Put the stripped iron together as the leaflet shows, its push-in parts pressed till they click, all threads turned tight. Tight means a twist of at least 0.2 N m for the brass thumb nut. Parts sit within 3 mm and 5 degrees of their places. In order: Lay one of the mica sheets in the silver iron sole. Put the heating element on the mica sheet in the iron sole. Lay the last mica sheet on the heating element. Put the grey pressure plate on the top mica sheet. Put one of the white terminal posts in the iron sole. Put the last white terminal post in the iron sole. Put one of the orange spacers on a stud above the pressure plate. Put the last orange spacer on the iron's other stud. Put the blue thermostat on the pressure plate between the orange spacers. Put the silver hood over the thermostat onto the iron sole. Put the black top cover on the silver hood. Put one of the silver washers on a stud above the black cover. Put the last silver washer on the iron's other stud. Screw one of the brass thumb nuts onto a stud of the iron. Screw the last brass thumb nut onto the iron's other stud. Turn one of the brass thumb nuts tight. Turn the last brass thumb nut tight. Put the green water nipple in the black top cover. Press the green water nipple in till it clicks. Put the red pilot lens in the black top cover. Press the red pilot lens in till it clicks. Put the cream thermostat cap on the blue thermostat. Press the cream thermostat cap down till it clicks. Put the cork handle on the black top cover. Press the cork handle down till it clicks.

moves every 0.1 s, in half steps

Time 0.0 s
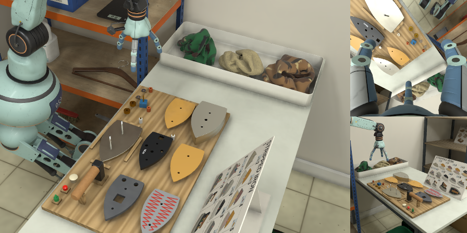C543 R476716564500600500511500599142t500418647i571541647m429541647e397641601

hold
B500498500
B502494499
B504488498
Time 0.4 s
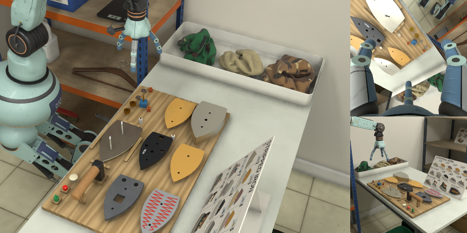C543 R476716563500600500511500599142t500418647i571541647m429541647e397641600

B505482496
B506477495
B507473495
B508469495
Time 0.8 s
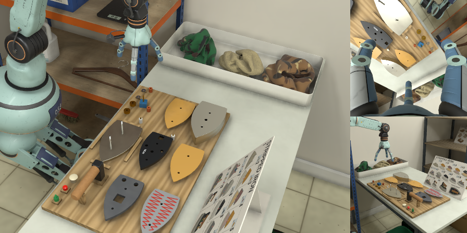C543 R477716550500600500513500599142t500418647i571541647m429541647e399641590

B509467494
B510465493
B510464493
B509466494
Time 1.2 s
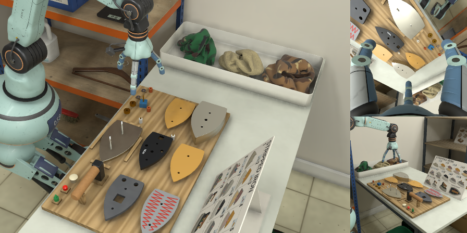C543 R479716532500600500515500599142t500418647i571541647m429541647e401641573

B509468494
B508471494
B507475495
B506478496
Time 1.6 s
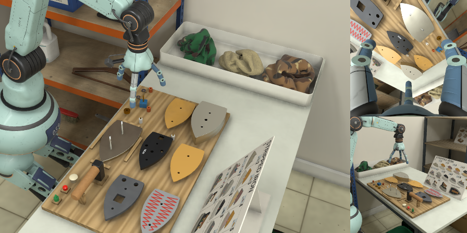C543 R479716518500600500516500599142t500418647i571541647m429541647e402641560

B505483497
B503489498
hold
hold
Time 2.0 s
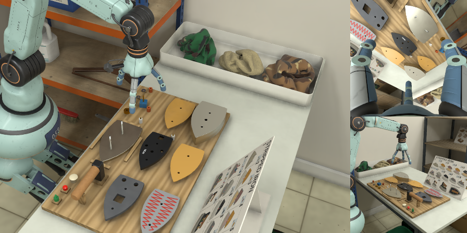C543 R480716513500600500517500599142t500418647i571541647m429541647e403641554

hold
hold
hold
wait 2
R502498501t500509500i492495500m508495500
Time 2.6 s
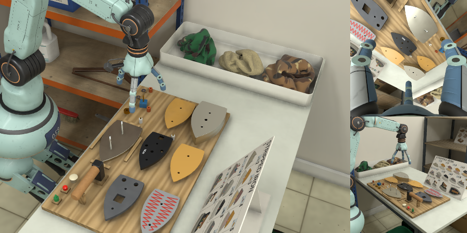C543 R480716513500600500517500599142t500418647i571541647m429541647e403641554

R503496499500502500500t500512500i490494500m510494500
R507500499500508500500t500511500i490495500m510495500
R515506496500514500500t500503501i495497501m505497501
R534526491500532500500t500519502i474485502m526485502
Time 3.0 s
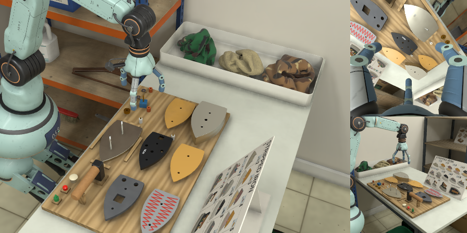C543 R481717513500600500523500597123t500430647i560535647m440535647e405642553

R556546487500552500500t500499499i499499499m501499499
R567562486500562500500t500499498
R570570484500566500500t500492498
R567574486498564499500
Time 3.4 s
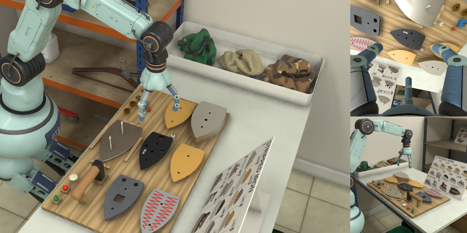C543 R495729510499600500562500578117t500432647i557533647m443533647e418648547

R565574485499564497500
R564576484501562498500i501501500m499501500
R563576486500560500500
R560578487498558499500
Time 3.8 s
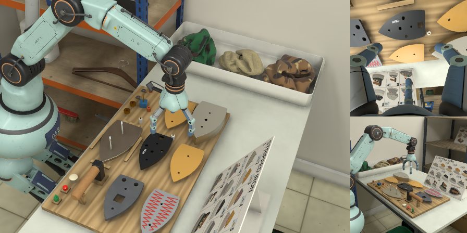C543 R509746506499600500591501541121t500431647i559534646m441534646e433660541

R558580486499556497500
R551578487499550497500
R546574489499542497500
R532558492499528497500
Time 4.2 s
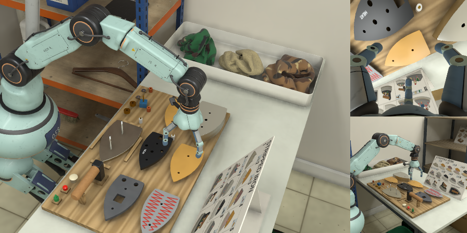C543 R520763503500600500600500504121t500431647i559534646m441534646e444673537

R517542496500516500500
R507522499500508500500
R503512499
hold
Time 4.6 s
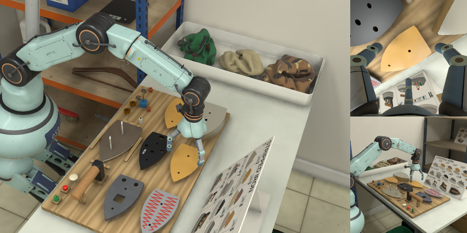C543 R523770502500600500600500496121t500431647i559534646m441534646e447678536

hold
hold
R497522501
R497544501
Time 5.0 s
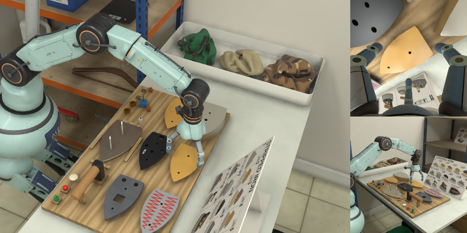C543 R522773503500600500600500496121t500431647i559534646m441534646e448678536

R500546500501498498500
R498538499
R498522499
R500508500
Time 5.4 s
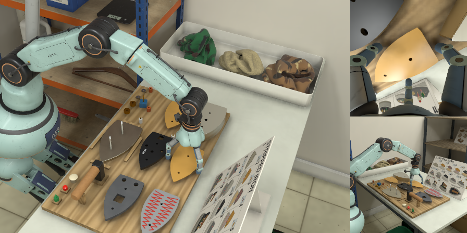C543 R522780502501600500600499497121t500431647i559534646m441534646e449681535

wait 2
R500502500t500506500i495497500m505497500
R500502500501500503500
Ri495497500m505497500
R500500500500500500500i495497500m505497500
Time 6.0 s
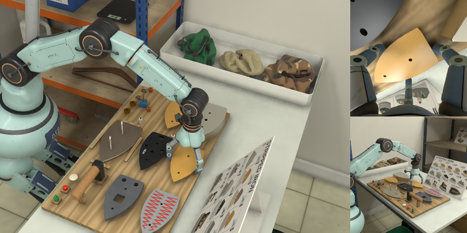C543 R522780502499600501600501497111t500437647i555532646m445532646e450682535

Ri495497500m505497500
Rt500497500i498499500m502499500
Rt500502501i495497501m505497501
Rt500507501i492495501m509495501
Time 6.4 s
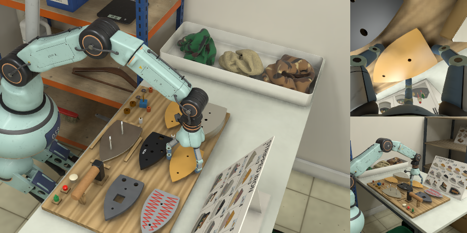C543 R522780503500600501600500497109t500435647i553531646m447531646e450681535

Rt500507501i491495501
Rt500509500i490494500m511494500
Rt500506500i493496500m507495500
Rt500502500i499499500m501499500
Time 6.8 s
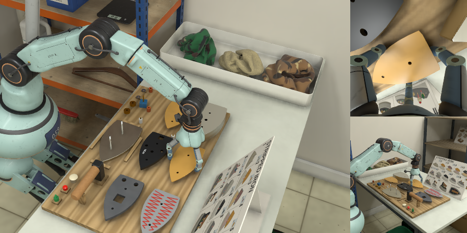C543 R522780502500600501600500497094t500440647i545526647m454528647e450681535

Rt500495500i507504500m494503500
Rt500493500i509505500m492504500
Rt500492500i509505500m492504500
Rt500491500i512507500m488506500
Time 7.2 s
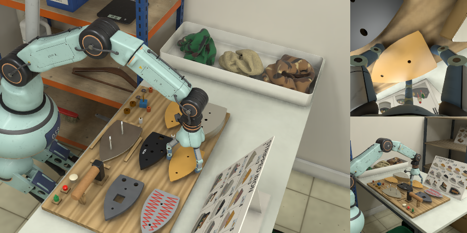C543 R522780502500600501600500497110t500434647i553531647m447531647e450681535

hold
Rt500497500
hold
hold
hold
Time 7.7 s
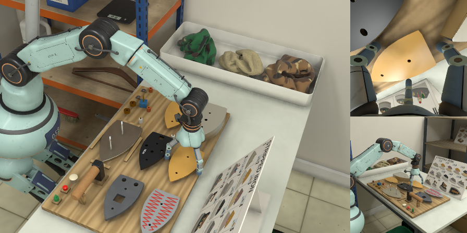C543 R522780502500600501600500497128t500428647i562536647m438536647e450681535

hold
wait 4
R498470499500494500500t500502500i499499500m502499500
R496446500500486500500t500506500i494496501m507496501
R493452501500478500500t500501500i499499500m501499500
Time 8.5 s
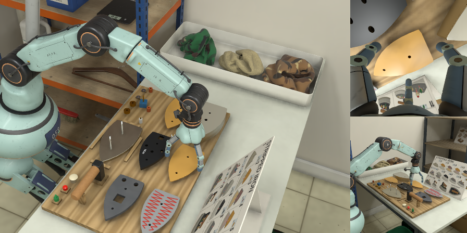C543 R522774502500600500600500502124t500430647i561535647m440535647e448678535

R493474501500474500500t500504500i495497501m505497501
R496490500500480500500t500499500i500500499m500499500
R497496501500488500500t500504501i495497501m506497501
R497502501500490500500t500499500i500500499m500500499
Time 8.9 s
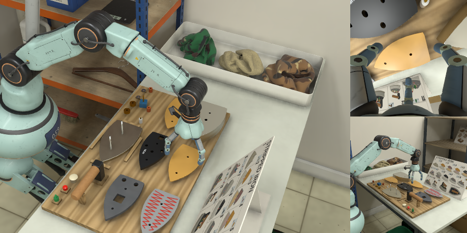C543 R521770503500600500599500517118t500432647i558533647m443533648e446676536

R497506501500490500500t500505500i495497500m505497500
R498508499500492500500t500499499i503502499m496502499
R498506499
R498504499
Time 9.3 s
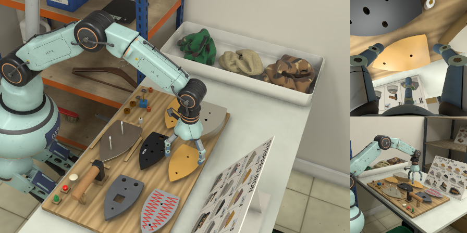C543 R520772503500600500597500522117t500433647i557533647m443533647e446676536

R500502500
hold
hold
R503506499500510500500i499500500
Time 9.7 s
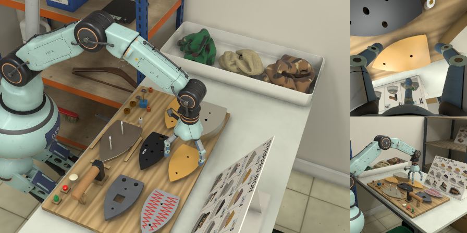C543 R520772503500600500598500521120t500432647i559534647m441534647e446676536

R503512497500522500500
R506516496500526500500
R506518496500524500500
R503526497500516500500
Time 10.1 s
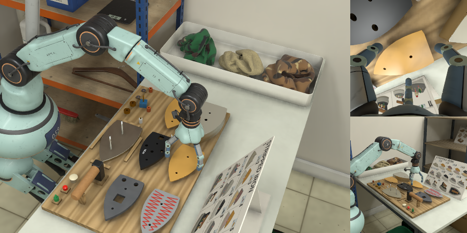C543 R521776502500600500600500504120t500432647i558534647m441534647e448679535

R501532498
R500522500
R500508500
hold
hold
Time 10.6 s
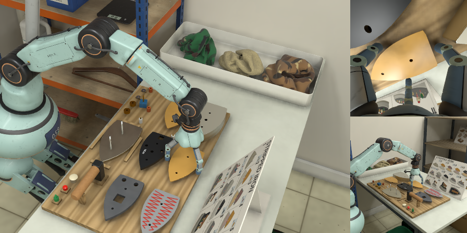C543 R521780502500600500600500502120t500432647i558534647m441534647e449681535

R500502500t500505500i496497500m504498500
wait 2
Rt500502500i496498500m504498500
Rt500502500i496498500m504498500
Rt500502500i496498500m504498500
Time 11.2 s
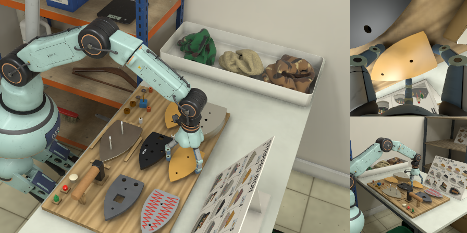C543 R521780502500600500600500502108t500437647i553531647m446531647e449681534

Rt500499500i501500500m499500500
Rt500502500i496497500m504497500
Rt500506501i491494501m509495501
Ri490494501
R500498500t500508500i489494500m510494500
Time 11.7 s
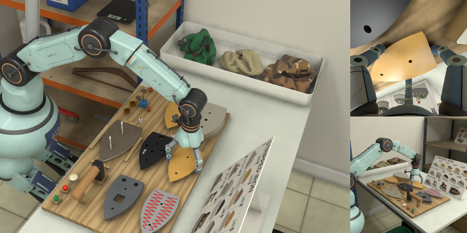C543 R521780502500600500600500502105t500437647i551529647m449530647e449681535

R495484502t500508500i491495500
R486468507t500509500
R464458517500498500500t500510500i493494500m507495500
R443456526t500510500i494495500m506495500
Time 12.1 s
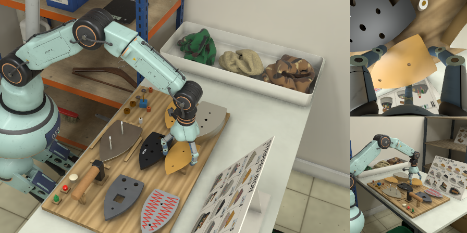C543 R516773504500600500600500503095t500441647i546527647m454527647e445674536

R425458533500496500500t500509500m505495500
R414464537m505494500
R411470540501496503500t500509500i490494499m509494500
R411474540501496503500t500508499i491495499m510495499
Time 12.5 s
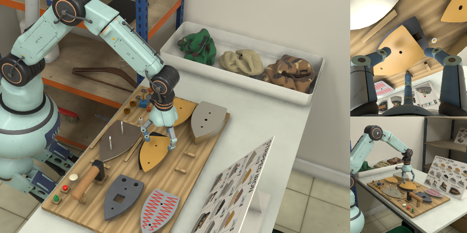C543 R497766513500600500600500506078t500450647i539522646m460522647e431658543

R413478541t500508499i491495499m510496499
R446488524t500501500i499500500m501500500
R483496508t500504501i496498501m504498501
Rt500504501i496499501m503498501
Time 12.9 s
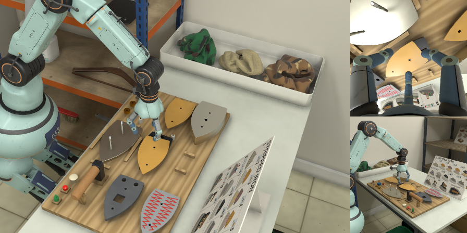C543 R488763518500600500600500506066t500456647i534519647m466520647e422651547

R500500500500500500500t500505500i496498500m504498500
Rt500506500i495498500m505498500
R500500500t500506500i495497500m505498500
Rm504498500
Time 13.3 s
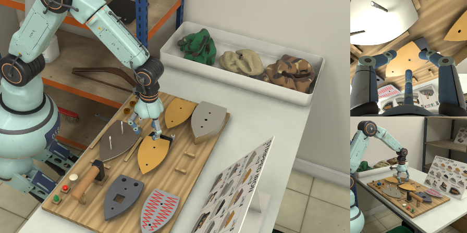C543 R488763518500600500600500506052t500463647i528516647m471517647e422651547

Rt500506500i496497500m504497500
Rt500506500i495497500m504497500
Rt500506500m504497500
Rt500506500i495497500m504498500
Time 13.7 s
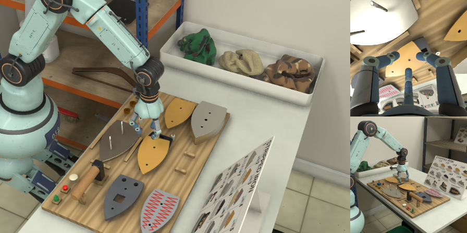C543 R488763518500600500600500506041t500470647i523513647m476514647e422651547

Rt500506500i495497500m504498500
Rt500506500i495497500m504498500
Rt500506500i495497500m504498500
Rt500506500i495497500m504497500
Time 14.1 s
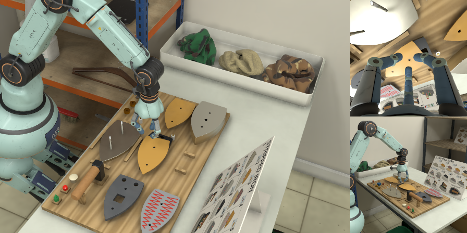C543 R488763518500600500600500506028t500477647i518510647m480512647e422651547

Rt500506500i495497500m504497500
Rt500506500i495497500m504497500
Rt500506500i495497500m505498500
Rt500506500i495497500m505498500
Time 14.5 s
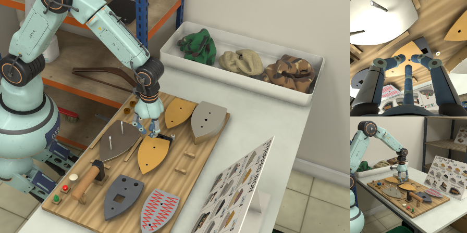C543 R488763518500600500600500506016t500484647i512507647m485509647e422651547

Rt500506500i495497500m505498500
Rt500506500i495497500m505497500
Rt500506500i495497500m505497500
Rt500506500i495497500m505497500
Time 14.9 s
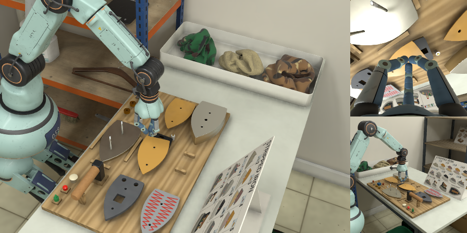C543 R488763518500600500600500506003t500491647i507504647m490506647e422651547

R502504494500498500500t500488499i511506499m492504499
R505510485500494500500t500475499i522512499m481511500
R508516477500492500500t500471499i526515499m476513500
R509520474500490500500i519511500
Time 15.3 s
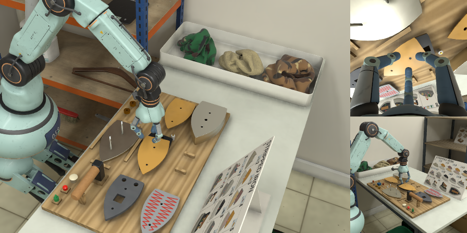C543 R489766514500600500599500511046t500467647i526515647m473515647e424652546

R509520474500490500500m490506500
R508518475500490500500
R508518475500490500500
R508518475500490500500
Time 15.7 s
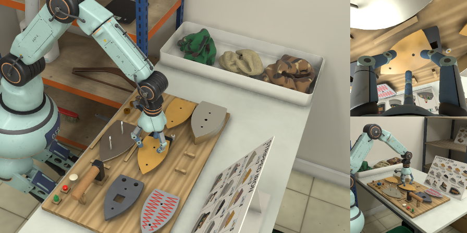C543 R491770508500600501598500519060t500462646i532519647m467519647e428656542

R508514482
R503508493500498500500
hold
hold
R500504500
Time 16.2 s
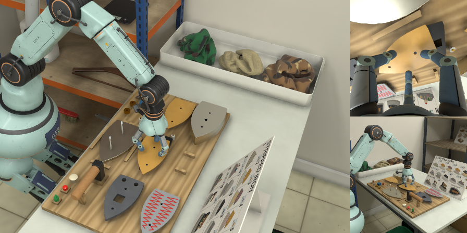C543 R492771507500600501598500521060t500462646i533519647m467519647e429657541

R498510499497500501500
R498512499
R500512500
R500510500
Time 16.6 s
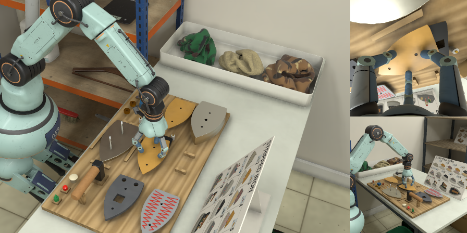C543 R491774506500600500598501521060t500462646i533519647m467519647e430658540

hold
R499502502
hold
R500502500500498500500
hold
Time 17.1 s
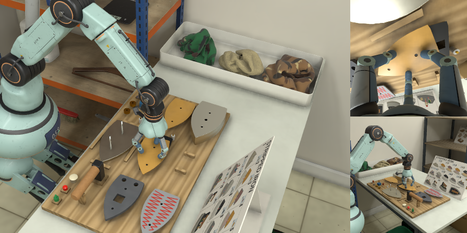C543 R491774506500600499598500521060t500462646i532519647m467519647e431658540

Ri501501500
R499502502500502500500
R501502507500504500500m501500500
R503502512500508500500
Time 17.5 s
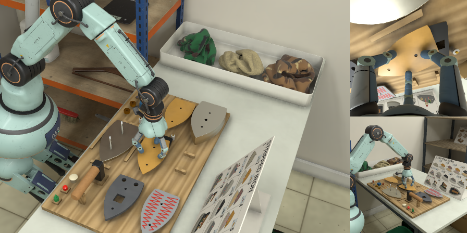C543 R491774507500600499598500520060t500462646i532519646m466519647e430658541

R504502517500510500500
R504502517502510501500
R504502515502510501500i502501500
R506502516500510500500i501500500
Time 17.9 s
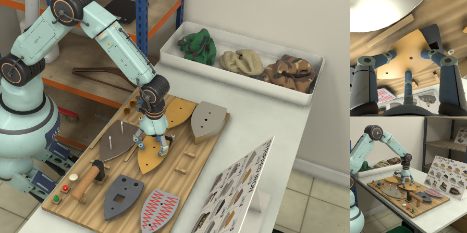C543 R492774510500600500599500513061t500462646i533519646m466519647e431658542

R505502518500512500500
R504502517500510500500m502501499
R502500510500506500500
R502500505502504501500i500500501m502501500
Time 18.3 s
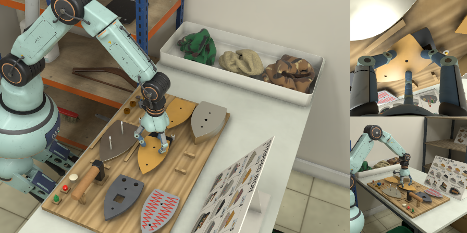C543 R493774513500600499600500506060t500462646i533519646m468519646e431657543

hold
Rm499500500
Rm499499500
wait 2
R500496500
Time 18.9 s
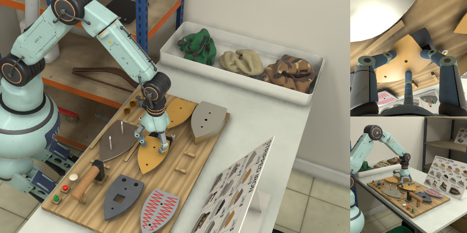C543 R493774514500600500600500505059t500462646i533519647m467519646e431658543

R499490497i501501500
R494486478503494499500
R489484456508488497500
R485490439512484497500
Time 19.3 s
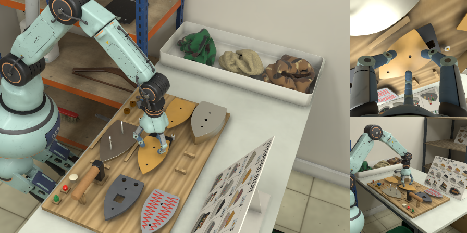C543 R492771509501600503600499509060t500462646i533519647m467519646e429657541

R483498429515482496500
R484502432513482495500
R485502439511484494500
R490506458508490497500
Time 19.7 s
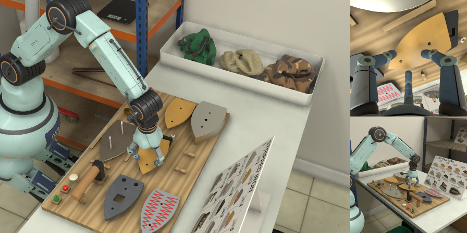C543 R488771495504599513597493522060t500462646i534519647m467519646e429660532

R492510477505494498500
R498514490
R499516497
R500512500
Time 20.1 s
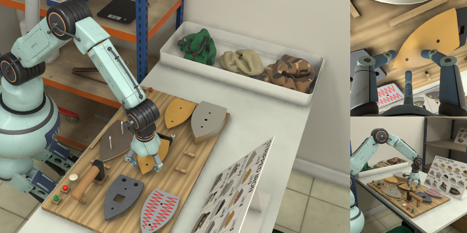C543 R487774491505599516597492524060t500462646i534519647m467519646e430662529

R501506503
R501504513500504500500
R500502524500508500500
R500500524500510500500
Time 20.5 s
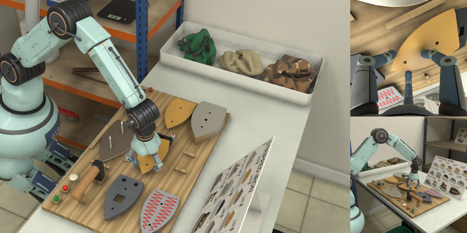C543 R487775494505599516597492521061t500462646i534519647m467519646e430662530

R500500520500510500500
R499500517500510500500
R499500517500510500500
R499500517500510500500i499500500
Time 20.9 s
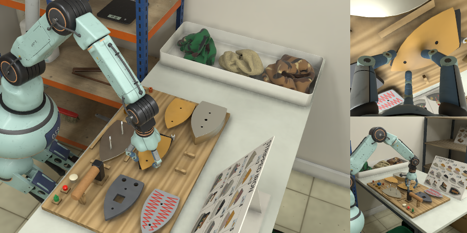C543 R487775498506599515599492514061t500462646i534519647m467519646e429660532

R499500517500510500500
R502500512500508500500
R499500506
hold
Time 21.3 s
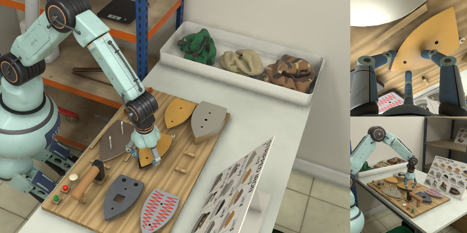C543 R487775501507599515599492508060t500462646i533519647m467519646e428659534

hold
hold
R502488505499500502500t500488500i511506499m490506500
R505478513497500503500t500476500i521512499m479512500
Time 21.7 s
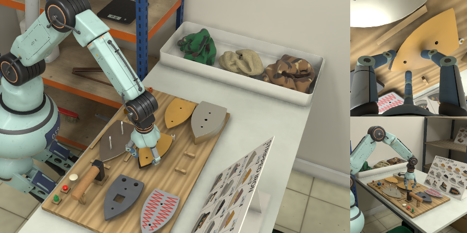C543 R487774501507599514599492509063t500460647i534520647m466519646e428658534

R511474529492498503500t500472500i525514500m475515500
R518474545487496505500i518510500m482511500
R523480553484496506500
R523488553486496507500
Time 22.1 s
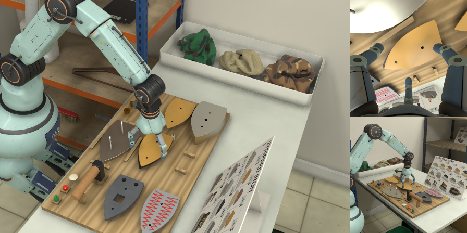C543 R491769510503600506599497511117t500433647i557533647m442533647e427655541

R517496540489498504500
R512502527493498501500
R505506513
R502506505499500502500
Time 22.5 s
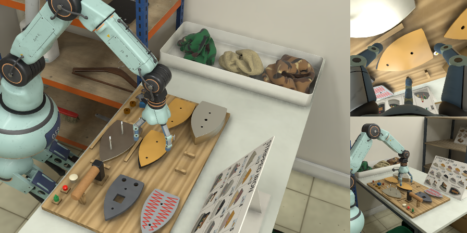C543 R494769516501600500599499513119t500432647i558534647m442534647e428655545

hold
hold
hold
R501518503t500499500i502501500m498501500
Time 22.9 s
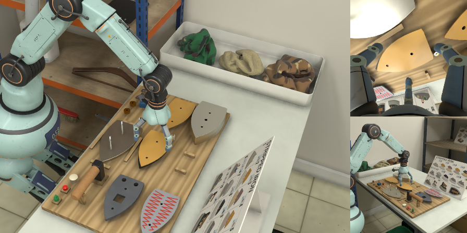C543 R494769516500600500599500513119t500432647i558534647m442534647e429656545

R501536503
R502538501500502500500t500499500
R502530501
R500516500
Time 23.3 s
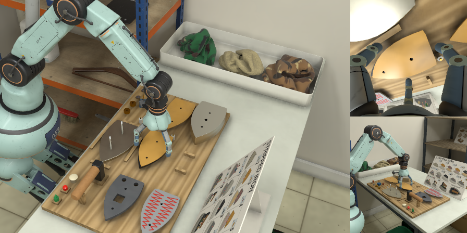C543 R494776517500600500599500512122t500431647i560535647m440535647e432658544

R500506500
hold
hold
Rt500506500i496498500m504498500
hold
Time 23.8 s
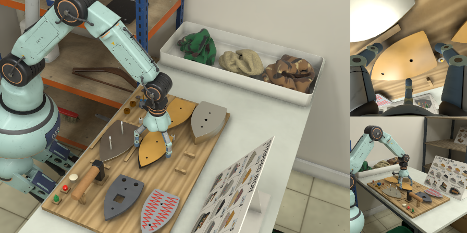C543 R494777517500600500599500512118t500434647i558534647m442534647e432659544

hold
Ri496498500m504498500
Ri496498500m504498500
Rt500501500i496498500m504498500
Rt500502500i496498500m504497500
Rt500503500i501500500m504497500
Rt500501500i498498500m502498500
Rt500504501i493495501m507496501
Rt500506501i489494501m509495501
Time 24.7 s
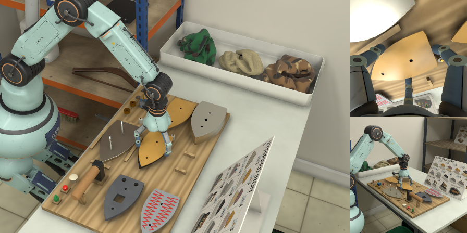C543 R494777517500600500599500512106t500437647i552530647m448530647e432659544

Ri490495501
Rt500508500i490495500m509494500
Ri491495500
hold
Rm510494500
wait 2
R495482502
R487462505
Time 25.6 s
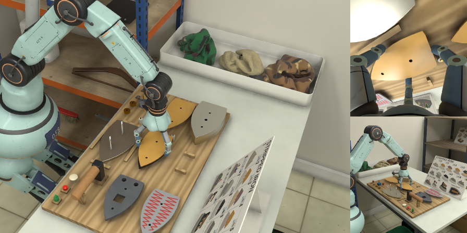C543 R494776517500600500599500512105t500438647i552530647m448530647e431658544

R469452511
R451450518
R434454526
R426460529
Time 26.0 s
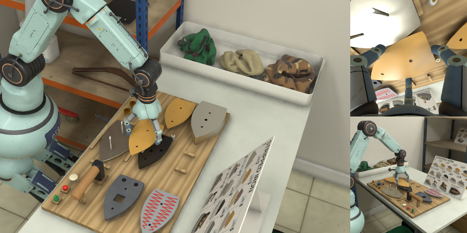C543 R484765521500600500599500512105t500438647i552530647m448530647e420649549

R422470529
R422478529500502500500
R432488525
R446498520
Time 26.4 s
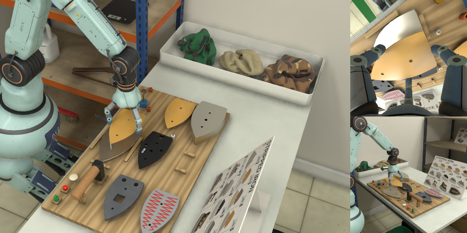C543 R468760528501600499599499511105t500438647i552530647m448530647e405642555

R466506514501500503500
R482508507
R492506503
R497504501
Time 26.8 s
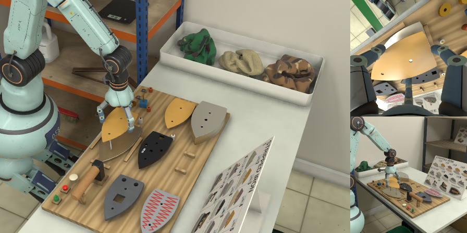C543 R462761530500600500599500511105t500438647i552530647m448530647e402641556

R500504500m509493500
hold
hold
hold
R502502501
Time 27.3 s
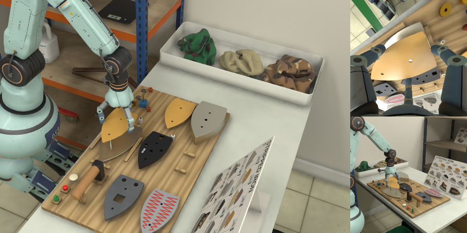C543 R462762530500600500599500511105t500438647i552530647m448530647e403641556

R504504502
hold
R503502499499502502500
hold
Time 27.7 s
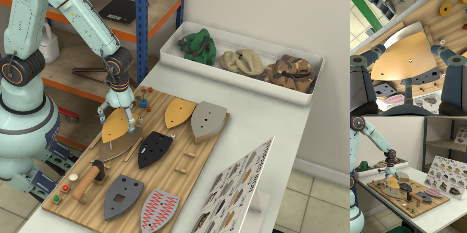C543 R463763530499600500599501510105t500438647i552530647m448530647e404641555

R500500500500500500500
hold
hold
hold
hold
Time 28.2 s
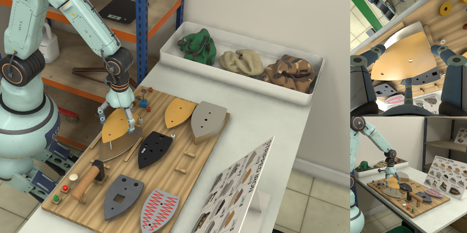C543 R463763530499600500599501510105t500438647i552530647m448530647e404641555

R500504500
R500508500
R499508502
hold
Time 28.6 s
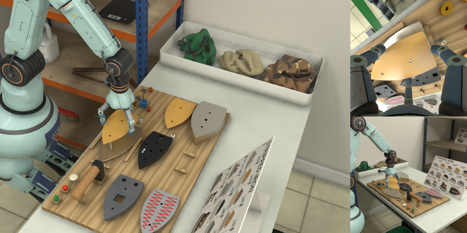C543 R463764530499600500599501510105t500438647i552530647m448530647e405641555

hold
hold
R500530500
R500558500
R501558498
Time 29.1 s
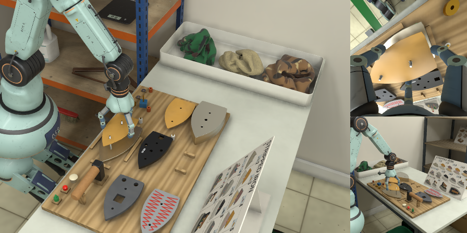C543 R463771530499600500599501510100t500439647i550530647m452527647e409643553

R501544498t500505500i495496500m503498500
R500526500t499500500i500499500m496503500
R502512501t500496500i506503500m492505500
Rt500493500i508505500m491506500
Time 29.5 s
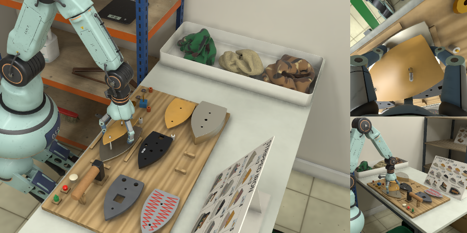C543 R463777530499600500599501510097t500440647i548527647m452527647e414646552

R500500500t500492500i508505500m492505500
Rt500493500i507505500m492505500
Rt500497500
hold
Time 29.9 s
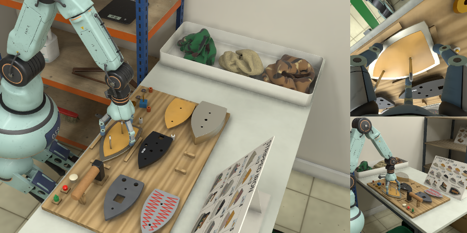C543 R463777530499600500599501510117t500432647i557533647m442533647e414646552

hold
R502468496i502500500m499501500
R504436491
R510428478
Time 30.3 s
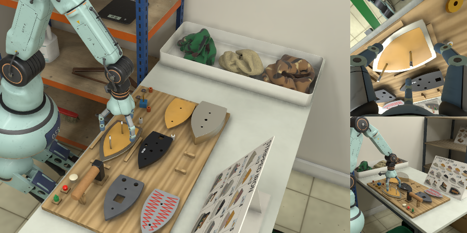C543 R464768528500600500599500510119t500433647i558533647m441533647e409643553

R519432460
R530448441
R537460424
R541476415
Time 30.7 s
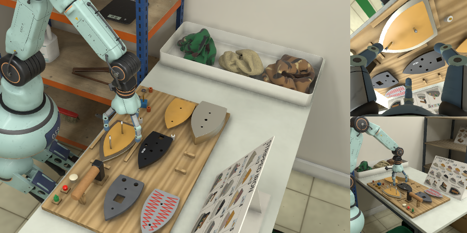C543 R470757514500600500599500510119t500433647i558533647m441534647e408643551

R544488408
R545498406
R547504407
R547510407499500497500
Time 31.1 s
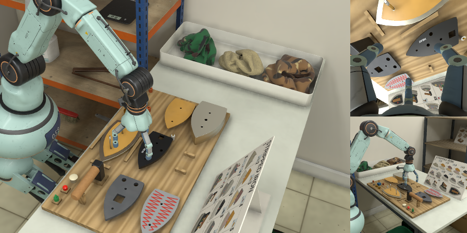C543 R480757493499600500599501510119t500433647i558533647m441534647e418650541

R545514406
R545518406
R547522407
R546528409
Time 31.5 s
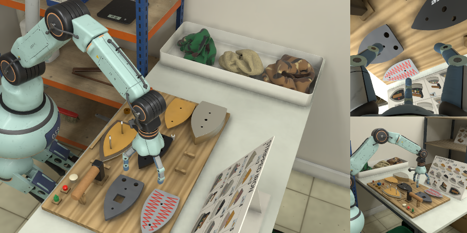C543 R489761472500600501599500510119t500433647i558533647m441534647e429662528

R543530412
R542534413
R538534423
R529530443
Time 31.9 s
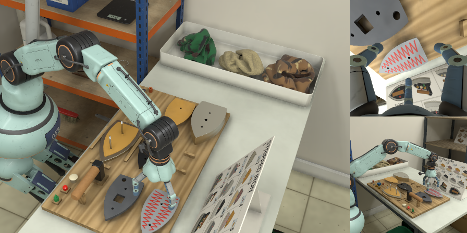C543 R497769455500600501599500510119t500433647i558533647m441534647e437680514

R520524465
R510516482
R502508494
R500504500
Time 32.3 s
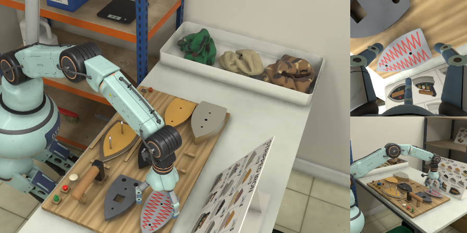C543 R499772451500600500599500510119t500433647i558533647m441534647e439687510

hold
R500500500
hold
R500502500
R500520500
R498536499502500501500
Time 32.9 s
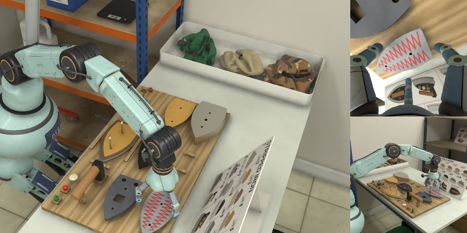C543 R499773451500600500599500510119t500433647i558533647m441534647e439687510

R498536499
R500526500
R499516502
hold
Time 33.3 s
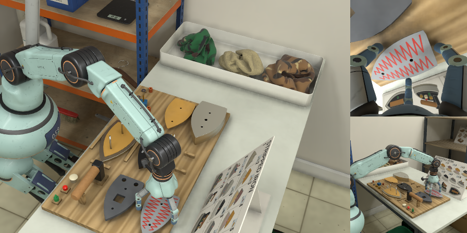C543 R499780451500600501599500510119t500433647i558533647m441534647e440690509

R500502500
hold
R500500500
hold
Rt500505500i497499500m503498500
hold
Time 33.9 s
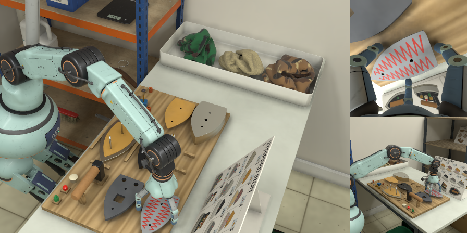C543 R499780451500600501599500510118t500433647i558533647m442533647e440690509

Rt500505500m503498500
Ri497498500m503498500
Rm504498500
Rt500501500
Rt500497500i501501500m504498500
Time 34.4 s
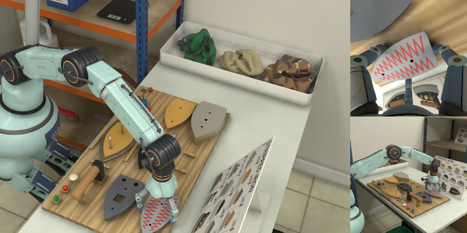C543 R499780451500600501599500510109t500438647i555532647m446531647e440690509

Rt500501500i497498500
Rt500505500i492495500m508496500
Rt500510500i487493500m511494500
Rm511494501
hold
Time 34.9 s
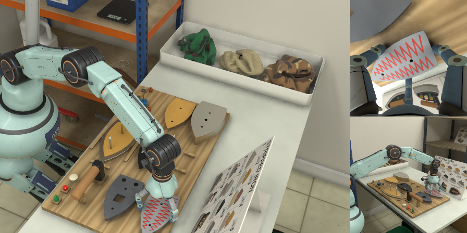C543 R499780451500600501599500510106t500438647i553531647m448530647e440690509

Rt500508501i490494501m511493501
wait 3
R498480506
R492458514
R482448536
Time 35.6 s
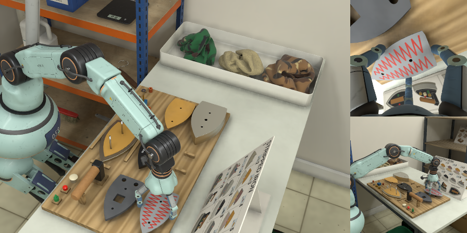C543 R498775452500600501599500510105t500438647i551530647m449531647e439686511

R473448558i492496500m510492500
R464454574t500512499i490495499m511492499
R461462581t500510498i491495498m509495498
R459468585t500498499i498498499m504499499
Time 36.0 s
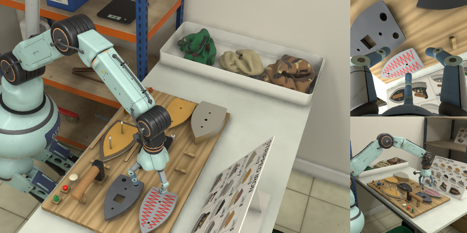C543 R491765468500600500599500510079t500450646i541524647m461522647e432668522

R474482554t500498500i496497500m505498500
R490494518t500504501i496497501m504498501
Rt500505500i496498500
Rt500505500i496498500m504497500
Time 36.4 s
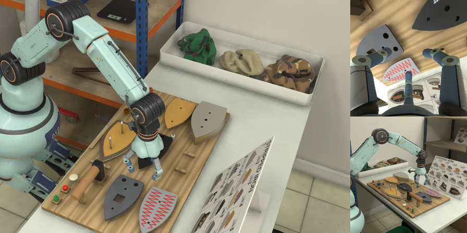C543 R488763475500600500599500510070t500453647i536521647m466520647e429662527

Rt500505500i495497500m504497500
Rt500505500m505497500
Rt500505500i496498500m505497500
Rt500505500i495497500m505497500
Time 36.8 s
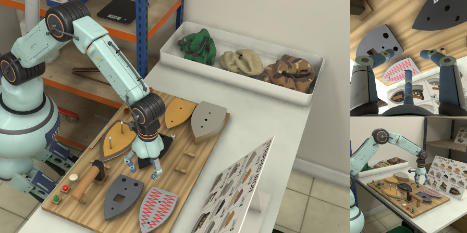C543 R488763475500600501599500510059t500458647i532518647m471517647e429663527

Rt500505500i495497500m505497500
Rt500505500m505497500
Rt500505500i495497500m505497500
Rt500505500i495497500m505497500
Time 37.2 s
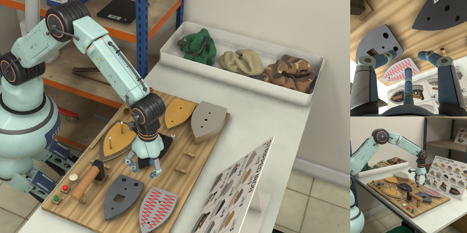C543 R488763475500600501599500510047t500463647i527515647m476514647e429663527

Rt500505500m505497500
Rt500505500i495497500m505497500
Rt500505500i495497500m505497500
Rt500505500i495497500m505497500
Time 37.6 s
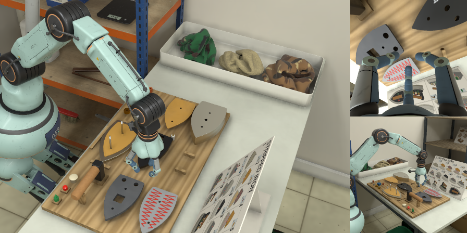C543 R488763475500600501599500510035t500469647i521512647m482510647e429663527

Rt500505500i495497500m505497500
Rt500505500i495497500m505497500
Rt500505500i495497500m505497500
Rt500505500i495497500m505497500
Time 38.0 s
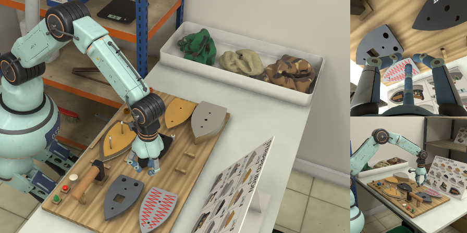C543 R488763475500600501599500510022t500475647i516509647m487507647e429663527

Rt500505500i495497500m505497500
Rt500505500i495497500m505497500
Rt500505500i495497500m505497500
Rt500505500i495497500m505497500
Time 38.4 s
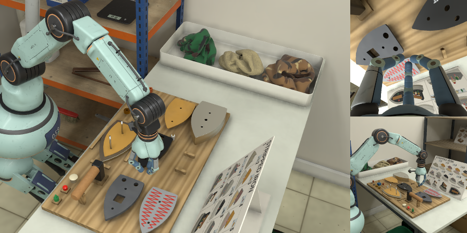C543 R488763475500600501599500510010t500481647i510506647m493504647e429663527

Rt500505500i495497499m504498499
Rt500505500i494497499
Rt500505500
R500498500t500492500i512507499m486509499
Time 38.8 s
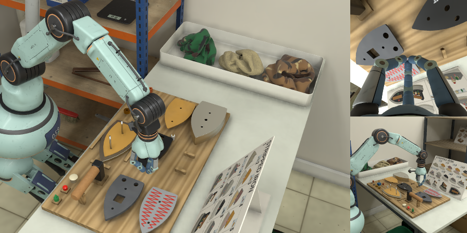C543 R488763475500600501599500510002t500487647i507503648m494502648e429663527

R500494500t500479500i523514499m476515499
R501492498t500467499i532519499m467520499
R502494496t500462500i536521500m464521500
R503496493t500463500i534520500m465520500
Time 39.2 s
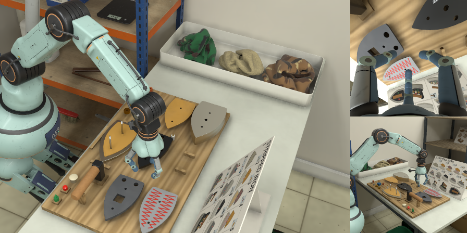C543 R488762474500600501599500510066t500457647i535520647m465520647e429663527

R504496491500498500500
R506496485t500487499
R510498478500496500500i505503499m495503499
R513502471
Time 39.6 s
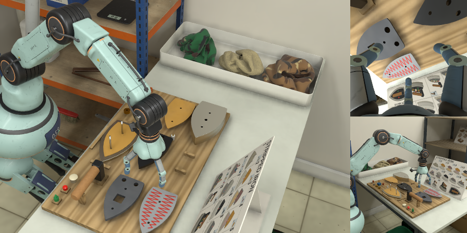C543 R489761471500600501599500512119t500432647i558533647m442533647e430665525

R518508464500496500500
R519512462500494500500
R519514462498494499500
R516518463498494499500
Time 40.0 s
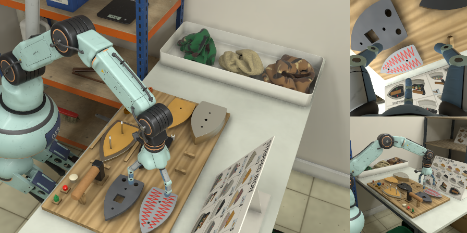C543 R493763463500600501599500516120t500432647i559534647m441534647e434672519

R515520465
R515520470500496500500
R513518475500496500500
R509518480
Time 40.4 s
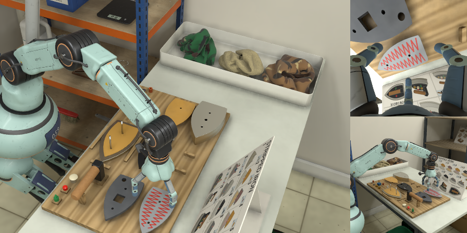C543 R496767456499600501598500519120t500432647i559534647m441534647e437679514

R506516485498498499500
R504512491
R502512494
R502510496
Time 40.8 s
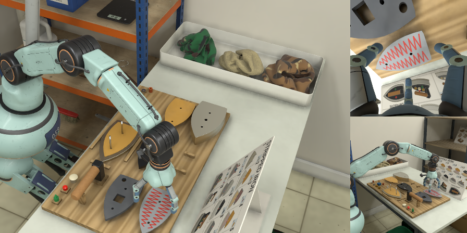C543 R497771453500600500598500520120t500432647i559534647m441534647e438683512

R501506498
R500504500
hold
hold
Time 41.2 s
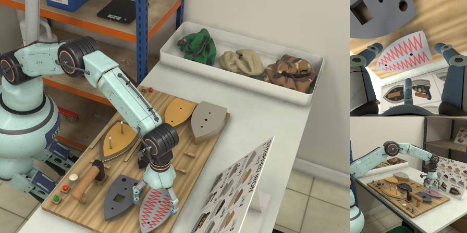C543 R497772453500600500598500520120t500432647i559534647m441534647e438683512

hold
R500518500
R500536500
R500538500
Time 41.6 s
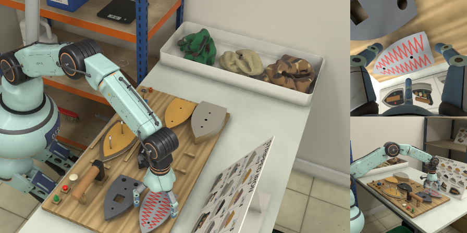C543 R497777453500600500598500520120t500432647i559534647m441534647e438685512

R500528500501500498500
R499516502
R500506500
hold
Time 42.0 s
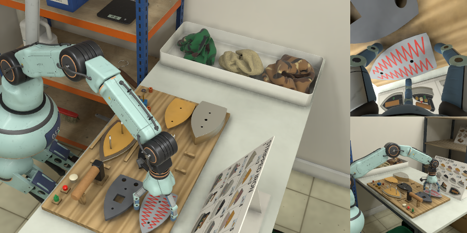C543 R497780453501600500598499520120t500432647i559534647m441534647e439686511

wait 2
Rt500506500i496498500m504498500
hold
Ri496497500m504498500
Rt500498500i496497500m505498500
Ri496497500m505498500
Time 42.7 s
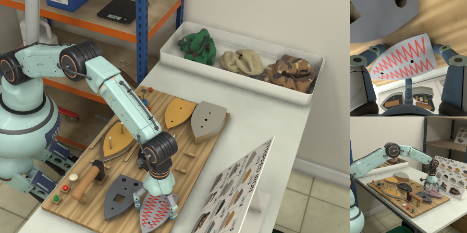C543 R497780453501600500598499520110t500437647i555531646m445532647e439686511

Ri499500500m505497500
Rt500502500i496498500
Rt500510501i488494501m511493501
Rt500517501i480489500m518489500
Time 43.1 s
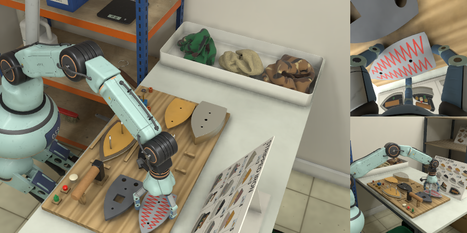C543 R497780453501600500598499520107t500436647i552530646m449530646e439686511

Rt500518500i478488499m521487499
Rm521487499
Ri481489499
hold
Rm521486498
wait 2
R500494500
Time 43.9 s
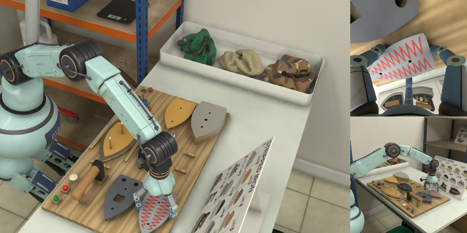C543 R497780453501600500598499520103t500437647i549529647m450530647e439686511

R500488500
R500476500
R500468500
R500476500m520485498
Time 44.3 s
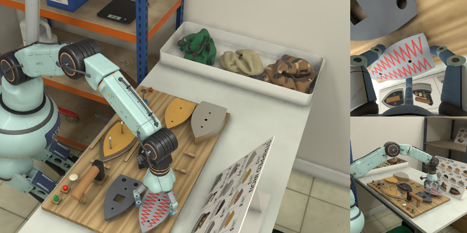C543 R497775453501600500598499520103t500437647i549529647m450530647e438684512

hold
hold
R498492504
R495482511
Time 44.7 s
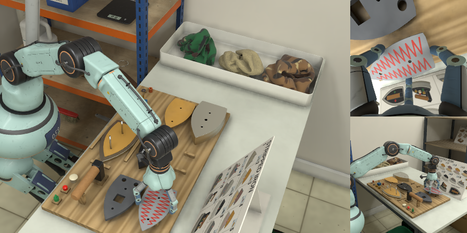C543 R497773454501600500598499520103t500437647i549529647m449530647e438683512

R485472530i482490498m520484498
R474468554
R466470574
R461472585501502503500
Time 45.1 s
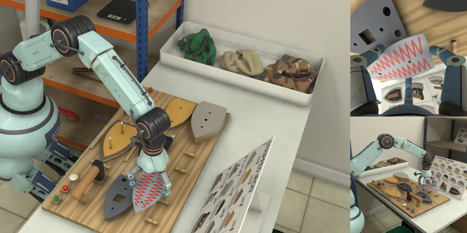C543 R491767467501600500598499520103t500437647i548528647m449529647e433671520

R457474588
R457476590502502501500
R457478590
R458480591500502500500
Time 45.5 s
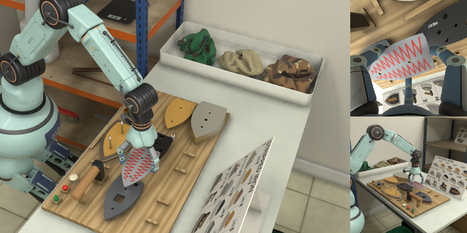C543 R482762487501600500598499518103t500437647i548528647m449529647e425656534

R459484589
R457486588502502501500
R456486592
R457488590501502503500
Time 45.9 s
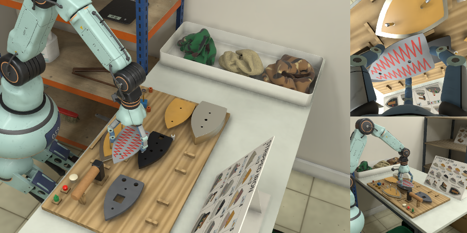C543 R473759507501600500599499517103t500437647i548528647m449529647e414647546

R459494589
R459498589502502501500
R464504578
R470510563
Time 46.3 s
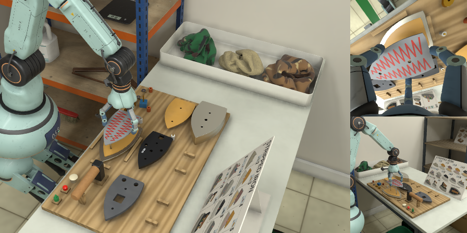C543 R465759526501600500599499516103t500437647i548528647m449529647e404641555

R481514540t499518500i484491499m520484498
R490514522
R496510509
R499506502
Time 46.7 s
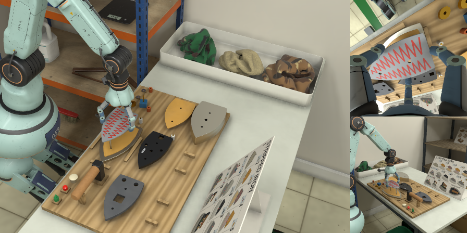C543 R463762530501600501599499516103t500437647i548529647m449529647e402641556

Rt499518500i485491499m520485498
Rt499518500
Rt499518500
Rt499518500
Rt499518500
R502500501t499518500i486491499
R502502501t499518500
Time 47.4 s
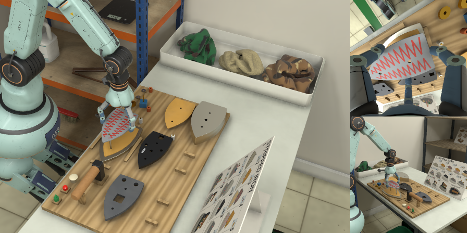C543 R463762530500600501599499516103t500437647i548528647m449529647e403641556

R502502501t499518500
Rt499518500
Rt499518500
R500500500t499518500
Rt498518500i486491499
Rt498518500
R499500502498500499500t498518500
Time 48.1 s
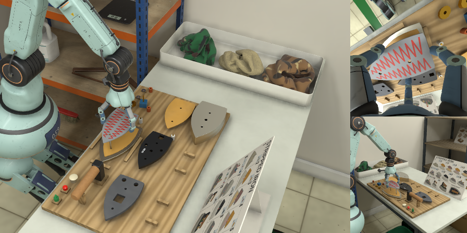C543 R463763530501600501599499516103t500437647i549528647m449529647e403641556

Rt498518500m521485498
R499502502t498518500
R500506500t498518500
R500508500500498500500t499518500m521484498
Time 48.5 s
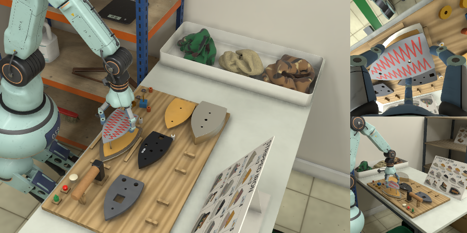C543 R463764531501600500599499516103t500437647i549528647m449529647e404641556

R500506500t499518500
R500504500t499518500
Rt499518500
Rt499518500m520484498
Rt499518500
Rt499518500
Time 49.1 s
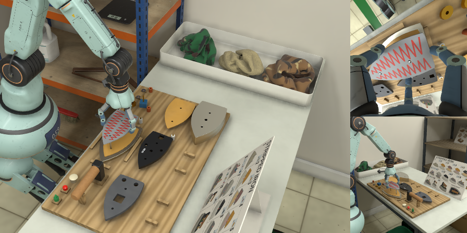C543 R463764531501600500599499517103t500437647i549528647m449529647e404641555

R500504500t499518500
R500528500t499518500
R500552500t499518500i486492499
R500556500t499518500
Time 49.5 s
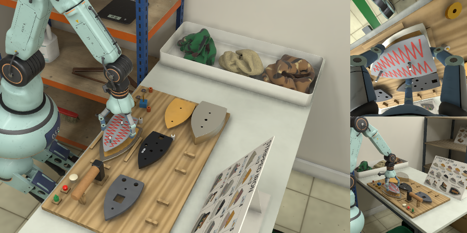C543 R463772530501600500599499517099t500437647i543525647m449530647e409643554

R502550501t499514501i495497500m515488500
R499528502t500504500i499500500m505495500
R499510502t500499500i503501500m499500500
R500502500t500495500i505503500m495502500
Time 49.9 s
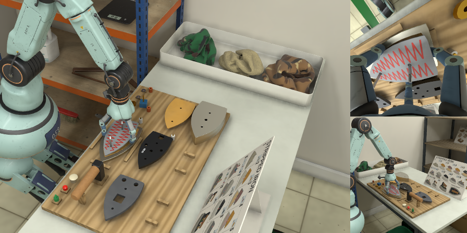C543 R463777531501600500599499517099t500436647i543525647m450530647e414645552

Rt500494500i507504500m493503500
Rt500494500i515508500m492504500
Rt500499500i514508499m495503500
Rt500502500i510506499m498501500
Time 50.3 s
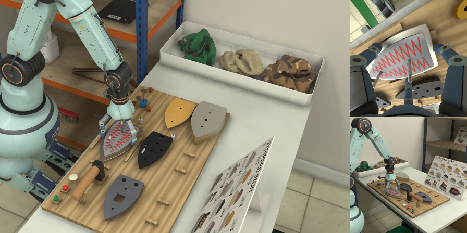C543 R463777531501600500599499517119t500431647i558533647m442533647e414645552

Ri502501500
R502498501t500502500i498499500
R507488503500502500500t500501500
R516478509500504500500t500495500i503502500m496503500
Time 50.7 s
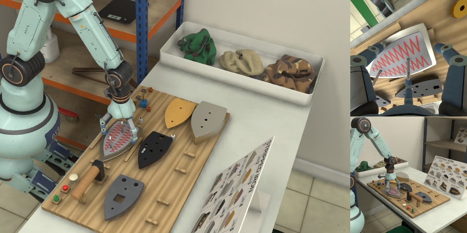C543 R464776531501600500599499516117t500434647i558533646m443533647e413645552

R534472523500508500500
R554470536500514500500
R570474545500516500500
R579482549500518500500
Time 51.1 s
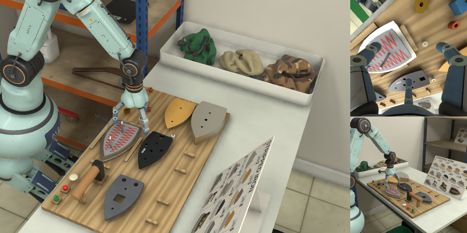C543 R477770539501600499600499505126t500429647i562536647m439536647e415646555

R584488552500518500500
R584492554502518501500
R582494553502520501500
R582496553501520498500
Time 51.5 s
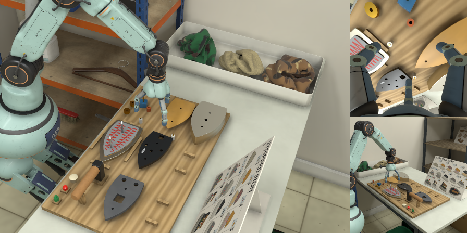C543 R496768551500600500600500490126t500428647i562536647m439536647e425651557

R584500554501518498500
R580504552501518498500
R575510548501518498500
R565512541500514500500
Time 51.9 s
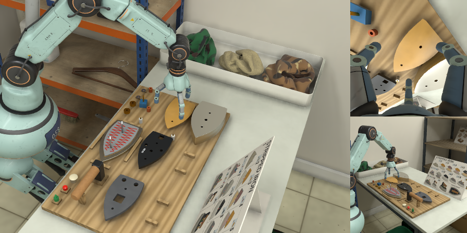C543 R513769562499600500597501477126t500428647i562536647m439536647e437660561

R546514529500510500500
R528514516501506498500
R512508507
R505506504
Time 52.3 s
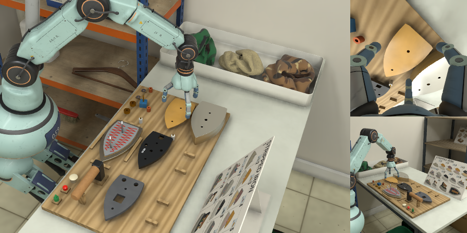C543 R518772565500600500596500473126t500428647i562536647m439536647e443665563

hold
hold
R499498497500502500500
hold
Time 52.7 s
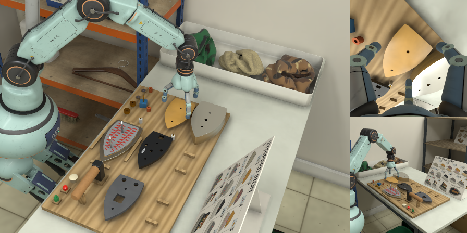C543 R518772565500600500596500472126t500428647i562536647m439536647e443666563

R500500500500500500500
R500504500
R500518500
R500532500
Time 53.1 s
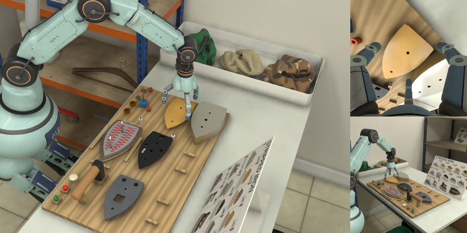C543 R518775565500600500596500473126t500428647i562536647m439536647e443666563

R502534501
R503528499501500498500
R500516500
R500506500
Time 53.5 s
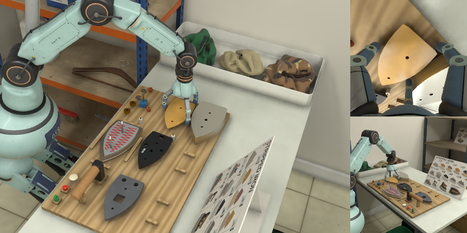C543 R519780565500600500596500473126t500428647i562536647m439536647e445668563

hold
hold
Rt500506500i496497500m503498500
hold
Ri496497500
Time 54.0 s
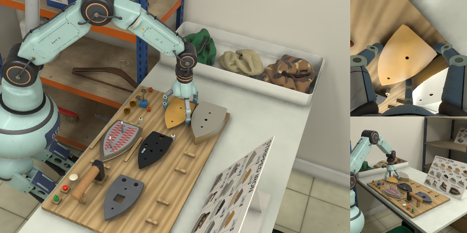C543 R519780565500600500596500473119t500433647i559533646m441534647e445669563

Ri495498500m503498500
Ri495498500m503498500
Rt500502500i495498500m503498500
Rt500503500i499499500m503498500
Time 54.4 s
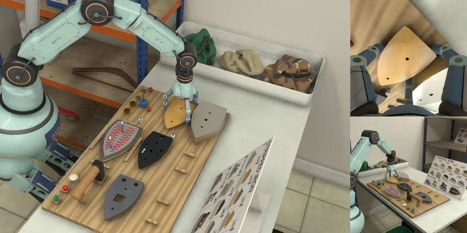C543 R519780565500600500596500473114t500434647i555532646m443533647e445669563

Rt500499500i499499500m499500500
Rt500504501i493495501m506496501
Rt500509501i486492501m513492501
Rt500514501i482489500m518489501
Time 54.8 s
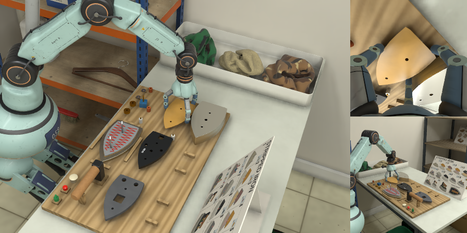C543 R519780565500600500596500473107t500435647i550529647m446532647e445669563

Ri485491500
Rt500516500i487492499m516488499
Ri490494499m514487499
Rt500516500i491494499
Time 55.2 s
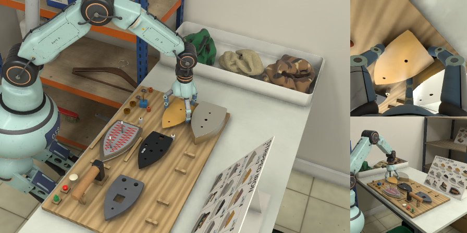C543 R519780565500600500596500473102t500437647i546527647m448533647e445669563

Rt500514500m513485499
hold
Rm513484499
hold
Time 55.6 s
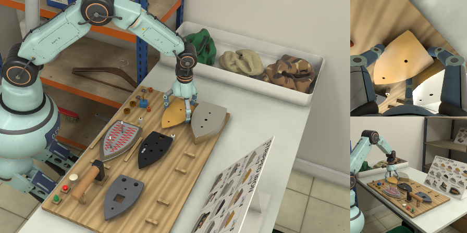C543 R519780565500600500596500473102t500436647i545527647m447531647e446669563

hold
Rt500507501i496497500m507492501
Rt500501500i501500500m500501500
Rt500498500i502501500m498502500
Rt500496500i504502500m497502500
Rt500491500i514508500m491504500
Rt500487499i519510500m486507500
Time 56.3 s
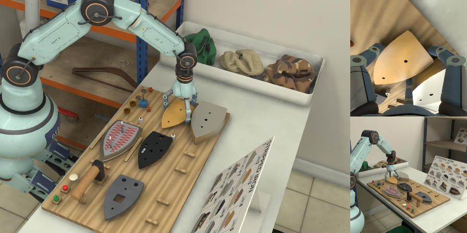C543 R519780565500600500596500473113t500431647i550529647m443534647e445669563

Rt500492500i515509500m491505500
Rt500498500i508504499m497501500
hold
Rm501499500
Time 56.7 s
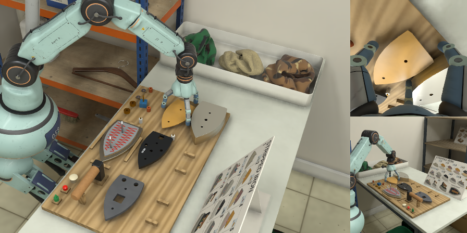C543 R519780565500600500596500473135t500424647i565537647m435538647e445669563

hold
hold
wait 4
R498472499500498500500t500502501i497498501m502499501
R498448499500496500500t500507502i491495502m508495502
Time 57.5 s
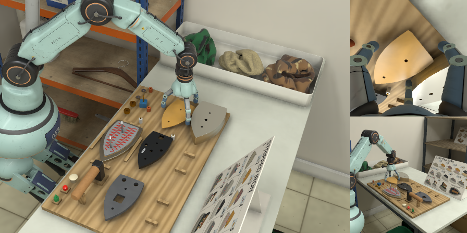C543 R519778565500600500596500473134t500425647i565537646m435538647e445668563

R498456499500496500500t500502501i496498501m502498501
R500478500502496501500t500506501i491495502m508495502
Rt500499500i500500499m500500499
R501498498t500498499i504503499m497502498
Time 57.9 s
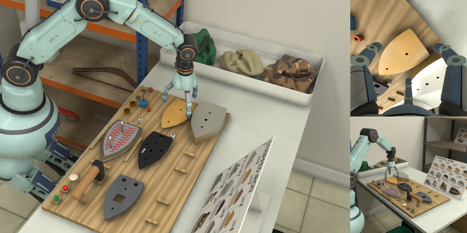C543 R519771565500600501597500476119t500430648i557533648m442533649e442665562

hold
Ri505503499
R499504502500498500500
R499506502
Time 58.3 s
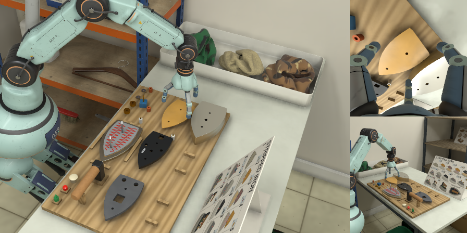C543 R518771565500600501597500476130t500427647i563537647m437536647e442665562

R500504500
hold
hold
R494514493497498501500t500505500i496497500m504498500
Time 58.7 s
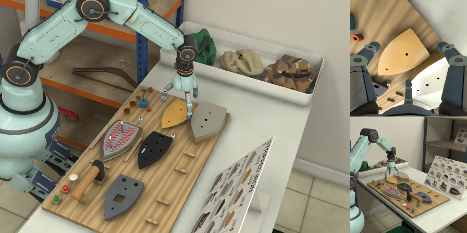C543 R518772565500600501597500477130t500427647i563537647m437536646e442665562

R488528488497494501500i496497501m505497501
R492534492i497498500m504498500
R497532497t500503500i495497501m505497501
R500522500t500501500i499500500m501500500
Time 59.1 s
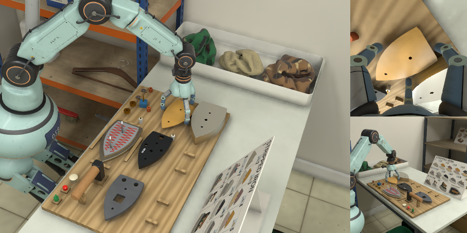C543 R517779563500600500598500479118t500432647i558533647m442533647e444667562

R500510500t500502501i495497501m505497501
Rt500498500i501501500m499501500
Rt500499499i502501499
Rt500499499m497502499
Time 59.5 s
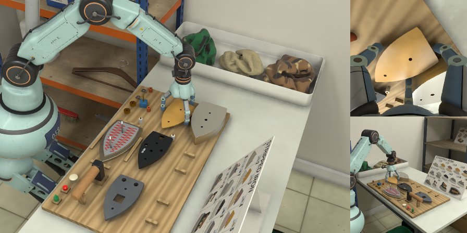C543 R517780563500600500598500479119t500432647i558534647m442533647e445668562

hold
Rt500506500i497498500m503498500
Rt500507500i496498500m504498500
Ri496498500
Ri496498500m504498500
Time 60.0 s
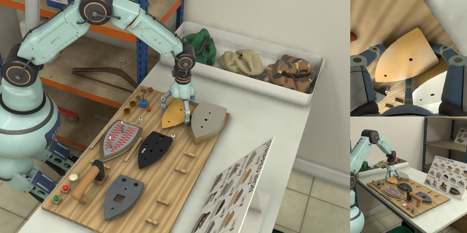C543 R517780563500600500598500479111t500438646i556532647m444532647e445668562

Rt500501500i496498500m504498500
Rt500496500i499500500m500499500
Rt500502501i494496501m506496501
Rt500508501i488493501m512493501
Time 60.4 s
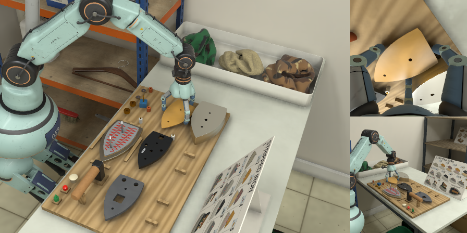C543 R517780563500600500598500479109t500437647i553531647m447531647e445668562

Rt500513501i483490500m517490500
hold
Rt500514500i484491499m517489499
Rt500515500
Ri486491500m515489500
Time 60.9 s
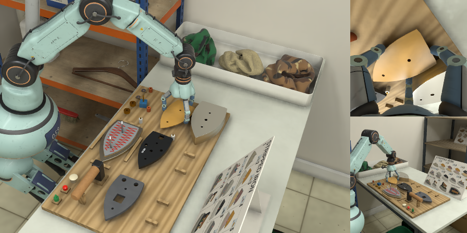C543 R517780563500600500598500479104t500438647i549529647m449531647e445668562

Rm515488500
hold
Rm515487499
hold
R500498500
R496488498t500514500i488491499m514486499
R490476493500498500500
R466466477500496500500
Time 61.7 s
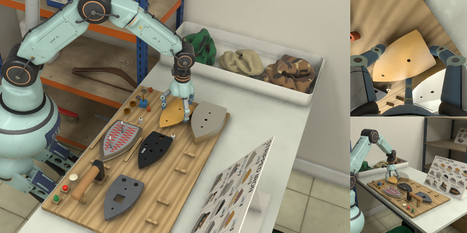C543 R516777563500600500598500480104t500437647i549528647m448530647e443666562

R442458462500494500500
R427456453500492500500
R419458450500490500500
R418464447499492502500
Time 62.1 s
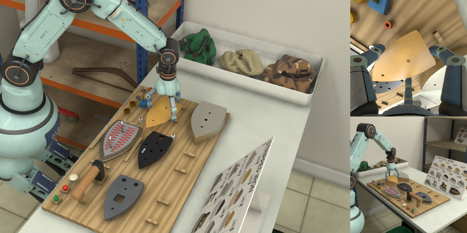C543 R501768553501600500599499486104t500437647i549528647m448529647e429654558

R416468446499492502500
R416470446499490502500
R415472446497490501500i490492500m514486499
R414478443497490501500
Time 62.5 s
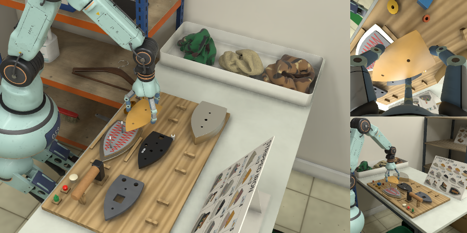C543 R482761542501600499600499493104t500437647i549528647m448529647e414645556

R415484446499490502500
R428494454499492502500
R444504463499494502500
R465510476
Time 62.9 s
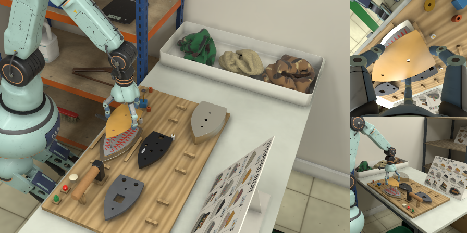C543 R466760531501600499600499499104t500436647i549528647m448529647e403641556

R483512488499498502500
R493512495
Rt499515500i491492500m514486499
R500502500
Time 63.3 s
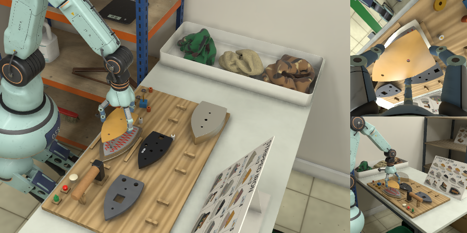C543 R464762530500600499600500500104t500436647i549528647m448529647e403641556

hold
hold
R502502501
R504504502499498502500
R503504503t499515500i492492500
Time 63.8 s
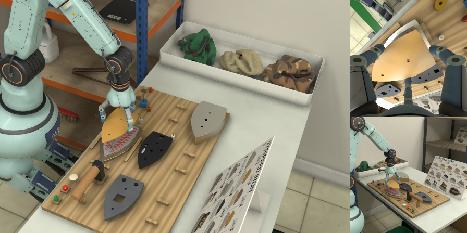C543 R464763530500600499600500501104t500436647i549528647m448528647e404641556

R501502503500498500500
hold
hold
R501500498
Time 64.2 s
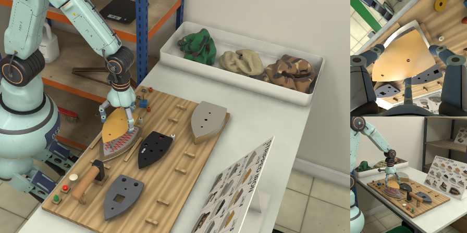C543 R464763530500600499600500501104t500436646i549527647m448528647e404641556

R501502498
R500506500502500501500
R500508500t499516501i493493500m514486499
R500506500
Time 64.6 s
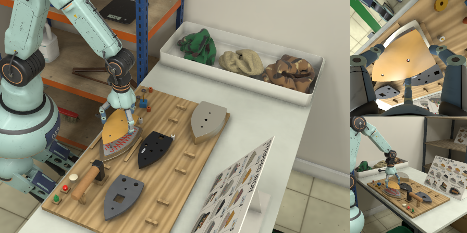C543 R464764530500600500600500501104t500436646i550527647m448528647e405642555

R500504500
hold
hold
hold
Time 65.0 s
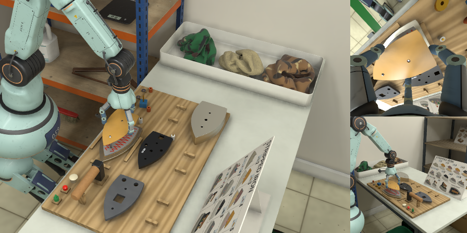C543 R464765530500600500600500501101t500437647i547524647m448529647e406642555

R500528500t499515500i493496500
R500554500
R500556500t499520498i485495498m519487497
R500546500t500513499i488496498m511495498
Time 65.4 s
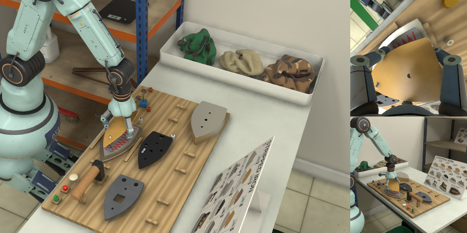C543 R464774530499600500600501502077t500447646i538520646m461518645e412644553

R499530502t500502500i498499500m500501500
R499522502t500497501i508503501m493503502
Rt500496501i510504501m492503502
Rt500497501i509504501m494502501
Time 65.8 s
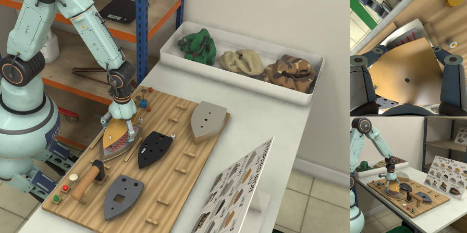C543 R464776530499600500600501502092t500439647i543521646m453524646e414645552

Rt500490500i518512500m486509500
Rt500488500i519515500m486510500
R500508500t500488499i519515499m487511500
Rt500497500i510510498m496505500
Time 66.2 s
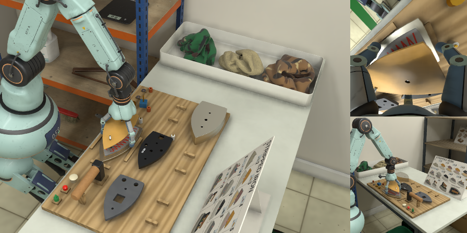C543 R464777530500600500600500502128t500427647i563536646m438534646e415646552

Rt500504500i499501500m503500500
Rt500507500i494496501
Rt500506500i493495501m504498500
Rt500493500i504502501m493504501
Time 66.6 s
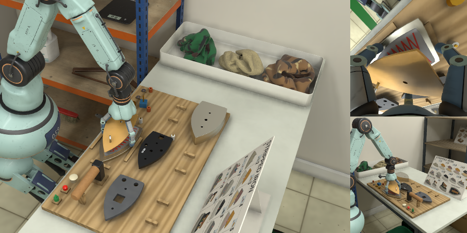C543 R464777530500600500600500501118t500433647i559534647m442533646e415646552

R500498500m492505500
R500494500
R500490500
R500486500
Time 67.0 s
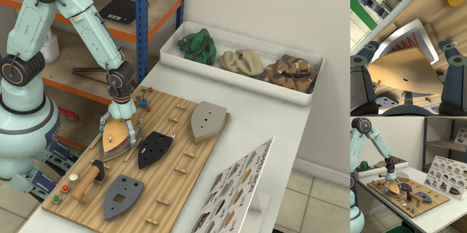C543 R464776530500600500600500501136t500424647i566538647m434538647e414645552

R500482500
R500474500
R500464500
R500456500
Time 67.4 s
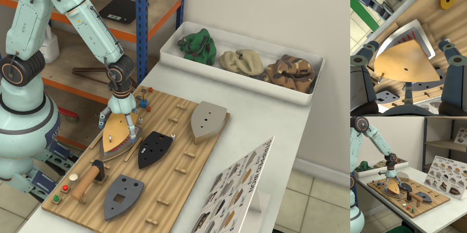C543 R464769530500600500600500501136t500424647i566538647m434538646e409643554

R500450500
R498448499
R498452495
R492462483
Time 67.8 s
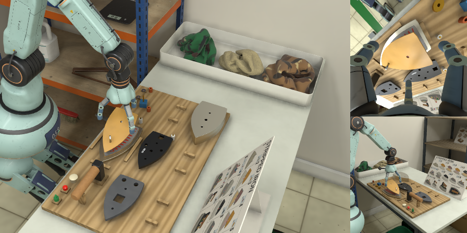C543 R464758529500600500600500502136t500424647i566538647m434538646e402640556

R481480468
R478494464
R485502474
R493504486
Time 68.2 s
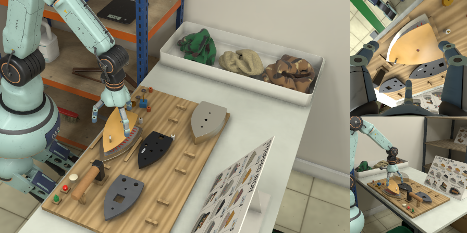C543 R460757523500600500600500501136t500424647i566538647m434538646e400640556

hold
hold
hold
R502502505511498496500t500506500i497498500m505497500
R503504508524496491500
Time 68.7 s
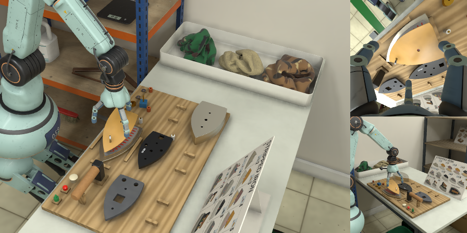C543 R460757523501600503600499502134t500425647i565538647m435537647e400640556

R506510507529494489500i497498500
R505514509532494488500t500501500m501500500
R507520509532494486500t500501501i496497501m505497501
R507524509530494487500t500501500i497498500m501499500
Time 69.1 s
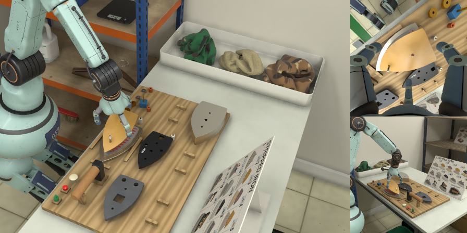C543 R461760526510596526599488505125t500430647i562536647m440535647e404642551

R505526509518496493500i496498501m506497501
R503524508506498496500i499500499m499501499
R502520510t500503501i496498501m505497501
R501516507t500500499i501500499m497501500
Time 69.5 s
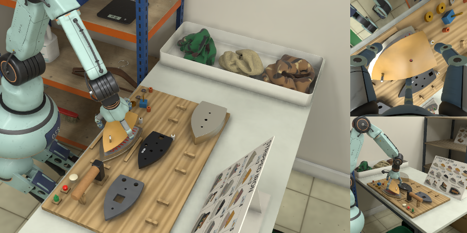C543 R462765528513593534598484506119t500432647i558534647m443533647e408644547

R501512503t500499500m498501500
R502508501i502501499
Rt500499500
hold
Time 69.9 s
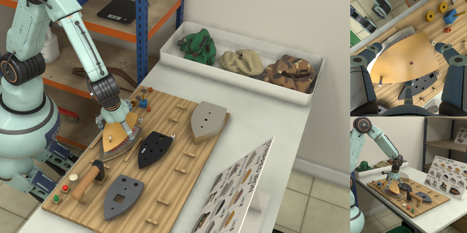C543 R463767528513593534598484506121t500431647i560534647m441534647e410644547

hold
Rt500506500i491495500m509495500
Rt500511500
Rt500505501i496498501m504498501
Rt500501500i497499500m502499500
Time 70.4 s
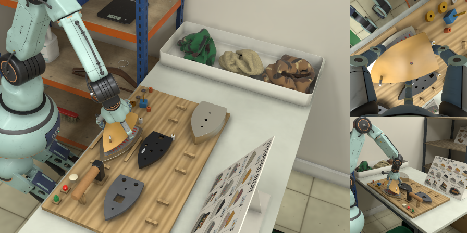C543 R463767528513593534598484506106t500438647i553530647m447530647e409644547

Rt500496500i498499500m502499500
Rt500501500i492495500m508495500
Rt500506500i490494500m510494500
hold
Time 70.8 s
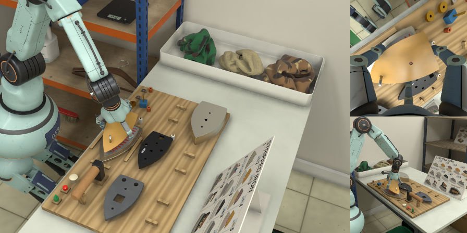C543 R463767528513593534598484506100t500438647i549528647m452528647e409644547

Rt500508500i490495499m509495499
hold
hold
Rt500504500i496497500m503497500
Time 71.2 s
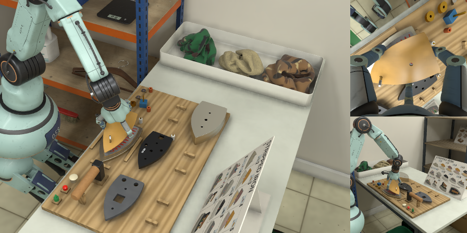C543 R463767529513593534599484506095t500439647i546527646m455527646e410644547

R498498499t500503500i498498500m500498500
Rt500502500i499498500m499498500
Rt500501500i500498500m499498500
Ri500499500m499498500
Ri500499500m499499500
R500498500497500501500t500501500i500499500
R499498502494500504500
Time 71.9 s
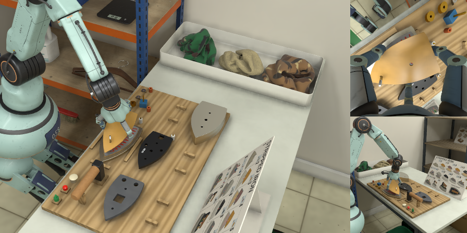C543 R463767529513594533599484506099t500438647i548528646m452528646e409644547

R501498503492498508500t500501500
R501498503490498509500t499500500
R502498505485498509500i499500500
R502498505484498511500
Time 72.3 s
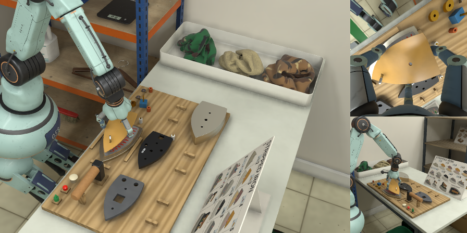C543 R463767529507597525599491509099t500438647i548527646m452527646e409644549

R500498504484498513500t500504500i501501500m500501500
R501498503482498512500i502502500m498502500
R501498503484498511500
R501500503486498512500
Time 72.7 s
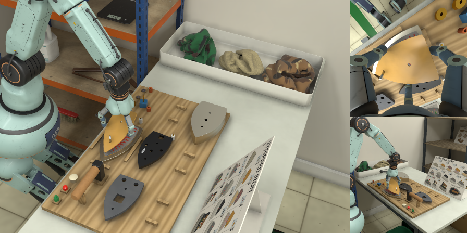C543 R463766530498599514599501510099t500442647i549528646m450528646e409643552

R499500502487498510500
R499498502489498506500
R499498502494498504500
R500500500
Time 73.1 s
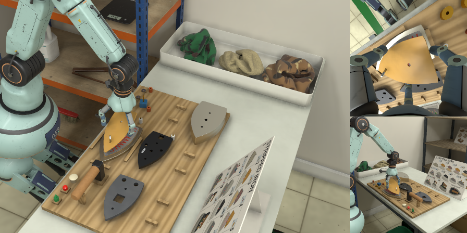C543 R462766530492599506599507512100t500442647i550529646m450529646e410644553

hold
hold
hold
Rt500489500i510506500m490506500
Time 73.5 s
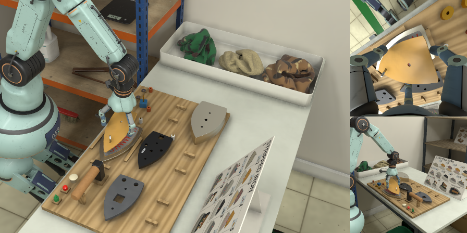C543 R462766530492599506599508512100t500442647i550529646m450529646e410644553

Rt500485500i514508500m487508500
hold
hold
Ri502501500m498501500
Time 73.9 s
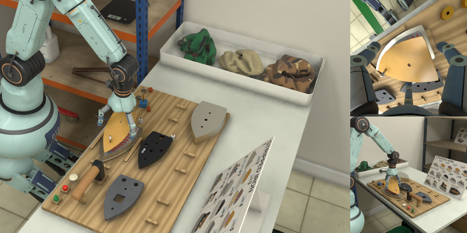C543 R462766530492599506599508512129t500427647i563536646m437537647e410644553

hold
hold
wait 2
R500498500
R500490500
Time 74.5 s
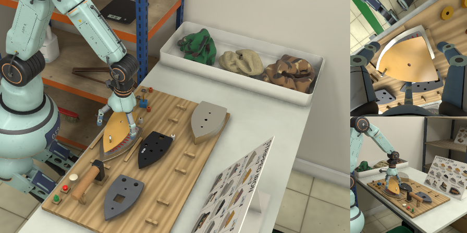C543 R462766530492599506599508512130t500427647i563537646m437537647e410644553

R500480500
R500472500
R500464500
R498464499
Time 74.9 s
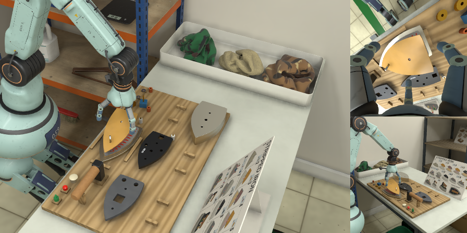C543 R462759530492599506599507512130t500427647i563537646m437537647e406642554

R497472497504500500500
R498482490511502496500t500514500i489494500m510494500
R495494482514502493500
R492500479519500491500i490494500m510494500
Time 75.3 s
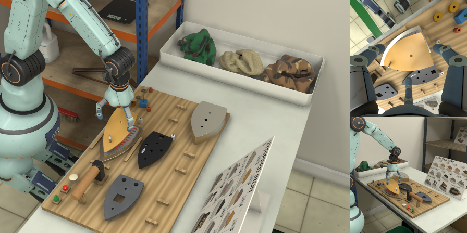C543 R461756527496599514599503511109t500439647i554532647m445532647e403641554

R489502476523502488500i490494500m510494500
R490504474525502487500t500502500i489494500m510494500
R488504473525502487500t500503500i490494500m510494500
R489506471526502485500t500505500i490494500m510494500
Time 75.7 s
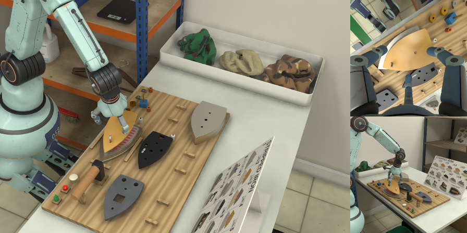C543 R459756522506594533599490509090t500442647i543525647m456526647e405642549

R489508471526502485500t500508500i490494500m510494500
R489510471524502484500t500509500i496497500m505497500
R489512471524502484500t500509500i496497500m504498500
R490514474523502486500t500511500i498499500m503498500
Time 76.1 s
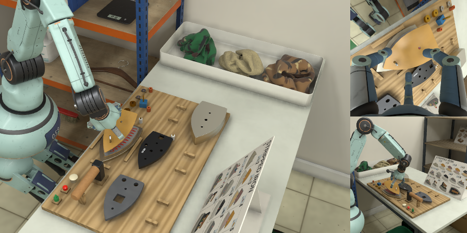C543 R457758516518585550597477505073t500453647i537521647m463522647e409646540

R489518476523502488500t500505500i492495499m508495499
R491520476521502487500t500520495i472484490m528484490
R492518479518502488500t500508498i491495498m509495498
R492516483515502491500t500500501i506504501m494503501
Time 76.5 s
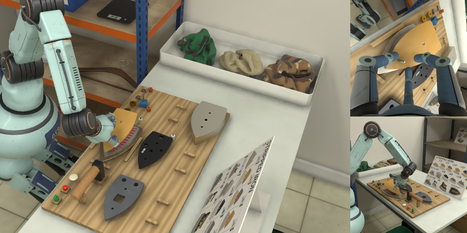C543 R455762511526574561595468499037t500468644i520511642m480512642e412651528

R495514487510502491500
R497510492507502494500t500494502
hold
hold
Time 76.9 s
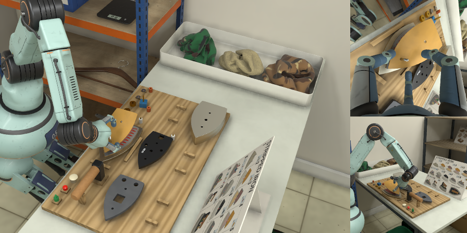C543 R454764510529571564593464496063t500460647i534520646m466519646e413654523

hold
R497514501
R497528501500498500500
R499530502
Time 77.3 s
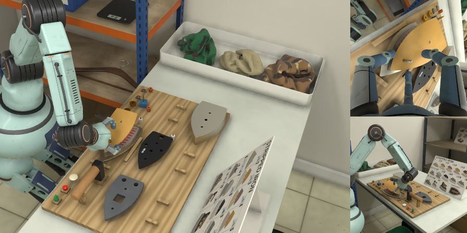C543 R454768510529571565593464497064t500460647i534520646m465519646e414655522

R503524503
R503520508
R504516511
R505510513
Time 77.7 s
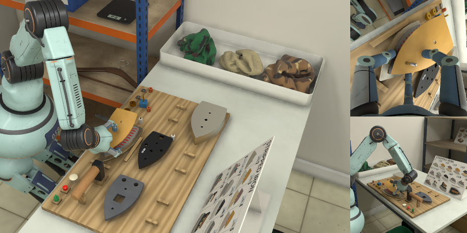C543 R455772512529571565593464497064t500460647i534520646m465519646e416657520

R504504515
R505498513
R506496511
R505494509
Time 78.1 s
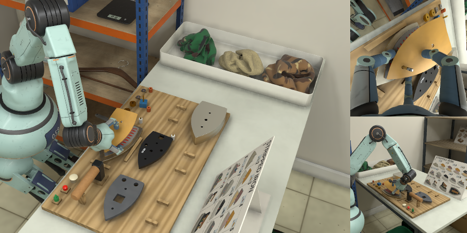C543 R456771515529571564593465497064t500460647i534520646m465519646e416657522

R502492505
R499488502
R500484500
R500482500
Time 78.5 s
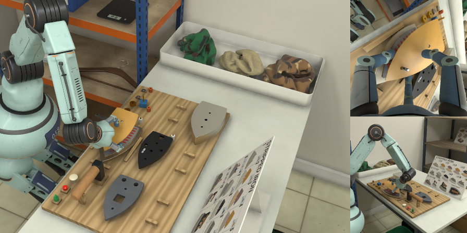C543 R456769515529571564593464497064t500460647i534520646m465519646e415655523

R500482500
R500484500
R500486500
R500488500
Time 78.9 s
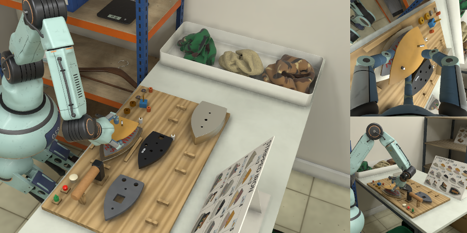C543 R456765515529571564593465497066t500459647i534520646m463519647e414654525

R500490500m502501500
Rt500502499
Rt500507498i494496499m508498498
Rt500516496i484491496m517490495
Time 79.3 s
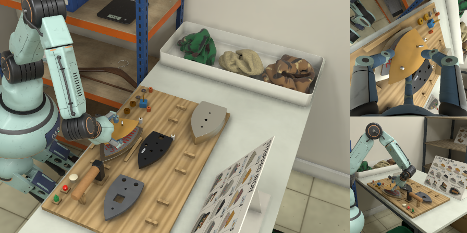C543 R456764515529571565593464497061t500460646i532519646m466519646e413653526

Rt500524493i474485490m526484490
Rt500517495i480488492m521488492
R500506500t500489503i513508504m491507503
R497510501m485513504
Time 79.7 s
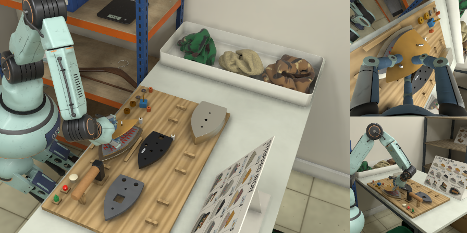C543 R456765515529571565593465497037t500472644i519511643m475513644e414653525

Rt500483505i521512507m482515505
R500502500m491506501
R500500500t500497500i504502500m499500500
Rt500487500i512507500m492504499
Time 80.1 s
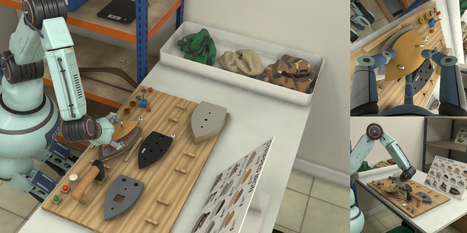C543 R456766515529571565593464497067t500459647i535520647m462522647e414654525

Rt500478500i520511500m484509500
Ri518510500
hold
hold
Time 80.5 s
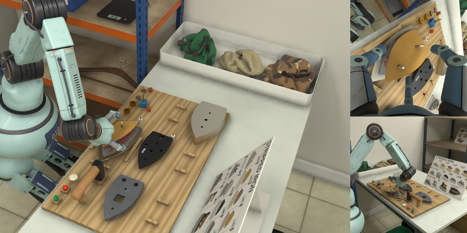C543 R456766515529571565593464497107t500438647i553530647m447531647e414654525

hold
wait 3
R500486500
R500474500t500509500i495497500m504497500
R500470500494500504500t500515500i490494500m509494500
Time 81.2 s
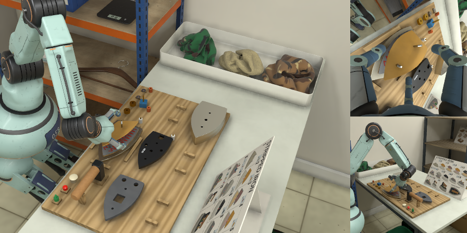C543 R456763515529571564593464497106t500439647i553530647m447531647e413652527

R500474500488502508500i490494500m509494500
R498480499481502509500t500507500i490494500m510495500
R498488499477500512500i490494500m510495500
R498494499474500515500t500501500i490494500m510495500
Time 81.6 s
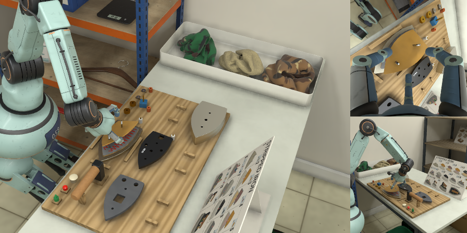C543 R455759515524581554596471501080t500452647i541523647m458524647e409647535

R500496500471500516500t500507500i489494500m510494500
R498496499470502513500t500511500i489494500m511494500
R498498499470502513500t500512500i489494500m511493500
R498500499468500512500t500513500i489494500m511493500
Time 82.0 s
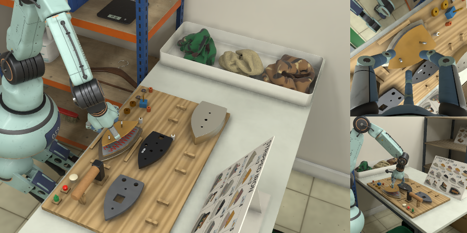C543 R455758514514593535598483505055t500462647i529516647m470518647e405643545

R498500499468500512500t500513500i489494500m511493500
R498502499470500513500t500513500i493496500m511494500
R498504499473500512500t500511499i495497499m506497499
R501504498474500509500t500506499i496498499m504498499
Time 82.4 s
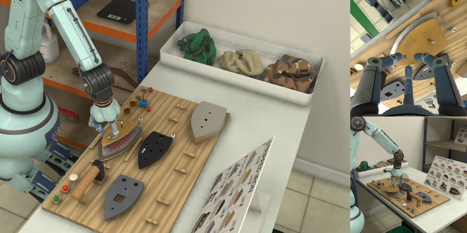C543 R454759513505599513600494507028t500477647i519511647m482511647e402641551

R501502498480500506500t500504498i494497497m506496497
R500502500484500506500t500513494i482490490m519489490
R500502500489500504500t500506498i493496497m508495497
Rt500514493i484490490m517491489
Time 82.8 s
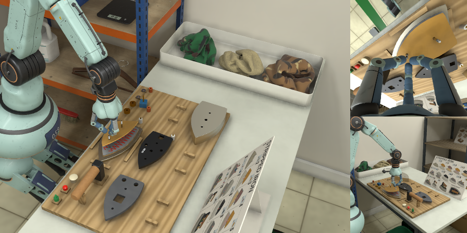C543 R454759513500600501600499508003t500488643i507504641m494503641e401640554

Rt500493504i509505506m490506505
hold
hold
Rt500494502i507505502m492505503
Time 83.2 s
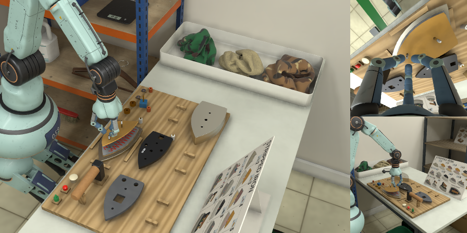C543 R454759513500600501600500508018t500482646i515508646m486508645e401640554

hold
hold
hold
hold
hold
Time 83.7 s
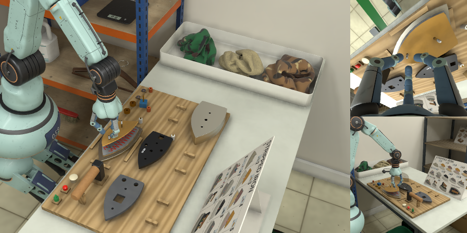C543 R454759513500600501600500508027t500479647i518511646m481511647e401640554

R500508500
R498516499
R500518500
R500518500
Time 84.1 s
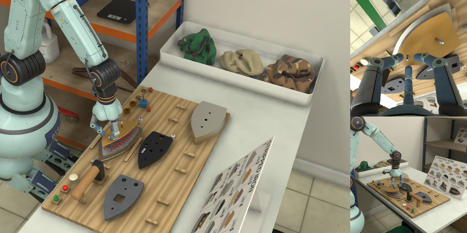C543 R454762513500600501600500508027t500479647i518511646m481511647e403641553

R500518500
R499518502
R499518502
R500518500
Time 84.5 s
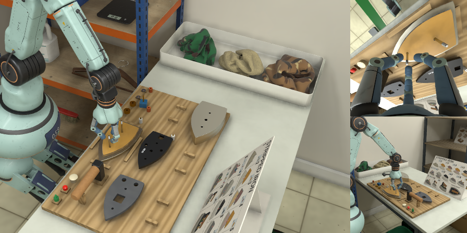C543 R454766513500600501600500508027t500479647i518511646m481511647e405642551

R500518500
R500516500
R500512500
R500508500
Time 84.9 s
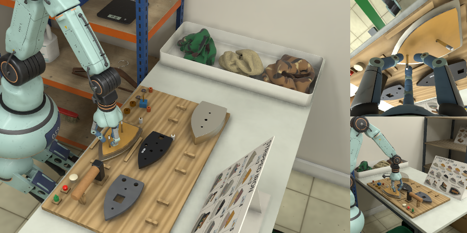C543 R454770513500600501600500508027t500479647i518511646m481511647e407643550

hold
hold
hold
R500466500t500488500i510506500m490506500
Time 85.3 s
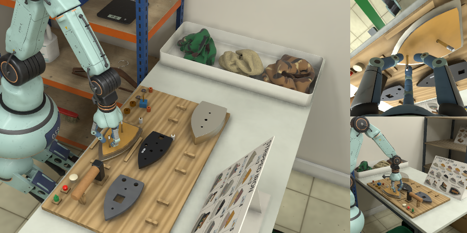C543 R454769513500600501600500508027t500478647i518511646m481511647e407643549

R501438498t500477500i521512500m480512500
R501446492t500467500i530517500m471517500
R507468479499500502500t500464500i533519500m467519500
R518478449t500474499
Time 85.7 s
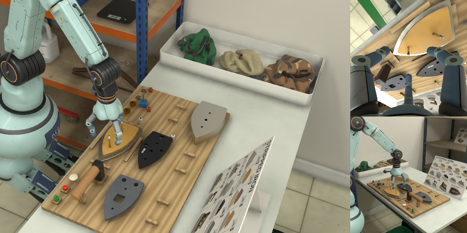C543 R455759509500600500600500508100t500441648i550529648m451529648e402641553

R527480422500498500500
R533482408
R534488401
R534498401498498499500
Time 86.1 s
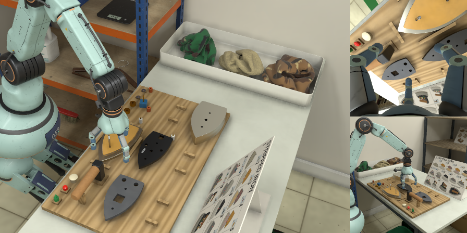C543 R462756489500600501600500509119t500432646i558534647m442534647e410645543

R534506401
R532516407
R531526413497498501500
R526538430
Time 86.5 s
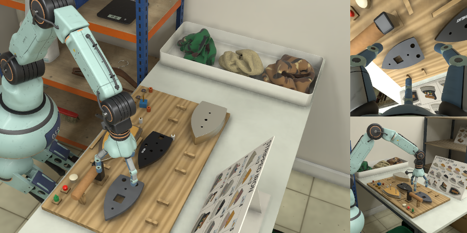C543 R468760469499600500599501511119t500432646i558534647m442534647e419654530

R518546453
R508546475
R504540491
R501526498
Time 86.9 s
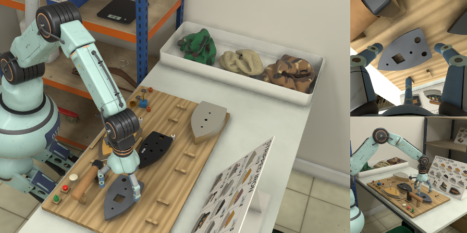C543 R470769464499600500599501511119t500432646i558534647m442534647e423661523

R499512502
R499504502
hold
hold
R500520500
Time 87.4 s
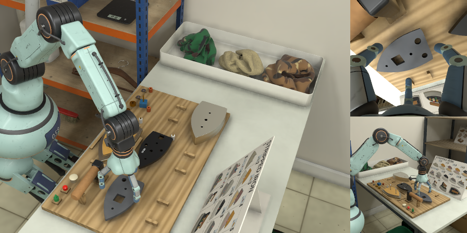C543 R470770464500600499599500511119t500432646i558534647m442534647e424661522

R500538500503500499500
R500538500
R498530499t500507500i496498500m503498500
R499518502
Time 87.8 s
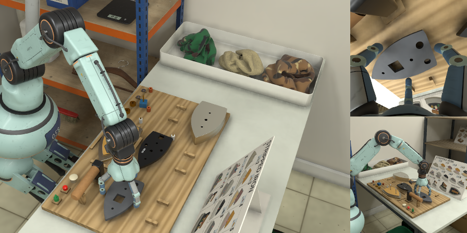C543 R470778464500600501599500511118t500433646i558534647m442534647e426664520

Ri496497500m503498500
R500502500t500498500i496497500m503498500
Rt500497500i496497500m504498500
Ri499500500
Rt500498500i500501500m504498500
Rt500506501i493496501m506497501
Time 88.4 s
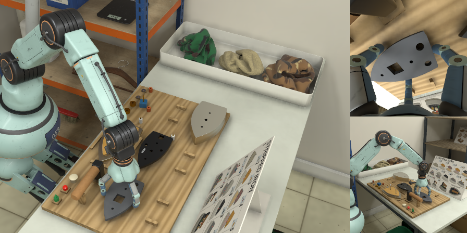C543 R470779464500600500599500511110t500435646i554531647m447531647e426665520

Rt500516501i481489500m517490500
Rt500525499i470482497m528484497
Rt500525498i468482495m531482495
hold
Rm530482496
R500494500
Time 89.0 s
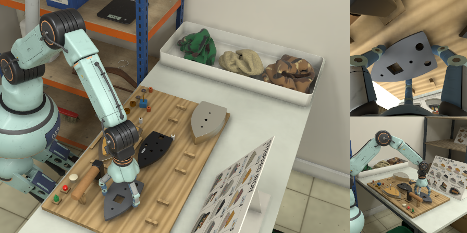C543 R470779464500600501599500511103t500439647i551530647m449530647e426665520

R500466504
R499434513
R496416529
R492412549i471484496m530480496
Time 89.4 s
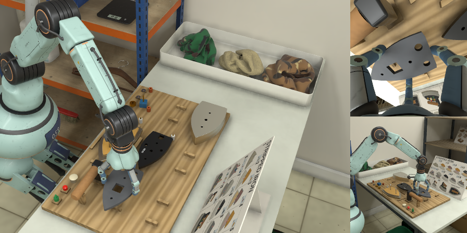C543 R469766469500600501599499511103t500439647i550529647m449531647e422659525

R490424568500502500500
R488442584
R487462595
R488474599499502502500i472485496m530479496
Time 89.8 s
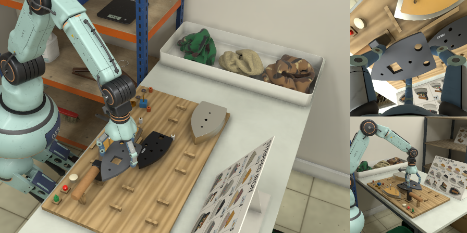C543 R467755488501600501600499509103t500439647i549529647m449531647e414648539

R486484603
R484492607
R484502607
R486508603502502501500
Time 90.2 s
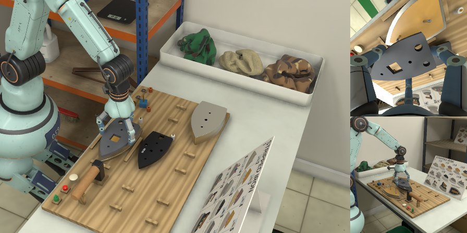C543 R464755511500600500600500508103t500439647i549529647m448530647e406642551

R488514597
R489520587
R492520564
R495516537
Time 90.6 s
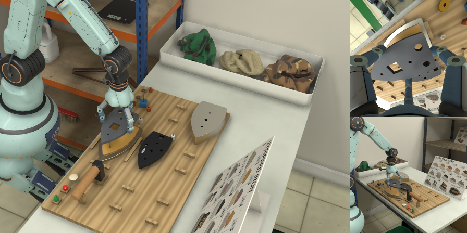C543 R463760528500600501600500508103t500439647i549529647m448530647e402641556

R497510518
R499502506500500500500m530479495
R500498500
hold
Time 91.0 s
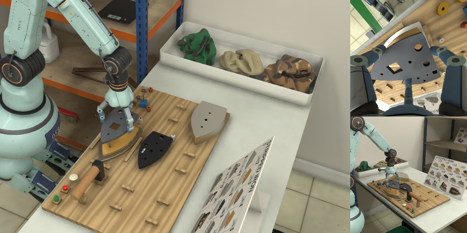C543 R463761529500600501600499508103t500439647i549529647m448530647e402641556

hold
hold
R500496504493500501500
R499498506488498502500
R500498504
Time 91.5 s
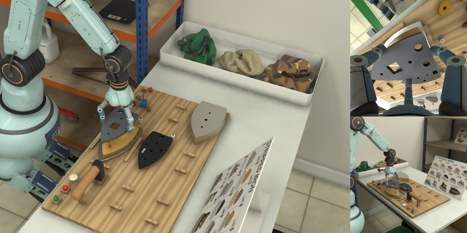C543 R463762530500600498600500508103t500439647i549529647m448530647e402641556

R499498502
R500502500
R500504500
R500502500
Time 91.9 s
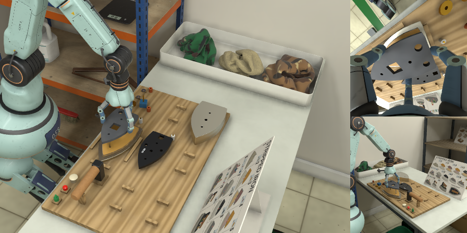C543 R463763530500600497600500508103t500439647i549529647m448530647e403641556

hold
hold
hold
R500524500
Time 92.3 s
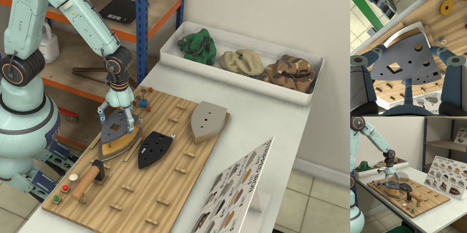C543 R463764530500600497600500508103t500439647i549529647m448530647e403641556

R500552500t499524498i474484496m530478495
R500554500
R500544500t499518500i480488499m523483498
R497526501t500506500i493496500m508495500
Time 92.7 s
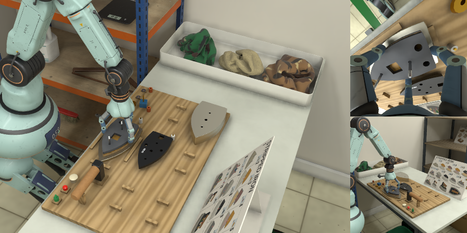C543 R463776530500600497600501508103t500438647i549529647m448530647e412644553

R498506499t500499500i501501500m499501500
R500498500t500497500i503502500m497502500
Rt500496500i504503500m496502500
Rt500496500i507504500m494503500
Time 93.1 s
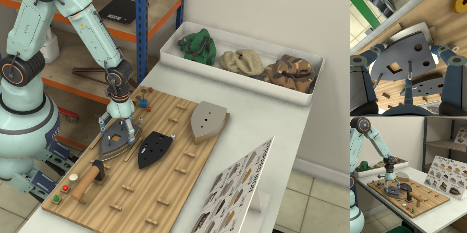C543 R463776530500600497600500508111t500435647i552531647m444532647e413645553

Rt500498500i505503500m496502500
Ri504501500m500500499
Rt500501500
R498498499
R498488499
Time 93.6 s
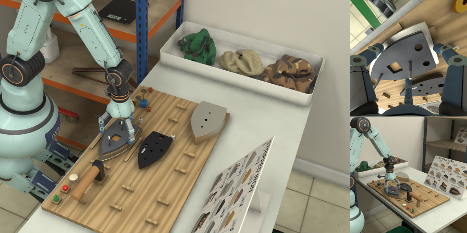C543 R463776530500600497600501508115t500434647i557533647m444532646e412645553

R499476502
R501478503
R505484504
R510484511
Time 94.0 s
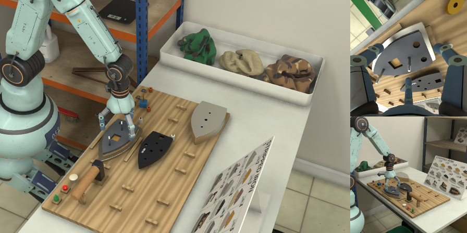C543 R463771531500600497600501508115t500434647i557533647m444532646e409643554

R515482520502500501500t500506500i496498500m506497501
R521482527t500512500i491495500m511494501
R528484532503500499500i491495500m511494500
R532488538t500508500i491495500m510494500
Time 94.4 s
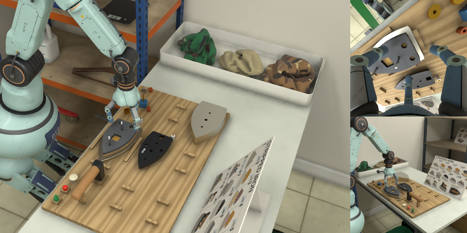C543 R469767537500600498600500508095t500445647i549528647m453527647e409643556

R533490540t500504500i491495500m510494500
R531494540502500501500t500504500i490494500m510494500
R530498537503500499500t500505500i490494500m510494500
R526502531503500499500t500507500i490494500m510494500
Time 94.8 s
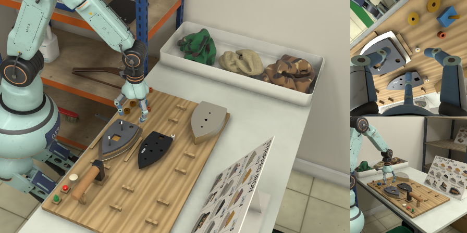C543 R476766546500600499600500509075t500450647i539522647m464521647e412644557

R520504524t500511500i489494500m511494500
R514508517t500512500i489494500m511494500
R510508513t500512500i489494500m511494500
R506508507t500512500i489493500m510494500
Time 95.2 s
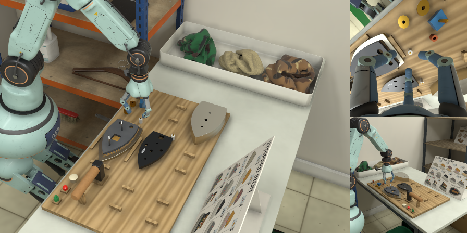C543 R479768549500600499600500509047t500464647i527515647m476514647e415645558

R503508503t500512500i495497500m505497500
R501506503t500513500i494497500m504498500
R501506503t500503499i495497498m505497498
Rt500508497i485491494m513492494
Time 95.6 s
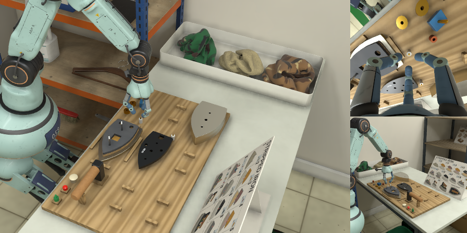C543 R479769550500600499600500508029t500475646i519511646m482510646e416646558

Rt500504499i495497498m504497498
Rt500512496i489493494m511494494
Rt500500502i506504503m493504503
Rt500491502i512507503m487508503
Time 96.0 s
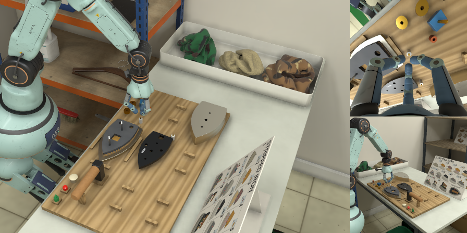C543 R479769550500600499600500508015t500482645i513507644m488507643e416646558

Rt500477503i524514504m475514504
Rt500475501i524514502m475514502
hold
hold
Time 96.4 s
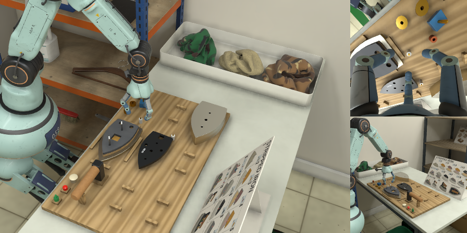C543 R479769550500600499600500509070t500456647i537521647m463521647e416646558

hold
Rm499501500
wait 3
Rt500506500i495497500m505497500
Rt500512500i489494500m510494500
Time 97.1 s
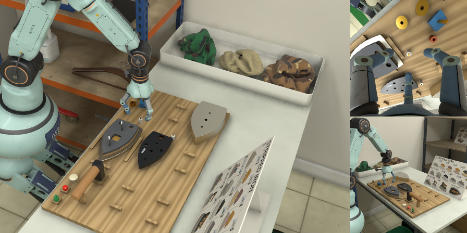C543 R479769550500600499600500509070t500457647i538522647m463522647e416646558

Rt500512500m510494500
Rt500513500i489494500m511494500
Rt500513500i489493500m511494500
Rt500511500i489494500m511494500
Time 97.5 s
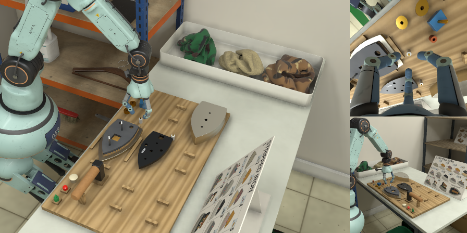C543 R479769550500600499600500509040t500474647i524514647m475514647e416646558

Rt500506498i492495497m507496497
Rt500503499i496498499m504498499
Rt500507498i492495497m508495497
Rt500514495i484491493m516491493
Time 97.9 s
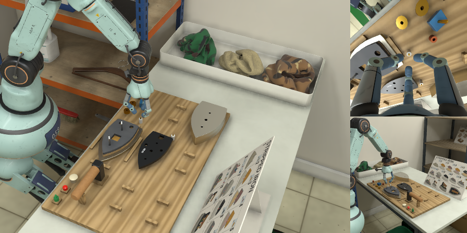C543 R479769550500600499600500509022t500481645i516509645m483510645e416646558

Rt500501500i498499500m502499500
Rt500495502i505503503m495503503
Rm491505505
hold
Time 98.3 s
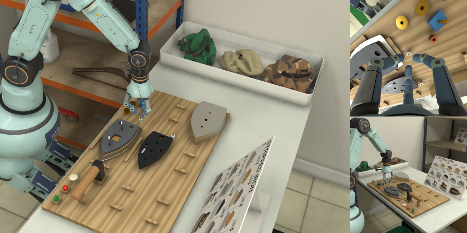C543 R479769550500600499600500509024t500479646i517510647m483510646e416646558

hold
R501522498502500501500
R501542498
R502544501
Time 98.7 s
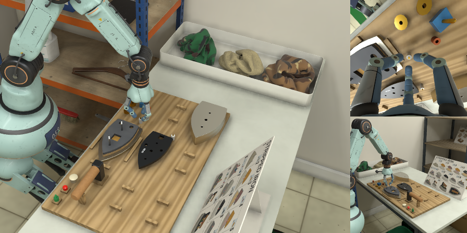C543 R479775550499600500600501509026t500479647i518511647m482511647e419648557

R502534501501500498500t500505500i495497500m504497500
R500520500
Rt500505500i495497500m505497500
Rt500505500i494497499m505497500
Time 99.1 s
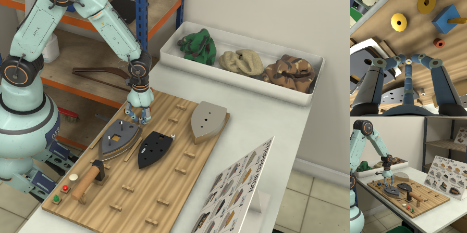C543 R479779550500600501600500509016t500484647i514508647m486508647e422650557

R500500500t500505500i495497500m505498500
Rt500505500i495497500m505498500
Rt500501499i499499499m502499499
Rt500505497i493496495m506496496
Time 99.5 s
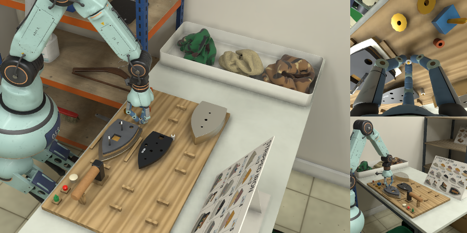C543 R479779550500600501600500509011t500486647i511507648m488507647e422649557

Rt500509495i488493492m511493493
Rt500511494i485492491m514492491
Ri487492492
R500498500t500509496i489493494m511494494
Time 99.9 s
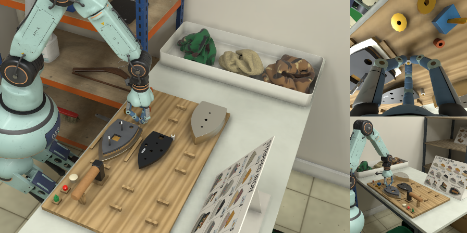C543 R479779550500600501600500509009t500487646i510506646m489506646e422650557

R499486497t500507497i491494495m509495495
R495472491500502500500
R487464475500508500500
R479464458500512500500
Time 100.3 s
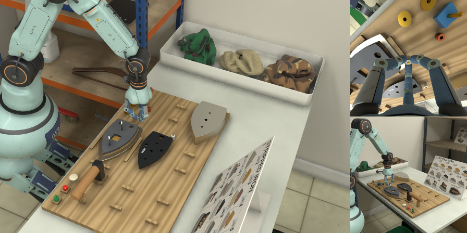C543 R477772546501600501600499505009t500487646i510506646m489506646e418647556

R476470450500514500500
R473480451499514502500
R480490461499510502500
R487498475500506500500
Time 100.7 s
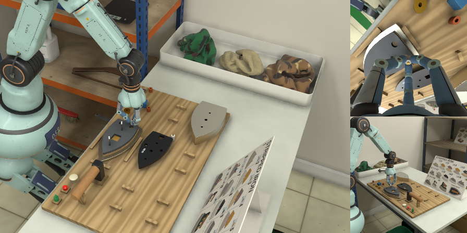C543 R472769536500600501600500496009t500487646i510506646m489506646e412645555

R493504486500504500500
hold
hold
R500502500
Rm508494496
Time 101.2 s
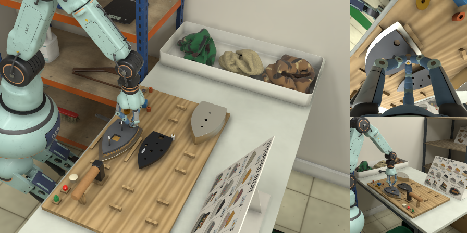C543 R471769535500600501600500495009t500487646i510506646m489506646e412645554

hold
hold
R500504500
R499508502
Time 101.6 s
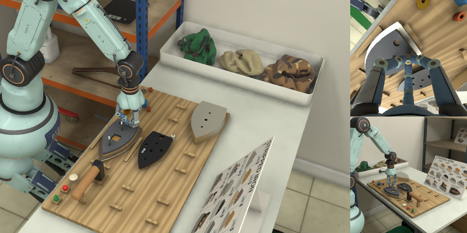C543 R471770535500600501600500495009t500487646i510506646m489506647e413645554

R499510502
R500512500
R500510500
hold
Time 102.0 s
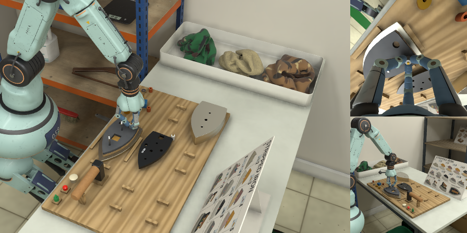C543 R471772535500600501600500495009t500487646i510506646m489506647e414645554

hold
hold
R500502500t500504499i495497498m504497498
Rt500500499i499500500m501500500
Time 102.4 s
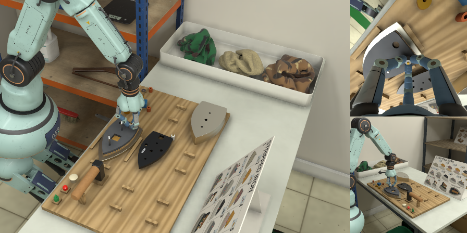C543 R471772535500600501600500495009t500486646i510506646m489506647e414646554

Rt500498500i502501500m498501500
Rt500496500i504502500m496502500
Rt500494500i506503499m494504499
Ri506503500
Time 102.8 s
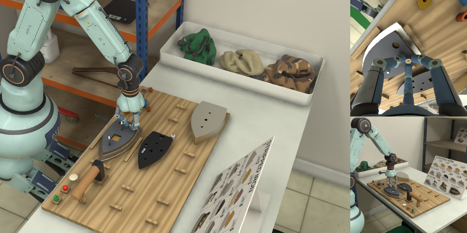C543 R471772535500600501600500495017t500482647i514508646m486508647e414646553

Rt500497500i504502500
R503496499
R507484499
R519472497t500501500i498499500m501500500
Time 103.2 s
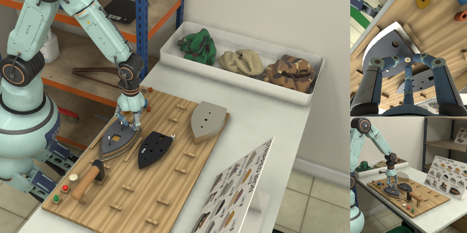C543 R472771535500600501600500495025t500479647i517510646m482510646e414645554

R542470494499502502500t500505498i494497497m505497498
R563472490t500501500i499500500m500500501
R579482488500502500500t500504498i495497498m505497498
R589490486t500499501i503501501m499501501
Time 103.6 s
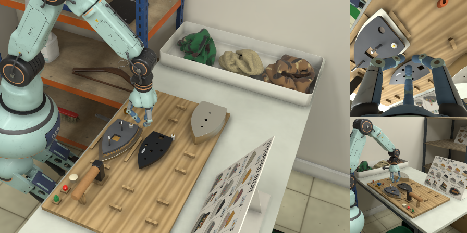C543 R485765533500600500600500493019t500482646i514509645m484509646e419648553

R593500486500502500500t500499501i502501501
R591506487
R577512488501502498500
R560516491
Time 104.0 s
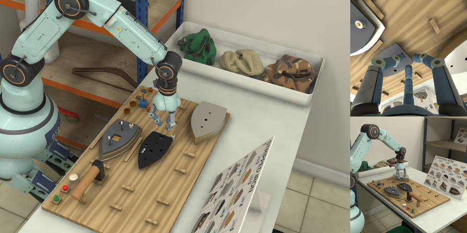C543 R504766530499600501600501492021t500481647i516509646m484510646e433657549

R540518493499502497500
R521516496
R509510500
R502506501
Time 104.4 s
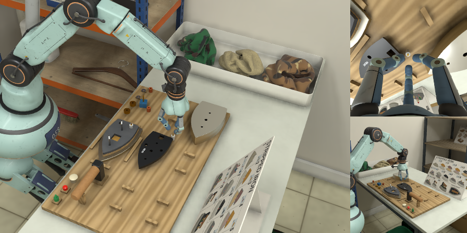C543 R510769529500600500600500491022t500481647i516509646m484510646e437662548

R500502500
hold
hold
R500520500
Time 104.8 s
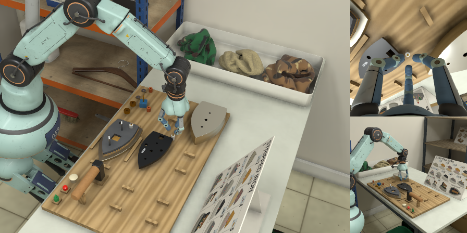C543 R510770529500600500600500491022t500481647i516509646m484510646e437662548

R500540500
R501544498
R501534498
R498520499
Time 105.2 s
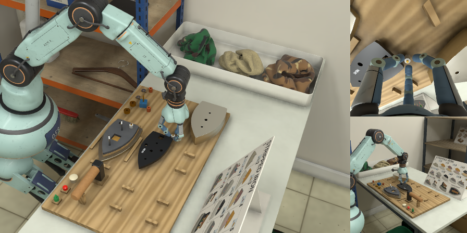C543 R510779529500600500600500491022t500481647i516509646m484510646e441665548

hold
R500502500
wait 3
R498500499
Rt500505500i496498500m503498500
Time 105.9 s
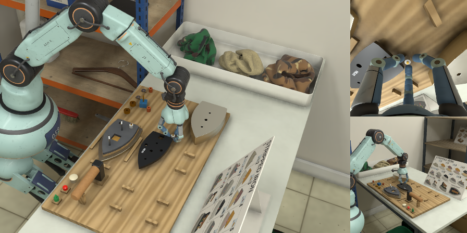C543 R510779529500600500600500491022t500481647i516509646m484510646e441666547

R498498499
Rt500506500m504498500
Rt500506500i496498500m504498500
Rt500505500i496498500m504498500
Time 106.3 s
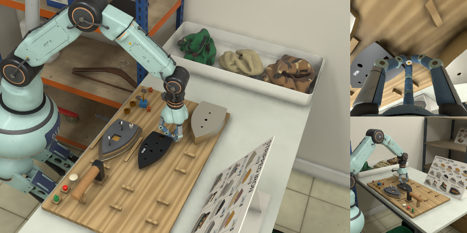C543 R510779528500600500600500491012t500487647i513507647m487508646e441665547

Rt500500499i500499500m502499500
Rt500504497i495497497m505497497
Rt500509495i490494494m509494494
R500502500t500512494i486492491m513492492
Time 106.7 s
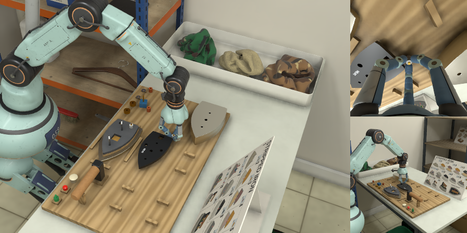C543 R510779528500600500600500491010t500488646i512507646m489507646e441665547

hold
hold
Ri487493493
hold
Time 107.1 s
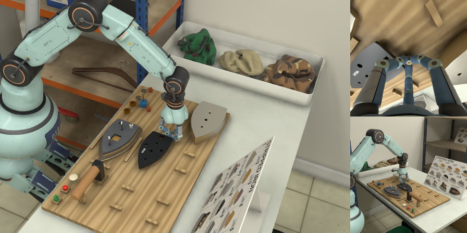C543 R510779528500600500600500491009t500489646i511507646m489507646e441665547

hold
R500470500
R496444500
R483446504500496500500
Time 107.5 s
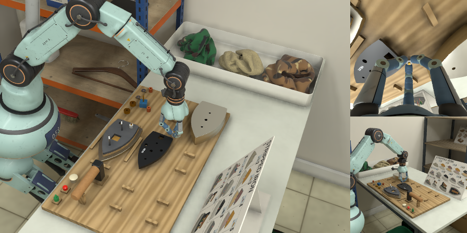C543 R509773528500600500600500491009t500489646i511507646m489507646e438663548

R466462507500492500500
R440470513499488502500
R416476518499484502500
R404482521500480500500
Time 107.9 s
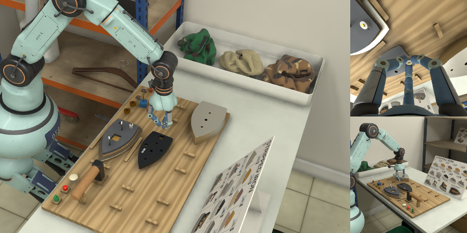C543 R497766531500600500600500500009t500489646i511507646m489507646e427653551

R399492522502480501500
R397500521501480503500
R401506522499480502500
R408512521500480500500
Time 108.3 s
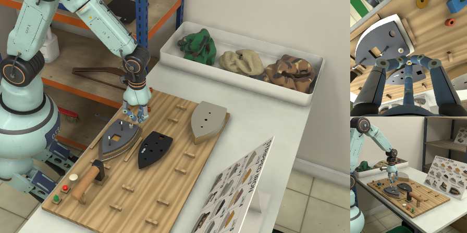C543 R474765537500600500599500516009t500489646i511507646m489507646e411644555

R420516518502482501500
R445516511501488503500
R469516506499494502500
R486512503
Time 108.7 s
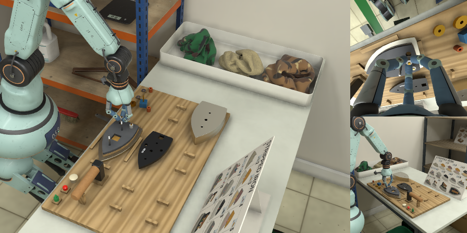C543 R462769540500600500597500525009t500489646i511507646m489507646e405641557

R495506502
hold
hold
R502504501
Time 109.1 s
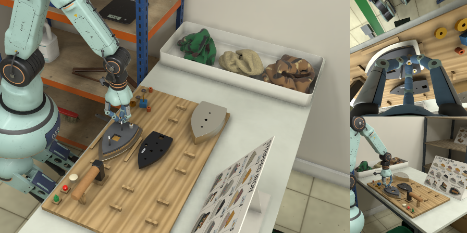C543 R461769540500600500597500525009t500489646i511507646m489507646e405641557

R504508502
R504508502502498501500
R502506501
R500506500500500500500
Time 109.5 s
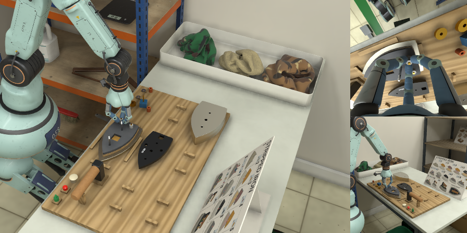C543 R461771540500600501597500526009t500489646i511507646m489507646e407642556

R500506500
R500506500
hold
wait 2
R500502500t500505498i493496497m506496497
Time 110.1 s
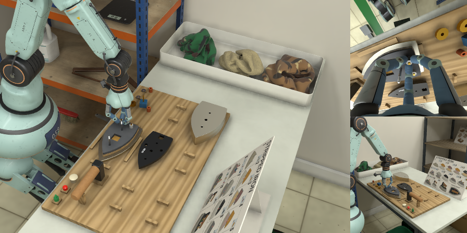C543 R461772540500600501597500526009t500489646i511507646m489507646e408642556

Rt500501500i499500500m501500500
R500502500t500498500i502501500m498501500
Rt500496500i503502500m496502500
Rt500492499i506503499m494503499
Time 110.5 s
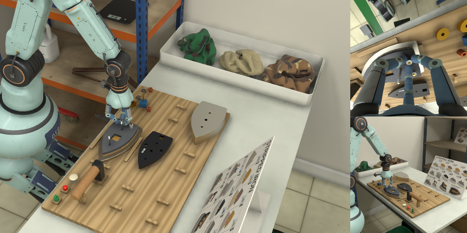C543 R461773540500600501597500526013t500487647i513508647m487508646e408643556

Rm494503500
Rt500495500i503502500m497501500
R502496501m499500501
R506488507
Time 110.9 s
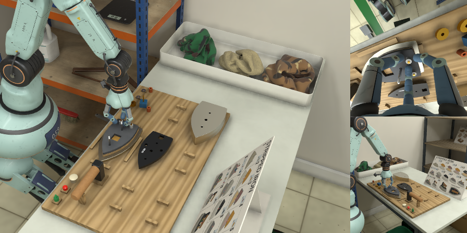C543 R462772540500600501597500526025t500480646i517510646m482510646e408642556

R515480520t500498500i502501500m499501500
R539478541m499501500
R558478562
R567486572
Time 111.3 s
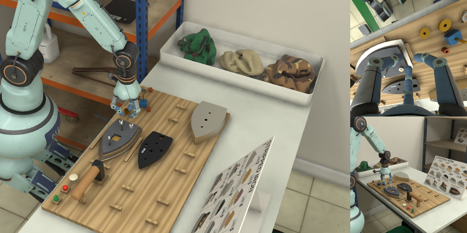C543 R469768549500600500597500526028t500478646i519511646m482511646e409643558

R569494578
R565502572
R553510558
R535514539
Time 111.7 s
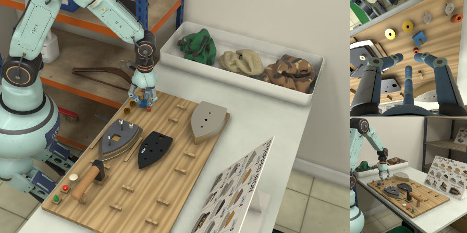C543 R484768564499600500597501526028t500478646i519511646m482511646e419647561

R517514521
R508510508
R504506502
hold
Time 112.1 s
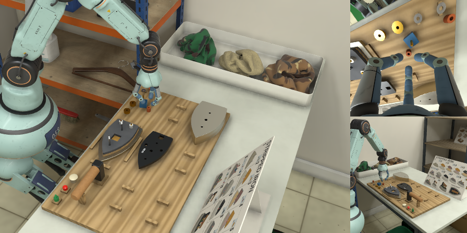C543 R486770567500600501597500526028t500478646i519511646m482511646e422649562

hold
R498500499
hold
R500506500
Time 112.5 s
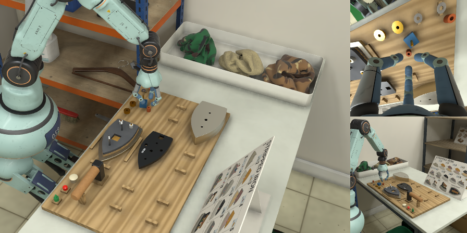C543 R486770567500600501597500526028t500478646i519511646m482511646e422649562

R500528500
R500544500
R500544500
R497532501498500499500t500504500i497498500m504498500
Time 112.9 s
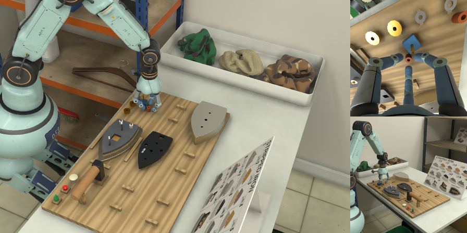C543 R486779567500600500597500526028t500478646i519511646m482511646e426652562

R497518501
R500506500t500504500i497498500m504497500
Rt500504500i496498500m504497500
Rt500504500i497498500m504497500
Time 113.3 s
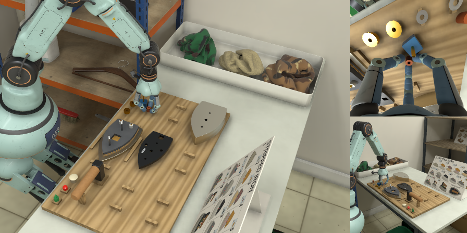C543 R486780567500600500597500526018t500483646i516509646m486508647e428653562

Rt500504500i496498500m504498500
Rt500504500i496498500m505498500
Rt500504500i496498500m505498500
Rt500502499i497498498m504498498
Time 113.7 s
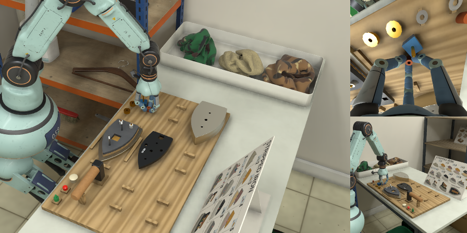C543 R486780567500600500597500526012t500486647i513508647m489507648e427652562

Rt500506497i492495495m509495494
Rt500509495i487492492m513492491
R498496499t500510494
R496482494
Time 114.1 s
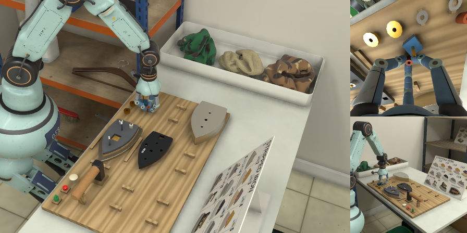C543 R486779566500600500597500526010t500487646i512508646m490505646e427652562

R490468483t500509495
R475456461t500508496i489493493m512495493
R462448438t500505498i492494496m509497496
R454448426i492494495m509497495
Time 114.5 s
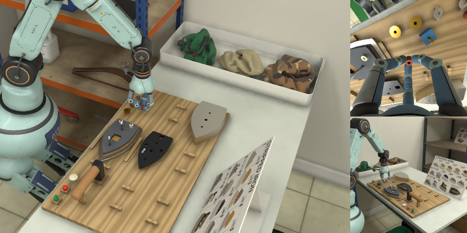C543 R479769556500600500597500526010t500487646i513508646m490505646e418647560

R452452420t500507497i490493495m511496495
R452458420t500508496i489493494m512495494
R452464420t500509495i488492493m513495493
R454472426
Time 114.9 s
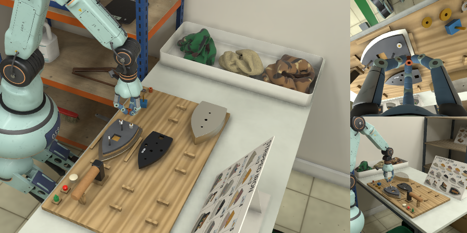C543 R468760539501600500597499526010t500487645i513507646m490505646e405641557

R462482438
R475494457
R486502477
R495504491
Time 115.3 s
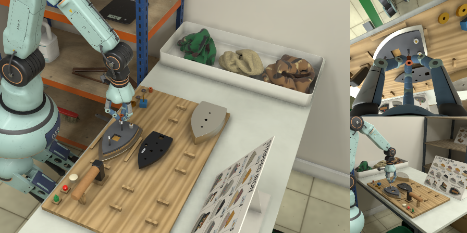C543 R463759531500600500597500526010t500487645i513507646m490505646e401640557

R499504497
R501504498
hold
hold
hold
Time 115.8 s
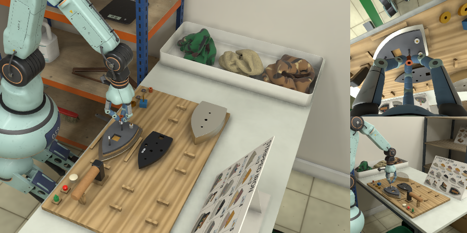C543 R463760530500600500597500526010t500487645i513507646m490505646e402640556

R500504500
R500508500
R500512500
R500512500
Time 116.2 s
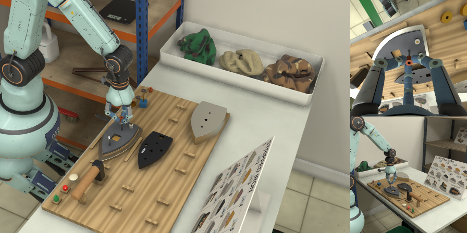C543 R463762530500600500597500526010t500487645i513507646m490505646e403641556

R500508500t500508496i488491492m513496493
R500504500
hold
hold
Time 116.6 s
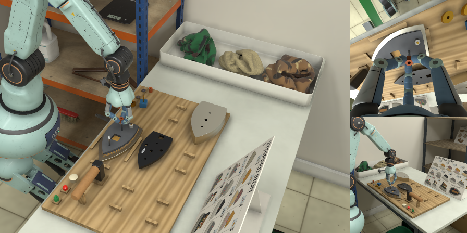C543 R463762530500600500597500526010t500487645i513507646m490505646e403641556

R500524500
R500544500
R502544501
R500534500t500506497i490494495m510497495
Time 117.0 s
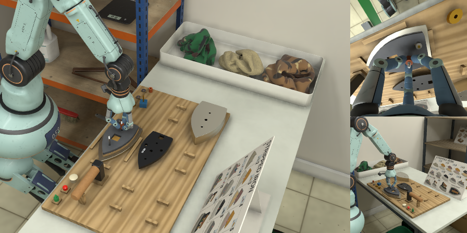C543 R463770531500600500597500526010t500487645i513507646m490505646e408643554

R500520500t500502499i497498498m503499498
R500508500t500499500i501501500m499501500
R500502500t500497500i503501500m497502500
Rt500495500i504502500m496502500
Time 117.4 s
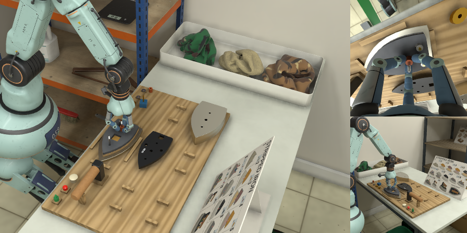C543 R463772530500600500597500526015t500485646i515508646m488507646e410644553

Rt500492500i506504500m491505500
Rt500494501i504503501m493504501
Ri502502501
R502492505502498501500
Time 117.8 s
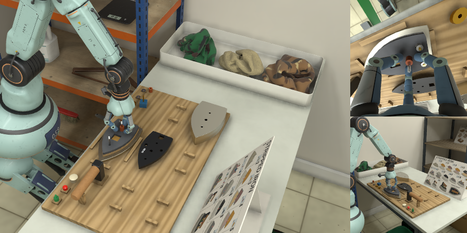C543 R463772531500600500597500526028t500478646i520511647m481510647e410644553

R504480511502496501500
R509474530500490500500
R517470555500480500500
R525472572500472500500
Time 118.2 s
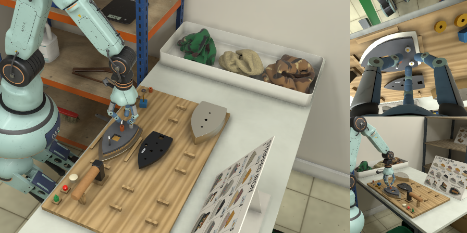C543 R467766540500600500593500537028t500478647i519511647m481511647e407642556

R528478582500468500500
R529486584500468500500
R529490584503468499500
R530492587503466499500
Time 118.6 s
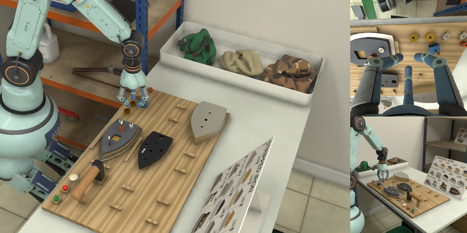C543 R473763558500600500581500559028t500478647i519511647m481511647e407642559

R530494587502468501500
R530500587502468501500
R529502584503468499500
R529506584501466498500
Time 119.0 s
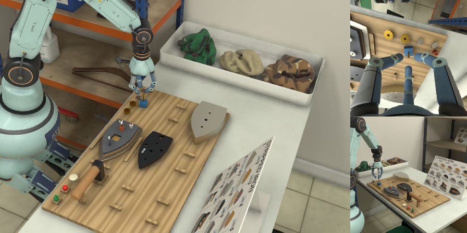C543 R480763577500600500564500577028t500478647i519511647m481511647e413644564

R530510587500466500500
R528514582502470501500
R524520569503474499500
R516522548503482499500
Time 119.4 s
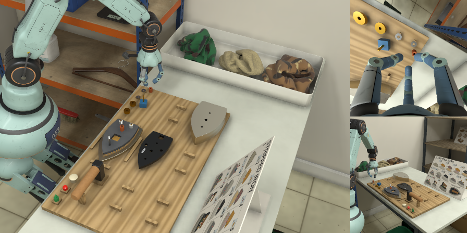C543 R486767594499600500546500589028t500478647i519511647m481511647e421649570

R510522528501490498500
R505518513500494500500
hold
R500504500
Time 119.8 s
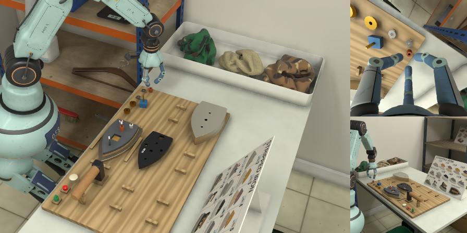C543 R487770597499600500542501591028t500478647i519511647m481511647e424651572

hold
hold
R500504500
R500522500501500498500
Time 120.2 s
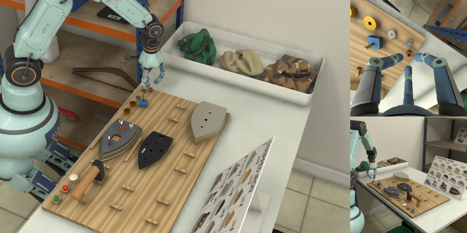C543 R487771597500600500542500591028t500478647i519511647m481511647e425651572

R499542502
R501544503
R502536501t500505500i495497500m505498500
R500520500
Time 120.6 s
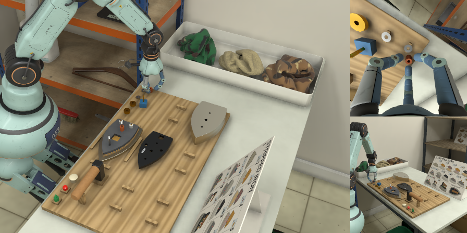C543 R487780597500600500542500591024t500480647i518510647m483510647e429654574

R500510500t500505500i495497500m505497500
Rt500505500i495497500m505497500
Rt500505500i495497500m505497500
Rt500505500i495497500m505497500
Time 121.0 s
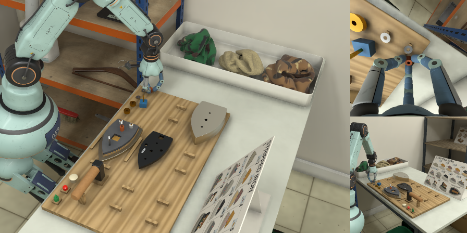C543 R487780597500600500542500591013t500485647i513507647m488507647e430655574

Rt500501500i498499499m502499499
Rt500504498i493496496m507496496
Rt500508495i488493492m512493492
Rt500511494i485491491m514492491
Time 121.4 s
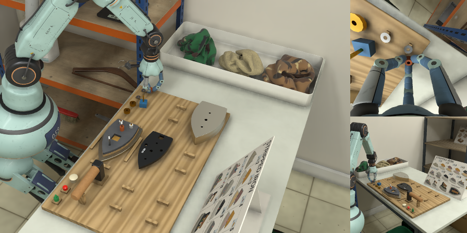C543 R487780597500600500542500591010t500486646i512507647m489506646e430655574

hold
R498496499i486492492
R496474494m513494493
R494450484
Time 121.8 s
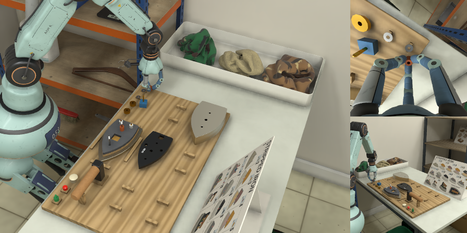C543 R487776596500600500542500591010t500487646i512506647m489506646e428654573

R487440464
R478444445
R471450426
R469458415
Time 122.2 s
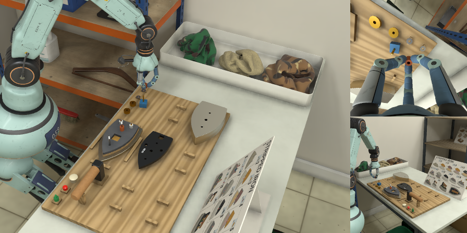C543 R481764583501600501542499591010t500487646i512506647m489506646e417646567

R467466410
R466474407
R465480404
R463484403
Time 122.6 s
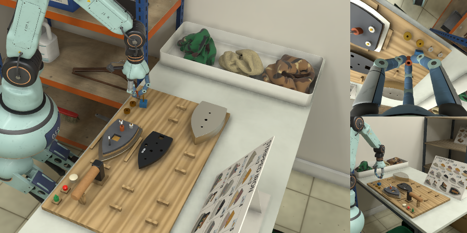C543 R473759562501600501542499591010t500487646i512506647m489506646e406642561

R464488402
R464490402
R464492402
R464496402
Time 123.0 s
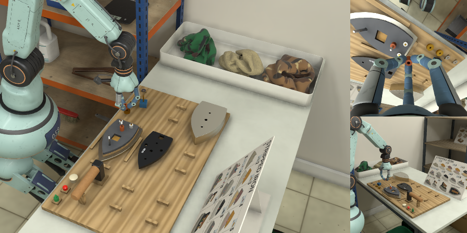C543 R465756540501600501542499591010t500487646i512506647m489506646e399639559

R466500402
R466502402
R468506408
R471510416
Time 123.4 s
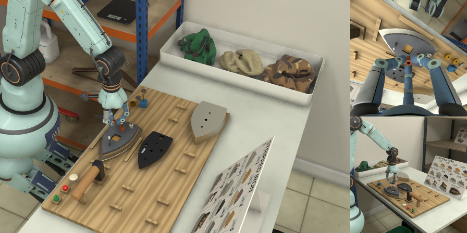C543 R457757520501600501542499591010t500487646i512506647m489506646e399639556

R481512439
R487512460
R494510480
R499506493
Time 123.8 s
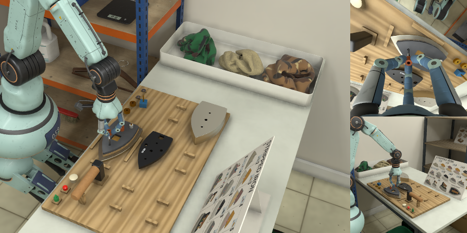C543 R454759512500600500542500591010t500487646i512506647m489506646e401640554

Ri486491492m513495494
R500502500
hold
hold
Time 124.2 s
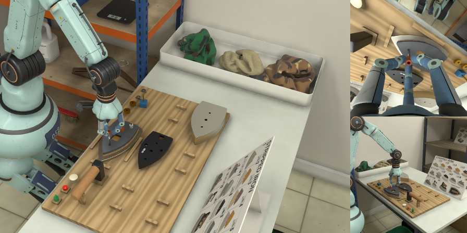C543 R454760512500600500542500591010t500487646i512506647m489506647e401641553

R499502502
R499506502
R500512500
R500514500
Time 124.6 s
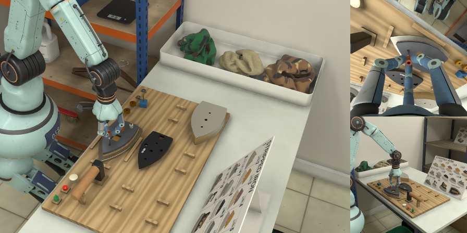C543 R454761512500600500542500591010t500487646i512506647m489506647e402641553

R500510500
hold
R500502500
hold
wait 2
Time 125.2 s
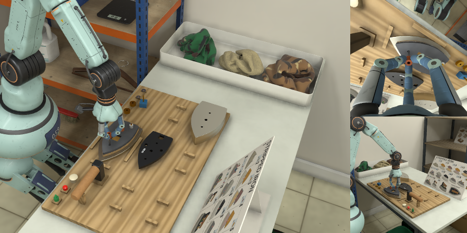C543 R454763512500600500542500591010t500487646i512506647m489506647e403641552

R500522500
R500544500
R500544500
R500534500t500507497i489494494m509495495
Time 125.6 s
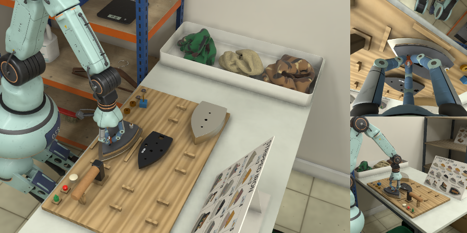C543 R454770512500600500542500591010t500487646i512506647m490506647e407643549

R500520500t500503499i496498498m503498498
R500508500t500499500i501501500m499501500
Rt500497500i503502500m497502500
Rt500495500i504502500m496503500
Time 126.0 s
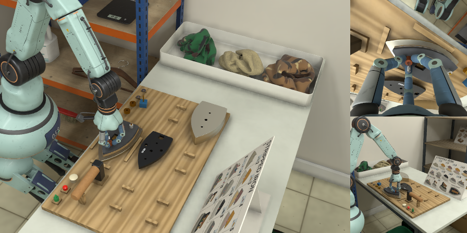C543 R454772512500600500542500591014t500485646i514507647m488507647e409644548

Rt500493500i506503500m493504500
Rt500496500i504503500m495503500
Ri502502500
R499484502
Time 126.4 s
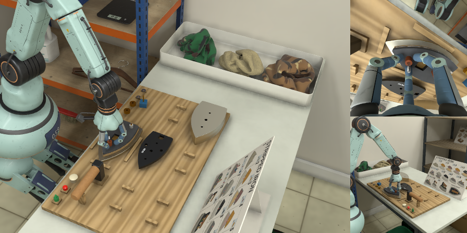C543 R454772512500600500542500591025t500479646i518510647m482510647e409644548

R499454502
R503442508502498501500t500489500i510506500m490505500
R508448521502496501500
R518460543500494500500t500490500
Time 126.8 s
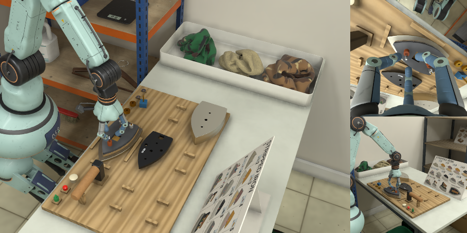C543 R455762514500600500541500591039t500472647i524514647m476513647e402641553

R526468566500490500500
R531476579500486500500
R534486587500484500500
R537496590502484501500
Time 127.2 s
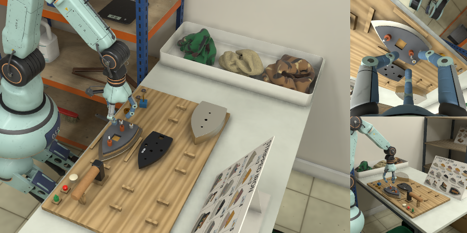C543 R462756531500600499532501595048t500468646i528516647m472516647e398639558

R538502593502486501500
R538508593503486499500
R536512592503484499500
R537518590503484499500
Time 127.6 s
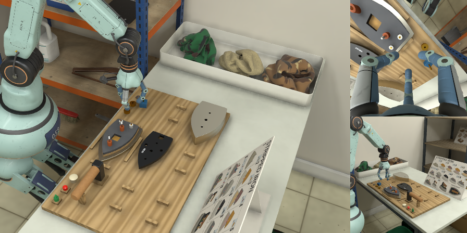C543 R471757552500600500520500598048t500468646i528516647m472516647e403640559

R537524590500484500500
R534528582500486500500
R529532574503488499500
R522532555503492499500
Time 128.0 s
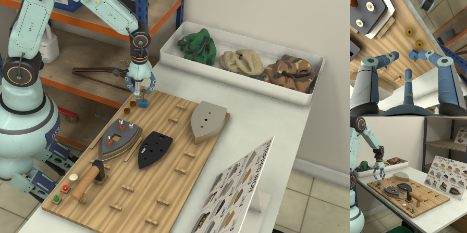C543 R478763570499600499510501600048t500468646i528516647m472516647e412644562

R514530532503494499500
R507520514
R502512505
hold
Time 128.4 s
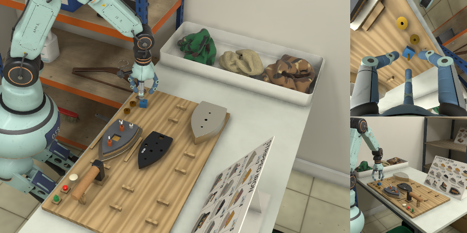C543 R480768575500600500507500600048t500468646i528516647m472516647e417646564

R500502500
hold
hold
hold
R500522500500502500500
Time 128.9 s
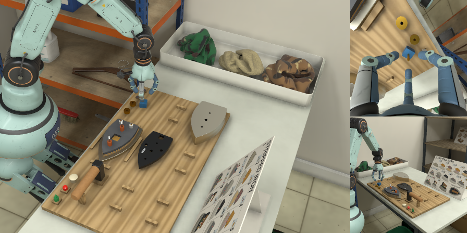C543 R480769575500600501507499600048t500468646i528516647m472516647e417646564

R502544501
R502548501497504501500
R502538501t500505500i495497500m505498500
R500520500500502500500
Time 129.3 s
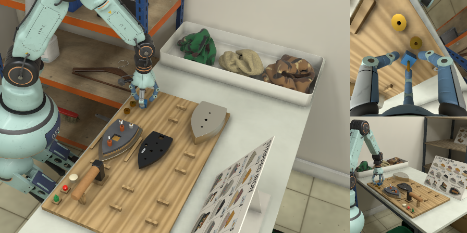C543 R481778575499600499510501600044t500470646i526515647m474515647e423650565

R500508500i495497500
Rt500505500i495497500m505497500
Rt500505500i495497500m504497500
Ri495497500m504497500
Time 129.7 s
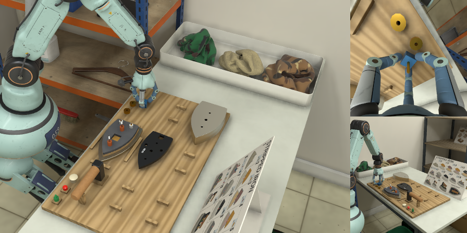C543 R481779575499600500510500599032t500476646i521512647m479512647e424650565

Rt500505500i495497500m505497500
Rt500505500i499500499m501500499
Rt500501500i497498499m503499499
Rt500505498i490495496m509496496
Rt500509495i483491492m516491493
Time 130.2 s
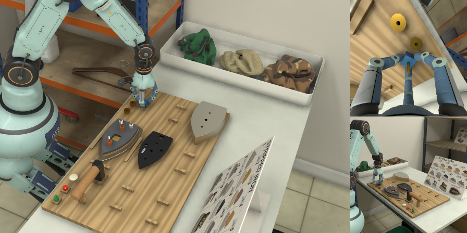C543 R481779575499600500510500599028t500479647i520511647m480511647e424650565

Rt500512494i481490490m519490491
hold
R498498499
R498488495500504500500
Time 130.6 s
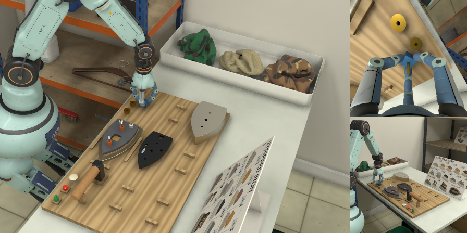C543 R480778575499600500510500599026t500480646i519510647m480510647e424650565

R497474488500512500500m518492491
R488460467500534500500
R478452445500556500500
R472450429500570500500
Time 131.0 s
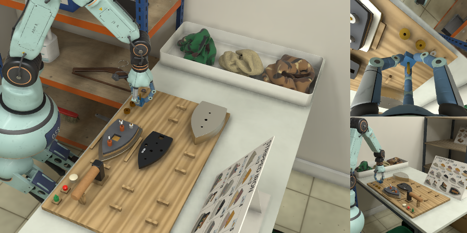C543 R477769566500600500541500591026t500480646i519510647m480510646e416646562

R470452424500578500500
R469458421500582500500
R467462420499582502500
R470468419497582501500i481492491
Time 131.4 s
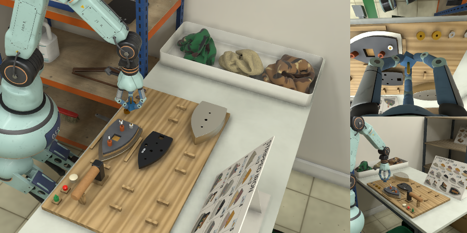C543 R470760548500600501587500550026t500480646i519510647m480510646e405641559

R470472417497584501500
R470480419499582502500
R468490418499582502500
R471504426498574499500
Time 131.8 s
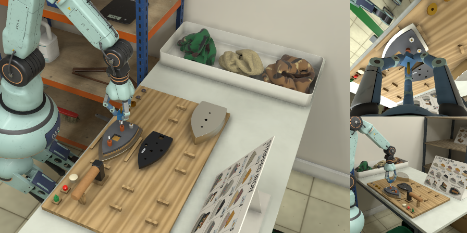C543 R462756530500600501599500489026t500480646i519510647m480510646e399640557

R477520438498564499500
R484534456499548502500
R489544471499530502500
R496546485498514499500
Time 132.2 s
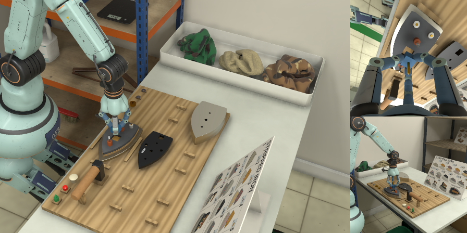C543 R459764521500600501591500458026t500480646i519510647m480510646e403641554

R498540495
R500524500500500500500
R500512500i481493491m519493491
hold
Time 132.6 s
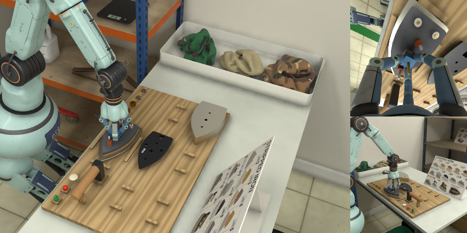C543 R459769521500600501590500457026t500480646i519510647m480510646e407643552

hold
hold
R501504503
R501506503497502501500
R499506502
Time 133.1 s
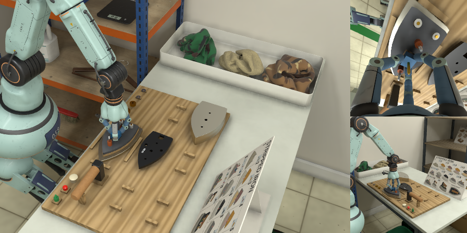C543 R459770521500600500590500457026t500481645i519510647m480510646e408643552

R499506502
R500508500
R500508500
R500506500
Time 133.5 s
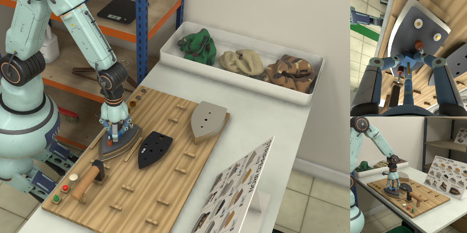C543 R459771521500600500590500456026t500480645i519510647m480510646e409643551

R500506500
hold
hold
hold
R501500498t500505498i490497496m510497496
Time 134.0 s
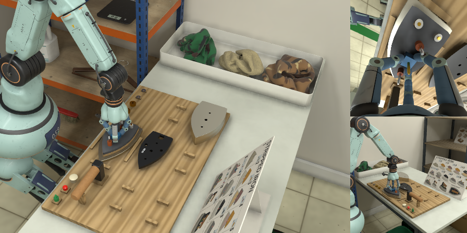C543 R459772521500600500590500456026t500480645i519510647m480510646e409644551

R501502498t500500501i499500500m501500500
Rt500498500i502501500m498501500
Rt500496500i503502500m496502500
R500500500t500493499i505504499m495503499
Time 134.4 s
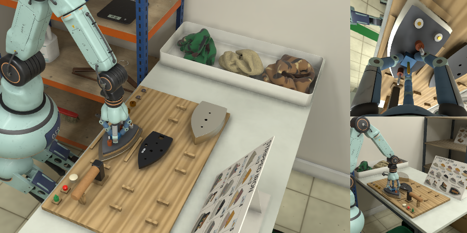C543 R459772521500600500590500456031t500478646i521511647m478511647e409644551

Rt500493500i505504499
Ri503503500m498502500
R504490502t500498501i501501500
R511468505500498500500
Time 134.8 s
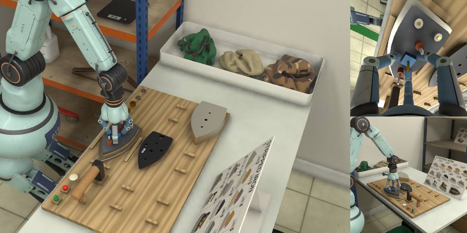C543 R459772521500600500590500456042t500471646i525515646m475514646e409643551

R524448510500494500500t500489500i509505500m491506500
R547444518500490500500t500480500i517510500m483510500
R567450527500488500500
R584458532502486501500
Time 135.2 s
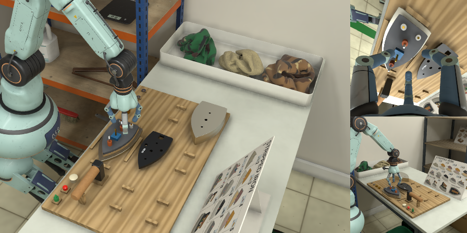C543 R469760525500600499593500462072t500455647i538522647m462522647e407642554

R592468535502482501500
R595476537500482500500
R599482538501482498500
R599488538501480498500
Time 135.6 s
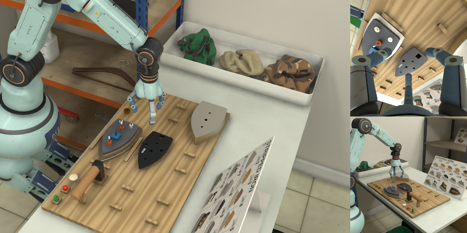C543 R490754533500600500597500475081t500451646i542524646m458524646e417647553

R599494538501480498500
R596498539501482498500
R598502540501482498500
R597506538501482498500
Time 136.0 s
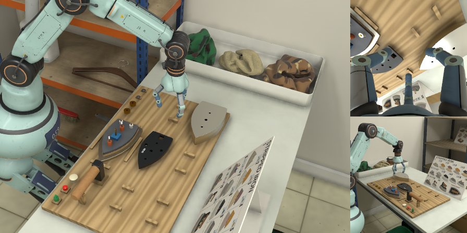C543 R512753541500600500599500490081t500451646i542524646m458524646e432657554

R600512537501480498500
R597518538501480498500
R592526535501482498500
R582534531501486498500
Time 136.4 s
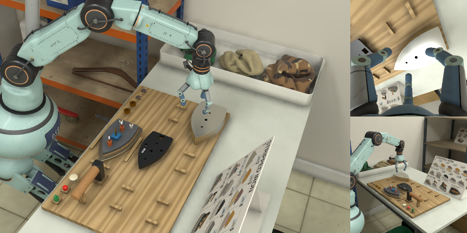C543 R533757549499600500600501504081t500451646i542524646m458524646e449673556

R565538526501488498500
R541536516499492497500
R521528507
R507516503501498498500
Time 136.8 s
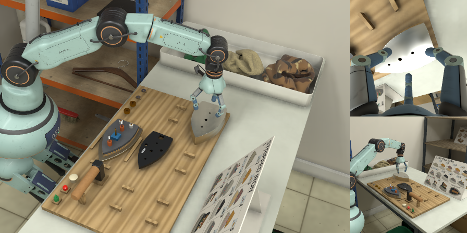C543 R543765553500600500599500510081t500451646i542524646m458524646e457686558

R502508501
R501502498500500500500
hold
R500500500
hold
Rt500499500i501501500m499501500
Rt500492502i507504502m493504502
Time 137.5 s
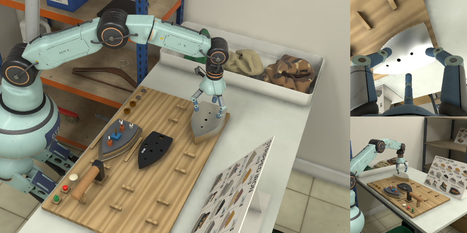C543 R543766553500600500599500511081t500451646i542525646m458524646e458687558

Rt500480503i517510503m483510503
Rt500472501i524514501m476514501
Rt500475498i522513498m477513498
Ri514508497
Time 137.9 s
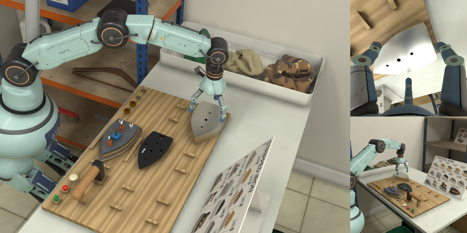C543 R543766553500600500599500511133t500424648i564537649m436537649e458687558

hold
hold
hold
R500524500t500504500i497498500m504498500
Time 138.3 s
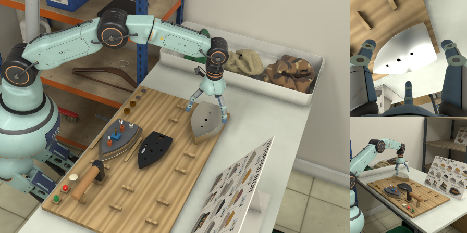C543 R543766553500600500599500511142t500418646i570541647m429541647e458687558

R500546500t500510502i493495503m507496503
R500548500t500504500i497498500m503498500
R500538500t500506501i492495502m508496502
R500522500t500500499i499500498m501500498
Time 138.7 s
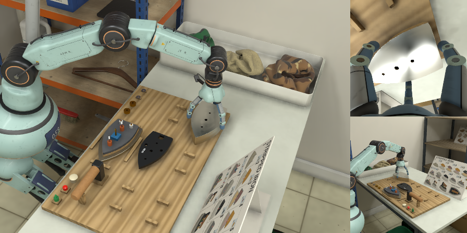C543 R543776553500600500599500511134t500425647i565537648m435538648e459690558

R500508500t500502500i499499499m501499499
Rt500501499i504502498m500500498
Rt500503499m502498499
Rt500503500i503502500m503498500
Rm504498500
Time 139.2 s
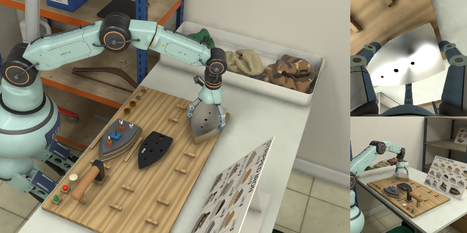C543 R543777553500600500599500511131t500428646i567538646m438536646e459690558

Rt500508502i487493503m511494502
Rt500517502i474485503m523487502
Rt500526502i465480502m533480501
Ri469482501
Rt500525501m532480500
Ri470483501m531480500
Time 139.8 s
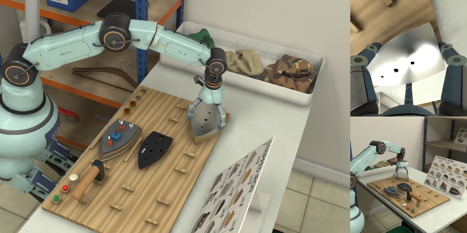C543 R543777553500600500599500511124t500430647i561535648m440535647e459690558

R500498500m531479500
R496486498
R486470496
R462458488502502501500
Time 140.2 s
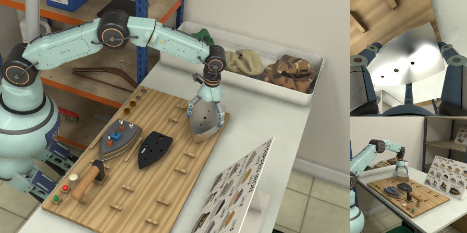C543 R541773552500600500599500511124t500430647i561535648m440536647e458687558

R439454480m530478500
R422456475
R412460473
R410464472499502502500
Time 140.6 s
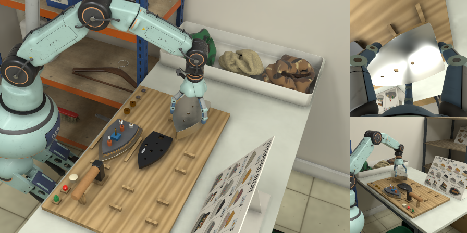C543 R523764547500600501600500510124t500430647i561535648m440535647e445669556

R408468471
R408470471m530477500
R408472471
R406474470499502502500
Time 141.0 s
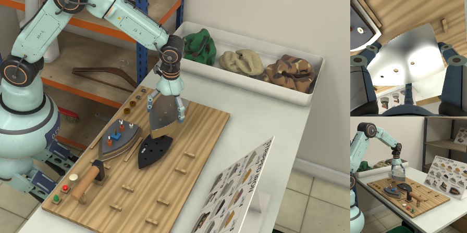C543 R503757541500600501600500509124t500430647i561535648m440535647e429654554

R408476471
R406478470
R404480469499502502500
R406482470
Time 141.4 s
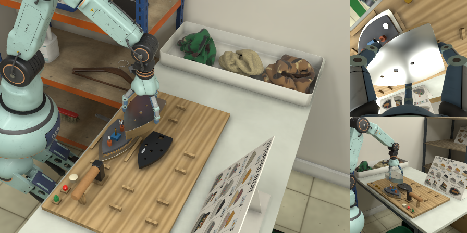C543 R482753535501600501600499507124t500430647i561535648m440535647e412644555

R408486471
R412492473i472482501m530476500
R422496475499502502500
R451502483
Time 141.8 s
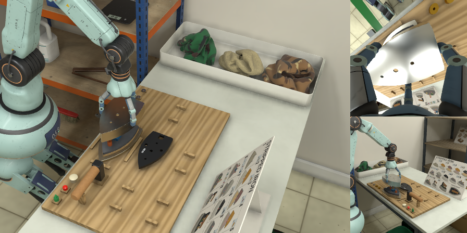C543 R463751529501600501600499507124t500429647i560535648m439534647e398639558

R479510493
R496532498
R501554498
R502554501
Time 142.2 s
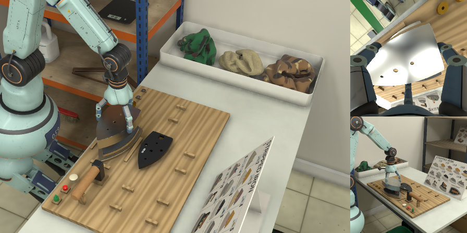C543 R462760529500600501600500506124t500429647i560535648m439534647e401640556

R500540500
R500522500
R500508500t499525501i474482501
hold
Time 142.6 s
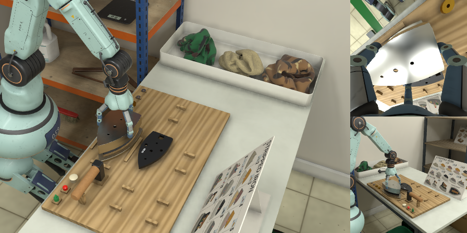C543 R462765529500600500600500506124t500429647i560535648m439534647e405641555

R500500500
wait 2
R500500500500498500500
R501504503500496500500
R501504503
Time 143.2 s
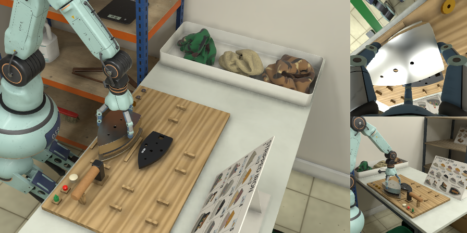C543 R462765529500600501600500508124t500429647i561535648m439534647e405642555

R502504501t499525502i475483502
R500506500t499525502m530476500
R500508500t499525502
R500506500t499525502
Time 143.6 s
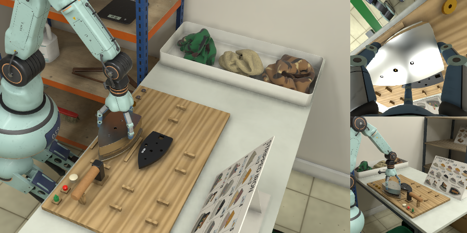C543 R462767529500600501600500508124t500429647i561534648m439533647e406642554

Rt499525502
R500500500t499526502i476483502
Rt499526502
Rt499526502
Rt499526502
R500502500t498526502
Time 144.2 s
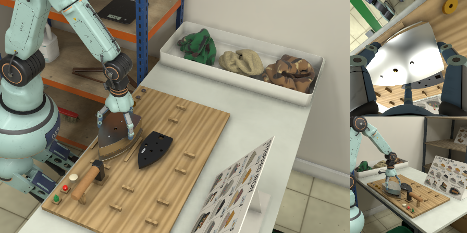C543 R462767529500600501600500508124t500429647i561534648m439533647e406642554

R500512500t498526502i477484502
R500522500t498526502
R500522500t498526502
R498518499t499519502i483488502m523483501
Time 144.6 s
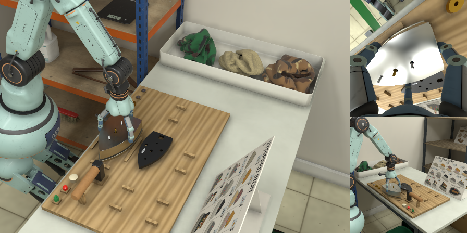C543 R462772529500600501600500508124t500429647i561534648m439533647e409643553

R498512499t499506501i494496501m508494501
Rt500499500i501501500m499501500
Rt500497500i503502500m497501500
R500500500t500496500i504502500m496502500
Rt500495500i506504500m495503500
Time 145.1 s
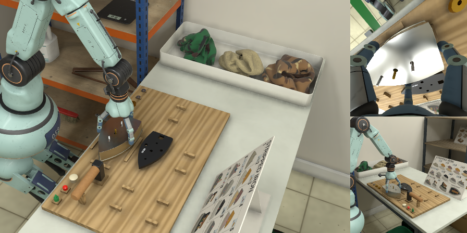C543 R462773529500600500600500508133t500424647i565536648m436536647e410644553

Ri503502499m496503500
Rt500499500
Ri499500499
R500494500
R505470498
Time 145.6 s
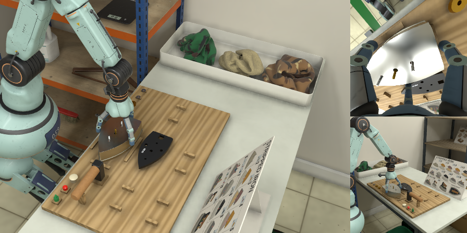C543 R462772529500600500600500508139t500422646i567538647m432538647e410644553

R513446495t500507500i495498500m505498500
R526440490500498500500t500512500i490495500m510495500
R543446486m510495500
R562464479500498500500t500504501i494496501m506497501
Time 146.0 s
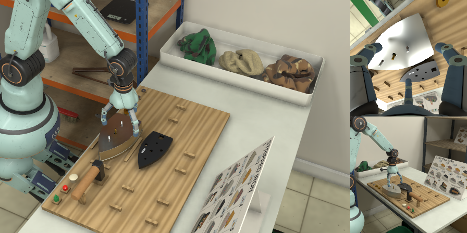C543 R468760527500600500600500509120t500432647i558534647m441534647e406642554

R575482473500496500500t500498500i498499500m502499500
R581504470500496500500t500498500
R583520470500496500500t500501499m501500499
R574534475t500503500i496498500m503498500
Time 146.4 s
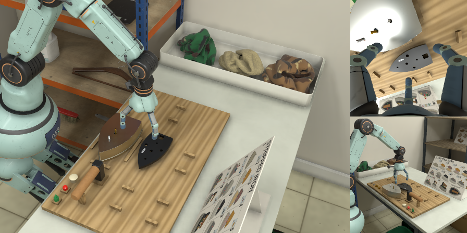C543 R485760520499600501599501512117t500432647i556533647m443533647e419649549

R559544480499498497500t500513501i483490500m516491500
R537542485499498497500t500506501i494496501m506496501
R518532493t500499500i505502500m497502500
R508518497t500494499m491505499
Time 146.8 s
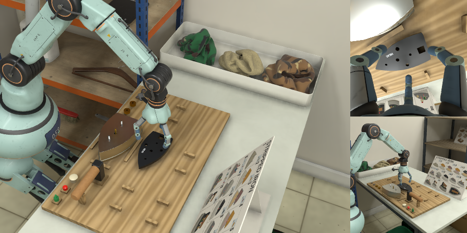C543 R494769517499600501599500513100t500439648i549528648m451528648e429655545

R503510499i508505499
hold
hold
hold
hold
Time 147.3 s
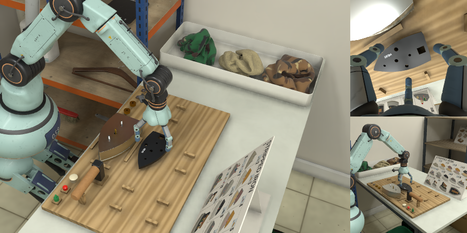C543 R494770517500600500599500513115t500435647i557533647m444532646e429656545

R499520502t500498500i501501500m498501500
R497538501
R500538500t500499500
R500528500t500507500i497498500m505497500
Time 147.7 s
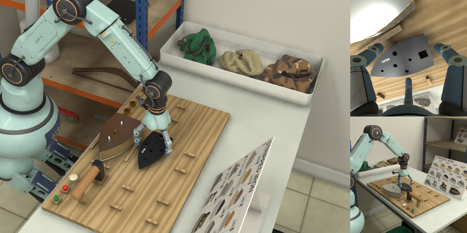C543 R494776517500600500599500513117t500433647i557534647m442533647e432658544

R499516502t500506500m505497500
R497508501
R500502500i497498500m505497500
Rt500501500i497498500m505497500
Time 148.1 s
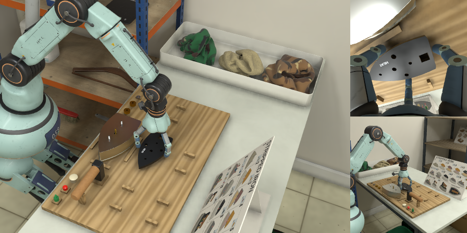C543 R494778517500600500599500513107t500439647i554532647m447530646e433659544

Ri497498500
Rt500498500i497498500m500500501
Ri496498500m499500500
Rt500504500i496498500m506496500
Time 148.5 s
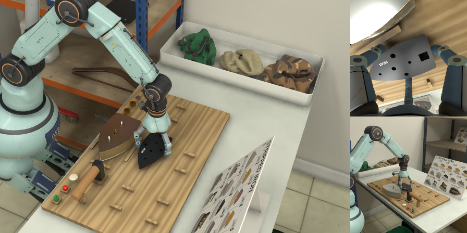C543 R494778517500600500599500513105t500438647i552530647m448530647e433659544

Rt500513500i485492500m517490499
Rt500522499i476486497m527485496
Rt500523499i473485497m528483496
hold
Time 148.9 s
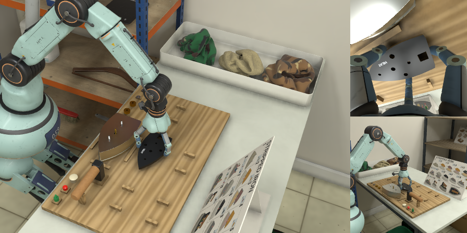C543 R494778517500600500599500513099t500440647i549528647m451529646e433659544

R498496499t500524498i472485496m529481495
R495472502t500525498i471484495m531480494
R487446505m532480494
R466438514
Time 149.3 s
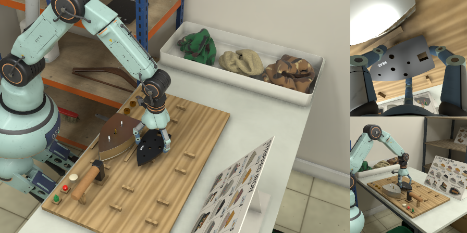C543 R493772518500600500599500513098t500441647i548527647m451529646e429656545

R447442523
R428450530
R417462536
R414476537i471486495m531479494
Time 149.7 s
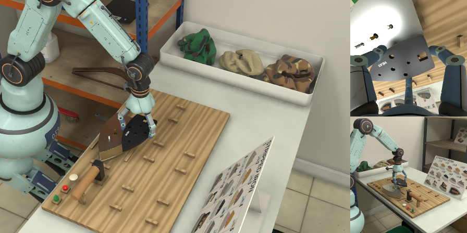C543 R478762524501600500599499513098t500441647i548527647m452529646e414646551

R417488536
R436498527
R457502518
R478504510501502503500
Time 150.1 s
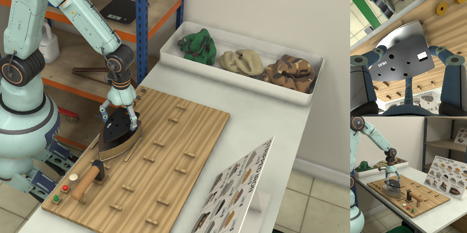C543 R464760530501600500599499513098t500441647i548527647m451529646e402641556

hold
R500502500
R500500500
Ri471486495m531478494
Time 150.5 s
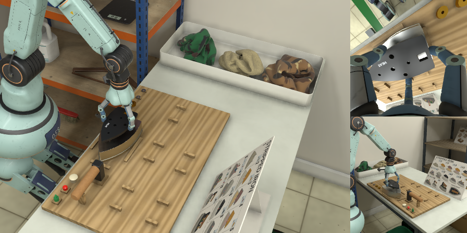C543 R463761531500600501599500512098t500441647i548527647m451529646e402641556

hold
R500500500
R502504501498500499500
R501506503498502499500
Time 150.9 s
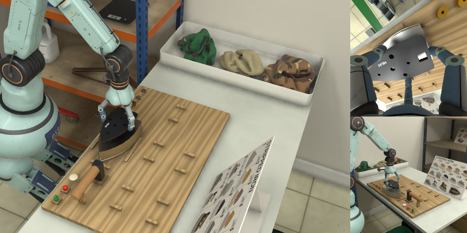C543 R463761531500600500599500512098t500440647i547527647m450528647e402641556

R501506503
R500504500
R500506500
R500508500
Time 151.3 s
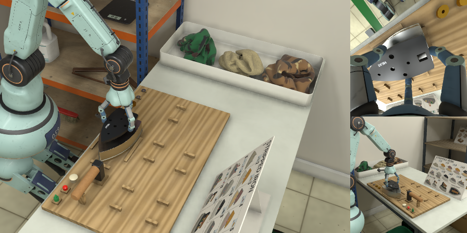C543 R463763531500600500599500511098t500440647i547527647m450528647e403641556

R500506500
hold
hold
R500514500
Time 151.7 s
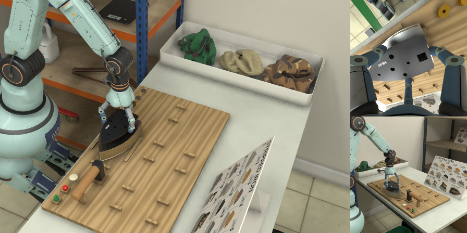C543 R463763531500600500599500511098t500440647i547527647m450528647e404641556

R500526500t500519499i479489497m525483497
R500518500t500507500i493496500m509494500
R500506500t500499500i501501500m499501500
Rt500497500i503502500m498502500
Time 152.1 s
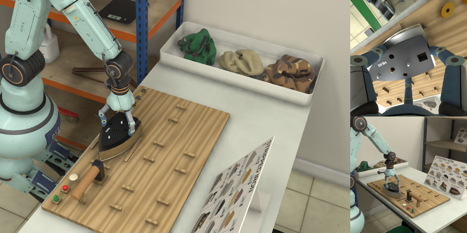C543 R463767531500600500599500511100t500439647i548528647m449529647e406642555

Rt500495500i504502500m496502500
Rt500495500i507504500m495503500
Rt500498500i506503500m496502500
Rt500501500i504502499m499501500
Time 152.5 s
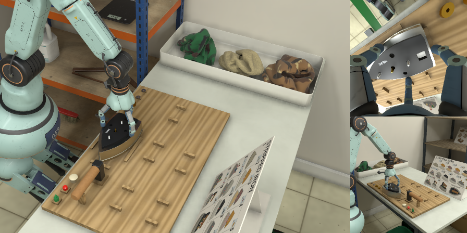C543 R463767531500600500599500511112t500434647i554531647m445532647e406642555

hold
hold
R501490503
R501478507
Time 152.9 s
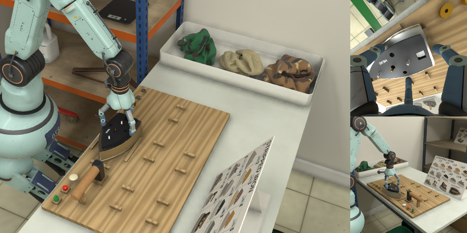C543 R463766532500600500599500511112t500436647i555532646m445532647e406642555

R503476512
R505478519t500508500i494497500m505497500
R506480531t500514500i489494500m510494500
R508482543t500512500i489493500m510494500
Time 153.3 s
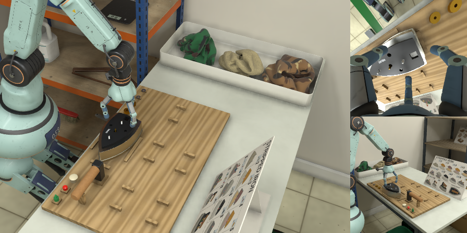C543 R465761537500600500599500511096t500445647i549528646m451528647e402640557

R513488551t500507500i489493500m510494500
R513494556t500503500i490494498m510494499
R514496558t500502500i489494494m510494496
R515498561t500505500i490494491m511494492
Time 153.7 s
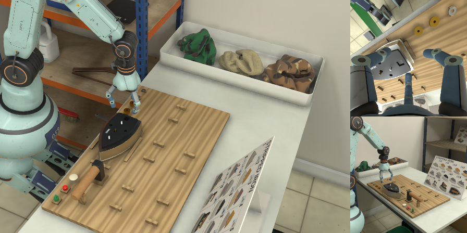C543 R468759550500600499599500511073t500450647i536521643m463521645e401640559

R516502559t500510495i489493488m512493487
R515506561t500512492i490494491m510494489
R513508560t500512490i490495495m509495494
R513508560t500513490i492496498m509495498
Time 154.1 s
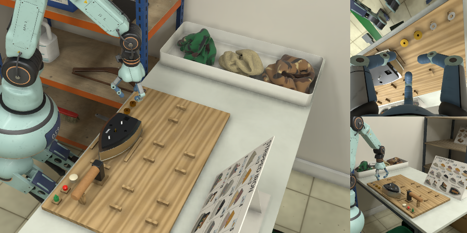C543 R471761563500600499599500511045t500464638i524514633m475514633e404641560

R514510558t500510493m505497499
R516512559t500507496m504498500
R516512559t500505498
R514514558t500503500m501500500
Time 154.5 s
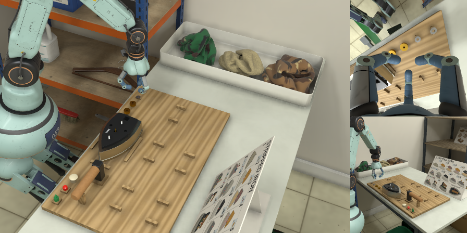C543 R475763576500600499599500511032t500474632i520512632m480512633e409643563

R514516558t500502499i495497498m506497497
R512518558t500503500i500499500m501500499
R514518554t500505497i494496496m507496496
R512518549t500502500i502501501m498501501
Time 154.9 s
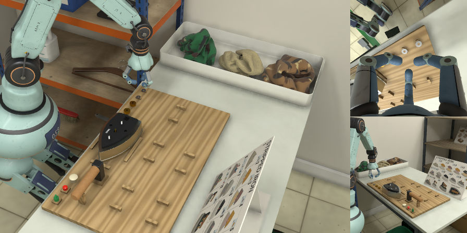C543 R478767589500600499599500511024t500478631i517509630m484510631e416646567

R510518542
R507516534
R506514522
R503512512
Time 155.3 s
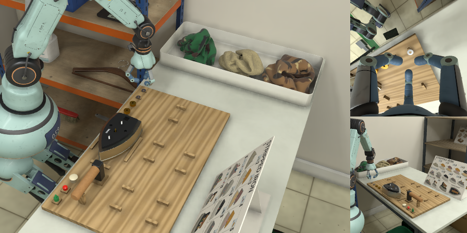C543 R480771595500600500599500511028t500478632i519511632m481511632e420648571

R501508507
R501504503
R500502500
hold
hold
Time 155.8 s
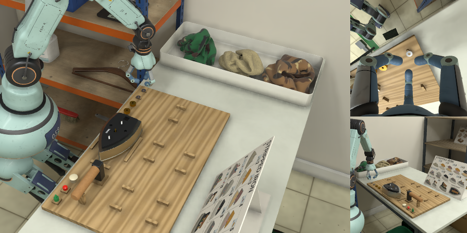C543 R480772596500600500599500511028t500478632i519511632m481511632e421649571

R500488500500468500500
R500476500500438500500
R500482500500446500500
R500494500500468500500
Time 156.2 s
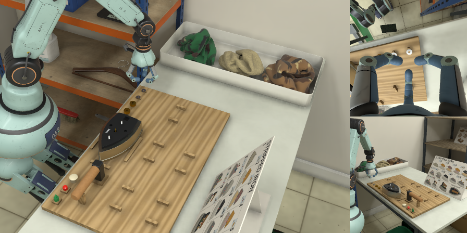C543 R480768596500600500591500542028t500478632i519511632m481511632e419648571

R502500501500482500500
R500502500500484500500
R499502502500464500500
R499506502500440500500
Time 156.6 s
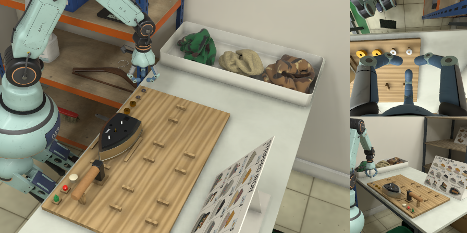C543 R480769596500600500580500559028t500478632i519511632m481511632e419648571

R502512501502424501500
R502516501501422503500
R500514500500448500500
R500508500500480500500
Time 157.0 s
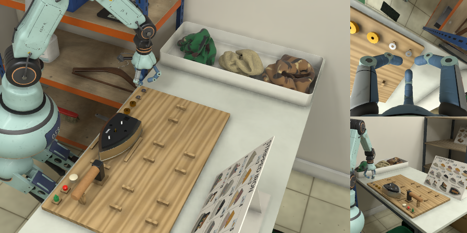C543 R480772596500600500542500591028t500478632i519511632m481511632e421649571

hold
R500500500500500500500
hold
hold
R500524500
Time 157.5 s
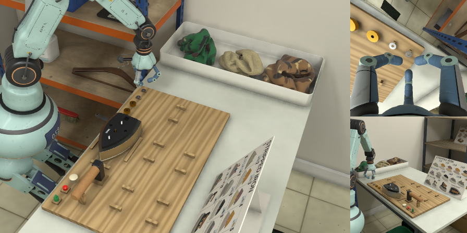C543 R480772596499600500540500592028t500478632i519511632m481511632e421649571

R502548501
R502552501498500499500
R500540500t500505500i496498500m504498500
R500522500
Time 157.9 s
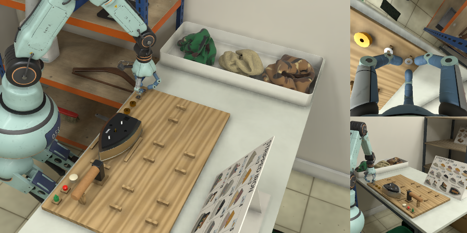C543 R480782596499600500540501592028t500478632i519511632m481511632e427653574

R500508500i496498500m504498500
Rt500503500i496498500m504497500
R500500500t500503500i496498500m504497500
Ri496498500
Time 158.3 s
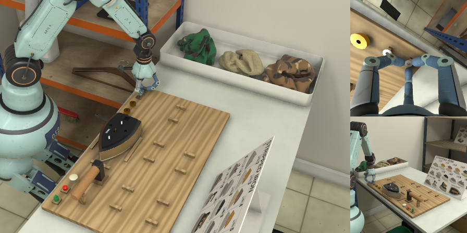C543 R480783596500600500540500592016t500484632i514508632m486508632e428654574

Rt500504500i496497500m504498500
Rt500504500i496497500m504498500
Rt500501500i498499500m502499500
Rt500501499i497498498m503498498
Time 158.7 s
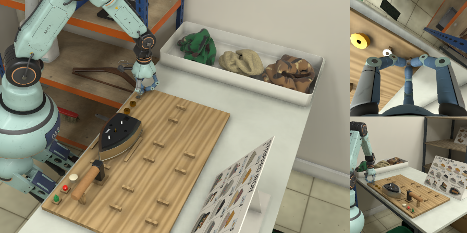C543 R480783596500600500540500592012t500486633i512507634m488507633e428653574

Rt500502497i495497495m505497495
Ri495497496m505497496
Ri495498496m505498496
hold
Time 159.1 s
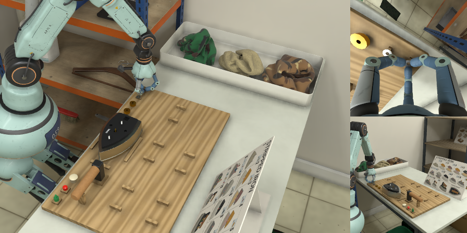C543 R480783596500600500540500592012t500485632i512506633m488506633e428654574

hold
R500484496m505498497
R496466485500498500500
R489458460500494500500
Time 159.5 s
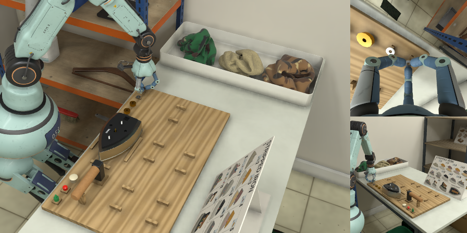C543 R480779595500600500539500592012t500485632i512506633m488506633e425652572

R485456435500490500500
R480458415500486500500
R476464409500486500500
R476470405500486500500
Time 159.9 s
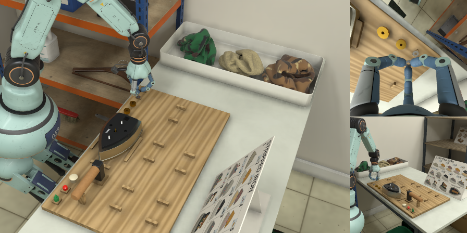C543 R475770578500600500531500595012t500485632i512506633m488506633e415645565

R479474404499484502500
R478476401497484501500
R477480403497486501500
R475482402497484501500
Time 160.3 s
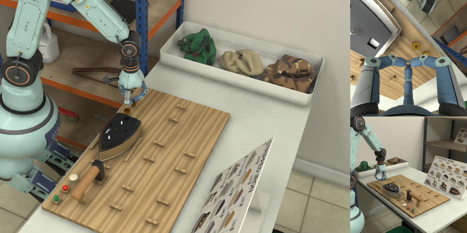C543 R470765556500600500520500598012t500485632i512506633m488506633e406642559

R478486401498484499500
R479492408498486499500
R480496420497488501500
R487502444499492502500
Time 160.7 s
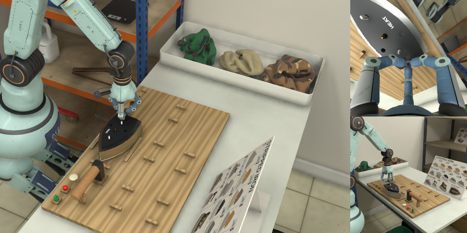C543 R465762536501600500509500600012t500485632i512506633m488506633e403641557

R494508465499494502500
R496508483
R499506493
hold
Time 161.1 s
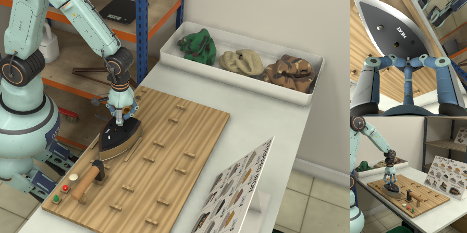C543 R463764531500600500506500600012t500485632i512506633m488506633e404641556

hold
hold
R499504502498500499500
R499508502
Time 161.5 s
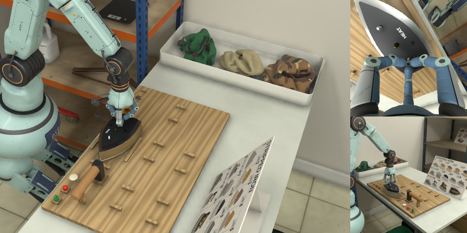C543 R463764531500600499506501600012t500485632i512506633m488506633e404641556

R500510500
R500508500
R500506500
R500504500
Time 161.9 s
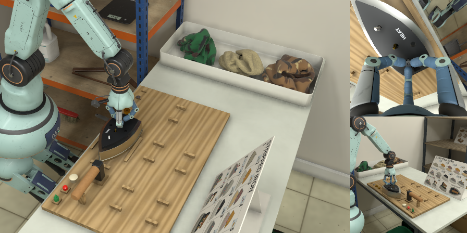C543 R463766531500600499506501600012t500485632i512506632m488506633e405642555

hold
hold
R500506500
R500512500t500502499i496499498m504498497
R500510500t500501500i499500499m501499499
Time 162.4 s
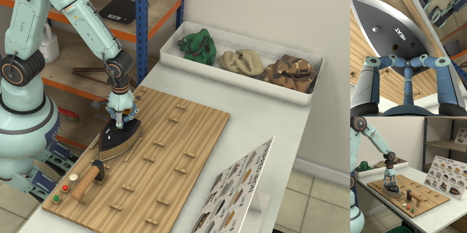C543 R463767531500600499506501600012t500485632i512506632m488506633e406642555

R500506500t500499500i501501500m499501500
R500502500t500496500i503502500m497502500
Rt500494500i505503500m495503500
Ri506503500m494504500
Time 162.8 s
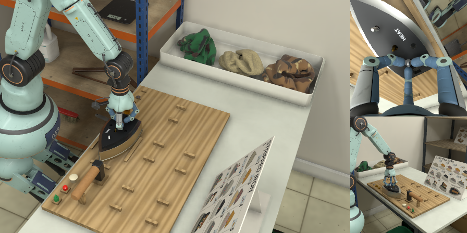C543 R463768531500600499506501600017t500482632i514508632m486508633e407642555

hold
Rt500500501i502501500m499501500
R500492504t500498500i502502500m498501500
R503480512
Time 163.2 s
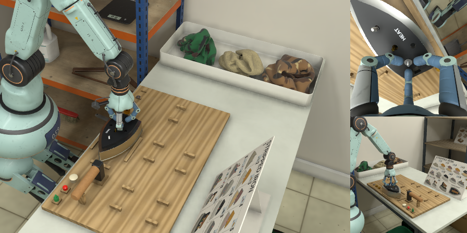C543 R463768532500600499506501600025t500479633i518510632m482510632e406642555

R507472534
R512472562m499501500
R516480583
R519488593
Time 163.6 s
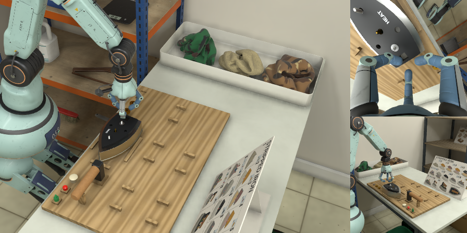C543 R466762544500600499506501600029t500477632i519512632m481511633e402640558

R520496600
R521504603
R520512600
R522518601
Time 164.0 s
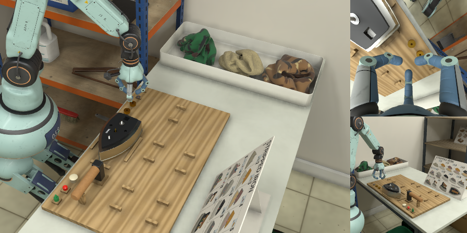C543 R471762566500600498506502600029t500477632i519512632m480511633e406641561

R519526593
R516530579
R512532558
R507528534
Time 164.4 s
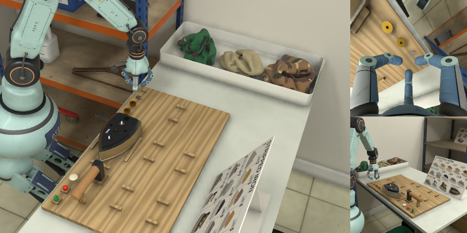C543 R475769583500600499506501600029t500477632i519512632m480511633e414645566

R504522515
R500512504
R500504500
hold
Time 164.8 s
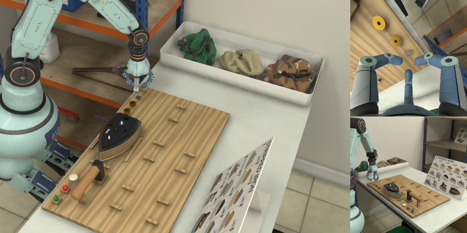C543 R475772585500600499506501600029t500477632i519512632m480511633e417646567

hold
R500526500
R500548500502500501500
R501550498
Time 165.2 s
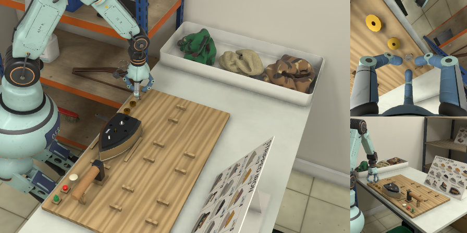C543 R475778585500600500506500600029t500477632i519512632m480511633e420648568

R501540498t500505500i496497500m504498500
R500524500
Rm504498500
R500502500t500504500i496497500m504497500
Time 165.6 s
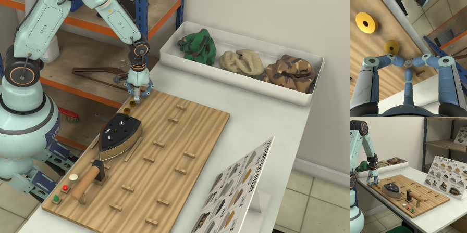C543 R475783585500600500506500600020t500482632i515509632m484509633e424651569

Ri496498500m504497500
Rt500503500i496498500m504497500
Rt500504500i496498500m505498500
Rt500504500i496498500m505498500
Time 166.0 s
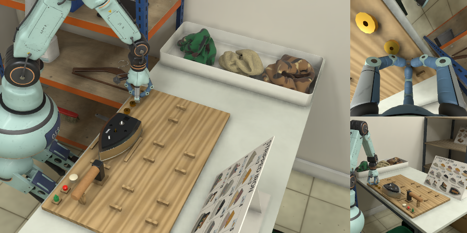C543 R475783585500600500506500600012t500485633i512507633m488507633e424651569

Rt500499500i499500500m501500500
Rt500501498i497498497m503498497
Rt500502497i495497496m505497496
Rt500503498i496497497
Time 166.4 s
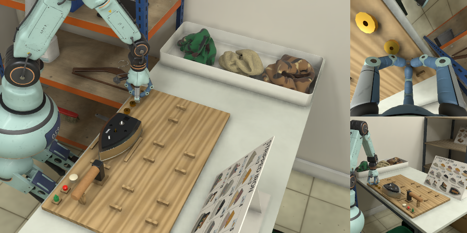C543 R475783585500600500506500600012t500485632i512507632m489506633e424651569

Rm504497497
hold
hold
R498484495
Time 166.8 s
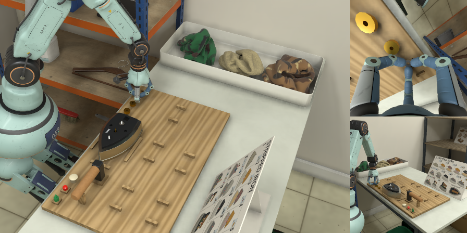C543 R475783585500600500506500600012t500485632i512507632m489506633e425651569

R494468484
R487458460
R482454436
R478456419
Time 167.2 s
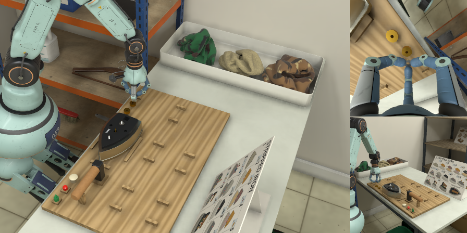C543 R472773575500600500506500600012t500485632i512507632m488506633e416646565

R476462409
R473466406
R473470406
R474474404
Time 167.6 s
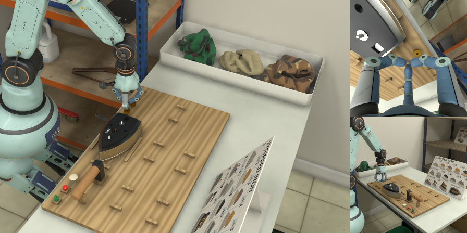C543 R466766554500600501506499600012t500485632i512507632m488506633e405641559

R474476404
R473478401
R473482401
R475488402
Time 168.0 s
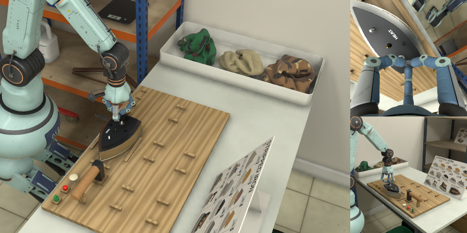C543 R459761532500600501506499600012t500485632i512507632m488506633e400640557

R475492402
R477502412
R481510429
R488514453
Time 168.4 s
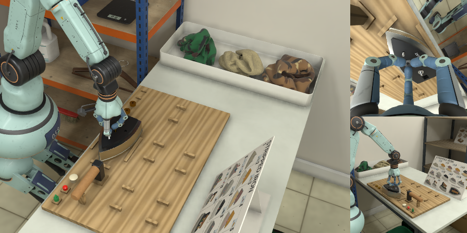C543 R454762515500600501506499600012t500485632i512507632m488506633e402641554

R495514476
R498512490
R499508497
hold
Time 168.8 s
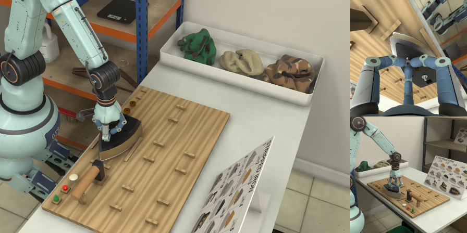C543 R454764513500600500506500600012t500485632i512507632m488506633e403641552

hold
hold
R501502498
R501506498
R500508500
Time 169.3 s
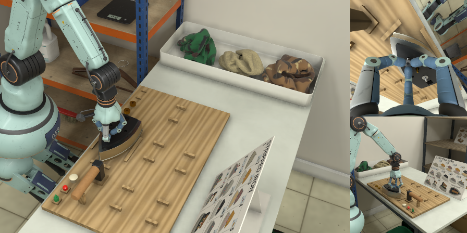C543 R454765512500600500506500600012t500485632i512507632m488506633e404642552

R500510500
hold
R500504500
hold
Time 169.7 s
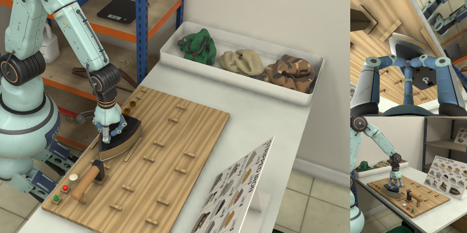C543 R454766512500600500506500600012t500485632i512507632m488506633e405642551

hold
hold
R502506501
R502512501t500503499i497497498m503498498
R500510500t500501499i499499499m501499499
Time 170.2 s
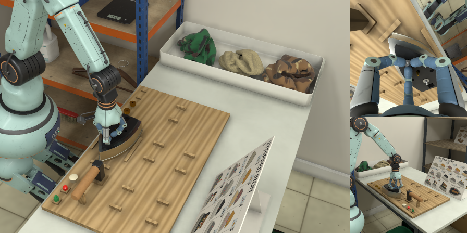C543 R454768513500600500506500600012t500485633i512506632m488506633e406642550

R500504500t500499500i501501500m499501500
Rt500496500i503502500m497502500
Rt500494500i505503500m495503500
Ri506503500m494504500
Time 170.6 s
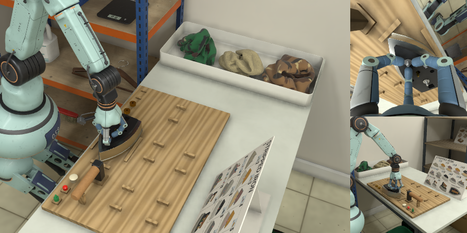C543 R454768513500600500506500600019t500480633i515508632m485508633e406642550

hold
Ri503502500
R500488500
R500472500
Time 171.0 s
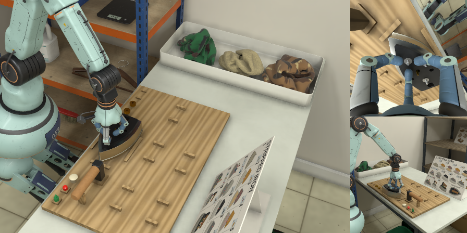C543 R454766513500600500506500600026t500479632i518511632m482510633e405642551

R500466500
R498470499
R498480499
R500492500
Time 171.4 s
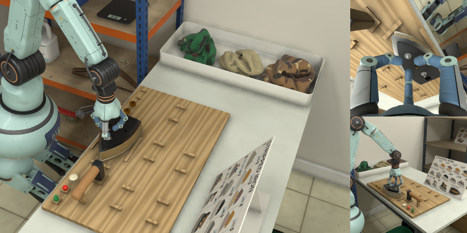C543 R454761512500600500506500600026t500479632i518511632m482511633e402641553

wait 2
Rt500500501i500500501m499500501
Rt500492507i507504507m492504507
Rt500475514i524514515m475514515
Rt500457515i541524515m459524515
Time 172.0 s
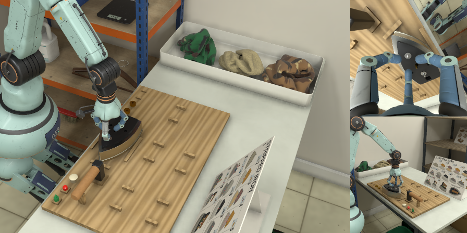C543 R454761513500600500506500600043t500471640i525515639m474514640e402641553

Rt500450508i541524508m459524508
Rt500462501i533519500m468519500
Rt500479497m483510497
hold
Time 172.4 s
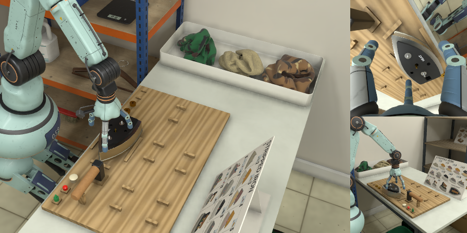C543 R454761513500600500506500600142t500420648i569540647m432539648e402641553

hold
R500490504t500507500i494497499m505497499
R502480510t500516500i490494500m510494500
R505476524500498500500t500513500i490494500
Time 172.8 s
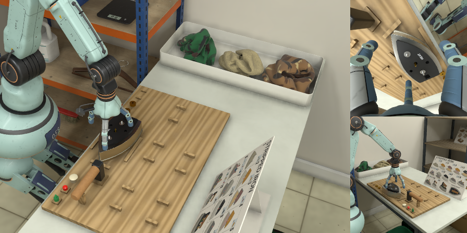C543 R454758514500600500506500600134t500425647i565538647m435538647e400640554

R509478539500496500500t500509499i491494499m509495499
R513482556500494500500t500504500i491494500m509495500
R514488569500494500500t500504500i491494500m509495500
R514496574500492500500t500504500i490494500m510494500
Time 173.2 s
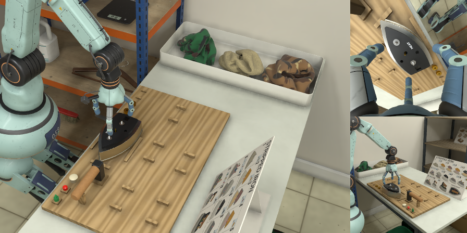C543 R457754525500600499502501600111t500435647i554531647m446531647e395639558

R515502576502492501500t500506500i490495500m510494500
R517506577502492501500t500507500i490495500m510494500
R517510577502492501500t500508500i490494500m510494500
R516516574500494500500t500508500i490494500m510494500
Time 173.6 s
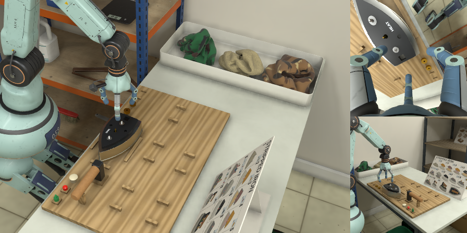C543 R461756542499600499496501600088t500443647i543525647m457525647e395638559

R515522572501494498500t500508500i490494500m510494500
R514528567503492499500t500508500i489494500m511494500
R514534563502494501500t500509500i489494500m511494500
R512538549502496501500t500511500i489494500m511494500
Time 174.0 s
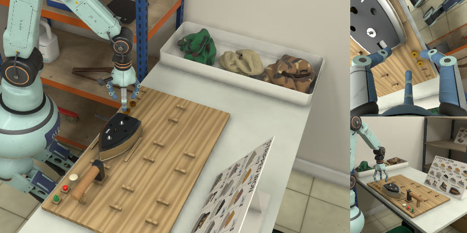C543 R464762557499600499491501600063t500453647i531518647m469518647e400640560

R508538536503496499500t500512500i495497500m505497500
R504534521t500512500i496497500m505497500
R502528510t500513500i498499500
R500518504500500500500t500502499i495497498m505497498
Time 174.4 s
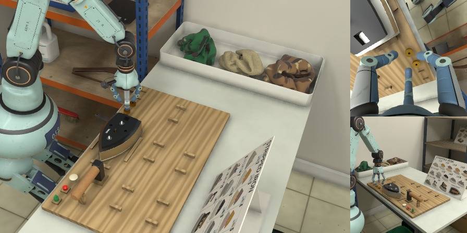C543 R465769563499600500489500599043t500467647i525514647m476514647e407642561

R499508502t500504498i492495497m508495497
R500504500t500502499i498499499m502499499
Rt500507499i496498499m504498499
Rt500507499i497499499m503498499
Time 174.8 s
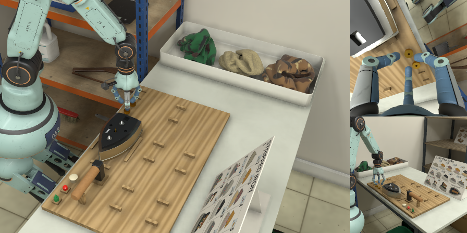C543 R466771563499600499489501599033t500472646i520511645m481511645e408642561

Rt500505499
R498502499t500499501i505503502m495503502
R498522499
R498540499
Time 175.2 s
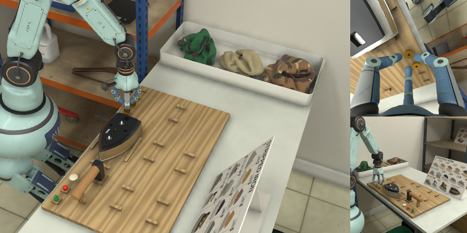C543 R465773563499600499489500599033t500474646i521512646m480512646e410643561

R500542500
R500532500t500504500i496498500m504498500
R499518502
R499508502i496497500
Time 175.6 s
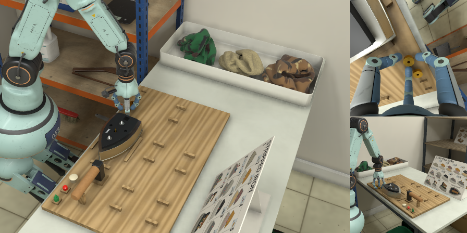C543 R465780563499600499489500599031t500476646i521512647m480512647e415645561

R500502500t500504501i496497500m504497500
Rt500504500i496497500m504497500
Rt500504500i496498500m504497500
Rt500505500i495498500m505498500
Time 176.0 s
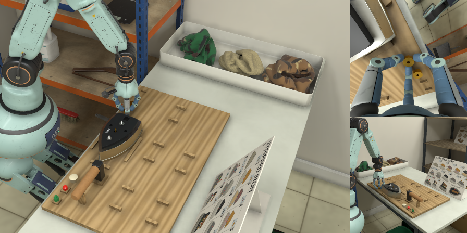C543 R465780563499600499489500599022t500481647i517510647m483509647e416646561

Rt500502499i497498498m503499498
Rt500506497i491495495m509495495
Rt500511494i485491491m515491491
Rt500513494i483491491m517490491
R500496500501498498500
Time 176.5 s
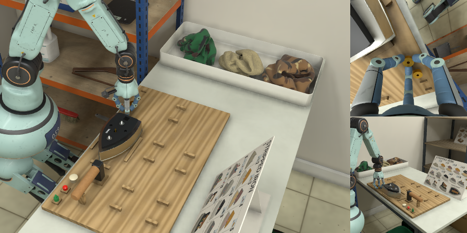C543 R465780563499600499489500599020t500482646i515509646m485509646e416646561

R500474496501496498500i485492492m516491491
R498450488500492500500
R499436473500480500500
R498436455500468500500
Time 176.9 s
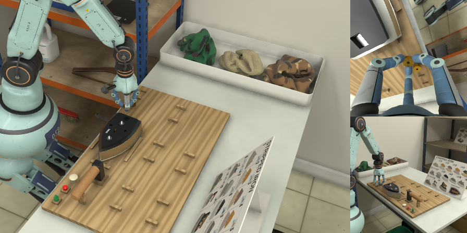C543 R465771560500600500481500598019t500482646i515509646m485509646e407642560

R498442440499456502500
R497450427499448502500
R496460420500442500500
R496472420500440500500
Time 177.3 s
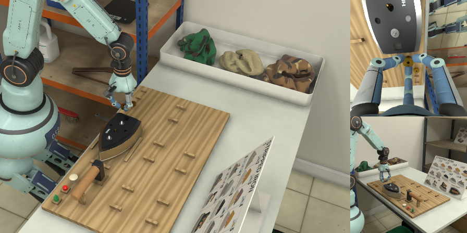C543 R464759545500600500446500584019t500482646i515509646m485509646e399639559

R496484429497446501500
R498496445497458501500
R498506464498472499500
R500510480498486499500
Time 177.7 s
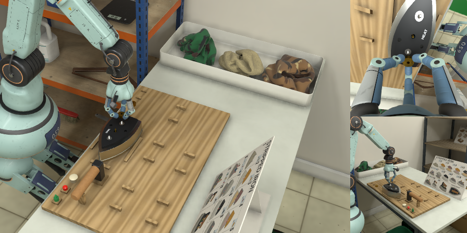C543 R463758532500600500422500562019t500482646i515509646m485509646e400640557

R500508491500494500500
R501504498500498500500
hold
hold
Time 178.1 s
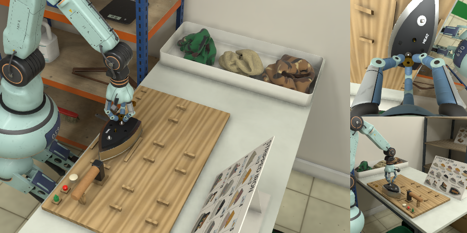C543 R463759531500600500420500560019t500482646i515509646m485509646e401640557

hold
R500506500
R502510501
R502512501
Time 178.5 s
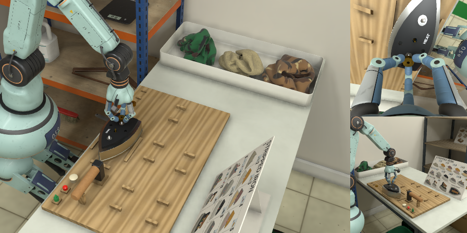C543 R463761531500600499420501560019t500482646i515509646m485509646e402640557

R500514500
R500514500
R500512500
hold
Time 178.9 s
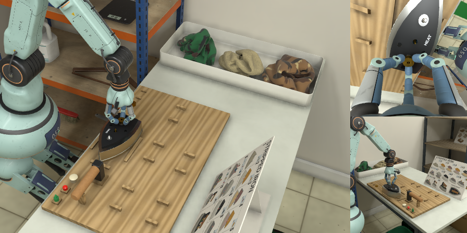C543 R463763531500600499420500560019t500482646i516509646m485509646e403641556

R500504500
hold
hold
R500502500500550500500t500512494i483491491m517489490
R500502500500600500500t500513493i482490490m518488489
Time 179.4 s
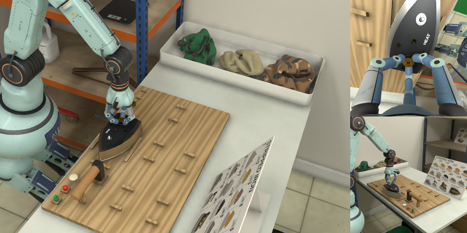C543 R463763531500600499430501572019t500482646i516509646m485509646e404641556

R502502501499616502500
R502502501499616502500
R500502500500618500500
R500502500501618498500
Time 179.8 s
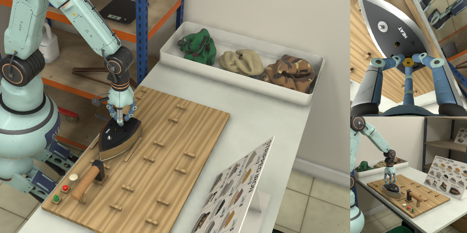C543 R463763531500600500512500599019t500482646i516508646m485509646e404641556

R500502500500618500500
R500502500500616500500
R500502500500616500500
R500502500500616500500
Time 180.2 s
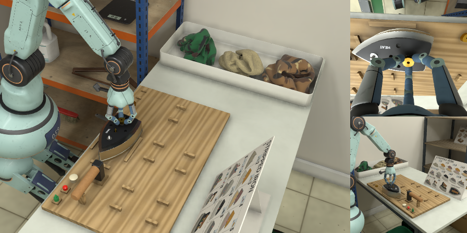C543 R463763531500600500585500552019t500482646i516508646m485509646e404641556

R500502500500616500500
R498502499500618500500
R498502499500618500500
R500502500501618498500
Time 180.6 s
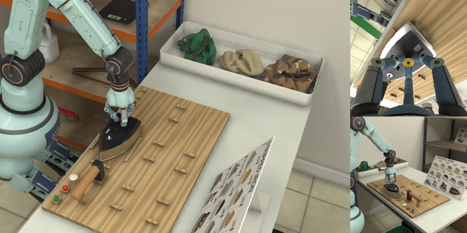C543 R463763531500600500594500467019t500482645i516508646m485509646e404641556

R500502500501618498500i481492490m517487489
R500502500500618500500
R499502502500618500500
R499502502500618500500
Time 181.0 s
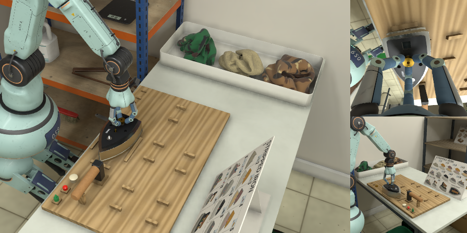C543 R463764531501600500533499406019t500482645i515509646m485508646e404641556

R500502500501618498500
R500502500501618498500
R499502502500616500500
R499502502500618500500
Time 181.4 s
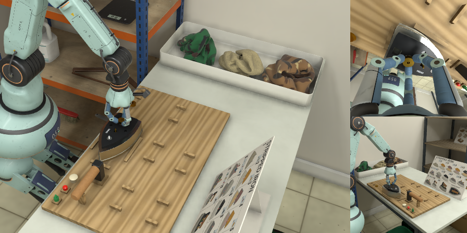C543 R463764531501600499447500415019t500482645i515509646m485508646e403641556

R499502502500618500500
R500502500500616500500t500513494i482490490
R502502501500616500500
R502502501500610500500
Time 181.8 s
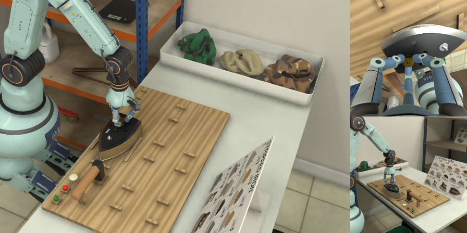C543 R463764531500600499401500488019t500482645i515509646m485508646e404641556

R502502501500570500500
hold
hold
hold
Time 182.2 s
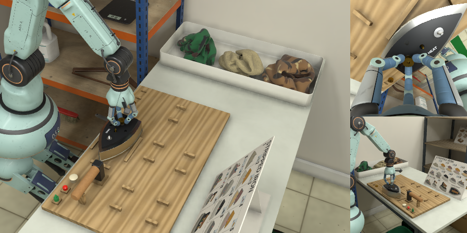C543 R463764531500600499402500519019t500482645i515509646m485508646e404641556

R502502501500502500500t500507497i491495495m509493495
R502502501500506500500t500499500i499500500m501500500
Rt500498500i502501500m498501500
R500502500500492500500t500496500i503502500m496502500
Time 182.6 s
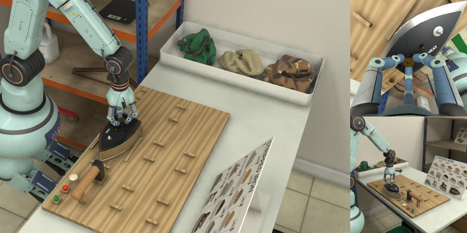C543 R463764531500600499402500522022t500481646i517509646m484510646e404641556

R500502500500450500500t500496500i503502500
R500500500501406498500
R500500500501386498500i502502500m497501500
R501500498500384500500i502501500m498501500
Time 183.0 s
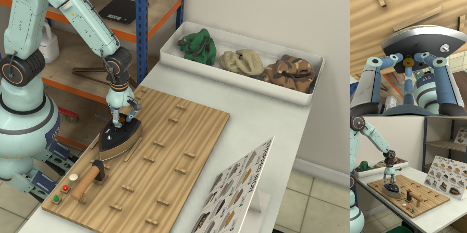C543 R463764531501600499407501463029t500477646i520511646m481511646e404641556

R503500499500386500500t500499500m498501500
R500500500500384500500t500499500
R500500500500384500500t500499501
R500500500500382500500t500499501
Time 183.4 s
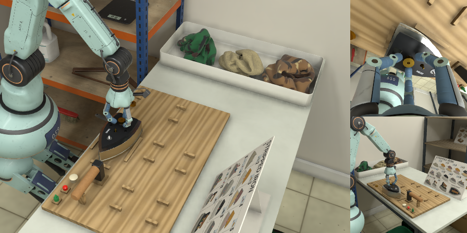C543 R463764531501600500470500405032t500476646i521512646m479512646e404641556

R500502500500384500500
R500502500500384500500
R500500500500384500500
R500500500500384500500
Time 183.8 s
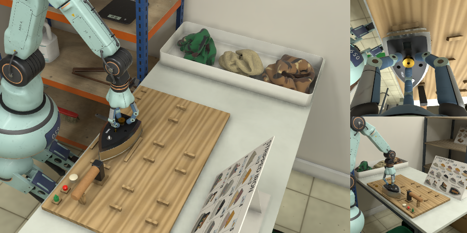C543 R463764531501600500555500417033t500475647i521512646m479512646e404641556

R500500500500384500500
R500500500500384500500
R500500500500384500500
R500500500500382500500
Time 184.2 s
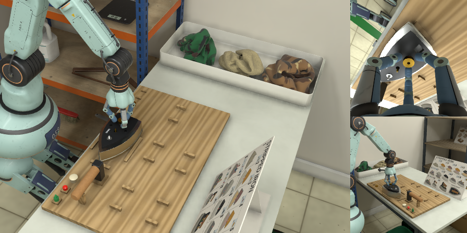C543 R463764531501600501600499490033t500475647i521512646m479512646e404641555

R500500500500382500500
R500500500499384502500
R500500500499384502500
R502500501500382500500
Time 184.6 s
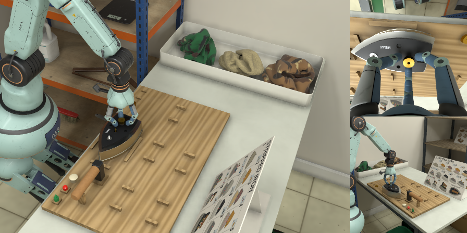C543 R463764531499600500570500572033t500475647i521512646m479512646e405641555

R500500500500384500500
R500500500500386500500
R500500500500384500500
R500500500500384500500
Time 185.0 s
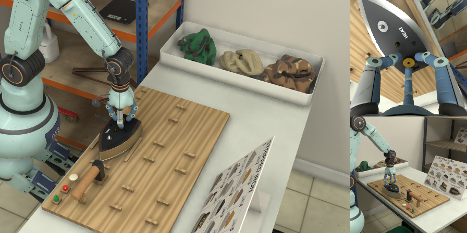C543 R463764531499600500489500599033t500475647i521512646m479512646e405641555

R500500500500382500500
R500500500500390500500t500505500i496498500m504498500
R500500500500420500500
R500500500500450500500t500505500i496498500
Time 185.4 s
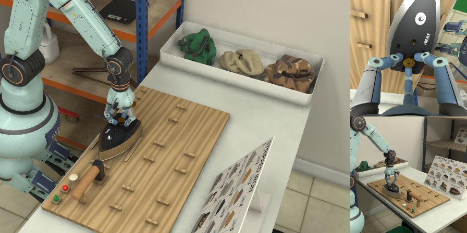C543 R463764531500600499422500563027t500479647i519511647m481511646e404641556

R500500500500478500500t500505500i496498500m504498500
R500500500500502500500t500505500i496498500m504498500
R500500500500546500500t500503500i496497500
R498500499500588500500t500505497i493496497m506497497
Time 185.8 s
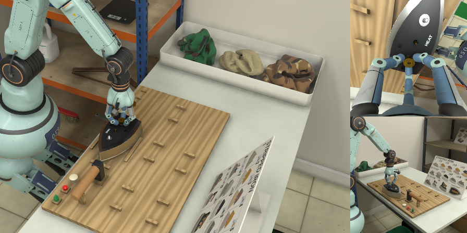C543 R463764531500600499426500567022t500482648i517509647m484510647e404641556

R498500499500606500500t500511494i486493492m512492493
R500502500500610500500t500516492i480490488m518489489
R500500500500612500500
R500498500500610500500i482491489m517490490
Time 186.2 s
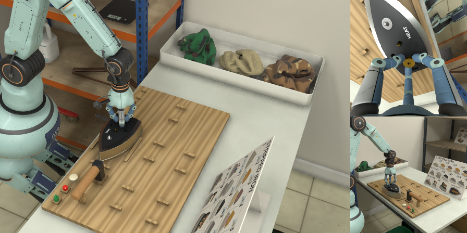C543 R463764531499600500499500600019t500483646i516509646m485508646e405641555

R500500500500608500500t500514493
R500500500500610500500i482490489m517491490
R500500500500610500500
R502500501500610500500
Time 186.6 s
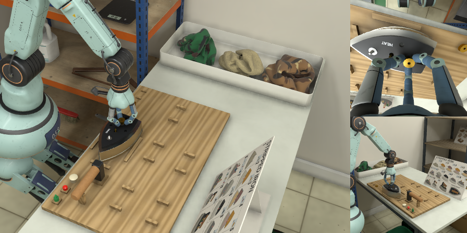C543 R463764531500600500573500568019t500483646i516509646m485508646e405641555

R502500501500610500500
R502500501500612500500
R502500501500610500500
R502500501500610500500
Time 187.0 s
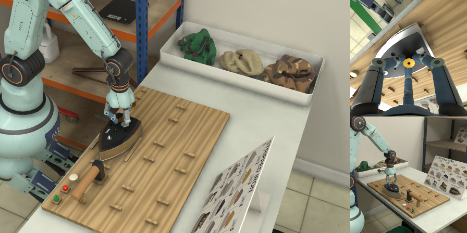C543 R463764531500600501600500490019t500483646i516508646m485508646e405641555

R502500501500610500500
R502500501498610499500
R502500501498610499500
R503500499501610498500
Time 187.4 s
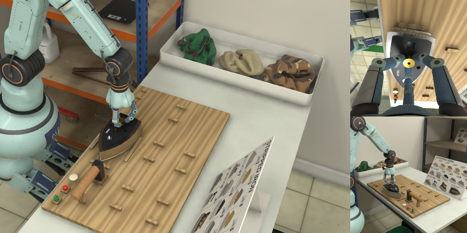C543 R463764531500600500559500419019t500483646i516509646m485508646e404641555

R503500499501608498500
R503498499500610500500
R503498499500610500500
R503500499498610499500
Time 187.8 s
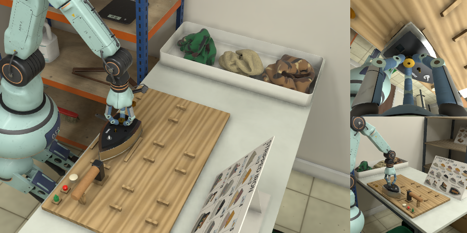C543 R463764531501600500480500402019t500483646i515509646m485508646e404641556

R501500498498612499500
R501498498500608500500m517493491
R501498498500610500500
R501500498500612500500
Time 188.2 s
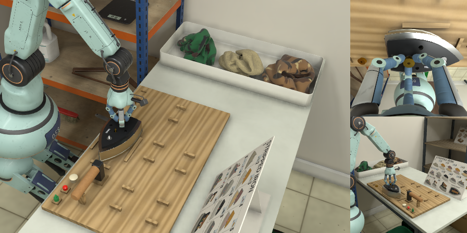C543 R463764531501600499414500450019t500483646i515509646m485508646e404641556

R501498498500610500500
R501498498500602500500
R499500497500562500500
R498498499500522500500
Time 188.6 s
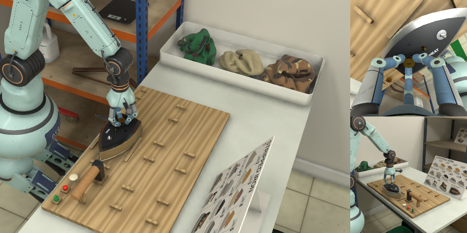C543 R463764531501600499401501516019t500483646i515509646m485509646e404641556

hold
hold
R498498499500504500500t500511495i486492493m513494493
R498498499500506500500t500504498i495497498m505498498
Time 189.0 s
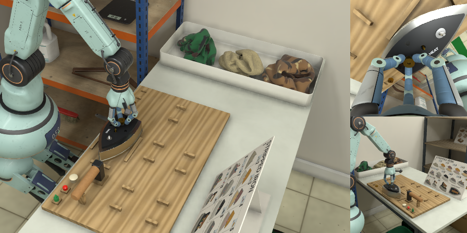C543 R463764531501600499402501519019t500483646i516509646m485509646e404641556

Rt500499500i501501500m499501500
R500500500499492502500t500497500i503502500m497501500
R500500500499452502500t500496500i504502500m496502500
R500500500500408500500
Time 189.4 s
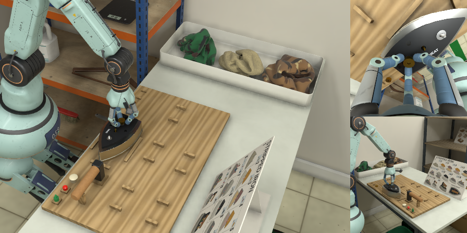C543 R463764531500600499400500505025t500480646i518510646m482510646e404641556

R498500499501388498500i502501500
R498500499500384500500t500498500
R500500500500382500500
R502500501500382500500i501501500m500501500
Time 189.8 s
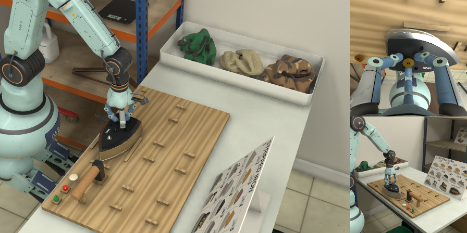C543 R463764531501600499432500427030t500477646i520511646m480511646e404641556

R500500500500384500500t500499500m499501500
R500500500500382500500
R500500500500382500500
R500500500500386500500
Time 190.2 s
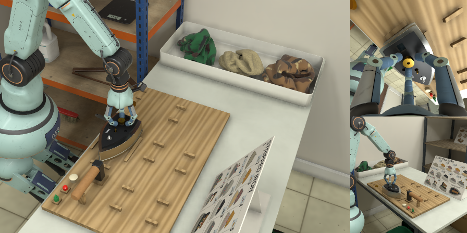C543 R463764531501600500515500401032t500476647i521512646m479512646e404641556

R500500500500386500500
R500500500500384500500
R500500500500384500500
R500500500500386500500
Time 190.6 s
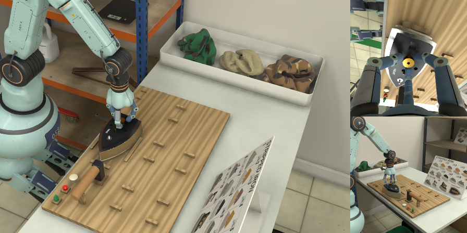C543 R463764531501600500586499449032t500476647i521512646m479512646e404641555

R501500498499384502500
R501500498499384502500
R502500501500384500500
R499500502500384500500
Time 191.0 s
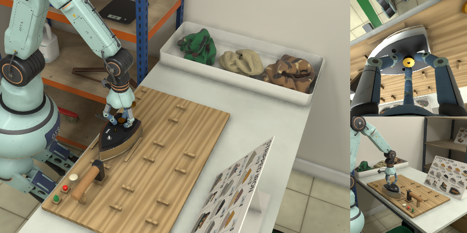C543 R463764531500600500594500533032t500476647i521512646m479512646e405641555

R499500502500384500500
R500500500500382500500
R501500498500382500500
R500500500500384500500
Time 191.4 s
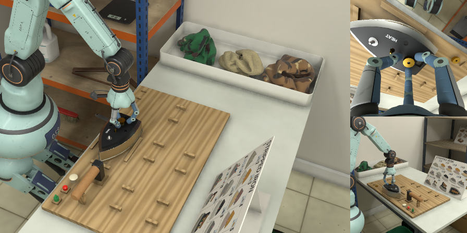C543 R463764531500600500533500594032t500476647i521512646m479512646e405641555

R500500500500384500500
R500500500500384500500
R500500500500384500500
R500500500498390499500t500505500i496498500m504498500
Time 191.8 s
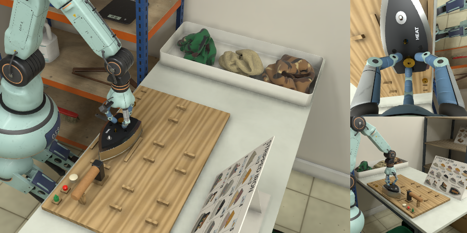C543 R463764531500600500448500585032t500476647i521512646m479512646e405641555

R500500500498418499500
R500500500500450500500t500505500i496498500
R500500500500478500500t500505500i496498500m504498500
R500500500500502500500t500505500i500499500m504498500
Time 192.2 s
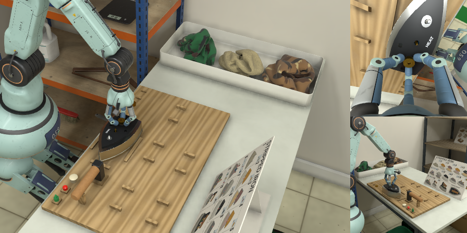C543 R463764531500600499417501556024t500482647i518511647m482510646e404641556

R500500500500546500500t500503500m499500500
R500500500500588500500t500505497i492495496m506496496
R498500499500606500500t500510495i485492493m512492493
R498500499500610500500t500515492i479490488m519489489
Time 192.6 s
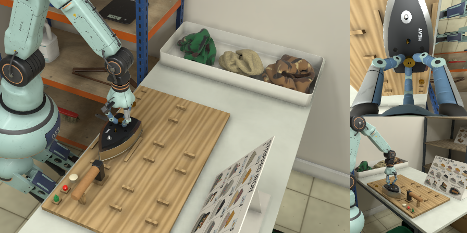C543 R463764531500600499458501591020t500483646i517509646m484509645e405641555

R500500500500612500500i480491489m517491490
R500500500500610500500m517491491
R499500502500610500500
R499500502500612500500m516492492
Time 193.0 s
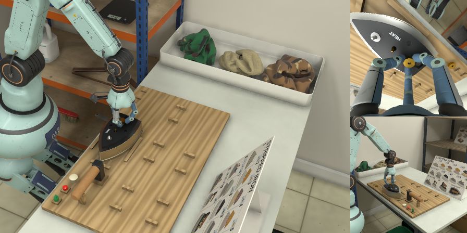C543 R463764531499600500541501591019t500484646i516509646m485508645e405641555

R500500500500610500500
R500500500500610500500
R501500503501610498500
R502500501501610498500
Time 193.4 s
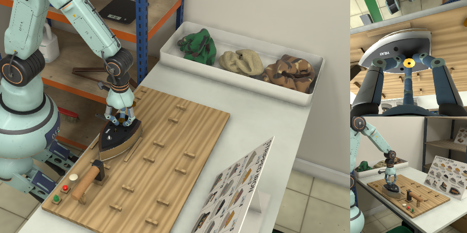C543 R463764531500600500595500531019t500484646i516509646m485508645e405641555

R502500501500610500500
R502500501500610500500
R502500501500612500500
R504500502500610500500
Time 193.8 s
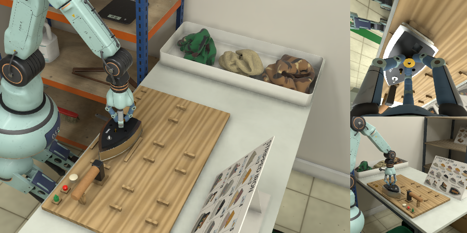C543 R463764531500600500586500449019t500484646i516509646m485508645e404641555

R504500500500608500500
R503500499501610498500m517493491
R503500499499610497500
R503500499498612499500
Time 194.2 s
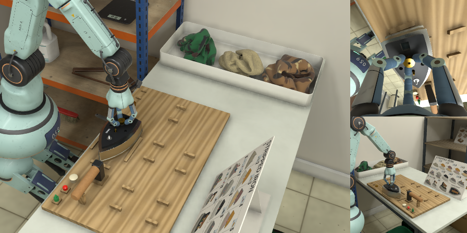C543 R463765531501600500521500402019t500484646i516509646m485508645e404641556

R503500499500610500500
R503500497500608500500
R502500496500612500500
R502500496500610500500
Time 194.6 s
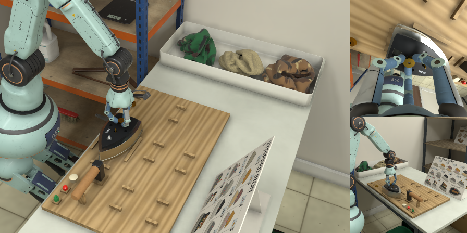C543 R463765531501600500441500419019t500484646i516509646m485508645e404641556

R502500496500610500500
R501500498498612499500
R499500497498612499500
R499500497500602500500m517494491
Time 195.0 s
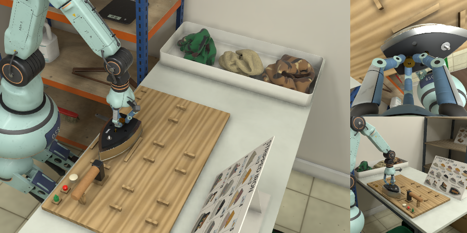C543 R463765531501600499400501491019t500484646i516509646m484508646e404641556

R499500497500562500500
R499500497500524500500
hold
hold
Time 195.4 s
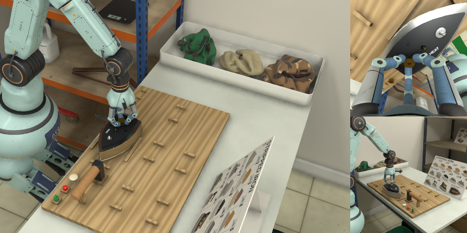C543 R463765531501600499402501520019t500484646i516509646m485508646e404641556

R498500499500502500500t500511495i486493493m513495494
R498498499500504500500t500504498i495497498m505498498
Rt500499500i501501500m499500500
R499500497499492502500t500497500i502502500m497502500
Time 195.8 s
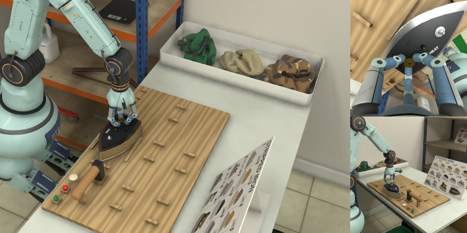C543 R463764531501600499402501522021t500483646i517509646m484509646e404641556

R499500497499450502500t500496500i503503500m496502500
R498500499500406500500i503502500
R500500500501388498500i502501500
R500500500500386500500t500497500m500501500
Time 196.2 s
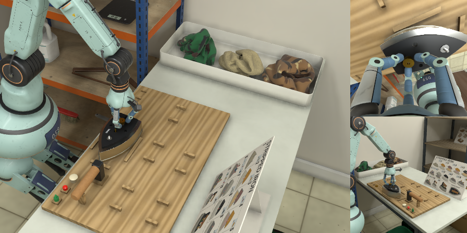C543 R463764531501600499407501464028t500479646i520512646m480510646e404641556

R500500500500382500500m500501500
R500500500500382500500i501500500
R500500500500384500500t500499500m499501500
R500500500500382500500
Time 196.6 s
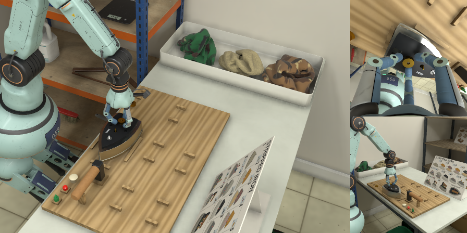C543 R463764531501600500470500405031t500477646i520512646m480511646e404641556

R500500500500384500500
R500500500500384500500
R500500500500384500500
R500502500500384500500
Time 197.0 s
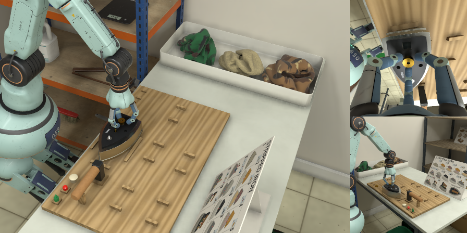C543 R463764531501600500555499417032t500476646i521512646m479512646e404641555

R500502500500384500500
R500500500500384500500
R500498500499382502500
R500500500499382502500
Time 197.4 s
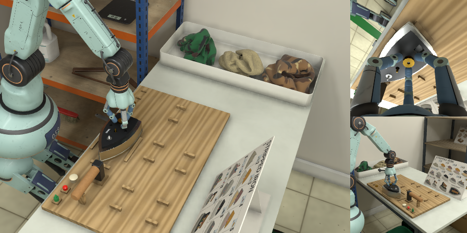C543 R463764531500600500600500491032t500476646i521512646m479512646e405641555

R500500500500384500500
R500500500500384500500
R500500500500384500500
R500500500500384500500
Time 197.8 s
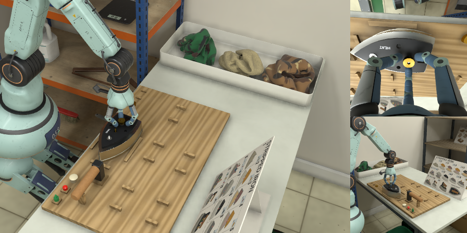C543 R463765531500600500570500571032t500476646i521512646m479512646e405641555

R500500500500382500500
R500500500500384500500
R500500500500384500500
R500500500500384500500
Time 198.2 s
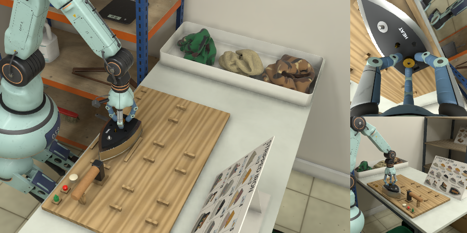C543 R463765531500600500489500599032t500476646i521512646m479512646e405641555

R500500500500384500500
R500500500500390500500t500505500i496498500m503498500
R500500500500418500500
R500500500500452500500i496498500
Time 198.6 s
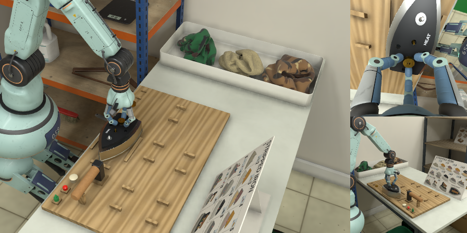C543 R463765531500600499422500562026t500480646i519511646m481511646e405641555

R500500500500478500500t500505500i496498500m503498500
R500500500500502500500t500505500i496498500m503498500
R500500500498548499500t500499500i500500499m503498501
R500500500498590499500t500503499i496498498m503499499
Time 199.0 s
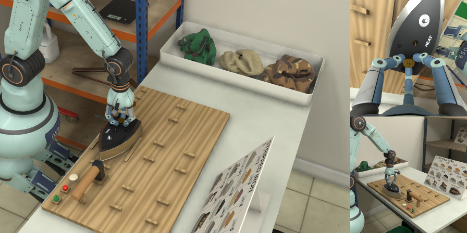C543 R463764531500600499426501567022t500482647i517509647m483510647e405641555

R500500500500606500500t500509496i488494494m510494495
R500500500500610500500t500515493i482490491m516489490
R500500500500610500500t500516492i481490490m517487489
R500500500501612498500
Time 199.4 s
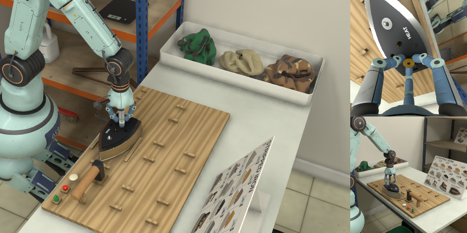C543 R463765531499600499498501600019t500483646i515509646m485511646e405641555

R500500500501610498500
R502500501500608500500
R503500499500610500500i483489490
R503500499500610500500
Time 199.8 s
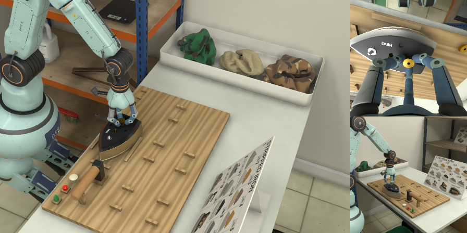C543 R463765531500600500573500568019t500483646i515509646m485510646e405641555

R501500498500610500500m515487489
R501500498500610500500
R500500500500610500500
R500500500501610498500
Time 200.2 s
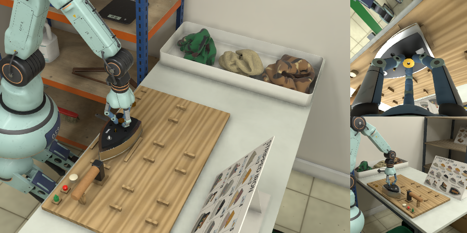C543 R463765531500600501600500491019t500483646i515509646m485510646e405641555

R501500498501612498500m514486490
R501500498500610500500
R500500500500610500500
R500500500500610500500
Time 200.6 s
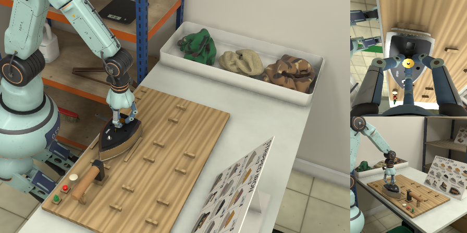C543 R463765531501600501559500420019t500483647i514509646m484509646e405641555

R500500500500610500500i484490491
R500500500500612500500
R500498500500610500500
R500498500500610500500
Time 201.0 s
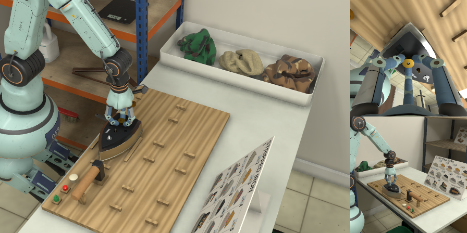C543 R463765531501600500480500402019t500483647i514509646m484509646e404641555

R500500500500610500500i486489491
R500500500499610502500
R500498500499610502500
R500498500500610500500
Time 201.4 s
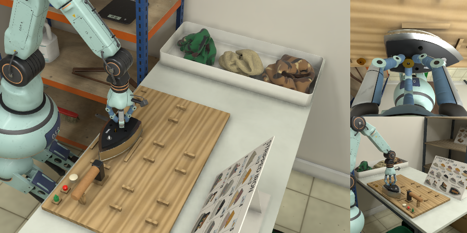C543 R463765531501600499414500449019t500483647i514509646m484509646e405641555

R500500500500612500500
R500498500500602500500
R502498501500564500500
R502500501500524500500
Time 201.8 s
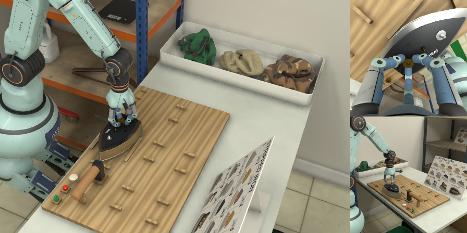C543 R463765531500600499401501516019t500483646i514509646m484509646e405641555

hold
Rt500516492i486488492m516486490
Rt500512494i490491494m512490493
R502498501500502500500t500504498i496497498m504496498
R502498501500504500500t500499500i501501500m499500500
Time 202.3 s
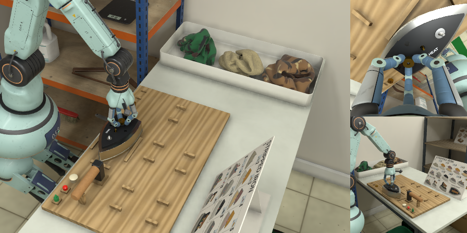C543 R463765531500600499402501519020t500483646i515509646m484509646e405641555

Rt500497500i502501500m497501500
R500500500500492500500t500495500i503502500m496502500
R500500500500452500500t500496500
R500500500500408500500m499501500
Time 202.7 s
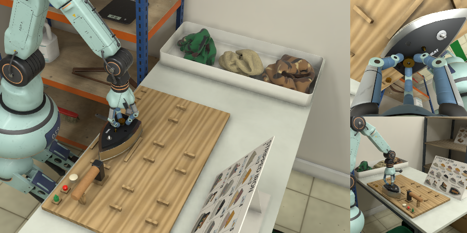C543 R463765531501600499400501505028t500478647i518511646m480511646e404641555

R500500500500388500500t500498500i501500500
R498500499500384500500i502500500
R498500499500382500500
R500500500500382500500m499500500
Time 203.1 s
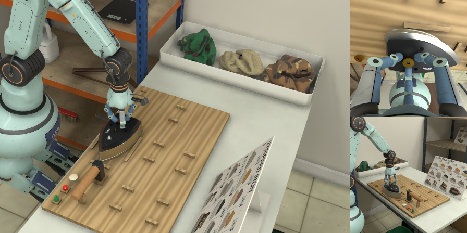C543 R463765531501600499433500426030t500476647i519512646m480512646e404641556

R500502500500384500500
R500502500500384500500i501500500
R500500500500384500500
R500500500500382500500
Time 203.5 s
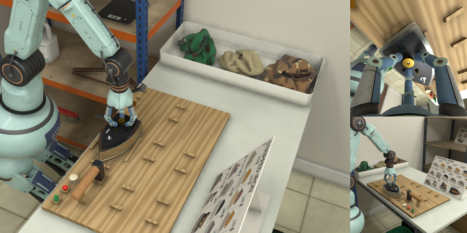C543 R463765531501600500515500401031t500476647i520512646m479512646e404641555

R500500500500384500500
R500500500500386500500
R502500501500384500500
R502500501500384500500
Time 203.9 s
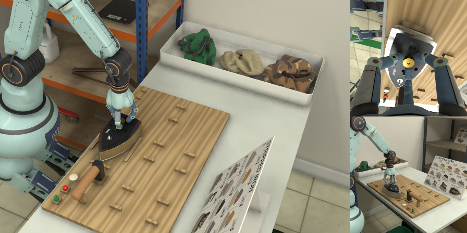C543 R463765531501600501586499449032t500476647i521512646m479512646e405641555

R500500500499384502500
R500500500499384502500
R500500500500384500500
R500500500500382500500
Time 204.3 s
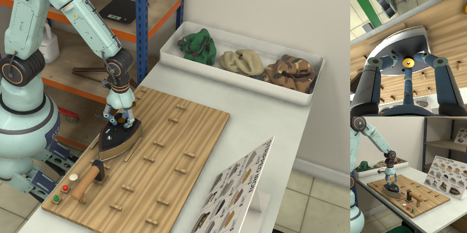C543 R463765531500600500594500534032t500476647i521512646m479512646e405642555

R500500500500384500500
R500500500500384500500
R500498500500384500500
R500498500500382500500
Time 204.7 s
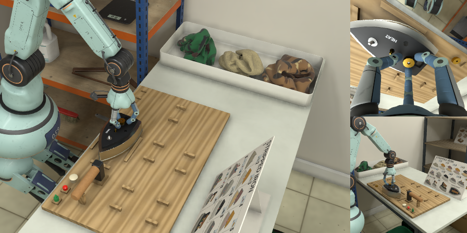C543 R463765531500600500533500594032t500476647i521512646m479512646e405642555

R500500500500382500500
R500500500500382500500
R500500500500382500500
R500500500500390500500t500505500i496498500m504498500
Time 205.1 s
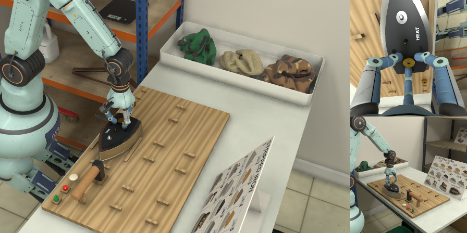C543 R463765531500600499446500584032t500476647i521512646m479512646e405641555

R500500500500420500500
R500500500500450500500t500505500
R498500499500478500500t500505500i496498500m504498500
R500500500500502500500t500501500i496498500m504498500
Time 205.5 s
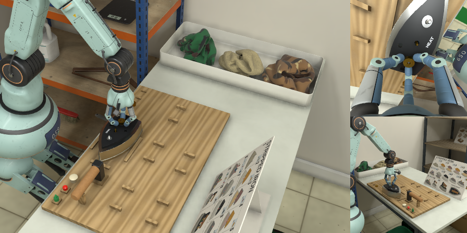C543 R463765531500600499416500555023t500481647i517510647m483510646e405641555

R500500500500550500500i496498500m500501500
R500502500500594500500t500505498i495497498m504497498
R500502500500614500500t500511495i488495493m511492493
R500500500500618500500t500516493i481492489m518488490
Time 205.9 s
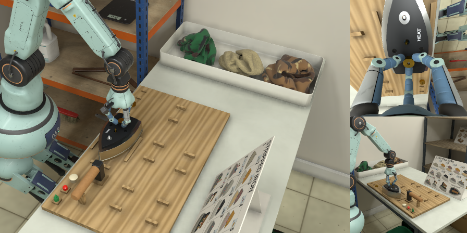C543 R463765531500600500461500592020t500483647i516508647m484510646e405641555

R502500501500618500500t500515493i480492489m518488489
R502500501500618500500
R502500501500618500500t500514493m517487489
R502500501500618500500i480493489
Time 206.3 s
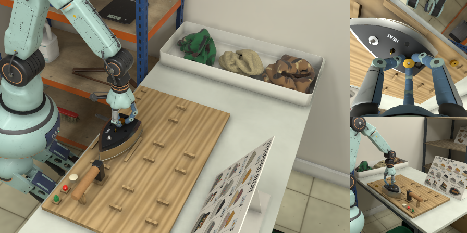C543 R463765531500600500548500588019t500484646i516507646m485510646e405642555

R502500501500618500500i480494489
R502500501500610500500
R503498499500568500500
hold
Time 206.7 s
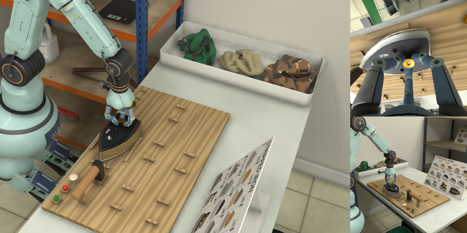C543 R463765531500600501594500533019t500484646i516507646m485510646e405642555

hold
Ri480495490m516486490
R503500499500508500500
R502500501500550500500i479496489
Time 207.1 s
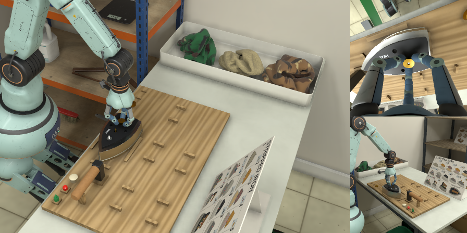C543 R463765531499600501596500529019t500483646i516507646m485509646e405642555

R500500500500584500500
R501500498500564500500
hold
hold
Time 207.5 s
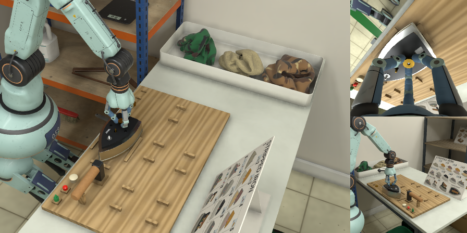C543 R463765531500600501599500488019t500484646i515508646m484509646e405642555

hold
R501500498498550499500
R501500498498590499500
R501498498501564498500
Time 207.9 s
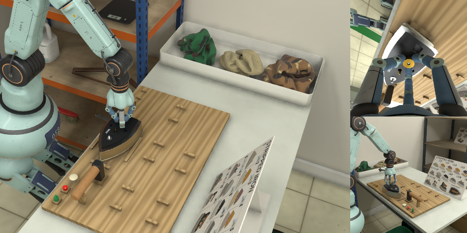C543 R463765531500600500589500455019t500484646i515508646m484509646e405641555

R501498498501524498500i479497490m517485489
hold
hold
R501500498500534500500
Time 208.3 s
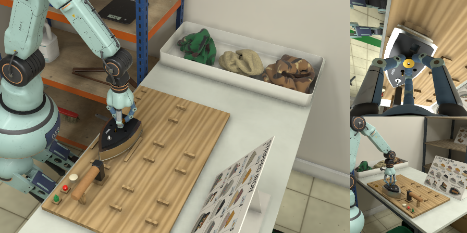C543 R463765531501600500584499446019t500484646i515508646m484509646e404641555

R500500500500564500500
R500498500500548500500
hold
hold
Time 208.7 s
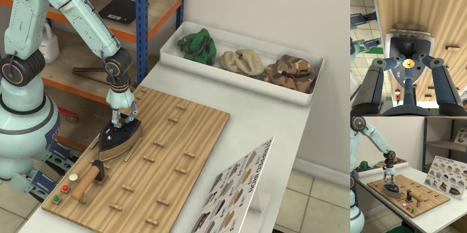C543 R463765531501600500563499423019t500484646i515508646m484510646e404641555

hold
Ri478498489m516485489
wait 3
R498498499500536500500
R498498499500566500500
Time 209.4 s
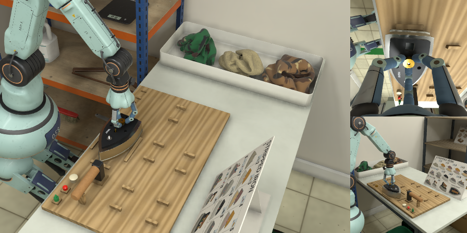C543 R463765531501600500555499417019t500484646i515508646m484510646e404641555

R498498499500548500500
R498498499500518500500
hold
Ri478498489m516483488
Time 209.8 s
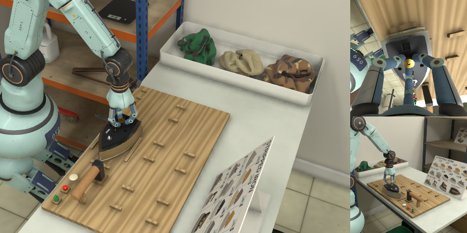C543 R463765531501600500537499407019t500484646i515508646m484510646e404641555

R498498499500508500500
R498498499500536500500
R500498500500562500500
R500498500500546500500
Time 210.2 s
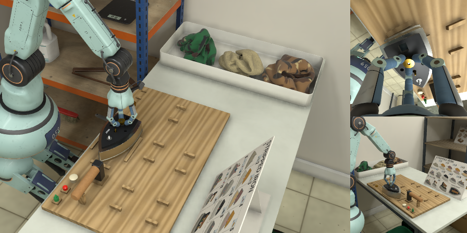C543 R463765531501600500513500401019t500484646i515508646m484510646e404641555

hold
R498498499500504500500
Rt500513493i478499489
R498498499500506500500
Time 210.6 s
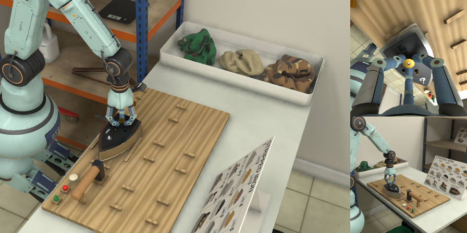C543 R463765531501600500506500400019t500484646i515509646m484510646e404641555

R498498499500534500500
R498498499500558500500
R501498503500542500500i485492491
R501498503500516500500t500515493i486490492m513482489
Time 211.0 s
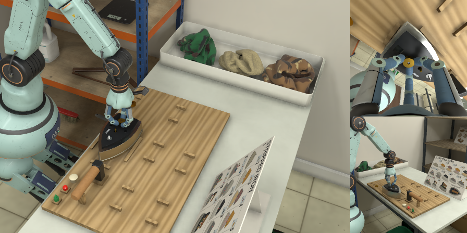C543 R463765531501600500478500402019t500483646i510515645m486510646e404641555

hold
Ri486488492
R501498503500504500500
R502498501500522500500i487488492
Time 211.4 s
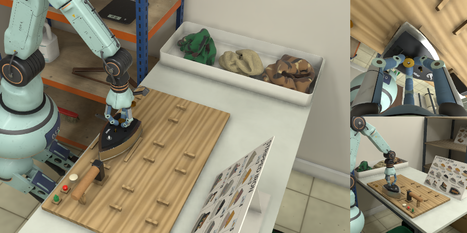C543 R463765531501600500476500403019t500483646i511514645m486510646e404641555

R502498501500538500500
R501498503500530500500
Ri486489492m512481489
hold
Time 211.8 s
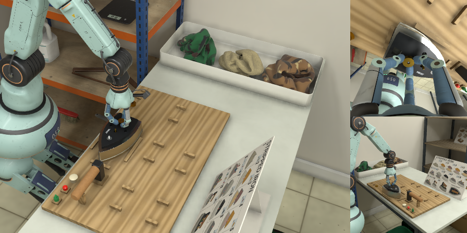C543 R463765531501600500458500409019t500482647i512512646m487510646e404641555

Ri487488492
Rt500512495i490491494m511489492
R502498501500492500500t500504498i496497498m503495498
R502498501500484500500t500499500i501501500m499500500
Rt500497500i502502500m497501500
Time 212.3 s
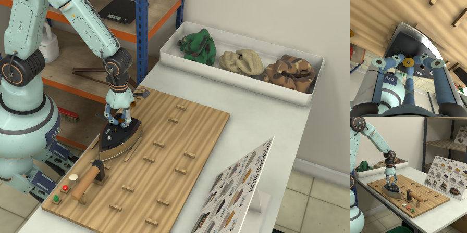C543 R463765531501600500464500407021t500481647i513513646m487511646e404641555

R502500501500496500500t500495500i504502500m495502500
Rt500493499i507501500m493502500
Rt500495500i507500501m492501501
Rt500498500i505499501m495500501
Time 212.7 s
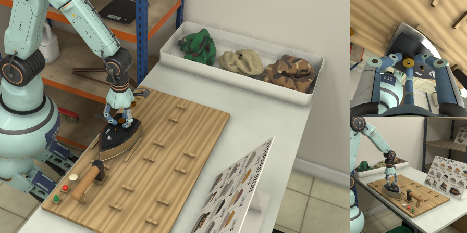C543 R463765531501600500465500406033t500475646i519514646m480513646e404641555

hold
Ri501499500m500499500
R500502500
hold
hold
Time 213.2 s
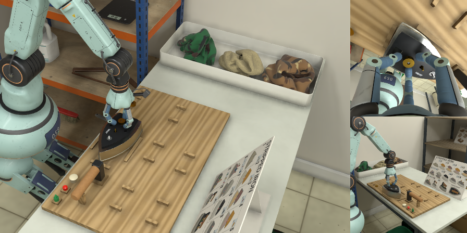C543 R463765531501600500465500406035t500475647i521513647m478513647e405641555

hold
R501482507500490500500t500498500i502501500m499501500
R502464516500476500500
R503464528500454500500
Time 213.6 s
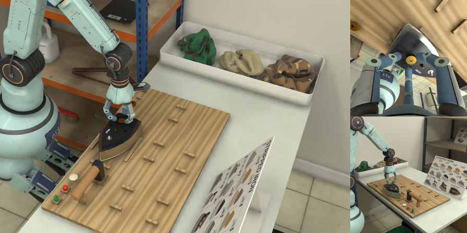C543 R464760534501600499478500402037t500473647i523514647m477513647e402640557

R505474539500434500500i501500500
R508486547500422500500
R508496552500418500500
R506502551502418501500
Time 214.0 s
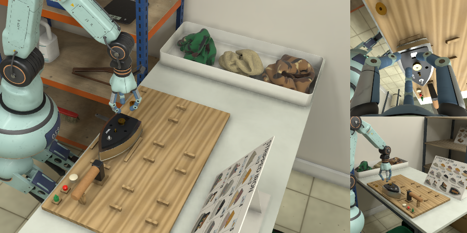C543 R465757544501600499536499407038t500473647i523514647m477513647e398639559

R506506551502416501500
R506510551500416500500
R506512551500418500500
R508514552502416501500
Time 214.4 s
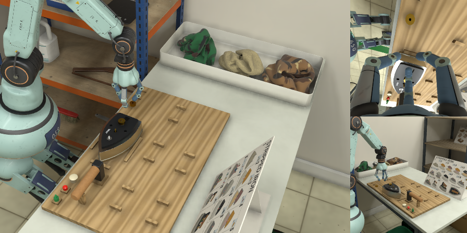C543 R467760555501600500585499448038t500473647i523514647m477513647e400640560

R508518552502416501500
R509520550500416500500
R507522549500418500500
R506524551502418501500
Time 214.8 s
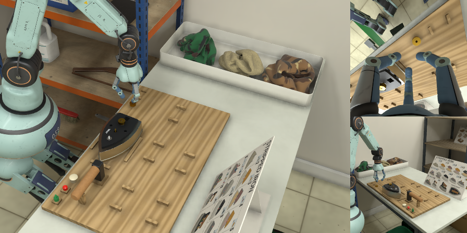C543 R469764567500600500600500509038t500473647i523514647m477514647e405641561

R507528549502422501500
R506528537500438500500
R503524523500460500500
R502514512503480499500
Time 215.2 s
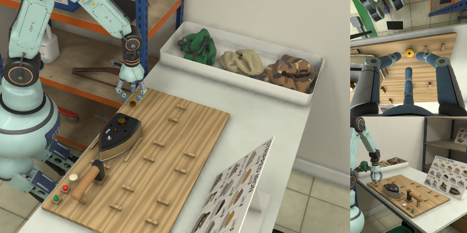C543 R470770574500600500588500548038t500473647i523514647m477514647e411643563

R500508504503492499500
R500504500500498500500
hold
hold
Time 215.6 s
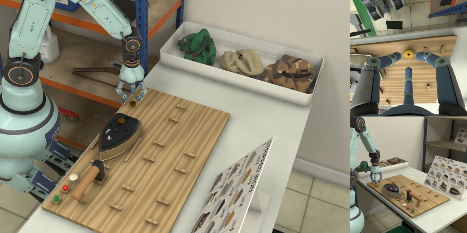C543 R470771574500600500587500550038t500473647i523514647m477514647e412644563

R500520500
R500542500
R501544498
R503532499t500506500i496497500m504497500
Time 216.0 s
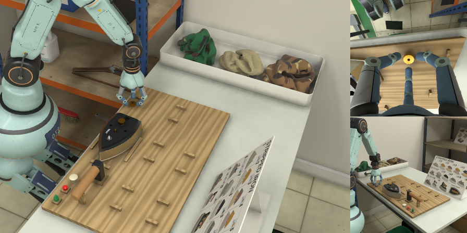C543 R470778574500600500587500550038t500473647i523513647m477513647e417646564

R500518500
R500508500i496498500m504497500
Rt500506500i495498500m505497500
Rt500505500i495498500m505498500
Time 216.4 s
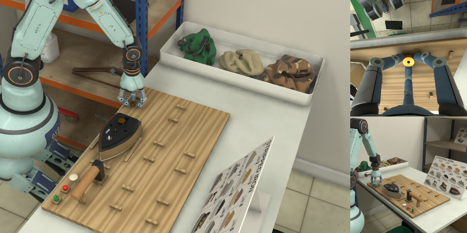C543 R470780574500600500587500550025t500480647i518511647m482510647e419647564

Rt500505500i495497500m505498500
Rt500501500i495497500m505497500
Rt500504498i495497498m505497498
Rt500509496i489494494m511494494
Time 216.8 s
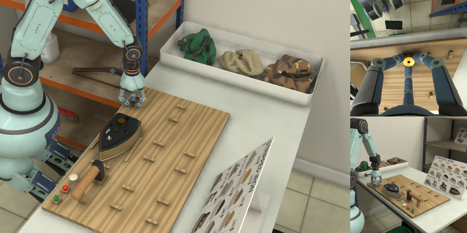C543 R470780574500600500587500550021t500482647i516510648m484509647e419647564

Rt500514493i484491490m516491490
Rt500514493i483490490m516491490
R498496499
R499476493500496500500
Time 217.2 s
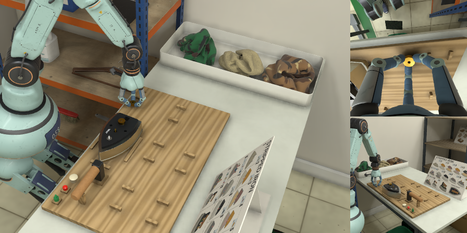C543 R470779574500600500587500550019t500483646i516509647m485508646e418647564

R496454483500486500500
R491442461500470500500
R483440438500454500500
R480446421500440500500
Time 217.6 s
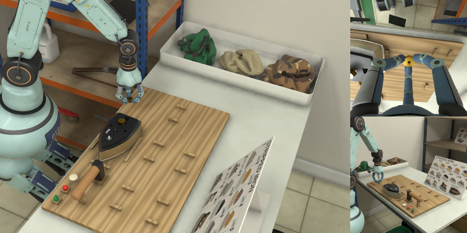C543 R467767564501600501570499572019t500483646i516509647m485508646e407642561

R478454414499432502500
R477460407499428502500
R477466403500424500500
R475474402498422499500
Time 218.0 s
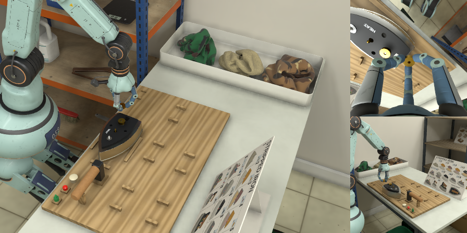C543 R462758543500600501521499598019t500483646i516509647m485508646e398639559

R476478400497422501500m515493491
R476484398497422501500
R476492400497422501500
R479502412497432501500
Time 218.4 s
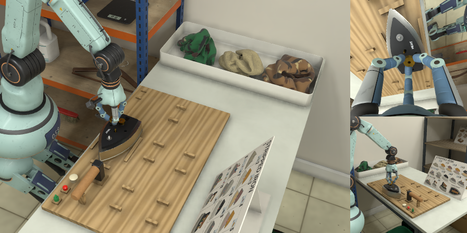C543 R456755521500600500464500593019t500483646i516509647m485508646e396639558

R483512429497444501500
R488518451498462499500
R494518473498480499500
R498512490
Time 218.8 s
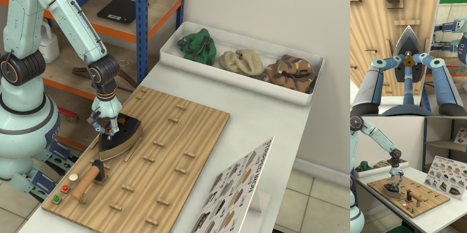C543 R454758512500600500443500582019t500483646i516509647m485508646e400640554

R499508497499498502500
hold
hold
hold
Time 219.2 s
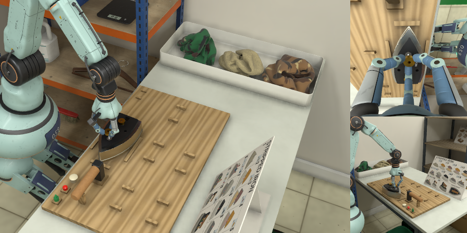C543 R454759512500600500442500582019t500483646i516509647m485508646e401640554

R502504501498500499500i484489490m515493493
R502508501
R502506501
R500506500
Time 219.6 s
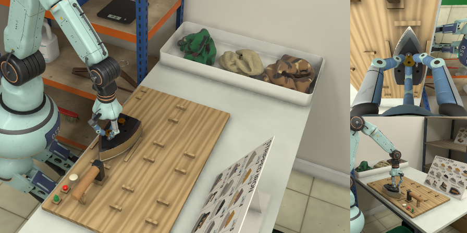C543 R454760512500600499442501582019t500483646i516509647m485508646e401641553

R500508500
R500510500
R500510500
R500510500
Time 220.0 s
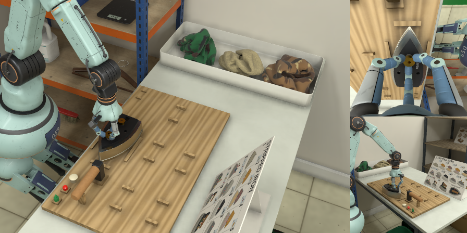C543 R454763512500600499442501582019t500483646i516509647m485508646e403641553

R500508500
hold
hold
R500502500501550498500i482489489m516492491
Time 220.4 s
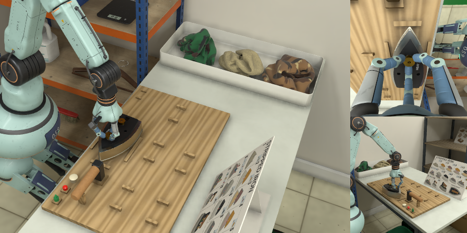C543 R454763512500600499447501585019t500483646i517509646m486509646e403641552

R500502500501598498500t500514493i481489488m517492490
R500500500500614500500i480489487
R499502502500616500500i480490488m516491491
R499502502500618500500
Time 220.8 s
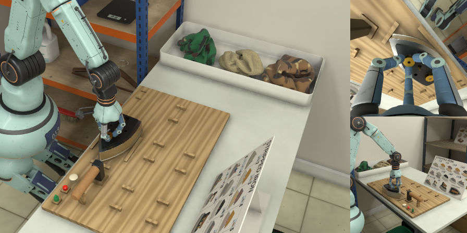C543 R454763512500600499531501595019t500483646i516508646m486508646e403641552

R501500503500616500500
R501500503502616501500
R501502503502616501500
R501502503500618500500
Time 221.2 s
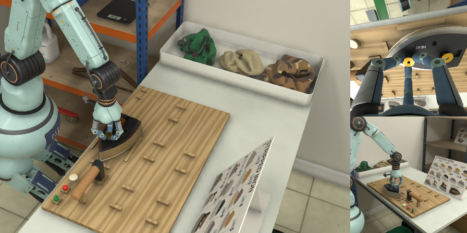C543 R454763512499600500593501537019t500482646i516508646m485507646e404641552

R501500503500618500500
R501500503501618498500
R503502503501616498500
R503502503500616500500
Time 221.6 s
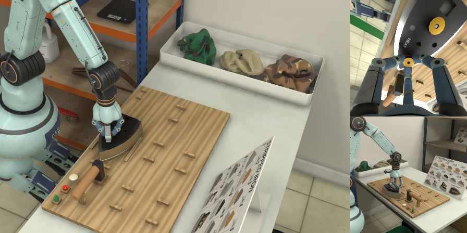C543 R454764512500600500587500451019t500483646i515509645m484507646e403641552

R504500502500616500500
R504500502500616500500i483489490m519493490
R504502502501616498500
R504502502501618498500
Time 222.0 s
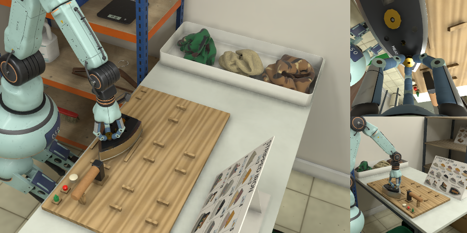C543 R454764512500600500516500401019t500483646i515509646m485508646e403641552

R504500500500618500500
R504500500500616500500
R504500500498616499500
R503500499498618499500
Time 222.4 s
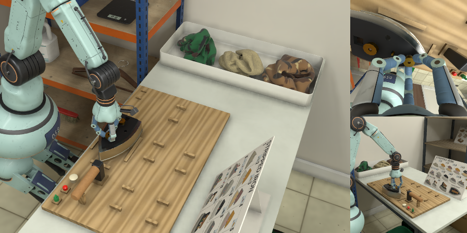C543 R454764512500600500434500425019t500484646i516509646m485509646e403641552

R503500499499616497500
R503500499501618498500
R503500499500618500500
R503500499500618500500
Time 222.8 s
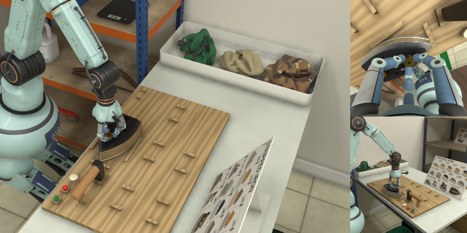C543 R454764512501600499400501505019t500484646i516509646m486509646e403641552

R501500498500610500500
R500500500500566500500
R500500500500522500500i481489489m517490490
hold
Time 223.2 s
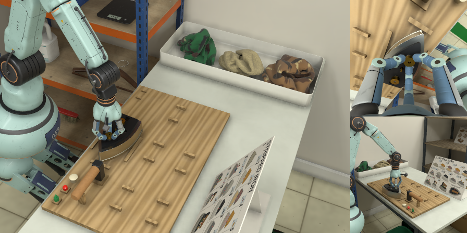C543 R454764512501600499410501544019t500484646i516509646m486509646e403641552

hold
R500500500500504500500t500507497i490494495m509495496
R500500500500506500500t500501500i500499500m501500500
Rt500498500i502501500m498501500
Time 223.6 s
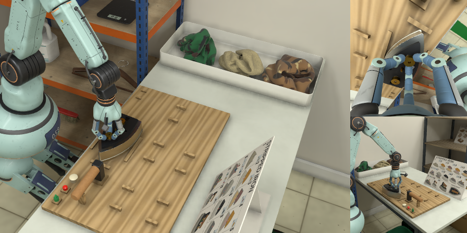C543 R454763512501600499412501547021t500483646i518510646m485509647e403641552

R500502500500494500500t500496500i503502500m497502500
R500502500500452500500t500496500i503502500m497502500
R500502500500408500500t500497500
R500500500500388500500i501500500
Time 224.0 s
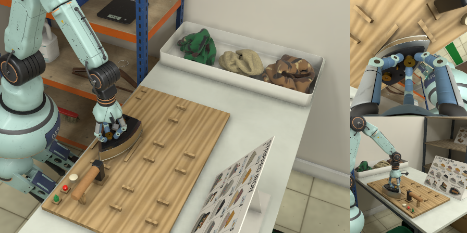C543 R454764512501600500400501501028t500479646i521511647m482511647e403641552

R498500499500384500500t500498500m498501500
R498500499500384500500i500501500
R500500500500382500500t500498500i500501500m498500500
R500500500500384500500
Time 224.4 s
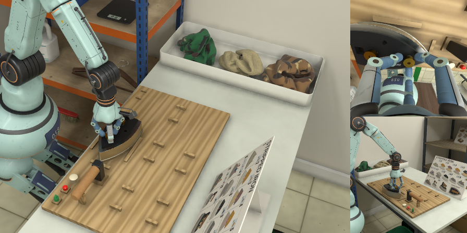C543 R454764512501600500436500423031t500477646i521512647m480512647e403641552

R500502500500384500500m499500500
R500502500500384500500
R500500500500384500500
R500500500500382500500
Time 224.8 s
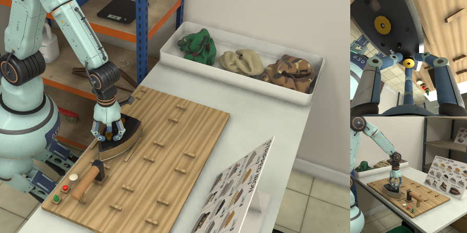C543 R454764512501600500518500402032t500476646i521512647m480512647e403641552

R498500499500384500500
R500500500500384500500
R500500500500384500500
R500500500500384500500
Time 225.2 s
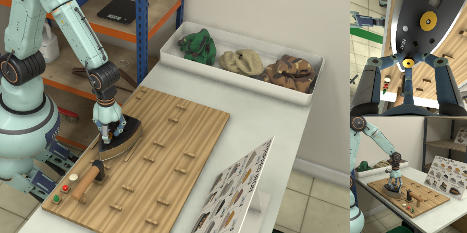C543 R454764512500600500588500453032t500476646i521512647m480512647e403641552

R500500500500384500500
R500500500500386500500
R500500500499384502500
R500500500499382502500
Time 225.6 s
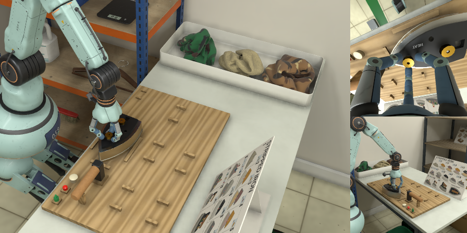C543 R454764512500600500593500538032t500476646i521512647m480512647e404641552

R500500500500382500500
R500500500500384500500
R500500500500384500500
R500500500500382500500
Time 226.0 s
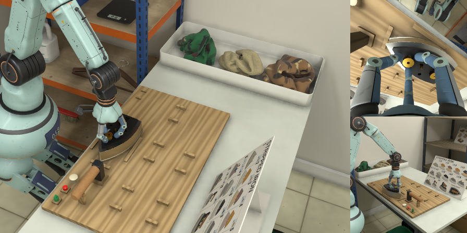C543 R454764512500600500530500595032t500476646i521512647m480512647e404641552

R500500500500384500500
R500500500500382500500
R500500500500390500500t500504500i496497500m504497500
R500500500498420499500
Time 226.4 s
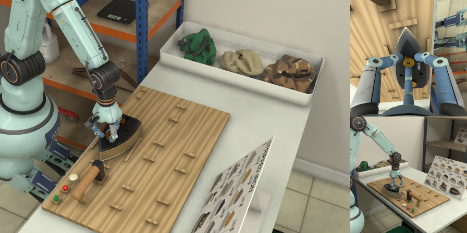C543 R454764512500600499449501586028t500478646i519511647m481511647e404641552

R500500500498452499500t500504500m504497500
R500500500500478500500t500504500i495498500m505498500
R500500500500502500500t500504500i499500500m505498500
R500500500500546500500t500501500i499499500m501500500
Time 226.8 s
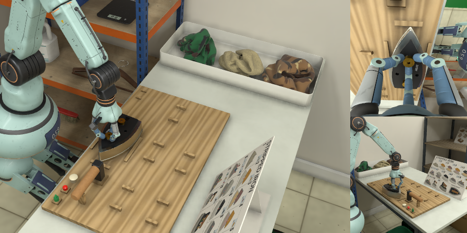C543 R454764512500600499442501582022t500481647i517510647m484510648e403641552

R500500500500588500500t500505498i492495496m508495496
R500500500500606500500t500510495i485491492m513491492
R500500500500610500500t500515492i480489488m518487487
R500500500500610500500i482490489m517487488
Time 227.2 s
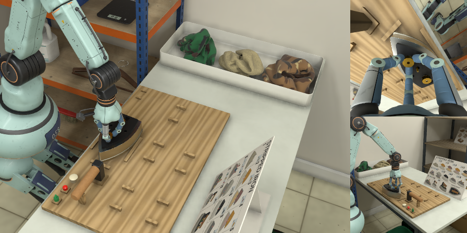C543 R454764512500600499518501598019t500482646i515509646m486509646e404641552

R500500500500610500500i483490490
R498498499500612500500
R498498499500610500500
R498498499500610500500
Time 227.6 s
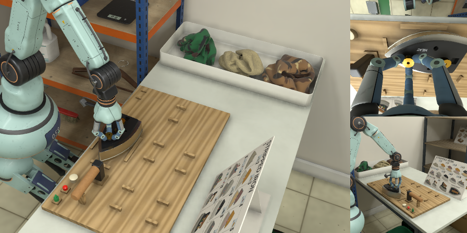C543 R454764512499600499586501552019t500482646i514509646m486509646e404642552

R497498501500610500500
R499498502501608498500
R499498502501610498500i484489490m516486489
R497498501500612500500
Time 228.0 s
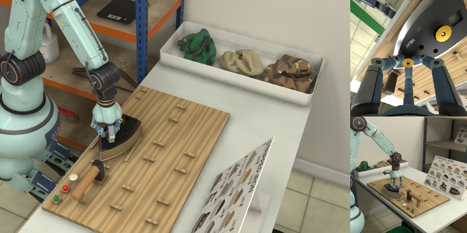C543 R454764512500600500596500471019t500482646i514509646m485509646e404641552

R499500502502610501500
R499500502500610500500
R499498502500610500500i486489491
R498498504500608500500
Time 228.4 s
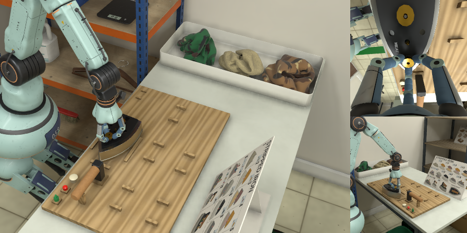C543 R454764512500600500543500410019t500482646i514509646m485508646e404642552

R498498504500610500500
R498498504501612498500
R501498503501610498500
R501498503500612500500
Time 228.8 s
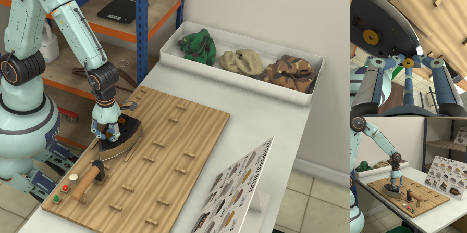C543 R454764512501600500461500408019t500482646i514509646m485509646e404641552

R501498503500612500500
R501498503500612500500
R501498503500610500500
R501498503500610500500i486488491m516486489
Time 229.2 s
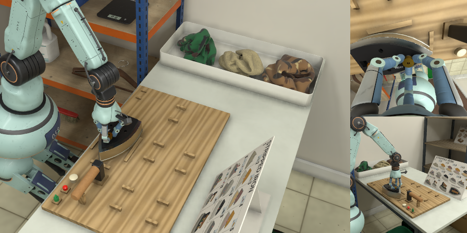C543 R453764512501600500405500468019t500482646i514509646m485509646e403641552

R502498501500610500500
R504498502498610499500
R504498502498602499500
R502498501500564500500
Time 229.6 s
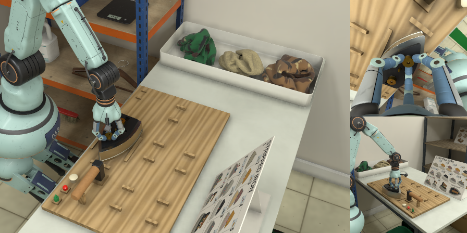C543 R454764512500600499409501542019t500482646i515509646m486508646e403641552

R503498499500524500500
hold
hold
R503498499500502500500t500512495i489491494m512490493
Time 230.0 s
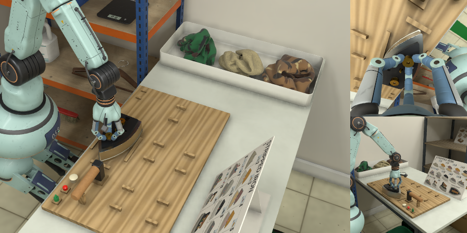C543 R454764512500600499412501547019t500482646i515509646m486508646e403641552

R503498499500504500500t500504498i496497498m504496498
Rt500499500i501501500m499500500
R503498499501492498500t500497500i503501500m497501500
R502498501500450500500t500495500i504502500m496502500
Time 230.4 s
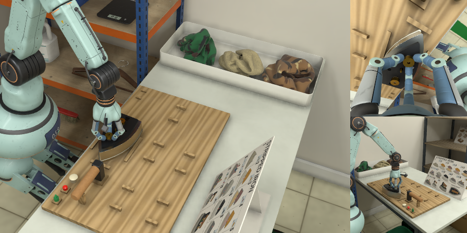C543 R454764512501600499409501542024t500480646i517511647m483510647e403641552

R500500500500406500500t500496500
R500500500500388500500t500498500
R500500500500386500500m498501500
R500500500500384500500i501501500m498501500
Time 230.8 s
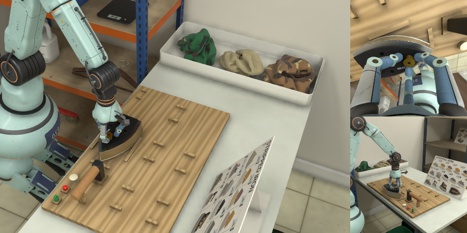C543 R454764512501600499408500460030t500476646i520511646m481511646e403641552

R498502499500382500500t500499500i501501500
R498502499500384500500
R500500500500384500500i501500500
R500500500500384500500i501500500m499500500
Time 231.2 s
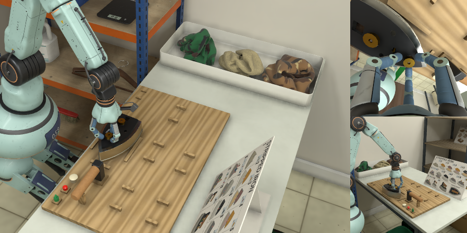C543 R454764512501600500474500403032t500476646i521512646m479512647e403641552

R500500500500384500500
R500500500502384501500
R501500498502384501500
R501500498500382500500
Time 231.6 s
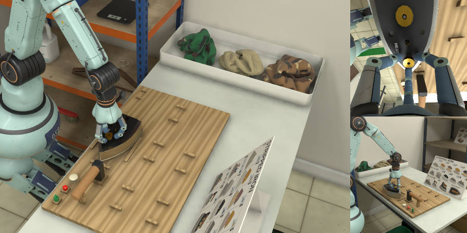C543 R454764512500600501559500419033t500476646i521512647m479512647e404641552

R500500500500384500500
R499500502500384500500
R500500500500384500500
R500500500500384500500
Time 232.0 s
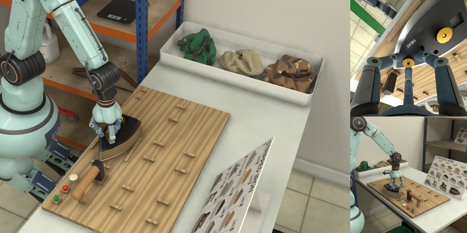C543 R454764512500600500600500495033t500476646i521512647m479512647e404641552

R500500500500384500500
R500500500500384500500
R500500500500384500500
R500500500500382500500
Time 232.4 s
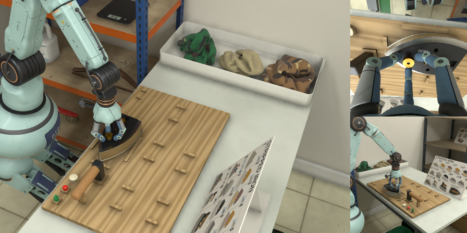C543 R454764512500600500567500574033t500476646i521512647m479512647e404642552

R500500500500382500500
R500500500500384500500
R500500500498384499500
R500500500498382499500
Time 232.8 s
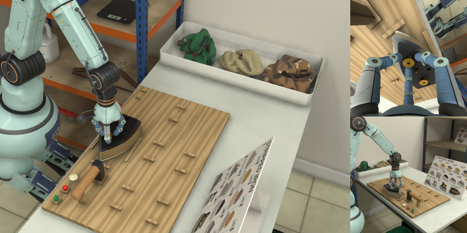C543 R454764512500600499484501599033t500476646i521512647m479512647e404641552

R500498500500388500500t500504500i496498500m504498500
R500498500500420500500
R500500500500452500500t500504500i496498500m504498500
R500500500500478500500t500504500i496497500m505498500
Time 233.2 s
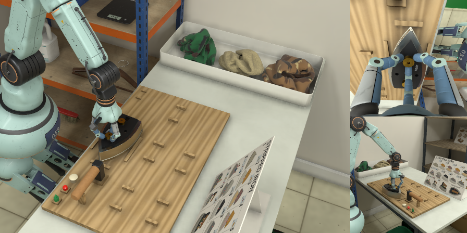C543 R454764512500600499436501577025t500479646i518510647m482510647e403641552

R500500500500502500500t500504500i496497500m504498500
R500500500500546500500t500499500i496497500m504497500
R500502500500588500500t500502499i496498498m504498498
R500502500500606500500t500508496i488495494m510493494
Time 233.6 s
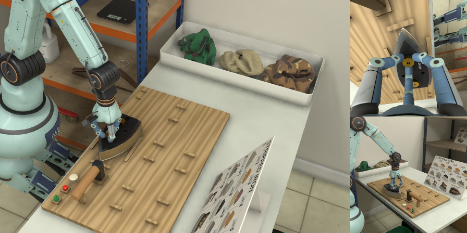C543 R454764512500600499475501597022t500480646i517508647m485510647e403641552

R502500501500610500500t500514494i482491490m517489490
R502500501500612500500t500515493i480491488m519488488
R500500500500612500500
R500500500500610500500i481493489
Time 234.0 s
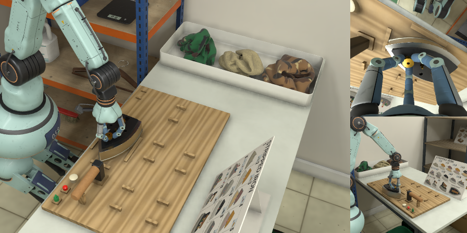C543 R454764512500600499556501583019t500482646i516506646m486510646e404641552

R500500500500608500500t500513494
R500500500500610500500i481493490m518488489
R500500500500612500500
R500500500500610500500
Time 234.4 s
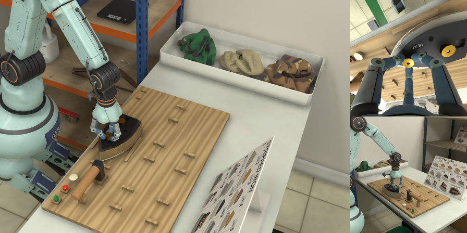C543 R454764512500600500599500514019t500482646i516506646m485510646e404641552

R500500500500610500500
R500500500500610500500
R498500499501608498500
R498500499501610498500
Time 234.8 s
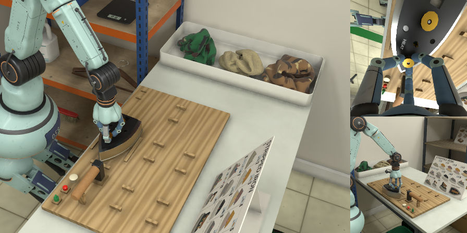C543 R454764512500600500577500436019t500482646i516507646m486510646e404641552

R500500500502612501500
R500500500502612501500i480494490m517488489
R499500502500610500500
R499500502500608500500
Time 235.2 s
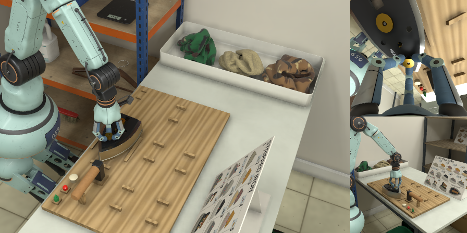C543 R454764512501600500504500400019t500483646i515507646m485510646e404642552

R499500502500610500500
R497500501500612500500
R497500501500608500500
R499500502500610500500
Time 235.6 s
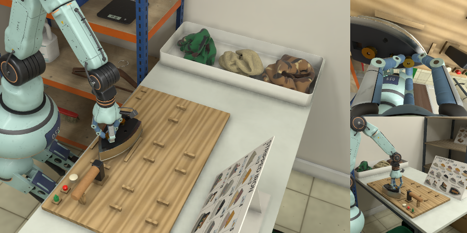C543 R454764512501600500428501431019t500483646i515508646m485510646e404641552

R499500502500610500500
R499500502500610500500
R499498502500612500500
R499498502500610500500
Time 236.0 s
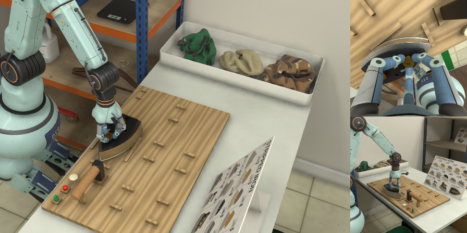C543 R454764512501600499400501507019t500483646i515507646m485510646e403641552

R499500502500602500500
R501500503500564500500
R501498503500524500500
hold
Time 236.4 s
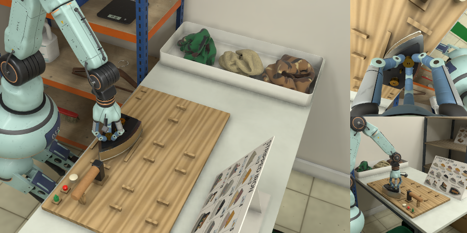C543 R454764512501600499411501546019t500483646i516507646m485510646e403641552

hold
R501500503500502500500t500510495i485495492m514491492
R501500503500504500500t500503499i495498498m505497498
Rt500499500i501501500m499500500
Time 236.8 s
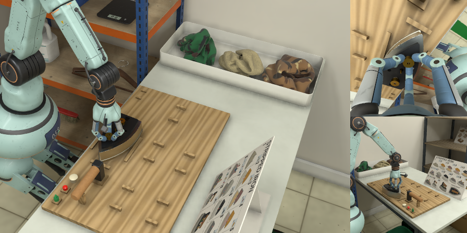C543 R454764512501600499412501548020t500482646i517507646m485510646e404641552

R501498503500492500500t500497500i502502500m497501500
R500500500500450500500t500496500i503503500m496502500
R500500500500406500500
R500500500500388500500t500498500i502501500
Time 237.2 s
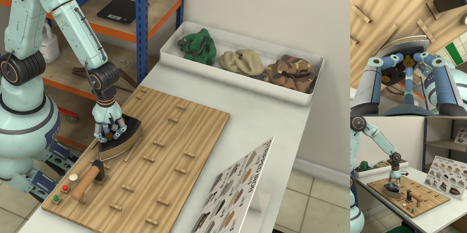C543 R454764512501600499400501502028t500478646i520510647m482512646e403641552

R500500500500384500500i502501500m498501500
R500500500500384500500t500499500i501501500m498500500
R500500500500382500500i501502500
R500500500500384500500t500499500
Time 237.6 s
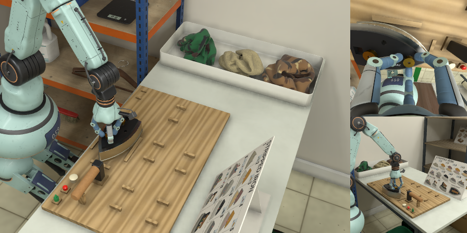C543 R454764512501600500436500423031t500477646i521511647m480512647e403641552

R500500500500384500500m499500500
R500500500500384500500
R501500498500382500500
R501500498500384500500
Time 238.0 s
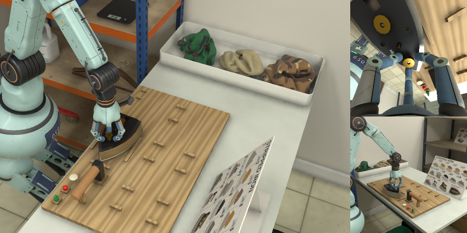C543 R454764512501600500519500402032t500476646i521512647m479512647e404641552

R500500500500384500500
R500500500500386500500t500499501
R500500500500384500500
R500500500500382500500
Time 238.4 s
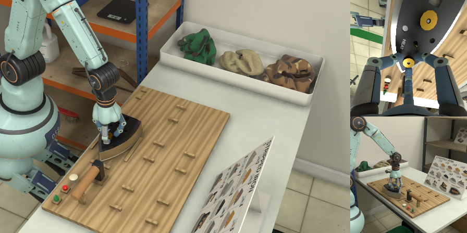C543 R454764512501600500588500452033t500476647i521512647m479512647e404641552

R500500500500382500500
R500500500499384502500
R500500500499384502500
R500500500500384500500
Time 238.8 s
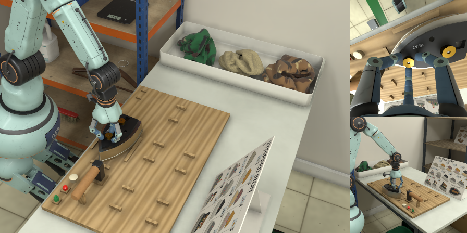C543 R454764512500600500593500538033t500475647i521512647m479512647e404642552

R500500500500382500500
R500500500500382500500
R500500500500384500500
R500500500500384500500
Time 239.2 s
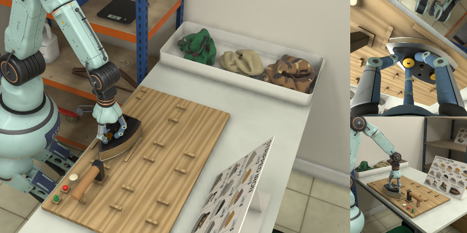C543 R454764512500600500529500596033t500475647i521512647m479512647e404642552

R500500500500384500500
R500500500500384500500
R500500500500390500500t500506500i495498500m504497500
R500500500498418499500
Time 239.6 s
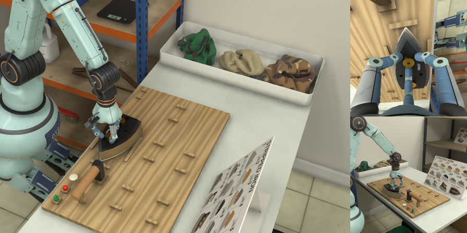C543 R454764512500600499448501586029t500478647i520512647m480511647e404641552

R500500500498452499500t500506500i496497500
R499500502500478500500t500506500i495497500m505498500
R499500502500502500500t500501499i496497500m505498500
R500500500500546500500t500502499i499499500m501500500
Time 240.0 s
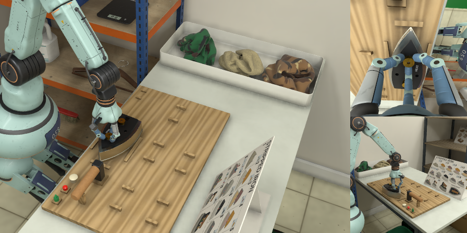C543 R454764512500600499442501581022t500481648i516509648m484509647e403641552

R500500500500588500500t500508496i492495496m507496496
R500500500500606500500t500515494i485493492m513491492
R500500500500610500500t500518491i480490487m518488488
R499500502500610500500i480491488
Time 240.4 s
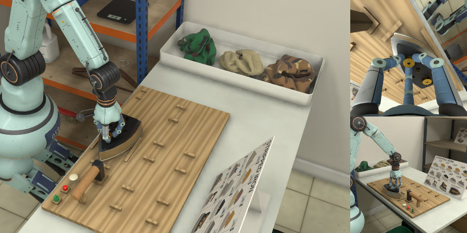C543 R454765512500600499518501598019t500483647i516508646m485509646e404641552

R499500502500612500500t500516492
R499498502501610498500i481491489
R502498501501610498500
R502500501502610501500
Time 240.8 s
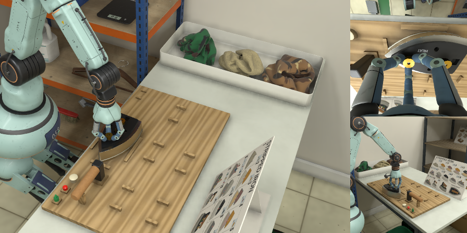C543 R454765512500600500585500553019t500483647i515508646m485508646e404642552

R502500501502610501500
R502498501500610500500
R500498500500610500500
R500500500500610500500
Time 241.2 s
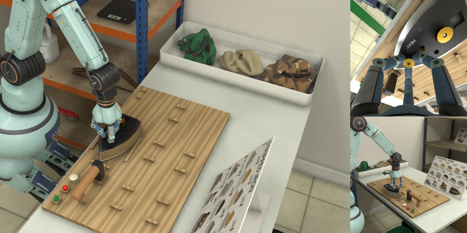C543 R454765512500600500596501472019t500483647i515508646m485508646e404642551

R502500501500610500500
R502498501500610500500
R500498500500610500500
R500500500498610499500
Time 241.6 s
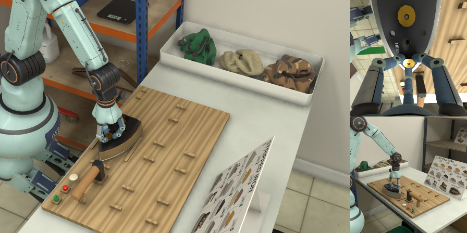C543 R454765512500600501543501410019t500483647i515508646m484509646e404642551

R500500500498610499500
R500498500501610498500
R500498500501610498500
R500498500500610500500
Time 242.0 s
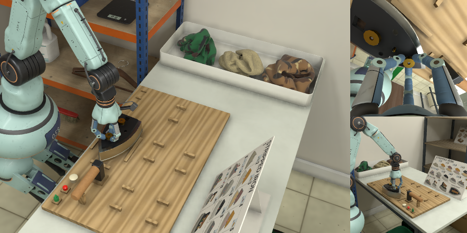C543 R454765512501600500461501408019t500483647i515509646m485509646e404641552

R500498500500610500500
R500500500500610500500
R500498500500612500500
R500498500500610500500
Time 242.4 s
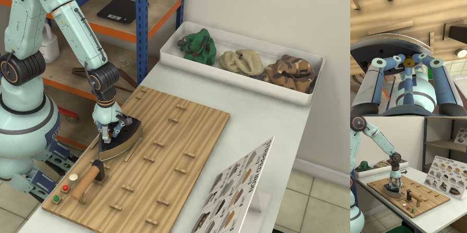C543 R454765512501600500405501468019t500483647i515509646m485509646e404641552

R498498499500610500500
R499498502500610500500
R499498502500600500500
R499498502500562500500m517488490
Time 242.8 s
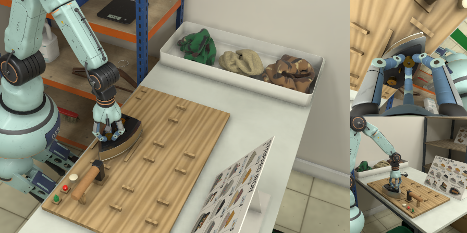C543 R454765512501600499409502542019t500483647i515509646m485508646e403641552

hold
hold
hold
R500498500500504500500t500508496i490495495m509494495
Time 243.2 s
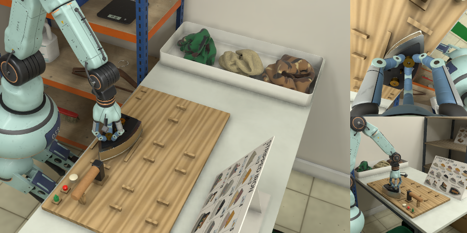C543 R454765512501600499411502546019t500483647i515509646m484507646e404641552

R500498500500506500500t500499500i500499500m500501500
Rt500498500i502501500m498502500
R500498500500492500500t500496500i504502500m497502500
R500500500499452502500m497502500
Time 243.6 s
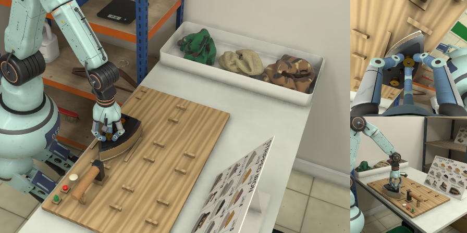C543 R454764512501600499409501542025t500479647i518510647m482509646e403641552

R500500500499408502500t500497500
R500500500502386501500
R500500500502384501500
R500500500500384500500m500501500
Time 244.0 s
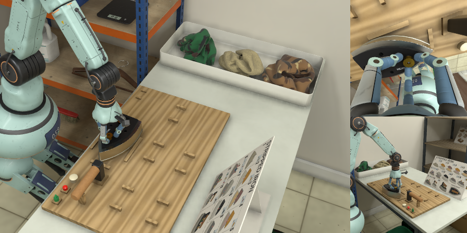C543 R454765512501600500408500460029t500477647i520511647m480511646e404641552

R500500500500384500500
R500500500500382500500
R500502500501382498500
R500502500501384498500
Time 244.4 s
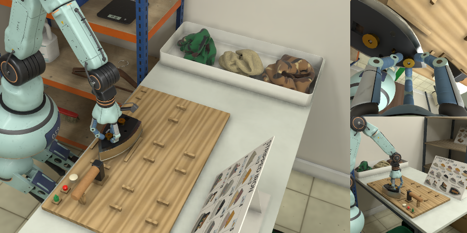C543 R454765512501600500474500403029t500477647i520511647m480511647e404641552

R500500500500384500500
R500500500499384502500m499500500
R500500500500384500500
R500500500500384500500
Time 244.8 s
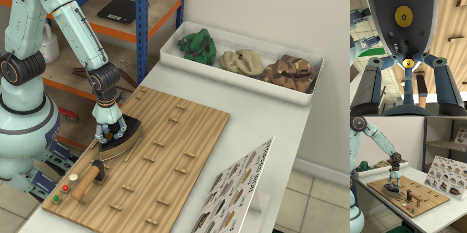C543 R454765512501600500558500418030t500477647i520511647m480511647e404642552

R500500500500384500500
R500500500500382500500
R500500500500384500500
R500500500500382500500
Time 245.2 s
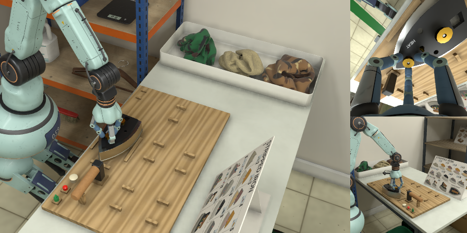C543 R454765512500600500600500494030t500477647i520511647m479511647e404642552

R500500500500384500500
R500500500500384500500
R500500500500384500500
R500500500500386500500
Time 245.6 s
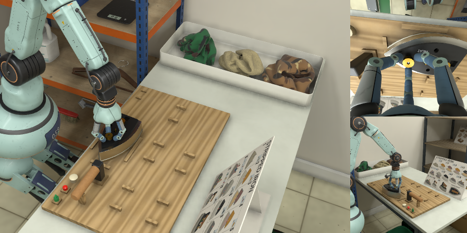C543 R454765512500600500567500574030t500477647i520511647m479511647e404642552

R500500500498384499500
R500500500498384499500
R500498500499384502500
R500498500499382502500
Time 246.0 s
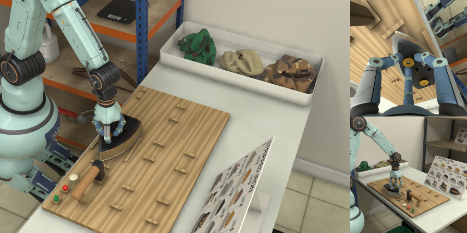C543 R454764512500600499485501599030t500477647i520511647m479511647e404642552

R500500500500388500500t500506500i496498500m504498500
R500500500500418500500
R500500500500450500500t500506500i496498500m504498500
R500500500500478500500t500501500i498499500m505498500
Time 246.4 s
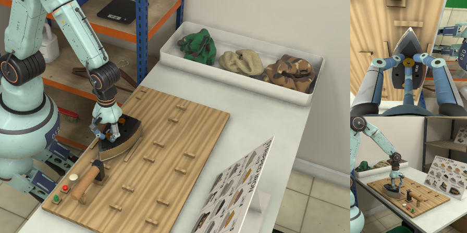C543 R454765512500600499437501578023t500481647i517511647m483510647e404641552

R500500500500502500500i500499500m505498500
R500500500500546500500t500504498i497497498m503498498
R500500500500586500500t500510496i490493495m509495495
R500502500500604500500t500514494i484491492m513491492
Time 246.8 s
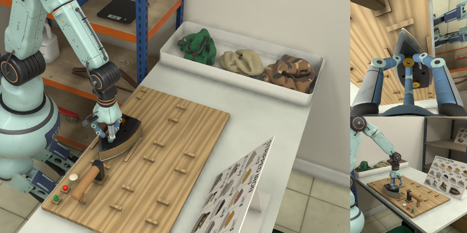C543 R454765512500600499475501597020t500482647i516509646m485510646e404641552

R500500500500608500500t500515493i483491491m515489491
R500500500500608500500t500516492i482490490m516488490
R500500500500606500500t500517492m516487490
R500500500500608500500
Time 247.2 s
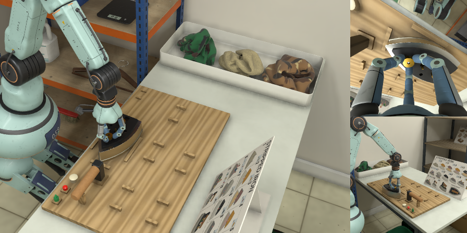C543 R454765512499600500554501584019t500483647i515510646m485510646e404642552

R500500500500608500500
R500500500500608500500
R500500500500608500500
R500500500500606500500
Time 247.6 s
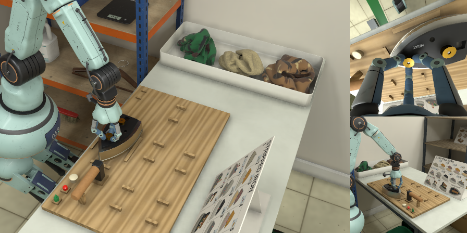C543 R454765512499600500598501518019t500483647i515510646m485509646e404642551

R500500500500608500500
R499500502500608500500
R499500502500602500500t500515493i485490491m514487491
R500500500500562500500t500513494i487491493m512488492
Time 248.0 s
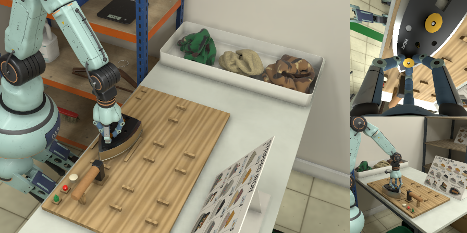C543 R454765512500600500584500446019t500483647i515510646m485510646e404642551

R500500500500522500500t500515493i485490491m514486490
Rt500516492i483489490m516485489
hold
R499500502500508500500m515485489
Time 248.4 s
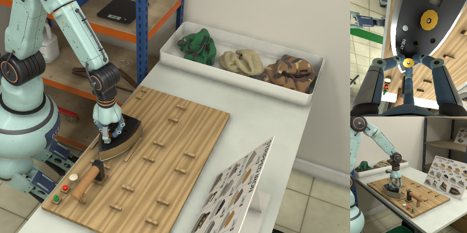C543 R454765512500600500581500442019t500483647i515509646m485510646e404642551

R499500502500550500500
R500500500500586500500
R500500500500564500500
Rt500514493i485492492m512486491
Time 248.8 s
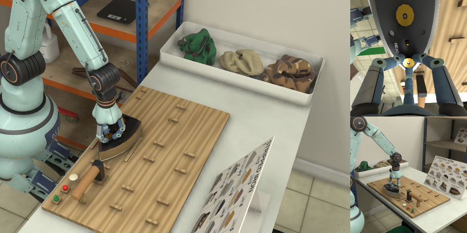C543 R454765512500600501549501413019t500483647i515509646m485510646e404642551

Rt500516493i483491491m514485490
R501500503t500516492i482490490m514484489
R501500503500508500500
R499500502500550500500
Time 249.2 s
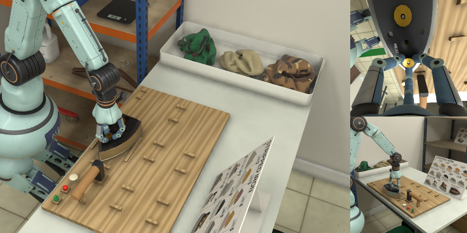C543 R454765512500600501542501409019t500483647i515509646m485509646e404642551

R499500502500586500500
R502500501500564500500
hold
R501500503498506499500
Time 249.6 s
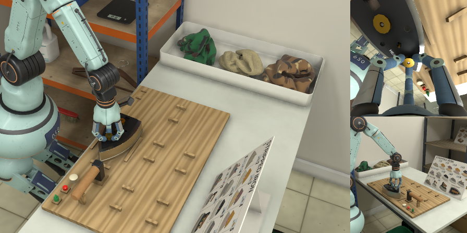C543 R454765512500600501507501400019t500483647i515508646m485510646e404642551

Ri482492490m514482489
hold
R502500501500506500500
R502500501500534500500
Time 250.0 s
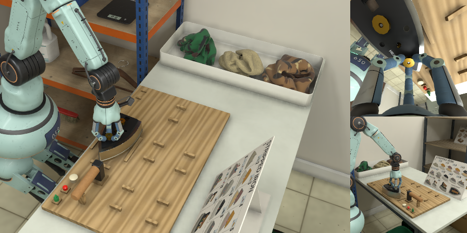C543 R454765512501600500502500400019t500483647i515509646m485509646e404642552

R502500501500560500500
R502500501501546498500t500516492i481492489m515487489
Ri480492489m516492491
R503498499500504500500
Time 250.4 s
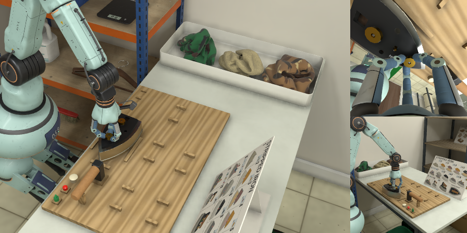C543 R453765512501600500477501403018t500484646i517509646m484503645e404641552

hold
Rm516493491
R503500499500506500500
R503500499500536500500
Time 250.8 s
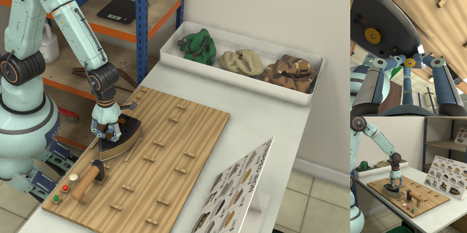C543 R453765513501600500472501404018t500485646i517509646m485505645e404641552

R503498499500562500500i479491489m517494491
R503498499500548500500
hold
R503500497498504499500i476494488m515491491
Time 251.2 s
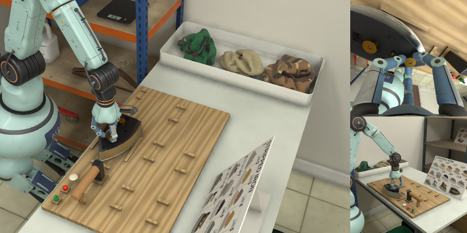C543 R453765513501600500447501415018t500485646i519507647m486507645e404641552

hold
Rt501514493i475495488
R503498497500508500500
R503498497500536500500
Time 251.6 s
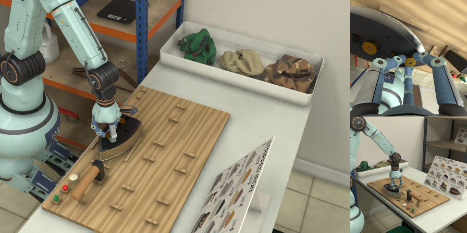C543 R454765513501600500442500418018t500485646i519508647m486507645e404641552

R503500499500562500500t501514493i475496488
R501500498500548500500
Rt501513493i474497488
hold
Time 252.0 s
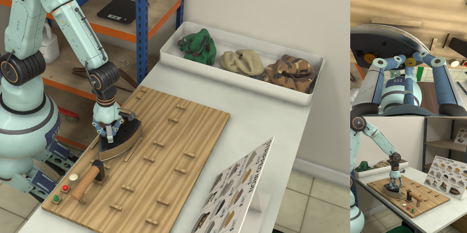C543 R454765513501600500423500436018t500485646i519507647m487508645e404641552

Rt501513493i473498487
R501498498500506500500t501513493
R501498498500524500500t501513493i472499487m514489491
R500500500500538500500t501513494
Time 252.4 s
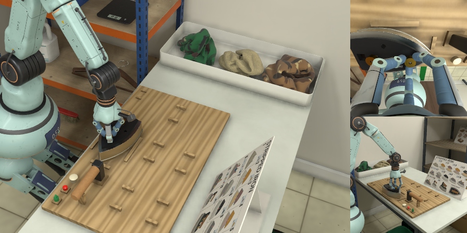C543 R454765513501600500416500445018t500485646i518507646m485510646e404641552

R498500499500530500500t501513494m515487490
Rt502512495i473501488
Rt502512495m515484490
Rt502512494
R497500501500504500500t502512494
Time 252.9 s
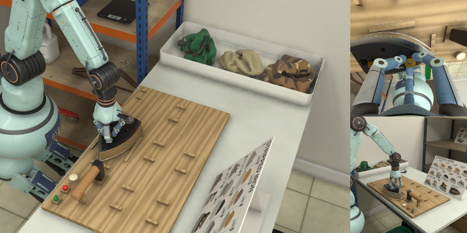C543 R454765513501600500412501453018t500486646i518506646m485511646e404641552

R497500501500524500500t502512494
R499500502500540500500t502511494m515483489
R499500502500532500500t502511494
Rt502511494m514482489
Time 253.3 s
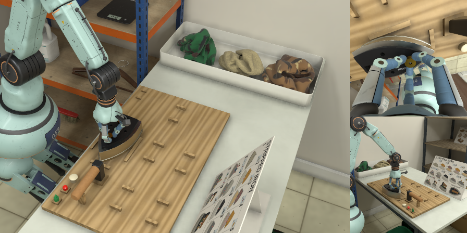C543 R454765513501600499404501470018t500486646i518506646m485512646e404641552

Rt502511495
Rt502511495m514481489
R497500501500500500500t502508496i479498491m513489492
R495498502500492500500t501501499i493500498m504501499
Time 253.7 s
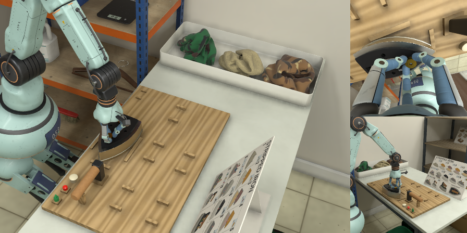C543 R455765513501600499404501471016t500488645i518507646m483502645e404641552

R495498502500486500500t500497500i501500500m499505501
R496500500500490500500t500496500i503501500m496506501
Rt500495500i504503500m495507501
Rt500490501i504506500m495510501
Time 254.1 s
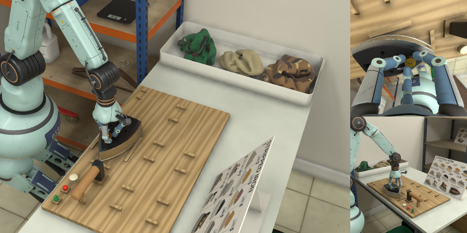C543 R454765513502600499406501465024t500483646i521507647m481508646e403641552

Rt500491501i503507500m498506501
Rt500494501i500504500m500503501
R502490501500498500500i498502500
R501474503500494500500i498500500m500499500
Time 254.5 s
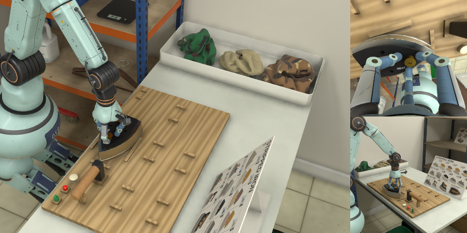C543 R454764513501600499407501464035t500475647i523513647m479513647e403641552

R504466511500482500500
R510468522500460500500
R515474531499440502500
R516482538499428502500
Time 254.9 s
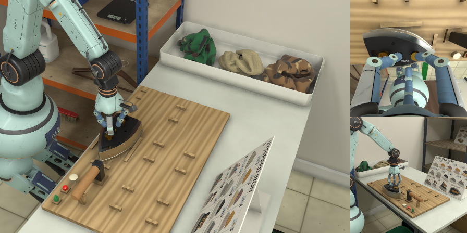C543 R456757517501600499421500439034t500475647i522512647m479513647e399640556

R519488541500422500500
R519492541502420501500
R520500539502424501500
R519506537501428498500
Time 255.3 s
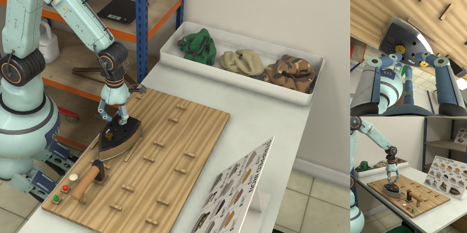C543 R461755526501600500469500405034t500475647i522512647m478513647e398639557

R515510531501442498500
R509514519500464500500
R505514509500482500500
R501508503
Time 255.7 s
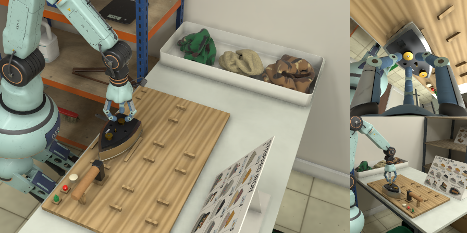C543 R463758531501600500499500400034t500475647i522512647m478513647e400640557

R500504500
R500502500
hold
hold
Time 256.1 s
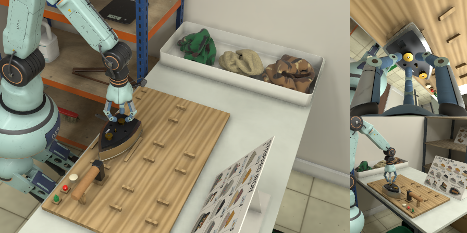C543 R463759531501600500499500400034t500475647i522512647m478513647e400640557

R500514500502500501500
R500526500
R500526500499500502500
R500520500t500505500i496498500m505497500
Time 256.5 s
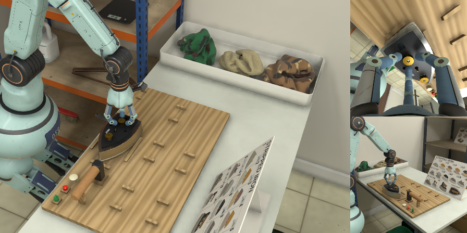C543 R463763531500600500500500400034t500475647i522512647m479513647e403641556

R500512500
R500506500t500505500i496498500
Rt500505500i496498500m505497500
Rt500505500i496498500m505497500
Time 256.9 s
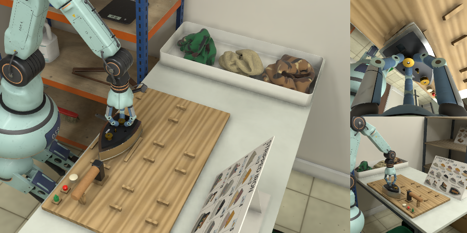C543 R463765531500600500500500400023t500480647i517510647m484510647e405641555

Rt500500499i496498500m505497500
Rt500503499i497498499m504497498
Rt500509495i490494494m511493493
Rt500516493i483490490m518490489
Rt500517492i481490489m520489488
hold
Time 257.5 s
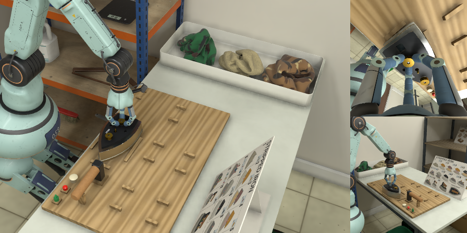C543 R463765531500600500499500400019t500482646i516508646m485509647e405641555

R500500500500506500500m519488488
R498500499500534500500t500515493
R498498499500560500500
R500498500500546500500
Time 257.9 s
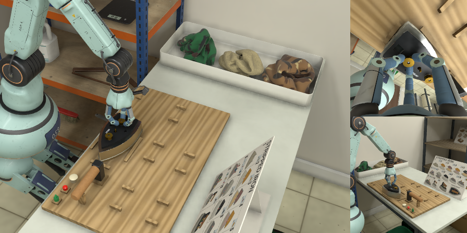C543 R463765531500600500476500403019t500482646i517507646m487511646e404641555

R500500500500518500500i480493489m516485489
hold
Ri479495489m514483489
R500498500500502500500
R500498500500510500500
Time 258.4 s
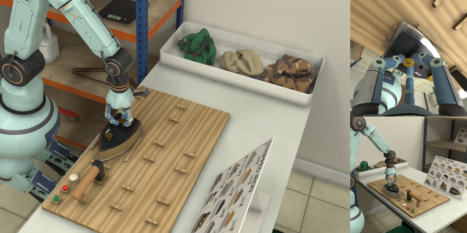C543 R463765531500600500468500405019t500482646i517507646m488511646e404641555

R500500500500518500500i479495489m514482489
R500500500500514500500
Rm513481489
hold
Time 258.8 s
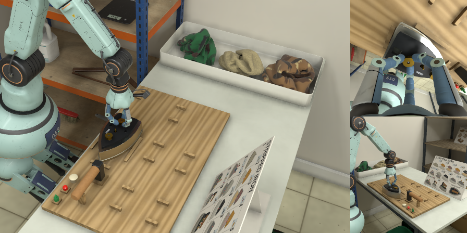C543 R463765531501600500460500408018t500482646i516508646m488511646e404641555

Ri480495490m512480489
R502498501500506500500
R500498500500524500500
R500500500500540500500m511479489
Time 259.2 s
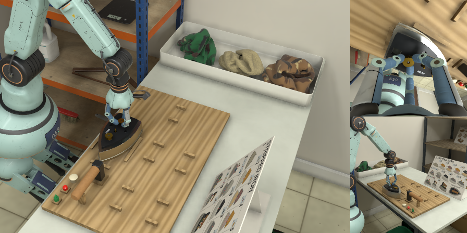C543 R463765531501600500450500413018t500482647i515509646m488511646e404641555

R500500500500530500500
R500498500500512500500
hold
Rm511478489
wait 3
R502498501
hold
hold
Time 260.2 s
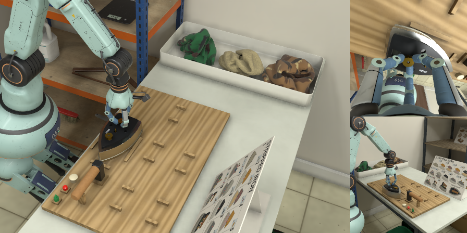C543 R463765531501600500443500418018t500482647i515509646m488510646e404641555

R502498501500524500500
R502498501500542500500
R502498501500532500500
Rt501516492i482493491m511478488
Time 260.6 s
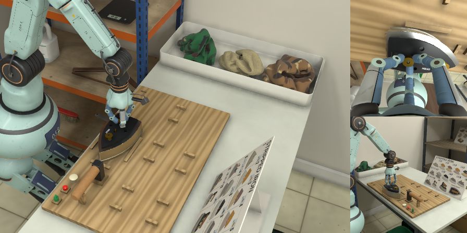C543 R463765531500600500428501431018t500482647i514509646m487510646e404641555

hold
hold
R502498501498516499500
R502498501498528499500
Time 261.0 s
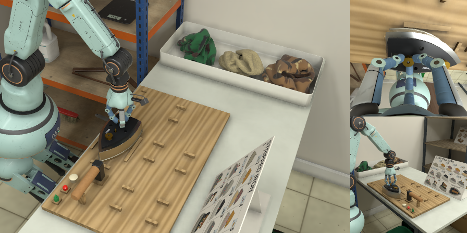C543 R463765531501600500423500436018t500482647i515509646m487510646e404641555

R502498501500522500500
hold
hold
R502498501500494500500t501512494i486495493m511486491
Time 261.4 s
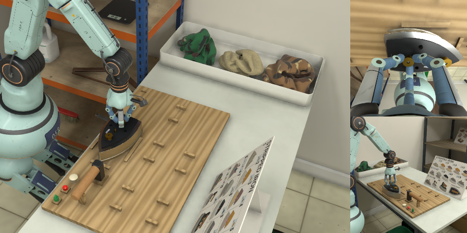C543 R463765531500600500420500440018t500482647i515509646m488510646e404641555

R503498499500486500500t500504498i495498498m503494498
R503498499501490498500t500499500i501500500m499501500
Rt500497500i503501500m497501500
R500500500500500500500t500495500i505502500m496502500
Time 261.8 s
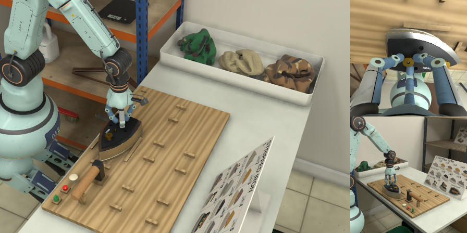C543 R463764531501600500424501435024t500479647i517510646m485512647e404641555

Rt500493500i506503500m492502500
Rt500496500m492501500
R500498500m495500500
R497484497500496500500i501501500
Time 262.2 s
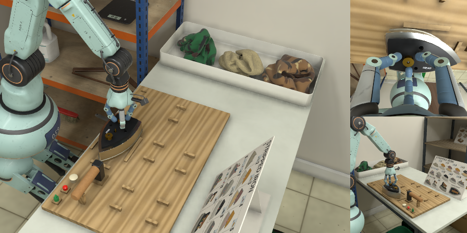C543 R463764531501600500424501435035t500474647i522512646m478513647e404641555

R494466489500490500500t500501500
R489462480500480500500
R485468469500472500500
R485476465500468500500
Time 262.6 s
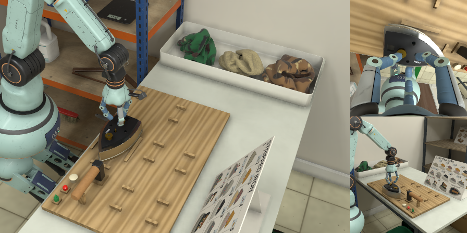C543 R460756526501600500436501423034t500475647i522513646m478513647e399640557

R483484464499468502500
R483492464499468502500
R483498464500468500500
R483504464498468499500
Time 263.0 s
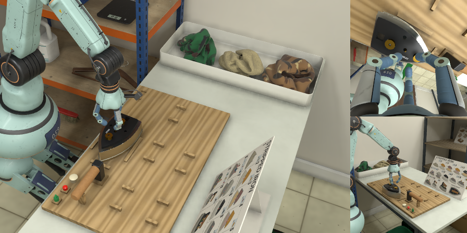C543 R456755518501600500457501410034t500475647i522513646m478513647e398639557

R484508467498468499500
R488512473499474502500
R491516481499484502500
R496514489500492500500
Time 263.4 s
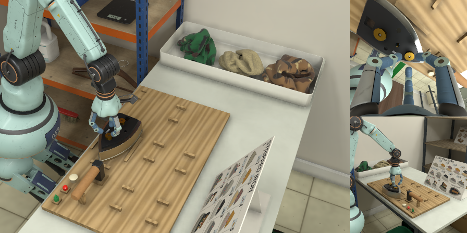C543 R454758512500600500473500404034t500475647i522513646m478513647e400640555

R499508497500496500500
hold
hold
hold
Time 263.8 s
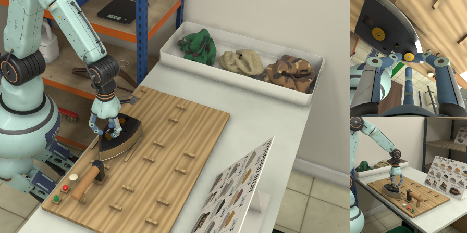C543 R454758512500600500474500403034t500475647i522513646m478513647e400640554

R498516499
R498530499
R500528500498502499500
R500520500t500505500i496498500m505497500
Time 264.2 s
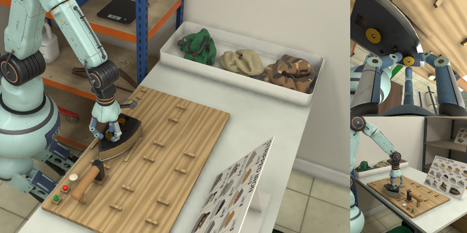C543 R453764512501600499473500404034t500475647i522513646m478513647e403641553

R498512499
R501506498t500505500i496498500
R500502500t500505500i496498500m505497500
Rt500505500i496498500m505497500
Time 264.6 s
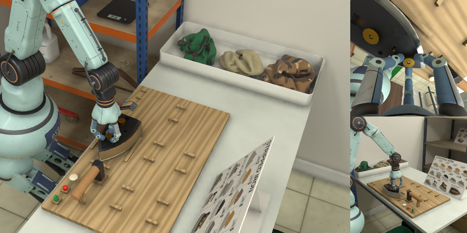C543 R453765512501600499473499404023t500481647i518511647m484510647e404641552

Rt500500499i500499500m505497500
Rt500502499i498499499m502498499
Rt500508496i491494495m509495495
Rt500514494i484491492m515491491
Ri486491493m513492492
Rt500512495
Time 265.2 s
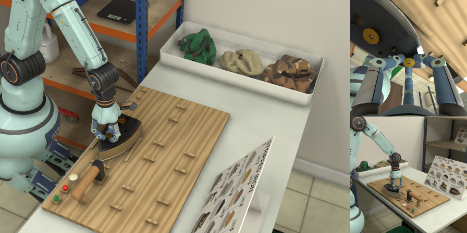C543 R453765512501600499473499404020t500482646i516510646m486509647e404641552

R500500500500506500500
R500498500500534500500
R500498500500560500500
R500500500500546500500
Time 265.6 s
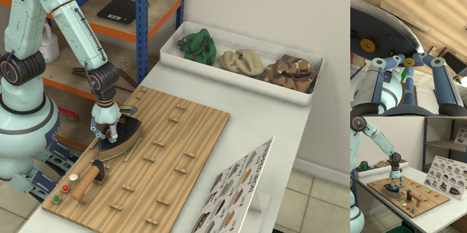C543 R453765512500600499447500415020t500482647i518507646m488511646e404641552

Ri484494493m511488493
R501498498t500514494i481495492m511486492
Rt500515493i479494490m513484490
R501498498500504500500t500516492i479494489m513484489
R500500500500516500500i479494489m513483489
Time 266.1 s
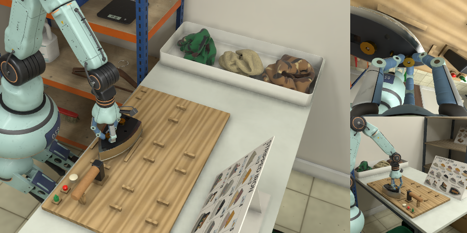C543 R453765512500600499444500417019t500482647i517507646m488511646e404641552

R500500500500526500500
R500498500500520500500
Ri478496489m512481489
hold
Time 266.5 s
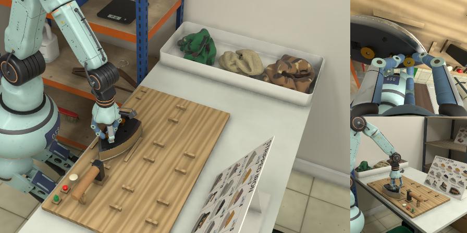C543 R453765512500600500434500425019t500482647i517507646m489511646e404641552

Rm511480489
R501498498500504500500
R501498498500516500500
R500498500498528499500t501516492i478497489m511479489
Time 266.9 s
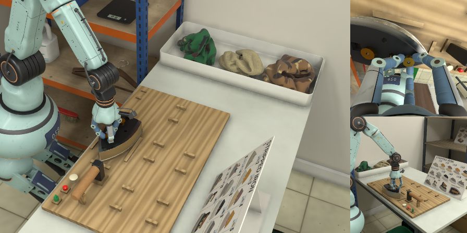C543 R453765512500600500431500428019t500482647i517508646m488511646e404641552

R500498500498522499500
hold
hold
R501498498500524500500
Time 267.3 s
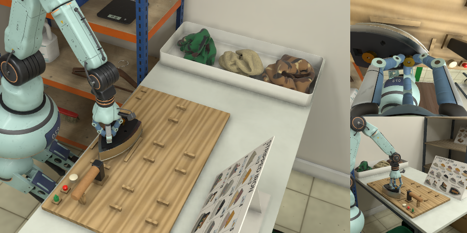C543 R453765512501600499425500434018t500483646i516510646m484502645e403641552

R499500497500542500500t501516492i479493489m515492491
R499500497500532500500t501516492m516494492
hold
hold
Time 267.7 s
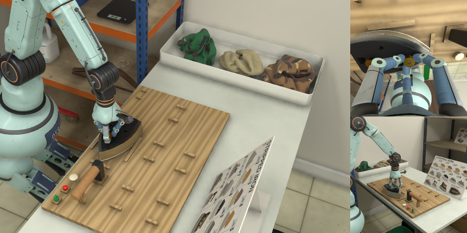C543 R453765512501600499413500450018t500483646i517509646m485502645e403641552

R499500497500524500500t501516492i479493489m516494491
R499500497500542500500
R499500497500532500500
hold
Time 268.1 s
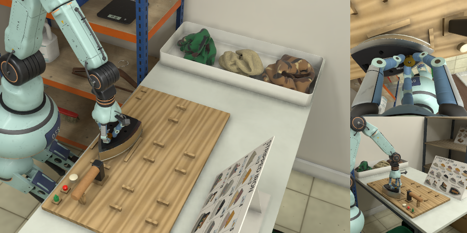C543 R454765513501600499405500468019t500483646i518507646m486505646e403641552

hold
hold
R497500497500492500500t500508496i488497495m508496496
R497500497500486500500t500499500i500499500m501500500
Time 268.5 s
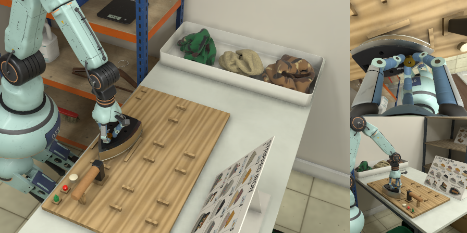C543 R454765513501600499406500466019t500483646i518508646m485506646e403641552

R497500497500490500500t500498500i502501500m498501500
Rt500496500i504502500m497502500
Rt500495500i505505500m494505500
R500500500t500495499i503504500m494507500
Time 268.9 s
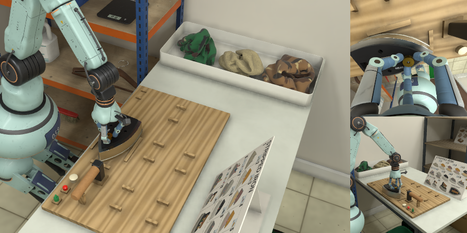C543 R453765512501600499407501462027t500478647i521509646m482507646e403641552

Ri501503500m496505500
R500496500t500499500
R498484499i499501500
R494474493t500499500
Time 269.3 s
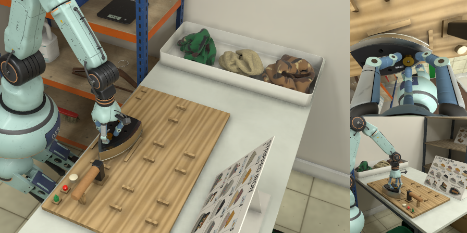C543 R453763512501600499407500462035t500475647i523512646m478512646e402641553

R485478478t500504498i493497498m506497498
R474486458t500501500i499500500m501500500
R461494433t500506498i493496497m506497498
R449500417t500510496i488493494m511494495
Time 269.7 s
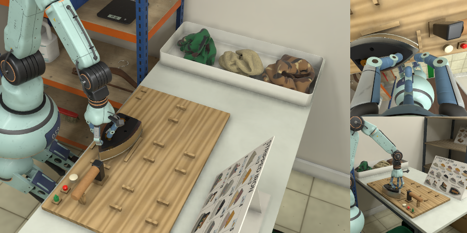C543 R448760503501600499407501462029t500477646i519511646m481511645e401640552

R444504408t500499501i500500501m499501501
R444508408t500502500i496498499m504498499
R444510408t500495503i507504504m494504504
R446512409
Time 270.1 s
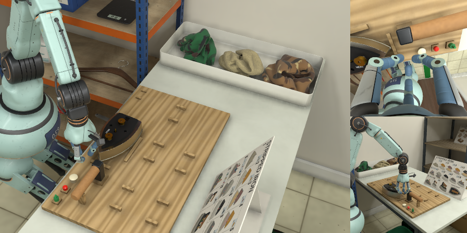C543 R435761483501600500407501462020t500480645i514508644m485509644e402643543

R445516411
R446520413
R449524417
R456524426
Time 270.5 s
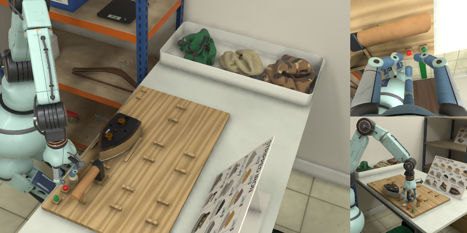C543 R422765464501600500407501462028t500478646i519511646m481511647e403647530

R469522450
R482518471
R494510489
R497506497
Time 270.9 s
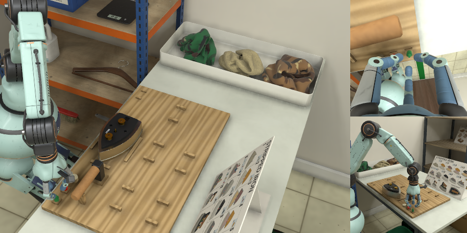C543 R417769456501600499407501462028t500478646i519511646m481511647e403650523

hold
hold
R500522500
R497542501
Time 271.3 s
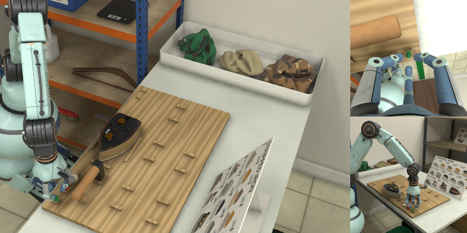C543 R417771456501600499407500462028t500478646i519511646m481511647e404651522

R497542501
R498530499498500499500t500504500i496498500m504497500
R500518500
R499508502t500505500i496498500m504497500
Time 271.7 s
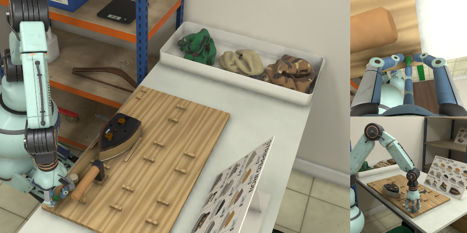C543 R417778456501600498407500462023t500481646i517510646m483510647e405653518

Rt500504500i496498500m505497500
R500500500t500504500i496498500m505498500
Rt500504500i496498500m505497500
Rt500505500i496497500m505497500
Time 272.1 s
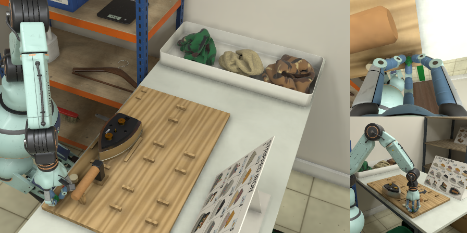C543 R417778456501600498407500462014t500485647i513508647m488507647e405653518

Rt500503499i496498498m505497498
Rt500508495i488493493m512493492
Rt500514491i481489487m519489486
Rt500515491i480489487m520488486
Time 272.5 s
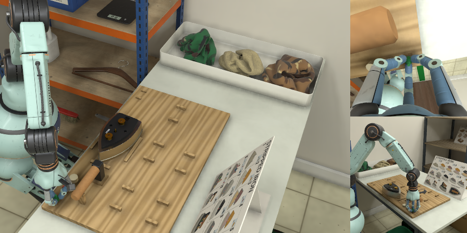C543 R417778456501600498407500462011t500486646i512507646m489506646e405653518

Rm519489487
Ri481489488
R500490500
R501472503500498500500
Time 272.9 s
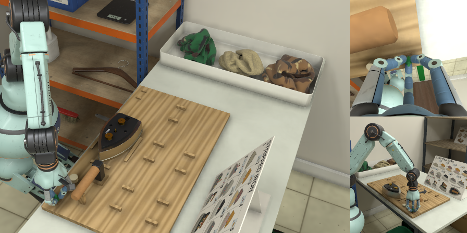C543 R417778456501600498407500462010t500486646i512507646m490506646e405653519

R508462517500492500500
R517460536500484500500
R526462555500476500500
R532464568502470501500
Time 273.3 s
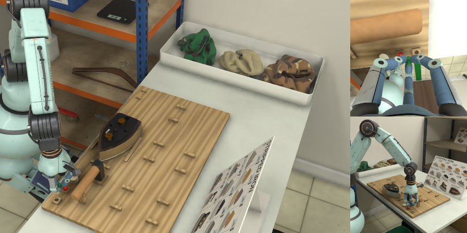C543 R420769464501600498412500452010t500486646i512507646m490506646e404648528

R535470574502468501500
R535474574500468500500
R537478575500466500500
R537480575503466499500
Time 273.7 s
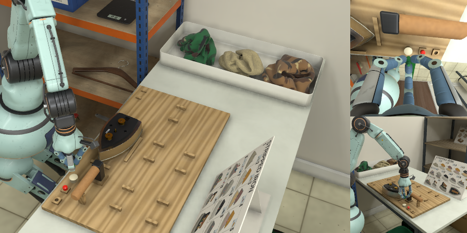C543 R429763480501600498428499431010t500486646i512507646m490506646e402643542

R535484574503468499500
R535486574502468501500
R535486574502466501500
R535488574501466498500
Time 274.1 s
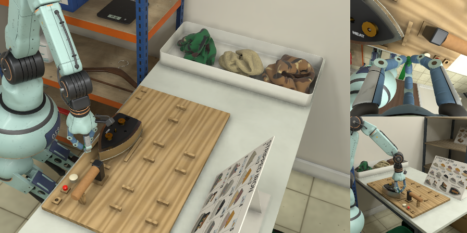C543 R437759497501600499447499415010t500486646i512507646m490506646e398640552

R535490574501468498500
R536492572502468501500
R535496574502468501500
R535498574503468499500
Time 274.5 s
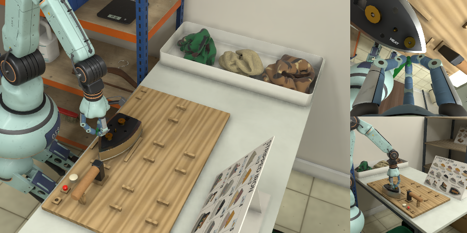C543 R445758513501600499470499405010t500486646i512507646m490506646e395638558

R534502572503468499500
R531508564501472498500
R525514548501478498500
R514516528502486501500
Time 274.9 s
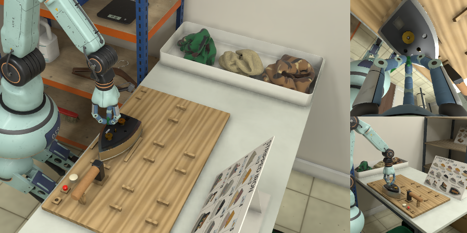C543 R453759527502600499491499400010t500486646i512507646m490506646e394638559

R505514513502494501500
R503510503
hold
R500502500m518488488
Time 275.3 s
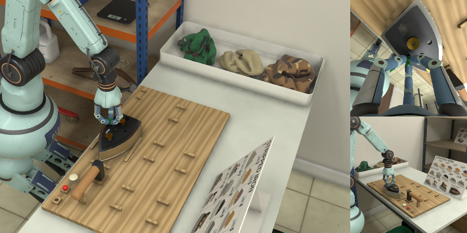C543 R453762529501600500494500400010t500486646i512507646m490506646e396639558

hold
R500500500
hold
hold
R501504498
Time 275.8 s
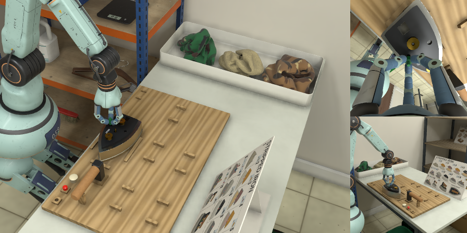C543 R453762529501600500494500400010t500486646i511507646m489506646e396639558

R503510499
R502512501
R500510500
R500506500
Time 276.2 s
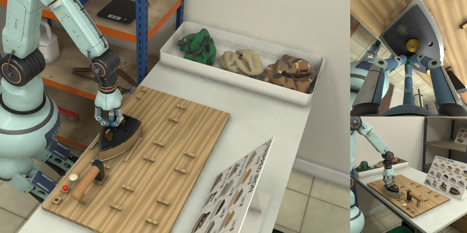C543 R454764529501600500494500400010t500486646i511507646m489506646e398639557

R500504500
hold
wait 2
Rt500507497i490494495m510494495
R500502500t500499500i499500500m501500500
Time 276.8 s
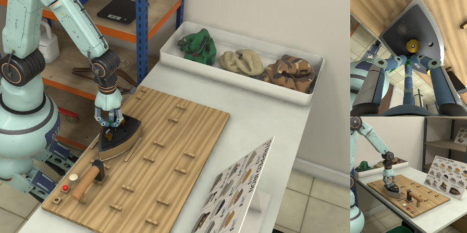C543 R454765529501600500494500400011t500486646i512507646m489506647e398639557

Rt500498500i502501500m498501500
Rt500496500i503502500m497502500
Rt500494500i506503500m493504500
Rt500493500i506503500m493504499
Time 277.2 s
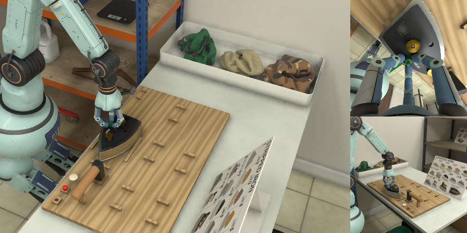C543 R454765529501600500494500400021t500480646i516509646m485509647e399639557

Rt500497500m495503500
Ri502501500
R500486500
R500462500
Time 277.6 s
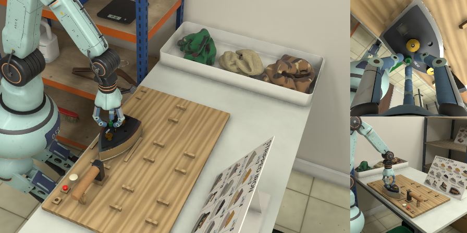C543 R454762529501600500494500400027t500479646i519510646m481511647e398639557

R500460500t500504500i496498500m504498500
R499478502
Ri496498500m505498500
Rt500504501i496498500m505498500
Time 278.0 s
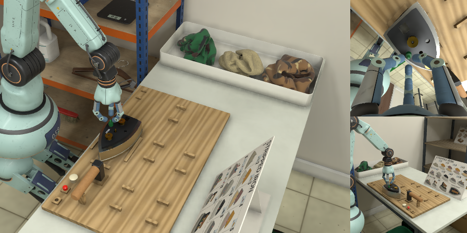C543 R454758529501600500494500400019t500482646i515509646m485509647e394638559

Ri496498500m505497500
Rt500504500i496498500m505497500
Rt500506500i496498500m505497500
Ri496498500m505497500
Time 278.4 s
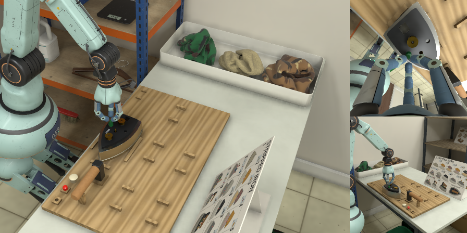C543 R454758529501600500494500400008t500488647i511506647m490506647e394638559

Rt500505500i496497500m505497500
Rt500505500i495497500m505497500
Rt500505500i495497500
Rt500505500i495497500m503498499
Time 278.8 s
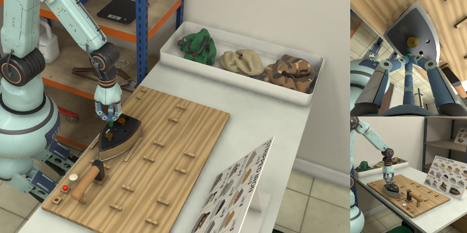C543 R454758529501600500494500400000t500492648i508504648m493504648e394638559

Rt500505498i494497497m507496496
R500502500t500506497i493496496
R500508500t500505497i494497496
R500512500t500506497i493496496
R501512498m507495496
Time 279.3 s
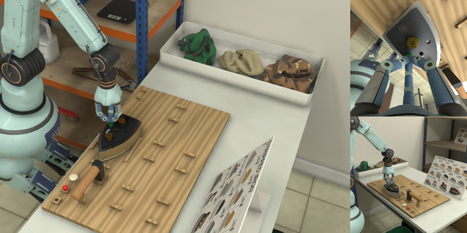C543 R454760529501600500494500400000t500493647i507504647m494504648e395638559

R500514500t500508496i491494495m511493494
R500520500
R500526500i492495496
R500532500i492495495
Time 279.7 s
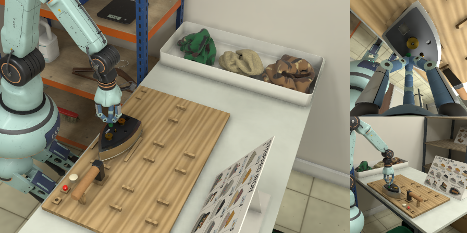C543 R454760529502600500494500400000t500494647i505504647m496504647e396639558

R500534500501500503500
hold
hold
R501516498
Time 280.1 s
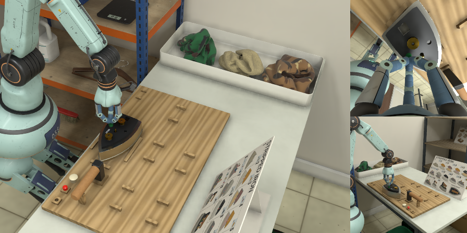C543 R454761529501600500494500400000t500495646i506504646m496504647e396639558

R501498498t500506498i492495496m509493495
R501488498t500501499i497498498m503497497
R499480497t500491500i507504500m493503499
R494480489500502500500t500485500i513507500m486507499
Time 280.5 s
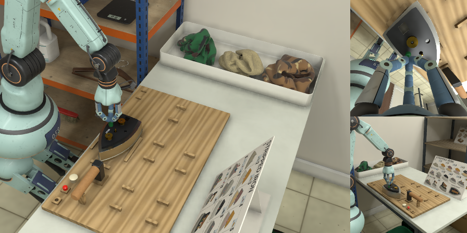C543 R454758528501600500494500400000t500492647i507504647m494504647e394638559

R487486475500506500500t500486500
R475494448500510500500
R464500423500512500500m495503500
R459506415500514500500i502501500
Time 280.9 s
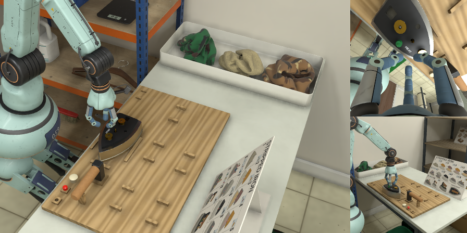C543 R448756518501600500487501401027t500478647i518510647m482511646e394638559

R458510412500514500500
R458514412497514501500
R458516412497514501500
R458518412497514501500
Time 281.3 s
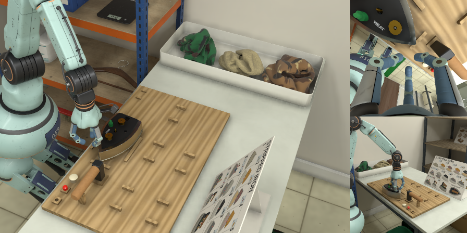C543 R438759498501600500476501403028t500478647i519511647m481511646e398640552

R459520415499514502500
R459520413500514500500
R459524413498514499500
R462526422497512501500
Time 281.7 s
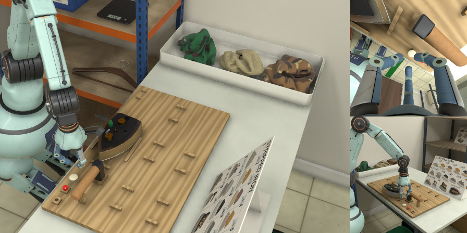C543 R429763479502600501466501406028t500478647i519511647m481511646e402643540

R467526431497512501500
R478524451497508501500
R485520469499504502500
R493512486
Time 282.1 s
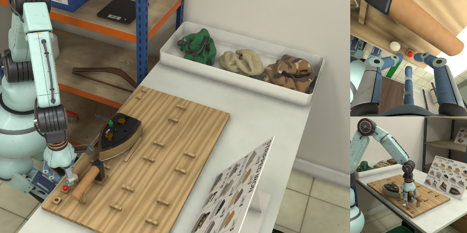C543 R423769468501600500460501408028t500478647i519511647m481511646e404647530

R498506495498502499500
hold
hold
R502500501
hold
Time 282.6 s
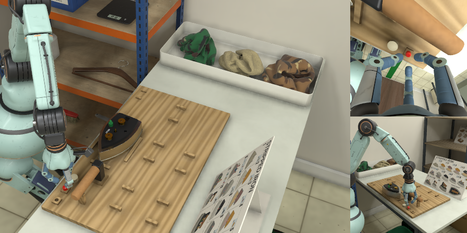C543 R422770467501600500459500409028t500478647i519511647m481511646e404647529

hold
hold
R498522499
R496540500
R497540501
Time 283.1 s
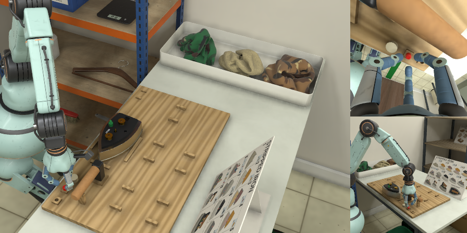C543 R422774467501600500459500409028t500478647i519511647m481511646e405649527

R497530501t500506500i496498500m504498500
R498518499
R500508500t500506500i496498500m504498500
Rt500506500i495497500m504498500
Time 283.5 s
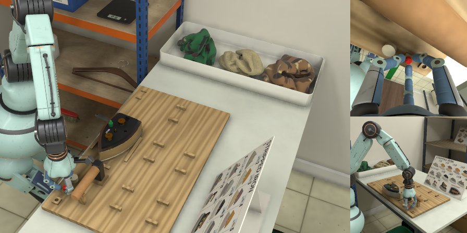C543 R422779467501600500459500409020t500483647i516509647m484510646e406651524

Rt500506500m504498500
Rt500506500i495497500m504497500
Rt500501500i499500500m504497500
Rt500504498i496498498m503498499
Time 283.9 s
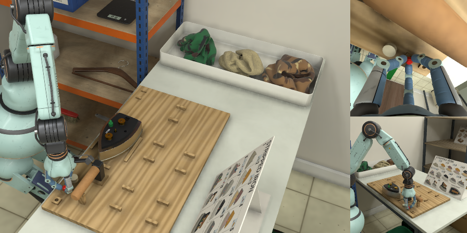C543 R422778467501600500459500409013t500487648i513508648m487508647e406651524

Rt500510494i488493493m510494494
Rt500516491i481489488m517490489
Rt500513493i485491491m514492491
Rt500512494
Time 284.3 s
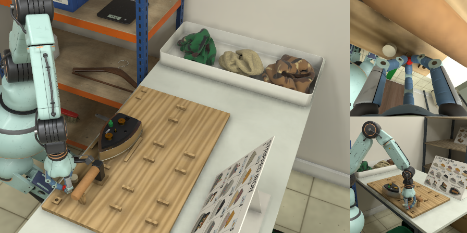C543 R422778467501600500459500409010t500489646i512507646m488507646e406651524

hold
R500496500
R502480501
R506462507
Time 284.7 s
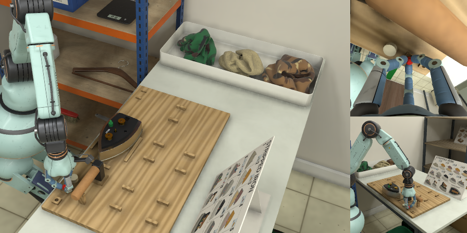C543 R422777467501600500459500409010t500489646i512507646m488507646e406650526

R519454526500504500500
R535450546500508500500
R546454559500510500500
R555458570502512501500
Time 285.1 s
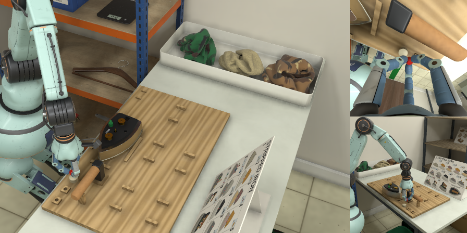C543 R429766476501600499455500411010t500489646i512507646m488507646e404645537

R559464576502514501500t500513493i484489490m515491491
R560468574500514500500t500515492i482488488m517490489
R561472576502514501500t500516492i480487487m519489488
R562476577503514499500
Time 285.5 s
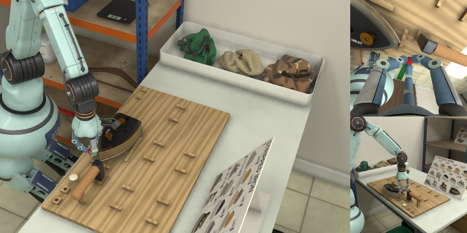C543 R443759493500600499446499416010t500489646i512507646m488507646e402641548

R562480577503514499500t500516491
R562484579501514498500
R564492580501514498500
R561500575503514499500
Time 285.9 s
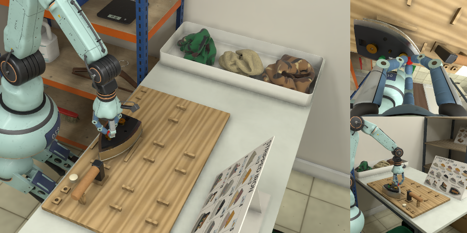C543 R457755510501600499437500422010t500489646i512507646m488507646e401640554

R553510564502512501500
R541520551500510500500
R528528532501506498500
R515528515503504499500
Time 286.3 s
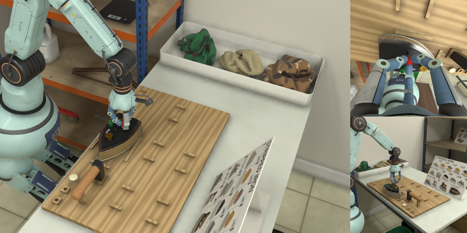C543 R467759522500600499431499427010t500489646i512507646m488507646e406642554

R506518507
R501508503
hold
hold
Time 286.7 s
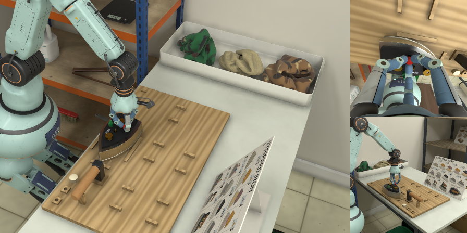C543 R467762522500600500431500428010t500489646i512507646m488507646e407643553

hold
R500504500499500497500
R501506503
R499506502
R500506500
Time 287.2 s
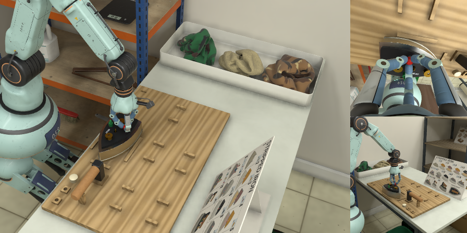C543 R467763523501600499431501428010t500489646i512507646m488507646e407643553

R500508500
R500510500
R500508500
hold
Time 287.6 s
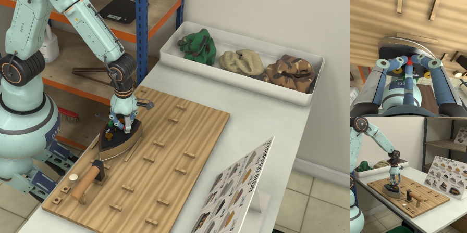C543 R467764523502600499431501428010t500490646i512507646m488508646e408643553

hold
R500498500
R500492500
R500492500
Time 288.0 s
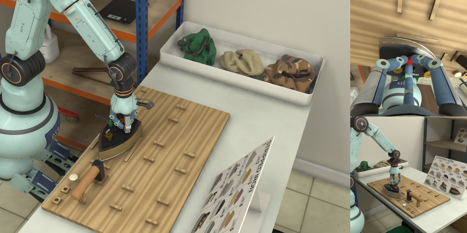C543 R467763523501600499431501428010t500489646i512507646m488508646e408643553

R500494500
hold
hold
hold
R501502503t500515492m519489487
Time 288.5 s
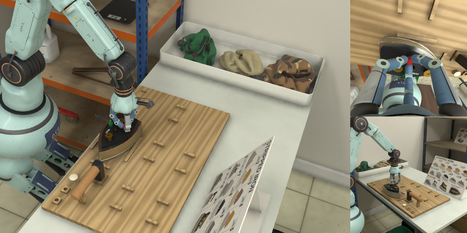C543 R467762523501600499431501428010t500489646i512507646m488508646e407643553

R501502503499500502500
R501504503
hold
R500506500
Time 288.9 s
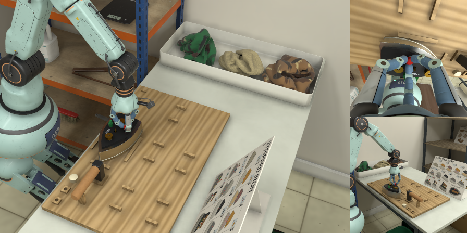C543 R468763523501600499431500428010t500489646i512507646m489508646e408643553

R500510500t500513494i483489489m516490490
R500508500t500510495i486491491m513492492
R500506500t500511495i485490491m514491492
Rt500513493i483489489m516490490
Rt500515492i481488487m518489488
Ri480488487m519489488
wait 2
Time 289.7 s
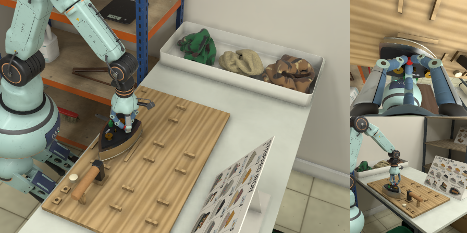C543 R468764523501600499431500428010t500489646i512507646m488507646e408643553

R500498500
R500492500
R500492500
hold
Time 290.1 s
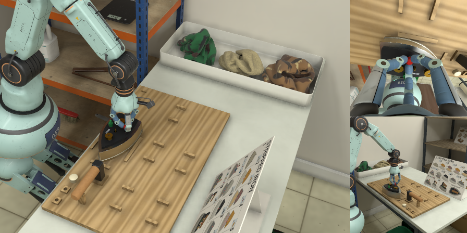C543 R468762523501600499431500428010t500489647i512507646m488507646e408643553

R500498500
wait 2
R496502498
R494504499
R496504500503500499500
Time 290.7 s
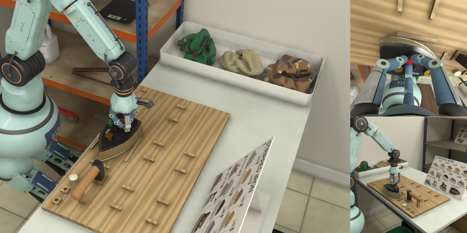C543 R467763523501600499431500428010t500489647i512507646m488507646e407643553

R500504500
R500506500500500500500
R500508500
R500506500
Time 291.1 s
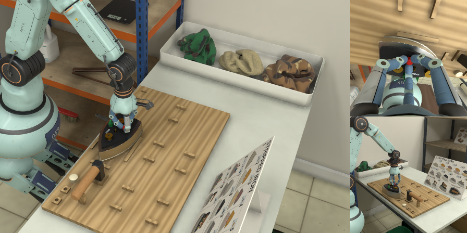C543 R467764523501600500431501428010t500489646i512507646m488507646e408643553

R500506500
hold
hold
R500500500
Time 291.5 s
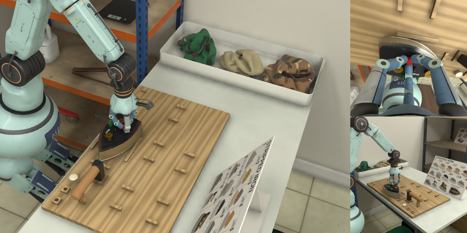C543 R467764523501600500431501428010t500489646i512507646m488507646e408643553

R500494500
R500492500
R500494500
hold
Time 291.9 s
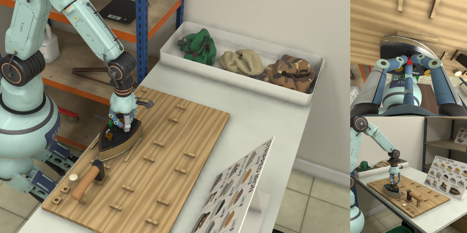C543 R467762523501600500431501428010t500489647i512507646m488507646e407642553

hold
R503502499
R503502497
R502502494
hold
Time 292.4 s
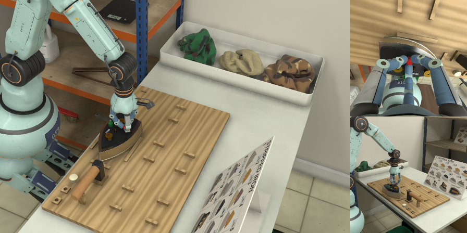C543 R467763522501600500431501428010t500489647i512507646m488507646e408643553

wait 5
R500502500
hold
hold
hold
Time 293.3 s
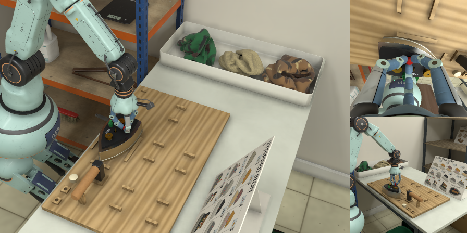C543 R467763522501600500431501428010t500489647i512507646m488507646e408643553

R502500501498500499500
hold
R501500503
R501502503
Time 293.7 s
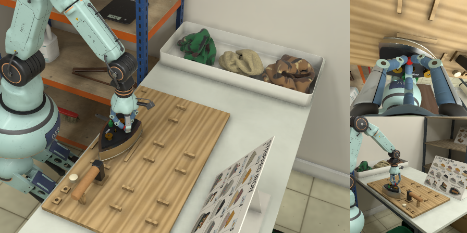C543 R468763523501600499431500428010t500489647i512507646m488507646e408643553

R500504500
R500508500
R500506500
hold
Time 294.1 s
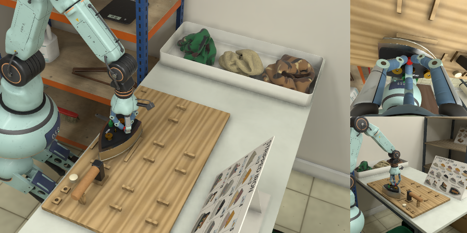C543 R468764522501600499431500428010t500489646i512507646m488507646e408643553

R502504501
hold
hold
R500502500t501512494i485491491m514491491
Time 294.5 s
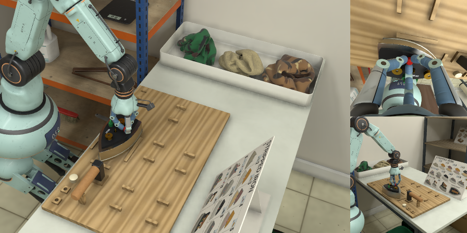C543 R468764522501600499431500428010t500489646i512507646m488507646e409643552

Rt500504498i495497497m505497497
Rt500499500i501500500m499501500
Rt500497500i503501500m497502500
Rt500495500i504502500m496502500
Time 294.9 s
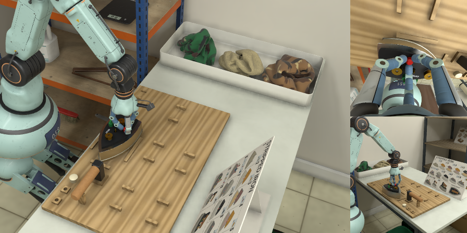C543 R468765522501600499431500428015t500487647i514508646m486509646e409643552

Rt500491499i505503499m494503500
Rt500493500i503502500m496502501
Rt500496500m498500501
R500488500
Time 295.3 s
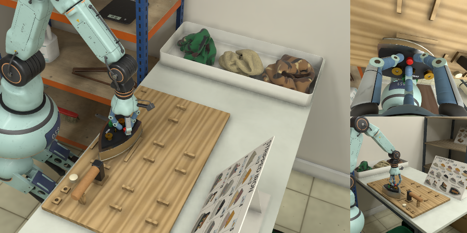C543 R468764523501600499431500428026t500479647i518510646m482511647e409643552

R500474500t500505500i497498500m504497500
R498478499i496498500m505497500
R496492498t500505500m505497500
Rt500505500i496498500m505497500
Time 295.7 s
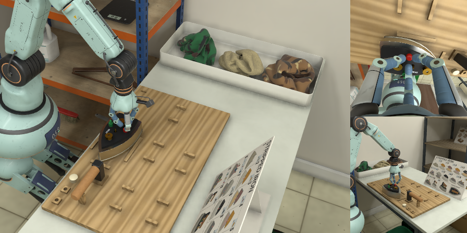C543 R467761522501600499431500428016t500484647i515508646m486508647e406642553

Rt500505500i496498500m505497500
R500500500t500505500i496498500m505497500
Rt500505500i496498500m505497500
Rt500505500i496498500m505497499
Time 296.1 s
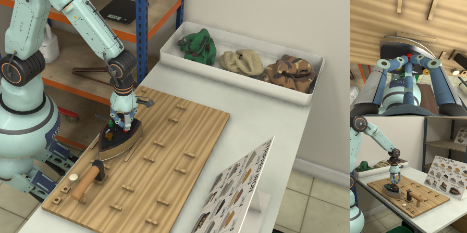C543 R467761522501600499431500428005t500491647i511506646m492505647e406642553

Rt500505500i496498500m505497499
Rt500505500i496497500
Ri496497500
Ri495497500m503498499
R498502499t500505497i495497497m506496497
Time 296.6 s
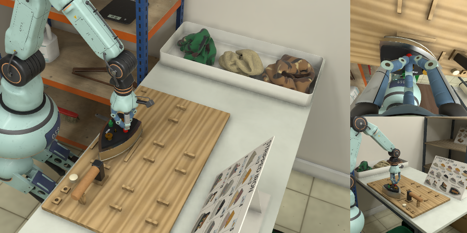C543 R467761522501600499431500428000t500493648i508505648m493505648e406642553

R498504499t500506497i494497496m507495496
R500508500i495497496
R500512500m507495496
R500516500
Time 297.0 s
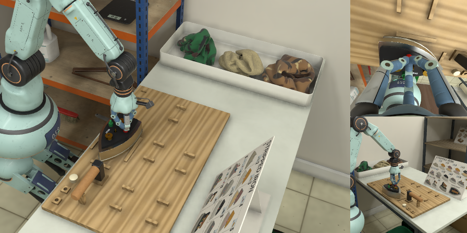C543 R467762522501600499431500428000t500494647i507505647m494505648e407642553

R500520500t500508496i491495495m510493494
R502526501501500503500
R502530501m510493495
R502532501
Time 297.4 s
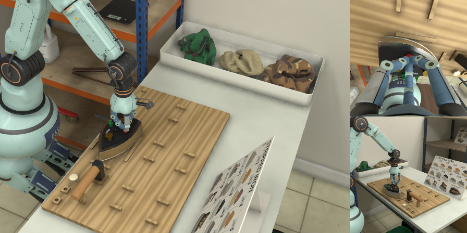C543 R467763522501600499431500428000t500494647i508505647m494505647e408643553

hold
hold
R500514500
R500498500i492495496m510493495
R495482496t500500499i498498498m503497497
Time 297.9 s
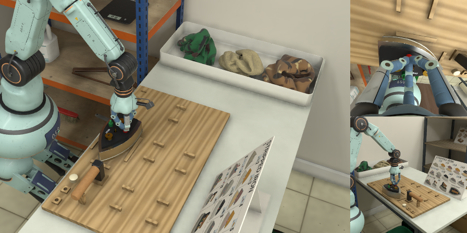C543 R467762522500600499431500428000t500494647i507505647m494505648e407643553

R487468486t500487500i509505500m491504499
R469466467t500479500i516509500m483509499
R453474447t500480500i516509501m483510500
R442490432i512507500m487507500
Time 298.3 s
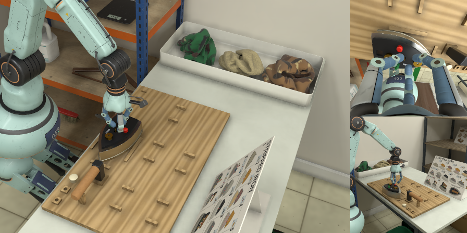C543 R460756515501600500431500428028t500477647i519511647m482511646e402641554

R435502424
R429514421
R431522422
R432526420
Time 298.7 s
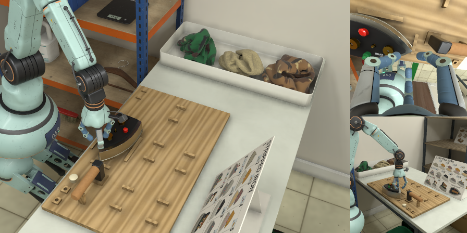C543 R445758498501600500431501428040t500472647i524514646m476514646e401641551

R433532423
R435536428
R441538435498500499500
R458534451
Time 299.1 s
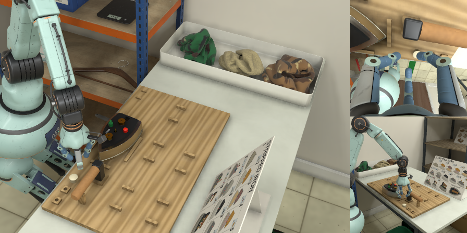C543 R431766482501600500431501428040t500472647i525514646m476514646e403643541

R475528472
R488518486
R495510496
hold
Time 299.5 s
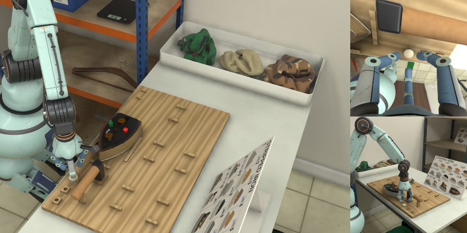C543 R427770478501600499431500428040t500472647i525514646m476514646e404645536

hold
hold
R502522501
R503544499
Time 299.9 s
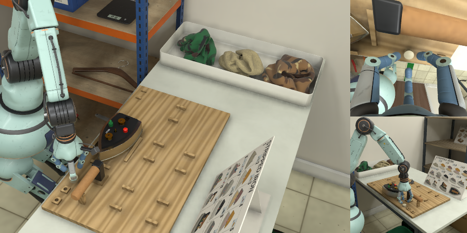C543 R427773479501600499431500428040t500472647i525514646m476514646e405646535

R501548498
R500536500t500506499i496498500m504498500
R500520500
R500508500t500506500i496498500
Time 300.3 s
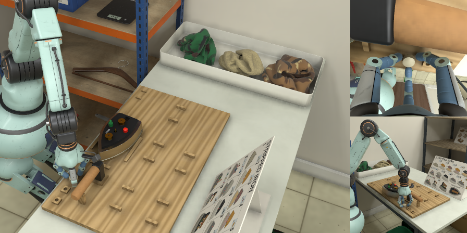C543 R427780478501600499431500428033t500477646i522513646m479512646e408649530

R500502500t500504500i496498500m504498500
Rt500504500i496498500m504498500
Rt500505500i496498500m504498500
Rt500505500i496497500m504498500
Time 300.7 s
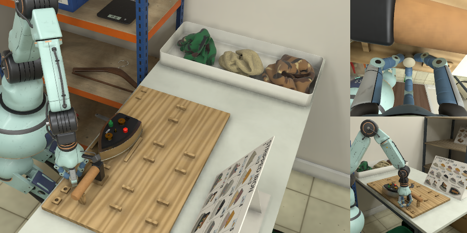C543 R427780478501600499431500428026t500481647i518511647m482511647e408649530

Rt500501500i499499500m501499500
Rt500504498i493496497m507495497
Rt500509495i487492493m513492493
Rt500513493i484490490m517490490
R502496501i485491492
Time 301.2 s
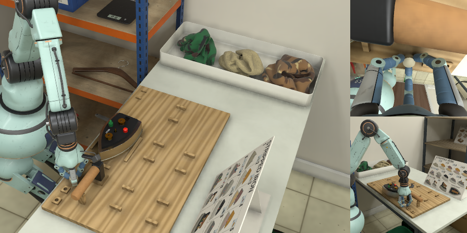C543 R427780478501600499431500428023t500482646i517510646m483510646e408649530

R504474506
R509448515500502500500m515491492
R522436534500506500500i485492492
R538436553500508500500
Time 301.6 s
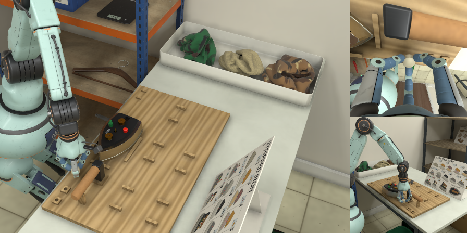C543 R430770482501600499429500430022t500482646i517510646m483510646e405645538

R548442566501508503500
R553450575502510501500
R557460579502512501500
R558468582500512500500
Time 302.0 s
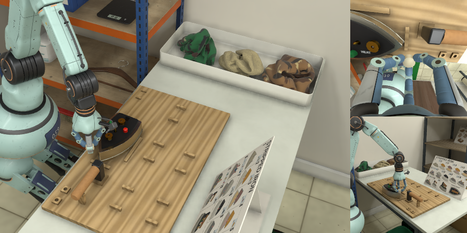C543 R442759498500600499424499435022t500482646i517510646m483510646e400640551

R561476585501512498500
R559484585503512499500
R551496572503510499500
R544508560503508499500i485493492m514490492
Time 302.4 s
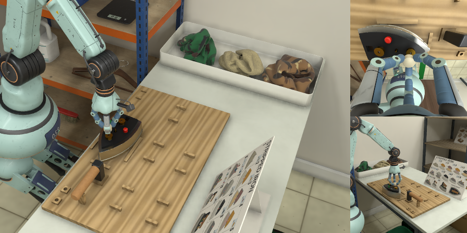C543 R455755516500600499419499442022t500482646i517510646m483510646e398639556

R529516539
R515518520501502498500
R505514509
R501508503
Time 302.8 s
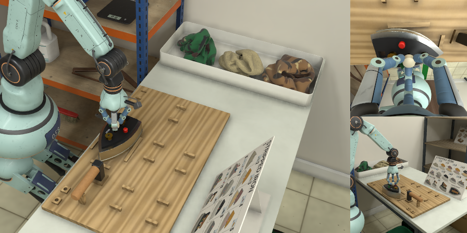C543 R459759522501600499417500444022t500482646i517510646m483510646e400640556

R500504500
hold
hold
R499504497502500501500
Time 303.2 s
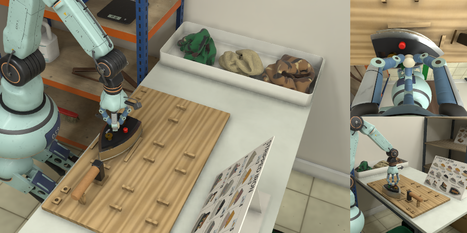C543 R459759522501600499417500444022t500482646i516510646m483510646e400640556

R497508497
R499508497
R500506500
R500510500
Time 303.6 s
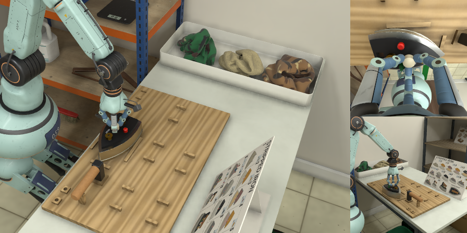C543 R459761521501600500417500444022t500482646i516510646m483510646e402640555

R500516500
R500512500
R500506500
hold
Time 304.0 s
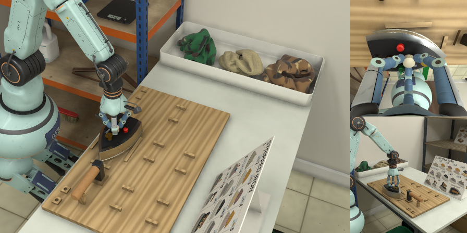C543 R459763521501600500417500444022t500482646i516510646m483510646e403641554

hold
hold
Rt500506498i493496497m508495497
R500502500t500499500i499500500m501500500
Rt500498500i502501500m498501500
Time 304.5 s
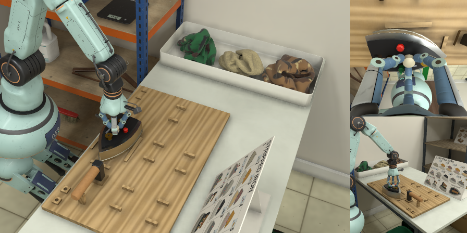C543 R459764521501600500417501444024t500481646i517510646m482510647e403641554

Rt500496500i503502500m497502500
Rt500493500i506503500m495503500
Rt500493500i506503500m495503500
Ri504502500
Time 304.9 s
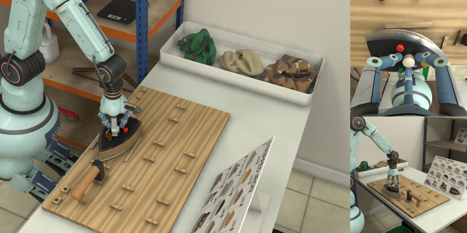C543 R459764521501600500417501444035t500474646i522513646m478513647e403641554

R500496500t500498500
R500480500
R500472500t500504500i497498500m504498500
R498480499
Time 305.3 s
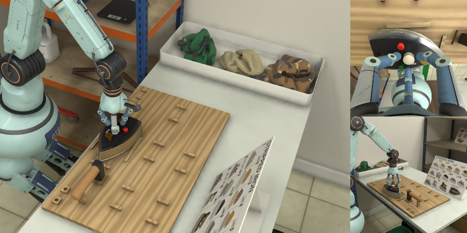C543 R459760521501600500417501444038t500473646i523514646m476514647e401640555

R498492499t500504500m504498500
Rt500504500i497498500m504497500
Rt500504500i497498500m504497500
Rt500504500i497498500m504497500
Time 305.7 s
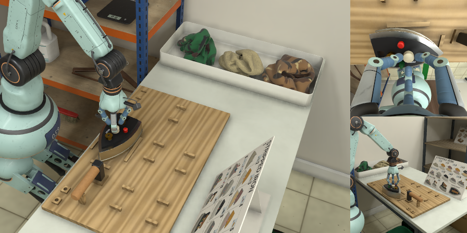C543 R458759521501600500417501444028t500479646i520511646m481511647e400640555

Rt500504500i497498500m505498500
Rt500504500i497498500m505498500
Rt500504500i497498500m505498500
Rt500504501i497498501m505497500
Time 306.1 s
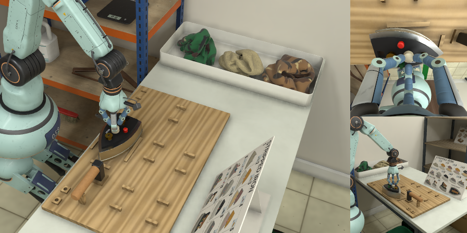C543 R458759521501600500417501444018t500483646i516509646m486508647e400640555

Rt500504501i496498501m505497500
Rt500505500i496498500m505497500
Rt500506500i495497500m505497500
Rt500506500i495497500m505497500
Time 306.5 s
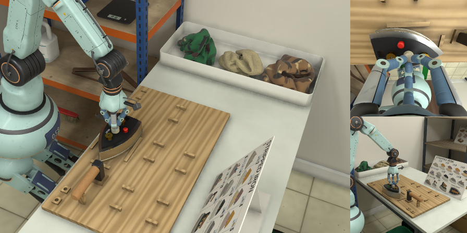C543 R458759521501600500417501444007t500489647i512507647m492505647e400640555

Rt500505500i495497500m505497500
Rt500505499i495497499
Ri495497499m503498499
Rt500504498i496498498m505497497
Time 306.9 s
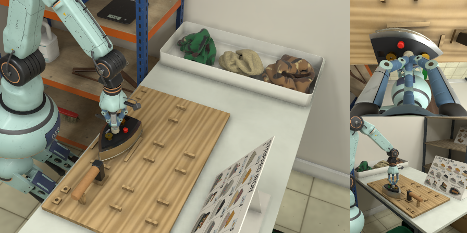C543 R458759521501600500417501444000t500493647i508505647m494504648e400640555

R500502500498502499500t500505498i495497497m507495496
R502506501i495497497
R499510502
R500514500t500505497
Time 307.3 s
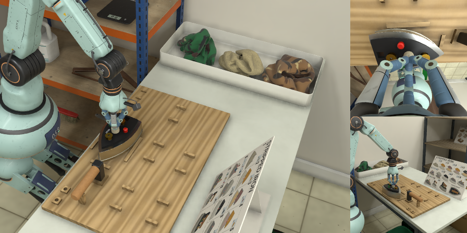C543 R458760521501600499417500445000t500493648i508504647m495504647e401640555

R500520500t500507496i493496496m508494495
R500526500t500524485i473485478m528483476
R501530498t500537470i459477454m541476452
R501534498t500541462i457475442m544474439
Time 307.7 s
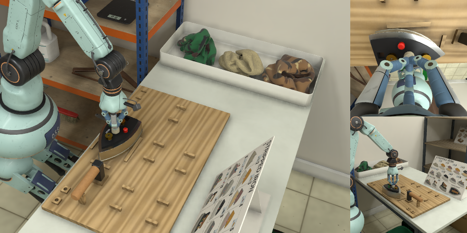C543 R459761521502600499417501445000t500495646i506503646m497504646e401640555

Rt500539463i457476443m543473440
Rm543473441
Ri457476444m542473442
hold
R499526497
R499512497
R498494495499498502500
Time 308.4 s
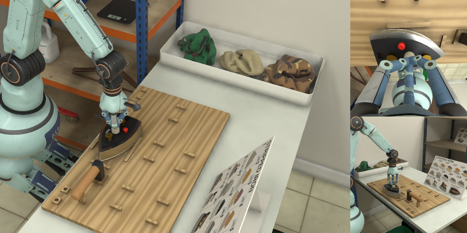C543 R459761521501600499417501445000t500496645i506503645m497504645e401640555

R499476493499494502500
R496462489499480502500t500536467i458477448m541473445
R493462475500452500500t500520483i472484471m528481470
R491470459500428500500t500490498i502502495m498498494
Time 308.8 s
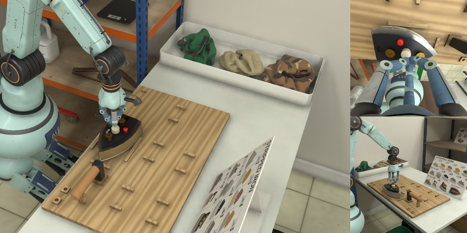C543 R458754518501600499429500430000t500495645i506503645m497504646e398639557

R489480450500414500500t500472501i522513501m475512501
R489488450500410500500t500473502i523515503m474514502
R487494449500408500500
R489496450498406499500
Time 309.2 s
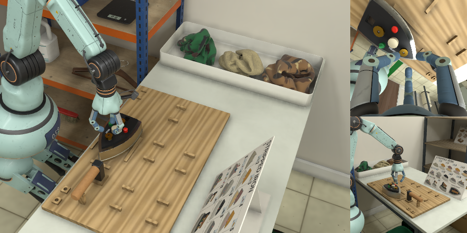C543 R455751507501600500488500401045t500468646i526515646m475515646e399640555

R489498450498406499500
R489500450497406501500i501501500
R487504449499406502500
R489506450500408500500
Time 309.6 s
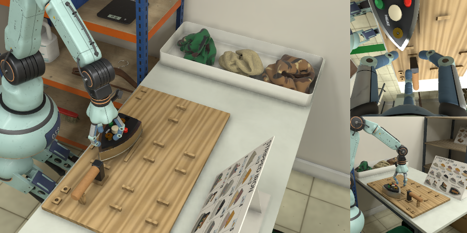C543 R452751496501600500556499417052t500466646i529517647m470517647e402641550

R488508447498408499500
R490508448498408499500
R489512450499406502500
R489514454499414502500
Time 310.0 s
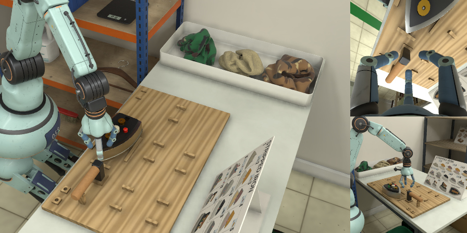C543 R449753484501600501596499473052t500466646i529517647m470517647e405643544

R490516463498432499500
R493516475498454499500
R498512488498476499500
R502508496
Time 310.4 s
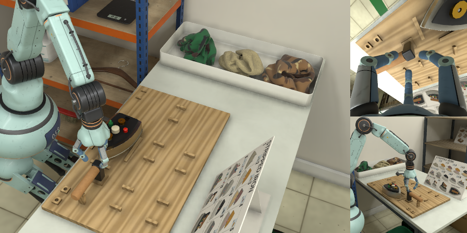C543 R448756478501600500599499510052t500466646i529517647m470517647e407645539

hold
hold
R497512497504500502500
R496524494507498503500
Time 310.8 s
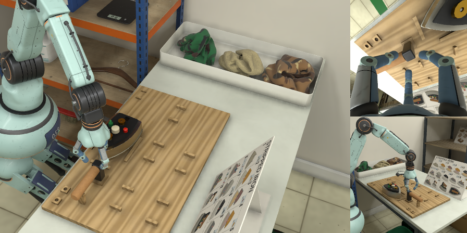C543 R448757478501600501599499510052t500466646i529517647m470517647e408646538

R498524495
R499520497502500501500
R497526501
R499534502t500505500i495497500m504498500
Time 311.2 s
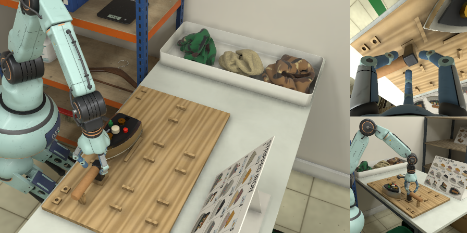C543 R447763478499600504599500511052t500466646i529517647m470517647e410648534

R502524501
R500510500m504498500
Rt500504500i495497500m504497500
Rt500504500i495497500m504497500
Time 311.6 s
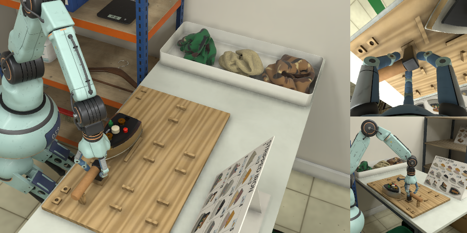C543 R447766478500600504599500511041t500471646i524514647m474515647e411649533

Rt500504500i495497500m504497500
Rt500504500i499500500m504498500
Rt500504500m504498500
Rt500499500i500500499m502499500
Rt500505498i490494496m508496497
Rt500510495i483490492m513492493
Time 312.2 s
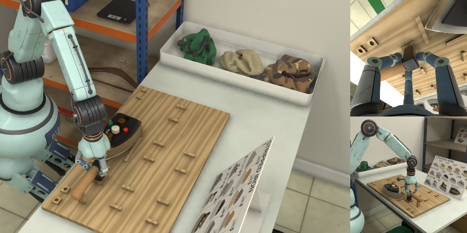C543 R447766478500600504599500511034t500475647i522513647m479512647e411649533

Rt500512495i483490492m514492493
Ri484491493
R500496500t500511496i484491493m514492493
R500474500
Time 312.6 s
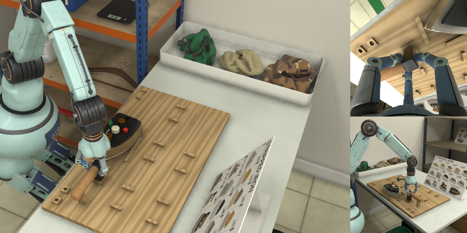C543 R447766478500600504599500511031t500477646i520511646m480511646e411649533

R500452500t500512495i484491492m515492492
R500450500
R500460500t500514494i482490491m517490491
R500476500t500516493i480489489m519489489
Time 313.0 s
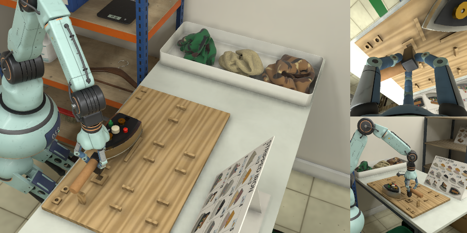C543 R447756478500600504599500511030t500477646i520511646m480511646e408646537

R500490500t500517492i478487488m522488488
R500496500
hold
Ri478488488
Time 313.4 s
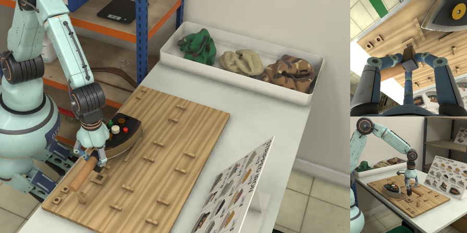C543 R447755478500600504599500511030t500477646i520511646m480511646e407646538

hold
R500498500
R502486505
R503472512
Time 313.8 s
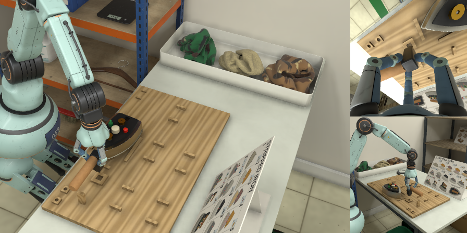C543 R447754478500600504599500511030t500477646i520511646m480511646e407645539

R511464535497502501500
R518464560
R522468579498502499500
R525476589
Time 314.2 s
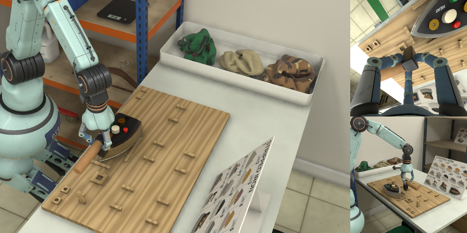C543 R451746490500600502600500510030t500477646i520511646m480511646e403642548

R527482594500504500500m521487488
R529488595499504502500
R530492596497502501500
R528496597498502499500
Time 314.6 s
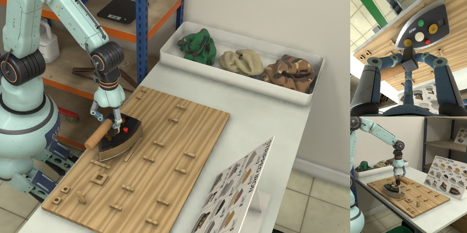C543 R458743511499600500600501508030t500477646i519511646m480511646e397639557

R527502594500504500500
R528508593500504500500
R526516581
R520522565500502500500
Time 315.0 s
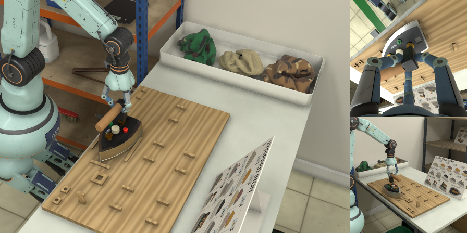C543 R464745531499600499600501505030t500477646i519511646m480511646e394638559

R514522543
R508520523
R502516510
Rt500517492i479487489
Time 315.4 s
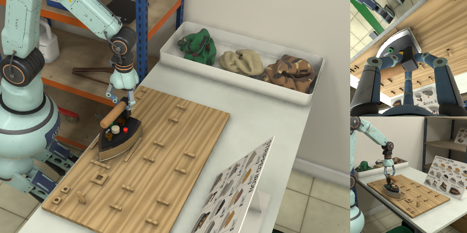C543 R466749537499600499600501504030t500477646i519511646m480511646e397639559

R500502500
hold
hold
hold
R502502501499498497500
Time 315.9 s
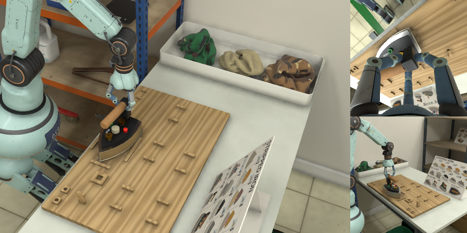C543 R466750537499600499600501504030t500477646i520511646m480511646e397639559

R502504501
R499504502501498498500
R500504500
R500508500
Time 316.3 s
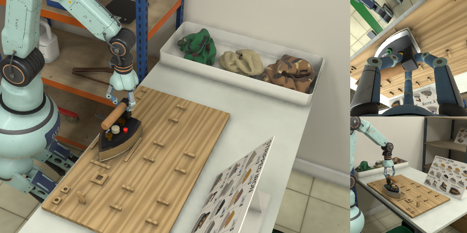C543 R466751538501600499600499506030t500477646i520511646m480511646e397639559

R500510500
R500508500
hold
hold
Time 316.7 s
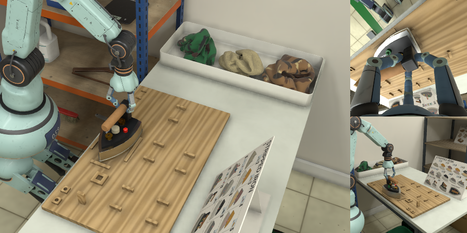C543 R466752538501600499600500506030t500477646i520511646m480511646e398639559

hold
hold
hold
R500502500t500509497i489494496m511493495
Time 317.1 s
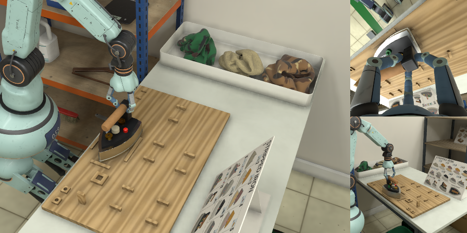C543 R466752538501600499600499506030t500477646i520511646m480511646e398639559

R500504500t500500499i499500500m501500500
R500504500t500498500i502501500m498501500
Rt500496500i504502500m497502500
Rt500491500i509505499m493504499
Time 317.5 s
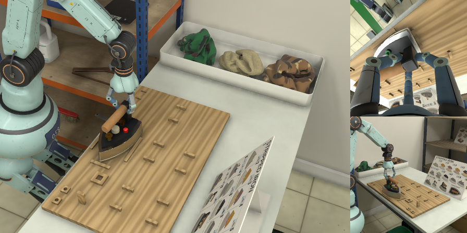C543 R466753538501600499600500506035t500475646i521512647m477513646e398639558

Rt500491501i509505500m492505500
Rt500494501i506504500m494504500
Rm497502501
R500494500
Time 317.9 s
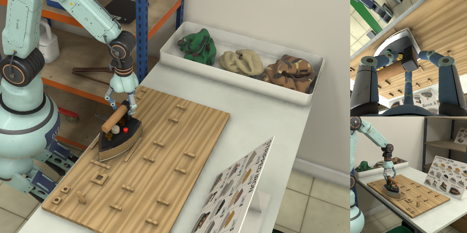C543 R466753538501600499600500506052t500466647i529517646m470517646e398639558

R500470500
R500448500t500505500i496498500m505497500
R502460501
R506486502502500501500t500505500m505497500
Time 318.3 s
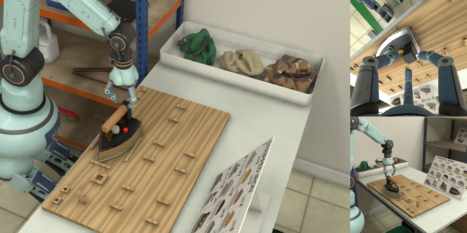C543 R466745538501600499600499506046t500470647i527516646m473515647e394638560

Rt500505500i496498500m505497500
R502500501t500505500i496498500m505497500
Rt500505500i496498500m505497500
Rt500505500i496497500m505497500
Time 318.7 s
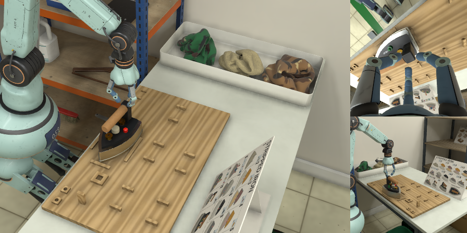C543 R467745538500600500600500506035t500475647i523514646m478512647e394638559

Rt500505500i496497500m505497500
Rt500505500m505497500
Rt500505500i496498500m505497500
Rt500505500i496498500m505497500
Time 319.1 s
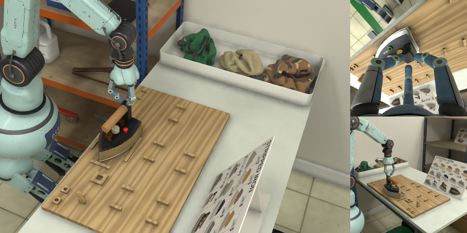C543 R467745538500600500600500506023t500481647i519511646m484509647e394638559

Rt500505500i496498500m505497500
Rt500505500i496498500m505497500
Rt500505500i496498500m505497500
Rt500505500i496498500m505497499
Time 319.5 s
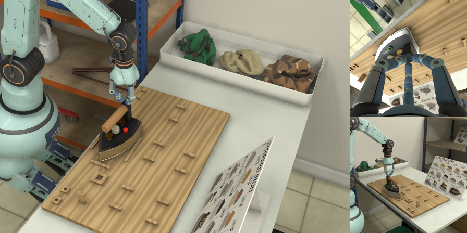C543 R467745538500600500600500506012t500487647i514509646m489506647e394638559

Rt500505500i496497500m506497499
Rt500505500i496497500m505497500
Rt500505500i496497500m504498500
Rt500505500i496498500
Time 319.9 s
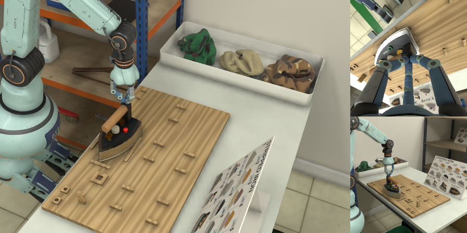C543 R467745538500600500600500506002t500492647i510506647m494504648e394638559

Rt500504499i496498500
Ri495497500
Ri495497500
R500504500t500506497i495497497m507495496
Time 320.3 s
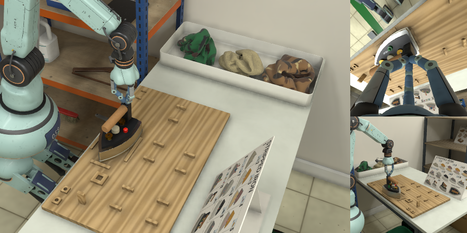C543 R467745538500600500600500506000t500493648i508504648m494505648e394638559

R500508500500502500500t500506497
R500510500m506495496
R500512500t500506497i495497497m507495496
R499518502t500521487i476486482m525484480
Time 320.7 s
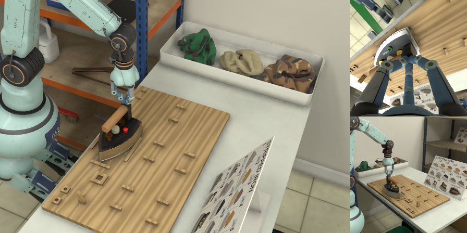C543 R467746538501600500600499505000t500494647i508504647m494505647e395638559

R499524502t500535472i461478458m540476456
R500530500502500501500t500541461i456475441m545473438
R502534501
R504534502i457476443m543473440
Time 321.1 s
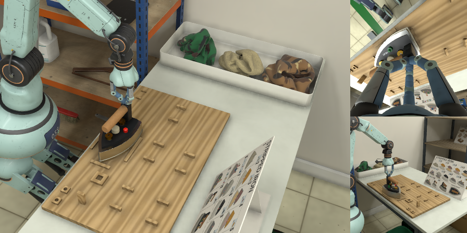C543 R467747538501600500600499505000t500496645i506503645m497505645e395638559

Rt500539463m543473441
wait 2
R502516501
R502498501t500539464i458476445m542473442
R501474503t500526478i467481464m533478463
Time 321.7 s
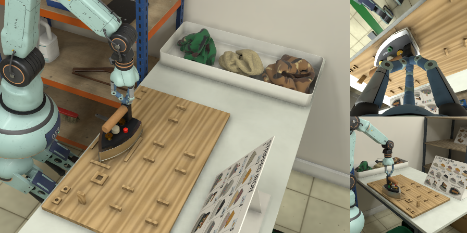C543 R467746538500600500600500505000t500496645i506503646m497505646e395639559

R501448503t500498495i494497491m506494490
R500428500t500476501i517511500m480509500
R498420499t500475502i520513502m477512502
R500424500t500479503
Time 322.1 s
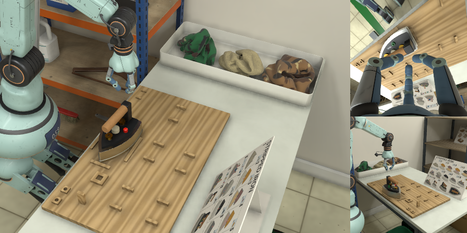C543 R467730538501600501600499505030t500475646i520511645m481511646e389637561

R500430500
R500448500m495502500
R500464500
R500482500
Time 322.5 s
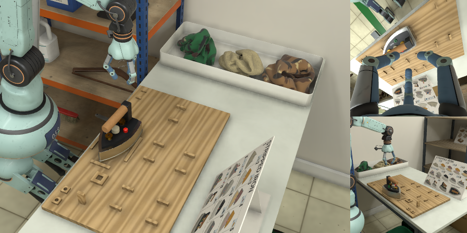C543 R467719538501600501600499505045t500469646i526515647m474515646e385637562

hold
hold
hold
hold
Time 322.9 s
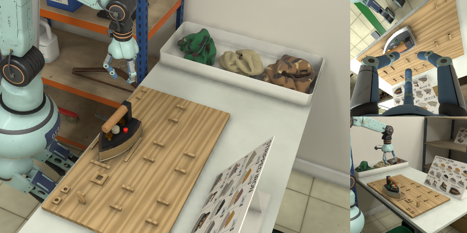C543 R467719538500600501600500505045t500469646i526515647m473515646e385637562

hold
hold
hold
hold
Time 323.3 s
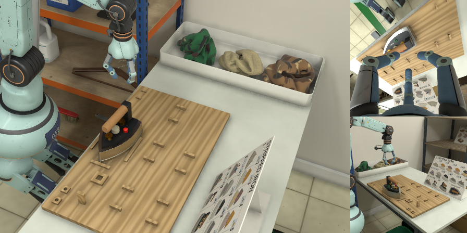C543 R467719538500600501600500505045t500469646i526515647m473515646e385637562

done
